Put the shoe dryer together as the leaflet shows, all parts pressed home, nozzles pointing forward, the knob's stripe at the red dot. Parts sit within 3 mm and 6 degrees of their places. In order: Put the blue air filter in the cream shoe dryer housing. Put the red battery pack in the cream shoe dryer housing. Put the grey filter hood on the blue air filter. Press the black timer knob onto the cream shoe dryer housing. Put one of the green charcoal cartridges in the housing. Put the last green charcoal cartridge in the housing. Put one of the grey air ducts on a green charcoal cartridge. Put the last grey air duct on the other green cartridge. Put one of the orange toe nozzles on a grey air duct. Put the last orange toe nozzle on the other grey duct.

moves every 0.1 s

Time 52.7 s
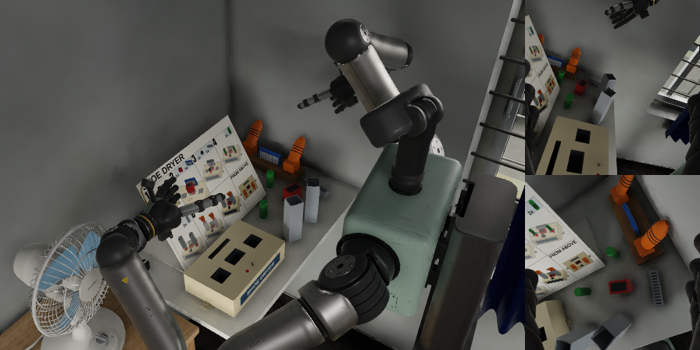C539 R546722617443573536576531557126t500425645i523574647m500574647r477574647e549635540 L461713502560509580578471445126t500576645i523426647m500426647r477426647e469733391

R501500500 L502499500
B500500503
B499501511
B499502522
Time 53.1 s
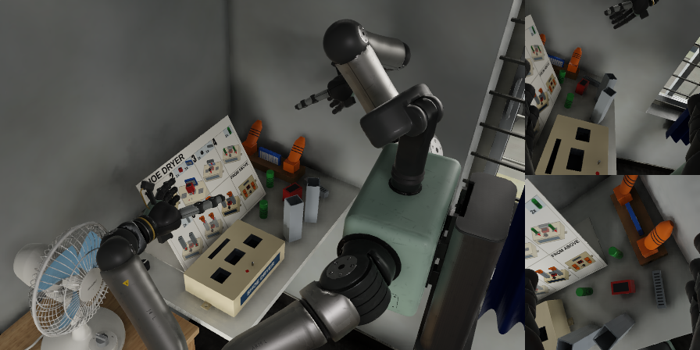C539 R542723616442573535575531558126t500425645i523574647m500574647r477574647e548635540 L461713499558509581579471446126t500576645i523426647m500426647r477426647e470733389

B498503533
R501498498 B498504543
B497506553
B497506560
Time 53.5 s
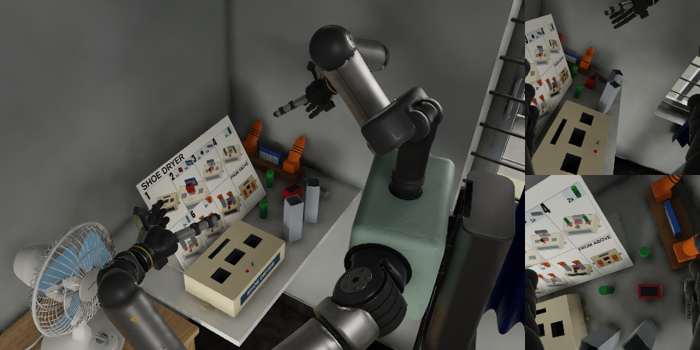C539 R526722608438573528568531567126t500425645i523574647m500574647r477574647e539635532 L458713482548509587585471456126t500576645i523426647m500426647r477426647e481733373

B496506567
B496507572
B495507576
B495507579
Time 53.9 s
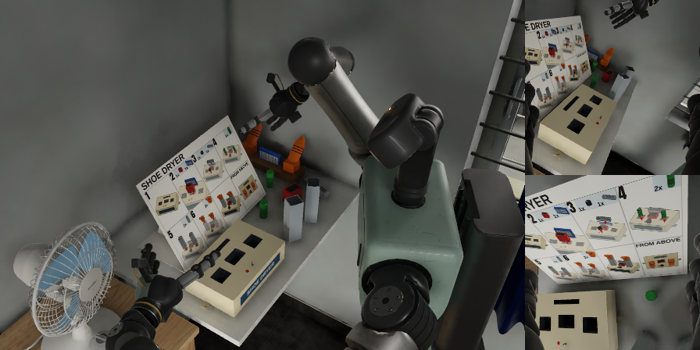C539 R494722585433573512550531581126t500425645i523574647m500574647r477574647e527635517 L459713446526509596593471478126t500576645i523426647m500426647r477426647e504733349

B495507580
B496508578
B496508577
B496507572
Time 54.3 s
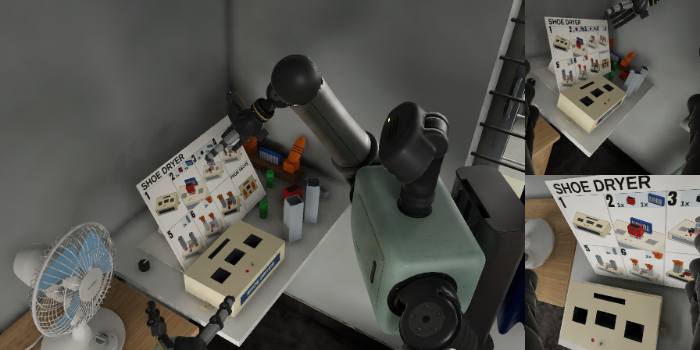C539 R473722560432573499532531589126t500425645i523574647m500574647r477574647e518635498 L467713418506509599596471497126t500576645i523426647m500426647r477426647e535733330

L501499501 B496506567
B497505560
B497505551
B497504541
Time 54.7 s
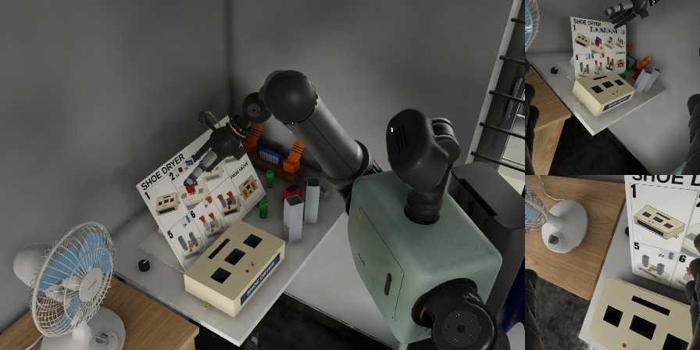C539 R458722532434573485514531594126t500425645i523574647m500574647r477574647e514635482 L480713391486508599594471516126t500576645i523426647m500426647r477426647e561733319

B498503531
B499502521
B500501510
hold
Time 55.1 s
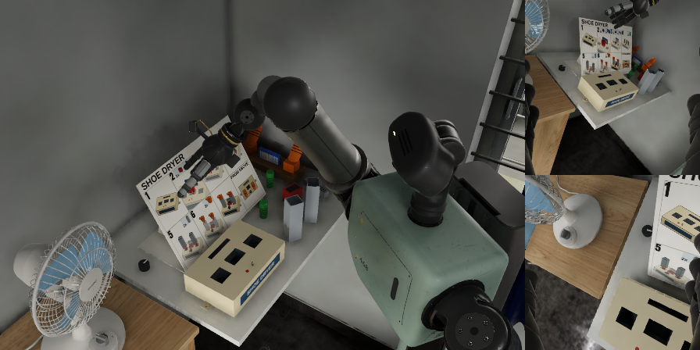C539 R455722525435573482509531595126t500425645i523574647m500574647r477574647e513635476 L484713385481508598593471521126t500576645i523426647m500426647r477426647e571733317

hold
hold
hold
hold
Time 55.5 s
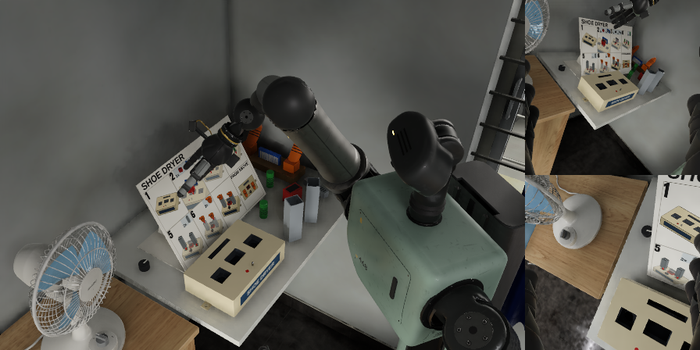C539 R454722525435573482509531595126t500425645i523574647m500574647r477574647e513635476 L484713386481509598593471521126t500576645i523426647m500426647r477426647e571733317

hold
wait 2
R501497501 L501496501
R501492501e499493499 L501491501e499492500
R501485501e498485500 L501485501e499484500
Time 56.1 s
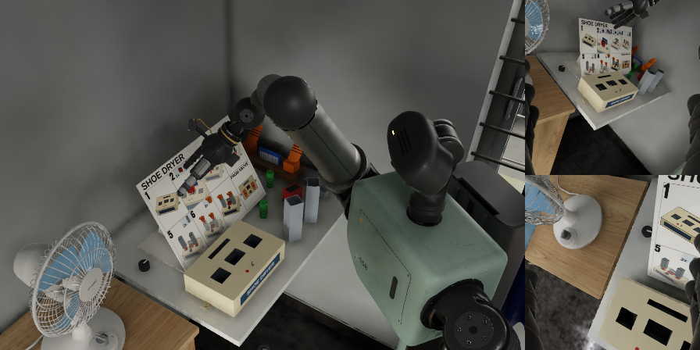C539 R454721525435573482509531595126t500425645i523574647m500574647r477574647e514634476 L484711385481508598593471521126t500576645i523426647m500426647r477426647e571732317

R501479501e498480499 L502479502e499479500
R502475501e500480498 L502475502e498477500
R501473501e501479497 L501473501e497476500
R501475501e501479498 L501474501e497477500
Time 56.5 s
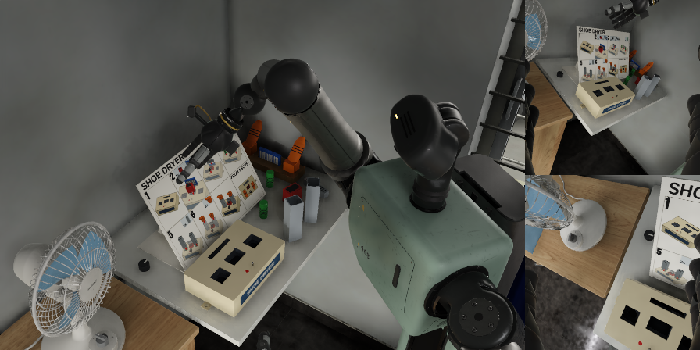C539 R455711525435573482509531595126t500425645i523574647m500574647r477574647e514625476 L484701386481509598593471521126t500576645i523426647m500426647r477426647e571723317

R501477501e500479499 L501476501e498478500
R501479501e499480499 L501479501e498479500
R501479501e498481499 L501479501e498479500
R501480501e497481500 L501480501e499479500
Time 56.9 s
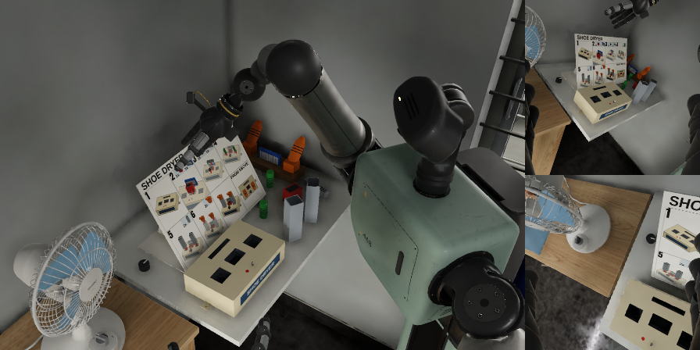C539 R455701525435573482509531595126t500425645i523574647m500574647r477574647e515615476 L484692386481509598593471521126t500576645i523426647m500426647r477426647e571713317

R501480502e498481500 L501479501e499479500
R501479502e499481499 L501479501e498479500
R501480501e499481499 L501480502e498480500
R501480501e499481499 L501480502e498480500
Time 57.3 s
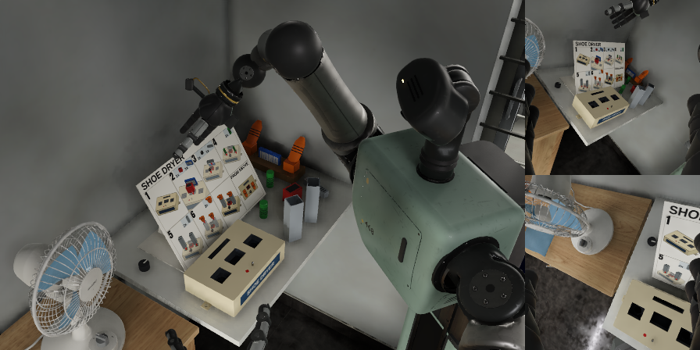C539 R455692525435573482509531595126t500425645i523574647m500574647r477574647e515607476 L484683386481509598593471521126t500576645i523426647m500426647r477426647e571705317

R501480501e498481499 L501479501e499479500
R501480501e497481499 L501480501e499479500
R501484501e495482501 L501484501e500481500
R501490501e495486501 L501489501e500485501
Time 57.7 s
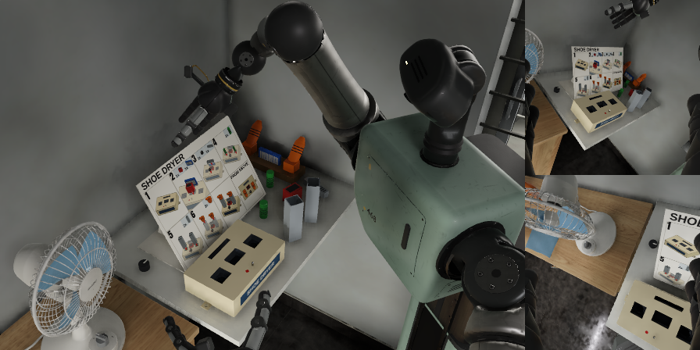C539 R455684525434573482509531595126t500425645i523574647m500574647r477574647e514598476 L484675386481509598593471521126t500576645i523426647m500426647r477426647e571696317

hold
hold
hold
hold
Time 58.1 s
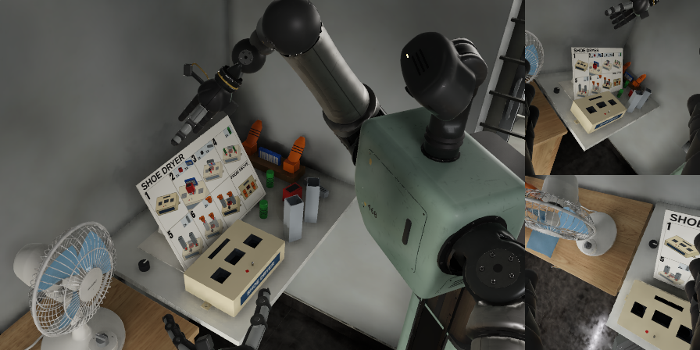C539 R455684525435573482509531595126t500425645i523574647m500574647r477574647e513596476 L483674385481509598593471521126t500576645i523426647m500426647r477426647e571695317

hold
R501489501t500502500i500498500m500498500r500498500e512494499
R501478502t500506500i500494500m500494500r500494500e524488499
R502465503t500509500i500491500m500491500r500491500e529488495
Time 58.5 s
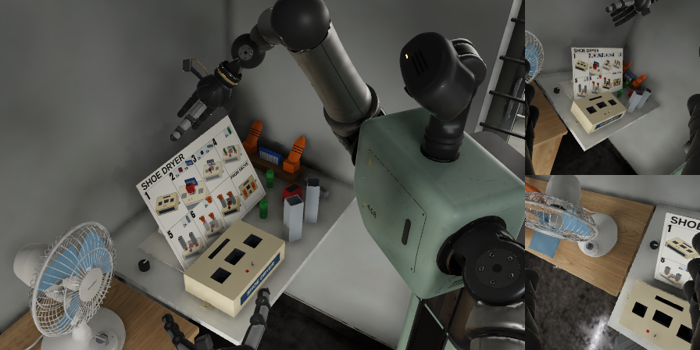C539 R454679525434573482509532594126t500427645i523571647m500571647r477571647e519593476 L483674386481509598593471521126t500576645i523426647m500426647r477426647e571695317

R503459506t500510500i500490500m500490500r500490500e524492495
R504473521501502497500t500510499i500490499m500490499r500490499e508493507 L502499501
R505494538501503494500t500508499i500490499m500490499r500490499e492495522
R505513547501504493500t500506500i500490500m500490500r500490500e481498531
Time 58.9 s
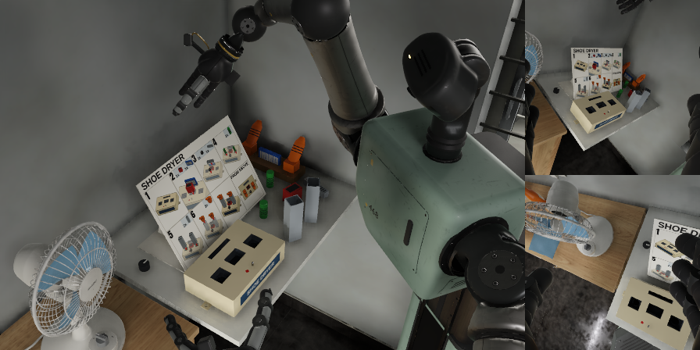C539 R456668533437576484513530595101t500439645i523557646m500557646r477557646e523590480 L484674385481508598593471521126t500576645i523426647m500426647r477426647e571695317

R506526547501504493500t500506500i500490500m500490500r500490500e476502532
R507532545502504493500t500507500i500489500m500489500r500489500e473505533
R508533542502504494500t500508500i500488500m500488500r500488500
R508532541502504494500t500509500i500488500m500488500r500488500
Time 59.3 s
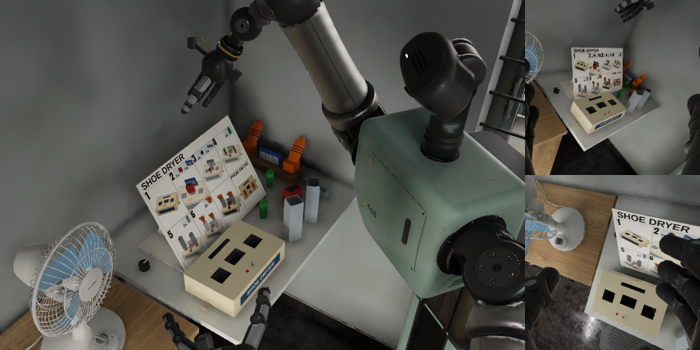C539 R459680551444582489520527594084t500445645i523546646m500546646r477546646e513592495 L483674386481509598593471521126t500576645i523426647m500426647r477426647e571695317

R508532540502504494500t500509500i500488500m500488500r500488500
R507534541502504494500t500510500i500489500m500489500r500489500
R507533540502504494500t500510499i500489500m500489500r500489500
R509533540502504494500t500510499i500495500m500495500r500495500e482516533
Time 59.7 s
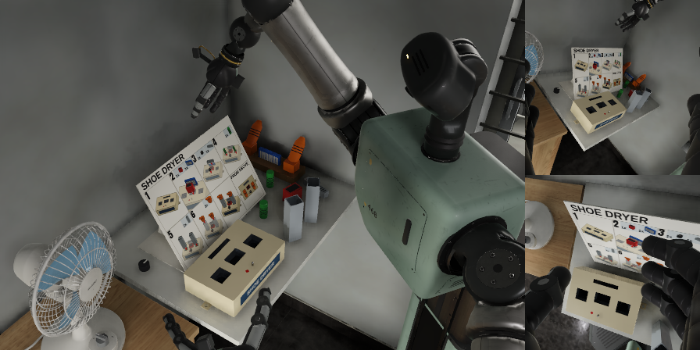C539 R462696570452588494528522593057t500456645i523531647m500531647r477531647e502598510 L484674386481509598593471521126t500576645i523426647m500426647r477426647e571695317

R511533540502504494500t500510500i500495500m500495500r500495500e484517534
R513533539502504494500t500510500i500496500m500496500r500496500e484520532
R514534538502504494500t500511500e485522531
R515534537502504494500t500503500e487523531
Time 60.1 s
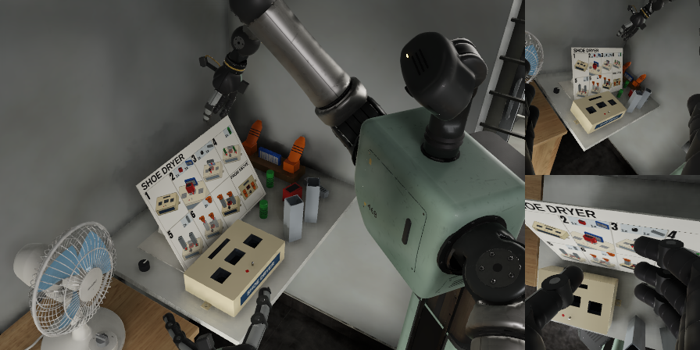C539 R467709585460592498535517592043t500465645i523526647m500526647r477526647e496606526 L484674386481509598593471521126t500576645i523426647m500426647r477426647e571695317

R517534536502504494500t500512497i500492498m500492498r500492498e489524530
R519533535502504494500t500502500i500499500m500499500r500499500e491524529
R521534536502504493500t500501500e493525529
R522533534502504494500t500500501i500503501m500503501r500503501
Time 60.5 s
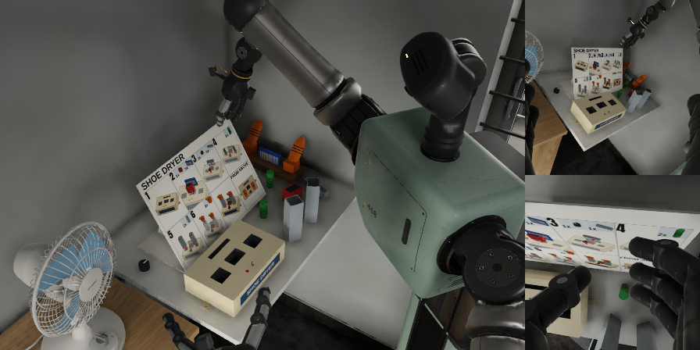C539 R474725601469595502541512590032t500473644i523522646m500522646r477522646e493617540 L483674386481509598593471521126t500576645i523426647m500426647r477426647e571695317

R523533533502504494500
R525533533502504494500
R525532532502504494500i500501500m500501500r500501500
R526533531502504494500
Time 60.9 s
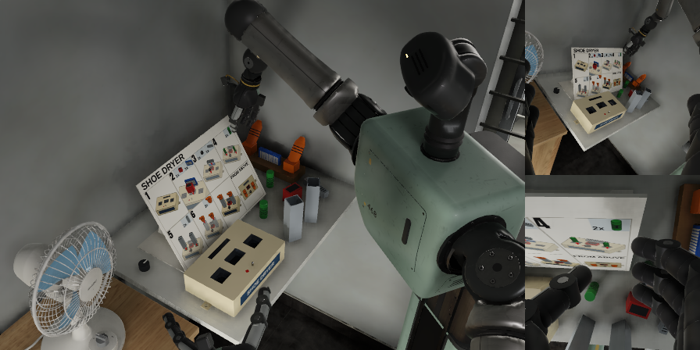C539 R484739616478597505547506588034t500473645i523524647m500524647r477524647e493629553 L483674386481509598593471521126t500576645i523426647m500426647r477426647e571695317

R526533531503504494500
R527533531503504494500e508527526
R526532530502504494500e511527526
R527533531502504494500e513529526
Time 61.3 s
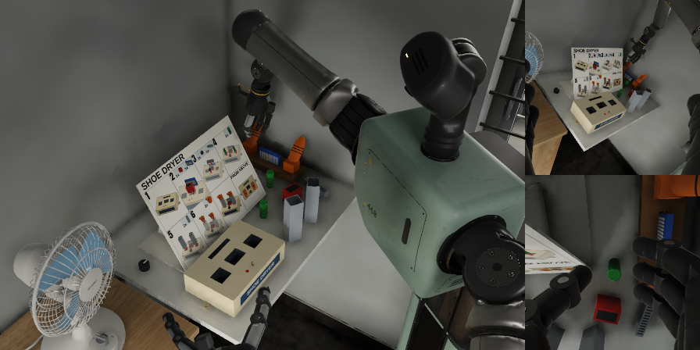C539 R495754630488599509552498585034t500473645i523525647m500525647r477525647e497641565 L483674386481509598593471521126t500576645i523426647m500426647r477426647e571695317

R526532531502503494500e515529524
R524532529502503494500
R521531525502503495500
R514526516502502497500
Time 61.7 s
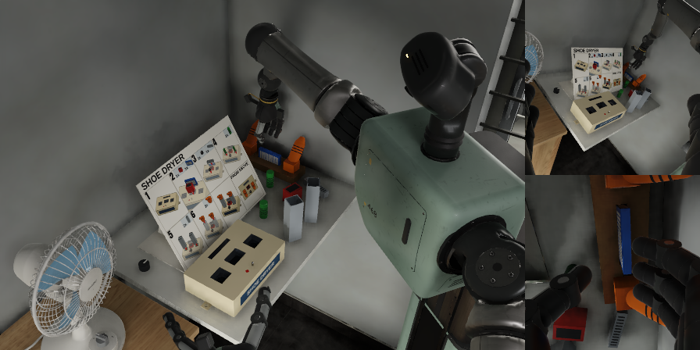C539 R507771645499599511556491582034t500473645i523525647m500525647r477525647e504654575 L484674386481509598593471521126t500576645i523426647m500426647r477426647e571695317

R507520506501501499500
R502511501
hold
hold
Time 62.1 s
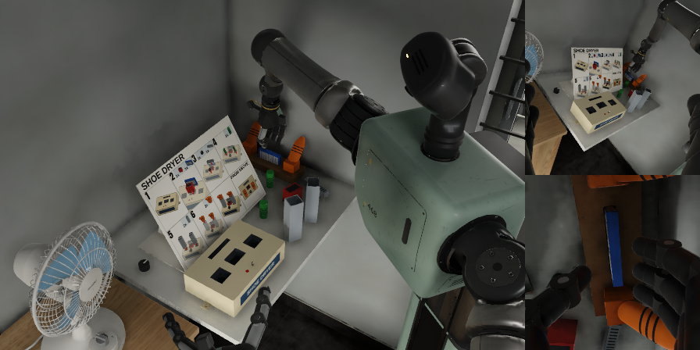C539 R509777647500599512557490582034t500473645i523525647m500525647r477525647e507658577 L483674386481509598593471521126t500576645i523426647m500426647r477426647e571695317

hold
hold
hold
R502499499
R503498499
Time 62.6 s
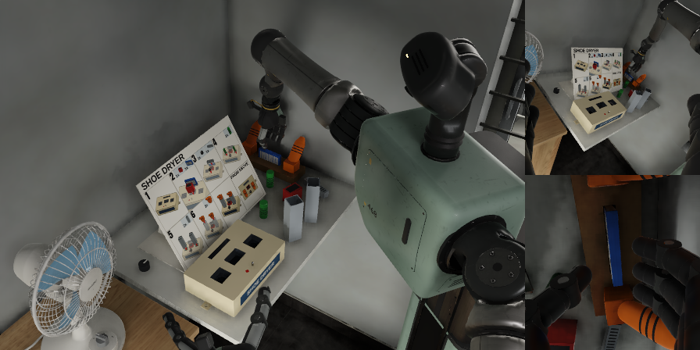C539 R509777647500599512557490582034t500473645i523525647m500525647r477525647e506658577 L483674386481509598593471521126t500576645i523426647m500426647r477426647e571695317

hold
hold
hold
R502507500
R502515501t500501500i500498500m500498500r500498500
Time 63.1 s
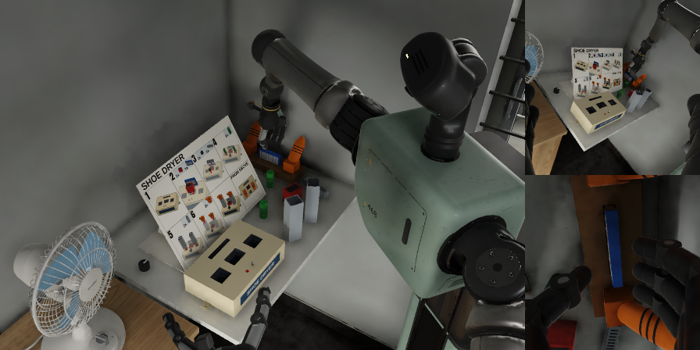C539 R509779647500599512557490582034t500473645i523525647m500525647r477525647e507658578 L483674386481509598593471521126t500576645i523426647m500426647r477426647e571695317

R503519502t500505500i500495500m500495500r500495500
R502520503
R502519502t500501500i500499500m500499500r500499500
R501515501t500506498i500497499m500497499r500497499
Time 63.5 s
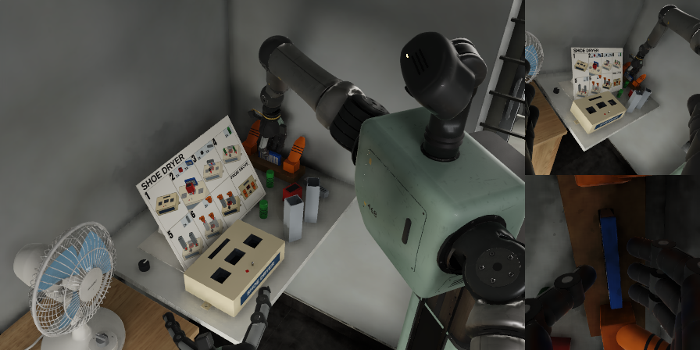C539 R510788648500599512557490582027t500477645i523521647m500521647r477521647e512664581 L484674386481509598593471521126t500576645i523426647m500426647r477426647e571695317

R501508500t500501500i500499500m500499500r500499500
Rt500503500i500498500m500498500r500498500
Rt500507498i500496499m500496499r500496499
Rt500499500i500499500m500499500r500499500
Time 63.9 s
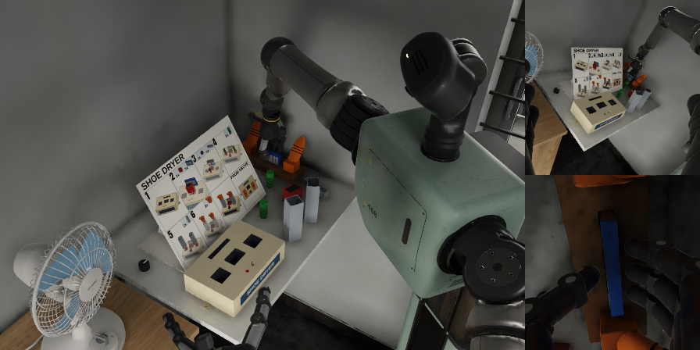C539 R510789648500599512557490582021t500480644i523519646m500519646r477519646e513666582 L483674386481509598593471521126t500576645i523426647m500426647r477426647e571695317

Rt500501501i500497500m500497500r500497500
Rt500502502i500497501m500497501r500497501
Rt500503501i500496500m500496500r500496500
Rt500504500i500496500m500496500r500496500
Rt500505500i500495500m500495500r500495500
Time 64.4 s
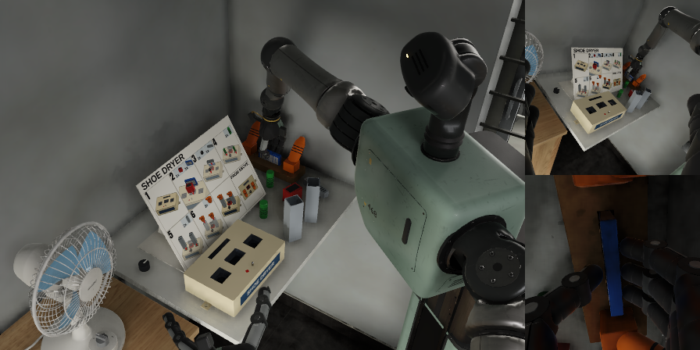C539 R510789648500599512557490582014t500483645i523514646m500514646r477514646e513666582 L483674386481509598593471521126t500576645i523426647m500426647r477426647e571695317

Rt500505500
Rt500505500i500495500m500495500r500495500
Rt500505498i500498499m500497499r500497499
Rt500516492i500492496m500492496r500492496
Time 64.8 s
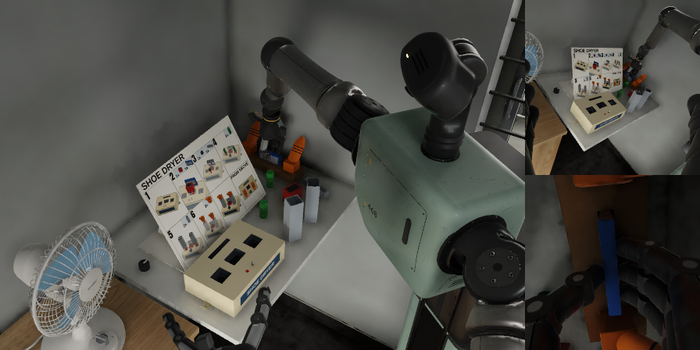C539 R510789648500599512557490582009t500485646i523512647m500512647r477512647e513665582 L484674386481509598593471521126t500576645i523426647m500426647r477426647e571695317

Rt500526486i500487494m500487494r500487494
Rt500528483i500485493m500485493r500485493
Ri500484493m500485493r500485493
Rt500527484
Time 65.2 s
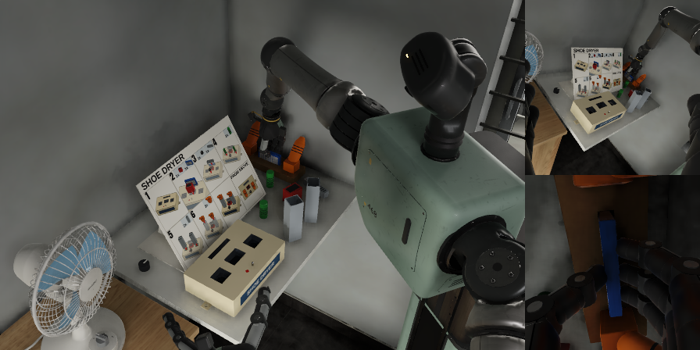C539 R510789648500599512557490582006t500488644i523511646m500511646r477511646e513666582 L483674386481509598593471521126t500576645i523426647m500426647r477426647e571695317

Rm500484493r500484493
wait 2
R501490500
R501481500
R501474499
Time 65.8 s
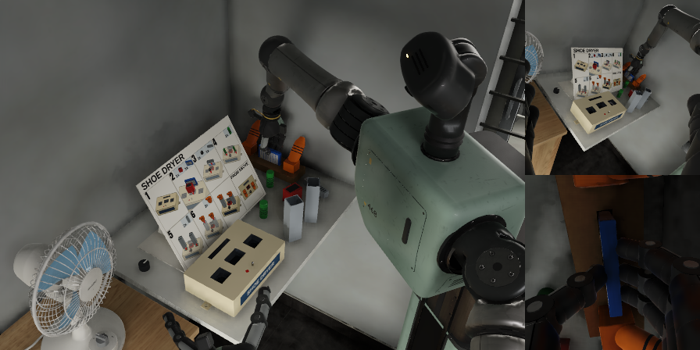C539 R510786648500599512557490582006t500488644i523511646m500511646r477511646e511664581 L484674386481509598593471521126t500576645i523426647m500426647r477426647e571695317

R502470499501499501500
R501461499504499502500
R502454497506499503500e479469480
R502453489508496503500
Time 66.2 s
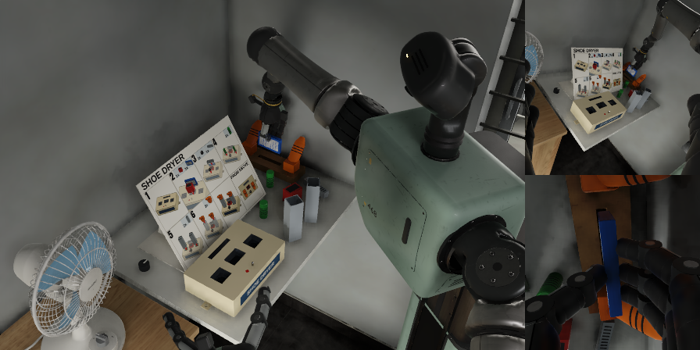C539 R510770648497598518556487582006t500488644i523511646m500511646r477511646e503654574 L483674386481509598593471521126t500576645i523426647m500426647r477426647e571695317

R503457478508493503500
R502469464506488501500
R501483453504484499500
R500493447503482498500
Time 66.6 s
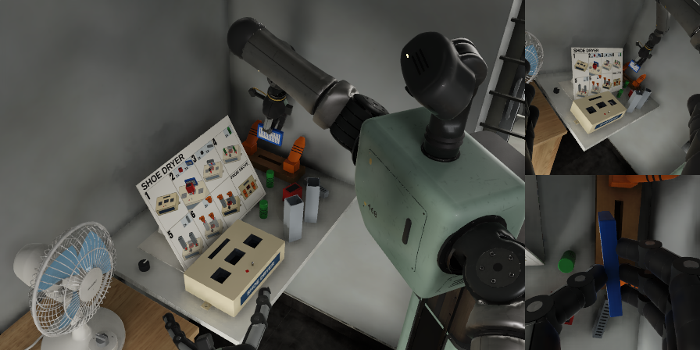C539 R510757636492596526545480587006t500488644i523511646m500511646r477511646e491643560 L484674386481509598593471521126t500576645i523426647m500426647r477426647e571695317

R500499446502482498500e480489468
R500502447501482497500e484491471
R499504447501481497500e485495472
R497504448501481497500e485495470
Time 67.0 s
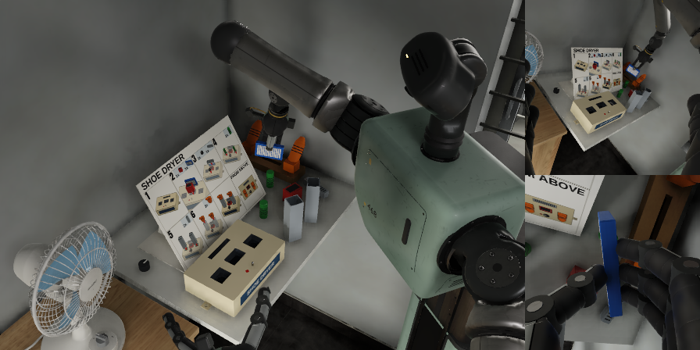C539 R508757611488596527516475596006t500488644i523511646m500511646r477511646e483640547 L484674386481509598593471521126t500576645i523426647m500426647r477426647e571695317

R494504446500481497500
R492504449499482497500
R490505449499482497500
R487505451499481497500
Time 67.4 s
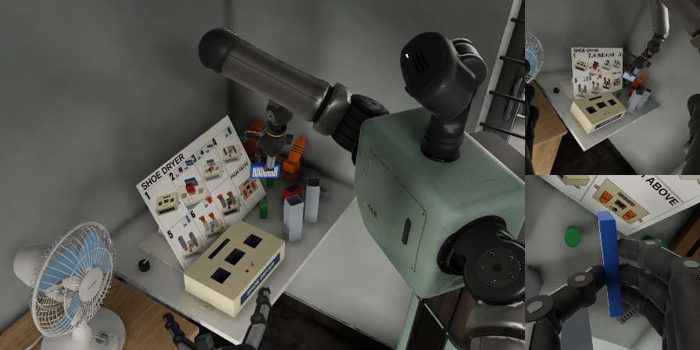C539 R504759588485596523487475596006t500488644i523511646m500511646r477511646e478638533 L483674386481509598593471521126t500576645i523426647m500426647r477426647e571695317

R485504453499481497500e492495466
R482504453498481498500
R480504455497482498500
R478504457497482497500
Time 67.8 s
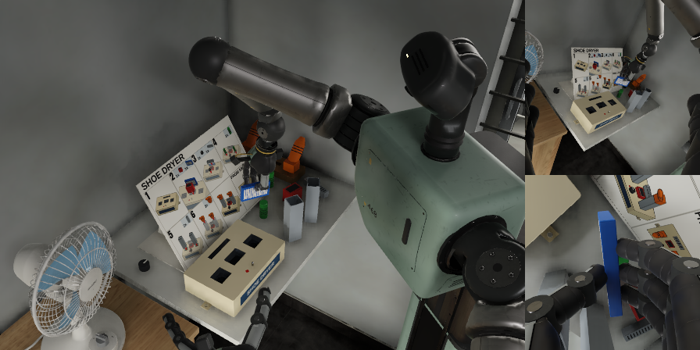C539 R496762568483597516460478589006t500488644i523511646m500511646r477511646e474636518 L484674386481509598593471521126t500576645i523426647m500426647r477426647e571695317

R475504457497482497500
R474504458497482497500
R473504458497481497500e503496461
R473504459497482497500e505498463
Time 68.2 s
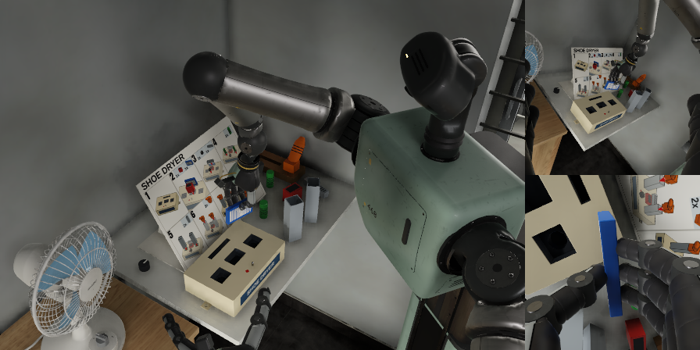C539 R484764549485599508436484575006t500488644i523511646m500511646r477511646e474635500 L483674386481509598593471521126t500576645i523426647m500426647r477426647e571695317

R473504461497482498500e503511452
R476506465497484498500e502524447
R479509468497486498500e503530451
R488512481498492499500e501529470
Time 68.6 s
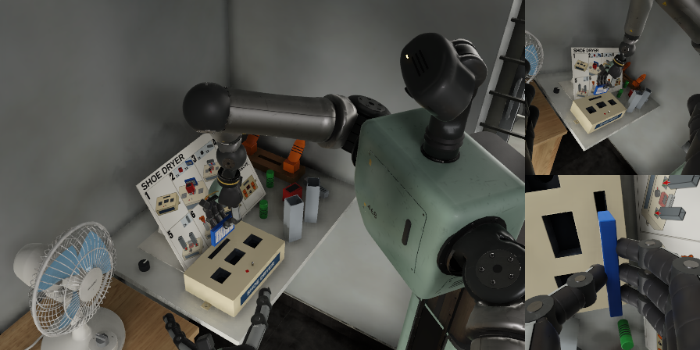C539 R473767532488599500419490558006t500488644i523511646m500511646r477511646e475643480 L484674385481509598593471521126t500576645i523426647m500426647r477426647e571695317

R496514494e498523488
R500510501t500526486
R501504502499500501500
hold
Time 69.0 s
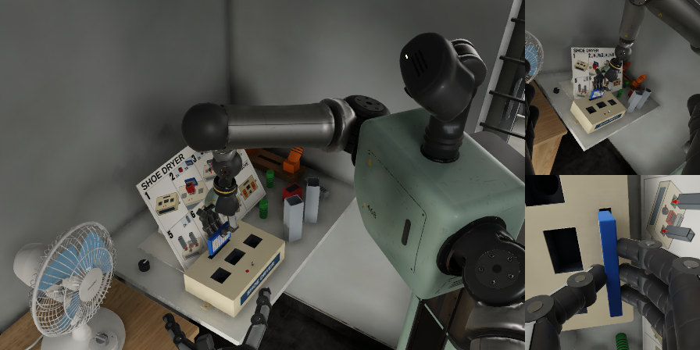C539 R471771530488599499418490556006t500488644i523511646m500511646r477511646e475649477 L484674386481509598593471521126t500576645i523426647m500426647r477426647e571695317

hold
hold
hold
R500499502
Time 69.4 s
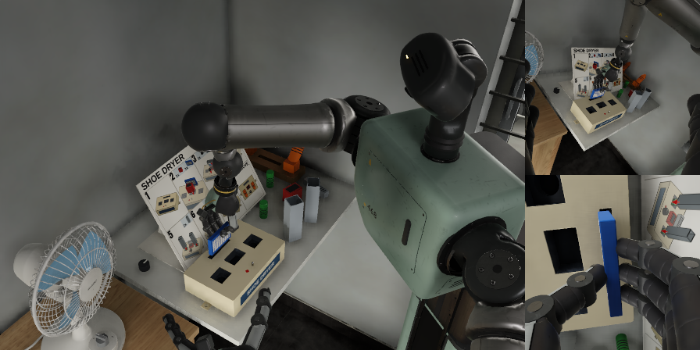C539 R471771530488599499418490556006t500488644i523511646m500511646r477511646e475649477 L484674385481509598593471521126t500576645i523426647m500426647r477426647e571695317

hold
hold
hold
hold
R500505501501499500500
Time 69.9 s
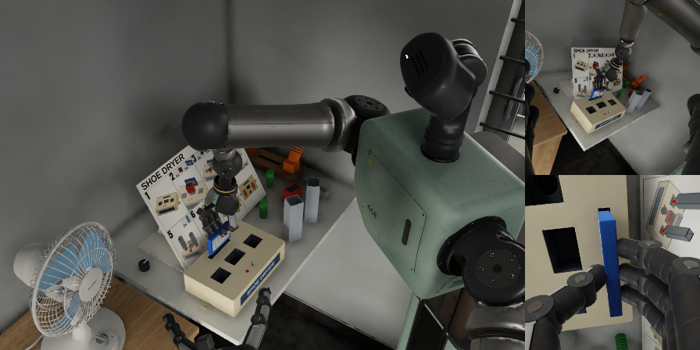C539 R471771531487599499418490556006t500488644i523511646m500511646r477511646e474649477 L484674386481509598593471521126t500576645i523426647m500426647r477426647e571695317

R499510500502499500500e501516489
Re501513491
R500502500
hold
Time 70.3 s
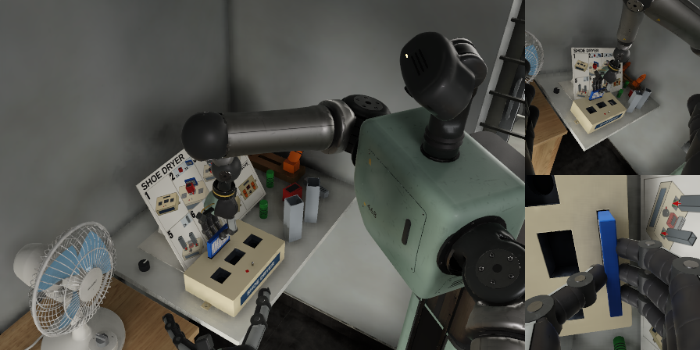C539 R471774530488599500417489555006t500488644i523511646m500511646r477511646e475653475 L483674385481509598593471521126t500576645i523426647m500426647r477426647e571695317

hold
hold
R500500501
R500504500 L501499501
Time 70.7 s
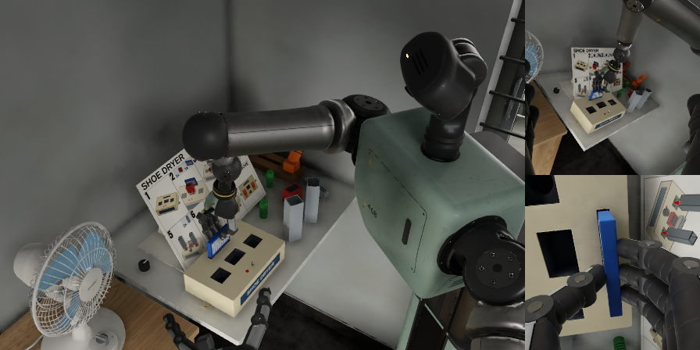C539 R471774531488599500417489555006t500488644i523511646m500511646r477511646e475653475 L484674386481509598593471521126t500576645i523426647m500426647r477426647e571695317

R501507500
hold
R501501501
hold
hold
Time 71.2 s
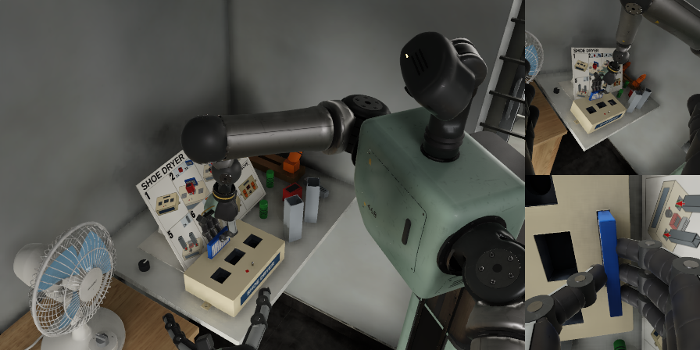C539 R471776531488599500417489555006t500488644i523511646m500511646r477511646e474655475 L484674386481509598593471521126t500576645i523426647m500426647r477426647e571695317

R501504501e500508497
R501509501e500515495
R501511500e501518493
R501512501e501519494
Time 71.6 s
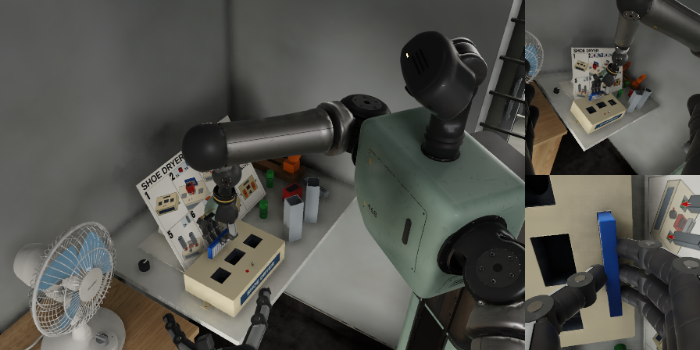C539 R471779530488599500417490555006t500488644i523511646m500511646r477511646e474660474 L484674386481509598593471521126t500576645i523426647m500426647r477426647e571695317

R500512501
R501512501
R501511501
R501509500
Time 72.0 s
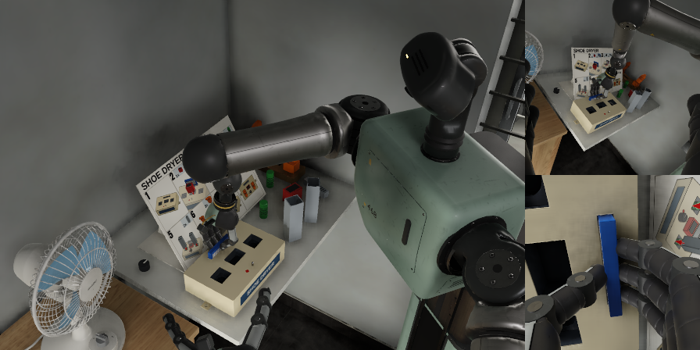C539 R471785531488599500417490555006t500488644i523511646m500511646r477511646e474666473 L484674386481509598593471521126t500576645i523426647m500426647r477426647e571695317

R501505500
hold
R501504501
R501503501
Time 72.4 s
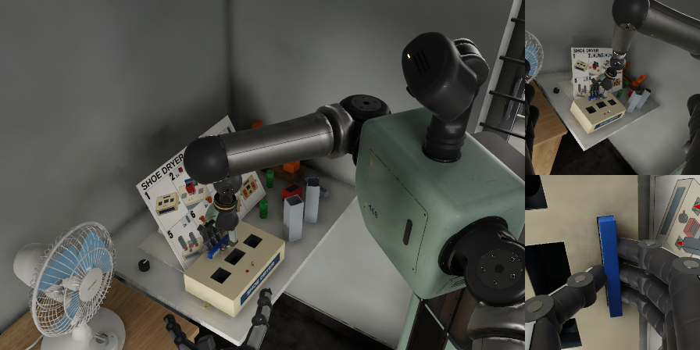C539 R471785530487599501417489555006t500488644i523511646m500511646r477511646e474666473 L484674385481508598593471521126t500576645i523426647m500426647r477426647e571695317

R501502501
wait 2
Rt500520491i500488495m500487495r500488495
Rt500507497i500496498m500496498r500496498
Rt500499500i500501500m500501500r500501500
hold
Rt500499500
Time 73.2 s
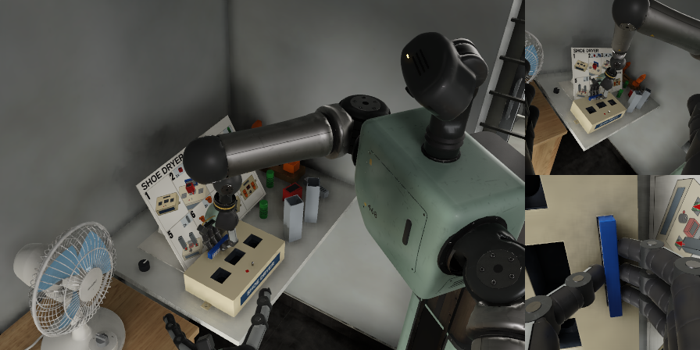C539 R471785530487599500417489555009t500486644i523513646m500513646r477513646e474666473 L484674385481509598593471521126t500576645i523426647m500426647r477426647e571695317

Rt500499500i500501500m500501500r500501500
Rt500497500i500503500m500503500r500503500
Rt500495501i500504500m500504500r500504500
Rt500494501
Rt500493501
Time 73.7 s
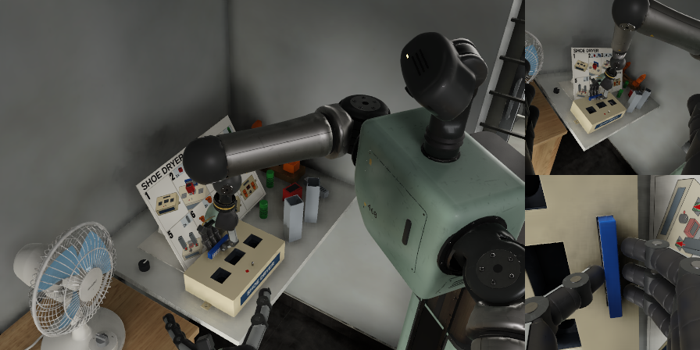C539 R471785531488599500417489555014t500485643i523517646m500516647r477516647e474666473 L484674385481509598593471521126t500576645i523426647m500426647r477426647e571695317

hold
Rt500494502
Rt500494502
Rt500494502
hold
R502500500t500494502
R502495500
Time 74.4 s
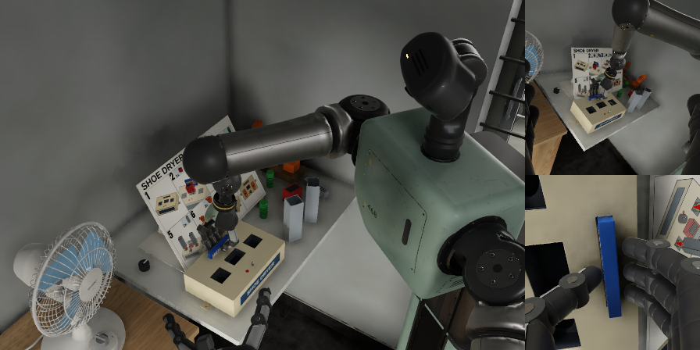C539 R471785530488599500417489555018t500481644i523517646m500517647r477517647e474666473 L484674386481509598593471521126t500576645i523426647m500426647r477426647e571695317

R502487500t500494502
R502477501t500500501
R502471501t500502500i500501500m500501500r500501500
R503475501
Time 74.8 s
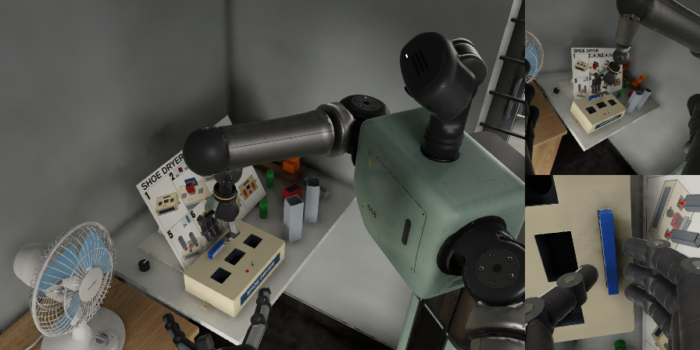C539 R471775530487599501417489555021t500479645i523517646m500517647r477517647e475660472 L484674386481509598593471521126t500576645i523426647m500426647r477426647e571695317

R502482501e502484500
R501490501
Rt500501500
hold
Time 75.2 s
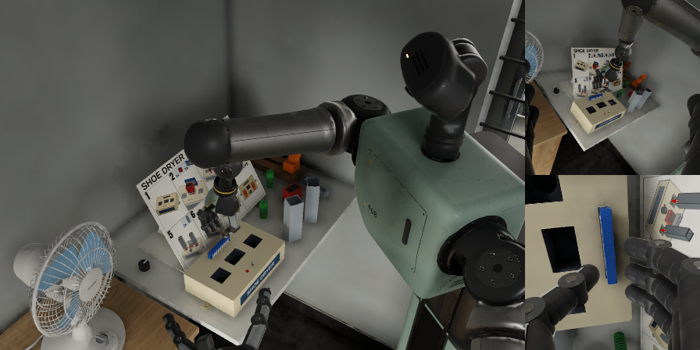C539 R471772531487599500417489555020t500480645i523518646m500518647r477518647e476655472 L484674386481509598593471521126t500576645i523426647m500426647r477426647e571695317

hold
Ri500501500m500501500r500501500
Rt500492503i500512503m500508503r500512503
Rt500477505i500539504m500526505r500539504
Rt500456503i500563495m500544502r500563495
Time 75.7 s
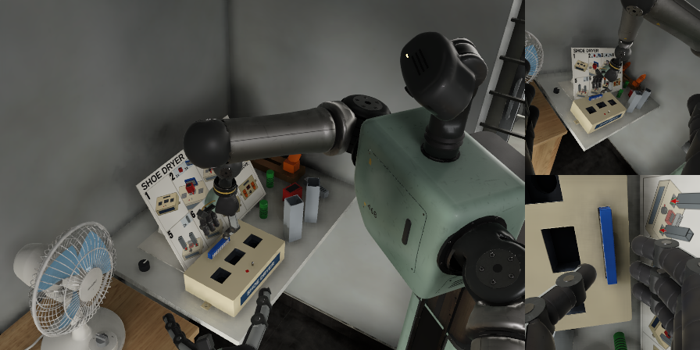C539 R471772531488599500417489555028t500477647i523525649m500523648r477525649e476655472 L484674386481509598593471521126t500576645i523426647m500426647r477426647e571695317

Rt500455499i500567481m500546497r500568481
Rt500463495i500547479m500532495r500547479
Rr500524485
Rt500489496i500511492r500510492
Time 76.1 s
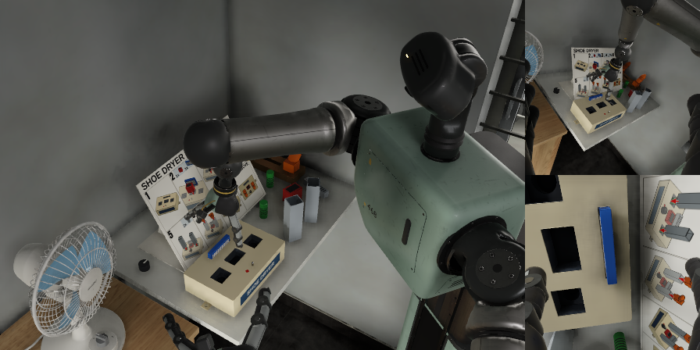C539 R471772531488599500417489555126t500429647i523598633m500572648r477598633e476655472 L484674386481509598593471521126t500576645i523426647m500426647r477426647e571695317

hold
R501500501500501500500t500500499m500499500
R504500505500503500500t500504499m500495499
R508501509500506501500t500508500m500492500
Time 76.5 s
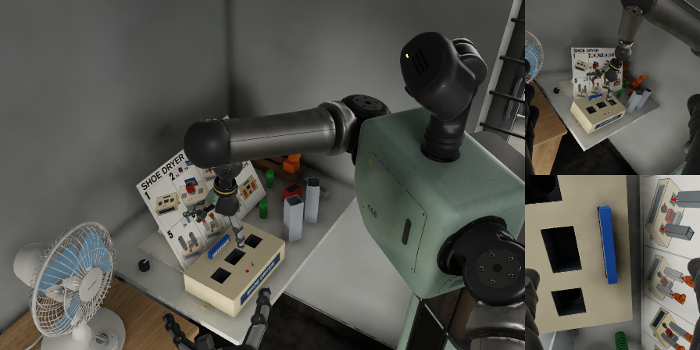C539 R472772531488599501418489557126t500427645i523603629m500571647r477602629e475655472 L484674385481509598593471521126t500576645i523426647m500426647r477426647e571695317

R513501515500511502500t500510499m500491499
R516502520501515503500t500510500m500490500
R519503524501517503500t500509500m500490500
R521503525501518503500t500507500m500490500
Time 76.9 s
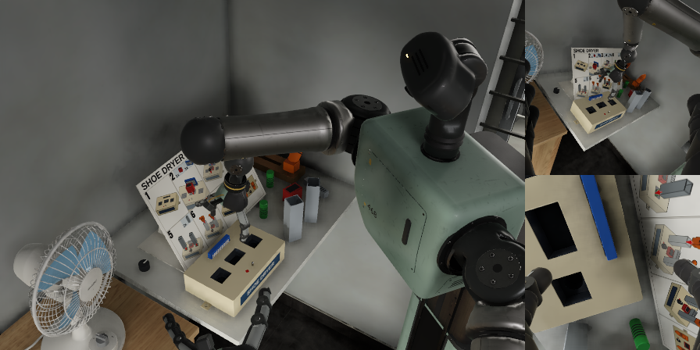C539 R478773539484599505432486572103t500438645i523603629m500559647r477602629e473658478 L484674386481509598593471521126t500576645i523426647m500426647r477426647e571695317

R520503525501518503500t500506500m500489500
R520503525500518503500t500506500m500496500e493506525
R520503525500518503500t500507500m500496500e494504526
R520503525501518503500t500508499m500497500e495506524
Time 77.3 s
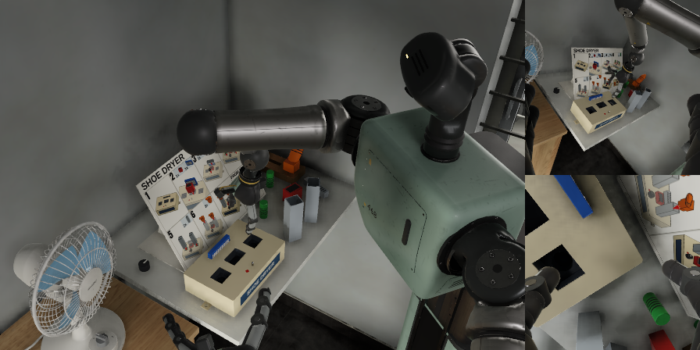C539 R485774548482598509452483586089t500444646i523603629m500550647r477602629e470661490 L484674385481509598593471521126t500576645i523426647m500426647r477426647e571695317

R520503524501518502500t500503500i500498502m500488500r500499501
R521503525500518502500t500497500i500499500m500499500r500501500
R519502524499518502500t500499500m500501500
R520502525499519501500t500504500
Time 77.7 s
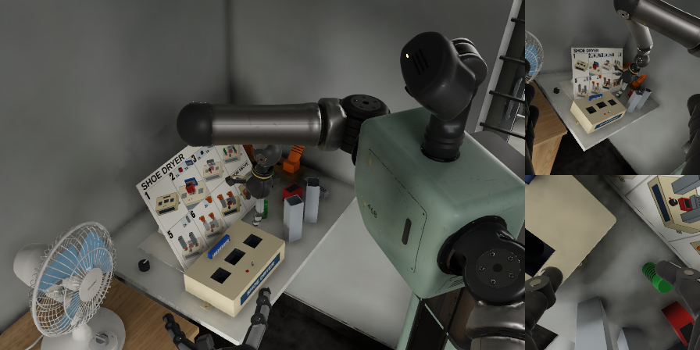C539 R495775560482597515480482596081t500447645i523600632m500546647r477603629e468664502 L484674386481509598593471521126t500576645i523426647m500426647r477426647e571695317

R520503525499518500500t500511500i500501499m500485499r500497503
R520503525499518500500t500502500i500504496m500501500r500499500
R519503525498518500500t500501500i500502498m500503500
R519503525497518500500r500501499e504503531
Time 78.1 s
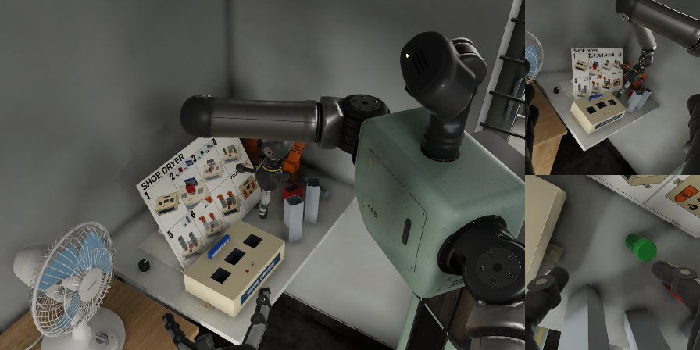C539 R503777571487598517508484598074t500452646i523598633m500544647r477600632e468667514 L484674386481509598593471521126t500576645i523426647m500426647r477426647e571695317

R519502525497518499500i500505496r500502498e503500530
R520502525497518499500
R519503524496518499500r500504496
R519503524495518498500r500503497
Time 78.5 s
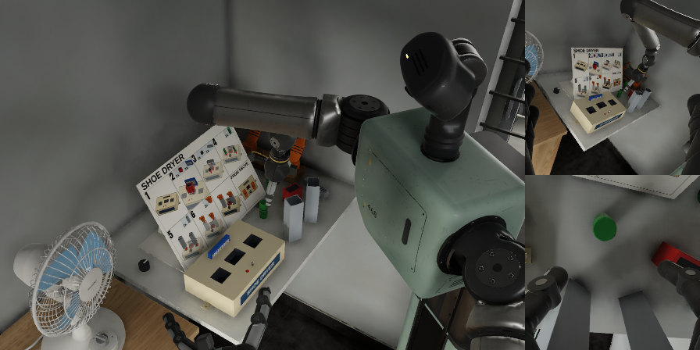C539 R511778582492599515533488594077t500452646i523601631m500546647r477599632e471668529 L484674386481509598593471521126t500576645i523426647m500426647r477426647e571695317

R519502525495518498500i500502498r500503498
R519502525496518498500
R519503524496517498500r500504496
R519503524495517498500i500502498r500502498
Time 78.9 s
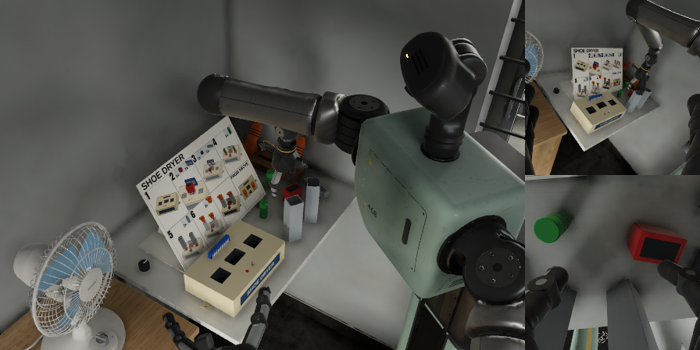C539 R519779592499600509557493582077t500452645i523601631m500546647r477601630e476669542 L484674386481509598593471521126t500576645i523426647m500426647r477426647e571695317

R518502523496517499500i500503497
R517502522496516499500
R513501517497512499500
R509500512498508499500
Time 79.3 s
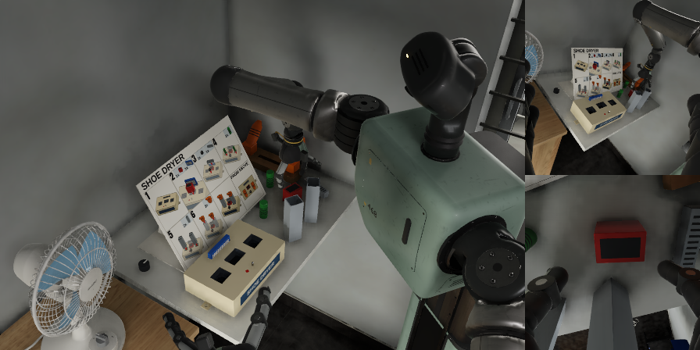C539 R526780601502600503573496568077t500452645i523601631m500546647r477602629e482670554 L484674386481509598593471521126t500576645i523426647m500426647r477426647e571695317

R505500505
R502499500500501500500
R501499499
hold
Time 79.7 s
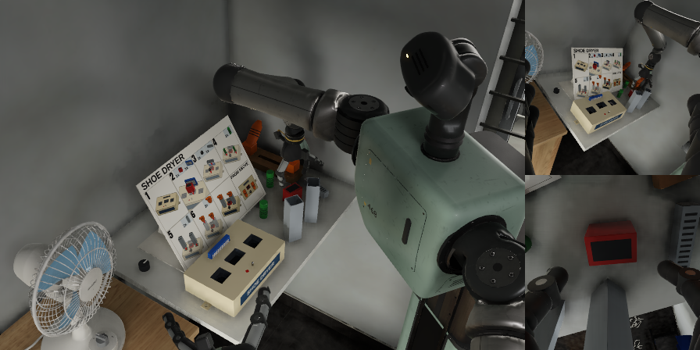C539 R527781603503600502576497565077t500452645i523601631m500546647r477602629e483670555 L483674386481509598593471521126t500576645i523426647m500426647r477426647e571695317

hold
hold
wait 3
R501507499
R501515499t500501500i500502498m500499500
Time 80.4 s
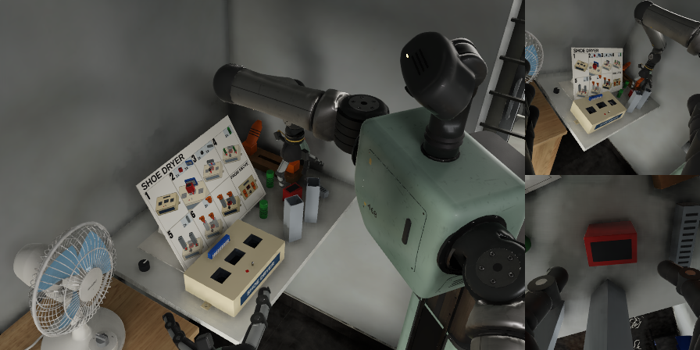C539 R527782602503600502576497565077t500452645i523601631m500546647r477602629e484671556 L483674386481509598593471521126t500576645i523426647m500426647r477426647e571695317

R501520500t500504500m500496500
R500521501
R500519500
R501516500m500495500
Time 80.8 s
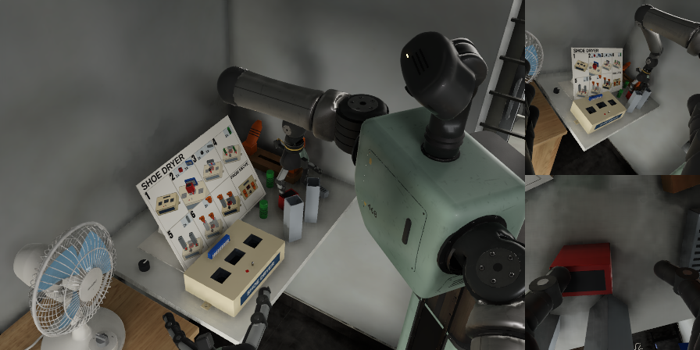C539 R527789603502600502576498565072t500454645i523600632m500543647r477602629e486674558 L484674386481509598593471521126t500576645i523426647m500426647r477426647e571695317

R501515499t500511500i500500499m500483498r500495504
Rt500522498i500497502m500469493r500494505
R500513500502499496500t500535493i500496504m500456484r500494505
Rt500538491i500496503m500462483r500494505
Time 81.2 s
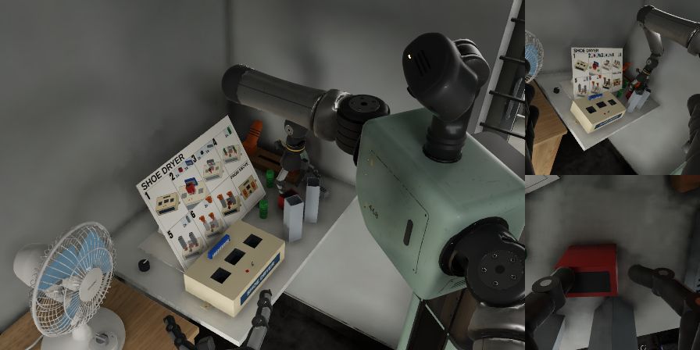C539 R527790602498600499577502564045t500458643i523595635m500521643r477598633e488674561 L484674385481508598593471521126t500576645i523426647m500426647r477426647e571695317

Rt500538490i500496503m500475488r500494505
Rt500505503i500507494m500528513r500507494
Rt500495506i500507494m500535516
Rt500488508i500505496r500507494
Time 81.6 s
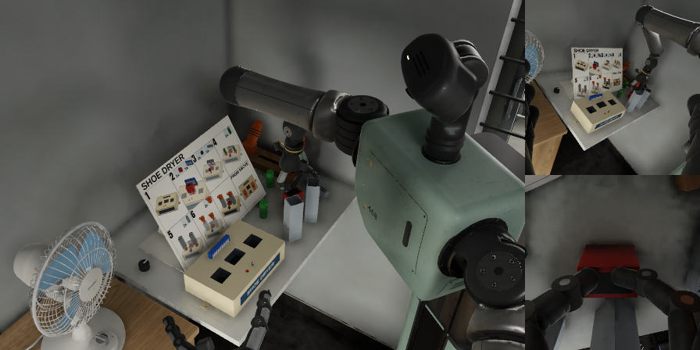C539 R526790602500600500576500565017t500478640i523596635m500512642r477599632e487674559 L484674385481508598593471521126t500576645i523426647m500426647r477426647e571695317

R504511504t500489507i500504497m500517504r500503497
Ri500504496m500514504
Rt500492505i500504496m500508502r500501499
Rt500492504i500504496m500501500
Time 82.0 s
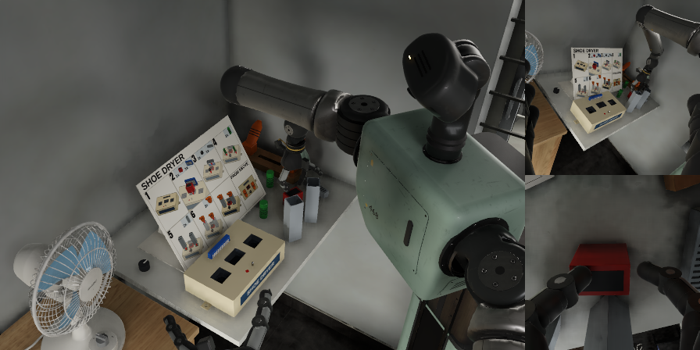C539 R528789603500600501576499565039t500473644i523598634m500530647r477602629e487674560 L484674385481508598593471521126t500576645i523426647m500426647r477426647e571695317

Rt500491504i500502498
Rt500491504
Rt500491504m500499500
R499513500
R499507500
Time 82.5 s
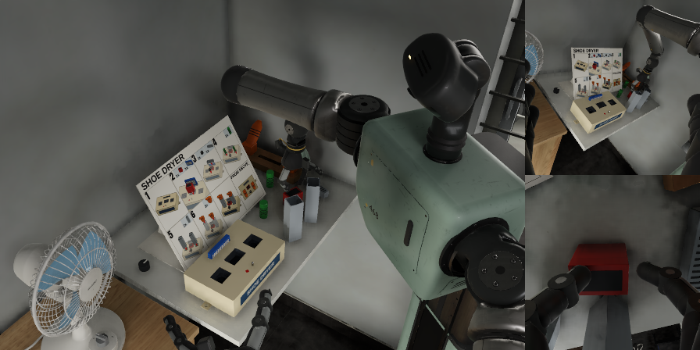C539 R528789603500600501576500565039t500472644i523596635m500529647r477603629e487674560 L484674385481508598593471521126t500576645i523426647m500426647r477426647e571695317

R499500500t500489503m500501500
R499493499t500485502m500505500
R499488498501500497500t500482501m500508500
R500489494498502496500t500489499m500511500
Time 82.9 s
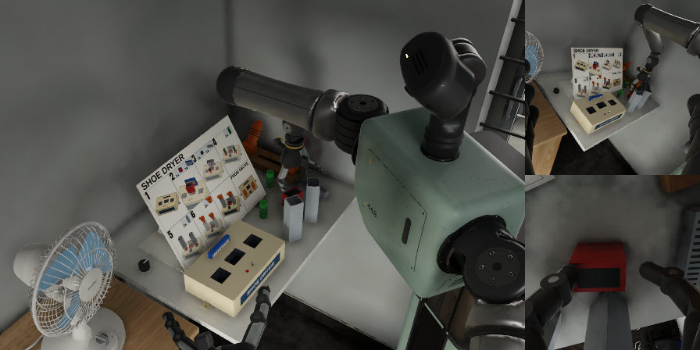C539 R527787603503600501576497565055t500460647i523596635m500532647r477603629e485673557 L483674386481509598593471521126t500576645i523426647m500426647r477426647e571695317

R500493490496504496500t500494498m500511500
R500497490496503496500t500495498m500512500
R500499492496503496500m500508500
hold
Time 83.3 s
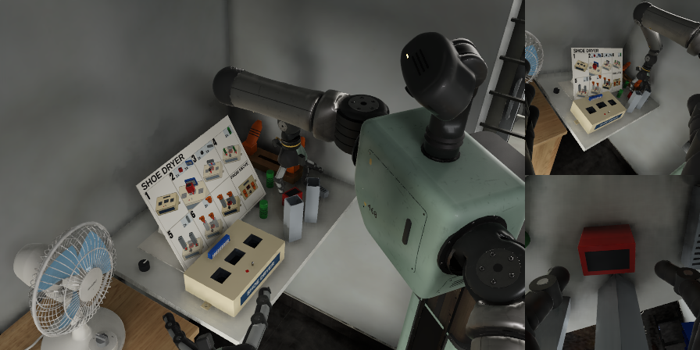C539 R527785599509599495579496561075t500452646i523596635m500545647r477603629e483672555 L484674386481509598593471521126t500576645i523426647m500426647r477426647e571695317

R500499498
hold
hold
R501505499
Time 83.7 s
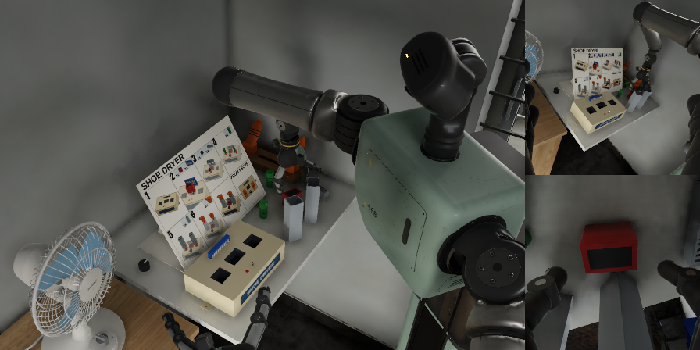C539 R527785598510599494579496561078t500451645i523596635m500546647r477603629e483672554 L483674386481509598593471521126t500576645i523426647m500426647r477426647e571695317

R500510498t500502500i500507494m500499500
R500513498t500505500m500495500
R501514498t500509499i500505495m500488499r500498502
R502513499t500500499i500504496m500499500r500500501e503503504
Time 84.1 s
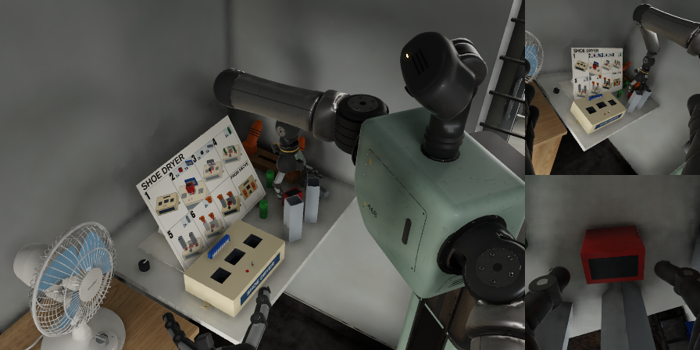C539 R526790598509599494579496561069t500455645i523599632m500542647r477602629e484674555 L483674386481509598593471521126t500576645i523426647m500426647r477426647e571695317

R503510499t500501500m500501500
R502505499i500502498m500503500
Rt500501500
Rr500502498
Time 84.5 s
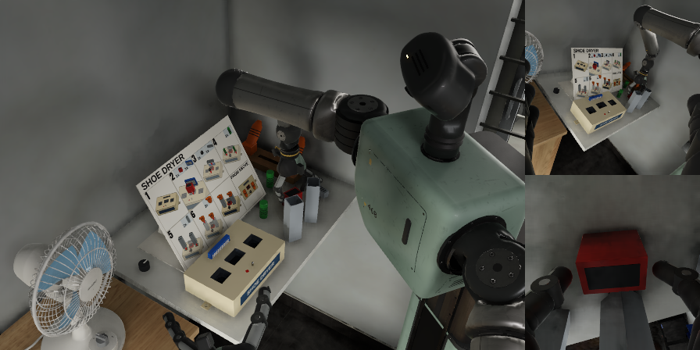C539 R527793597509599494579496561069t500456645i523597634m500542646r477601631e485675557 L484674386481509598593471521126t500576645i523426647m500426647r477426647e571695317

Rt500502500i500505495m500498500r500502498
Rt500505500m500495500
Rt500508500m500491500
Rt500510500m500489500
Rm500494500r500502498
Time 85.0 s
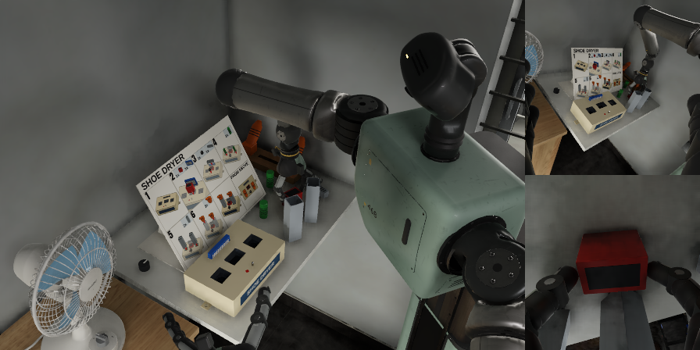C539 R527793597509599494579496561055t500462645i523598633m500535647r477601631e485675557 L483674386481509598593471521126t500576645i523426647m500426647r477426647e571695317

Rt500506499i500504497m500490498r500501499
Rt500517496i500501499m500473492r500498501
R501500500t500528491i500497502m500458482r500496503
Rt500529490i500494505m500457481r500494505
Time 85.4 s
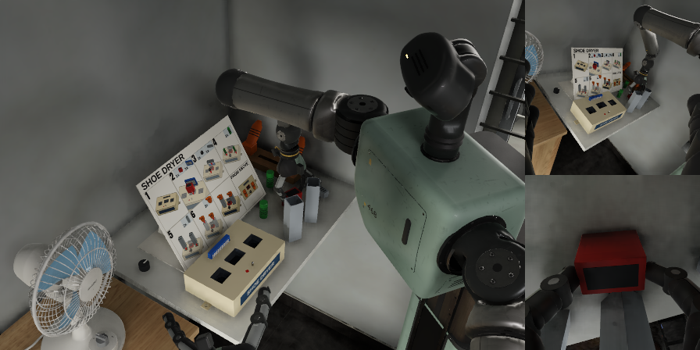C539 R527793597509599494579496561050t500465645i523598633m500532646r477596635e485675557 L483674386481509598593471521126t500576645i523426647m500426647r477426647e571695317

Rt500532489i500494505m500455480r500495503
Ri500493505r500497502
Rr500498502
Rr500494504
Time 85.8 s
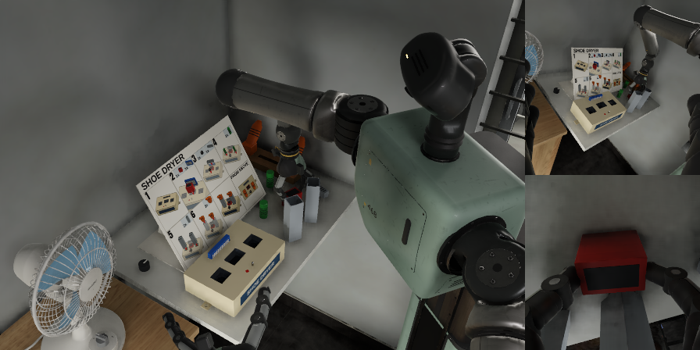C539 R527793597509599494579496561049t500466644i523590639m500532646r477591639e485675557 L483674386481509598593471521126t500576645i523426647m500426647r477426647e571695317

R501497500i500496503r500496502
R502490500501500501500i500495503r500499500
R502479499503500502500i500497502
R501465497505500503500i500499500
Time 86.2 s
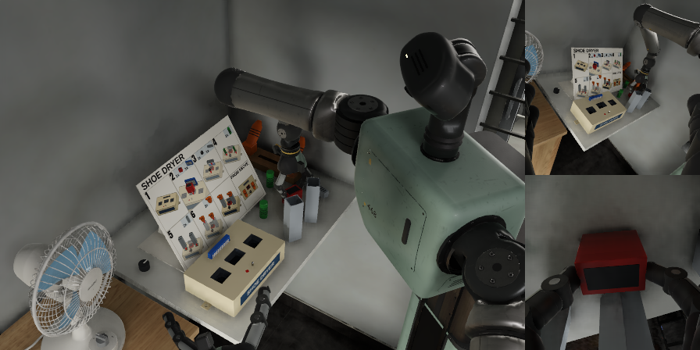C539 R527789598508600496579496561049t500466644i523585642m500532646r477584643e483673555 L483674386481509598593471521126t500576645i523426647m500426647r477426647e571695317

R498455495507499504500i500499500
R488456487508497506500
R476464478508496507500i500497502
R467476472507495507500i500496502
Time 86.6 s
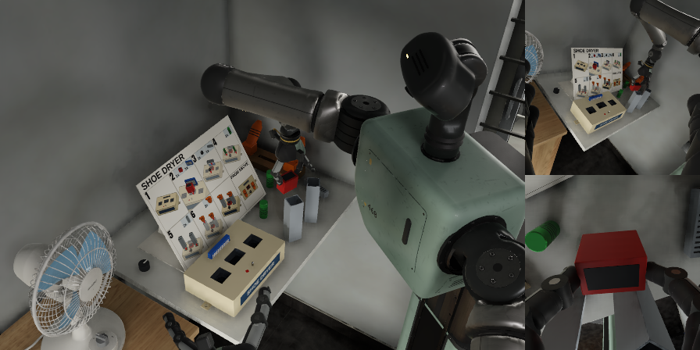C539 R522773594501600506578495563049t500466644i523584642m500532646r477584643e476663542 L484674386481509598593471521126t500576645i523426647m500426647r477426647e571695317

R463485469506495507500
R462491466504494507500
R462494464503494506500
R465496462502494504500i500498501
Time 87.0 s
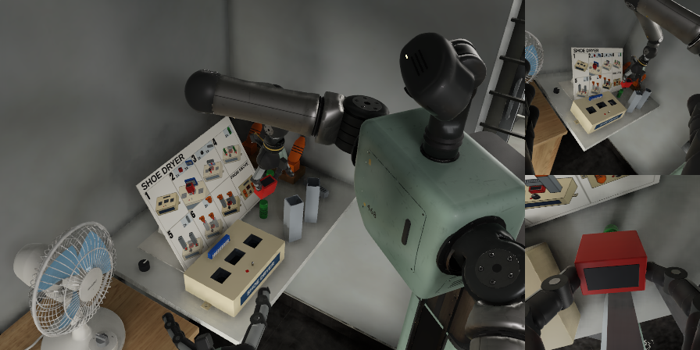C539 R505768580490599514573497568049t500466644i523580644m500532646r477584643e470657522 L483674386481509598593471521126t500576645i523426647m500426647r477426647e571695317

R468496458501494502500e496487444
R472495455499494499500e500486441
R477495454497494497500e504487443
R481495450496494495500e509487444
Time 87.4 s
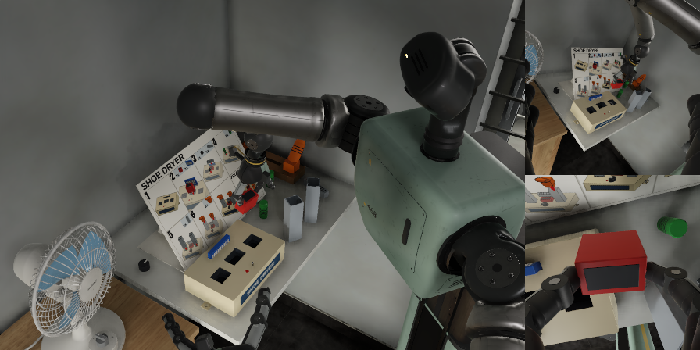C539 R490766559489599512566498575049t500466644i523579645m500532646r477584643e470652498 L483674386481509598593471521126t500576645i523426647m500426647r477426647e571695317

R487495450495494493500e512487448
R490496449493495491500e514488453
R491496450493495490500e515489459
R491499451493495490500e515491465
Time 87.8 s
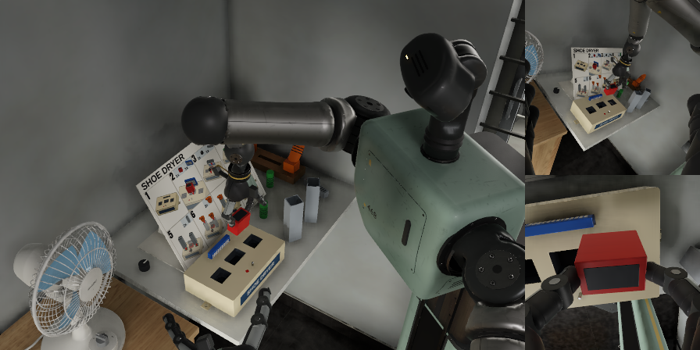C539 R485765537500600503559497581049t500466644i523579645m500532646r477584643e475647477 L484674386481509598593471521126t500576645i523426647m500426647r477426647e571695317

R493503455494495491500e513495472
R496511471496497494500
R498517486497498497500
R500519497
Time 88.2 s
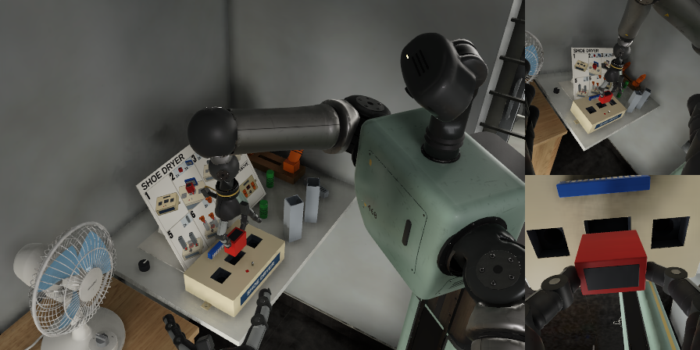C539 R482768523510599498555496583049t500466644i523579645m500532646r477584643e478648470 L484674385481508598593471521126t500576645i523426647m500426647r477426647e571695317

R500516501
R501509501
R501502501
hold
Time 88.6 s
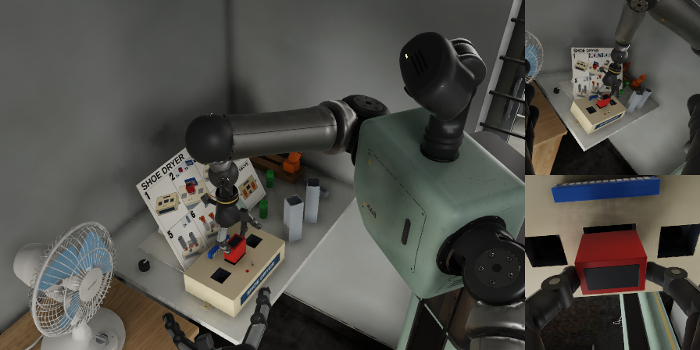C539 R482774522510599497554497584049t500466644i523579645m500532646r477584643e477652470 L484674386481509598593471521126t500576645i523426647m500426647r477426647e571695317

hold
hold
hold
R500499502
hold
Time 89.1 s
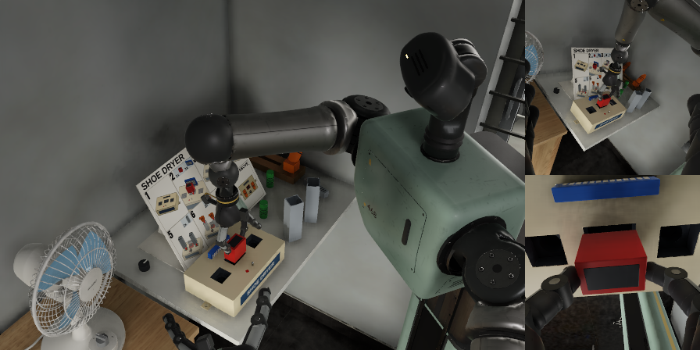C539 R482774523510599497554497584049t500466644i523579645m500532646r477584643e477652471 L484674386481509598593471521126t500576645i523426647m500426647r477426647e571695317

hold
hold
R500503501
R500507502
R500509502
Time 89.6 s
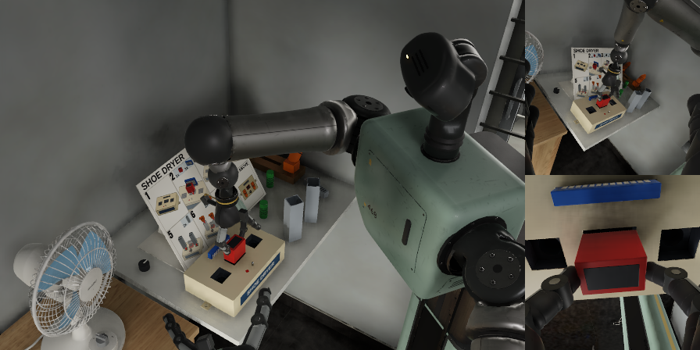C539 R482775523510599497554497584049t500466644i523579645m500532646r477584643e476653471 L484674385481509598593471521126t500576645i523426647m500426647r477426647e571695317

R501508501
R501504500
hold
hold
R501499501
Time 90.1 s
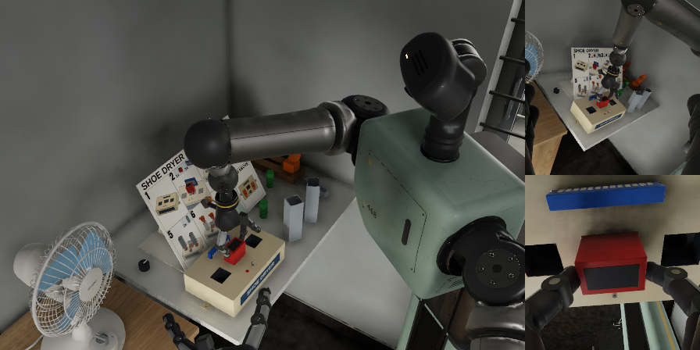C539 R482778523510599497554497584049t500466644i523579645m500532646r477584643e476655471 L484674386481509598593471521126t500576645i523426647m500426647r477426647e571695317

hold
R501501501
R501505501
R501509501
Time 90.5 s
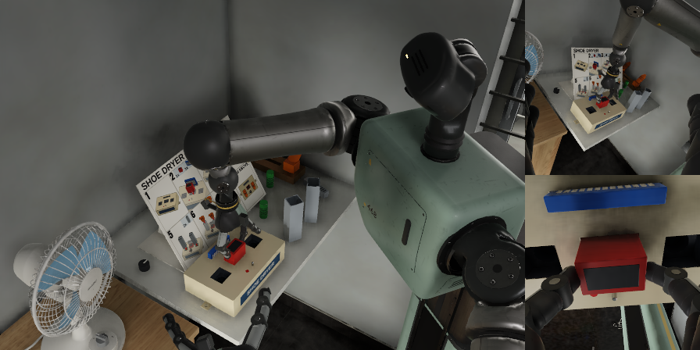C539 R482779523510599497554497584049t500466644i523579645m500532646r477584643e476656472 L484674386481509598593471521126t500576645i523426647m500426647r477426647e571695317

R501511501
R500513501e500519497
R501513501e501520494
R501515501e501520495
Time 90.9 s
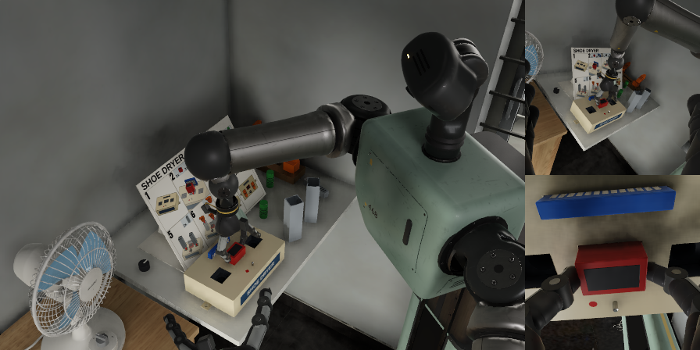C539 R482783523510599497554497584049t500466644i523579645m500532646r477584643e475662471 L484674385481508598593471521126t500576645i523426647m500426647r477426647e571695317

R501515501e500516499
R501512501
R501512502500500500500
R501510502
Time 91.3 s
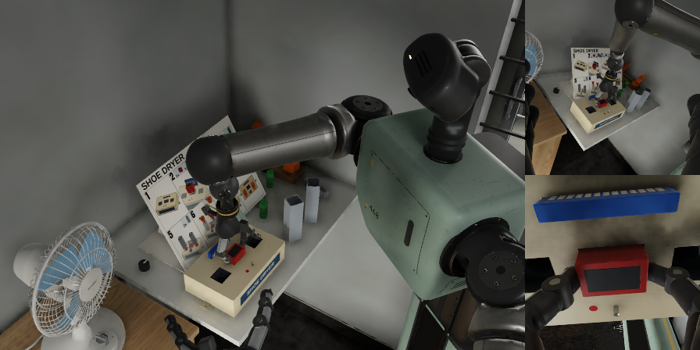C539 R482785523510599497555497584049t500466644i523579645m500533645r477584643e475664470 L484674385481508598593471521126t500576645i523426647m500426647r477426647e571695317

R501506502
R501502502
R501498502
R501497501
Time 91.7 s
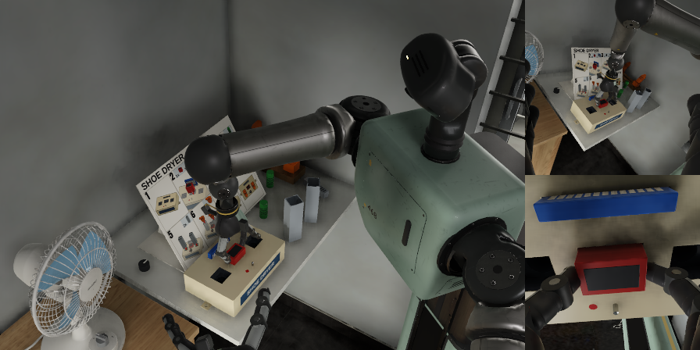C539 R482784523510599497555497584049t500466644i523579645m500532645r477584643e476663470 L483674385481509598593471521126t500576645i523426647m500426647r477426647e571695317

hold
hold
Rt500516497m500475494r500503498
Rt500501500m500499500r500501500
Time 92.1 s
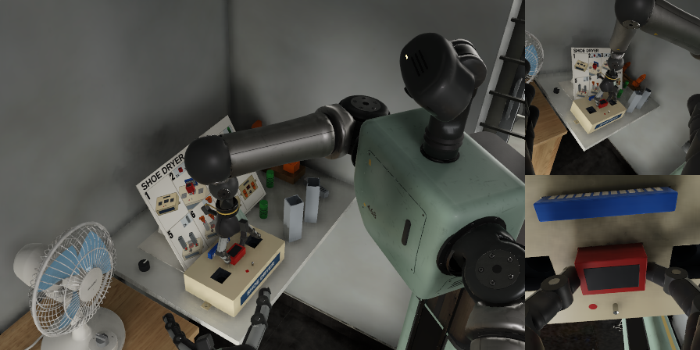C539 R482784523510599497554497584050t500465644i523579645m500533646r477583644e476663469 L484674386481509598593471521126t500576645i523426647m500426647r477426647e571695317

Rt500499500m500501500
hold
Rt500500499
Rt500499500i500502499m500501500
Rt500496500i500506497m500505500r500504497
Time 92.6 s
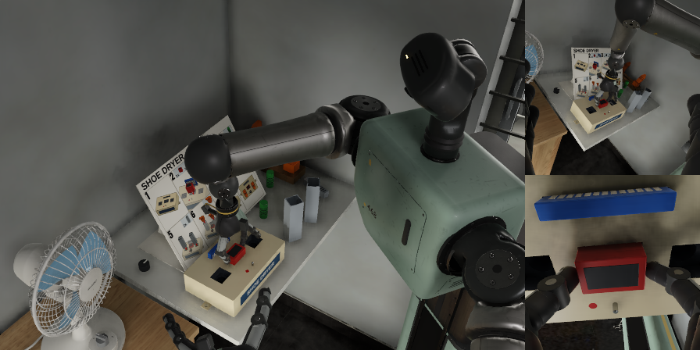C539 R482784523510599497554497584055t500462644i523580645m500535646r477584643e476663469 L484674386481509598593471521126t500576645i523426647m500426647r477426647e571695317

Rt500495500i500513492m500506500r500511493
Ri500514492m500504500r500511493
Rt500498501i500513491r500511492
Ri500511491r500507494
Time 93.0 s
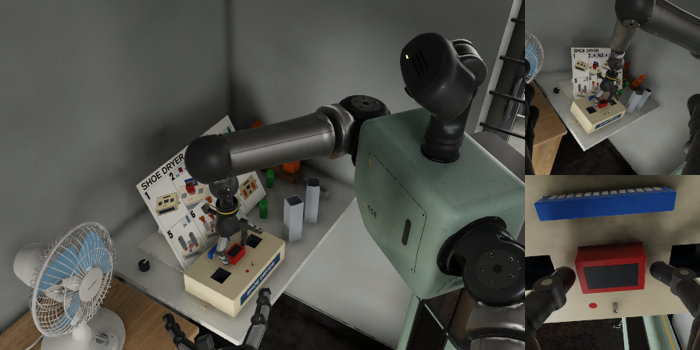C539 R482784523510599497554497584064t500458644i523595635m500540646r477596635e476663469 L484674386481509598593471521126t500576645i523426647m500426647r477426647e571695317

Ri500504496r500504497
Rr500504497
hold
Rr500504496
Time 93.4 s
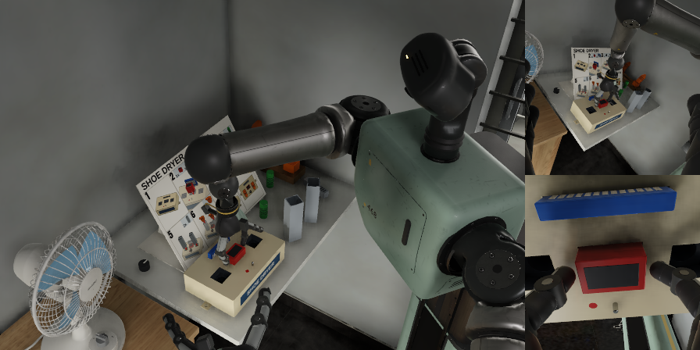C539 R482784523510599497554497584064t500458645i523595636m500540646r477599633e476663469 L484674386481509598593471521126t500576645i523426647m500426647r477426647e571695317

R501496501r500504496
R500489501r500503497
R500481501
R500473502
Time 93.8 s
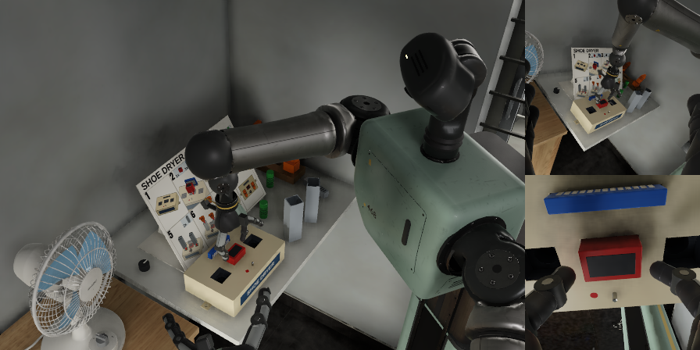C539 R482778523510599497555497584064t500458645i523595636m500540646r477602629e476660469 L484674386481509598593471521126t500576645i523426647m500426647r477426647e571695317

R500472501
R501476501
R501485501
hold
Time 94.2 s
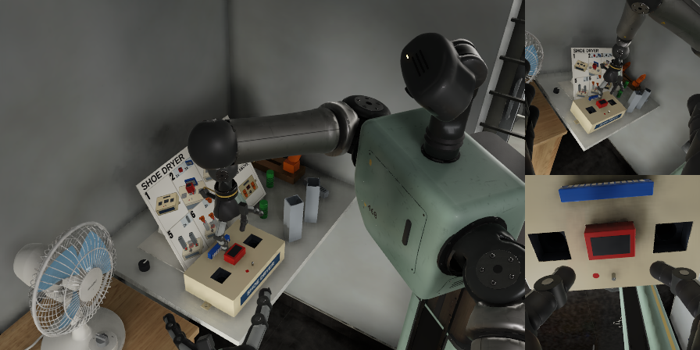C539 R481769523510599497554497584064t500458645i523595636m500540646r477602629e478652467 L484674385481509598593471521126t500576645i523426647m500426647r477426647e571695317

hold
hold
hold
Ri500509493
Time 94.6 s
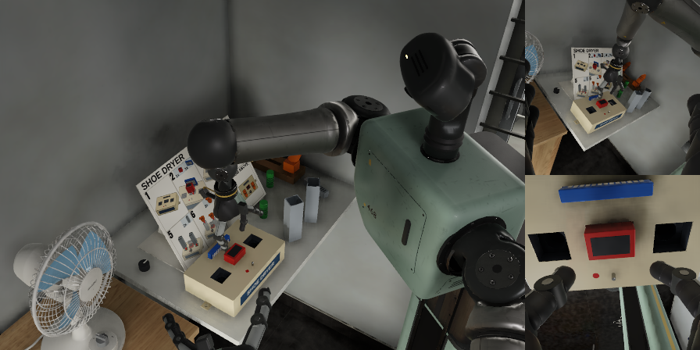C539 R481769523510599497554497584064t500458645i523595636m500540646r477602629e478652467 L484674386481509598593471521126t500576645i523426647m500426647r477426647e571695317

Rt500495501i500505496m500505502r500497503
Rt500487503i500495504m500513503r500488510
Rt500473502i500487509m500525502r500478515
Rt500474500i500481511m500524499r500475514
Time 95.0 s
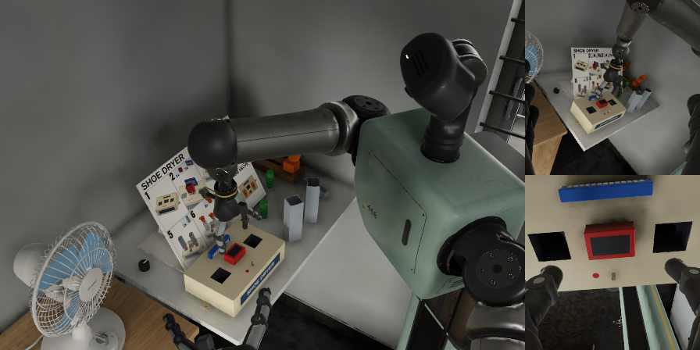C539 R481769523510599497554497584100t500441648i523589640m500559649r477587641e478652467 L484674386481509598593471521126t500576645i523426647m500426647r477426647e571695317

Rt500478497
Rt500487497i500488505m500511498
Rm500507499
Rt500497499
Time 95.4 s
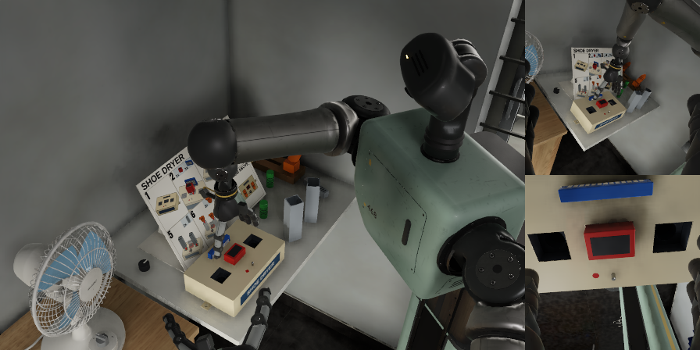C539 R481769523510599497554497584126t500425646i523576646m500573647r477575646e478652467 L484674386481509598593471521126t500576645i523426647m500426647r477426647e571695317

R501500502t500501500i500497501m500498500r500497501
R504500509501501501500t500505500i500494501m500494500r500494501
R507502518502501503500t500508500i500491500m500491500r500491500e494502511
R511504529504502504500t500510500i500490500m500490500r500489500
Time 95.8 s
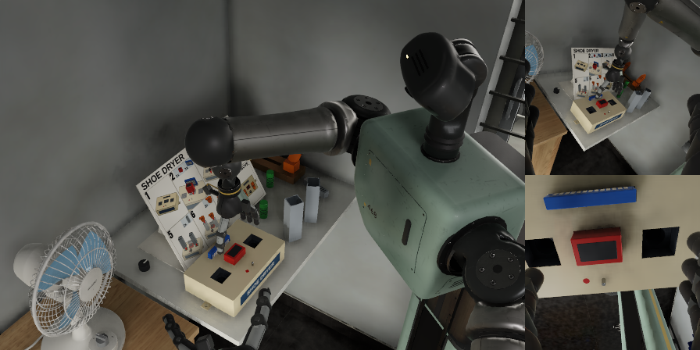C539 R483770528507600499556497583117t500431646i523566647m500566647r477566647e477653470 L484674385481508598593471521126t500576645i523426647m500426647r477426647e571695317

R514505539505503506500t500509499i500490499m500490499r500490499
R516506546506503507500t500508499i500490499m500490499r500490499
R517506547506503507500t500507500i500490500m500490500r500490500
R518507549506503507500t500507500i500490500m500490500r500489500
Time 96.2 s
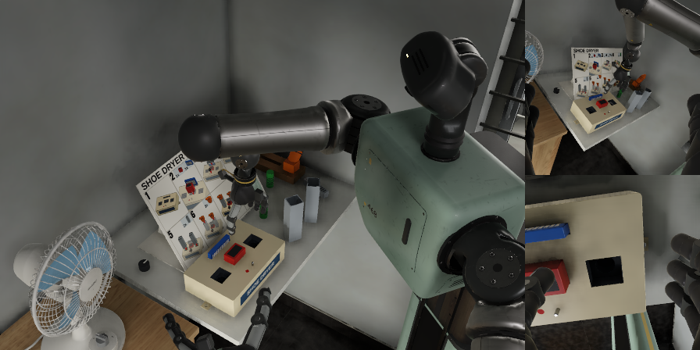C539 R490773548498600508560495580095t500440645i523554647m500553647r477554646e471659482 L484674386481509598593471521126t500576645i523426647m500426647r477426647e571694317

R519507548506503507500t500507499i500489500m500489500r500489500e489517544
R521507546505504506500t500508499i500488500m500488500r500488500
R523507546505504505500t500508499i500488500m500488500r500489500
R524507545504503504500t500509500i500489500m500488500r500488500
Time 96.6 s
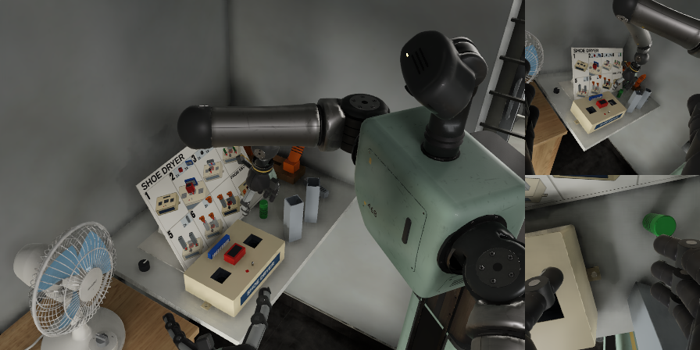C539 R499776568490598515564494576073t500449645i523540647m500539647r477540646e468667503 L484674386481509598593471521126t500576645i523426647m500426647r477426647e571694317

R526506543502504503500t500510500i500489500m500489500r500489500
R530506542501504502500t500510500i500495500m500495500r500495500
R532507540500504501500t500510500i500495500m500496500r500495500e510512554
R535507538498504499500t500510500
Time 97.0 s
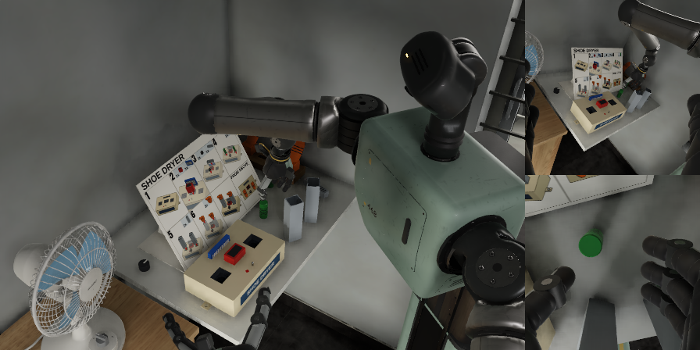C539 R512779586490598517569495572054t500459645i523532647m500531647r477532647e471674527 L484674386481509598593471521126t500576645i523426647m500426647r477426647e571695317

R537506536497504498500t500507500i500499500m500499500r500499500
R538506535496504497500t500507499i500495499m500495499r500495499
R539507533496504497500t500501500i500499500m500499500r500499500
R540506532495504496500t500503500i500499500
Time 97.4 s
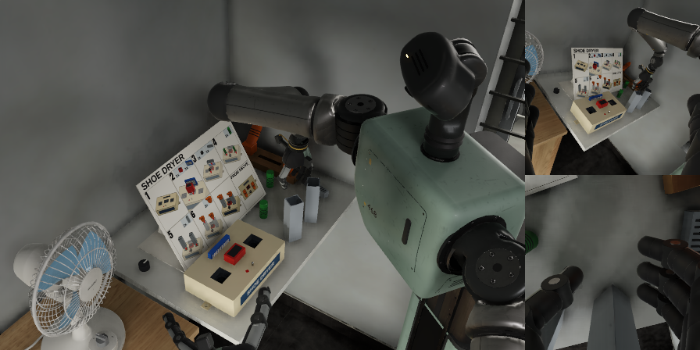C539 R528782601495599511573496569046t500465645i523530646m500529646r477529646e480679548 L484674386481509598593471521126t500576645i523426647m500426647r477426647e571695317

R540506530495504496500t500506500i500498500m500498500r500498500
R539506529495503496500t500515497i500493499m500493499r500494499
R536505528496503496500t500501500i500501500m500501500r500501500
R529504522497503497500
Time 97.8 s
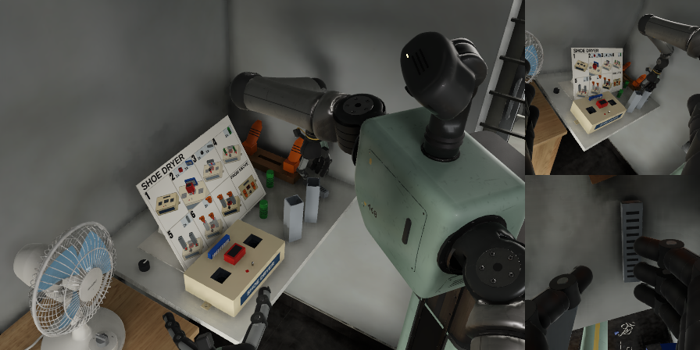C539 R543784612501600504575496566034t500474644i523526646m500525646r477526646e493681565 L484674386481509598593471521126t500576645i523426647m500426647r477426647e571695317

R519502514498502498500
R510500507499501499500
hold
hold
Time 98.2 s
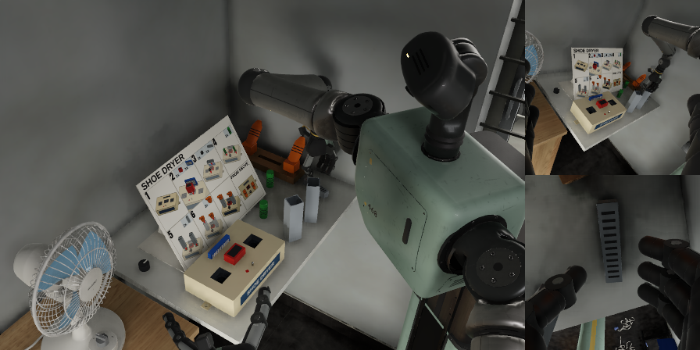C539 R548785616503600502577497564043t500468645i523530646m500529646r477529646e498681570 L483674386481509598593471521126t500576645i523426647m500426647r477426647e571695317

hold
hold
hold
R502500499
R502500498
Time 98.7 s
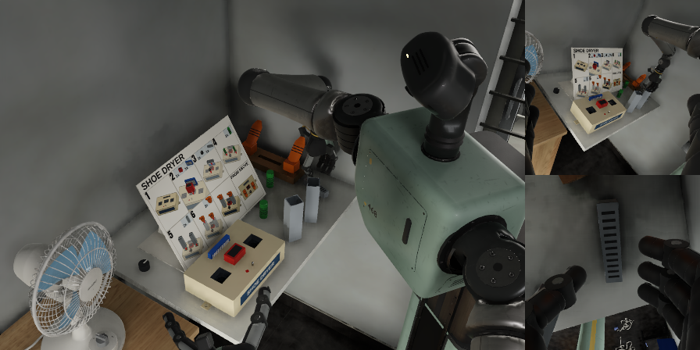C539 R548785616503600502577496564043t500468645i523530646m500529646r477529646e498681570 L484674386481509598593471521126t500576645i523426647m500426647r477426647e571695317

hold
hold
hold
R500505500
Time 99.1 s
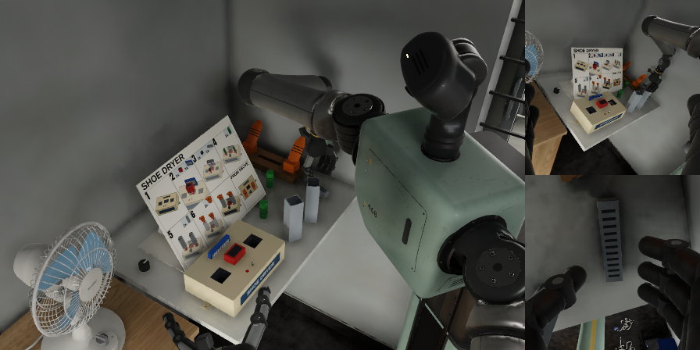C539 R548785615503600502577496564043t500468645i523530646m500530646r477529646e498681570 L483674386481509598593471521126t500576645i523426647m500426647r477426647e571695317

R500511500
R501517500
R501519500t500501500i500499500m500498500r500499500
R501519500t500504500i500495500m500496500r500496500
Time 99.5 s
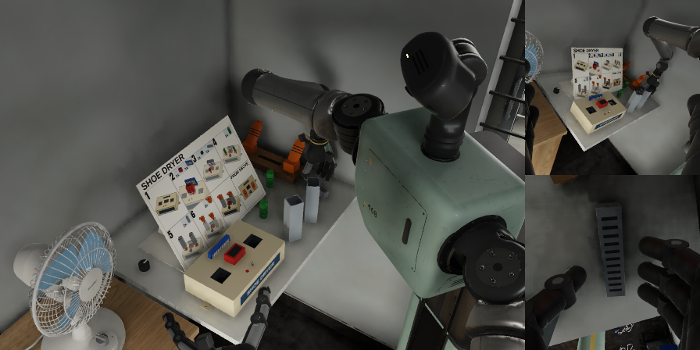C539 R548793615503600502577497564042t500469645i523530646m500529646r477529646e500682571 L484674386481509598593471521126t500576645i523426647m500426647r477426647e571695317

R500518500m500496500
R501515500t500502500i500499500m500499500r500499500
R501512500t500511497i500495499m500494499r500495499
R501507499t500502500i500499500m500499500r500499500
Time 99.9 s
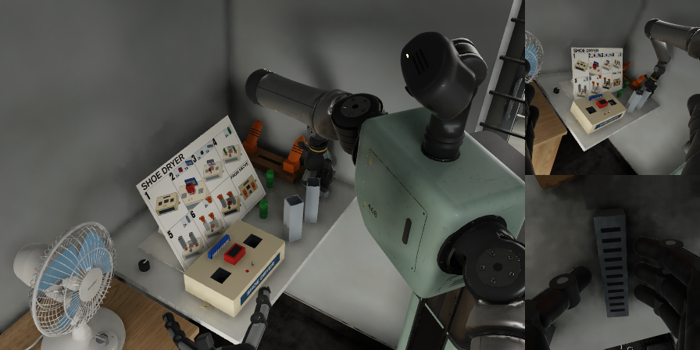C539 R548800615503600502577497564031t500475644i523525646m500524646r477525646e503684573 L483674386481509598593471521126t500576645i523426647m500426647r477426647e571695317

Rt500506499i500496500m500496500r500496500
Rt500497502i500501501m500501501r500501501
Rt500499501i500499500m500499500r500500501
Rt500502501i500497500m500496500r500497500
Rt500507500i500493500m500493500r500493500
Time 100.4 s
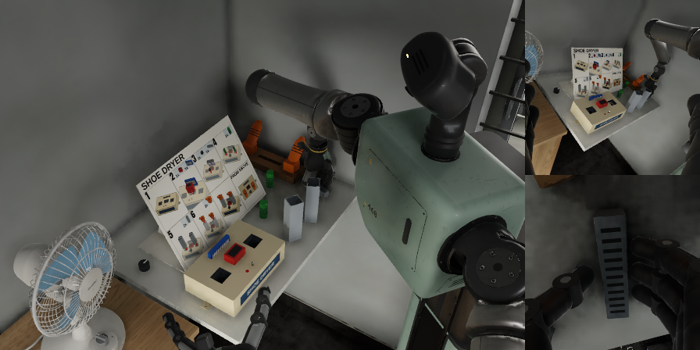C539 R548800615503600502577496564028t500476645i523522646m500521647r477523647e503684573 L483674386481509598593471521126t500576645i523426647m500426647r477426647e571695317

Rt500510500i500490500m500490500r500490500
Rt500506500i500496500m500499500r500495500
Rt500508497i500497498m500496498r500496498
Rt500519491i500492496m500490496r500492496
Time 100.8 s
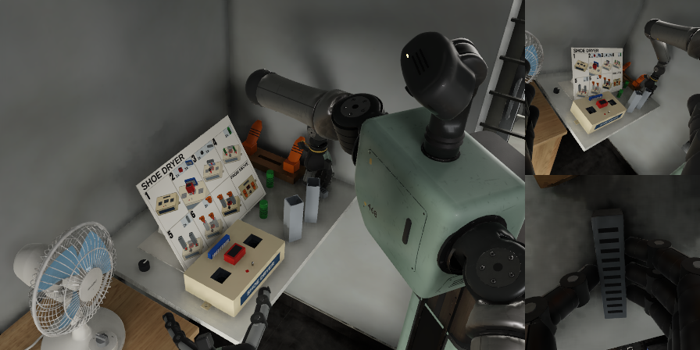C539 R548800615503600502577496564018t500482645i523518646m500517646r477517646e503684573 L483674386481509598593471521126t500576645i523426647m500426647r477426647e571695317

Rt500528485i500485494m500484494r500486494
hold
Ri500484494m500483494r500485494
hold
hold
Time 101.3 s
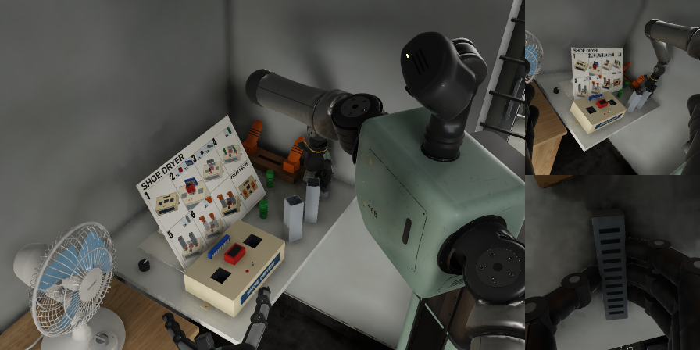C539 R548800615503600502577496564016t500483644i523517646m500517646r477517646e503684573 L483674386481509598593471521126t500576645i523426647m500426647r477426647e571695317

R502490500
R501479499502499500500
R497468496503497501500
R491461492504495501500
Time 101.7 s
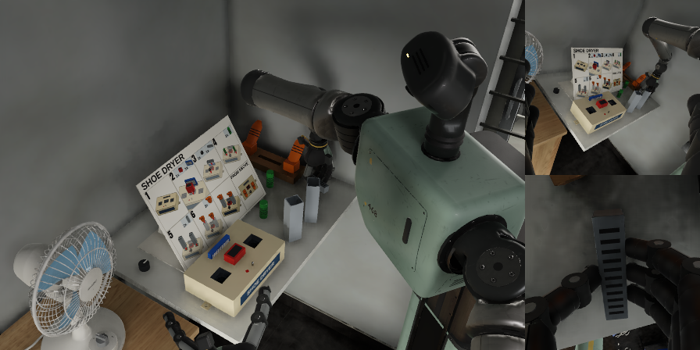C539 R547792615503600505575495566016t500483644i523517646m500517646r477517646e498683570 L484674386481509598593471521126t500576645i523426647m500426647r477426647e571695317

R482467486505490501500
R472479481505484502500
R468488479505482502500
R467492478505482501500
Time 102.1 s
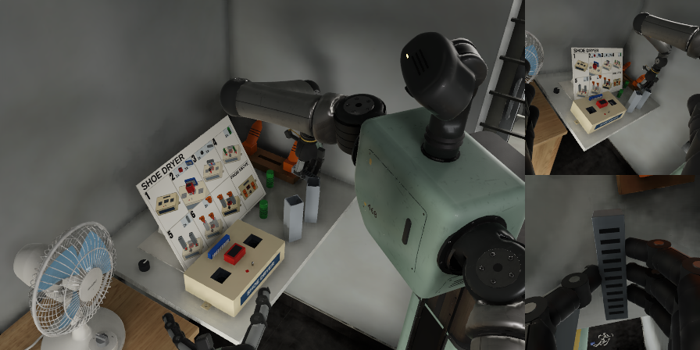C539 R538782609500599512563491577016t500483644i523517646m500517646r477517646e485682556 L483674386481509598593471521126t500576645i523426647m500426647r477426647e571695317

R467493478505481501500
R467493477504481501500
R468493478504482501500
R466494477504482501500
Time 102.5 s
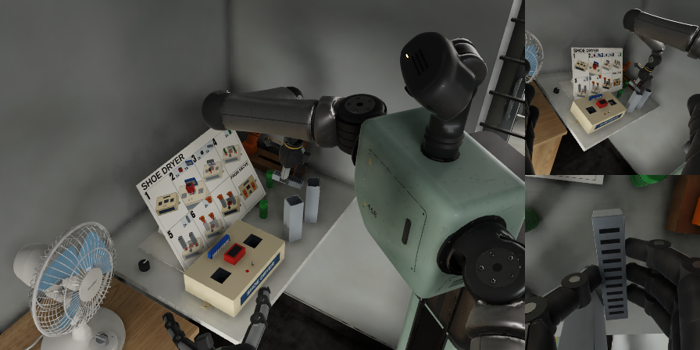C539 R520779599493598518537485592016t500483644i523517646m500517646r477517646e476681539 L483674386481509598593471521126t500576645i523426647m500426647r477426647e571695317

R468494477504482501500
R469493475504481501500
R470493474503481500500
R472493473502481499500
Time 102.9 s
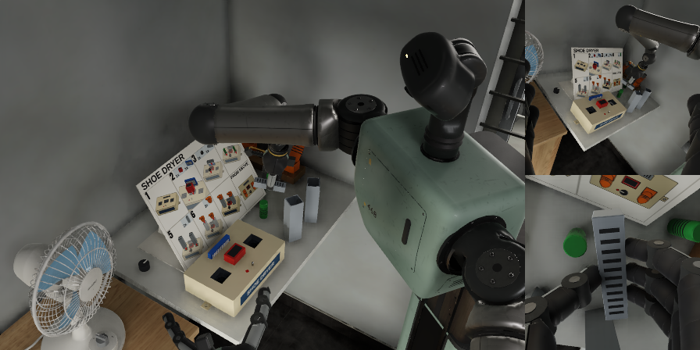C539 R506776588488597521510480597016t500483644i523517646m500517646r477517646e470679522 L483674386481509598593471521126t500576645i523426647m500426647r477426647e571695317

R473493471501481499500
R475494471501482499500e496491462
R476494469500482498500e497489461
R478493468500482497500
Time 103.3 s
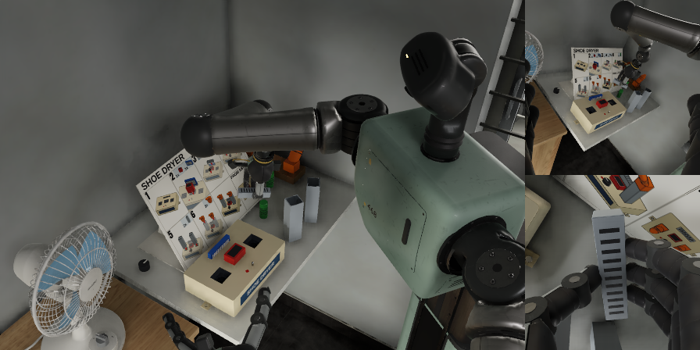C539 R494774575484597518482479596016t500483644i523517646m500517646r477517646e468675506 L484674386481509598593471521126t500576645i523426647m500426647r477426647e571695317

R480493467499481497500
R480493465498481496500
R482493465498482496500
R484494465498482495500
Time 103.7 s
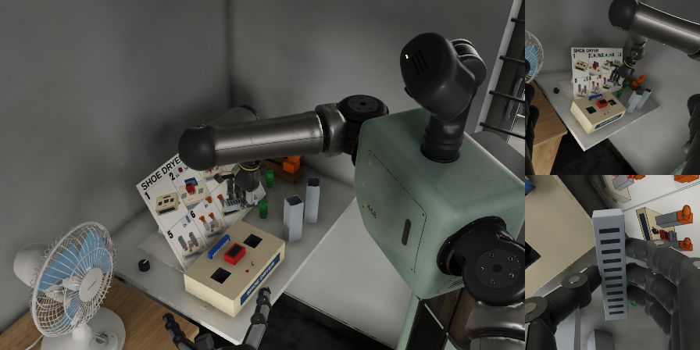C539 R485771560486598512455482588016t500483644i523517646m500517646r477517646e469672489 L484674386481509598593471521126t500576645i523426647m500426647r477426647e571695317

R483494464498482495500
R483493465498482495500
R483493464498482495500
R483494464498482495500
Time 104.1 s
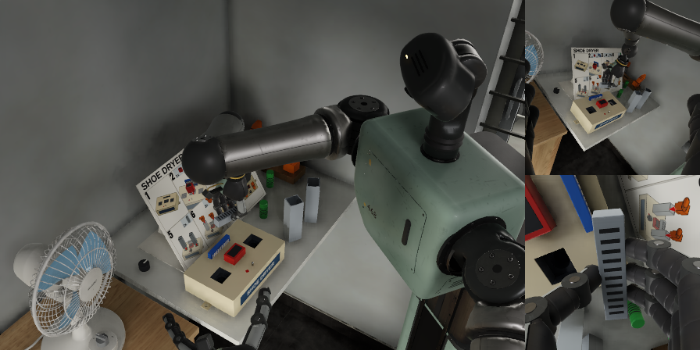C539 R477769544491599507432489573016t500483644i523517646m500517646r477517646e474668473 L484674386481509598593471521126t500576645i523426647m500426647r477426647e571695317

R484497466498483496500e512491473
R486501469498485496500
R491510479498490497500
R495518490499494498500
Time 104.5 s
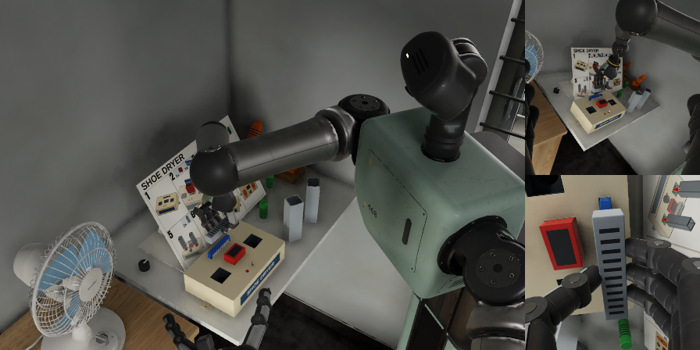C539 R471770530496600503418495557016t500483644i523517646m500517646r477517646e479666464 L484674385481508598593471521126t500576645i523426647m500426647r477426647e571694317

R498519498
R500516501
R501509502
hold
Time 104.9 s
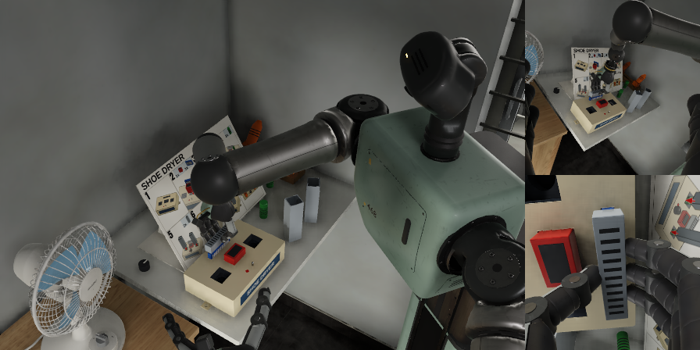C539 R471777530497600502416496555016t500483644i523517646m500517646r477517646e479671464 L484674386481509598593471521126t500576645i523426647m500426647r477426647e571694317

hold
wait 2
Rt500525487i500485495m500483493r500485495
hold
R500499502
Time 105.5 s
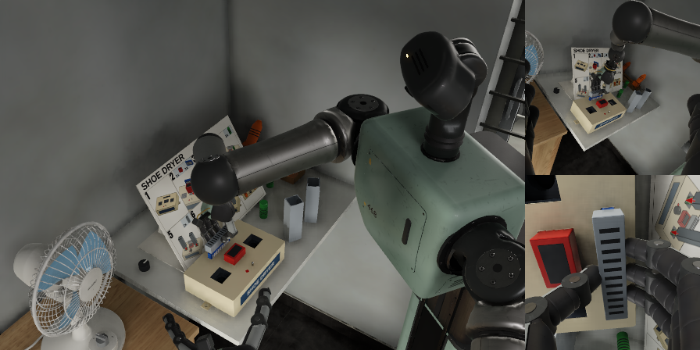C539 R471777530497600502416496555016t500483644i523517646m500517646r477517646e479671464 L484674385481509598593471521126t500576645i523426647m500426647r477426647e571694317

hold
hold
hold
R501504500
R501508499
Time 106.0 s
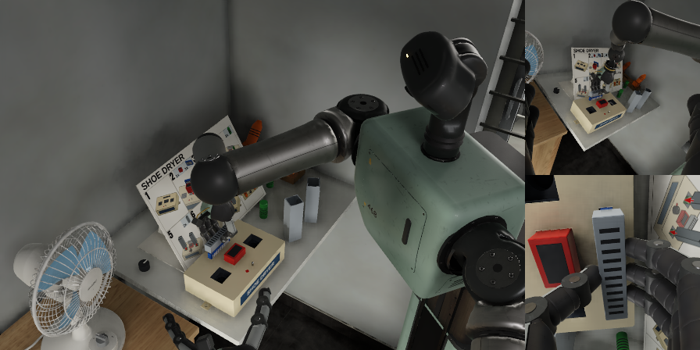C539 R470777530497600502417496555016t500483644i523517646m500517646r477517646e479672464 L484674386481509598593471521126t500576645i523426647m500426647r477426647e571694317

R501509500
R501508501
R501505501
hold
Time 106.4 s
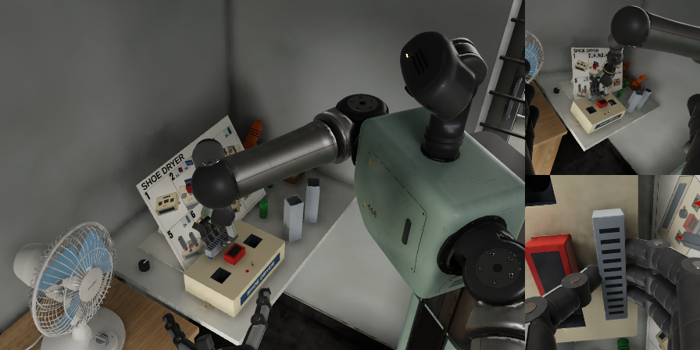C539 R471781530497600502416496555016t500483644i523517646m500517646r477517646e479674464 L484674386481509598593471521126t500576645i523426647m500426647r477426647e571694317

hold
hold
R501503501
R501506501
R501509501
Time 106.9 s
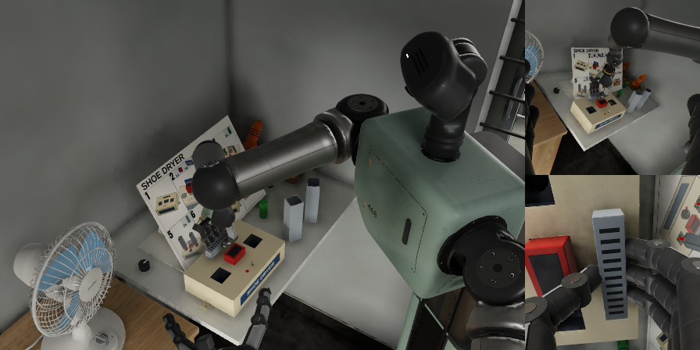C539 R471782530497600502416496555016t500483644i523517646m500517646r477517646e479675464 L484674385481509598593471521126t500576645i523426647m500426647r477426647e571694317

R501510501
R501509500
R501512500
Rt500526486m500485494
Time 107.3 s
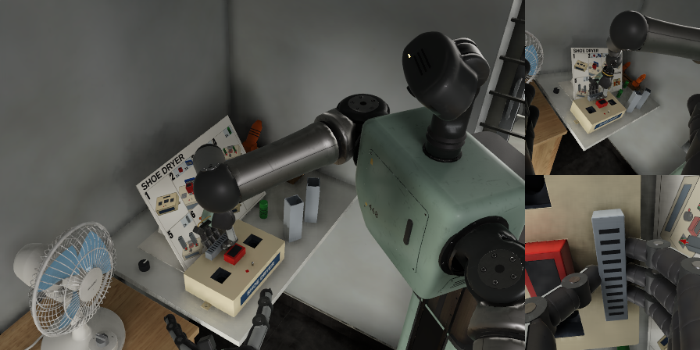C539 R471784530496600503417495555015t500483643i523517646m500516646r477516646e479677464 L484674385481508598593471521126t500576645i523426647m500426647r477426647e571694317

R501510501
R501507501
R501502501
R501499501
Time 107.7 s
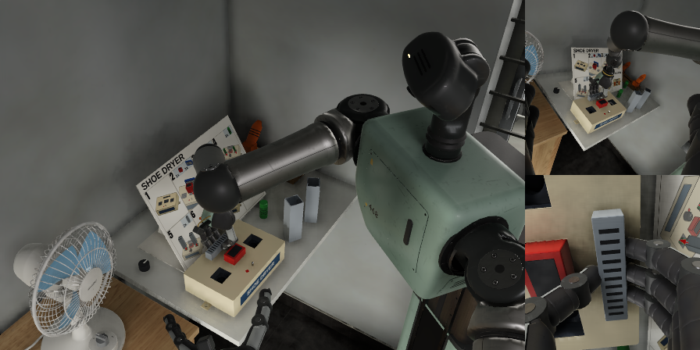C539 R471784530496600503417495555015t500483643i523517646m500516646r477516646e479677464 L484674385481508598593471521126t500576645i523426647m500426647r477426647e571694317

R501496501
R501495501
hold
hold
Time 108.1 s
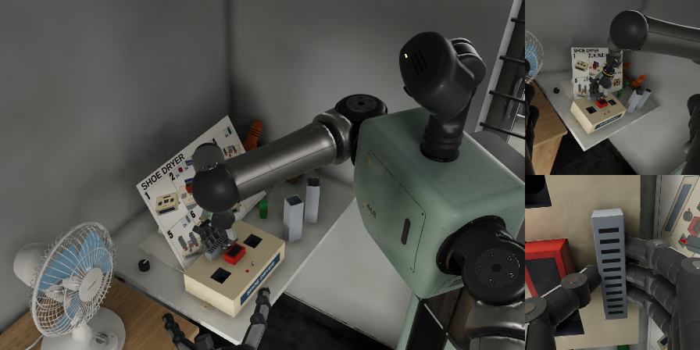C539 R471783530497600502416496555016t500483643i523517646m500517646r477516646e479677464 L483674386481509598593471521126t500576645i523426647m500426647r477426647e571695317

Rt500521491i500489496m500488496r500489496
Rt500507498i500496499m500496499r500496499
Rt500500499i500501500m500501500r500501500
Rt500500499
Rt500500499
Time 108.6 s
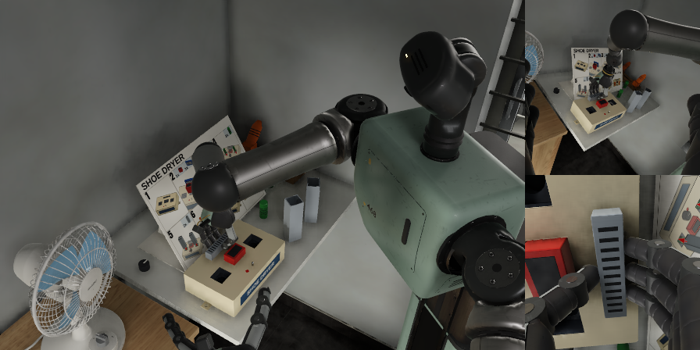C539 R471783530497600502416496555019t500481644i523518647m500518646r477518647e479676464 L484674386481509598593471521126t500576645i523426647m500426647r477426647e571694317

Ri500501500m500501500r500501500
Rt500499500i500502500m500502500r500502500
R501500500
Rt500499500
hold
Rt500499500i500501500m500501500r500502500
Rt500498501i500502500
Rt500498501m500502500
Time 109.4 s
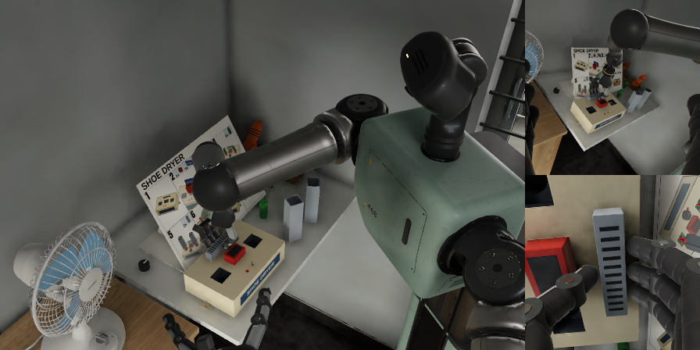C539 R471782530497600502417496555025t500478644i523521647m500521646r477521647e479676464 L484674386481509598593471521126t500576645i523426647m500426647r477426647e571694317

Rt500498501
hold
R501498501e499496501
R501492501t500499500
R501485501
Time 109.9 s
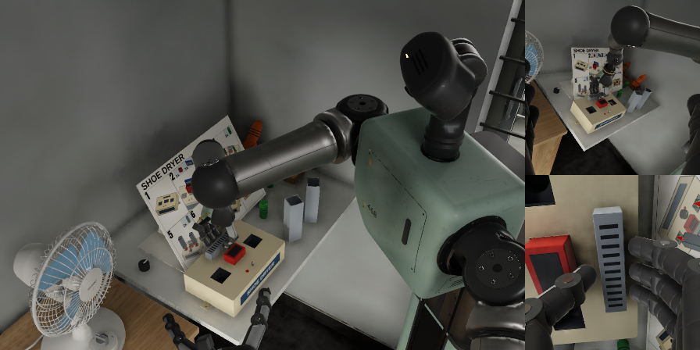C539 R471780530497600502417496555027t500477645i523522647m500522646r477522647e479674464 L484674386481509598593471521126t500576645i523426647m500426647r477426647e571695317

R501477501
R501471501
R502474500
R502481500
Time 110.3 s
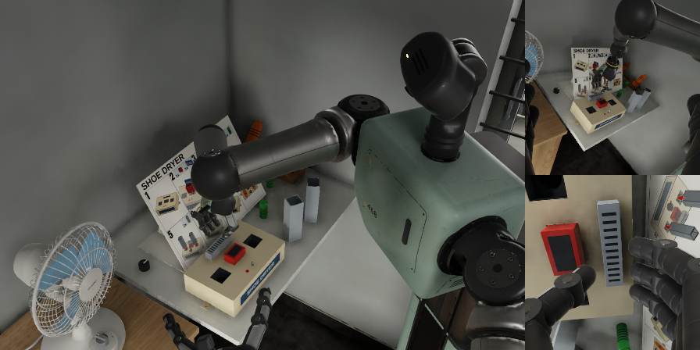C539 R471770530496600502417496555028t500477645i523522647m500522646r477522647e479667463 L484674385481509598593471521126t500576645i523426647m500426647r477426647e571695317

R501490501
hold
hold
hold
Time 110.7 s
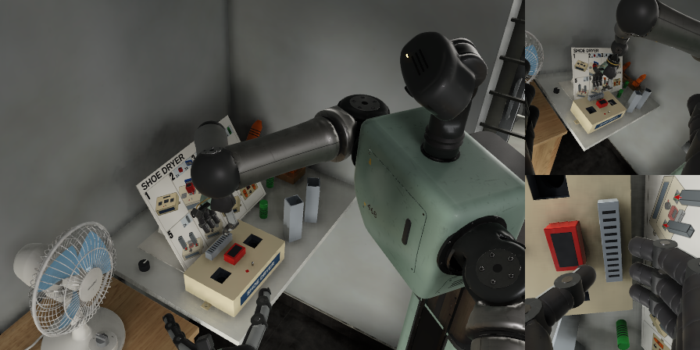C539 R471768530497600502416496555028t500477645i523522647m500522646r477522647e479666462 L484674386481509598593471521126t500576645i523426647m500426647r477426647e571695317

R501499501
Rt500497501i500504501m500503501r500505501
Rt500485504i500517503m500515504r500519503
Rt500470505i500545501m500533504r500546502
Rt500457501i500567487m500542500r500567487
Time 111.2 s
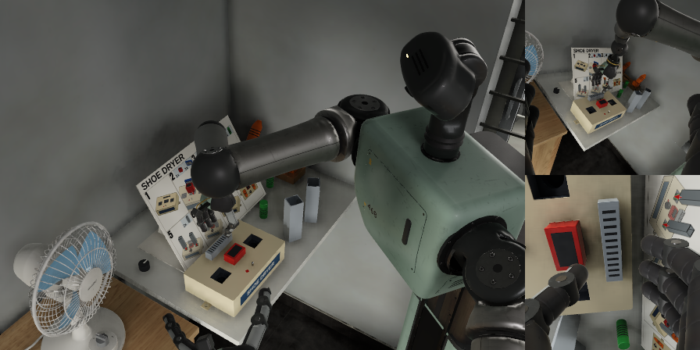C539 R471768530497600502416496555055t500464649i523541650m500537651r477542651e479666462 L484674386481509598593471521126t500576645i523426647m500426647r477426647e571695317

Rt500460496i500560480m500537496r500559480
Rt500474495i500537482
Rt500485495i500516489r500516488
Ri500506495
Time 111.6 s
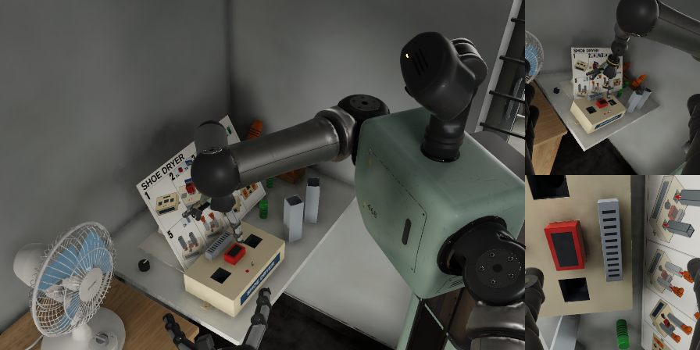C539 R471768530497600502416496555125t500429647i523599632m500572647r477599633e479666462 L484674386481509598593471521126t500576645i523426647m500426647r477426647e571695317

Rt500496499
R499501496499501501500t500502500m500497500
R495502489497502503500t500507500m500493500
R490504478495504505500t500511500m500490500e502486498
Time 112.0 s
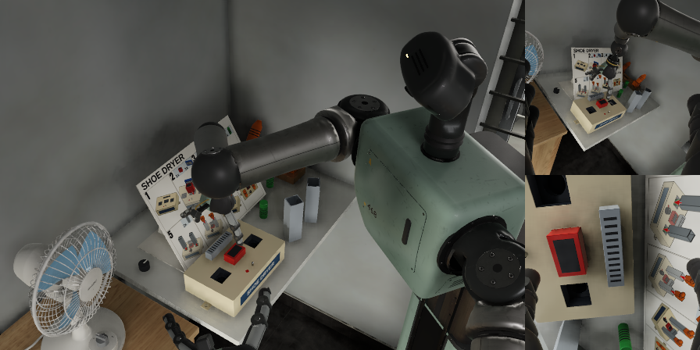C539 R470769527495600500417496556124t500428645i523602629m500570647r477599632e480665462 L484674386481509598593471521126t500576645i523426647m500426647r477426647e571695317

R486506467492506506500t500511500m500490500e502479499
R483508460490508507500t500509500m500490500e504486495
R480510458488509508500t500507500m500490500e504494494
R478512459487509508500t500506499m500489499
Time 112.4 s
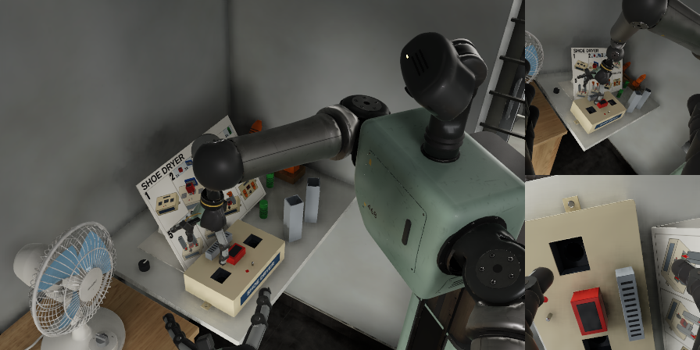C539 R463772513486598490424496564102t500439646i523602629m500559647r477599632e481659460 L484674386481509598593471521126t500576645i523426647m500426647r477426647e571695317

R475514465486510507500t500506499m500489499
R470517471486512505500t500507500m500489500
R465520478486514503500t500508500m500489501e492517512
R461522488488515500500t500508500m500489501e490519517
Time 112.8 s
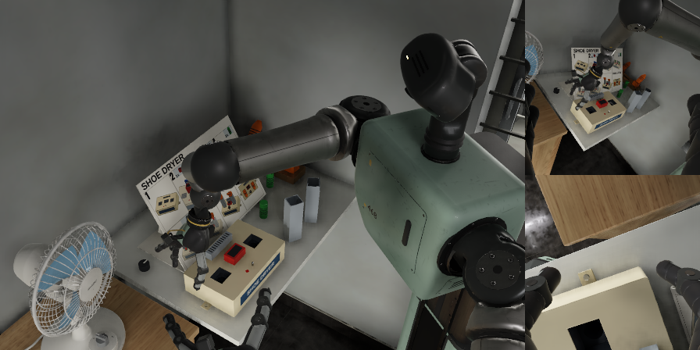C539 R449780497474593473438505578080t500446645i523602629m500544647r477599632e479664463 L484674385481509598593471521126t500576645i523426647m500426647r477426647e571695317

R459522499491515497500t500509500m500495500e487517522
R457519509495515494500t500509500m500495500e489517522
R457516517499516491500t500509500e492521520
R461512522503515489500t500509500e494524518
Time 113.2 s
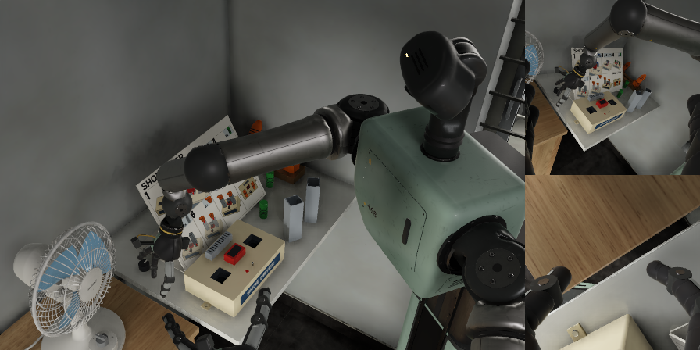C539 R430789500476593471458517589063t500456645i523602629m500537647r477599632e474671473 L484674386481509598593471521126t500576645i523426647m500426647r477426647e572694317

R467508523506513489500t500500499m500494499
R472504523508512489500t500510498i500497503m500480495r500501499
R476500524509512489500t500502500i500501500m500500499r500504497
R482497525511512489500t500503500m500501500
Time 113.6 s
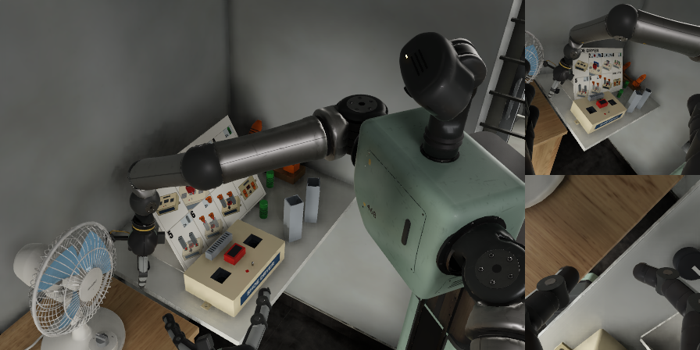C539 R418791510489598485478513597044t500463644i523602630m500525645r477599633e472677482 L484674386481509598593471521126t500576645i523426647m500426647r477426647e571695317

R486495525512511489500m500510502
R491494524512510489500t500501500
R495493525511510490500
R499494523510509492500
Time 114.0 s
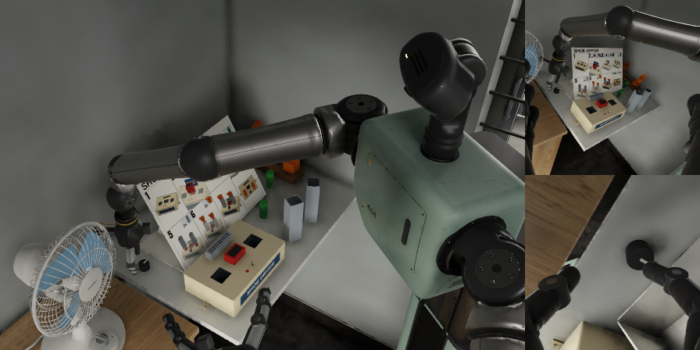C539 R414789521504600503495497600053t500463645i523601630m500534646r477602629e470679492 L484674386481509598593471521126t500576645i523426647m500426647r477426647e571695317

R501495519508506494500
R502496511504503497500
hold
hold
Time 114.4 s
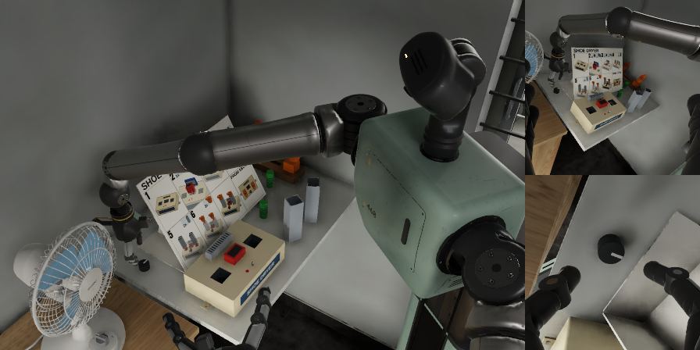C539 R414788526510599510500490599054t500463645i523601630m500534646r477603629e469680497 L484674386481509598593471521126t500576645i523426647m500426647r477426647e571695317

R501499499500500500500
hold
hold
R505507501
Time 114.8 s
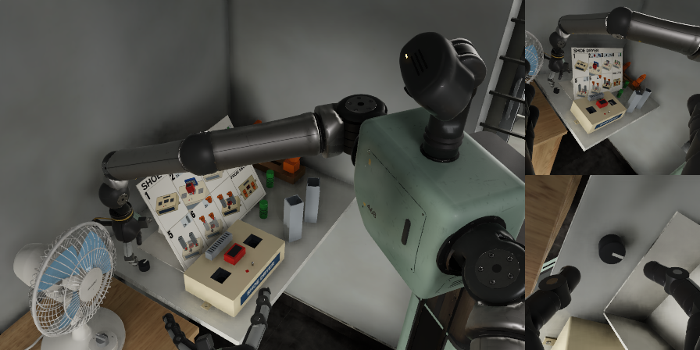C539 R413788526511599510500490599054t500463645i523601630m500534646r477603629e469680497 L484674386481509598593471521126t500576645i523426647m500426647r477426647e571695317

R508516501500501500500
R508521502
R506522503t500502500m500498500
R505520503t500505500m500496500
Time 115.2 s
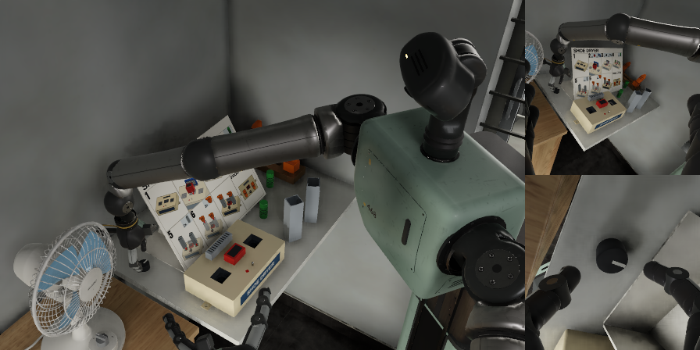C539 R416797527511599510501490599053t500463645i523601630m500534646r477603629e470686499 L484674386481509598593471521126t500576645i523426647m500426647r477426647e571695317

R504516502m500496500
R503509501i500501499m500494499r500499501
Rt500512498i500499501m500482496r500496503
Rt500501500i500501499m500498500r500500499
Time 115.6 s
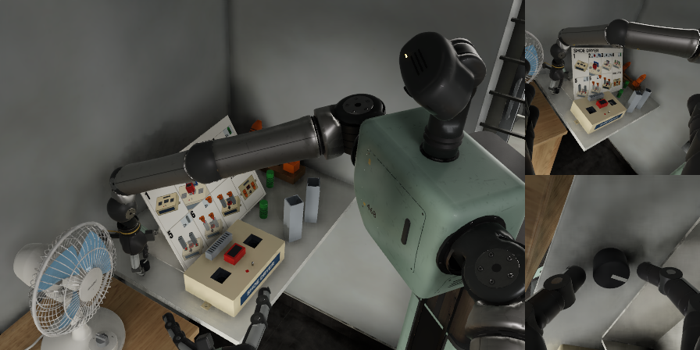C539 R416802527511599510501490599039t500469645i523601631m500526645r477601630e471690502 L484674386481509598593471521126t500576645i523426647m500426647r477426647e571695317

Rt500508498i500500499m500490498r500498502
Rt500500501i500502498m500503502r500503498
Rt500503501m500498502
Rt500502500m500496500
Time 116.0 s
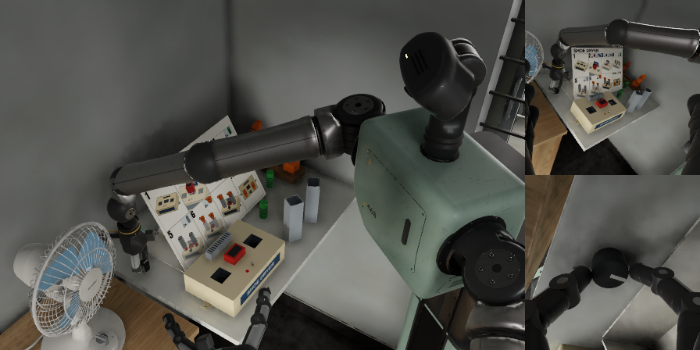C539 R416801527511599510501490599031t500473644i523599633m500522646r477602630e471690502 L484674386481509598593471521126t500576645i523426647m500426647r477426647e571695317

Rt500516495i500501499m500477491r500497502
Rt500527489i500497502m500462480r500494505
Rt500530487i500494504m500461477r500492507
Ri500494504m500461477r500494505
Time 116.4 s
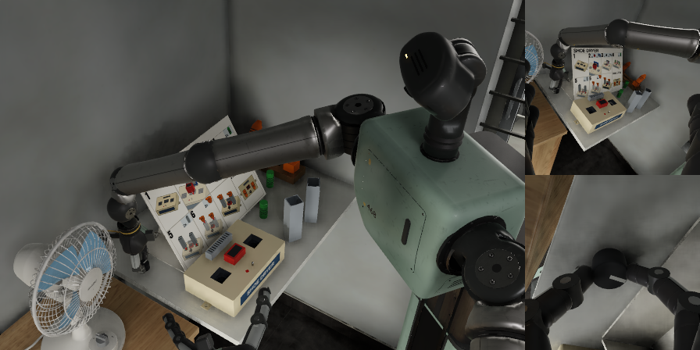C539 R416801527511599510501490599025t500476644i523594637m500518645r477595636e471690502 L484674386481509598593471521126t500576645i523426647m500426647r477426647e571695317

Ri500497502r500495503
Ri500499500r500496503
hold
hold
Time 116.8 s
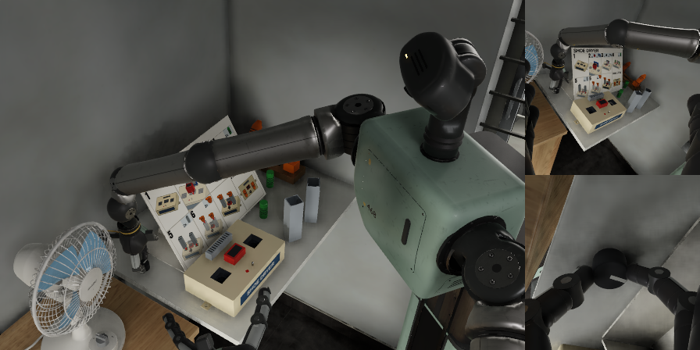C539 R417801527511599510501490599024t500476644i523585643m500518645r477589640e471690502 L484674386481509598593471521126t500576645i523426647m500426647r477426647e571695317

hold
R503499500
hold
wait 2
R502490497500500501500
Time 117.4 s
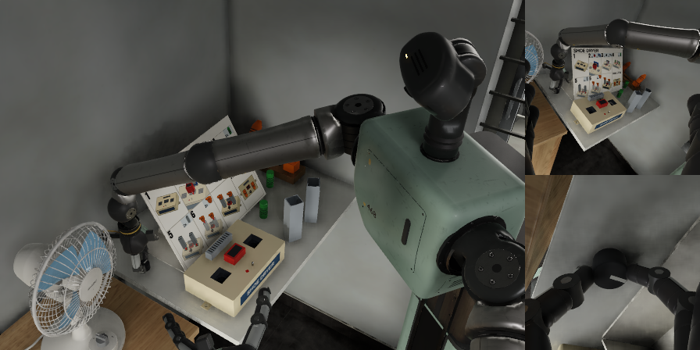C539 R417802527511599510501490599024t500476644i523584643m500518645r477590640e471690501 L484674386481509598593471521126t500576645i523426647m500426647r477426647e571695317

R502483491499501503500
R503482477495502507500e499476466
R505485466492503511500
R507486462491504514500
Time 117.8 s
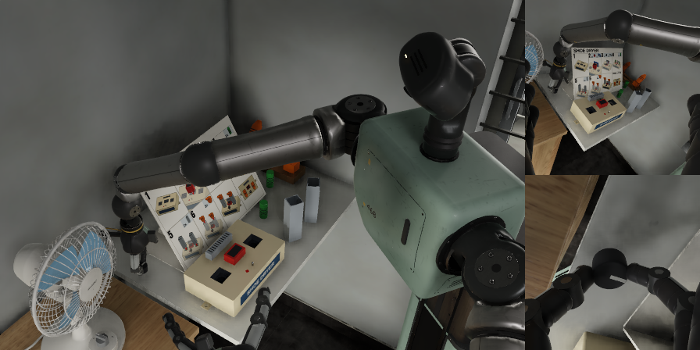C539 R417796521504600505504495600024t500476644i523584643m500518645r477590640e471680487 L483674386481509598593471521126t500576645i523426647m500426647r477426647e571695317

R509487462490505515500e511483456
R512486466490507514500e514489459
R514483470490509513500e514486464
R517479476490511511500e512480472
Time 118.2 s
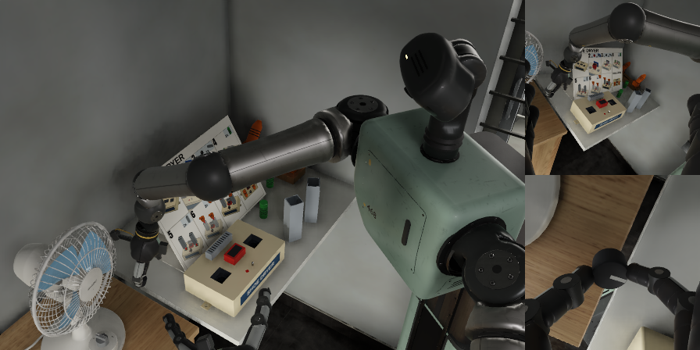C539 R421789502479597489514514598024t500476644i523584643m500518645r477590640e477673468 L484674385481509598593471521126t500576645i523426647m500426647r477426647e571695317

R519477482490513509500e510478479
R520477489491515505500e507478486
R520478494492516502500e507477490
R518479498493517500500e506478493
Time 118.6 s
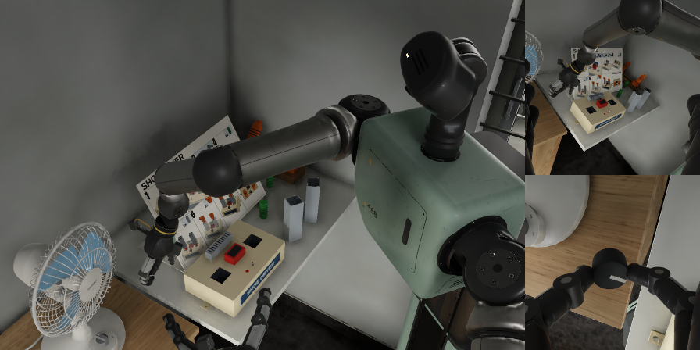C539 R428779496466593483533529590024t500476644i523584643m500518645r477590640e481662460 L484674385481508598593471521126t500576645i523426647m500426647r477426647e571694317

R517480499493518499500e504479497
R517481502493518497500e503475501
R517483503494518496500e502475504
R515484504494517496500e503480502
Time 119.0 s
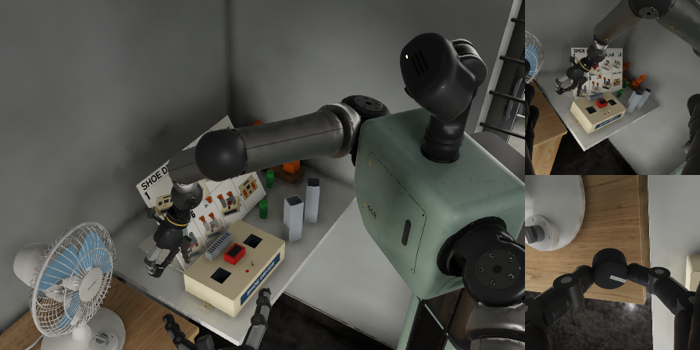C539 R435771496464592484557535574024t500476644i523584643m500518645r477590640e483651460 L484674385481508598593471521126t500576645i523426647m500426647r477426647e571695317

R515486504494517496500e504484500
R514487504495518495500
R514488504495518495500
R515489504495517495500
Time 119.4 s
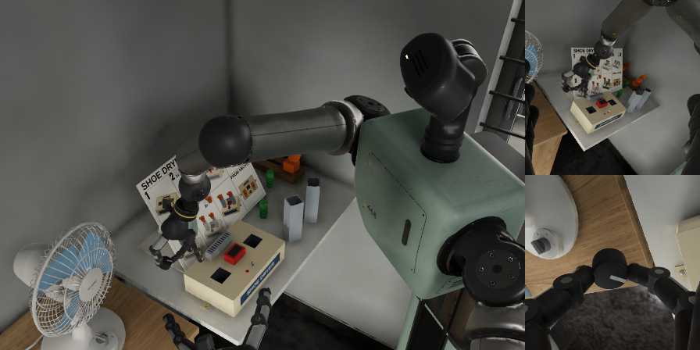C539 R441765498466593486577536553024t500476644i523584643m500518645r477590640e485644459 L484674385481509598593471521126t500576645i523426647m500426647r477426647e571695317

R515491504495517495500
R514492504495518495500
R514493504495518495500
R515494504495517495500
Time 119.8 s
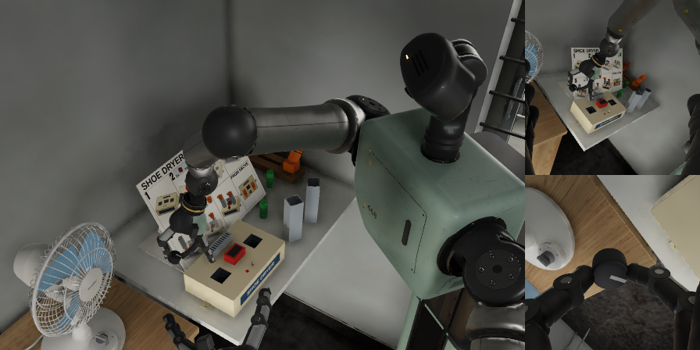C539 R447762499469594487590533528024t500476644i523584643m500518645r477590640e487639459 L484674385481509598593471521126t500576645i523426647m500426647r477426647e571695317

R515494503495517495500
R515496504495518494500e501490504
R515497504496518494500
R515498504496518495500
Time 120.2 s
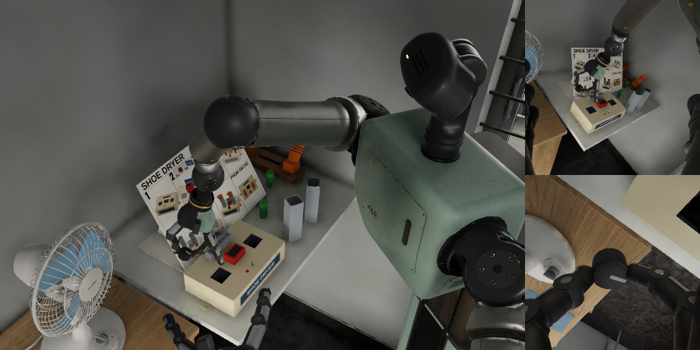C539 R453760500473596489596527500024t500476644i523584643m500518645r477590640e488635460 L484674385481509598593471521126t500576645i523426647m500426647r477426647e571695317

R517500504496517495500
R517500504496518494500
R517501504496518494500
R517502505496518495500
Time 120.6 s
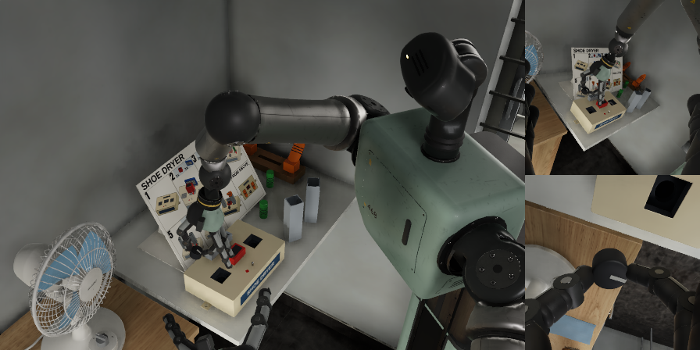C539 R460760501478597489595518473024t500476644i523584643m500518645r477590640e488634461 L484674385481509598593471521126t500576645i523426647m500426647r477426647e571695317

R518504505496518495500
R518505505497518495500e498506499
R518505505497518495500
R518506505497518495500
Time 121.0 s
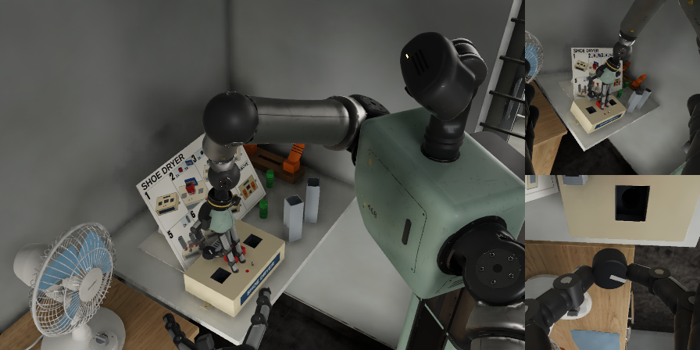C539 R467762503482598490586511450024t500476644i523584643m500518645r477590640e487635462 L484674386481509598593471521126t500576645i523426647m500426647r477426647e571695317

R518507506497518496500i500504497m500461478r500499501
R519508506497518496500
R520508506497518495500
R519508507498518496500
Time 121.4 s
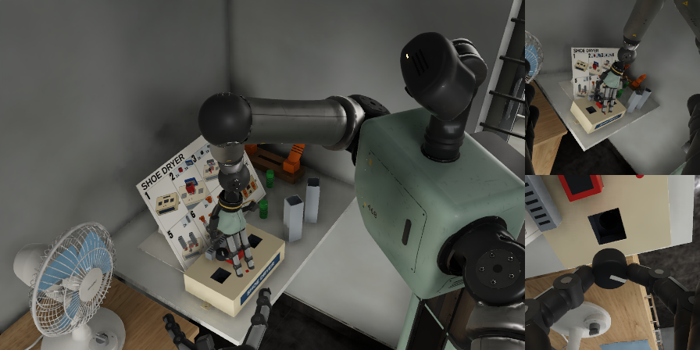C539 R475765505485598490570503428024t500476644i523584643m500518645r477588640e484637465 L484674385481509598593471521126t500576645i523426647m500426647r477426647e571695317

R519509507498519496500
R519509507498519496500
R519509507498519497500
R518509508498519497500
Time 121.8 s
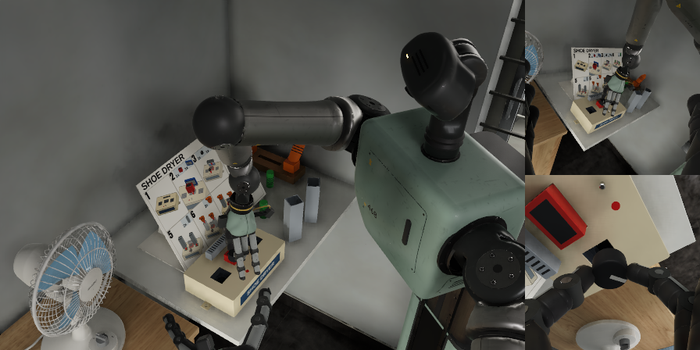C539 R484770508488599491544497410024t500476644i523584643m500518645r477588640e481641468 L484674385481509598593471521126t500576645i523426647m500426647r477426647e571695317

R518510508498519497500e494520500
R517510508499519497500e496522496
R516510509499519498500e494519502
R515510508499518499500e495521500
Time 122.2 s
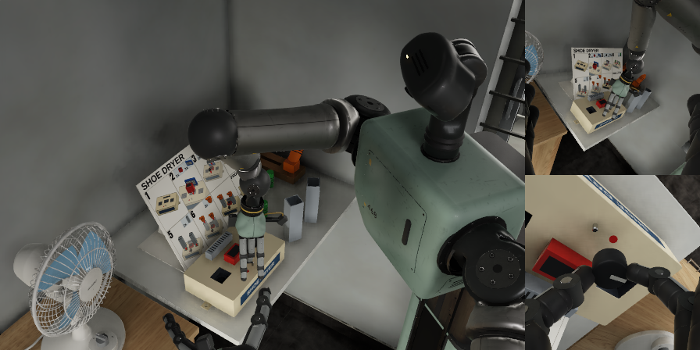C539 R491774511490599492516494402024t500476644i523584643m500518645r477588640e478649469 L484674385481509598593471521126t500576645i523426647m500426647r477426647e571695317

R514511509500517499500e498525494
R510509507500513499500e499519496
R507507505500509499500
R504503502499505500500
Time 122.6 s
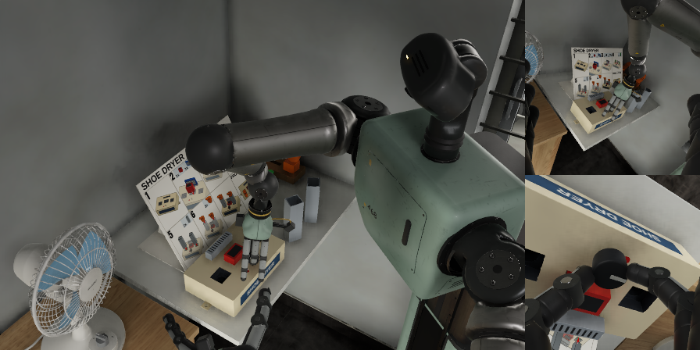C539 R495778513490599494496494400024t500476644i523584643m500518645r477588640e477657469 L484674385481509598593471521126t500576645i523426647m500426647r477426647e571695317

hold
R501500501500500500500
hold
Rt500529486m500461479
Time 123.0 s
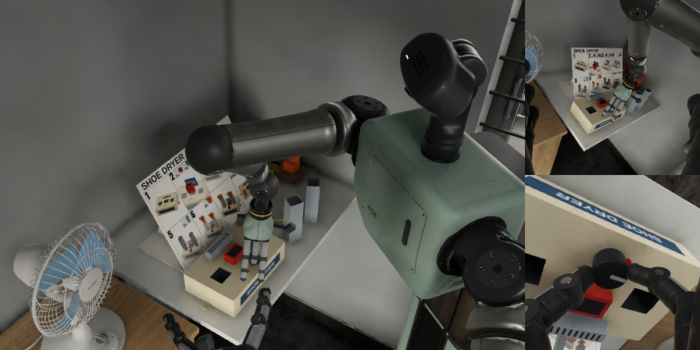C539 R495779513490599494495493400024t500476644i523584643m500518645r477588640e477657469 L484674386481509598593471521126t500576645i523426647m500426647r477426647e571695317

hold
hold
R500500502
R499500502t500527488m500459477
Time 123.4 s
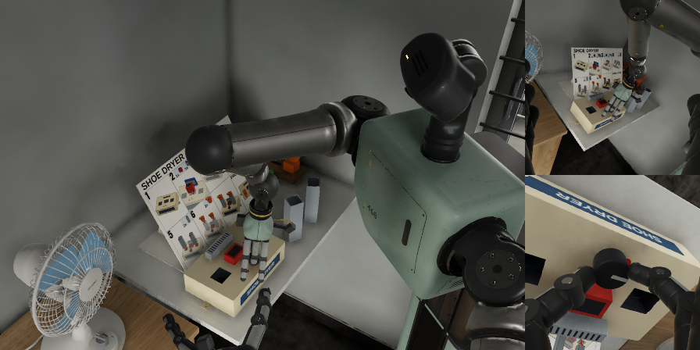C539 R495779513490599494495493400024t500477643i523584643m500520646r477588640e477657469 L484674385481509598593471521126t500576645i523426647m500426647r477426647e571695317

hold
hold
hold
R500502502499501500500e500506498
R500504503498501500500e499511499
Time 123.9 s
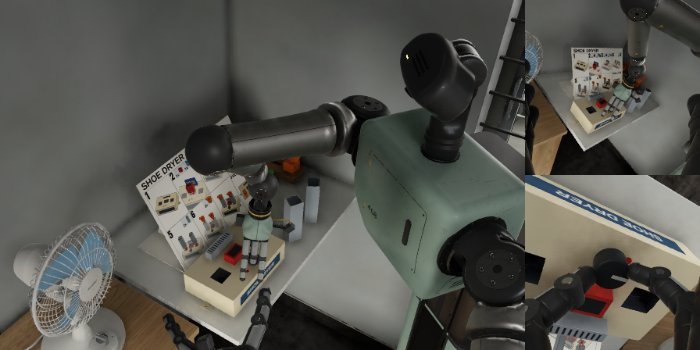C539 R495779514490599494495493400024t500477643i523584643m500520646r477588640e476658469 L484674385481509598593471521126t500576645i523426647m500426647r477426647e571695317

R499504503498501500500e499510500
R499504503498502499500e499508501
R500502503e500506499
hold
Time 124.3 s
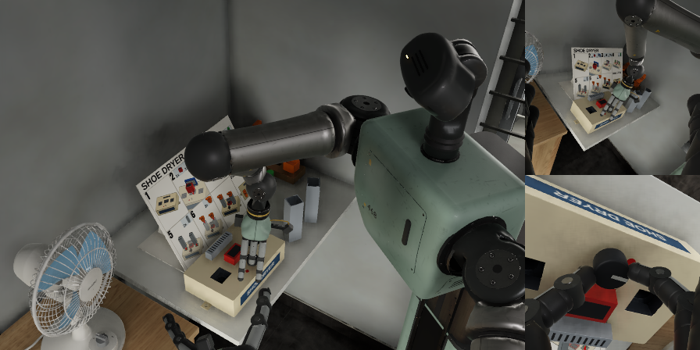C539 R494781515491599491492490401024t500477643i523584643m500520646r477588640e476662470 L484674386481509598593471521126t500576645i523426647m500426647r477426647e571695317

R501500501
hold
hold
hold
R501501500
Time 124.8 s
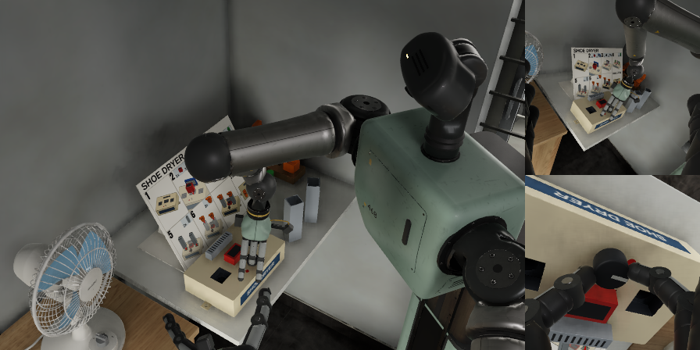C539 R494781515491599491492490401024t500477643i523584643m500520646r477588640e476662470 L484674385481509598593471521126t500576645i523426647m500426647r477426647e571695317

R501505500
R501507501
R500505501
hold
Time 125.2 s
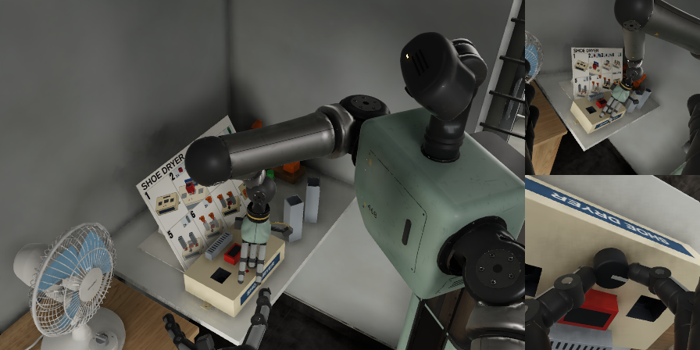C539 R494783514491599491492490401024t500477643i523584643m500520646r477588640e476664469 L484674385481509598593471521126t500576645i523426647m500426647r477426647e571695317

hold
hold
R501504501
R501509501
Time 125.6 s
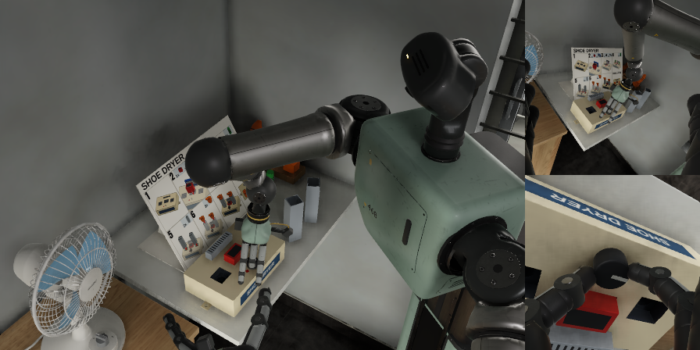C539 R494784514491599491492490401024t500477643i523584643m500520646r477588640e476665469 L484674385481509598593471521126t500576645i523426647m500426647r477426647e571695317

R501511501
R500512501
R500512500m500458476
R500509500
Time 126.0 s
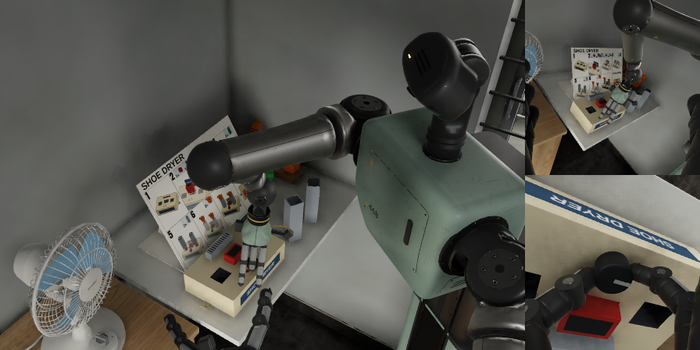C539 R494786515490599492492491401024t500479642i523584643m500520646r477588640e476667469 L484674385481508598593471521126t500576645i523426647m500426647r477426647e571695317

R500504500
R500500500
R500496500
R501493500
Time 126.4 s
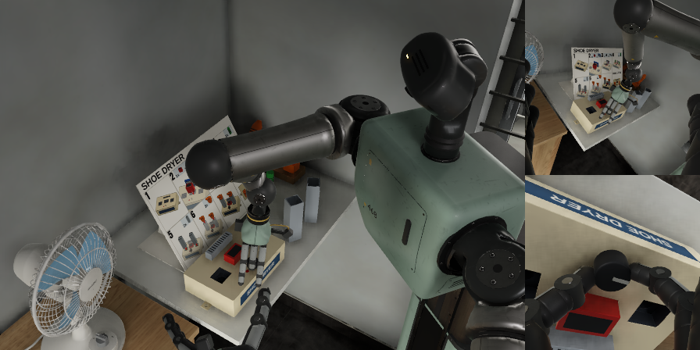C539 R494785515491599492492491401024t500478643i523584643m500520646r477588640e476666469 L483674386481509598593471521126t500576645i523426647m500426647r477426647e571695317

R501494500
hold
hold
R500495501t500515495i500503498m500477490
Rt500501500i500501500m500499500
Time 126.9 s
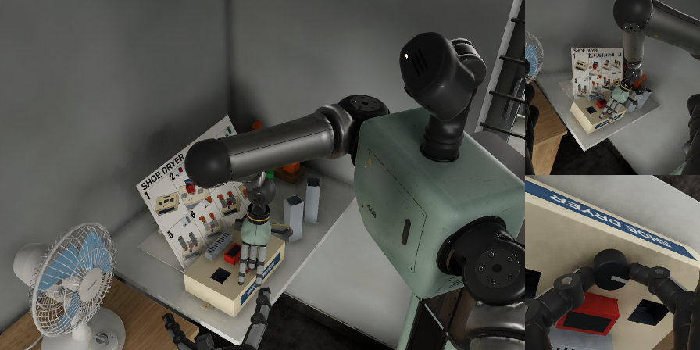C539 R494784514491599491492490401026t500477644i523583644m500520647r477588640e476666469 L484674386481509598593471521126t500576645i523426647m500426647r477426647e571695317

Rt500499500m500501500
hold
Rt500500499m500500499
Rt500499499m500501499r500501499
Rt500495500i500504497m500506499r500503498
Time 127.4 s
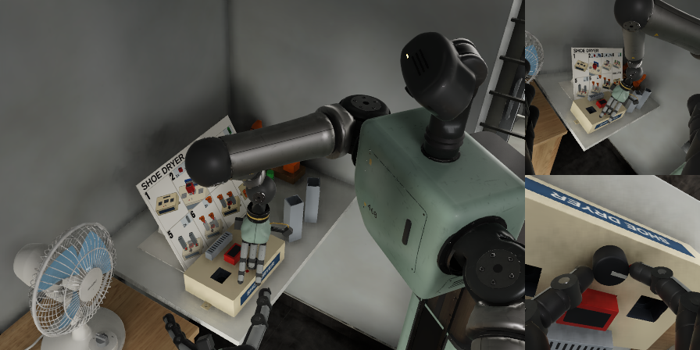C539 R494783514491599491492490401030t500474644i523584643m500522647r477588640e476665469 L484674385481509598593471521126t500576645i523426647m500426647r477426647e571695317

Rt500493501i500511493m500507500r500508494
Ri500511493m500505500r500509493
Rt500498501i500511492m500502500r500508493
Ri500507494r500508493
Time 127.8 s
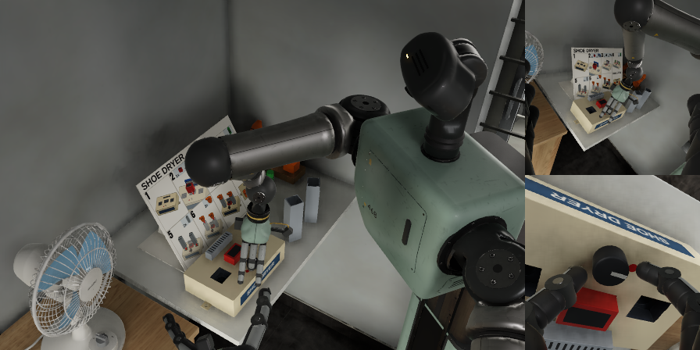C539 R494783514491599491492490401041t500469645i523596635m500528647r477595635e476665469 L484674385481509598593471521126t500576645i523426647m500426647r477426647e571695317

Rt500502500i500504497r500507494
Ri500504497
Rt500501500r500506495
Ri500504496
R502495501i500504496
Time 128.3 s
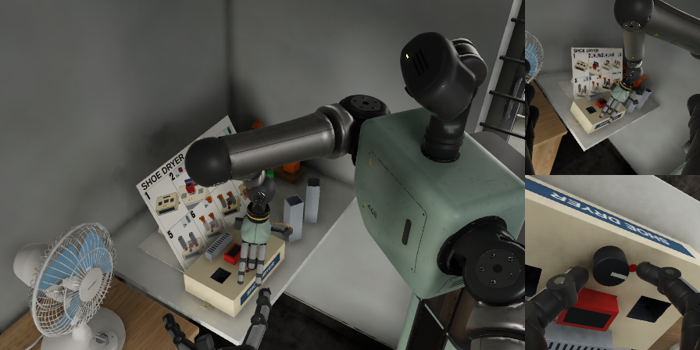C539 R494783514491599491492490401040t500470645i523599632m500528647r477599632e476665469 L484674385481509598593471521126t500576645i523426647m500426647r477426647e571695317

R502486501
R503479510501500501500t500496500m500504500r500501499
R505478524503500501500
R508483537505501501500
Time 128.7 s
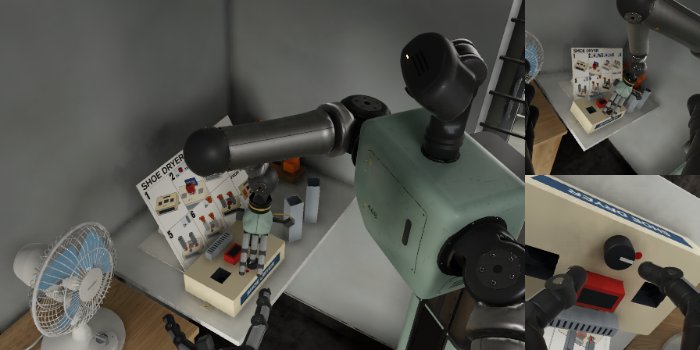C539 R495776519490599493492493401045t500468645i523603629m500531647r477602630e475659473 L484674385481508598593471521126t500576645i523426647m500426647r477426647e571695317

R508490548507502502500
R508496552508502503500r500502498
R508498553508502503500
R509498553508501502500
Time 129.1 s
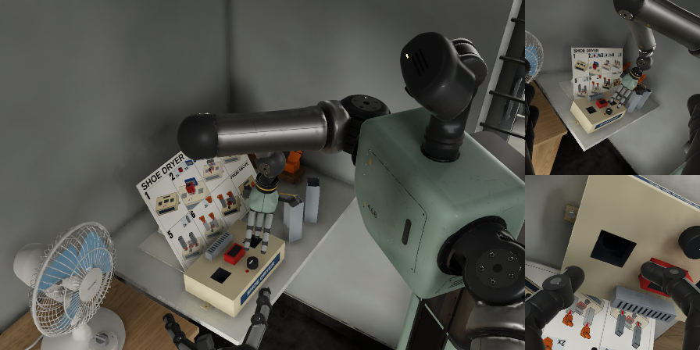C539 R498773537487599503490502401047t500467645i523603629m500532647r477601630e470662489 L484674386481509598593471521126t500576645i523426647m500426647r477426647e571695317

R509497552507501502500e493508542
R509497552505501502500e496506547
R509497553504501502500e499507548
R509497554503501502500e502506549
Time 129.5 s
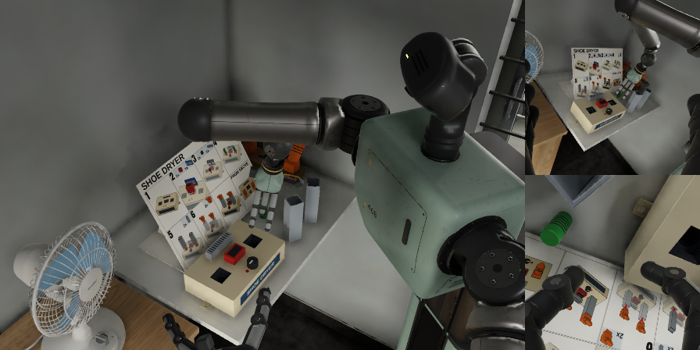C539 R502772563484598513488511401048t500467645i523603629m500532647r477601631e468665510 L484674386481509598593471521126t500576645i523426647m500426647r477426647e571695317

R508498552e505504548
R508497554500501501500e509503549
R508497553499501501500e512501551
R508497553497500501500e518491555 Le498498500
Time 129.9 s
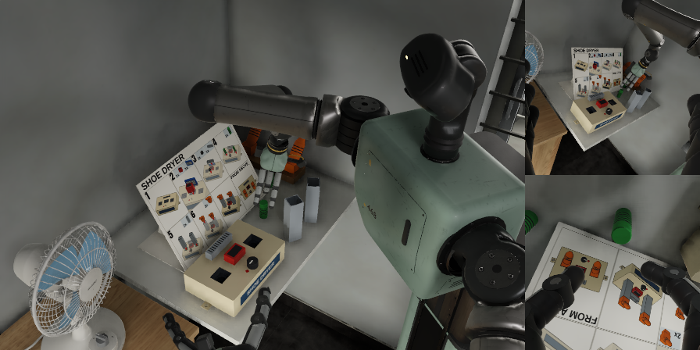C539 R506771586483598513487511401048t500466645i523603629m500532647r477601631e472667532 L484674386481509598593471521126t500576645i523426647m500426647r477426647e571696317

R509497554496500501500e523490556
R509497553495500501500e525494550
R509498554495499501500e531494551
R507502550494499502500e534496548
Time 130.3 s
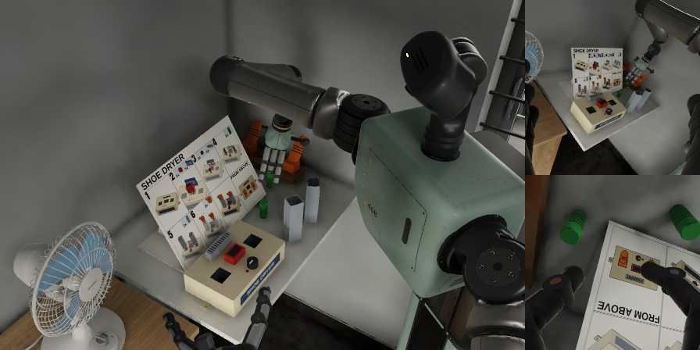C539 R509770609482598505488503401048t500466645i523603629m500532647r477601631e484663556 L484674386481509598593471521126t500576645i523426647m500426647r477426647e571694317

R506512543494500502500e534505542
R504518530495499501500e531511533
R502520514496499501500
R501515502497500501500
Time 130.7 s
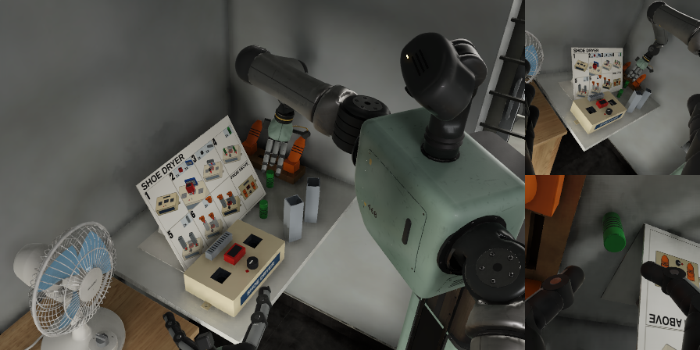C539 R511777622481598496489494401048t500466645i523603629m500532647r477601631e497666571 L484674386481509598593471521126t500576645i523426647m500426647r477426647e571695317

R501506499
hold
hold
hold
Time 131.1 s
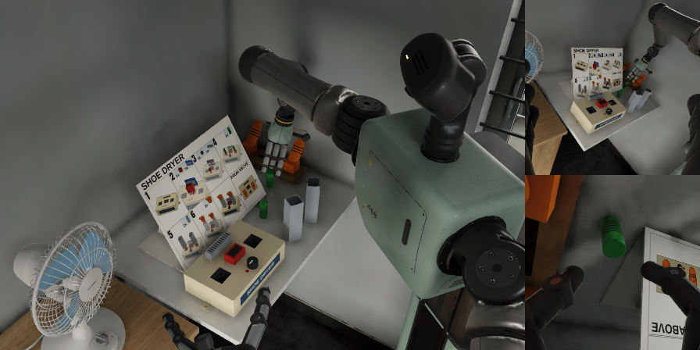C539 R511779622480598495489493401048t500466645i523603629m500532647r477601631e499667572 L483674386481509598593471521126t500576645i523426647m500426647r477426647e571695317

hold
R501499499
R501499498
hold
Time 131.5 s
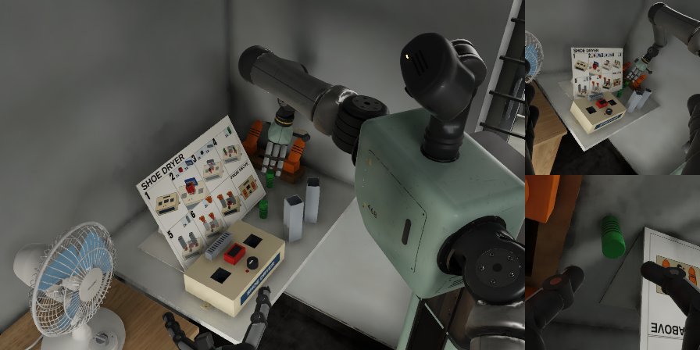C539 R511779622480598495489493401048t500466645i523603629m500532647r477601631e499667572 L483674386481509598593471521126t500576645i523426647m500426647r477426647e571695317

hold
R502499499
hold
hold
R501506499
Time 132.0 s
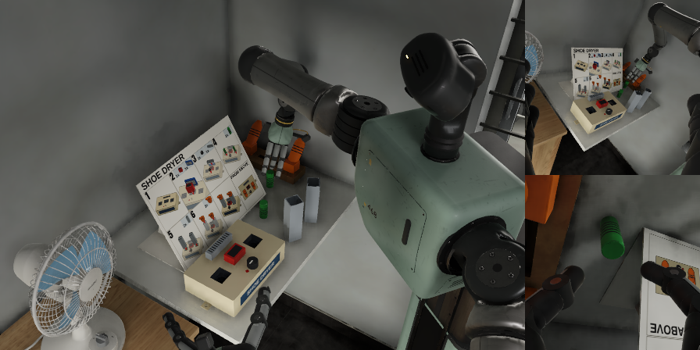C539 R511779622480598495489493401048t500466645i523603629m500532647r477601631e498667572 L483674386481509598593471521126t500576645i523426647m500426647r477426647e571695317

R501513499t500501500m500498500r500502498
R499518498t500504500m500495500
R498519498
R498517498t500501500m500498499r500502498
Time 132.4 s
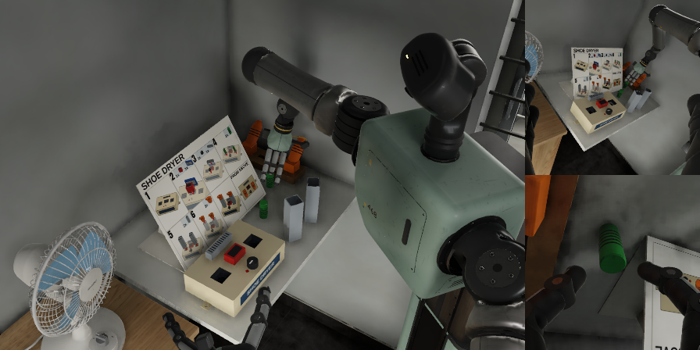C539 R511786621480598495489493401042t500469645i523603629m500528647r477601631e501669574 L483674386481509598593471521126t500576645i523426647m500426647r477426647e571695317

R498514499t500506499i500497503m500491498r500500499
R500508499t500502500i500500501m500499500r500502498
Rt500504499i500499501m500494499r500502498
Rt500500501i500501499m500503501r500503498
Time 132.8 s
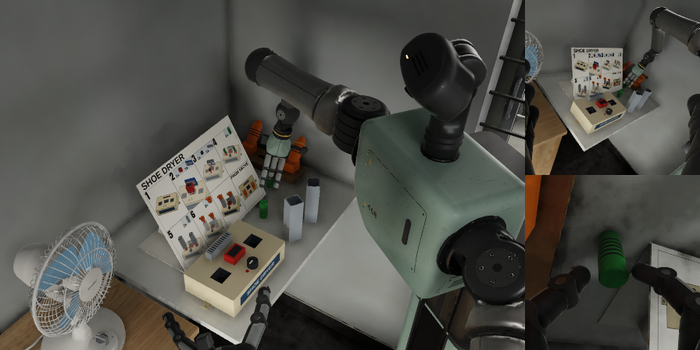C539 R510791621480598495489493401034t500472644i523602630m500524646r477599633e503670575 L483674386481509598593471521126t500576645i523426647m500426647r477426647e571695317

Rt500500501m500500501r500504497
Rt500503501m500498501
Rt500507500m500493500
Rt500510500i500502498m500490500
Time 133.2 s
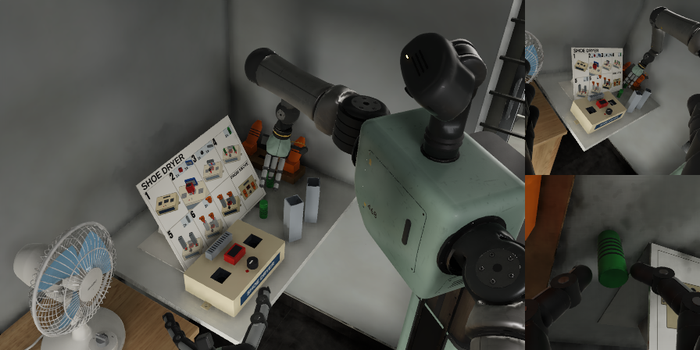C539 R510791621480598495489493401030t500474645i523601631m500522647r477601631e502670575 L483674386481509598593471521126t500576645i523426647m500426647r477426647e571695317

Rt500511500m500495500
Rt500502500m500501500
Rt500503499i500502498m500492497r500501499
Rt500506497i500499501m500482493r500498502
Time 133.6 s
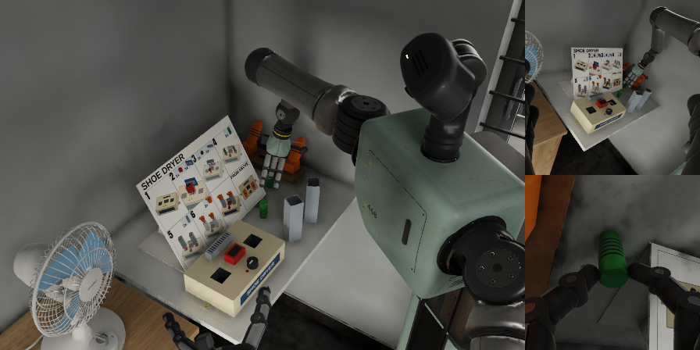C539 R510790621480598495489493401023t500479645i523600632m500520647r477601631e502670575 L483674386481509598593471521126t500576645i523426647m500426647r477426647e571695317

Rt500511495i500496504m500478491r500495504
Rt500512495i500493505m500481492r500493506
Rt500514495i500493505m500481493r500493506
Ri500493505r500493505
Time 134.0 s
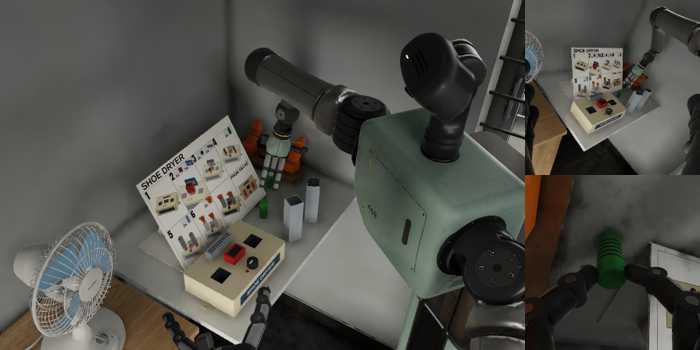C539 R510791621480598495489493401020t500479645i523593637m500517646r477594636e502670575 L483674386481509598593471521126t500576645i523426647m500426647r477426647e571695317

Ri500493504
R501497499i500493504
R501489499502500500500
R501479499505500499500i500494503m500480492
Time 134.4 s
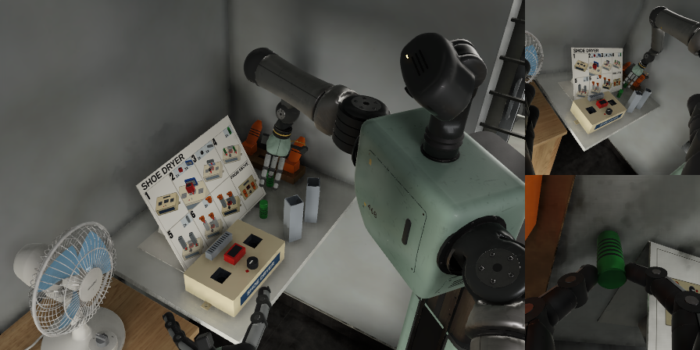C539 R510789621480598496489494401020t500479645i523585642m500517646r477586642e501669574 L484674386481509598593471521126t500576645i523426647m500426647r477426647e571695317

R502465498507501499500
R501454497509502499500i500495502r500503498
R496451490510501499500i500496502
R490455480510500499500
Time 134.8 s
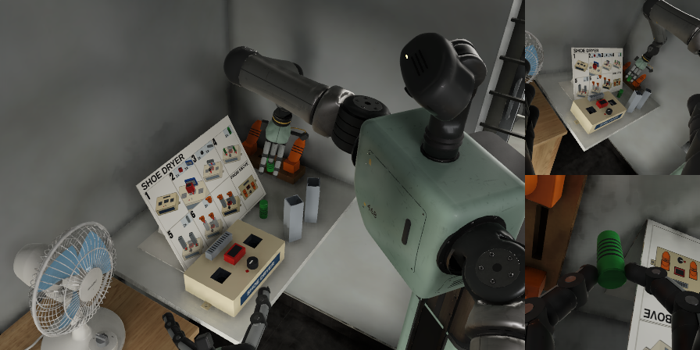C539 R510774620482598507487505401020t500479645i523580644m500517646r477586642e488662561 L483674386481509598593471521126t500576645i523426647m500426647r477426647e571695317

R483465469508498499500
R476476459506497500500
R473487455503496501500
R473494454502495501500e480493448
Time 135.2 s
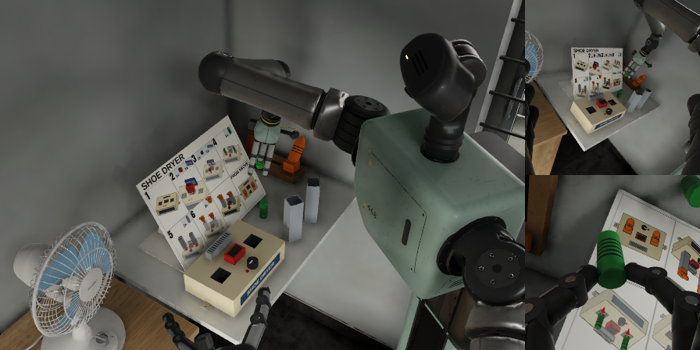C539 R499760604481597518491517402020t500479645i523578645m500517646r477586642e476655539 L483674386481509598593471521126t500576645i523426647m500426647r477426647e571695317

R473498453501495501500
R474499453501495501500
R475500452500494501500
R478500451499494500500
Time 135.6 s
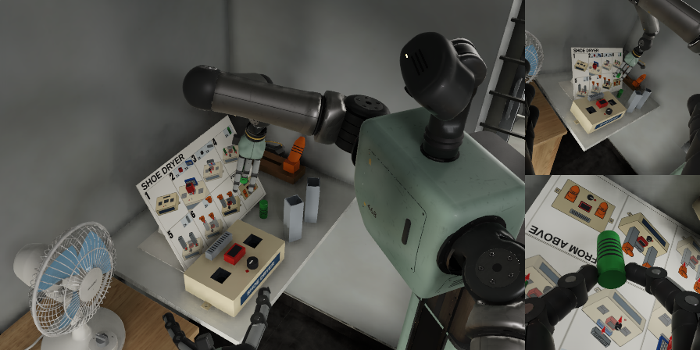C539 R486760583479596518499518402020t500479645i523578645m500517646r477586642e470652517 L483674386481509598593471521126t500576645i523426647m500426647r477426647e571695317

R480500450498494500500
R483500450498494500500
R486500447497494500500
R489500447496494499500
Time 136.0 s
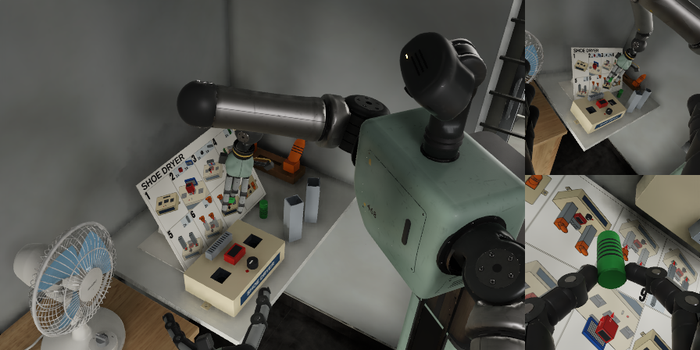C539 R478761561477596513507515401020t500479645i523578645m500517646r477586642e470649496 L483674386481509598593471521126t500576645i523426647m500426647r477426647e571695317

R492500447496494499500
R494501448495494499500
R497500447494493499500
R499500447494493498500
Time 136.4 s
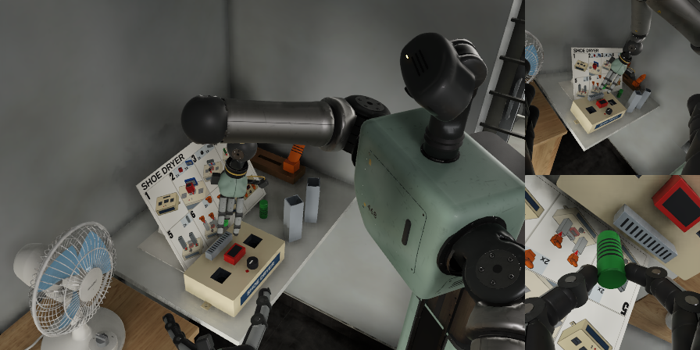C539 R475761537478597505517508402020t500479645i523578645m500517646r477587642e475646478 L484674386481509598593471521126t500576645i523426647m500426647r477426647e571695317

R500501447494494498500
R500501447494494498500
R500503449494494498500e520495466
R500506456495494498500e517498473
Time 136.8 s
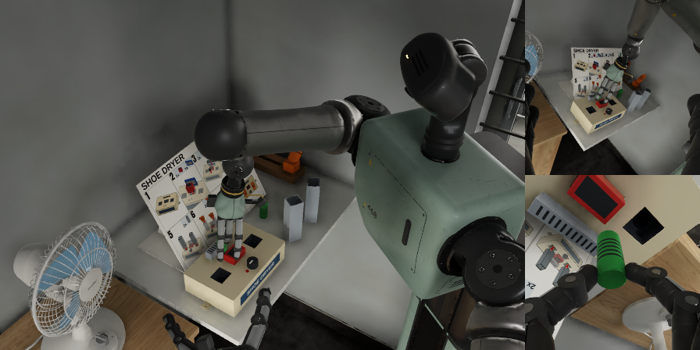C539 R474762514481598495526500403020t500479645i523578645m500517646r477587642e483644462 L484674385481509598593471521126t500576645i523426647m500426647r477426647e571695317

R500513470496496499500
R500519486497498500500
R500521496
R499517501
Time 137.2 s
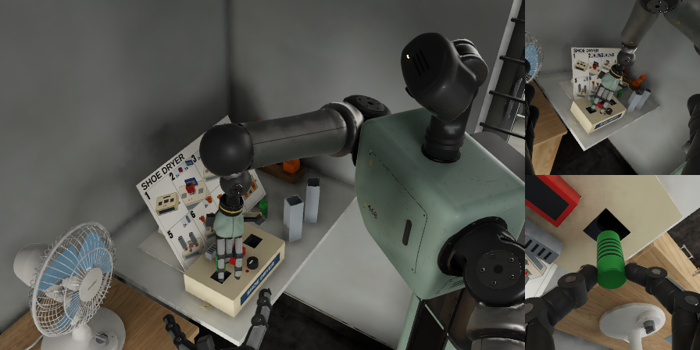C539 R474769505482598490529496405020t500479645i523578645m500517646r477587642e485649457 L484674385481509598593471521126t500576645i523426647m500426647r477426647e571695317

R501509502500500500500
hold
hold
R501500501
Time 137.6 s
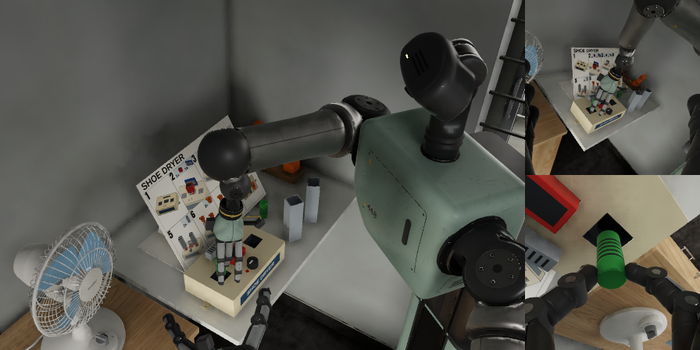C539 R474772505483598490529496405020t500479645i523578645m500517646r477587642e484651458 L484674385481509598593471521126t500576645i523426647m500426647r477426647e571695317

hold
R499504501500500499500
R498507501
R499510501
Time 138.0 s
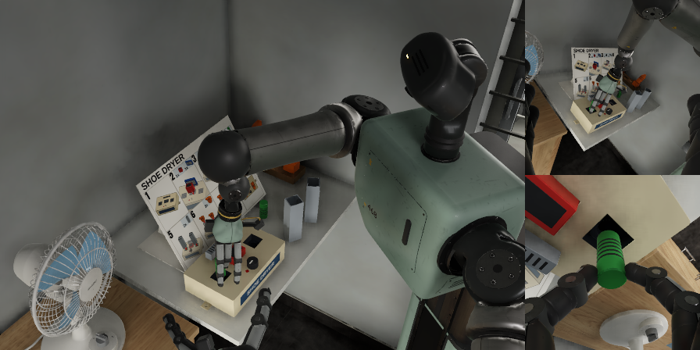C539 R473774505484598490529496405020t500479645i523578645m500517646r477587642e484653457 L484674385481509598593471521126t500576645i523426647m500426647r477426647e571695317

R500511501499500500500
R502511501
R501509501
R501506501
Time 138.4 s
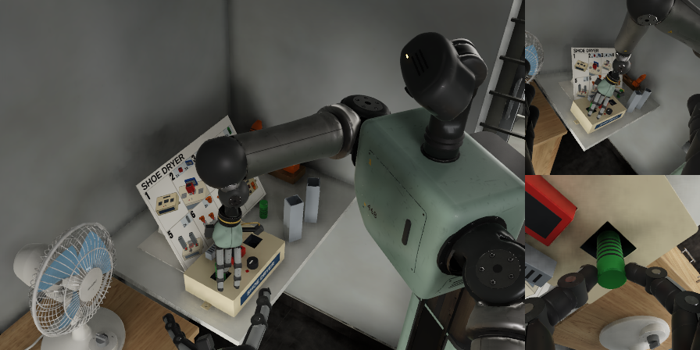C539 R473778505484598490529495405020t500479645i523578645m500517646r477587641e482657458 L484674385481509598593471521126t500576645i523426647m500426647r477426647e571695317

hold
hold
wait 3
R500499502
hold
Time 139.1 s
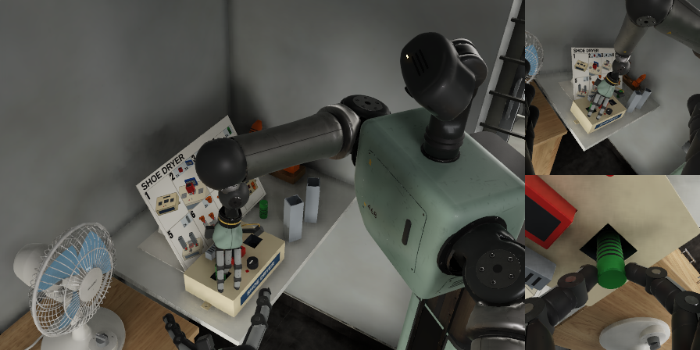C539 R473779505484598490529495405020t500479645i523578645m500517646r477587641e482657459 L484674385481509598593471521126t500576645i523426647m500426647r477426647e571695317

R500499502
hold
hold
R501501501
R502502500
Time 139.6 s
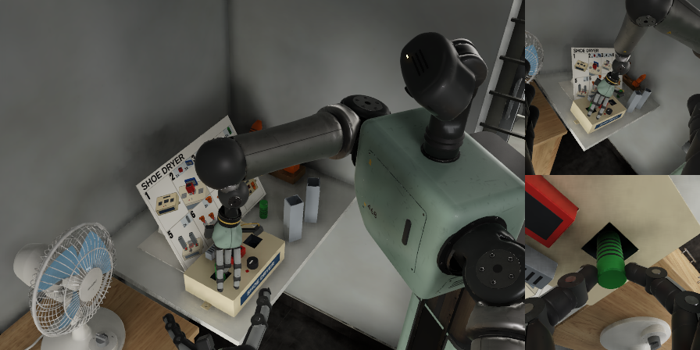C539 R473779505484598490529495405020t500479645i523578645m500517646r477587641e482657459 L484674385481509598593471521126t500576645i523426647m500426647r477426647e571695317

R502504500
R501506501
R500505501
hold
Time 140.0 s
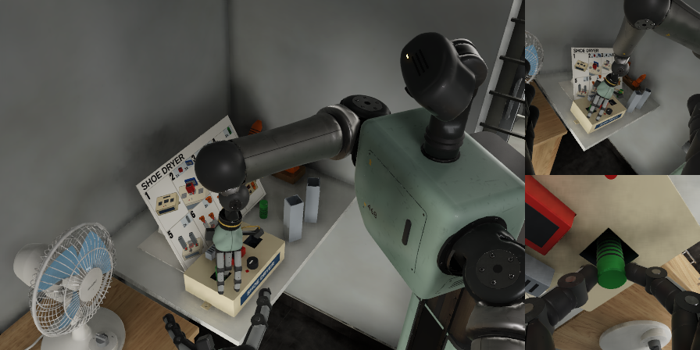C539 R473781505484598490529495405020t500479645i523578645m500517646r477587641e482659459 L484674385481509598593471521126t500576645i523426647m500426647r477426647e571695317

R501500501
hold
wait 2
R501503501
R501506501
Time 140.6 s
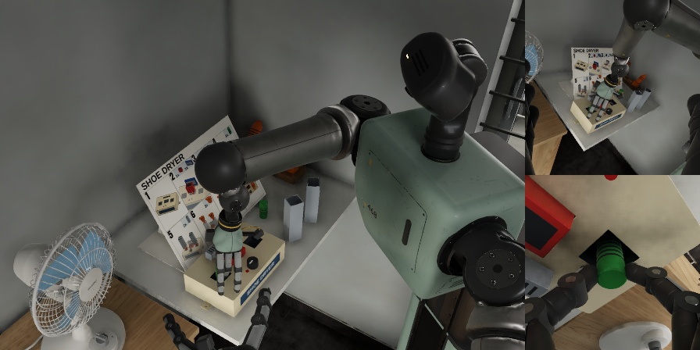C539 R474782505484598490529495405020t500479645i523578645m500517646r477587641e482660459 L484674385481509598593471521126t500576645i523426647m500426647r477426647e571695317

R500508501
R500508501
R501505501
hold
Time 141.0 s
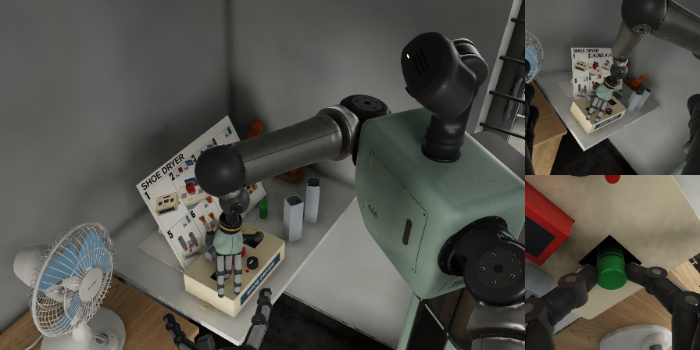C539 R474784505483598490529495405020t500480645i523578645m500517646r477587641e482662459 L484674385481508598593471521126t500576645i523426647m500426647r477426647e571695317

R501502501
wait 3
Rt500509497m500485495r500501499
Rt500503499m500495498r500501500
Rt500499500m500501500
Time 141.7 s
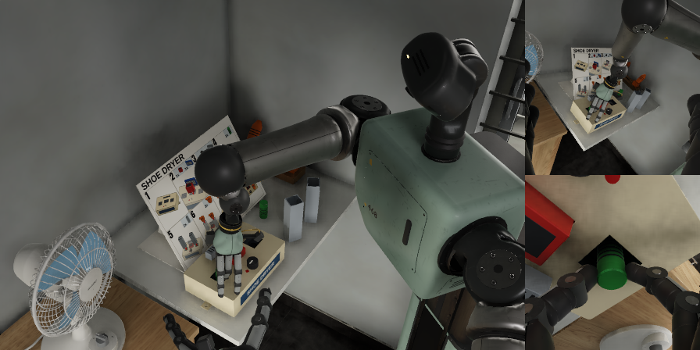C539 R474784505483598490529495405021t500479645i523578645m500518646r477586642e482662459 L484674385481508598593471521126t500576645i523426647m500426647r477426647e571695317

Rr500501499
Rt500499500
R500500501t500499500m500501500r500499501
Rt500497500m500503500r500498502
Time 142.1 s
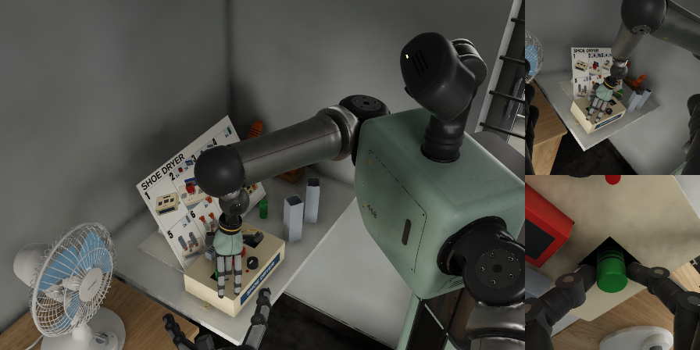C539 R474785505484598490529495405024t500477645i523578645m500519646r477587641e482662459 L484674385481509598593471521126t500576645i523426647m500426647r477426647e571695317

Rt500494500i500508496m500507500r500505497
Rt500495500i500514492m500505500r500509494
Rt500498500i500516491r500511492
R501499501i500513491r500506495
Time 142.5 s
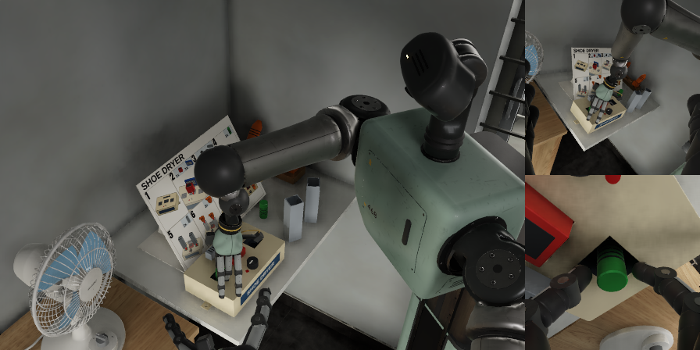C539 R473785505484598490529495405034t500473645i523593637m500525647r477594637e482662459 L484674385481509598593471521126t500576645i523426647m500426647r477426647e571695317

Ri500511491r500504497
Ri500504496r500504496
Ri500507494
Rr500504497
R501498501r500505496
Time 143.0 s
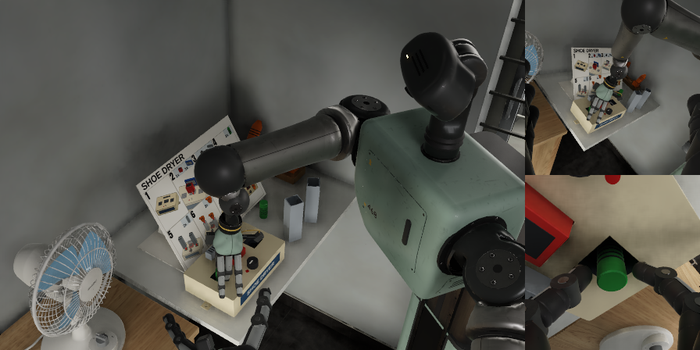C539 R474785505484598490529495405034t500473645i523599633m500525647r477595636e482662459 L484674385481509598593471521126t500576645i523426647m500426647r477426647e571695317

R501491501
R502483503501499500500t500498500i500503497m500502500r500504497
R503476512503496500500t500495500m500506500r500504496
R502474522504492501500t500493500i500503497m500507500
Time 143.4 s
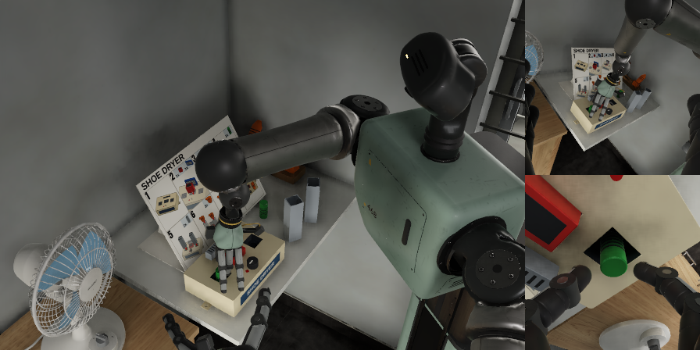C539 R474778507484598492532497405037t500472645i523600631m500527647r477600632e482657458 L484674385481508598593471521126t500576645i523426647m500426647r477426647e571695317

R500479530506489501500e494488513
R499487537508486502500
R499491539509484502500r500501499
R499491539510484502500
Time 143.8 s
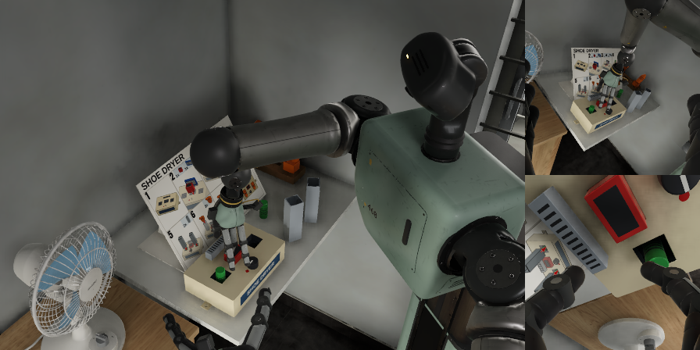C539 R474771521482598499550508414048t500467645i523600631m500532647r477602629e479655465 L484674386481509598593471521126t500576645i523426647m500426647r477426647e571695317

R500490538510484502500
R502490537509485502500
R504490537508484501500
R507490537508484500500
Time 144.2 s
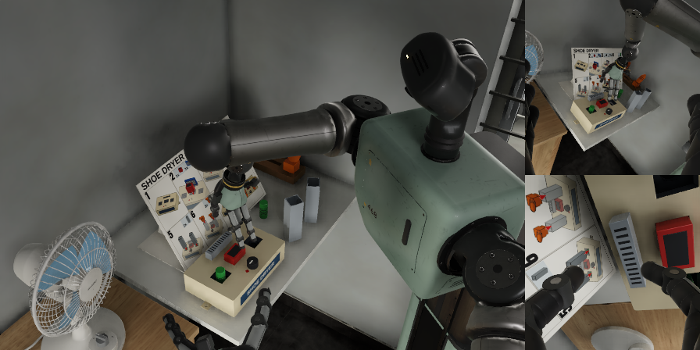C539 R474767538479598508569520430048t500466645i523600631m500532647r477602629e475656472 L484674385481509598593471521126t500576645i523426647m500426647r477426647e571695317

R510491536508484499500
R513491535507483498500e491501525
R515490533506483497500e492499526
R518490532506484496500e493501527
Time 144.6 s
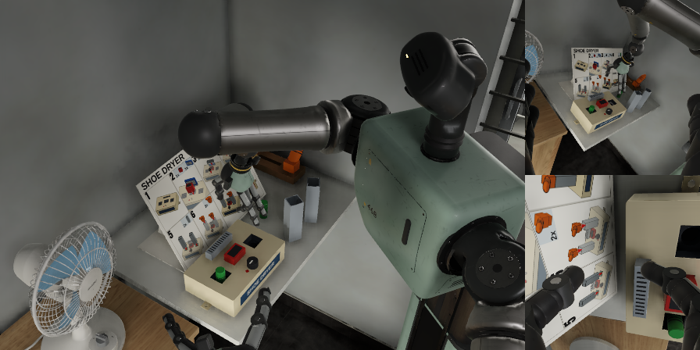C539 R478763551479597512583524449048t500466645i523600631m500532647r477602629e471657484 L484674386481509598593471521126t500576645i523426647m500426647r477426647e571695317

R521490531506484495500e494503524
R523490530506484494500e495503523
R526491529505483493500e496503525
R526492527505484493500e497504523
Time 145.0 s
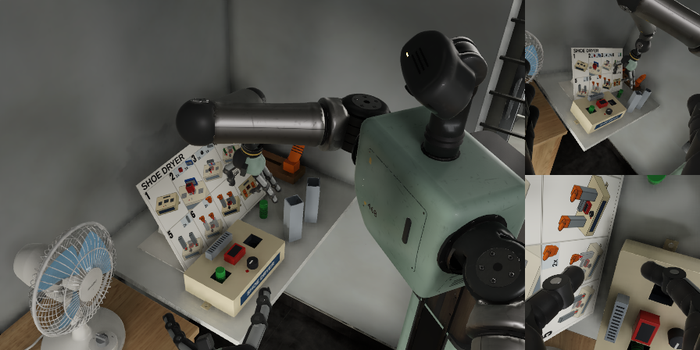C539 R487759564484597516594520473048t500466645i523600631m500532647r477602629e469658496 L484674386481509598593471521126t500576645i523426647m500426647r477426647e571694317

R527495527505484493500
R526500527504485492500
R524513525503486490500
R521524522503488489500
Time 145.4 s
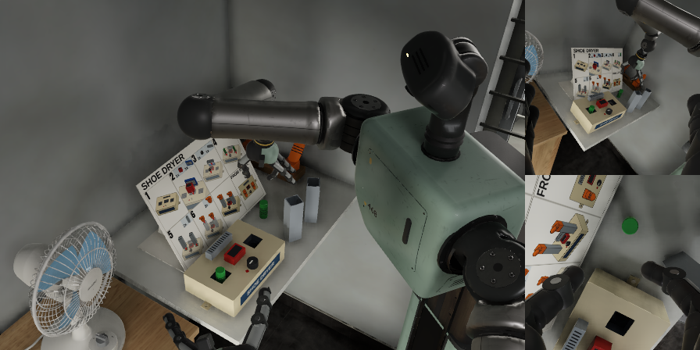C539 R498758576491598519600509497048t500466645i523600631m500532647r477602629e468664506 L484674386481509598593471521126t500576645i523426647m500426647r477426647e571694317

R512535512501494491500
R504541504500499492500
R501534500500501494500
R500524499500501496500
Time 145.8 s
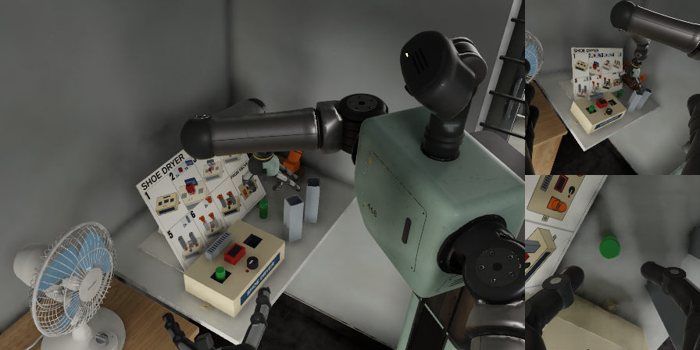C539 R503775581504598520600495505048t500466645i523600631m500532647r477602629e468677506 L483674386481509598593471521126t500576645i523426647m500426647r477426647e571694317

R501511500
R501503500
hold
hold
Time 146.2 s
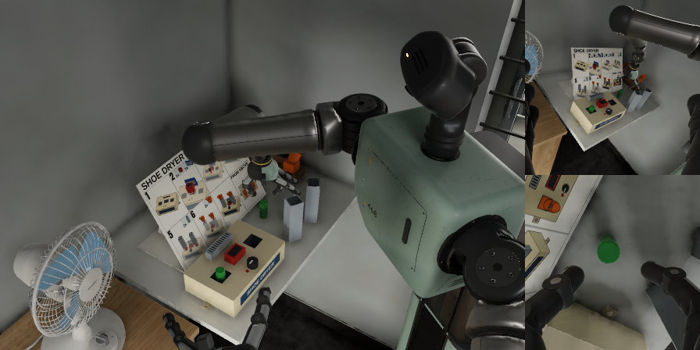C539 R503779580506598520600493504048t500466645i523600631m500532647r477602629e469679506 L484674386481509598593471521126t500576645i523426647m500426647r477426647e571694317

hold
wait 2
R501499499
hold
hold
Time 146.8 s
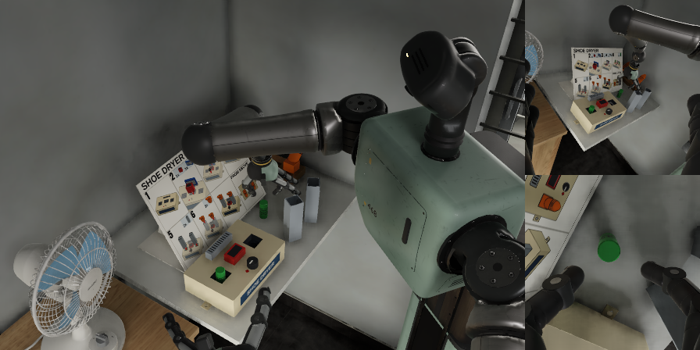C539 R503778580506598520600493504048t500466645i523600631m500532647r477602629e469679505 L484674386481509598593471521126t500576645i523426647m500426647r477426647e571694317

hold
R500507502
R499515503t500502500i500502498m500498500
R499520504t500505500m500495500
R500521504t500503499m500495499r500499501
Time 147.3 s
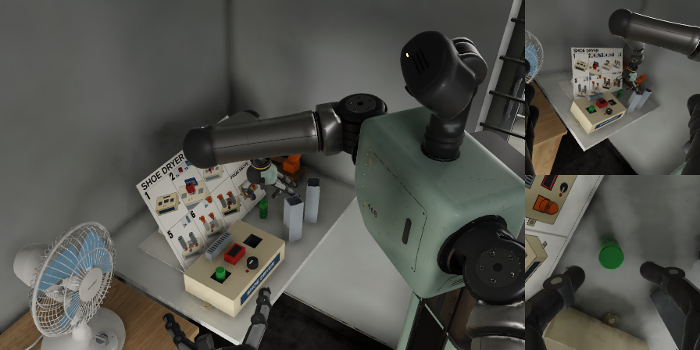C539 R502784581506598520600493504045t500468645i523600632m500530647r477602629e469683506 L484674386481509598593471521126t500576645i523426647m500426647r477426647e571694317

R501519504t500501500m500499500r500500501
R502515503i500503497m500499500
R502508501t500505500i500502498m500493499r500498502
R501502501500500500500t500501500i500503497m500499500r500499500
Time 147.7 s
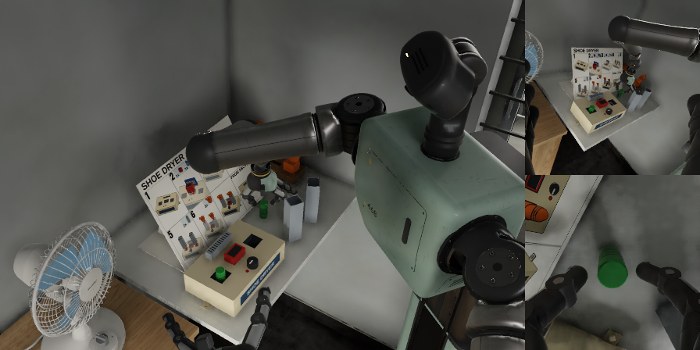C539 R503791582506598520600493504041t500469645i523599632m500528646r477602630e470688508 L484674386481509598593471521126t500576645i523426647m500426647r477426647e571694317

Rt500502500m500497500
Rt500501500m500500501
Rt500505500m500496500
Rt500508500m500493500
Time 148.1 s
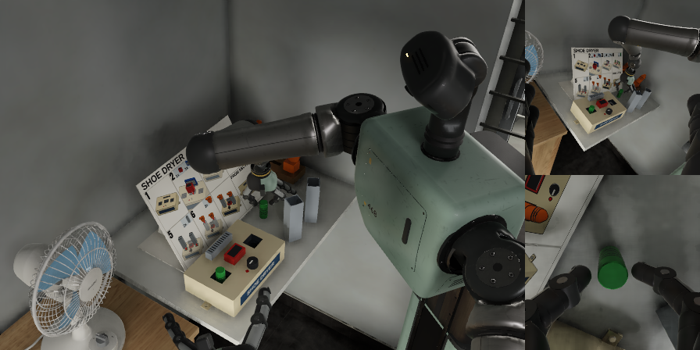C539 R503791582506598520600493504032t500473645i523599633m500523646r477598633e470688508 L484674386481509598593471521126t500576645i523426647m500426647r477426647e571694317

Rt500510500m500490500
Rt500511500m500495500r500505496
Rt500502500m500501500
Rt500503499i500503497m500492497r500504497
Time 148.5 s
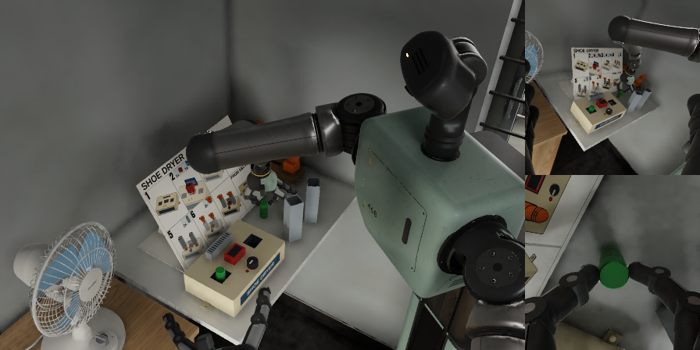C539 R502791582506598520600493504023t500480645i523599633m500521647r477601631e470688508 L484674386481509598593471521126t500576645i523426647m500426647r477426647e571694317

Rt500506497i500500499m500483493r500499501
Rt500511495i500497502m500478491r500494505
Ri500495504m500481492r500493506
Rt500513495i500496503m500481493r500493506
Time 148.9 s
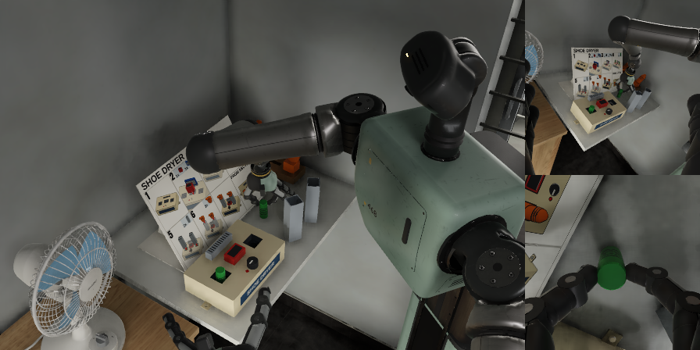C539 R502791582506598520600493504020t500479645i523592638m500517646r477596635e470688508 L484674386481509598593471521126t500576645i523426647m500426647r477426647e571694317

Ri500498502r500493505
Ri500498501
R501498500r500496503
R501491500500500501500i500498501r500496503
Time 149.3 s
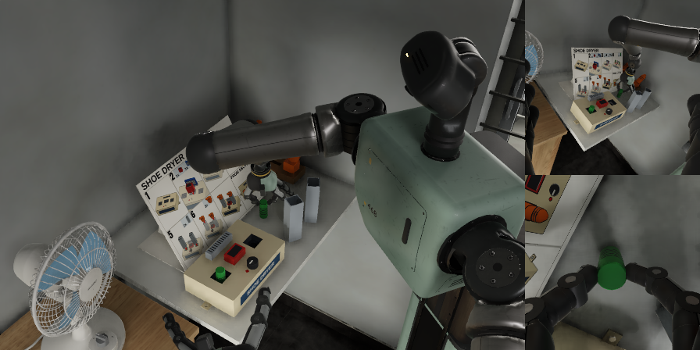C539 R503790582506598520600493504020t500479645i523589640m500517646r477590639e470688508 L484674386481509598593471521126t500576645i523426647m500426647r477426647e571694317

R501482500500500502500i500496502r500497502
R501469500500500503500i500495503r500499500e495477501
R500460498501500504500e496470501
R493458491500503506500i500496502e495467491
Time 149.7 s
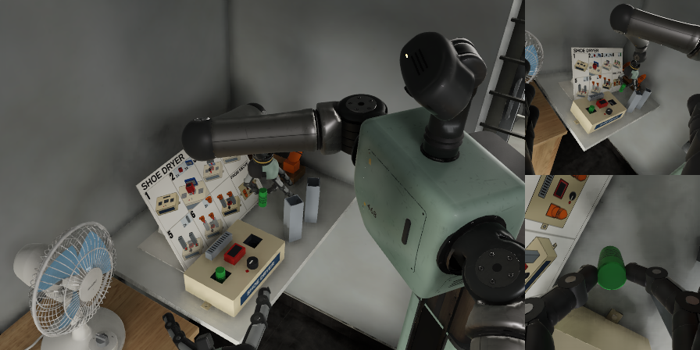C539 R502776582501598521600498503020t500479645i523584642m500517646r477584643e469679508 L484674386481509598593471521126t500576645i523426647m500426647r477426647e571695317

R484463483499506507500e497468482
R475474476499510507500e499471471
R470487469498514507500i500497501
R472495463498516505500
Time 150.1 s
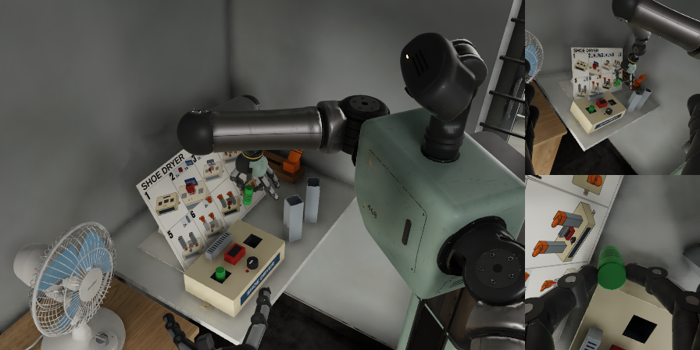C539 R490767570494598519599509486020t500479645i523580644m500517646r477583643e468666497 L484674386481509598593471521126t500576645i523426647m500426647r477426647e571695317

R480498461498517502500
R492499460498517499500i500498501
R503499460498517496500
R513499460498517494500
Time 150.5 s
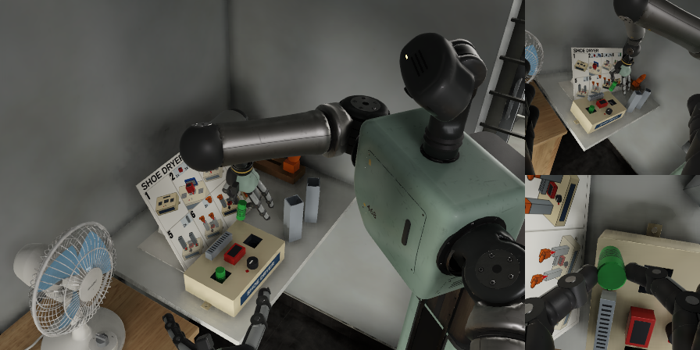C539 R487767552501598517592506462020t500479645i523578645m500517646r477583643e472662478 L484674386481509598593471521126t500576645i523426647m500426647r477426647e571695317

R518500461498516493500
R518503466499514493500
R515506473499511494500e511499477
R509510484499506497500e505501490
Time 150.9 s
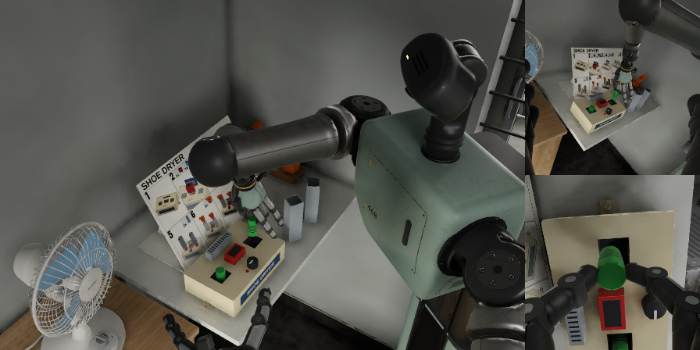C539 R495769538513598515583497445020t500479645i523578645m500517646r477583643e478661465 L484674385481508598593471521126t500576645i523426647m500426647r477426647e571695317

R503513495499502499500e500506499
R501510501e499508501
hold
hold
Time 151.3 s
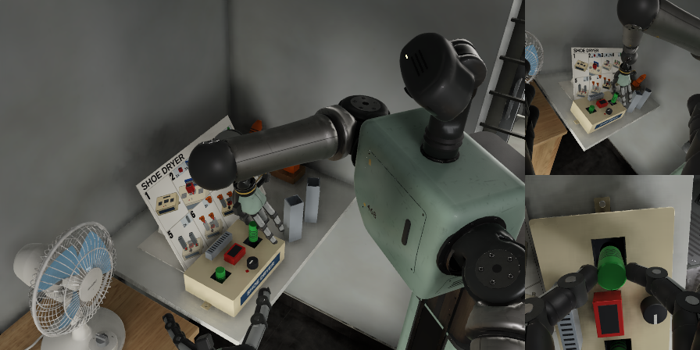C539 R495772538514598514583496444020t500479645i523578645m500517646r477583643e478663465 L484674386481509598593471521126t500576645i523426647m500426647r477426647e571695317

hold
R500503500
R499507500500500499500
R499511500
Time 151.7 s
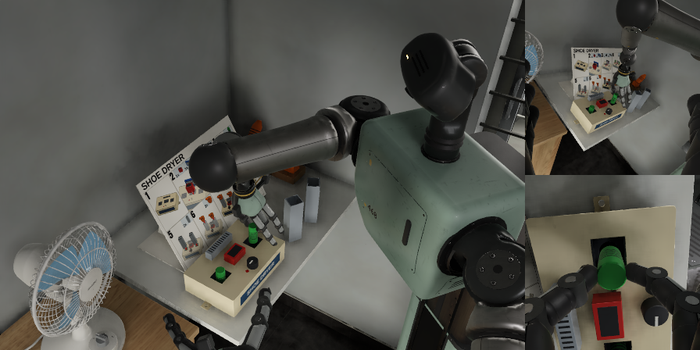C539 R495773537514598514583496444020t500479645i523578645m500517646r477583643e478664465 L484674385481509598593471521126t500576645i523426647m500426647r477426647e571695317

R500512501
R501511501
R501509501
R500505501
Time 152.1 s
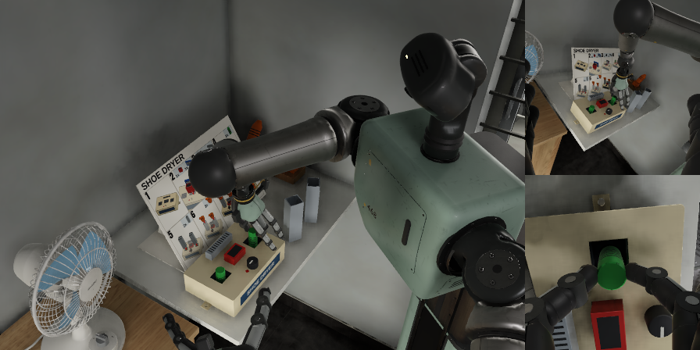C539 R494778537515598514583495444020t500479645i523578645m500517646r477583643e478668465 L484674386481509598593471521126t500576645i523426647m500426647r477426647e571695317

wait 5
R501500501
hold
hold
hold
R501500501
R501501501
R501505501
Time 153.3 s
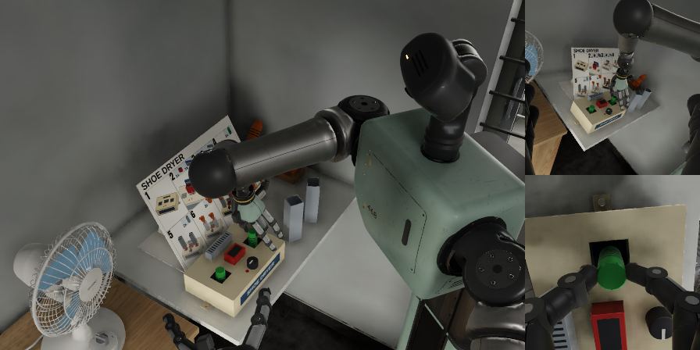C539 R494779537515598514583496444020t500479645i523578645m500517646r477583643e478669465 L484674385481509598593471521126t500576645i523426647m500426647r477426647e571695317

R500507501
R500505501
hold
hold
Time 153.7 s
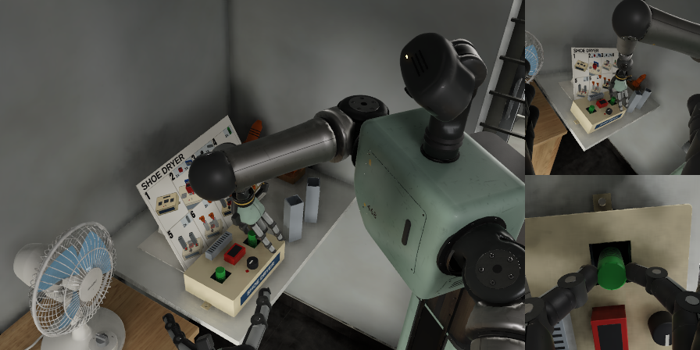C539 R494781538515598514583496444020t500479645i523578645m500517646r477583643e478670466 L484674386481509598593471521126t500576645i523426647m500426647r477426647e571695317

hold
R501503500
R501507500
R501509501
R501508501
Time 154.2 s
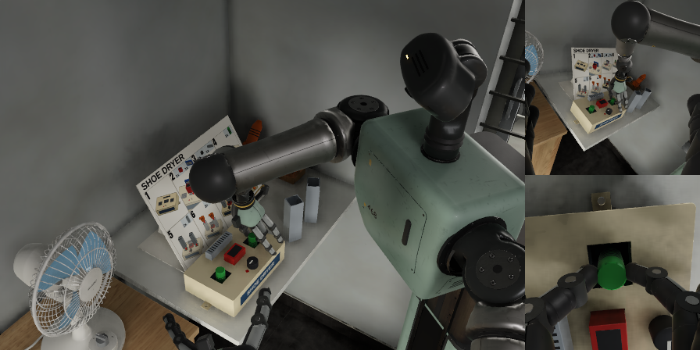C539 R494783537515598514583496444020t500479645i523578645m500517646r477583643e478672466 L484674385481509598593471521126t500576645i523426647m500426647r477426647e571695317

R501504501
hold
hold
R500502501
hold
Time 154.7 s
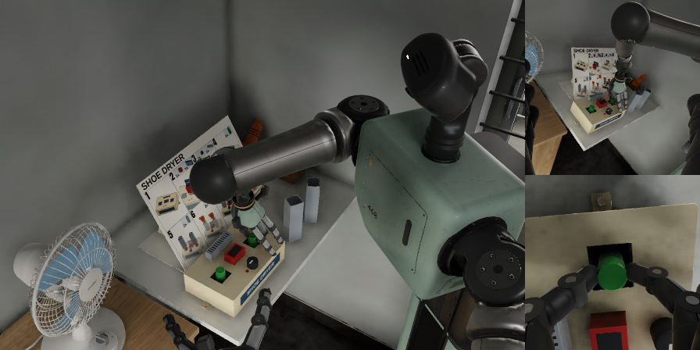C539 R494784538515598514583496444020t500480644i523578645m500517646r477583643e478673466 L484674385481509598593471521126t500576645i523426647m500426647r477426647e571695317

hold
Rt500509497m500486495r500504497
Rt500503499m500495499r500502499
Rt500499500m500500501r500501500
Rm500501500
R501501501t500499500
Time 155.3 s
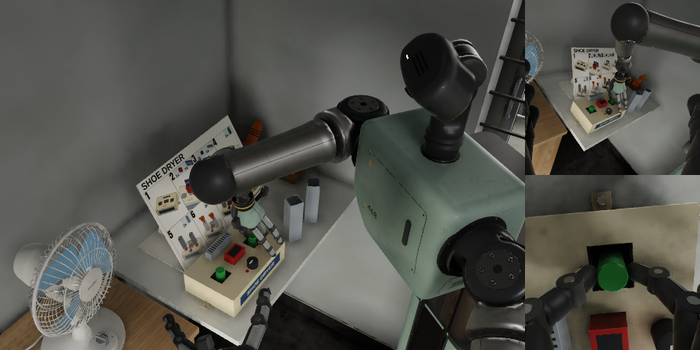C539 R494785537515598514583496444023t500478644i523578645m500519647r477584643e478673466 L484674385481509598593471521126t500576645i523426647m500426647r477426647e571695317

Rt500499500m500500499
Rt500496500i500505498m500503499r500503498
Rt500495500m500505500
Ri500505498r500504498
Rt500498500i500511493r500510493
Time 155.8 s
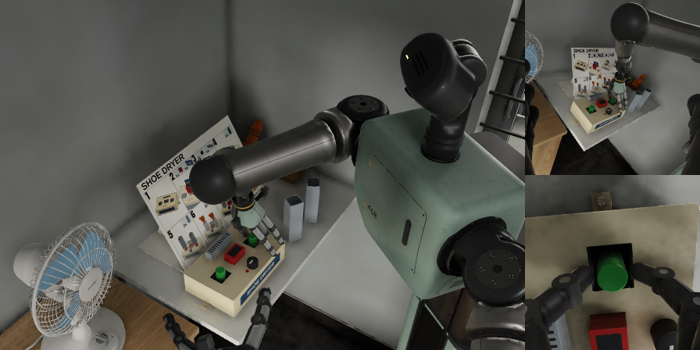C539 R494784537515598514583496444031t500474644i523583643m500523646r477586642e478673466 L484674386481509598593471521126t500576645i523426647m500426647r477426647e571695317

Ri500515490r500511492
Ri500515489r500509493
Ri500511492r500509493
Ri500506495
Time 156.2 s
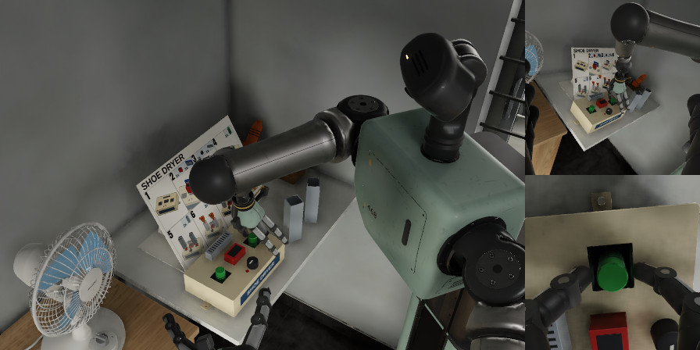C539 R494784538515598514583496444033t500474644i523599632m500524646r477598633e478673466 L484674386481509598593471521126t500576645i523426647m500426647r477426647e571695317

Ri500503497r500504496
R501498500i500501499r500502498
R500491500
R499482501500501500500t500498500i500503498m500503500
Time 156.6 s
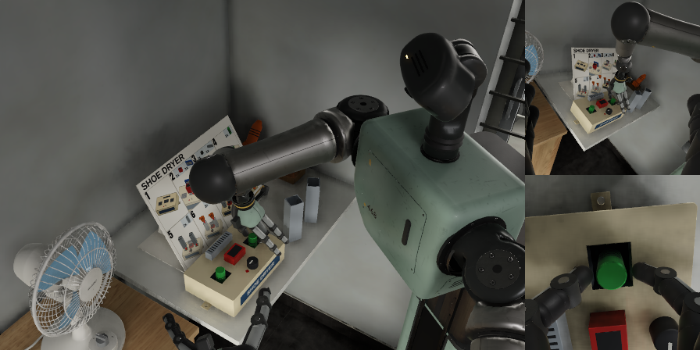C539 R494783537515598514583496444033t500474644i523600632m500524646r477602629e478672466 L484674386481509598593471521126t500576645i523426647m500426647r477426647e571695317

R500477504500506502500t500494500i500504497m500506500
R501476509500511503500t500491500i500502498m500509500
R502482513500515504500t500489500m500511500
R503490516500517504500t500488500i500501499m500511500
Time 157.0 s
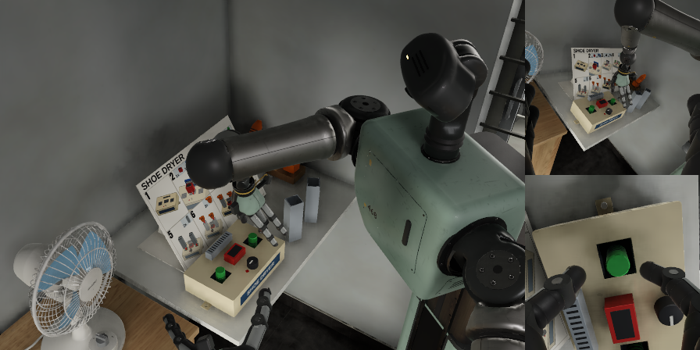C539 R494774540513598512574499433049t500466645i523601631m500533646r477603629e476664469 L484674385481508598593471521126t500576645i523426647m500426647r477426647e571695317

R503494518500518505500m500508500
R503495518500518505500e490490528
R504494517500519505500e492491527
R504494517500519505500
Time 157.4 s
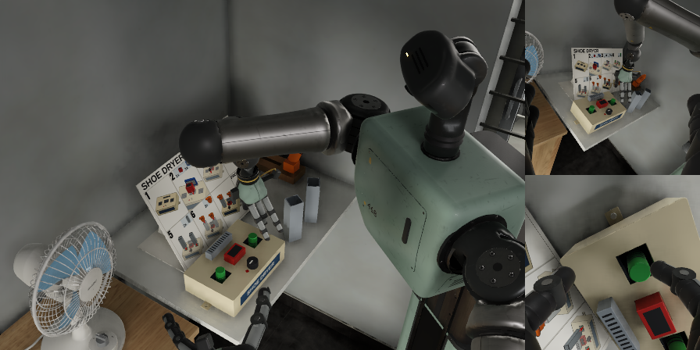C539 R495771548508599510553504415064t500458645i523601631m500540646r477603629e472661481 L484674386481509598593471521126t500576645i523426647m500426647r477426647e571694317

R504494516500518505500
R503493516500518505500
R504494516500518504500
R505494516500518504500
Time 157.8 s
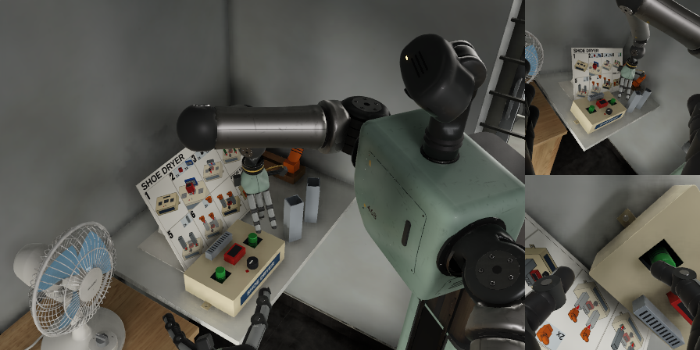C539 R496768554504600508527507404065t500458645i523601631m500540646r477603629e470658491 L484674386481509598593471521126t500576645i523426647m500426647r477426647e571695317

R506494514500519504500
R507494513499519503500
R508494511499519502500
R509494509499518501500
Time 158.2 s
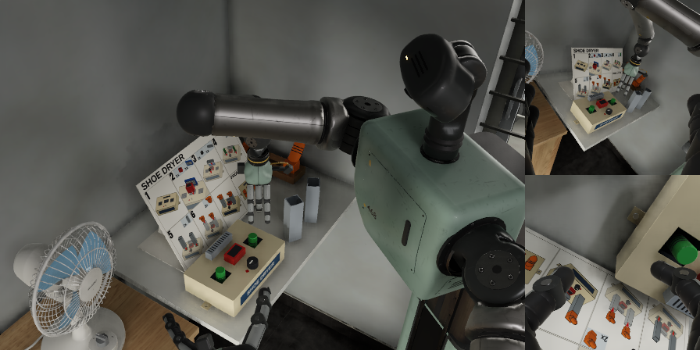C539 R499766560501600507498507400065t500458645i523601631m500540646r477603629e469655500 L484674386481509598593471521126t500576645i523426647m500426647r477426647e571695317

R511494508498518501500
R512494507497519500500
R513494505497519499500
R514494504497519499500
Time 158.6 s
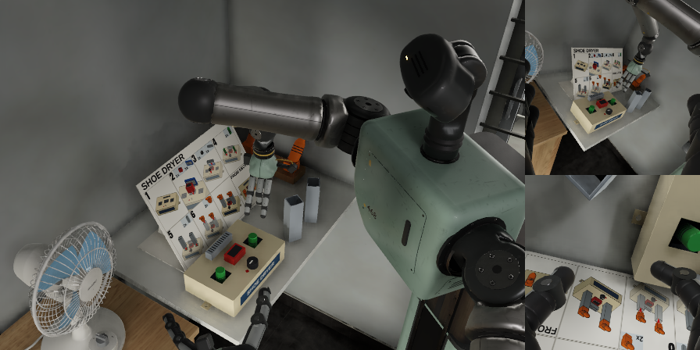C539 R503764563503600503471504404065t500458645i523601631m500540646r477603629e469653508 L484674386481509598593471521126t500576645i523426647m500426647r477426647e571695317

R516494503496519498500
R516494502496518498500
R516494501496518498500
R517494500496518497500
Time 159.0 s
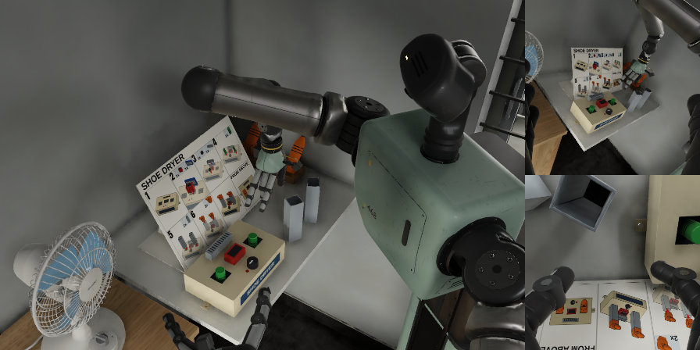C539 R510761563505600496445500416065t500458645i523601631m500540646r477603629e470650516 L484674386481509598593471521126t500576645i523426647m500426647r477426647e571695317

R516494501495518497500
R516494501495519498500
R517494501496518498500
R517494501496518497500
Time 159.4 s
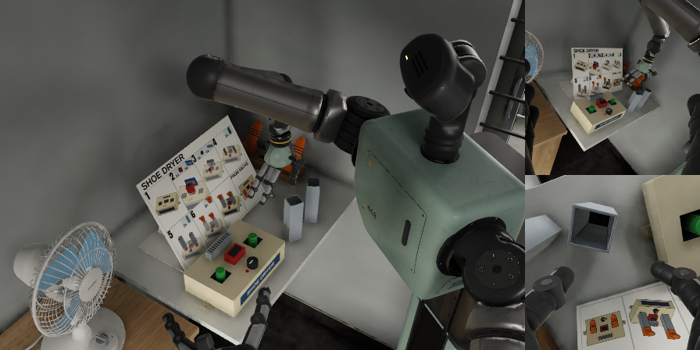C539 R516759563506599489427497432065t500458645i523601631m500540646r477603629e472648525 L484674386481509598593471521126t500576645i523426647m500426647r477426647e571695317

R516494500495518497500
R515495500496516498500
R512496501497512499500
R509497500498509499500
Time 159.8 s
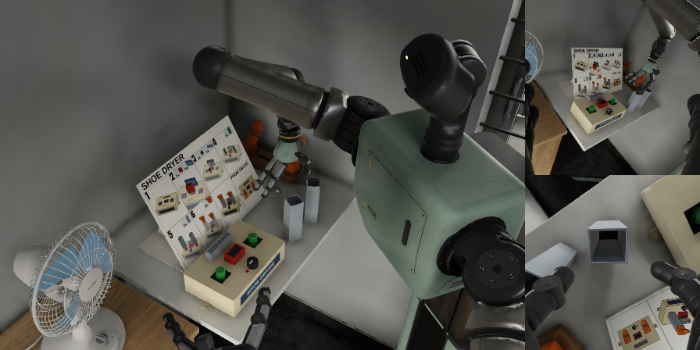C539 R522757563506598482412497452065t500458645i523601631m500540646r477603629e475647534 L484674386481509598593471521126t500576645i523426647m500426647r477426647e571695317

R505498500
hold
R501499500500500500500
hold
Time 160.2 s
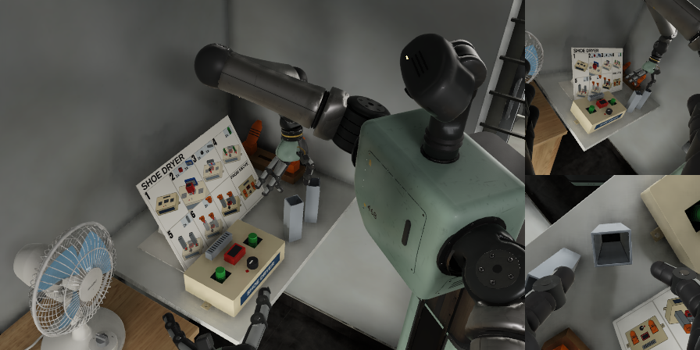C539 R524756563506598480410497458065t500458645i523601631m500540646r477603629e475647535 L483674386481509598593471521126t500576645i523426647m500426647r477426647e571695317

R501501500
R501506499
R502512499500501500500
R502517498
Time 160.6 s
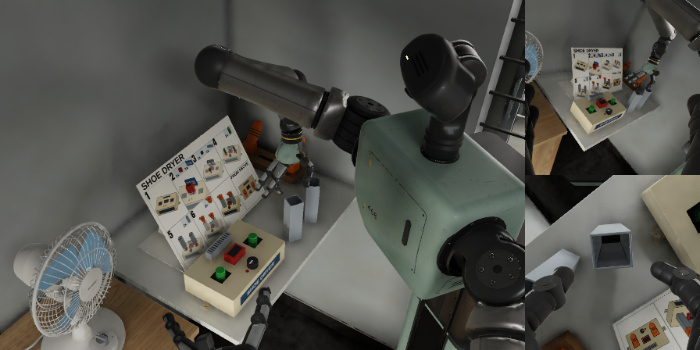C539 R524759563506598480409497458065t500458645i523601631m500540646r477603629e476649536 L484674386481509598593471521126t500576645i523426647m500426647r477426647e571695317

R503520497500501500500t500502500m500498500
R503520497t500501500m500499500
R502518497t500509500i500500499m500487499r500498502
R502515496t500501500i500502498m500499500r500500501
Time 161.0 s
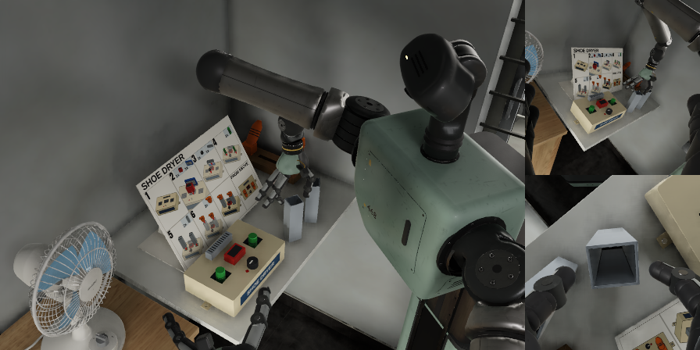C539 R525767562506598480409497459063t500459645i523601631m500539646r477603629e476653539 L483674386481509598593471521126t500576645i523426647m500426647r477426647e571695317

R502512496t500502500i500502498m500497500
R502507498i500503498m500502500
Rt500501500i500504496m500501500r500501499
Ri500503497
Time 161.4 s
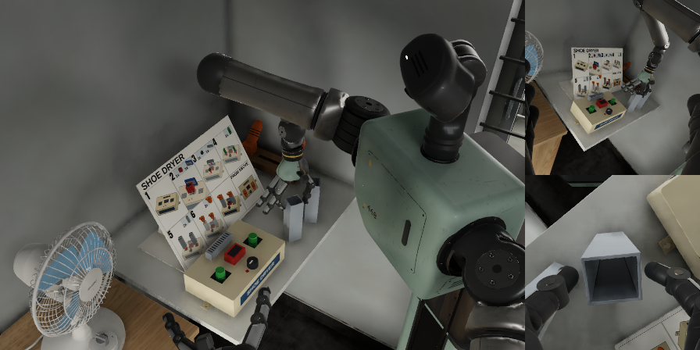C539 R525771561506598480409497459056t500461645i523601631m500535646r477601630e476656540 L484674386481509598593471521126t500576645i523426647m500426647r477426647e571695317

Rm500498500r500501499
Rt500505500m500495500
Rt500508500m500491500
Rt500511500m500489500
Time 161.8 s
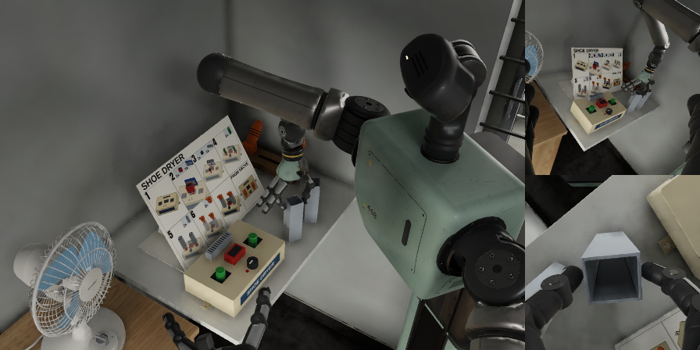C539 R525771561506598480409497459045t500467645i523603629m500530646r477601631e476656540 L484674386481509598593471521126t500576645i523426647m500426647r477426647e571695317

Rm500494500
Rt500507499i500498502m500489498r500501499
Rt500517495i500494505m500472490r500498501
Rt500527490m500458479r500495504
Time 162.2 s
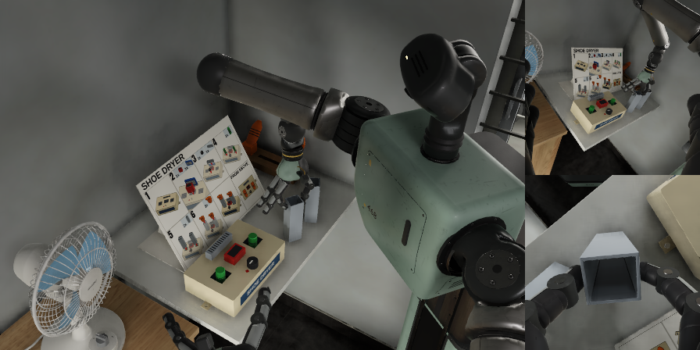C539 R525771561506598480409497459038t500470645i523600632m500526646r477598633e476655540 L484674386481509598593471521126t500576645i523426647m500426647r477426647e571695317

Rt500529488i500494505m500457477r500494505
Rt500531487i500494505m500456477r500495504
Ri500494505r500496502
Ri500493505r500497502
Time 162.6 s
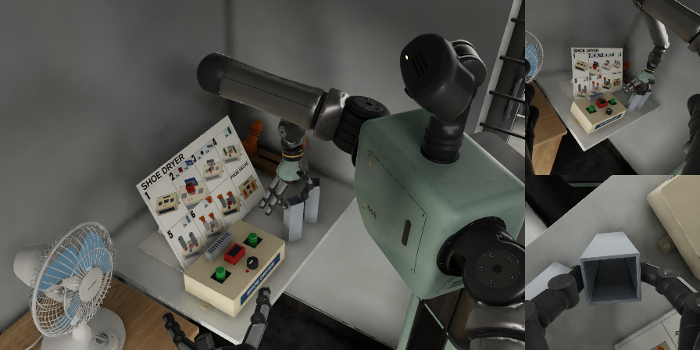C539 R525771561506598480409497459037t500471644i523593637m500526646r477590639e476656540 L484674386481509598593471521126t500576645i523426647m500426647r477426647e571695317

Ri500494504r500498502
Rt500530488r500495503
Ri500496502r500497502
Ri500496502r500500499
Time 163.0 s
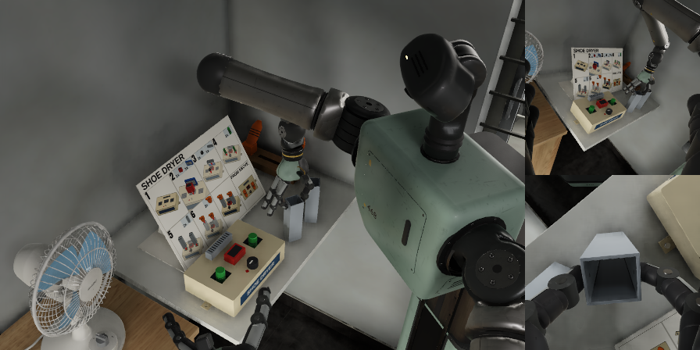C539 R525771561506598480409497459037t500471644i523588641m500526646r477585643e476656540 L484674386481509598593471521126t500576645i523426647m500426647r477426647e571695317

Ri500496502r500504497
Ri500495502
hold
Ri500495502
hold
R502494499
R502485499501500501500
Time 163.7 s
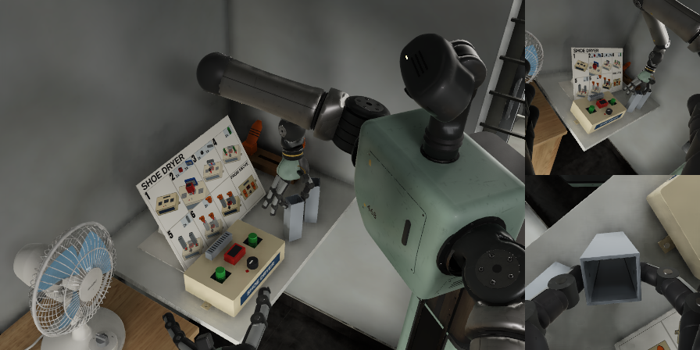C539 R525770561505598480409497459037t500471644i523579644m500526646r477584643e476655540 L483674386481509598593471521126t500576645i523426647m500426647r477426647e571695317

R499474499503500502500
R494463497505499502500
R484462491507497504500
R470469485508494506500
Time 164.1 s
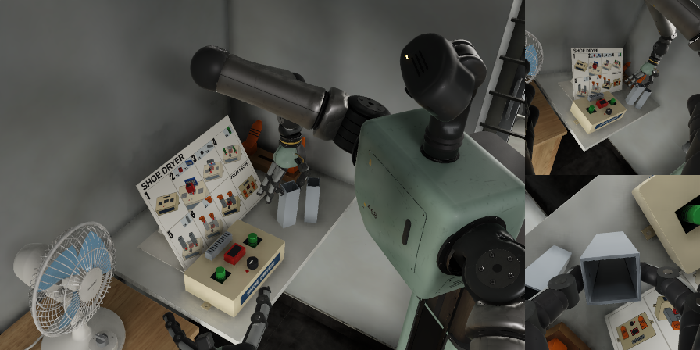C539 R519756558501599489410496456037t500471644i523579644m500526646r477584643e474645528 L484674386481509598593471521126t500576645i523426647m500426647r477426647e571695317

R460477482508492507500
R455483480508491508500
R456487478507491507500
R458487476506491505500e509487436
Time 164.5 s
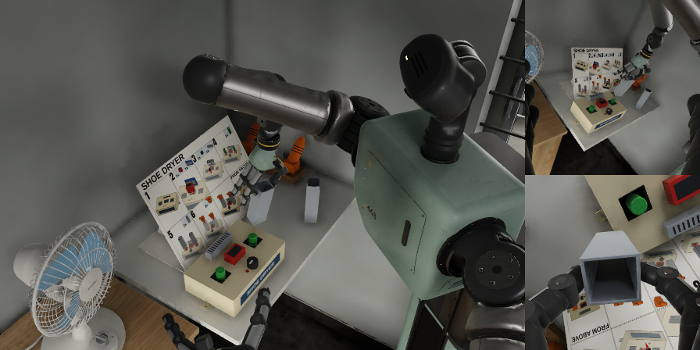C539 R502749551493600499417493445037t500471644i523579644m500526646r477584643e474637502 L483674386481509598593471521126t500576645i523426647m500426647r477426647e571695317

R460487472504490503500e514488435
R463486466502489501500e519490437
R470487462499489497500
R472486458496489495500
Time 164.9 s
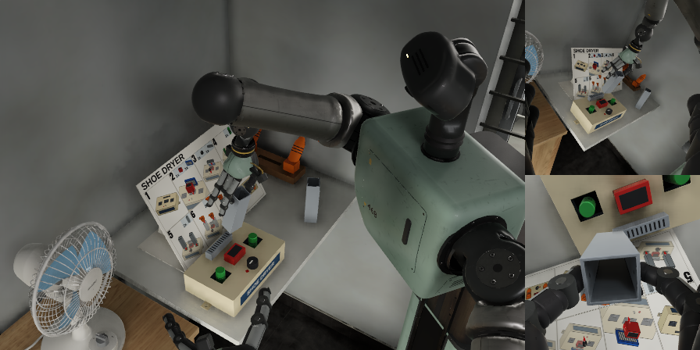C539 R484743534493600499428495431037t500471644i523579644m500526646r477584643e481632475 L484674386481509598593471521126t500576645i523426647m500426647r477426647e571694317

R477487457494490493500
R481488455493490491500
R482489454493490490500
R484493455492490489500e513489491
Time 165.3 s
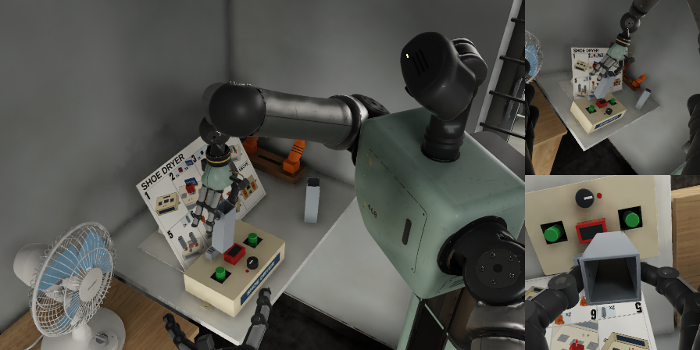C539 R476739516506599491437497423037t500471644i523579644m500526646r477584643e490629462 L484674386481509598593471521126t500576645i523426647m500426647r477426647e571694317

R487501465493492491500e505488503
R493511481496496496500e497499505
R497517494498498499500e492509504
R500518499
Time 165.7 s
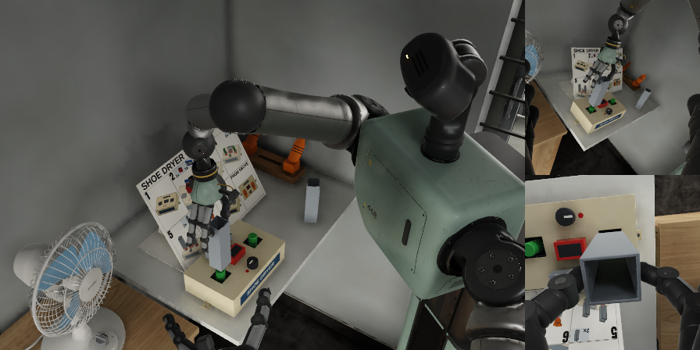C539 R472744505515598486443497418037t500471644i523579644m500526646r477584643e490628462 L484674385481509598593471521126t500576645i523426647m500426647r477426647e571695317

R500512501
R502506501
hold
R501499501500500500500
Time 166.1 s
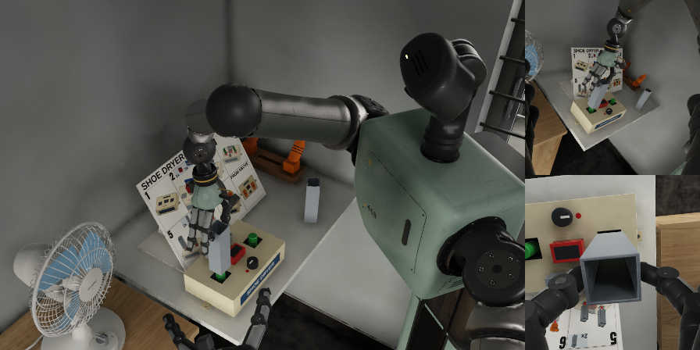C539 R473746505515598486443497418037t500471644i523579644m500526646r477584643e489631463 L484674385481509598593471521126t500576645i523426647m500426647r477426647e571695317

hold
hold
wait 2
R501499502
hold
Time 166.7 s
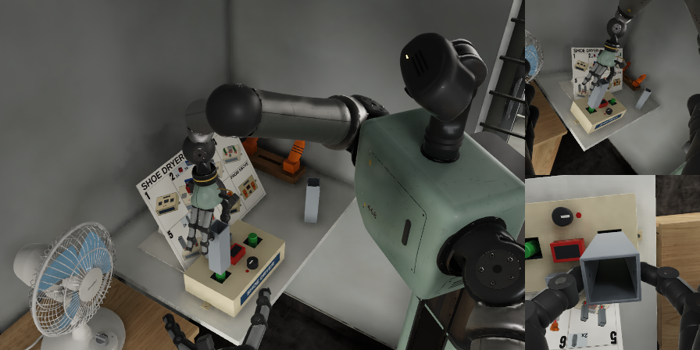C539 R472746505515598486443497418037t500471644i523579644m500526646r477584643e488631463 L484674385481509598593471521126t500576645i523426647m500426647r477426647e571695317

R500500502
hold
hold
R502503501
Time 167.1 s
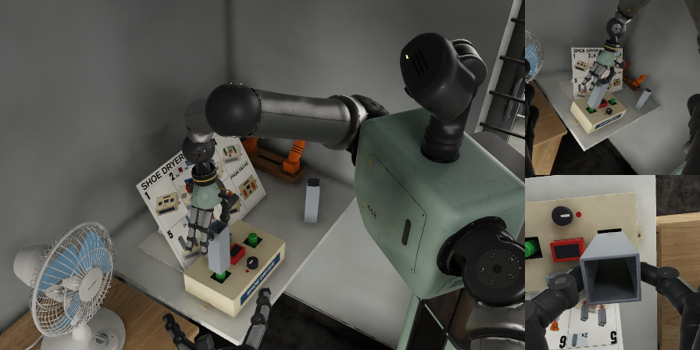C539 R472746506515598486443497418037t500471644i523579644m500526646r477584643e488631463 L484674385481509598593471521126t500576645i523426647m500426647r477426647e571695317

R503507501
R502511501
R501513501
R501512501
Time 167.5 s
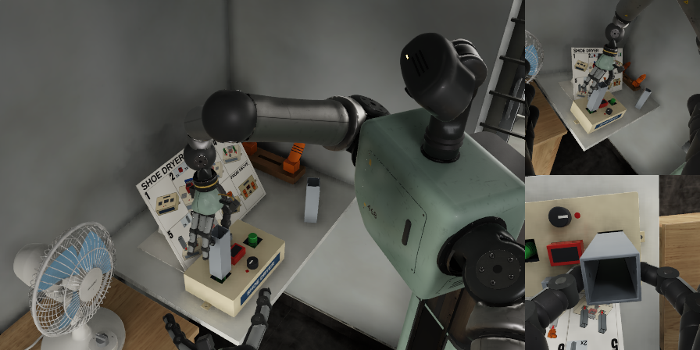C539 R473752506516598486443497418037t500471644i523579644m500526646r477584643e486634463 L484674385481509598593471521126t500576645i523426647m500426647r477426647e571695317

R501509501
R501505501
hold
hold
R501500500
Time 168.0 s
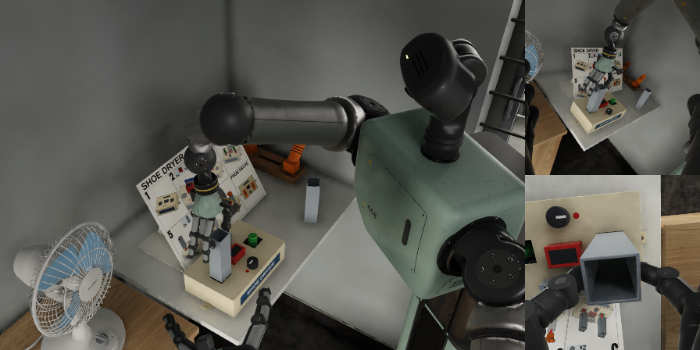C539 R473754506515598486443497418037t500471644i523579644m500526646r477584643e485636464 L484674385481509598593471521126t500576645i523426647m500426647r477426647e571695317

R501501500
R501504501
R501506501
R501505501
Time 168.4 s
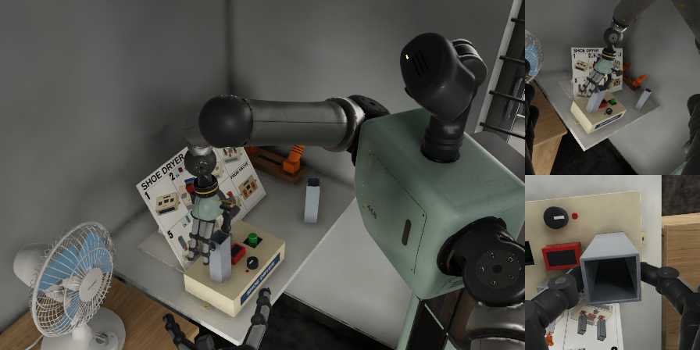C539 R473756505516598486443497418037t500471644i523579644m500526646r477584643e485637464 L484674385481509598593471521126t500576645i523426647m500426647r477426647e571695317

hold
hold
hold
R501503501
R501508501
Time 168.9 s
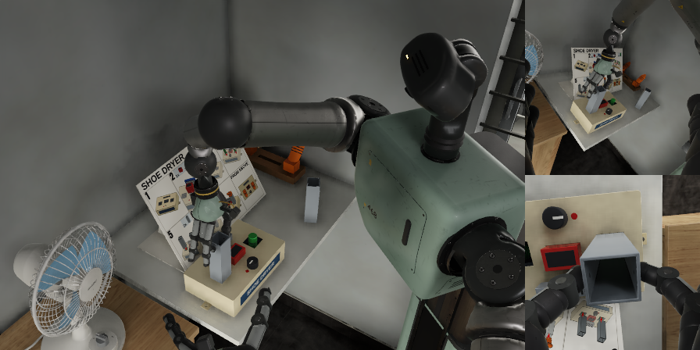C539 R473757505515598486443497418037t500471644i523579644m500526646r477584643e484638464 L484674385481509598593471521126t500576645i523426647m500426647r477426647e571695317

R500511501
R500512501
R501511501
R502511501
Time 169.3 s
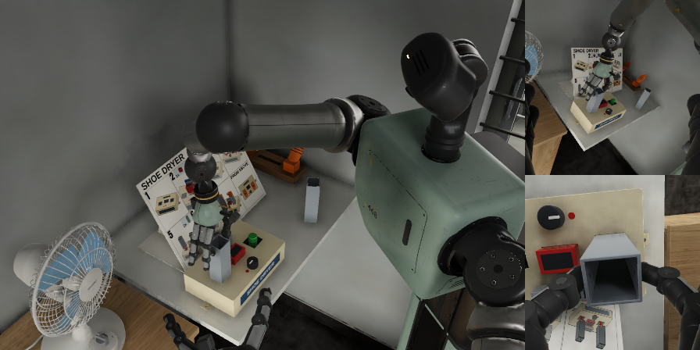C539 R473760505515598486443497418037t500472644i523579644m500526646r477584643e483641464 L484674385481508598593471521126t500576645i523426647m500426647r477426647e571695317

R501512501
R501510500
R501506500
R501502500
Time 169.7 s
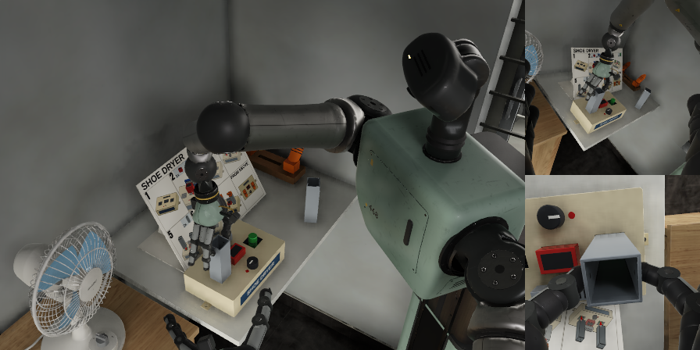C539 R473760505515598486443497418037t500472644i523579644m500526646r477584643e483641464 L484674385481508598593471521126t500576645i523426647m500426647r477426647e571695317

R501498500
R502495500
R502495501
hold
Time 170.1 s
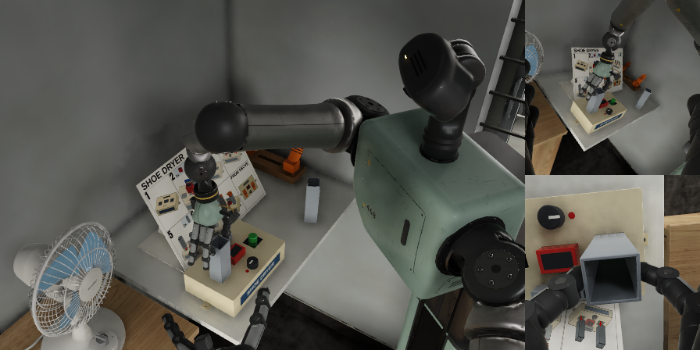C539 R472760505516598486443497418037t500471644i523579644m500526646r477584643e483641464 L483674386481509598593471521126t500576645i523426647m500426647r477426647e571695317

hold
Rt500516496m500476492r500503498
Rt500499500m500499500r500501500
Rm500501500
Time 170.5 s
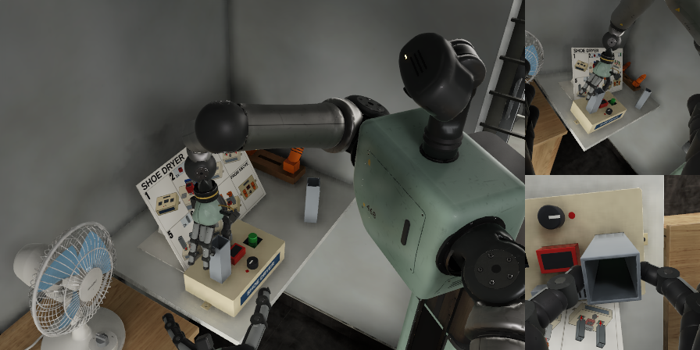C539 R473759505515598486443497418040t500470645i523579644m500528647r477583644e483640464 L483674386481509598593471521126t500576645i523426647m500426647r477426647e571695317

hold
Rt500500499
Rt500499500i500502499m500500499
Rt500495500i500506497m500505499r500504497
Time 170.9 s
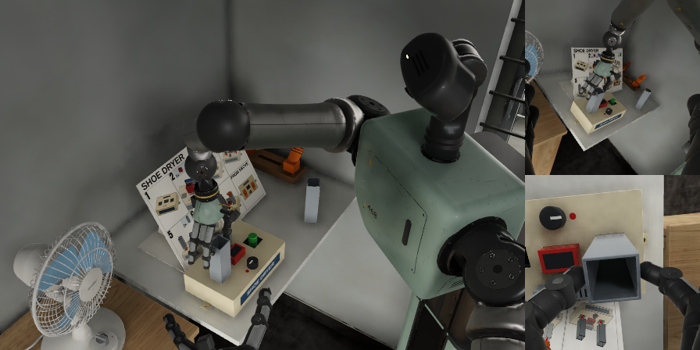C539 R473759505515598486443497418043t500469644i523580644m500529646r477584643e484640464 L484674385481509598593471521126t500576645i523426647m500426647r477426647e571695317

Rt500493501i500514492m500506500r500511493
Rt500495500i500516490r500511493
Rt500498500i500515490m500502500r500511492
Ri500511492r500507494
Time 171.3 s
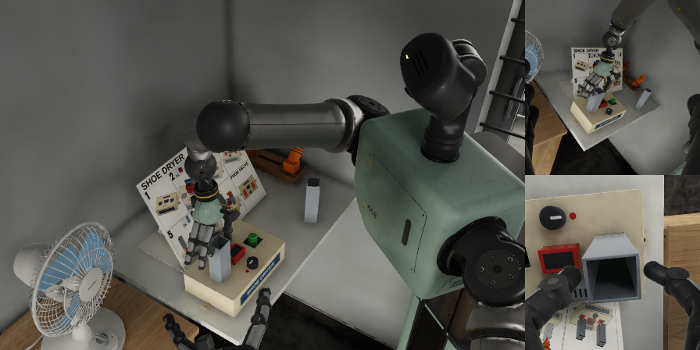C539 R473759505515598486443497418053t500464645i523597634m500534646r477596635e484640464 L484674385481509598593471521126t500576645i523426647m500426647r477426647e571695317

Rr500504497
Ri500504497r500504497
hold
Rr500504496
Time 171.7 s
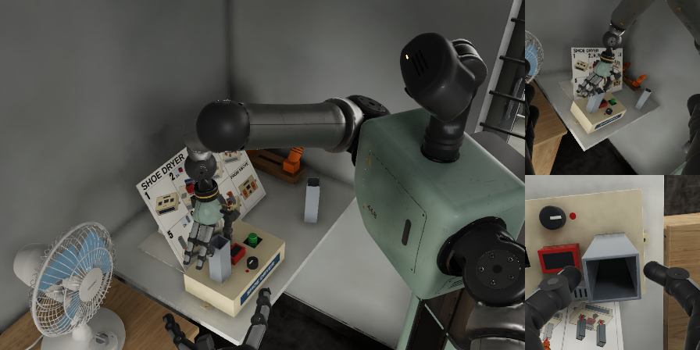C539 R473759505515598486443497418053t500464645i523603629m500534646r477599632e484640464 L484674385481509598593471521126t500576645i523426647m500426647r477426647e571695317

R501495501r500504497
R500487502
R500478506500498500500t500496500m500504500
R503473512499494500500m500505500
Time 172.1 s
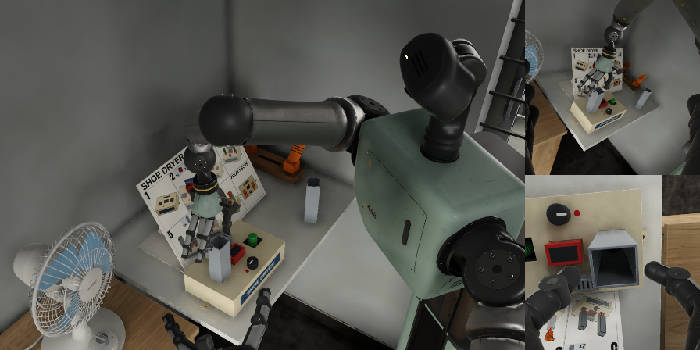C539 R473752507516598486445497416056t500463645i523603629m500536646r477602630e485637464 L484674385481509598593471521126t500576645i523426647m500426647r477426647e571695317

R507477520499490500500t500496500
R510490527499485501500
R512500531499482501500e490505513
R514504531500482500500e489508515
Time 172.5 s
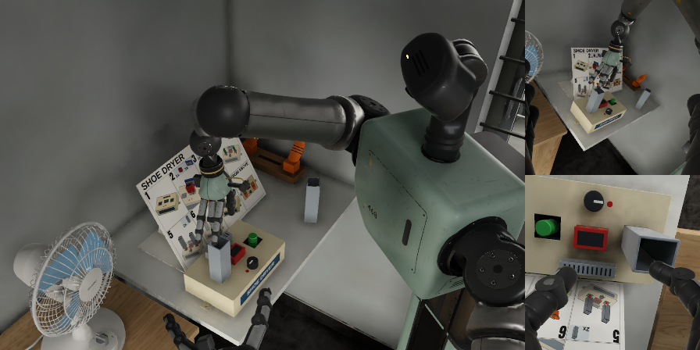C539 R476748517517598488463495407061t500460645i523603629m500539646r477602629e483635468 L484674385481508598593471521126t500576645i523426647m500426647r477426647e571695317

R514503531500482500500e490509513
R514502531499482501500
R514502531499481501500
R513502531500481501500
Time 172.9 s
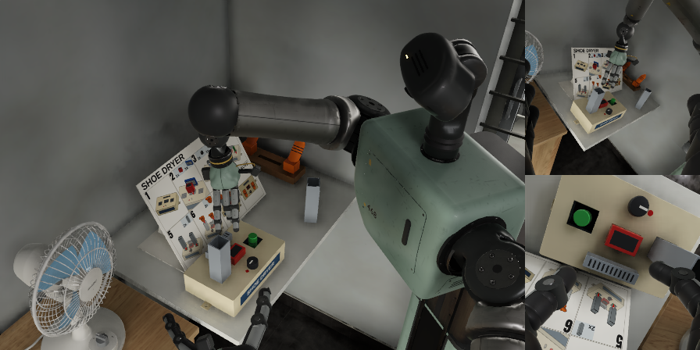C539 R483750531519598492493494400061t500460645i523603629m500539646r477602629e479638474 L484674386481509598593471521126t500576645i523426647m500426647r477426647e571695317

R515503531500481501500
R515503529499482501500
R516503529499482501500
R517502529499482501500
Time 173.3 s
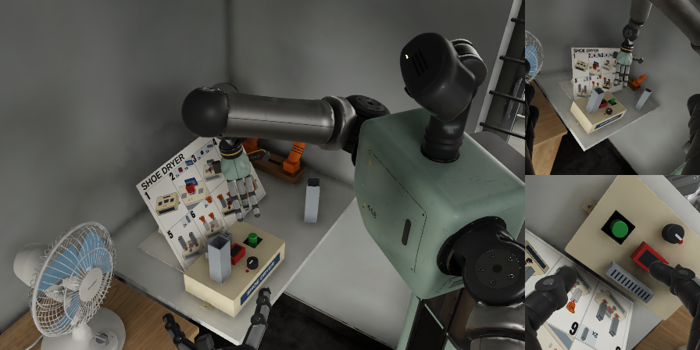C539 R488751542519598496517492402061t500460645i523603629m500539646r477602629e475644481 L484674386481509598593471521126t500576645i523426647m500426647r477426647e571695317

R519502527500481501500
R520502525500481501500
R522502523499482501500
R523502522499482501500
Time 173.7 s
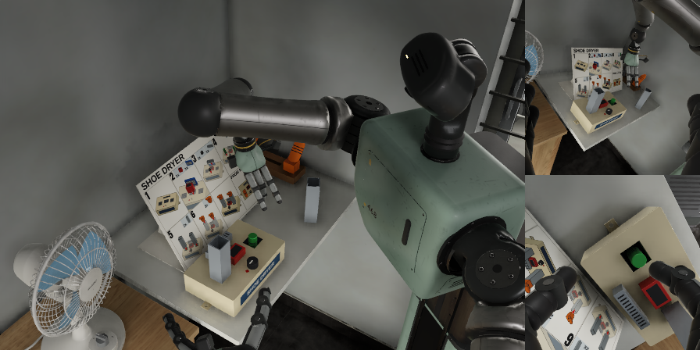C539 R498752555518598500547491412061t500460645i523603629m500539646r477602629e472649489 L484674386481509598593471521126t500576645i523426647m500426647r477426647e571695317

R524503521499481501500
R525502520500482501500
R526502519500482501500
R528502518499481501500
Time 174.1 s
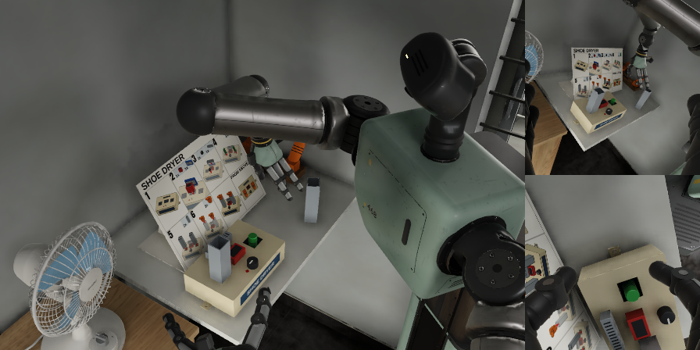C539 R507753562517599504567492426061t500460645i523603629m500539646r477602629e469654498 L484674386481509598593471521126t500576645i523426647m500426647r477426647e571695317

R529502516499482501500
R530502516499482501500e498506527
R530503516499482501500
R531503516499481501500
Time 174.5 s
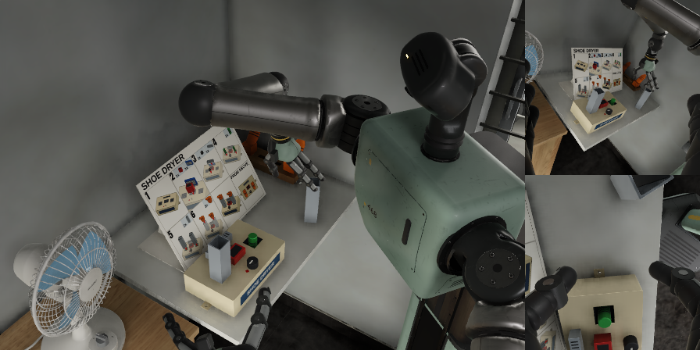C539 R519754569514599506584492447061t500460645i523603629m500539646r477602629e469657511 L484674386481509598593471521126t500576645i523426647m500426647r477426647e571695317

R531502516500481501500
R530502516500481501500
R529502515499482501500
R528502514499483501500
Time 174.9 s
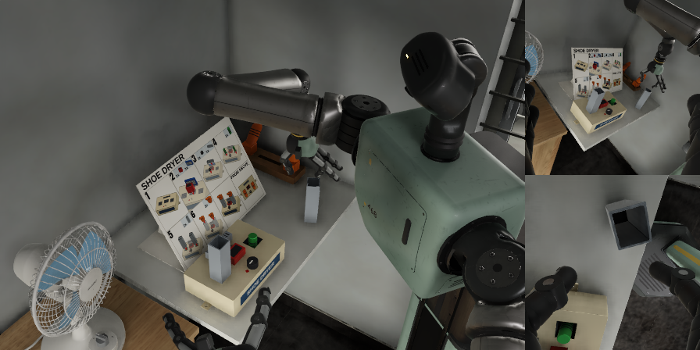C539 R534755577510599509597492476061t500460645i523603629m500539646r477602629e471661528 L484674386481509598593471521126t500576645i523426647m500426647r477426647e571695317

R524502512499486501500
R518501509499490501500
R511500505500493500500
hold
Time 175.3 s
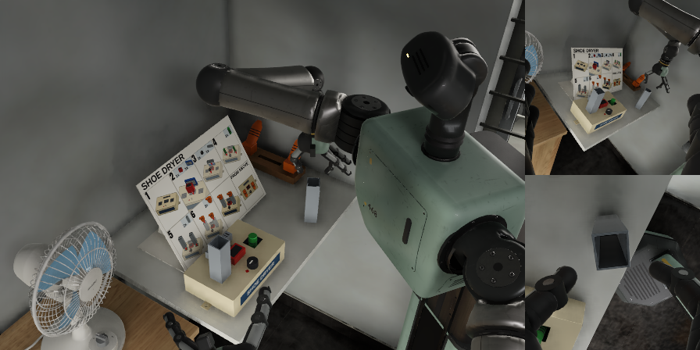C539 R540756581508599510599493490061t500460645i523603629m500539646r477602629e475662539 L484674386481509598593471521126t500576645i523426647m500426647r477426647e571695317

hold
hold
hold
hold
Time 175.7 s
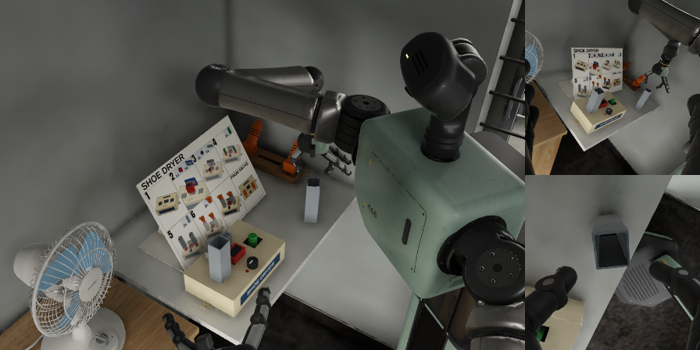C539 R540756580508599510599493490061t500460645i523603629m500539646r477602629e475662539 L483674386481509598593471521126t500576645i523426647m500426647r477426647e571695317

R502500500
hold
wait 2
R501506500
R501512500500500501500
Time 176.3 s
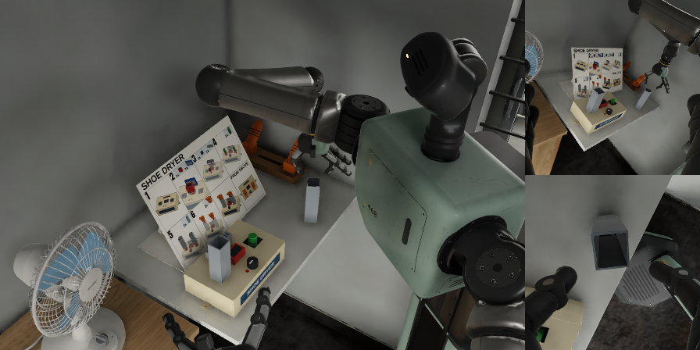C539 R540757580508599510599493489061t500460645i523603629m500539646r477602629e475663539 L484674386481509598593471521126t500576645i523426647m500426647r477426647e571695317

R502517501
R502520501t500502500m500498500
R501520501t500504500m500495500
R501518502t500508500i500499501m500488499r500499501
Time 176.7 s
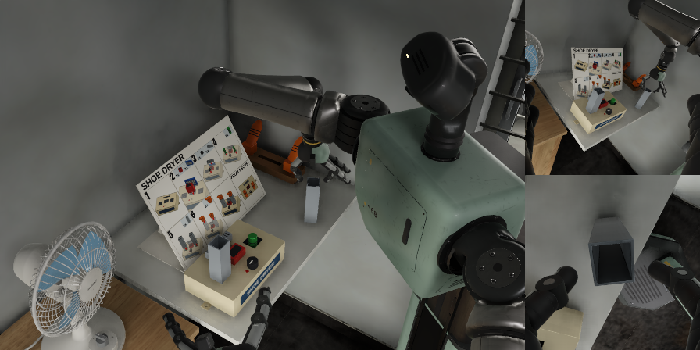C539 R540765581508599510599493490059t500461645i523603629m500537646r477602629e476666542 L484674386481509598593471521126t500576645i523426647m500426647r477426647e571695317

R502516501t500501500i500500499m500499500r500501500
R502513501t500502500m500497500
R502507500m500502501
Ri500502498
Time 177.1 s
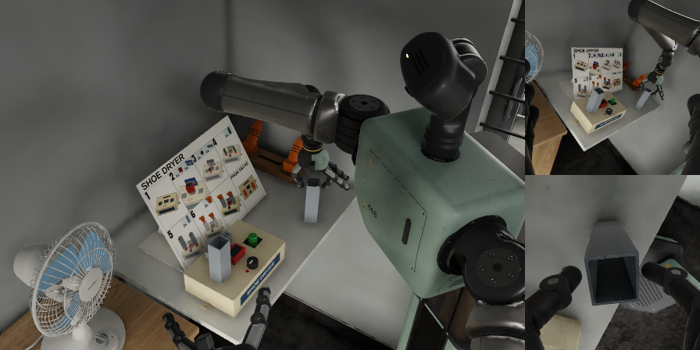C539 R541771581508599510599493489051t500464645i523599632m500533646r477602630e477669544 L484674386481509598593471521126t500576645i523426647m500426647r477426647e571695317

Ri500502498
Rt500501500i500504497m500498500
Rt500505500m500494500
Rt500508500m500491500
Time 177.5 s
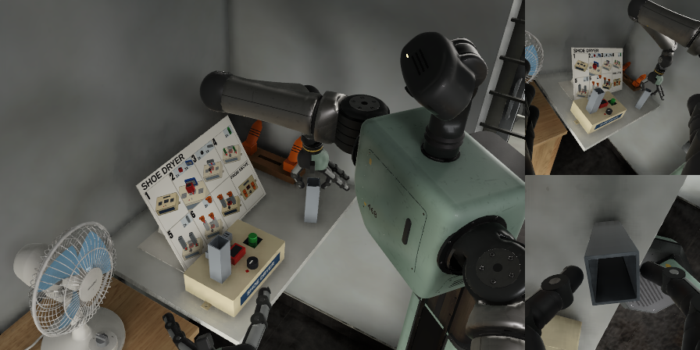C539 R540771581508599510599493489046t500467645i523601630m500530647r477602630e476669543 L484674386481509598593471521126t500576645i523426647m500426647r477426647e571695317

Rt500511500m500489500
Rt500510500m500495500
Rt500501500m500498499
Rt500509497i500498502m500481493r500499501
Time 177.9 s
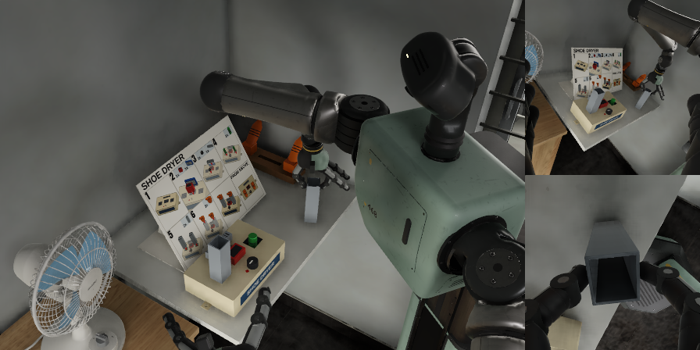C539 R540771581508599510599493489037t500473645i523602629m500527647r477602630e476669543 L484674386481509598593471521126t500576645i523426647m500426647r477426647e571695317

Rt500520492i500495504m500464483r500496503
Rt500529487i500494505m500456476r500493505
Ri500494505m500458477r500493505
Rt500530487i500494505m500457477r500494505
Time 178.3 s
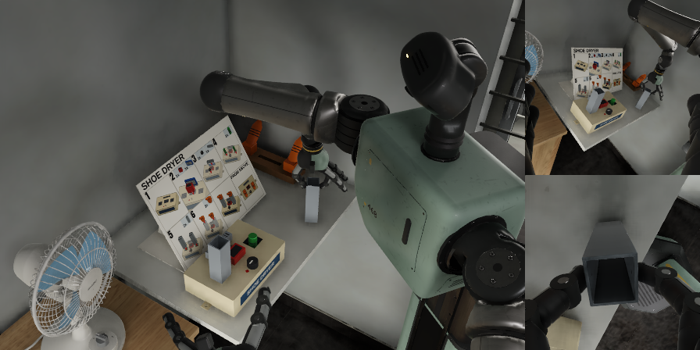C539 R540771581508599510599493489033t500473644i523597634m500524646r477595635e476669543 L484674386481509598593471521126t500576645i523426647m500426647r477426647e571695317

Rt500529488i500494505r500493504
Ri500494505r500493504
R501498500r500493504
R501490500r500493504
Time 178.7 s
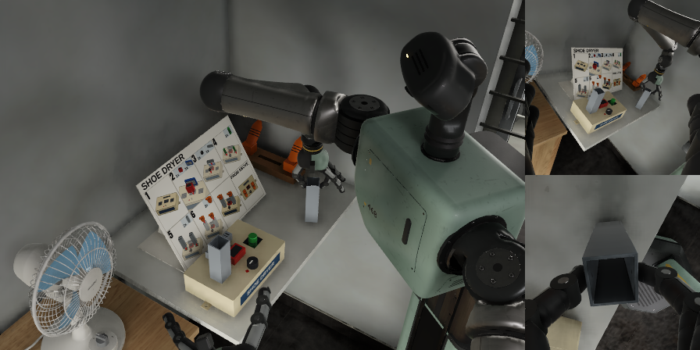C539 R540770581508599510599493489033t500473644i523589640m500524646r477586641e476669543 L484674386481509598593471521126t500576645i523426647m500426647r477426647e571695317

R500481500r500493504
R492473497501501502500r500493504
R481468494502504504500
R468472490503506506500
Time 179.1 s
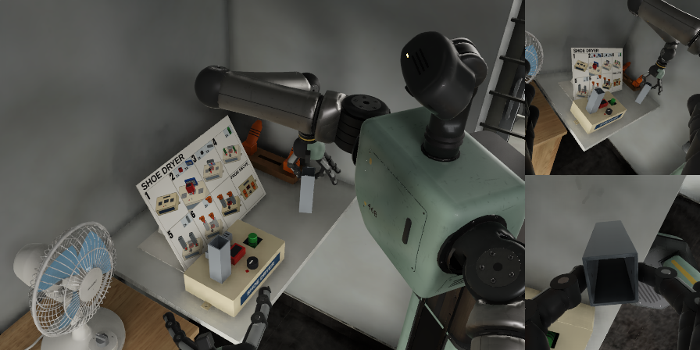C539 R534759580505599512599497486033t500473644i523588641m500524646r477579645e474663538 L484674386481509598593471521126t500576645i523426647m500426647r477426647e571695317

R458480488503508508500
R454485485503509509500
R455486482503509508500
R459485476501510505500
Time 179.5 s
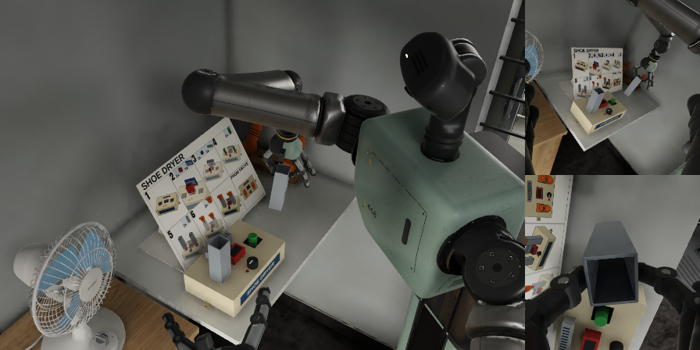C539 R514752572495599516596509473033t500473644i523587641m500524646r477578645e470654518 L483674386481509598593471521126t500576645i523426647m500426647r477426647e571695317

R464485471500511503500
R470485464499511500500
R475485458497511498500
R481486456496511495500
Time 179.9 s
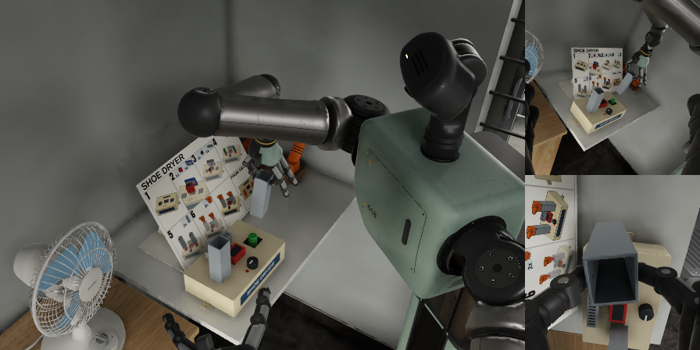C539 R502747558497599515591509459033t500473644i523587641m500524646r477578645e471649489 L483674386481509598593471521126t500576645i523426647m500426647r477426647e571695317

R484487456495511494500
R487490458495510494500
R490495465495508495500
R493504479496505497500
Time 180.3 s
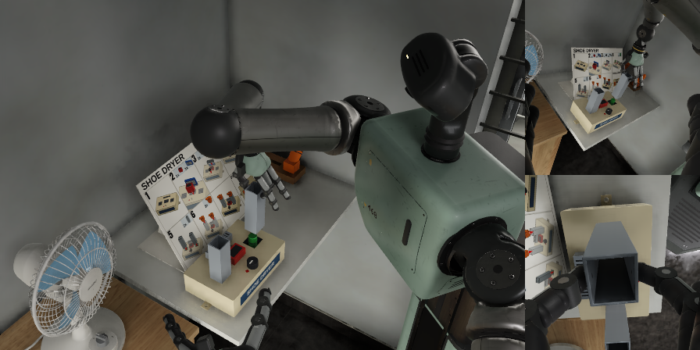C539 R495743538508599507584497445033t500473644i523587641m500524646r477578645e480645467 L484674385481508598593471521126t500576645i523426647m500426647r477426647e571695317

R497511493
R500510501
R501504502
hold
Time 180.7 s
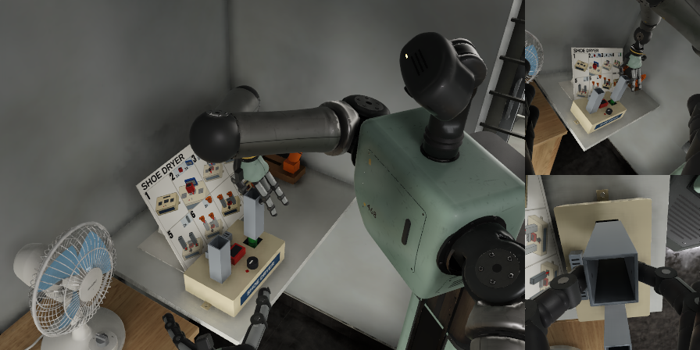C539 R495747538509599506583496444033t500473644i523587641m500524646r477578645e480647467 L483674386481509598593471521126t500576645i523426647m500426647r477426647e571695317

hold
R500503500
R498507500
R499510501
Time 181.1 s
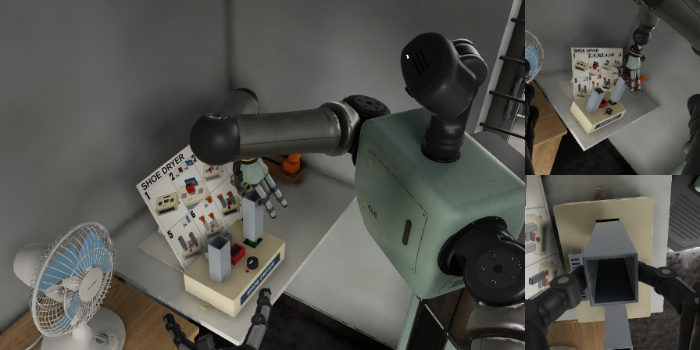C539 R494749537508599506583496445033t500473644i523587641m500524646r477578645e479649467 L484674385481509598593471521126t500576645i523426647m500426647r477426647e571695317

R500511501
R501510501
R501509501
R501505501
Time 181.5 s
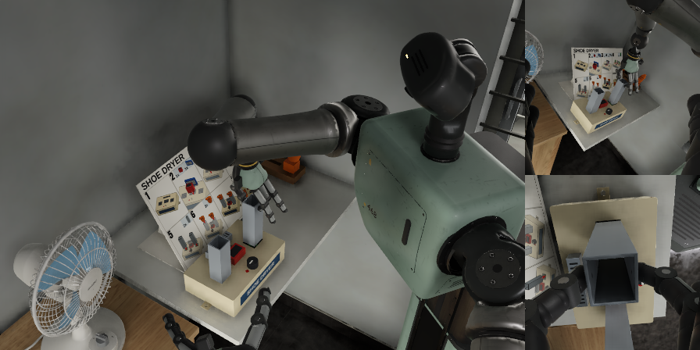C539 R494753537508599506583496445033t500473644i523587641m500524646r477578645e478652467 L484674386481509598593471521126t500576645i523426647m500426647r477426647e571695317

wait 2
R501500501
R501501501
R501504502
R501507501
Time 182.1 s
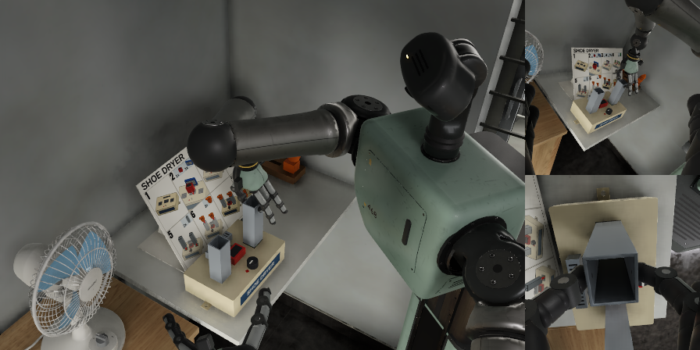C539 R494754538508599506583496445033t500473644i523587641m500524646r477578645e478654468 L484674385481509598593471521126t500576645i523426647m500426647r477426647e571695317

hold
hold
R501499501
hold
R501500501t500529487i500501499m500457478
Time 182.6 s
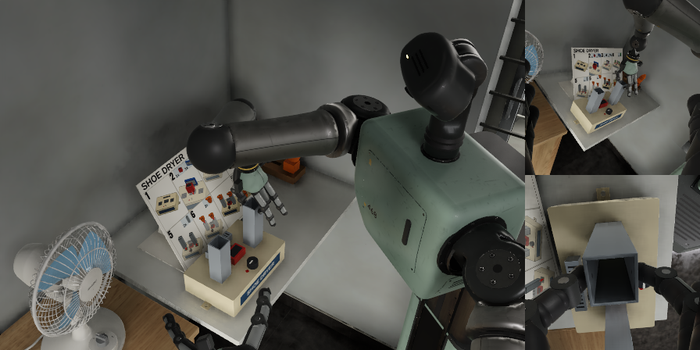C539 R494755537508599506583496445033t500473644i523587641m500524646r477578645e478655468 L484674386481509598593471521126t500576645i523426647m500426647r477426647e571695317

R501504501
R501508501
R500511501
R500513501
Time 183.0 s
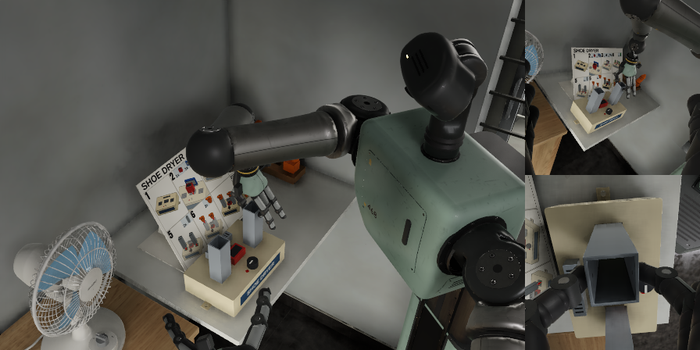C539 R494759538509599506583496445033t500474644i523584643m500524646r477578645e477657468 L484674386481509598593471521126t500576645i523426647m500426647r477426647e571695317

R501512501
R501511500
R502511501
R501510501
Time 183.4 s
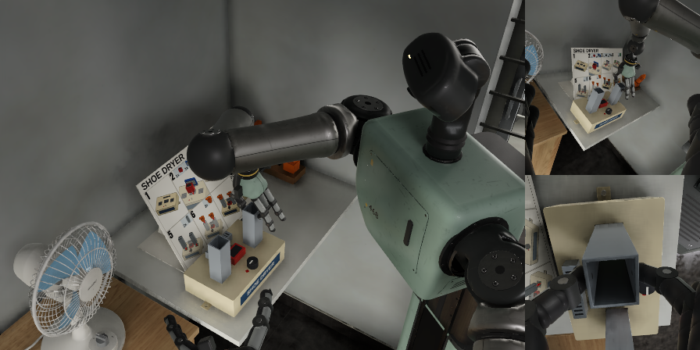C539 R494760537508599506583497445033t500474643i523584643m500524645r477578645e477659468 L484674385481508598593471521126t500576645i523426647m500426647r477426647e571695317

R501506502
R501502502
R502498502
R502495501
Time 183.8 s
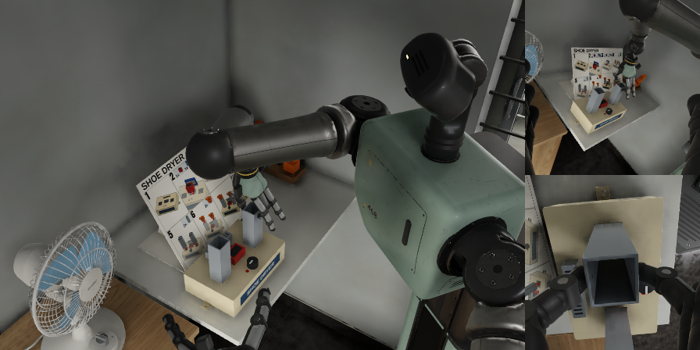C539 R494760537509599506583496445033t500473643i523584643m500524646r477578645e477659468 L483674386481509598593471521126t500576645i523426647m500426647r477426647e571695317

R502495501
R502495502
Re501494500
hold
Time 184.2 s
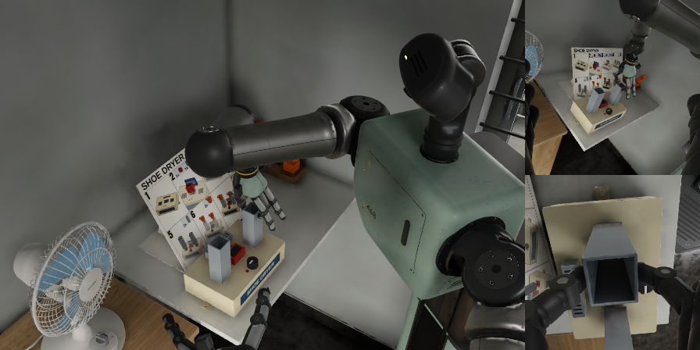C539 R494760537509599505583496445033t500473644i523584643m500524646r477578645e477658468 L483674386481509598593471521126t500576645i523426647m500426647r477426647e571695317

hold
R501496502t500523492i500504498m500466485
Rt500508498i500501499m500488497
Rt500499500i500499500m500500501
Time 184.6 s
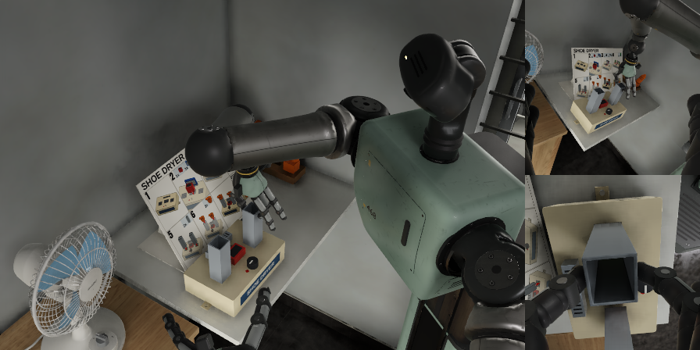C539 R494759537509599505583496445035t500472644i523585642m500524647r477578645e477657468 L484674386481509598593471521126t500576645i523426647m500426647r477426647e571695317

Ri500499501m500501500
hold
Rt500499500m500500499
Rt500497500i500503499m500503499r500504498
Rt500495500m500505499
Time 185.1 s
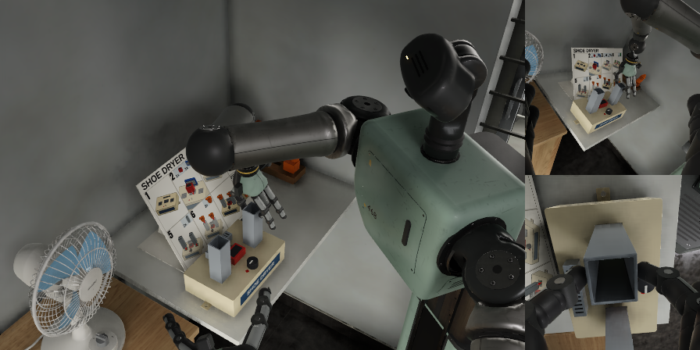C539 R494759538508599506583496445039t500470644i523585642m500527647r477579645e477657468 L484674386481509598593471521126t500576645i523426647m500426647r477426647e571695317

Rt500496500r500504498
Rt500498500i500507495m500503500r500510494
Ri500509493r500513492
Rt500500501i500513490r500513491
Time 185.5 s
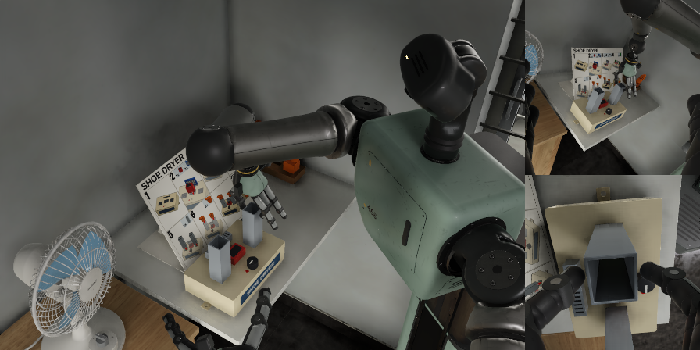C539 R494759538508599506583496445047t500467644i523588641m500531646r477586641e477657468 L484674386481509598593471521126t500576645i523426647m500426647r477426647e571695317

Ri500511491r500512491
Rr500509493
Ri500505496
R501498501i500504497
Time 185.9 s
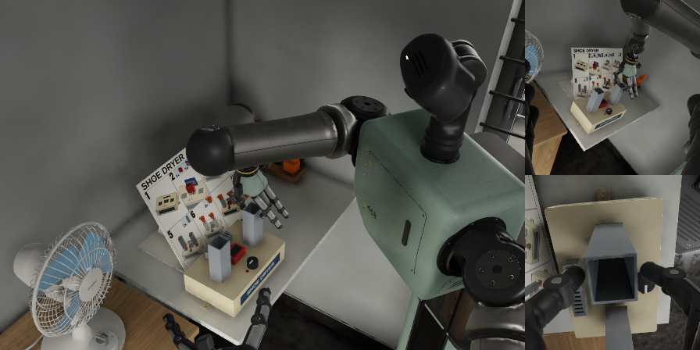C539 R494759538508599506583496445047t500467645i523595635m500531646r477601631e477657468 L484674386481509598593471521126t500576645i523426647m500426647r477426647e571695317

R501490500i500504497r500501499
R500481501500499500500t500498500i500504497m500502501
R501476505501495500500t500495500i500504496m500506501
R503476509501491499500t500491500i500504497m500509500
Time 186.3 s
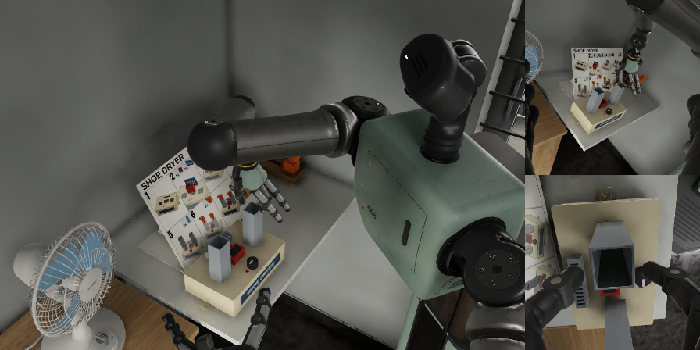C539 R494752538508599507585497447050t500465645i523600632m500534647r477602629e478652467 L484674386481509598593471521126t500576645i523426647m500426647r477426647e571695317

R505486514501486499500t500492500
R506498518502483499500
R507504521502482499500
R507505521502481499500
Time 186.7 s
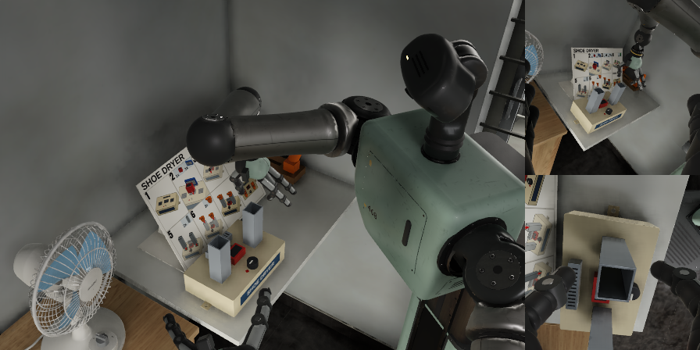C539 R496749545508599511595496469064t500458645i523602629m500541646r477603629e477652471 L484674385481509598593471521126t500576645i523426647m500426647r477426647e571695317

R507505520502481499500
R508505519502480499500
R507505519502481500500
R507505520502481500500
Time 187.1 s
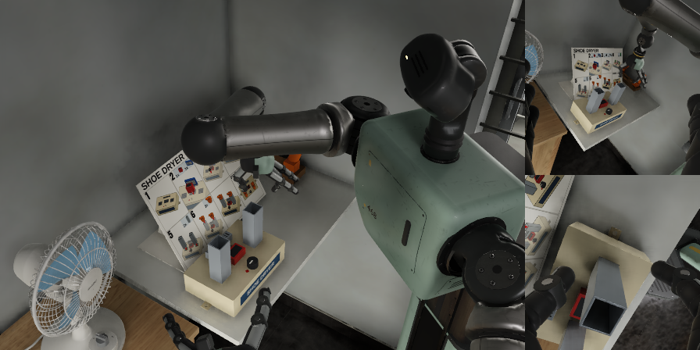C539 R499751553505599516600495497065t500458645i523602629m500541646r477603629e473657477 L484674386481509598593471521126t500576645i523426647m500426647r477426647e571695317

R507504520502481499500e494506517
R507504519502481499500
R508505519502481499500
R508505520503481499500
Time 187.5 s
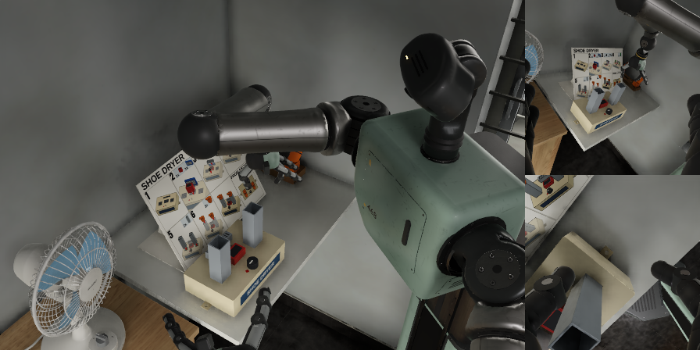C539 R501753561502598519597494522065t500458645i523602629m500541646r477603629e470660486 L484674386481509598593471521126t500576645i523426647m500426647r477426647e571695317

R508505520502481500500
R508505519502481500500
R507504519502481499500
R507504519502481499500
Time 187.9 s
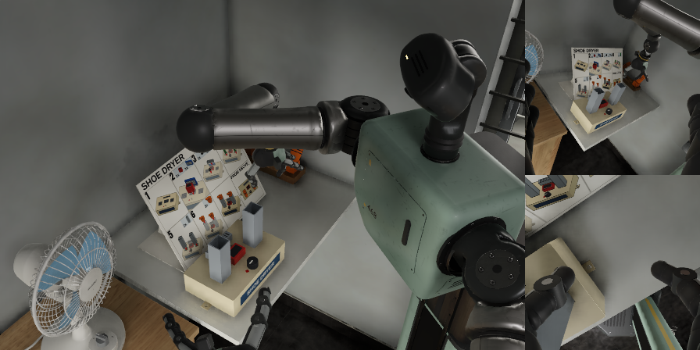C539 R504756570497597523585491552065t500458645i523602629m500541646r477603629e468663497 L484674386481509598593471521126t500576645i523426647m500426647r477426647e571695317

R507504520502481499500
R508505520502481499500
R508505520501481498500
R507504520501481497500e500503526
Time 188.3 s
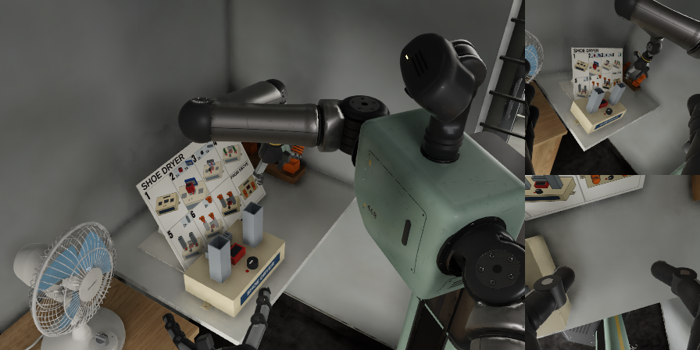C539 R507758579493597523567487573065t500458645i523602629m500541646r477603629e468666510 L484674386481509598593471521126t500576645i523426647m500426647r477426647e571695317

R507504520501481496500e502493527
R507505519501481496500e503491527
R507505519501482496500e503500522
R507504520501482495500e503507517
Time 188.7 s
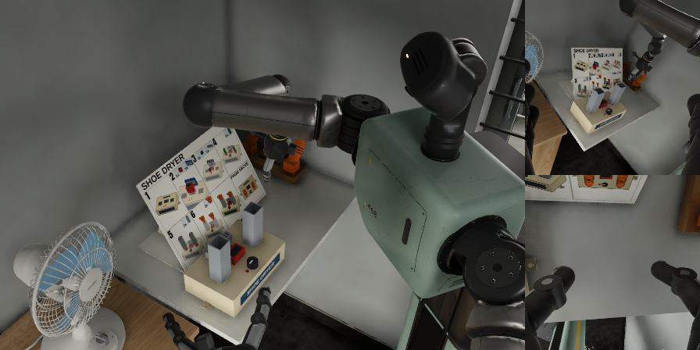C539 R510760586492597522546484587065t500458645i523602629m500541646r477603629e469665522 L484674386481509598593471521126t500576645i523426647m500426647r477426647e571695317

R507504520501482494500
R507504519500482493500
R507504519500482493500
R507504520500482493500
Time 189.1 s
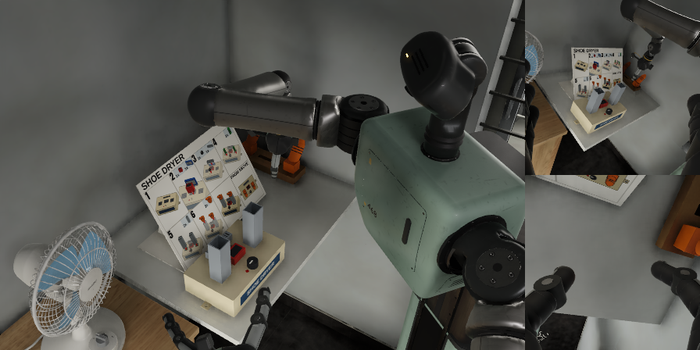C539 R513762596496598521515480597065t500458645i523602629m500541646r477603629e471669529 L483674386481509598593471521126t500576645i523426647m500426647r477426647e571694317

R507504519501483493500
R507504519501483493500
R507504519501483492500
R507505519501483492500
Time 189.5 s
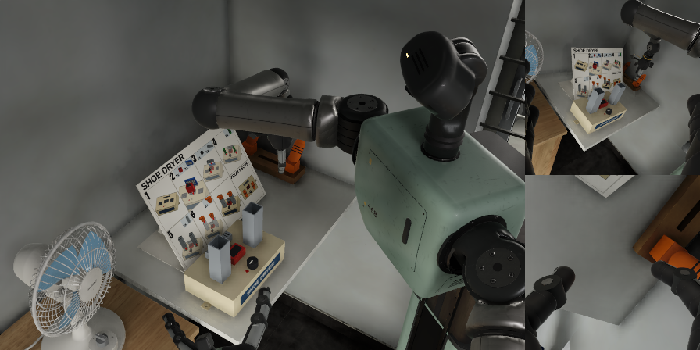C539 R515764604502598521487479597065t500458645i523602629m500541646r477603629e473674533 L484674386481509598593471521126t500576645i523426647m500426647r477426647e571694317

R506505519500482493500
R507504519500482493500
R507504519501483492500
R507504518501483492500
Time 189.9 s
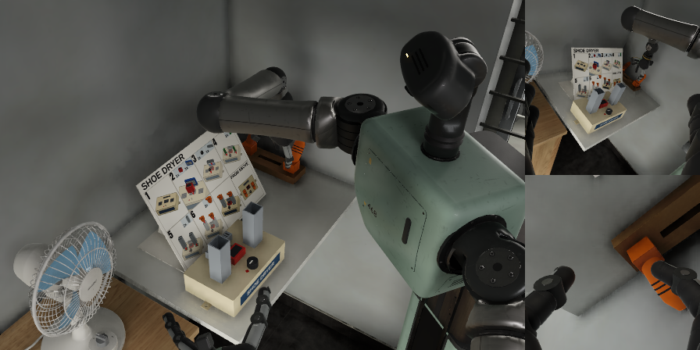C539 R518766611507597522463482591065t500458645i523602629m500541646r477603629e475680537 L483674386481509598593471521126t500576645i523426647m500426647r477426647e571694317

R507504518500482493500
R507504519501482493500
R507504520501482493500e506519504
R507504519501483493500
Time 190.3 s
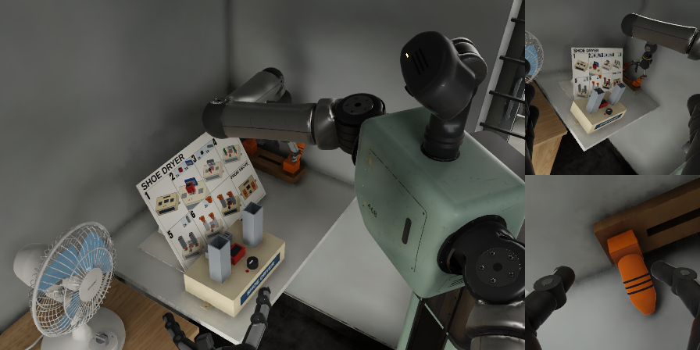C539 R521768621513596526435488575065t500458645i523602629m500541646r477603629e477687540 L484674386481509598593471521126t500576645i523426647m500426647r477426647e571694317

R507504518501484493500
R506504516500485493500
R505502513500487494500
R504501509501491497500
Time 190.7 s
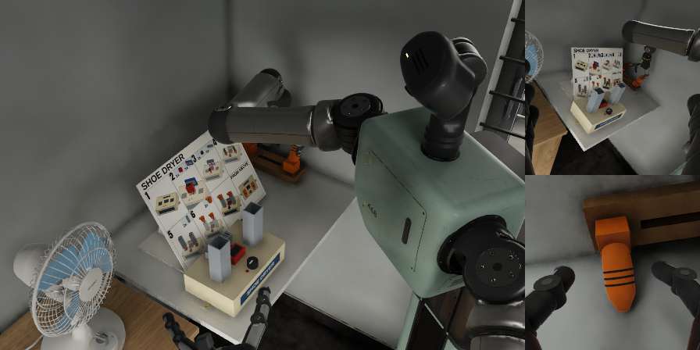C539 R523770627516594528421495561065t500458645i523602629m500541646r477603629e480692542 L483674386481509598593471521126t500576645i523426647m500426647r477426647e571694317

R503500504501496499500
hold
R501499499500500500500
hold
R501499500
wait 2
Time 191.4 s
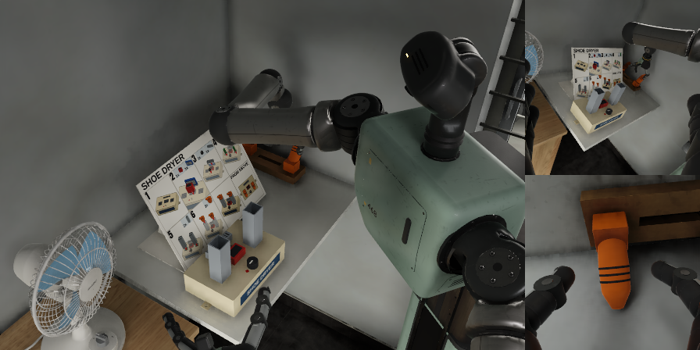C539 R523771629516594530417497556065t500458645i523602629m500541646r477603629e480693543 L483674386481509598593471521126t500576645i523426647m500426647r477426647e571694317

hold
hold
R502505501
R503512503500499500500
R505519504
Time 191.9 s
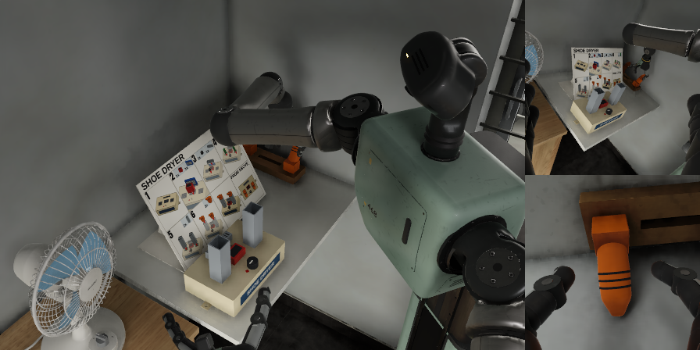C539 R524774630516594530417497555065t500458645i523602629m500541646r477603629e481694543 L483674386481509598593471521126t500576645i523426647m500426647r477426647e571694317

R506523506
R505523506
R505522506t500502500m500498500e508515503
R505520506501499500500t500501500m500499500e509521500
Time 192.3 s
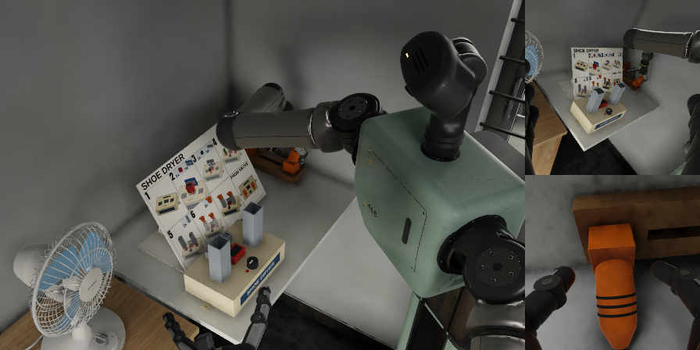C539 R526785633516594530417497555064t500458645i523602629m500540646r477603629e485699546 L484674386481509598593471521126t500576645i523426647m500426647r477426647e571694317

R504518505t500508499i500498502m500488499r500498502e511523499
R504516505t500501500i500501500m500499500r500499500e511523498
R504513504t500502500m500497500e511520499
R503507502m500502500r500501499e506511499
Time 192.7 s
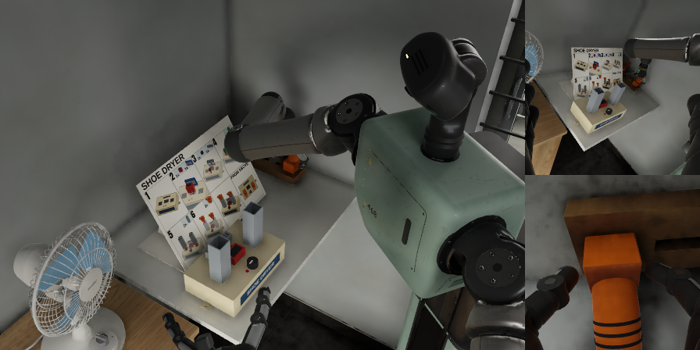C539 R527791635517594530416497555057t500461645i523602630m500536646r477600632e489709545 L483674386481509598593471521126t500576645i523426647m500426647r477426647e571695317

Rt500501500r500502498e502504499
hold
Rt500502500m500498500r500503497
Rt500505500m500495500
Rt500508500m500491500
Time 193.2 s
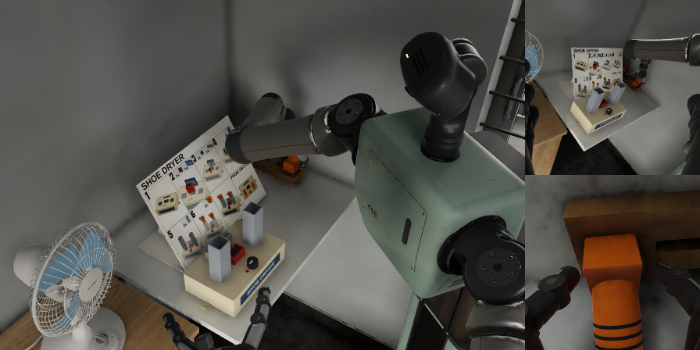C539 R527791635516594531416497555055t500462645i523602630m500535646r477599633e490710545 L483674386481509598593471521126t500576645i523426647m500426647r477426647e571695317

Rt500510500m500489500
Rt500508500m500493500
Rt500508499i500499500m500490498r500503498
Rt500518494i500497502m500473490r500500499
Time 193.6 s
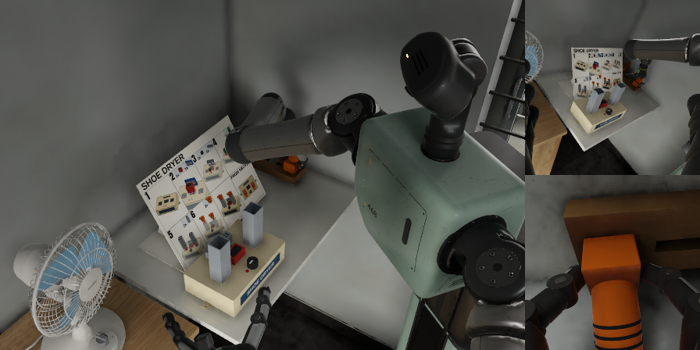C539 R527791635516594531416497555041t500470645i523602630m500528647r477599632e490710545 L483674386481509598593471521126t500576645i523426647m500426647r477426647e571695317

Rt500528489i500495504m500459480r500497503
Rt500529488i500495504m500458478r500494505
Rt500530488i500496503m500456478r500494505
Ri500497502r500494505
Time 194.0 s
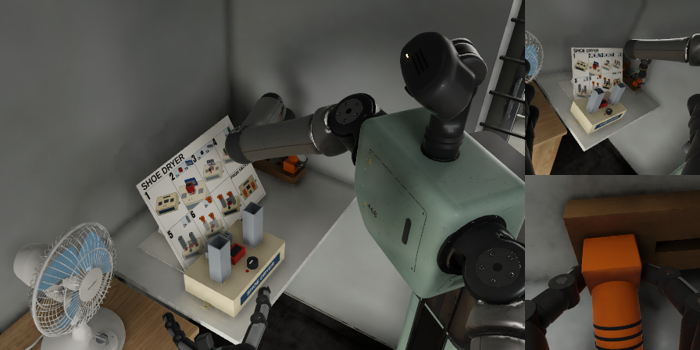C539 R527791635516594531416497555037t500472644i523592638m500527646r477595636e490710545 L483674386481509598593471521126t500576645i523426647m500426647r477426647e571695317

Ri500498501r500494504
Ri500499500
R501498499
R501491499
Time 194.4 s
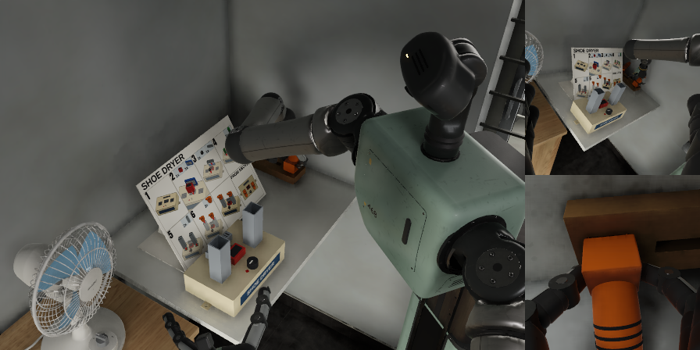C539 R527791635516594531416497555037t500472644i523585643m500527646r477586642e490710545 L483674386481509598593471521126t500576645i523426647m500426647r477426647e571695317

R501482500
R501476500
R501472498500501500500
R498470491499503500500
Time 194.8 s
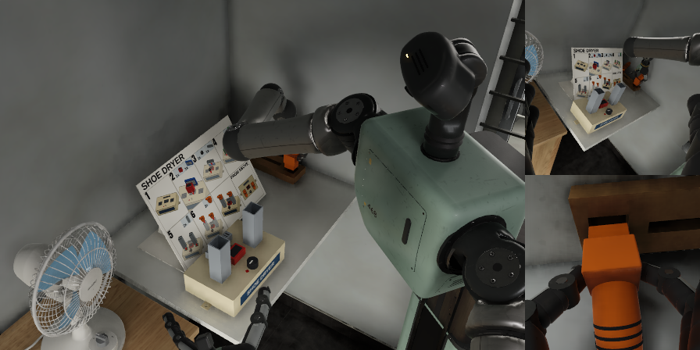C539 R527782635517594531417497555037t500472644i523584643m500527646r477585643e488707545 L483674386481509598593471521126t500576645i523426647m500426647r477426647e571695317

R494469483499506500500
R489472472500510500500e481485477
R485476462500513500500e474476467
R482478455500515500500e472466464
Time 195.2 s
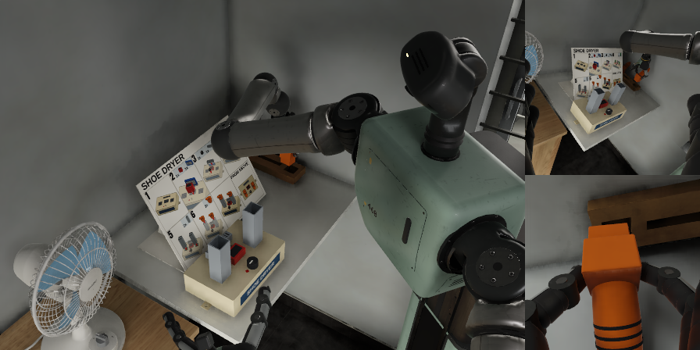C539 R522770623520594528424496565037t500472644i523584643m500527646r477585643e480700536 L483674386481509598593471521126t500576645i523426647m500426647r477426647e571695317

R482478453499517499500e474464461
R483479454499517499500e480470459
R482479454500516499500e483465458
R482479454500516499500e487467458
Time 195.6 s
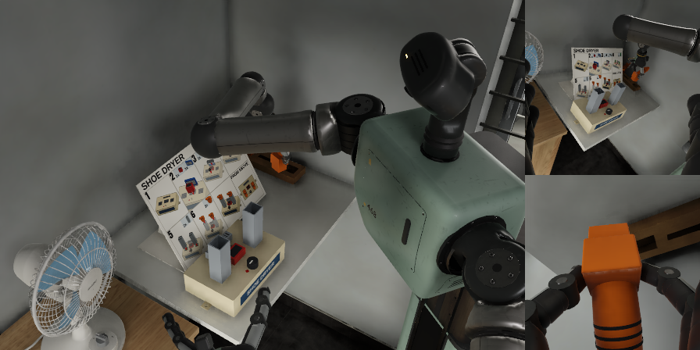C539 R515763606526594523440497580037t500472644i523584643m500527646r477585643e471684519 L483674386481509598593471521126t500576645i523426647m500426647r477426647e571695317

R482480454499516500500e491465460
R482480454499517500500e494461463
R481479454500517499500e497464460
R482479455500516499500
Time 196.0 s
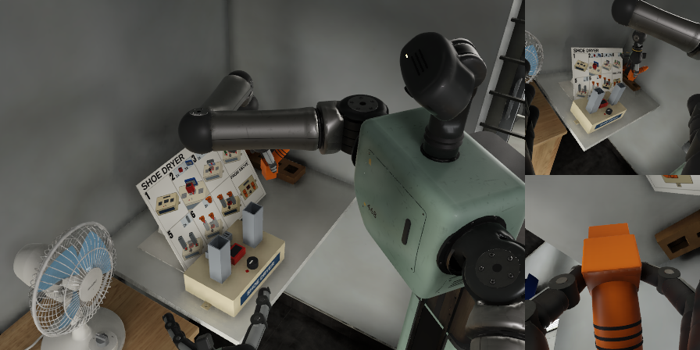C539 R505753583531594516465496593037t500472644i523584643m500527646r477585643e468669502 L484674386481509598593471521126t500576645i523426647m500426647r477426647e571695317

R482479455499516499500
R481480454499516499500e507466466
R481480455500516499500e511458470
R481479455500516500500
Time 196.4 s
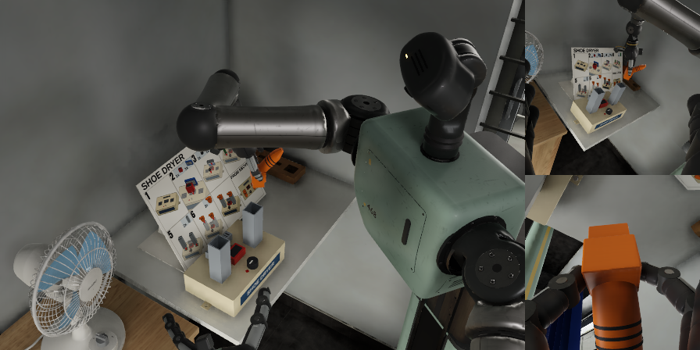C539 R496744563535593508488496599037t500472644i523584643m500527646r477585643e471654487 L483674386481509598593471521126t500576645i523426647m500426647r477426647e571695317

R482479455499516500500
R482480455499516500500e515470476
R482480455499516499500e519459481
R482479455500517499500e521459484
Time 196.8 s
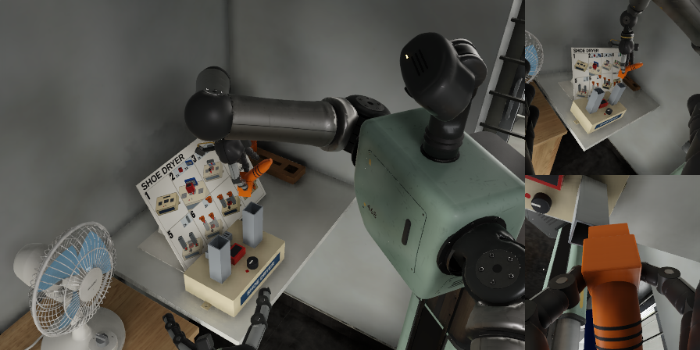C539 R488735543536593499512496599037t500472644i523584643m500527646r477585643e478639476 L484674386481509598593471521126t500576645i523426647m500426647r477426647e571695317

R482479456500516500500e522461489
R482480455499516500500e523461493
R482481456499516500500e521468495
R482484457500516500500e519475495
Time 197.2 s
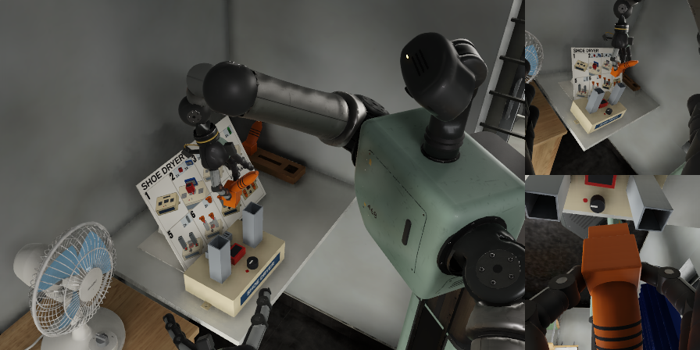C539 R480727523534593491536496593037t500472644i523584643m500527646r477585643e488624471 L484674386481509598593471521126t500576645i523426647m500426647r477426647e571695317

R482489457500516500500e516478499
R485503463499513500500e507490501
R489518473499510500500
R495529487499506500500
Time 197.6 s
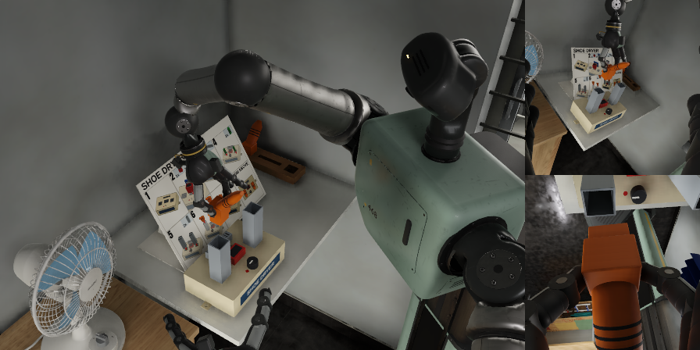C539 R473728506532593484553496584037t500472644i523584643m500527646r477585643e492619470 L484674385481508598593471521126t500576645i523426647m500426647r477426647e571695317

R498533497
R501530501
R501522502
R502512501
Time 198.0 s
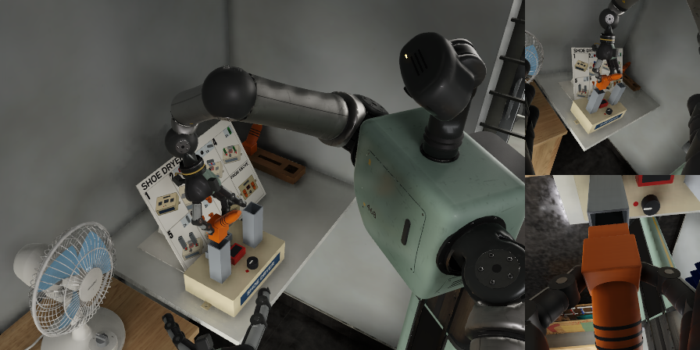C539 R472741505532593483555496584037t500472644i523584643m500527646r477585643e486627470 L483674386481509598593471521126t500576645i523426647m500426647r477426647e571695317

hold
R501499501
hold
hold
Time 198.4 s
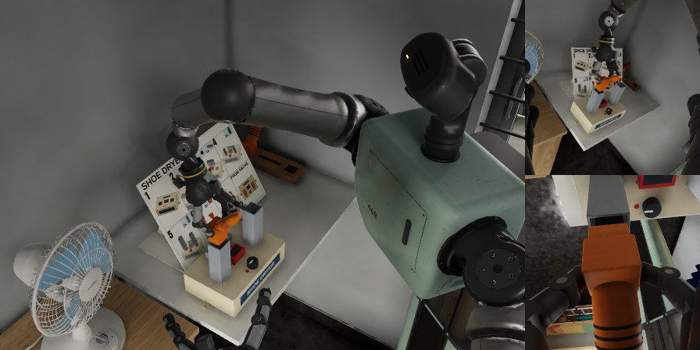C539 R473742505532593483555496583037t500472644i523584643m500527646r477585643e486628470 L484674385481509598593471521126t500576645i523426647m500426647r477426647e571695317

hold
R500500502
hold
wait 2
R502504501501500499500
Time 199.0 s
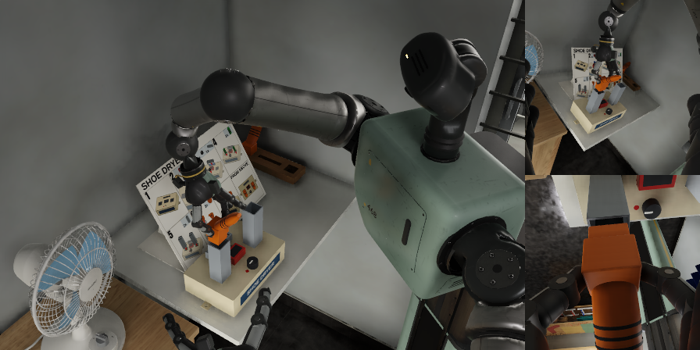C539 R472742506532593483555496583037t500472644i523584643m500527646r477585643e486628470 L484674386481509598593471521126t500576645i523426647m500426647r477426647e571695317

R503507500
R502506500
hold
hold
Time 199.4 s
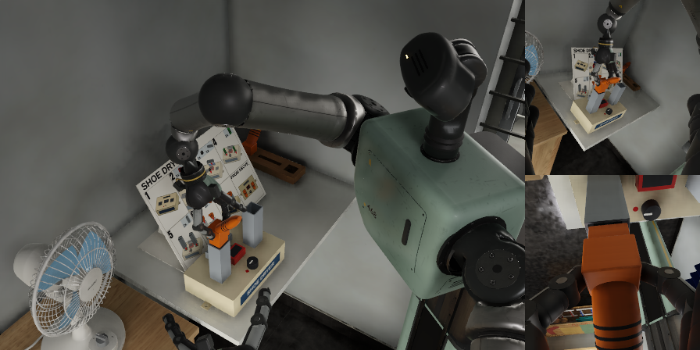C539 R473744506533593484555495583037t500472644i523584643m500527646r477585643e485630470 L484674386481509598593471521126t500576645i523426647m500426647r477426647e571695317

hold
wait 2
R501501500
R501504500
R501507501
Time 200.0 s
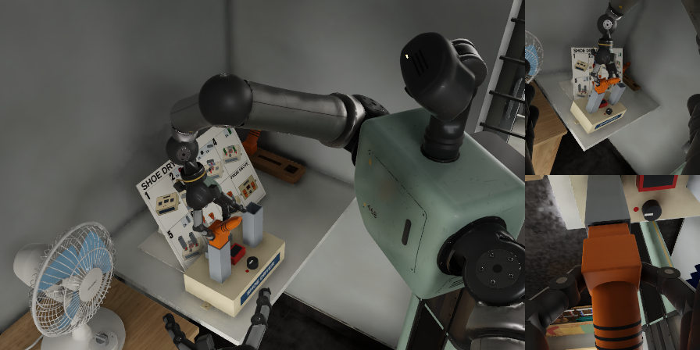C539 R473745505533593484555495583037t500472644i523584643m500527646r477585643e485630470 L484674385481509598593471521126t500576645i523426647m500426647r477426647e571695317

R501505501
hold
hold
hold
hold
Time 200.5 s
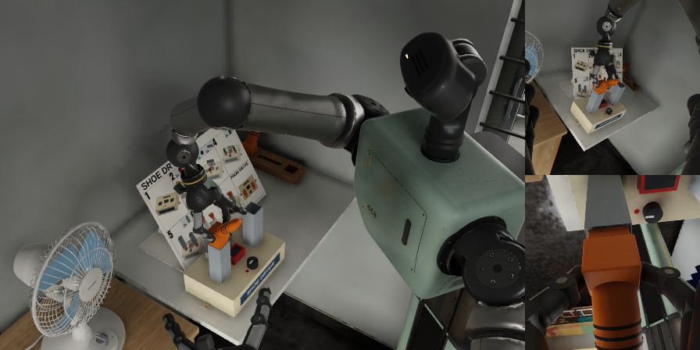C539 R473746505533593484555495583037t500472644i523584643m500527646r477585643e484631470 L484674386481509598593471521126t500576645i523426647m500426647r477426647e571695317

R501504501
R501509501
R501512501
R500511501e495506505
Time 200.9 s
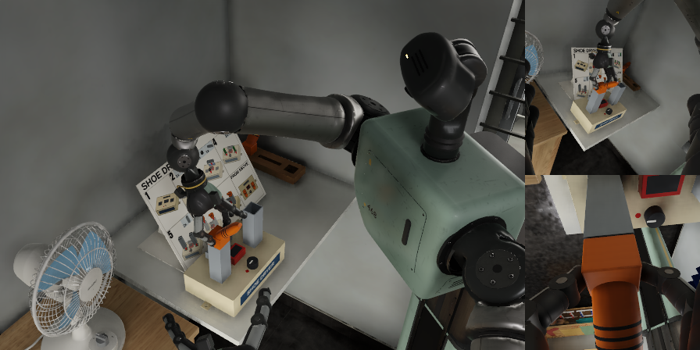C539 R473750505533593484555495583037t500472644i523584643m500527646r477585643e483634470 L484674385481509598593471521126t500576645i523426647m500426647r477426647e571695317

R501506501
hold
R501504501
R501502501
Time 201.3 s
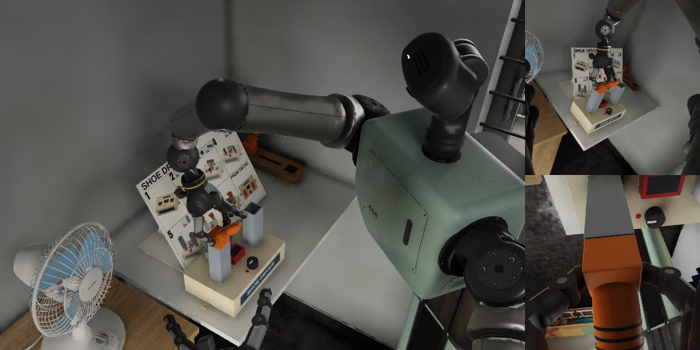C539 R473750505533593484555495583037t500472644i523584643m500527646r477585643e483633471 L484674385481508598593471521126t500576645i523426647m500426647r477426647e571695317

hold
hold
hold
hold
Rt500522492i500504498m500465485r500503498
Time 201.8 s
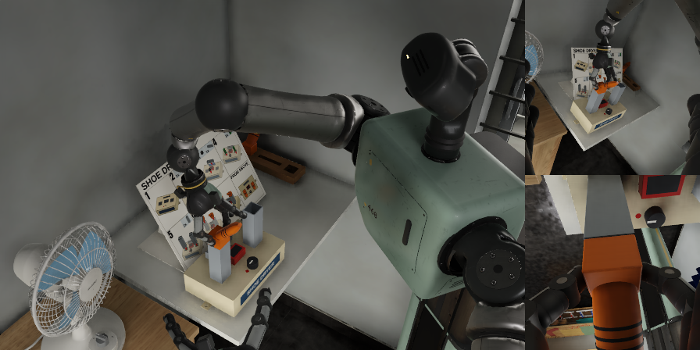C539 R473750505533593484555495583037t500472644i523584643m500527646r477585643e483633471 L484674385481509598593471521126t500576645i523426647m500426647r477426647e571695317

Rt500508498i500501499m500487497r500501499
Rt500499500i500499500m500500501r500501500
Ri500499501
Rt500499500m500501500r500502499
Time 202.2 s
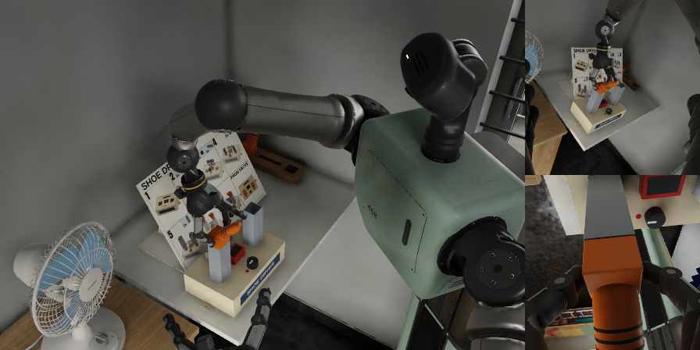C539 R473750505533593484555495583041t500470644i523585643m500529647r477584643e483633471 L484674385481509598593471521126t500576645i523426647m500426647r477426647e571695317

hold
Rt500497500i500502499m500502499r500503498
Rt500494500i500508495m500504499r500508495
Rt500493501i500512491m500504500r500507496
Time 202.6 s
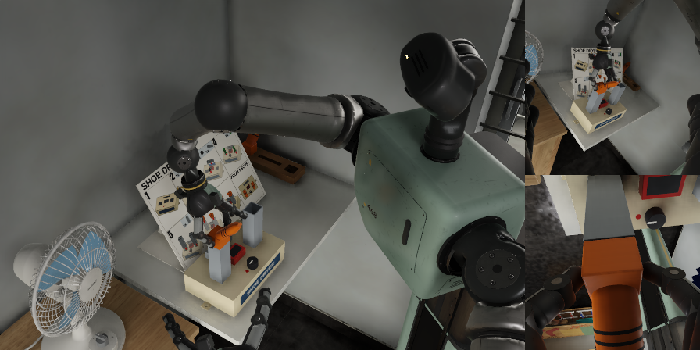C539 R473751505533593484555495583045t500468644i523587641m500531646r477586642e483634471 L484674386481509598593471521126t500576645i523426647m500426647r477426647e571695317

Rt500496501i500508494r500511492
Ri500511491r500507495
Rr500508494
Ri500509492r500507494
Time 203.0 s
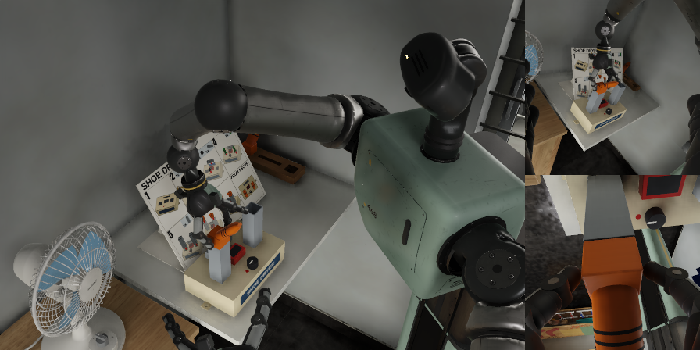C539 R473751505533593484555495583052t500464645i523597634m500534646r477598634e483634471 L484674385481509598593471521126t500576645i523426647m500426647r477426647e571695317

hold
Ri500505495r500504496
R501498501
R499490502r500504496
R497479503r500504496
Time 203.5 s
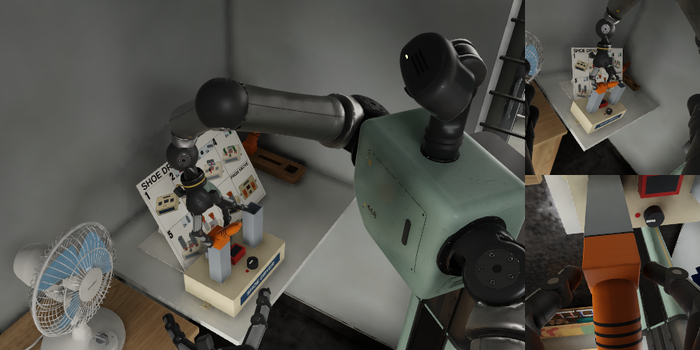C539 R472748506533593484555495583052t500464645i523598634m500534646r477599632e483632471 L484674386481509598593471521126t500576645i523426647m500426647r477426647e571695317

R495466504
R495458507t500499500m500502501
R501465520500496502500t500495500m500506501
R508478536500492505500t500494500m500507500
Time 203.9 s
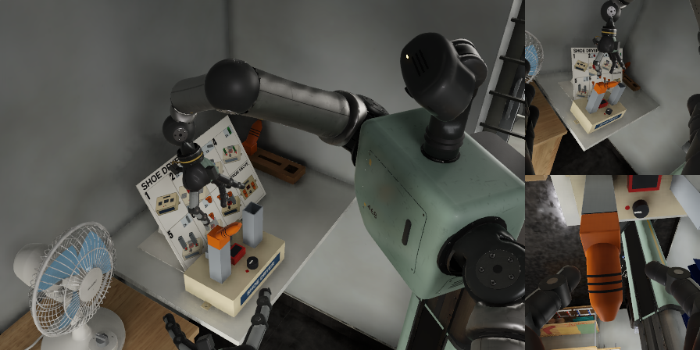C539 R471733512531594486552496586058t500462645i523598634m500537647r477599632e488624472 L484674385481508598593471521126t500576645i523426647m500426647r477426647e571695317

R514494546500489507500e495500510
R516505551501487508500e490507513
R518510552501487508500t500498500
R519510552502487508500
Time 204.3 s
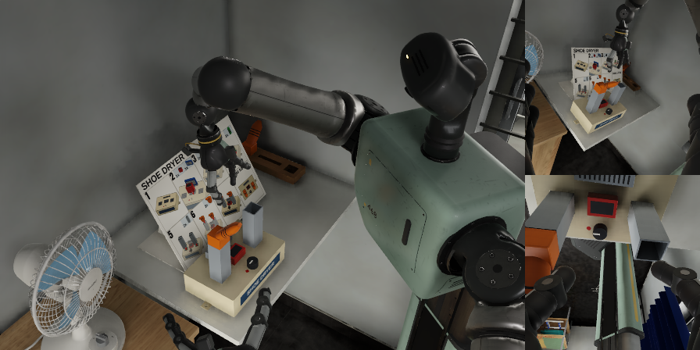C539 R478735533521597491535501594065t500458645i523598634m500541647r477599632e484625477 L484674386481509598593471521126t500576645i523426647m500426647r477426647e571695317

R519509552503487508500
R520509552503486507500
R519510552502486506500
R517511552502486506500e487510540
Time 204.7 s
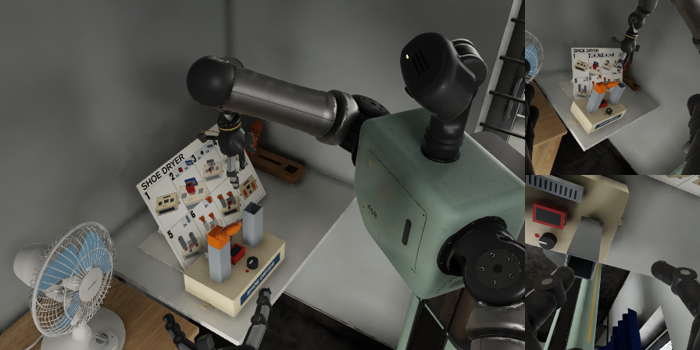C539 R486739555513599498515501599066t500458645i523598634m500541647r477599632e477631490 L484674385481509598593471521126t500576645i523426647m500426647r477426647e571695317

R517511553503486507500e489511543
R516510551503486506500e491514541
R517511552503486505500e494515546
R515511551503486505500
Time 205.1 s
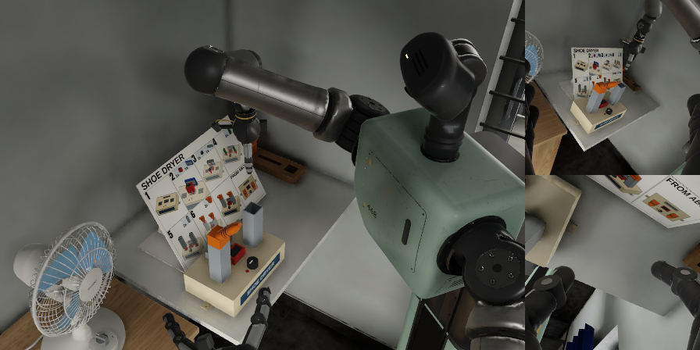C539 R493744578505600503494497600066t500458645i523598634m500541647r477599633e474637510 L484674386481509598593471521126t500576645i523426647m500426647r477426647e571695317

R514511551503486505500
R513512551503486505500
R513512552503486504500
R512512551503486504500
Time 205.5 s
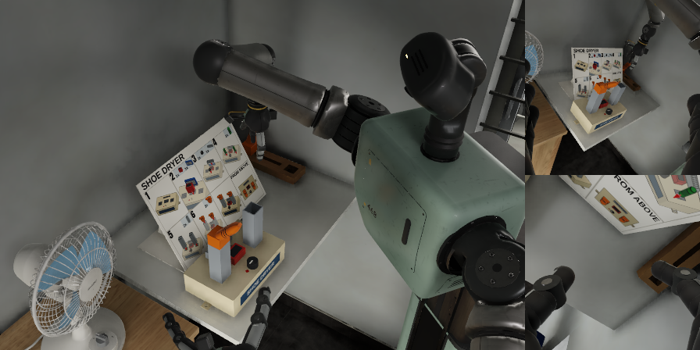C539 R498749601498600507473493596066t500458645i523598634m500541647r477599632e475644532 L484674386481509598593471521126t500576645i523426647m500426647r477426647e571695317

R510513552504485504500e514514545
R509514552504485503500e517513543
R507514553504485503500
R506514553504485503500
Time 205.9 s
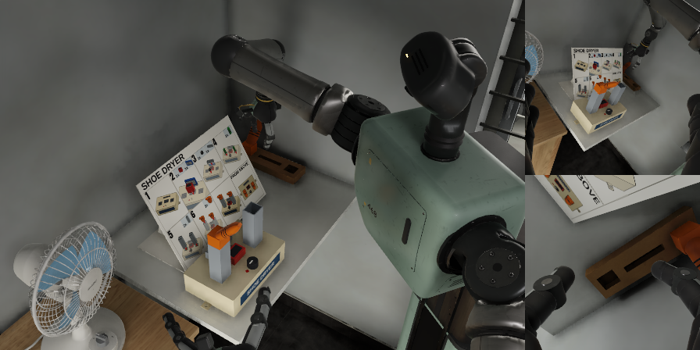C539 R501755621493599510455488589066t500458645i523598634m500541647r477599633e483650553 L484674386481509598593471521126t500576645i523426647m500426647r477426647e571695317

R503515551505485502500
R499517551505484501500
R495518550506483500500
R491519546507483500500
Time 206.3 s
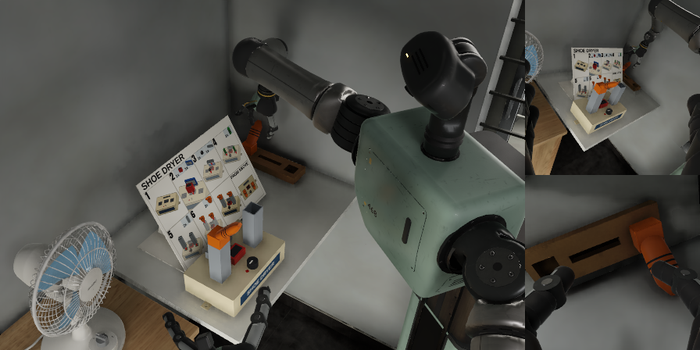C539 R500763646489598514432482571066t500458645i523598634m500541647r477599632e495660568 L483674386481509598593471521126t500576645i523426647m500426647r477426647e571695317

R484520540508484498500
R480518530508486496500
R481513520507489497500e505518504
R486508511506493498500e499516499 Le498500500
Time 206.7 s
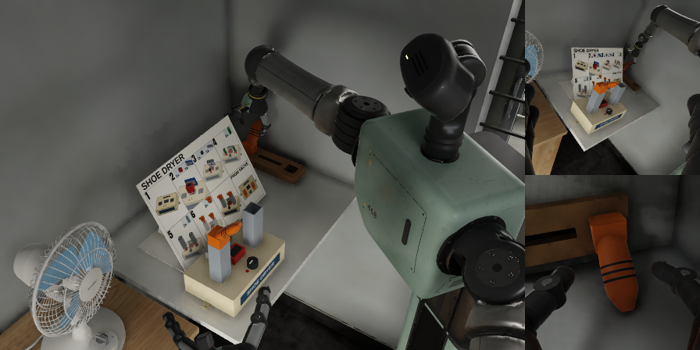C539 R494770658490597520420480556066t500458645i523598634m500541647r477599632e502668575 L484674386481509598593471521126t500576645i523426647m500426647r477426647e571695317

R493503504504496499500
R498500501
R502500499500500500500
hold
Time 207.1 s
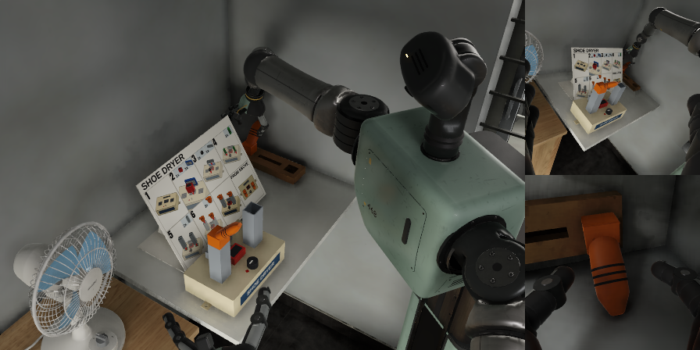C539 R492772659491597523418480553066t500458645i523598634m500541647r477599633e502671575 L484674386481509598593471521126t500576645i523426647m500426647r477426647e571695317

R501500499
R501508500e502509501
R502516501e505516502
R502523501500499500500e508520503
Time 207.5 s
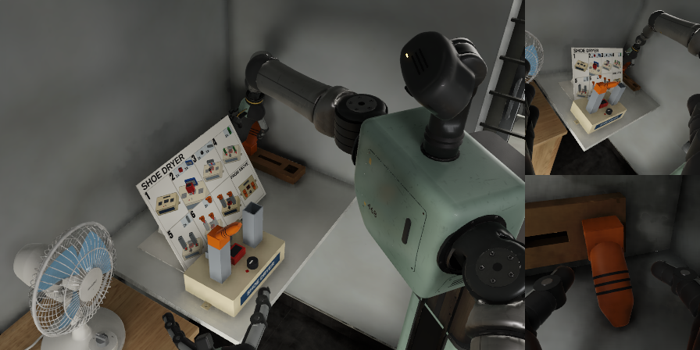C539 R492775659491597523418480553066t500458645i523598634m500541647r477599633e503674575 L483674386481509598593471521126t500576645i523426647m500426647r477426647e571695317

R502526501e509525502
R502526501e511524503
R501523502501499500500t500502500m500498500r500504497e511524503
R500515504t500505500m500495500e512526501
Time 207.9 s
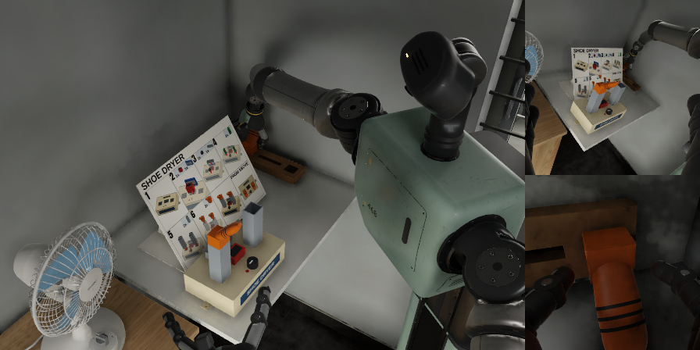C539 R492788660491597523417480551064t500458645i523598634m500540647r477600631e508684577 L484674386481509598593471521126t500576645i523426647m500426647r477426647e571695317

R500512503t500508499i500504497m500488499r500502498e514528500
R501511500t500501500i500505496m500499500r500502498e513522501
R502506499t500501500m500501500r500501499
Rm500502500
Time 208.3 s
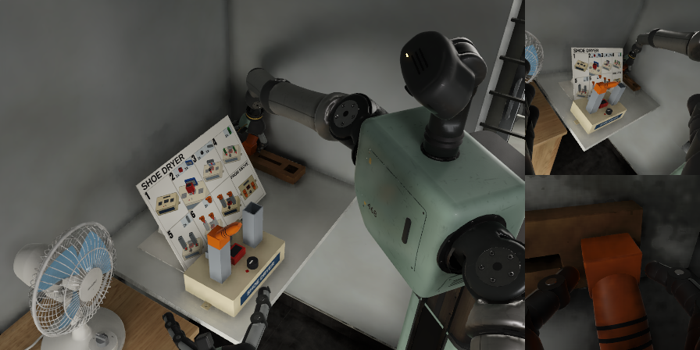C539 R492792661491597523417480551056t500462645i523601630m500536646r477602629e512693577 L483674386481509598593471521126t500576645i523426647m500426647r477426647e571695317

R501498499500500501500
Rt500502500m500498500
Rt500506500m500494500
Rt500509500m500491500
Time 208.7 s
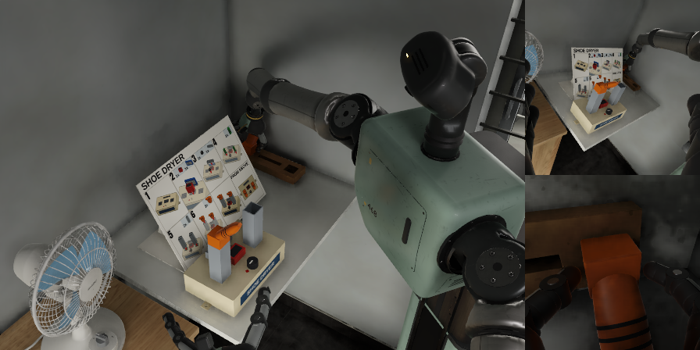C539 R492792660490597523417479551050t500465645i523601630m500533646r477602629e512693577 L483674386481509598593471521126t500576645i523426647m500426647r477426647e571695317

Rt500511500m500489500
Rt500502500m500497500
Rt500511497i500499500m500483495r500497502
Rt500522492i500497503m500467486r500494505
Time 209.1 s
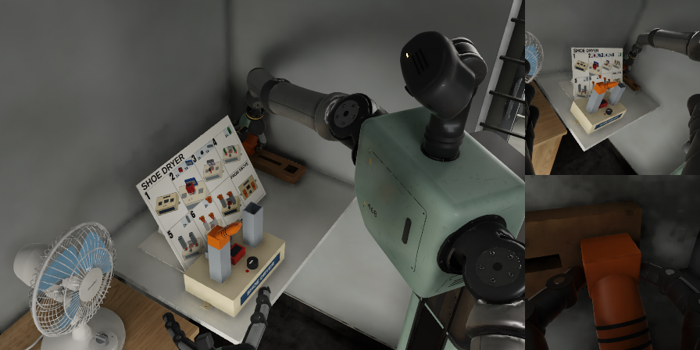C539 R492792660490597523417479551040t500470645i523600632m500527646r477600631e512693577 L483674386481509598593471521126t500576645i523426647m500426647r477426647e571695317

Rt500530488i500494505m500457479r500494505
Ri500493505m500459480r500494505
Rt500531487i500493505m500458479r500494505
Ri500493505r500493505
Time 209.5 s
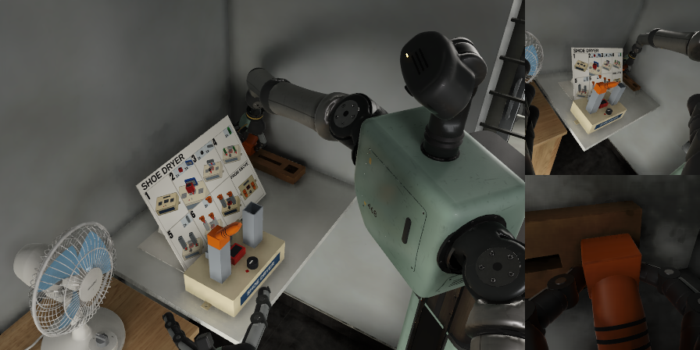C539 R492792660490597523417480551038t500471644i523592638m500526645r477594637e512693577 L483674386481509598593471521126t500576645i523426647m500426647r477426647e571695317

Ri500493504r500493504
Rt500530488i500494504r500494504
Rr500493504
Ri500496502r500493504
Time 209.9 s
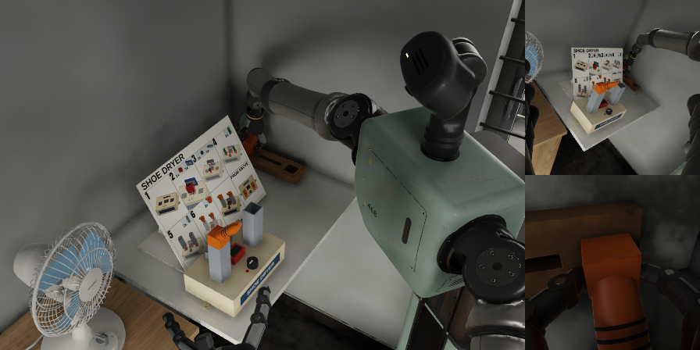C539 R492792660490597523417480551038t500471644i523586642m500526645r477585642e512693577 L483674386481509598593471521126t500576645i523426647m500426647r477426647e571695317

R502498498i500498501r500496502
R502498497r500497501
Ri500498501r500497501
hold
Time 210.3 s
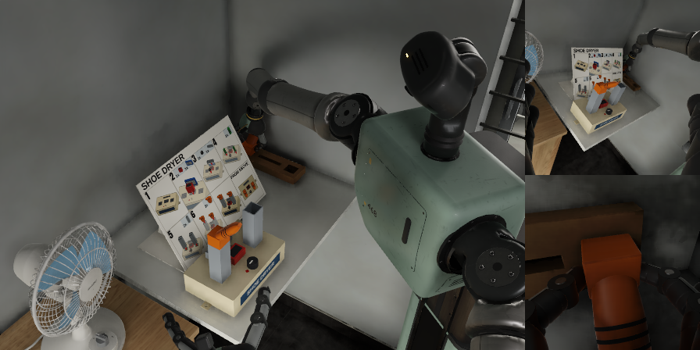C539 R492792660490597523417479551038t500471644i523584643m500526645r477581644e511692576 L483674386481509598593471521126t500576645i523426647m500426647r477426647e571695317

Rr500497501
hold
R502494499
R502486499e491496496
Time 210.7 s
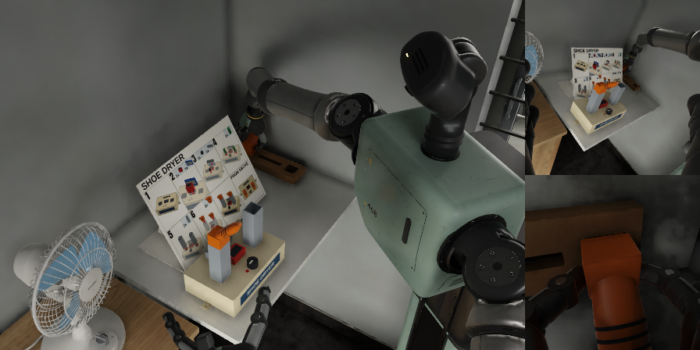C539 R492790660490597523417479551038t500471644i523582644m500526645r477578645e510692576 L484674386481509598593471521126t500576645i523426647m500426647r477426647e571695317

R501479498499501501500e491495496
R500477496497502503500e494493498
R501480492494505506500
R504486488491508509500
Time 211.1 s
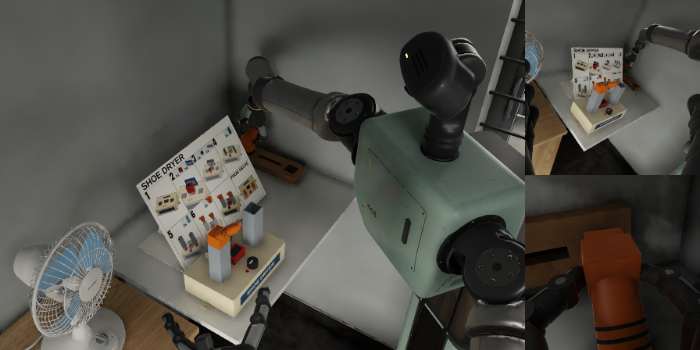C539 R492782658486597518421478557038t500471644i523582644m500526645r477578645e507689575 L483674386481509598593471521126t500576645i523426647m500426647r477426647e571695317

R507490484489511510500
R510489481489513510500
R513486476489514508500
R517481471490515505500
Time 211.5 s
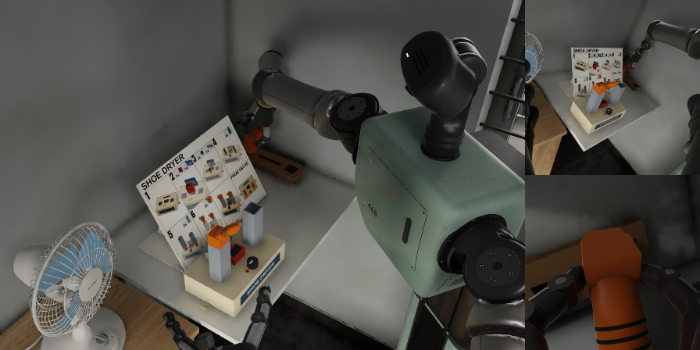C539 R496777649475597507438479575038t500471644i523582644m500526645r477578645e507685576 L484674386481509598593471521126t500576645i523426647m500426647r477426647e571695317

R519477466491516502500e478484488
R518475462492517500500e473476483
R518474458493517497500e470472478
R515472454495516495500e467470472
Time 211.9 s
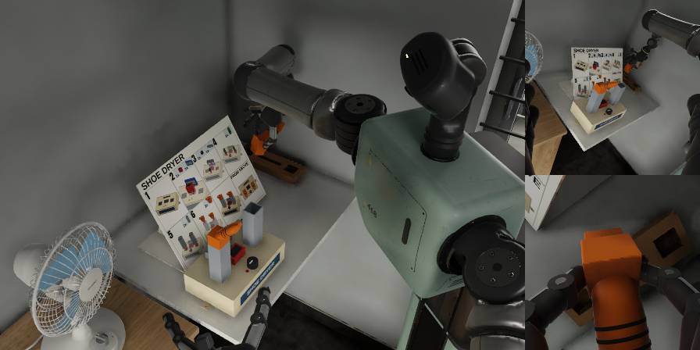C539 R503766632477597504459487590038t500471644i523582644m500526645r477578645e495676568 L483674386481509598593471521126t500576645i523426647m500426647r477426647e571695317

R512472451496516494500e467466466 Le498501501
R509475450496516494500e470463463
R506477450497516493500e474458460
R503478449498515493500e477455455
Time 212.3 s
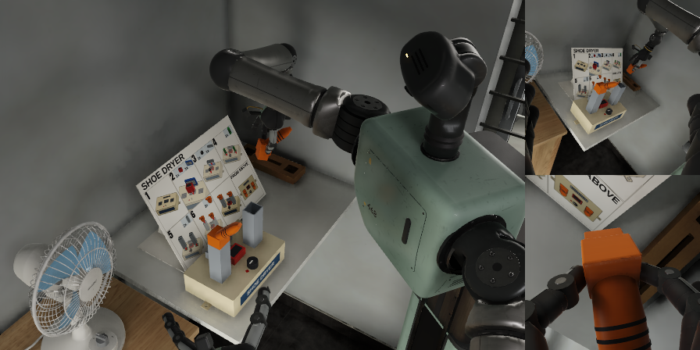C539 R505755611486599505482492598038t500471644i523582644m500526645r477578645e482659553 L483674386481509598593471521126t500576645i523426647m500426647r477426647e571695317

R501479448498515493500e480461451
R499480448498515492500e480474445
R496482447499515492500e481483438
R495484447500514493500
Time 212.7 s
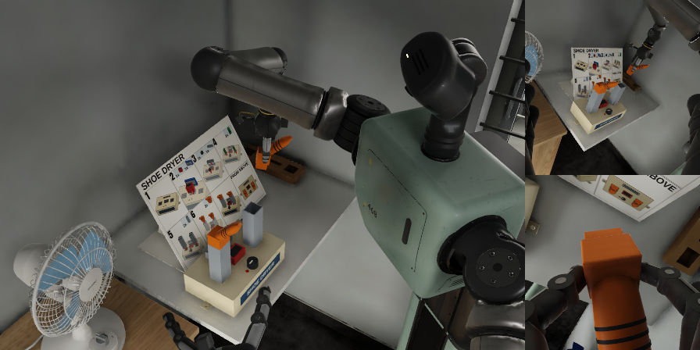C539 R503748589496600507503494600038t500471644i523582644m500526645r477578645e474647530 L483674386481509598593471521126t500576645i523426647m500426647r477426647e571695317

R494485448500514494500
R493485447500515494500
R493486448500516494500
R493487448500516494500
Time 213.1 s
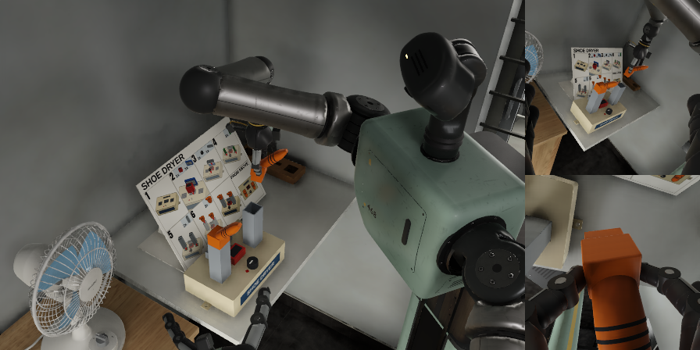C539 R500742569504600507523492597038t500471644i523582644m500526645r477578645e471643501 L483674386481509598593471521126t500576645i523426647m500426647r477426647e571695317

R493488449501515494500
R493489448502515493500
R493492451502515493500
R494497456503514493500
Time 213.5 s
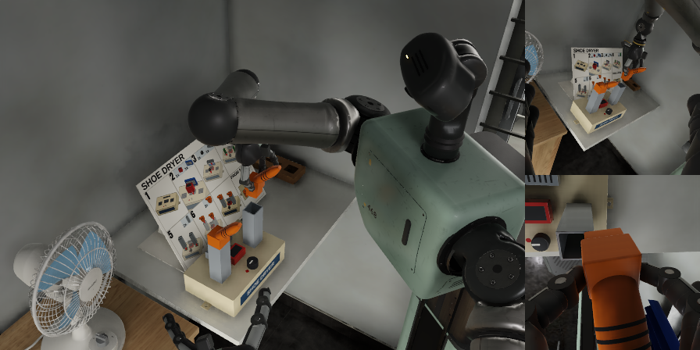C539 R496738544516598508546485588038t500471644i523582644m500526645r477578645e479641472 L484674385481509598593471521126t500576645i523426647m500426647r477426647e571695317

R497504469502510495500
R499511484501506497500e507506485
R499512495
R499507501
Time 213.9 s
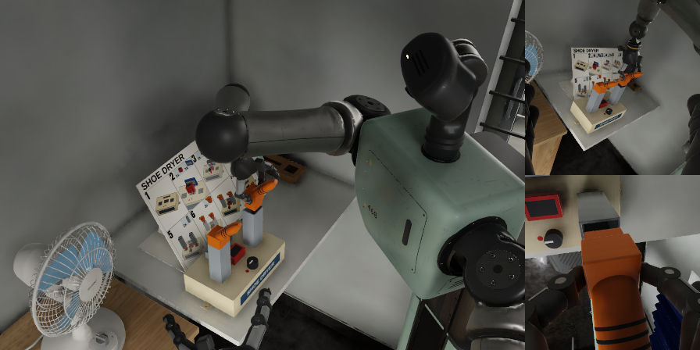C539 R495742537521597509552481584038t500471644i523582644m500526645r477578645e483644462 L484674385481508598593471521126t500576645i523426647m500426647r477426647e571695317

hold
hold
hold
hold
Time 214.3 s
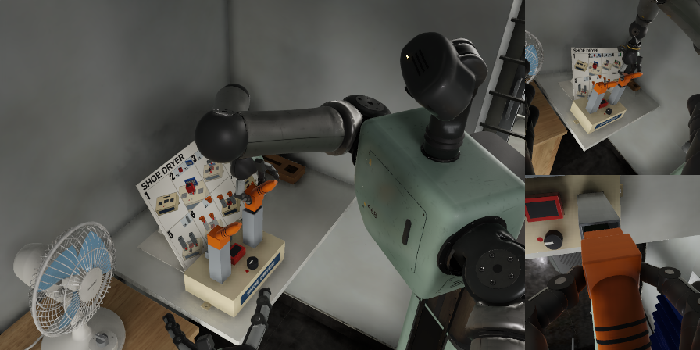C539 R495742537521597509552482584038t500471644i523582644m500526645r477578645e483644463 L484674385481509598593471521126t500576645i523426647m500426647r477426647e571695317

hold
R501500502
R501500503
hold
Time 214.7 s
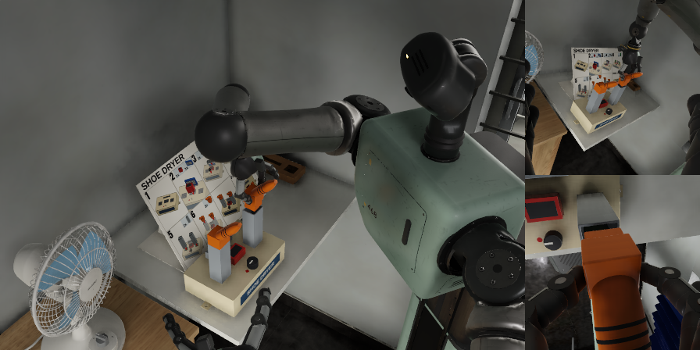C539 R495742537521597509552482584038t500471644i523582644m500526645r477578645e482644463 L484674386481509598593471521126t500576645i523426647m500426647r477426647e571695317

hold
hold
R499503500499500499500
R498506499
R499504500499501499500
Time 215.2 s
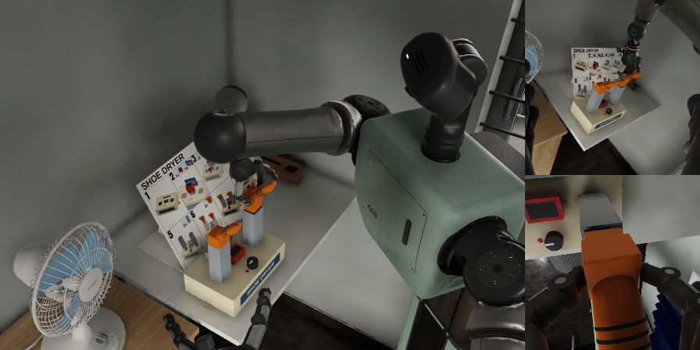C539 R495744537522597508551482584038t500471644i523582644m500526645r477578645e482645464 L484674385481509598593471521126t500576645i523426647m500426647r477426647e571695317

hold
hold
hold
R501500501
R501502501
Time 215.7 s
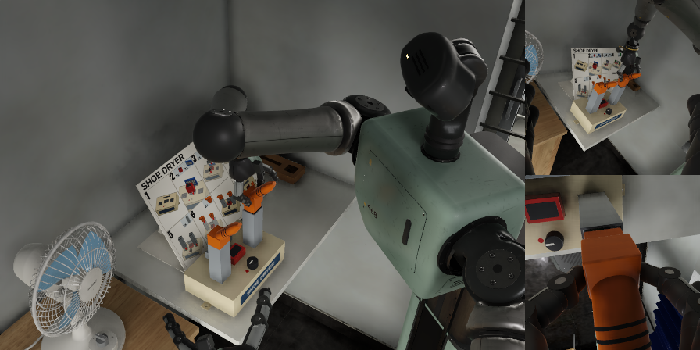C539 R495744537522597507552482583038t500471644i523582644m500526645r477578645e482645464 L484674386481509598593471521126t500576645i523426647m500426647r477426647e571695317

R501505501
R501507501
hold
R501501501
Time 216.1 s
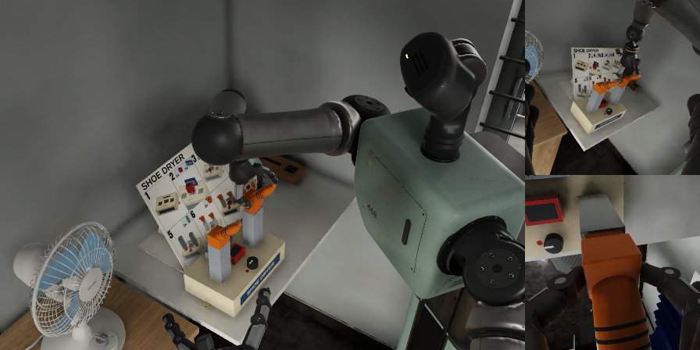C539 R495746537522597507552482583038t500471644i523582644m500526645r477578645e481647464 L484674386481509598593471521126t500576645i523426647m500426647r477426647e571695317

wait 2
R501504501
R501509501
R501512501
R500511501
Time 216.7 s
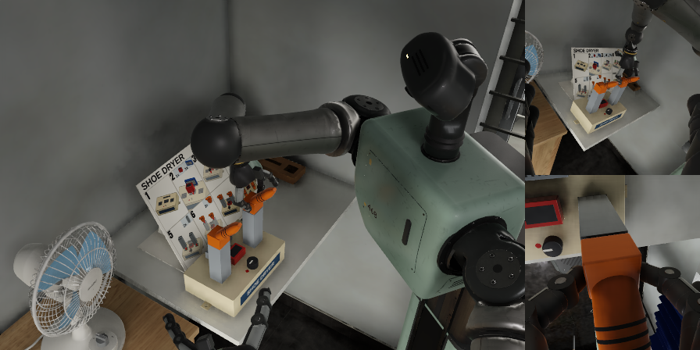C539 R495750537522597507552482583038t500471644i523582644m500527645r477578645e480650465 L484674386481509598593471521126t500576645i523426647m500426647r477426647e571695317

R501506501
R501505501
R501504501
R501502501
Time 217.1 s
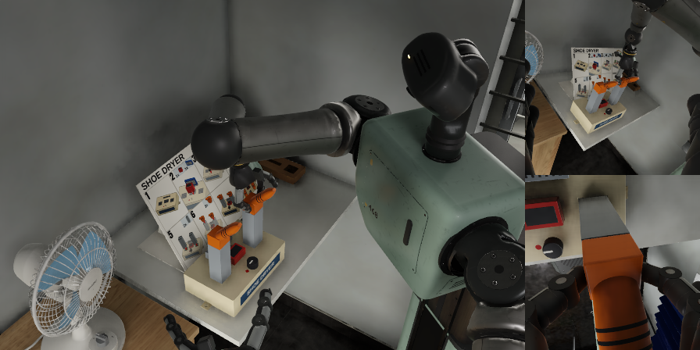C539 R495750537522597508552482583037t500472644i523582644m500527645r477578645e480650465 L484674385481508598593471521126t500576645i523426647m500426647r477426647e571695317

hold
R501502501
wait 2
Rt500523492i500499500m500466486
Rt500508498m500487497
Rt500499500i500501500m500500501
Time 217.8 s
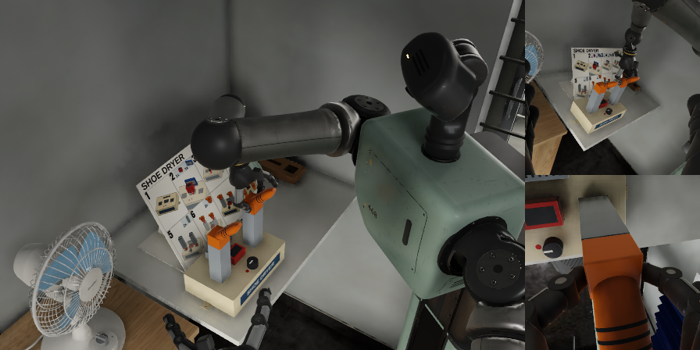C539 R495750537522597507552482583039t500471644i523581644m500528645r477578645e480650465 L484674385481508598593471521126t500576645i523426647m500426647r477426647e571695317

Ri500501500
Rt500499500m500499500
Rt500499500m500499499
Rt500497500m500501499
Rt500496500m500503499
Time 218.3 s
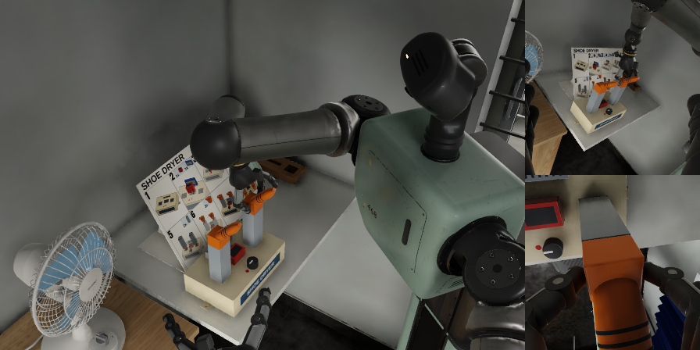C539 R495750537522597507552482583043t500469644i523582644m500530646r477578645e480650465 L484674386481509598593471521126t500576645i523426647m500426647r477426647e571695317

Rt500496500
Rt500498500i500504498m500502500r500505498
Rt500498501i500511493m500502501r500514492
Ri500515490r500517491
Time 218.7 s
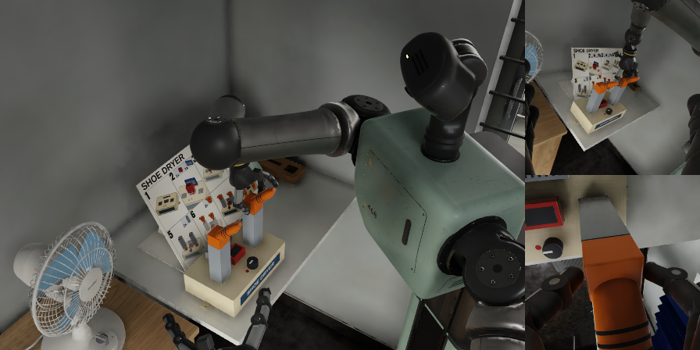C539 R495750537522597507552482583049t500466644i523586642m500533646r477583643e480650465 L484674386481509598593471521126t500576645i523426647m500426647r477426647e571695317

Ri500513490r500516490
Ri500510492r500511492
Ri500507494
R501499501
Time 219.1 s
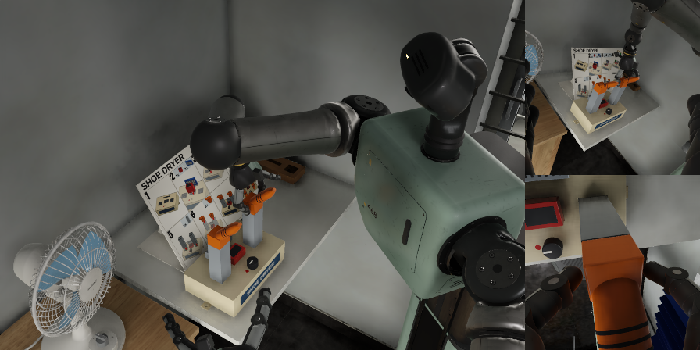C539 R495750537522597507552482583051t500465645i523600631m500534646r477598633e480650465 L484674386481509598593471521126t500576645i523426647m500426647r477426647e571695317

R500492501r500504496
R499483501
R497471500
R496462500
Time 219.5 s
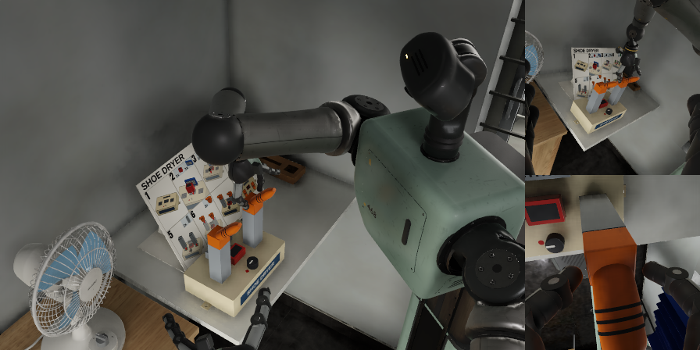C539 R494743537522597507552482584051t500465645i523602630m500534646r477598633e482645464 L483674386481509598593471521126t500576645i523426647m500426647r477426647e571695317

R495457505e512469498
R494456511t500498500m500502500e510469505
R491460522t500494500m500506500e503474516
R489466532t500491500m500509500r500504496
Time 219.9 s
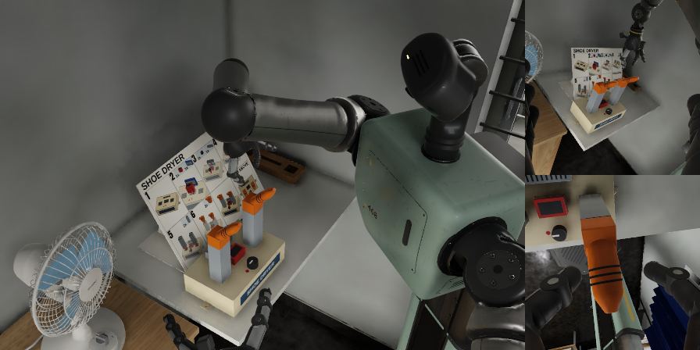C539 R491725541522597508552482583055t500463645i523602629m500536646r477598633e486633466 L484674385481508598593471521126t500576645i523426647m500426647r477426647e571695317

R489471536t500489500m500511500
R490474533t500490500m500509500
R492480525m500506500
R496486517
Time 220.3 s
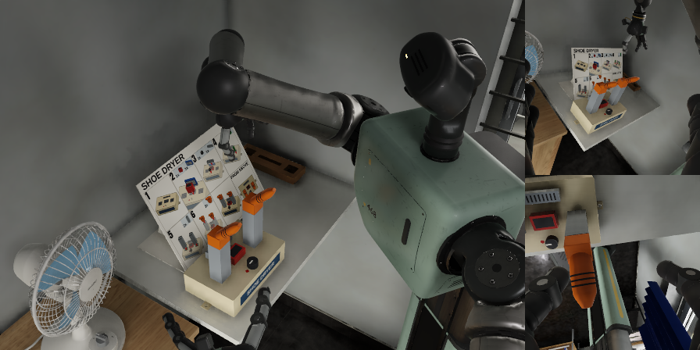C539 R486714555523597507552482583076t500452645i523602629m500546646r477597634e483626477 L483674386481509598593471521126t500576645i523426647m500426647r477426647e571695317

R499493508r500504496
R500497503
hold
hold
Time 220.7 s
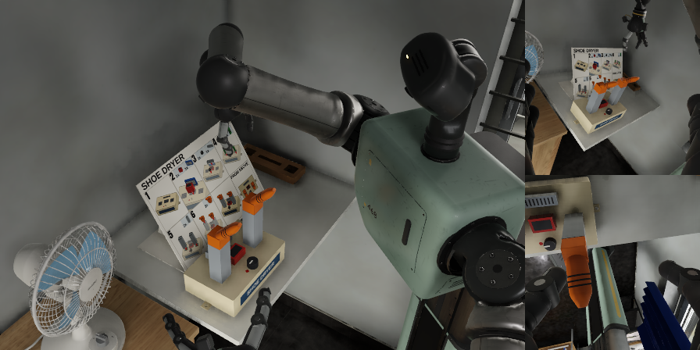C539 R486712557523597507552481583079t500451645i523602629m500547646r477597634e483625479 L484674386481509598593471521126t500576645i523426647m500426647r477426647e571695317

Rr500504497
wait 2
Rr500504496
hold
Rr500504497
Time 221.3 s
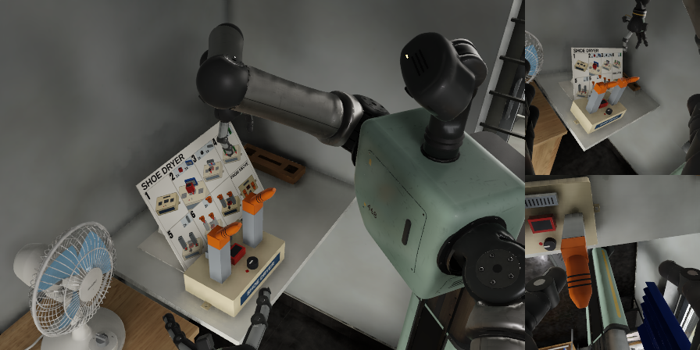C539 R486712557523597508552481583079t500451645i523602629m500547646r477599632e483625479 L484674386481509598593471521126t500576645i523426647m500426647r477426647e571695317

Rr500502498
Rr500503497
hold
hold
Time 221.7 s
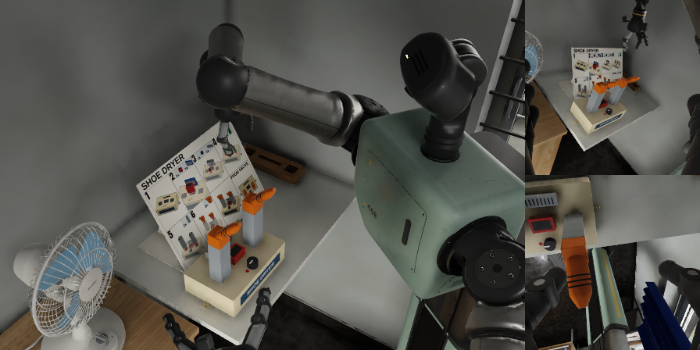C539 R486712557523597508552481583079t500451645i523602629m500547646r477602629e483625479 L484674386481509598593471521126t500576645i523426647m500426647r477426647e571695317

hold
hold
hold
hold
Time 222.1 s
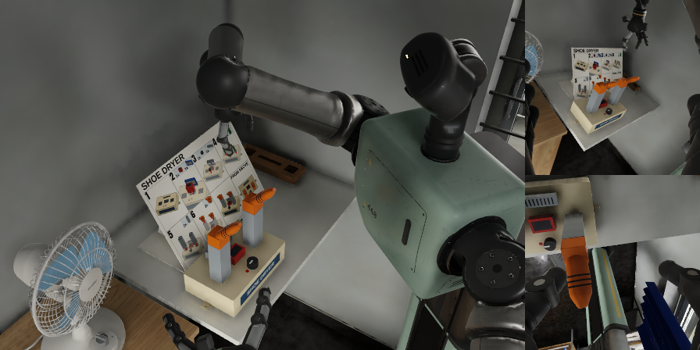C539 R486712557523597508552481583079t500451645i523602629m500547646r477602629e483625479 L484674386481509598593471521126t500576645i523426647m500426647r477426647e571695317

done
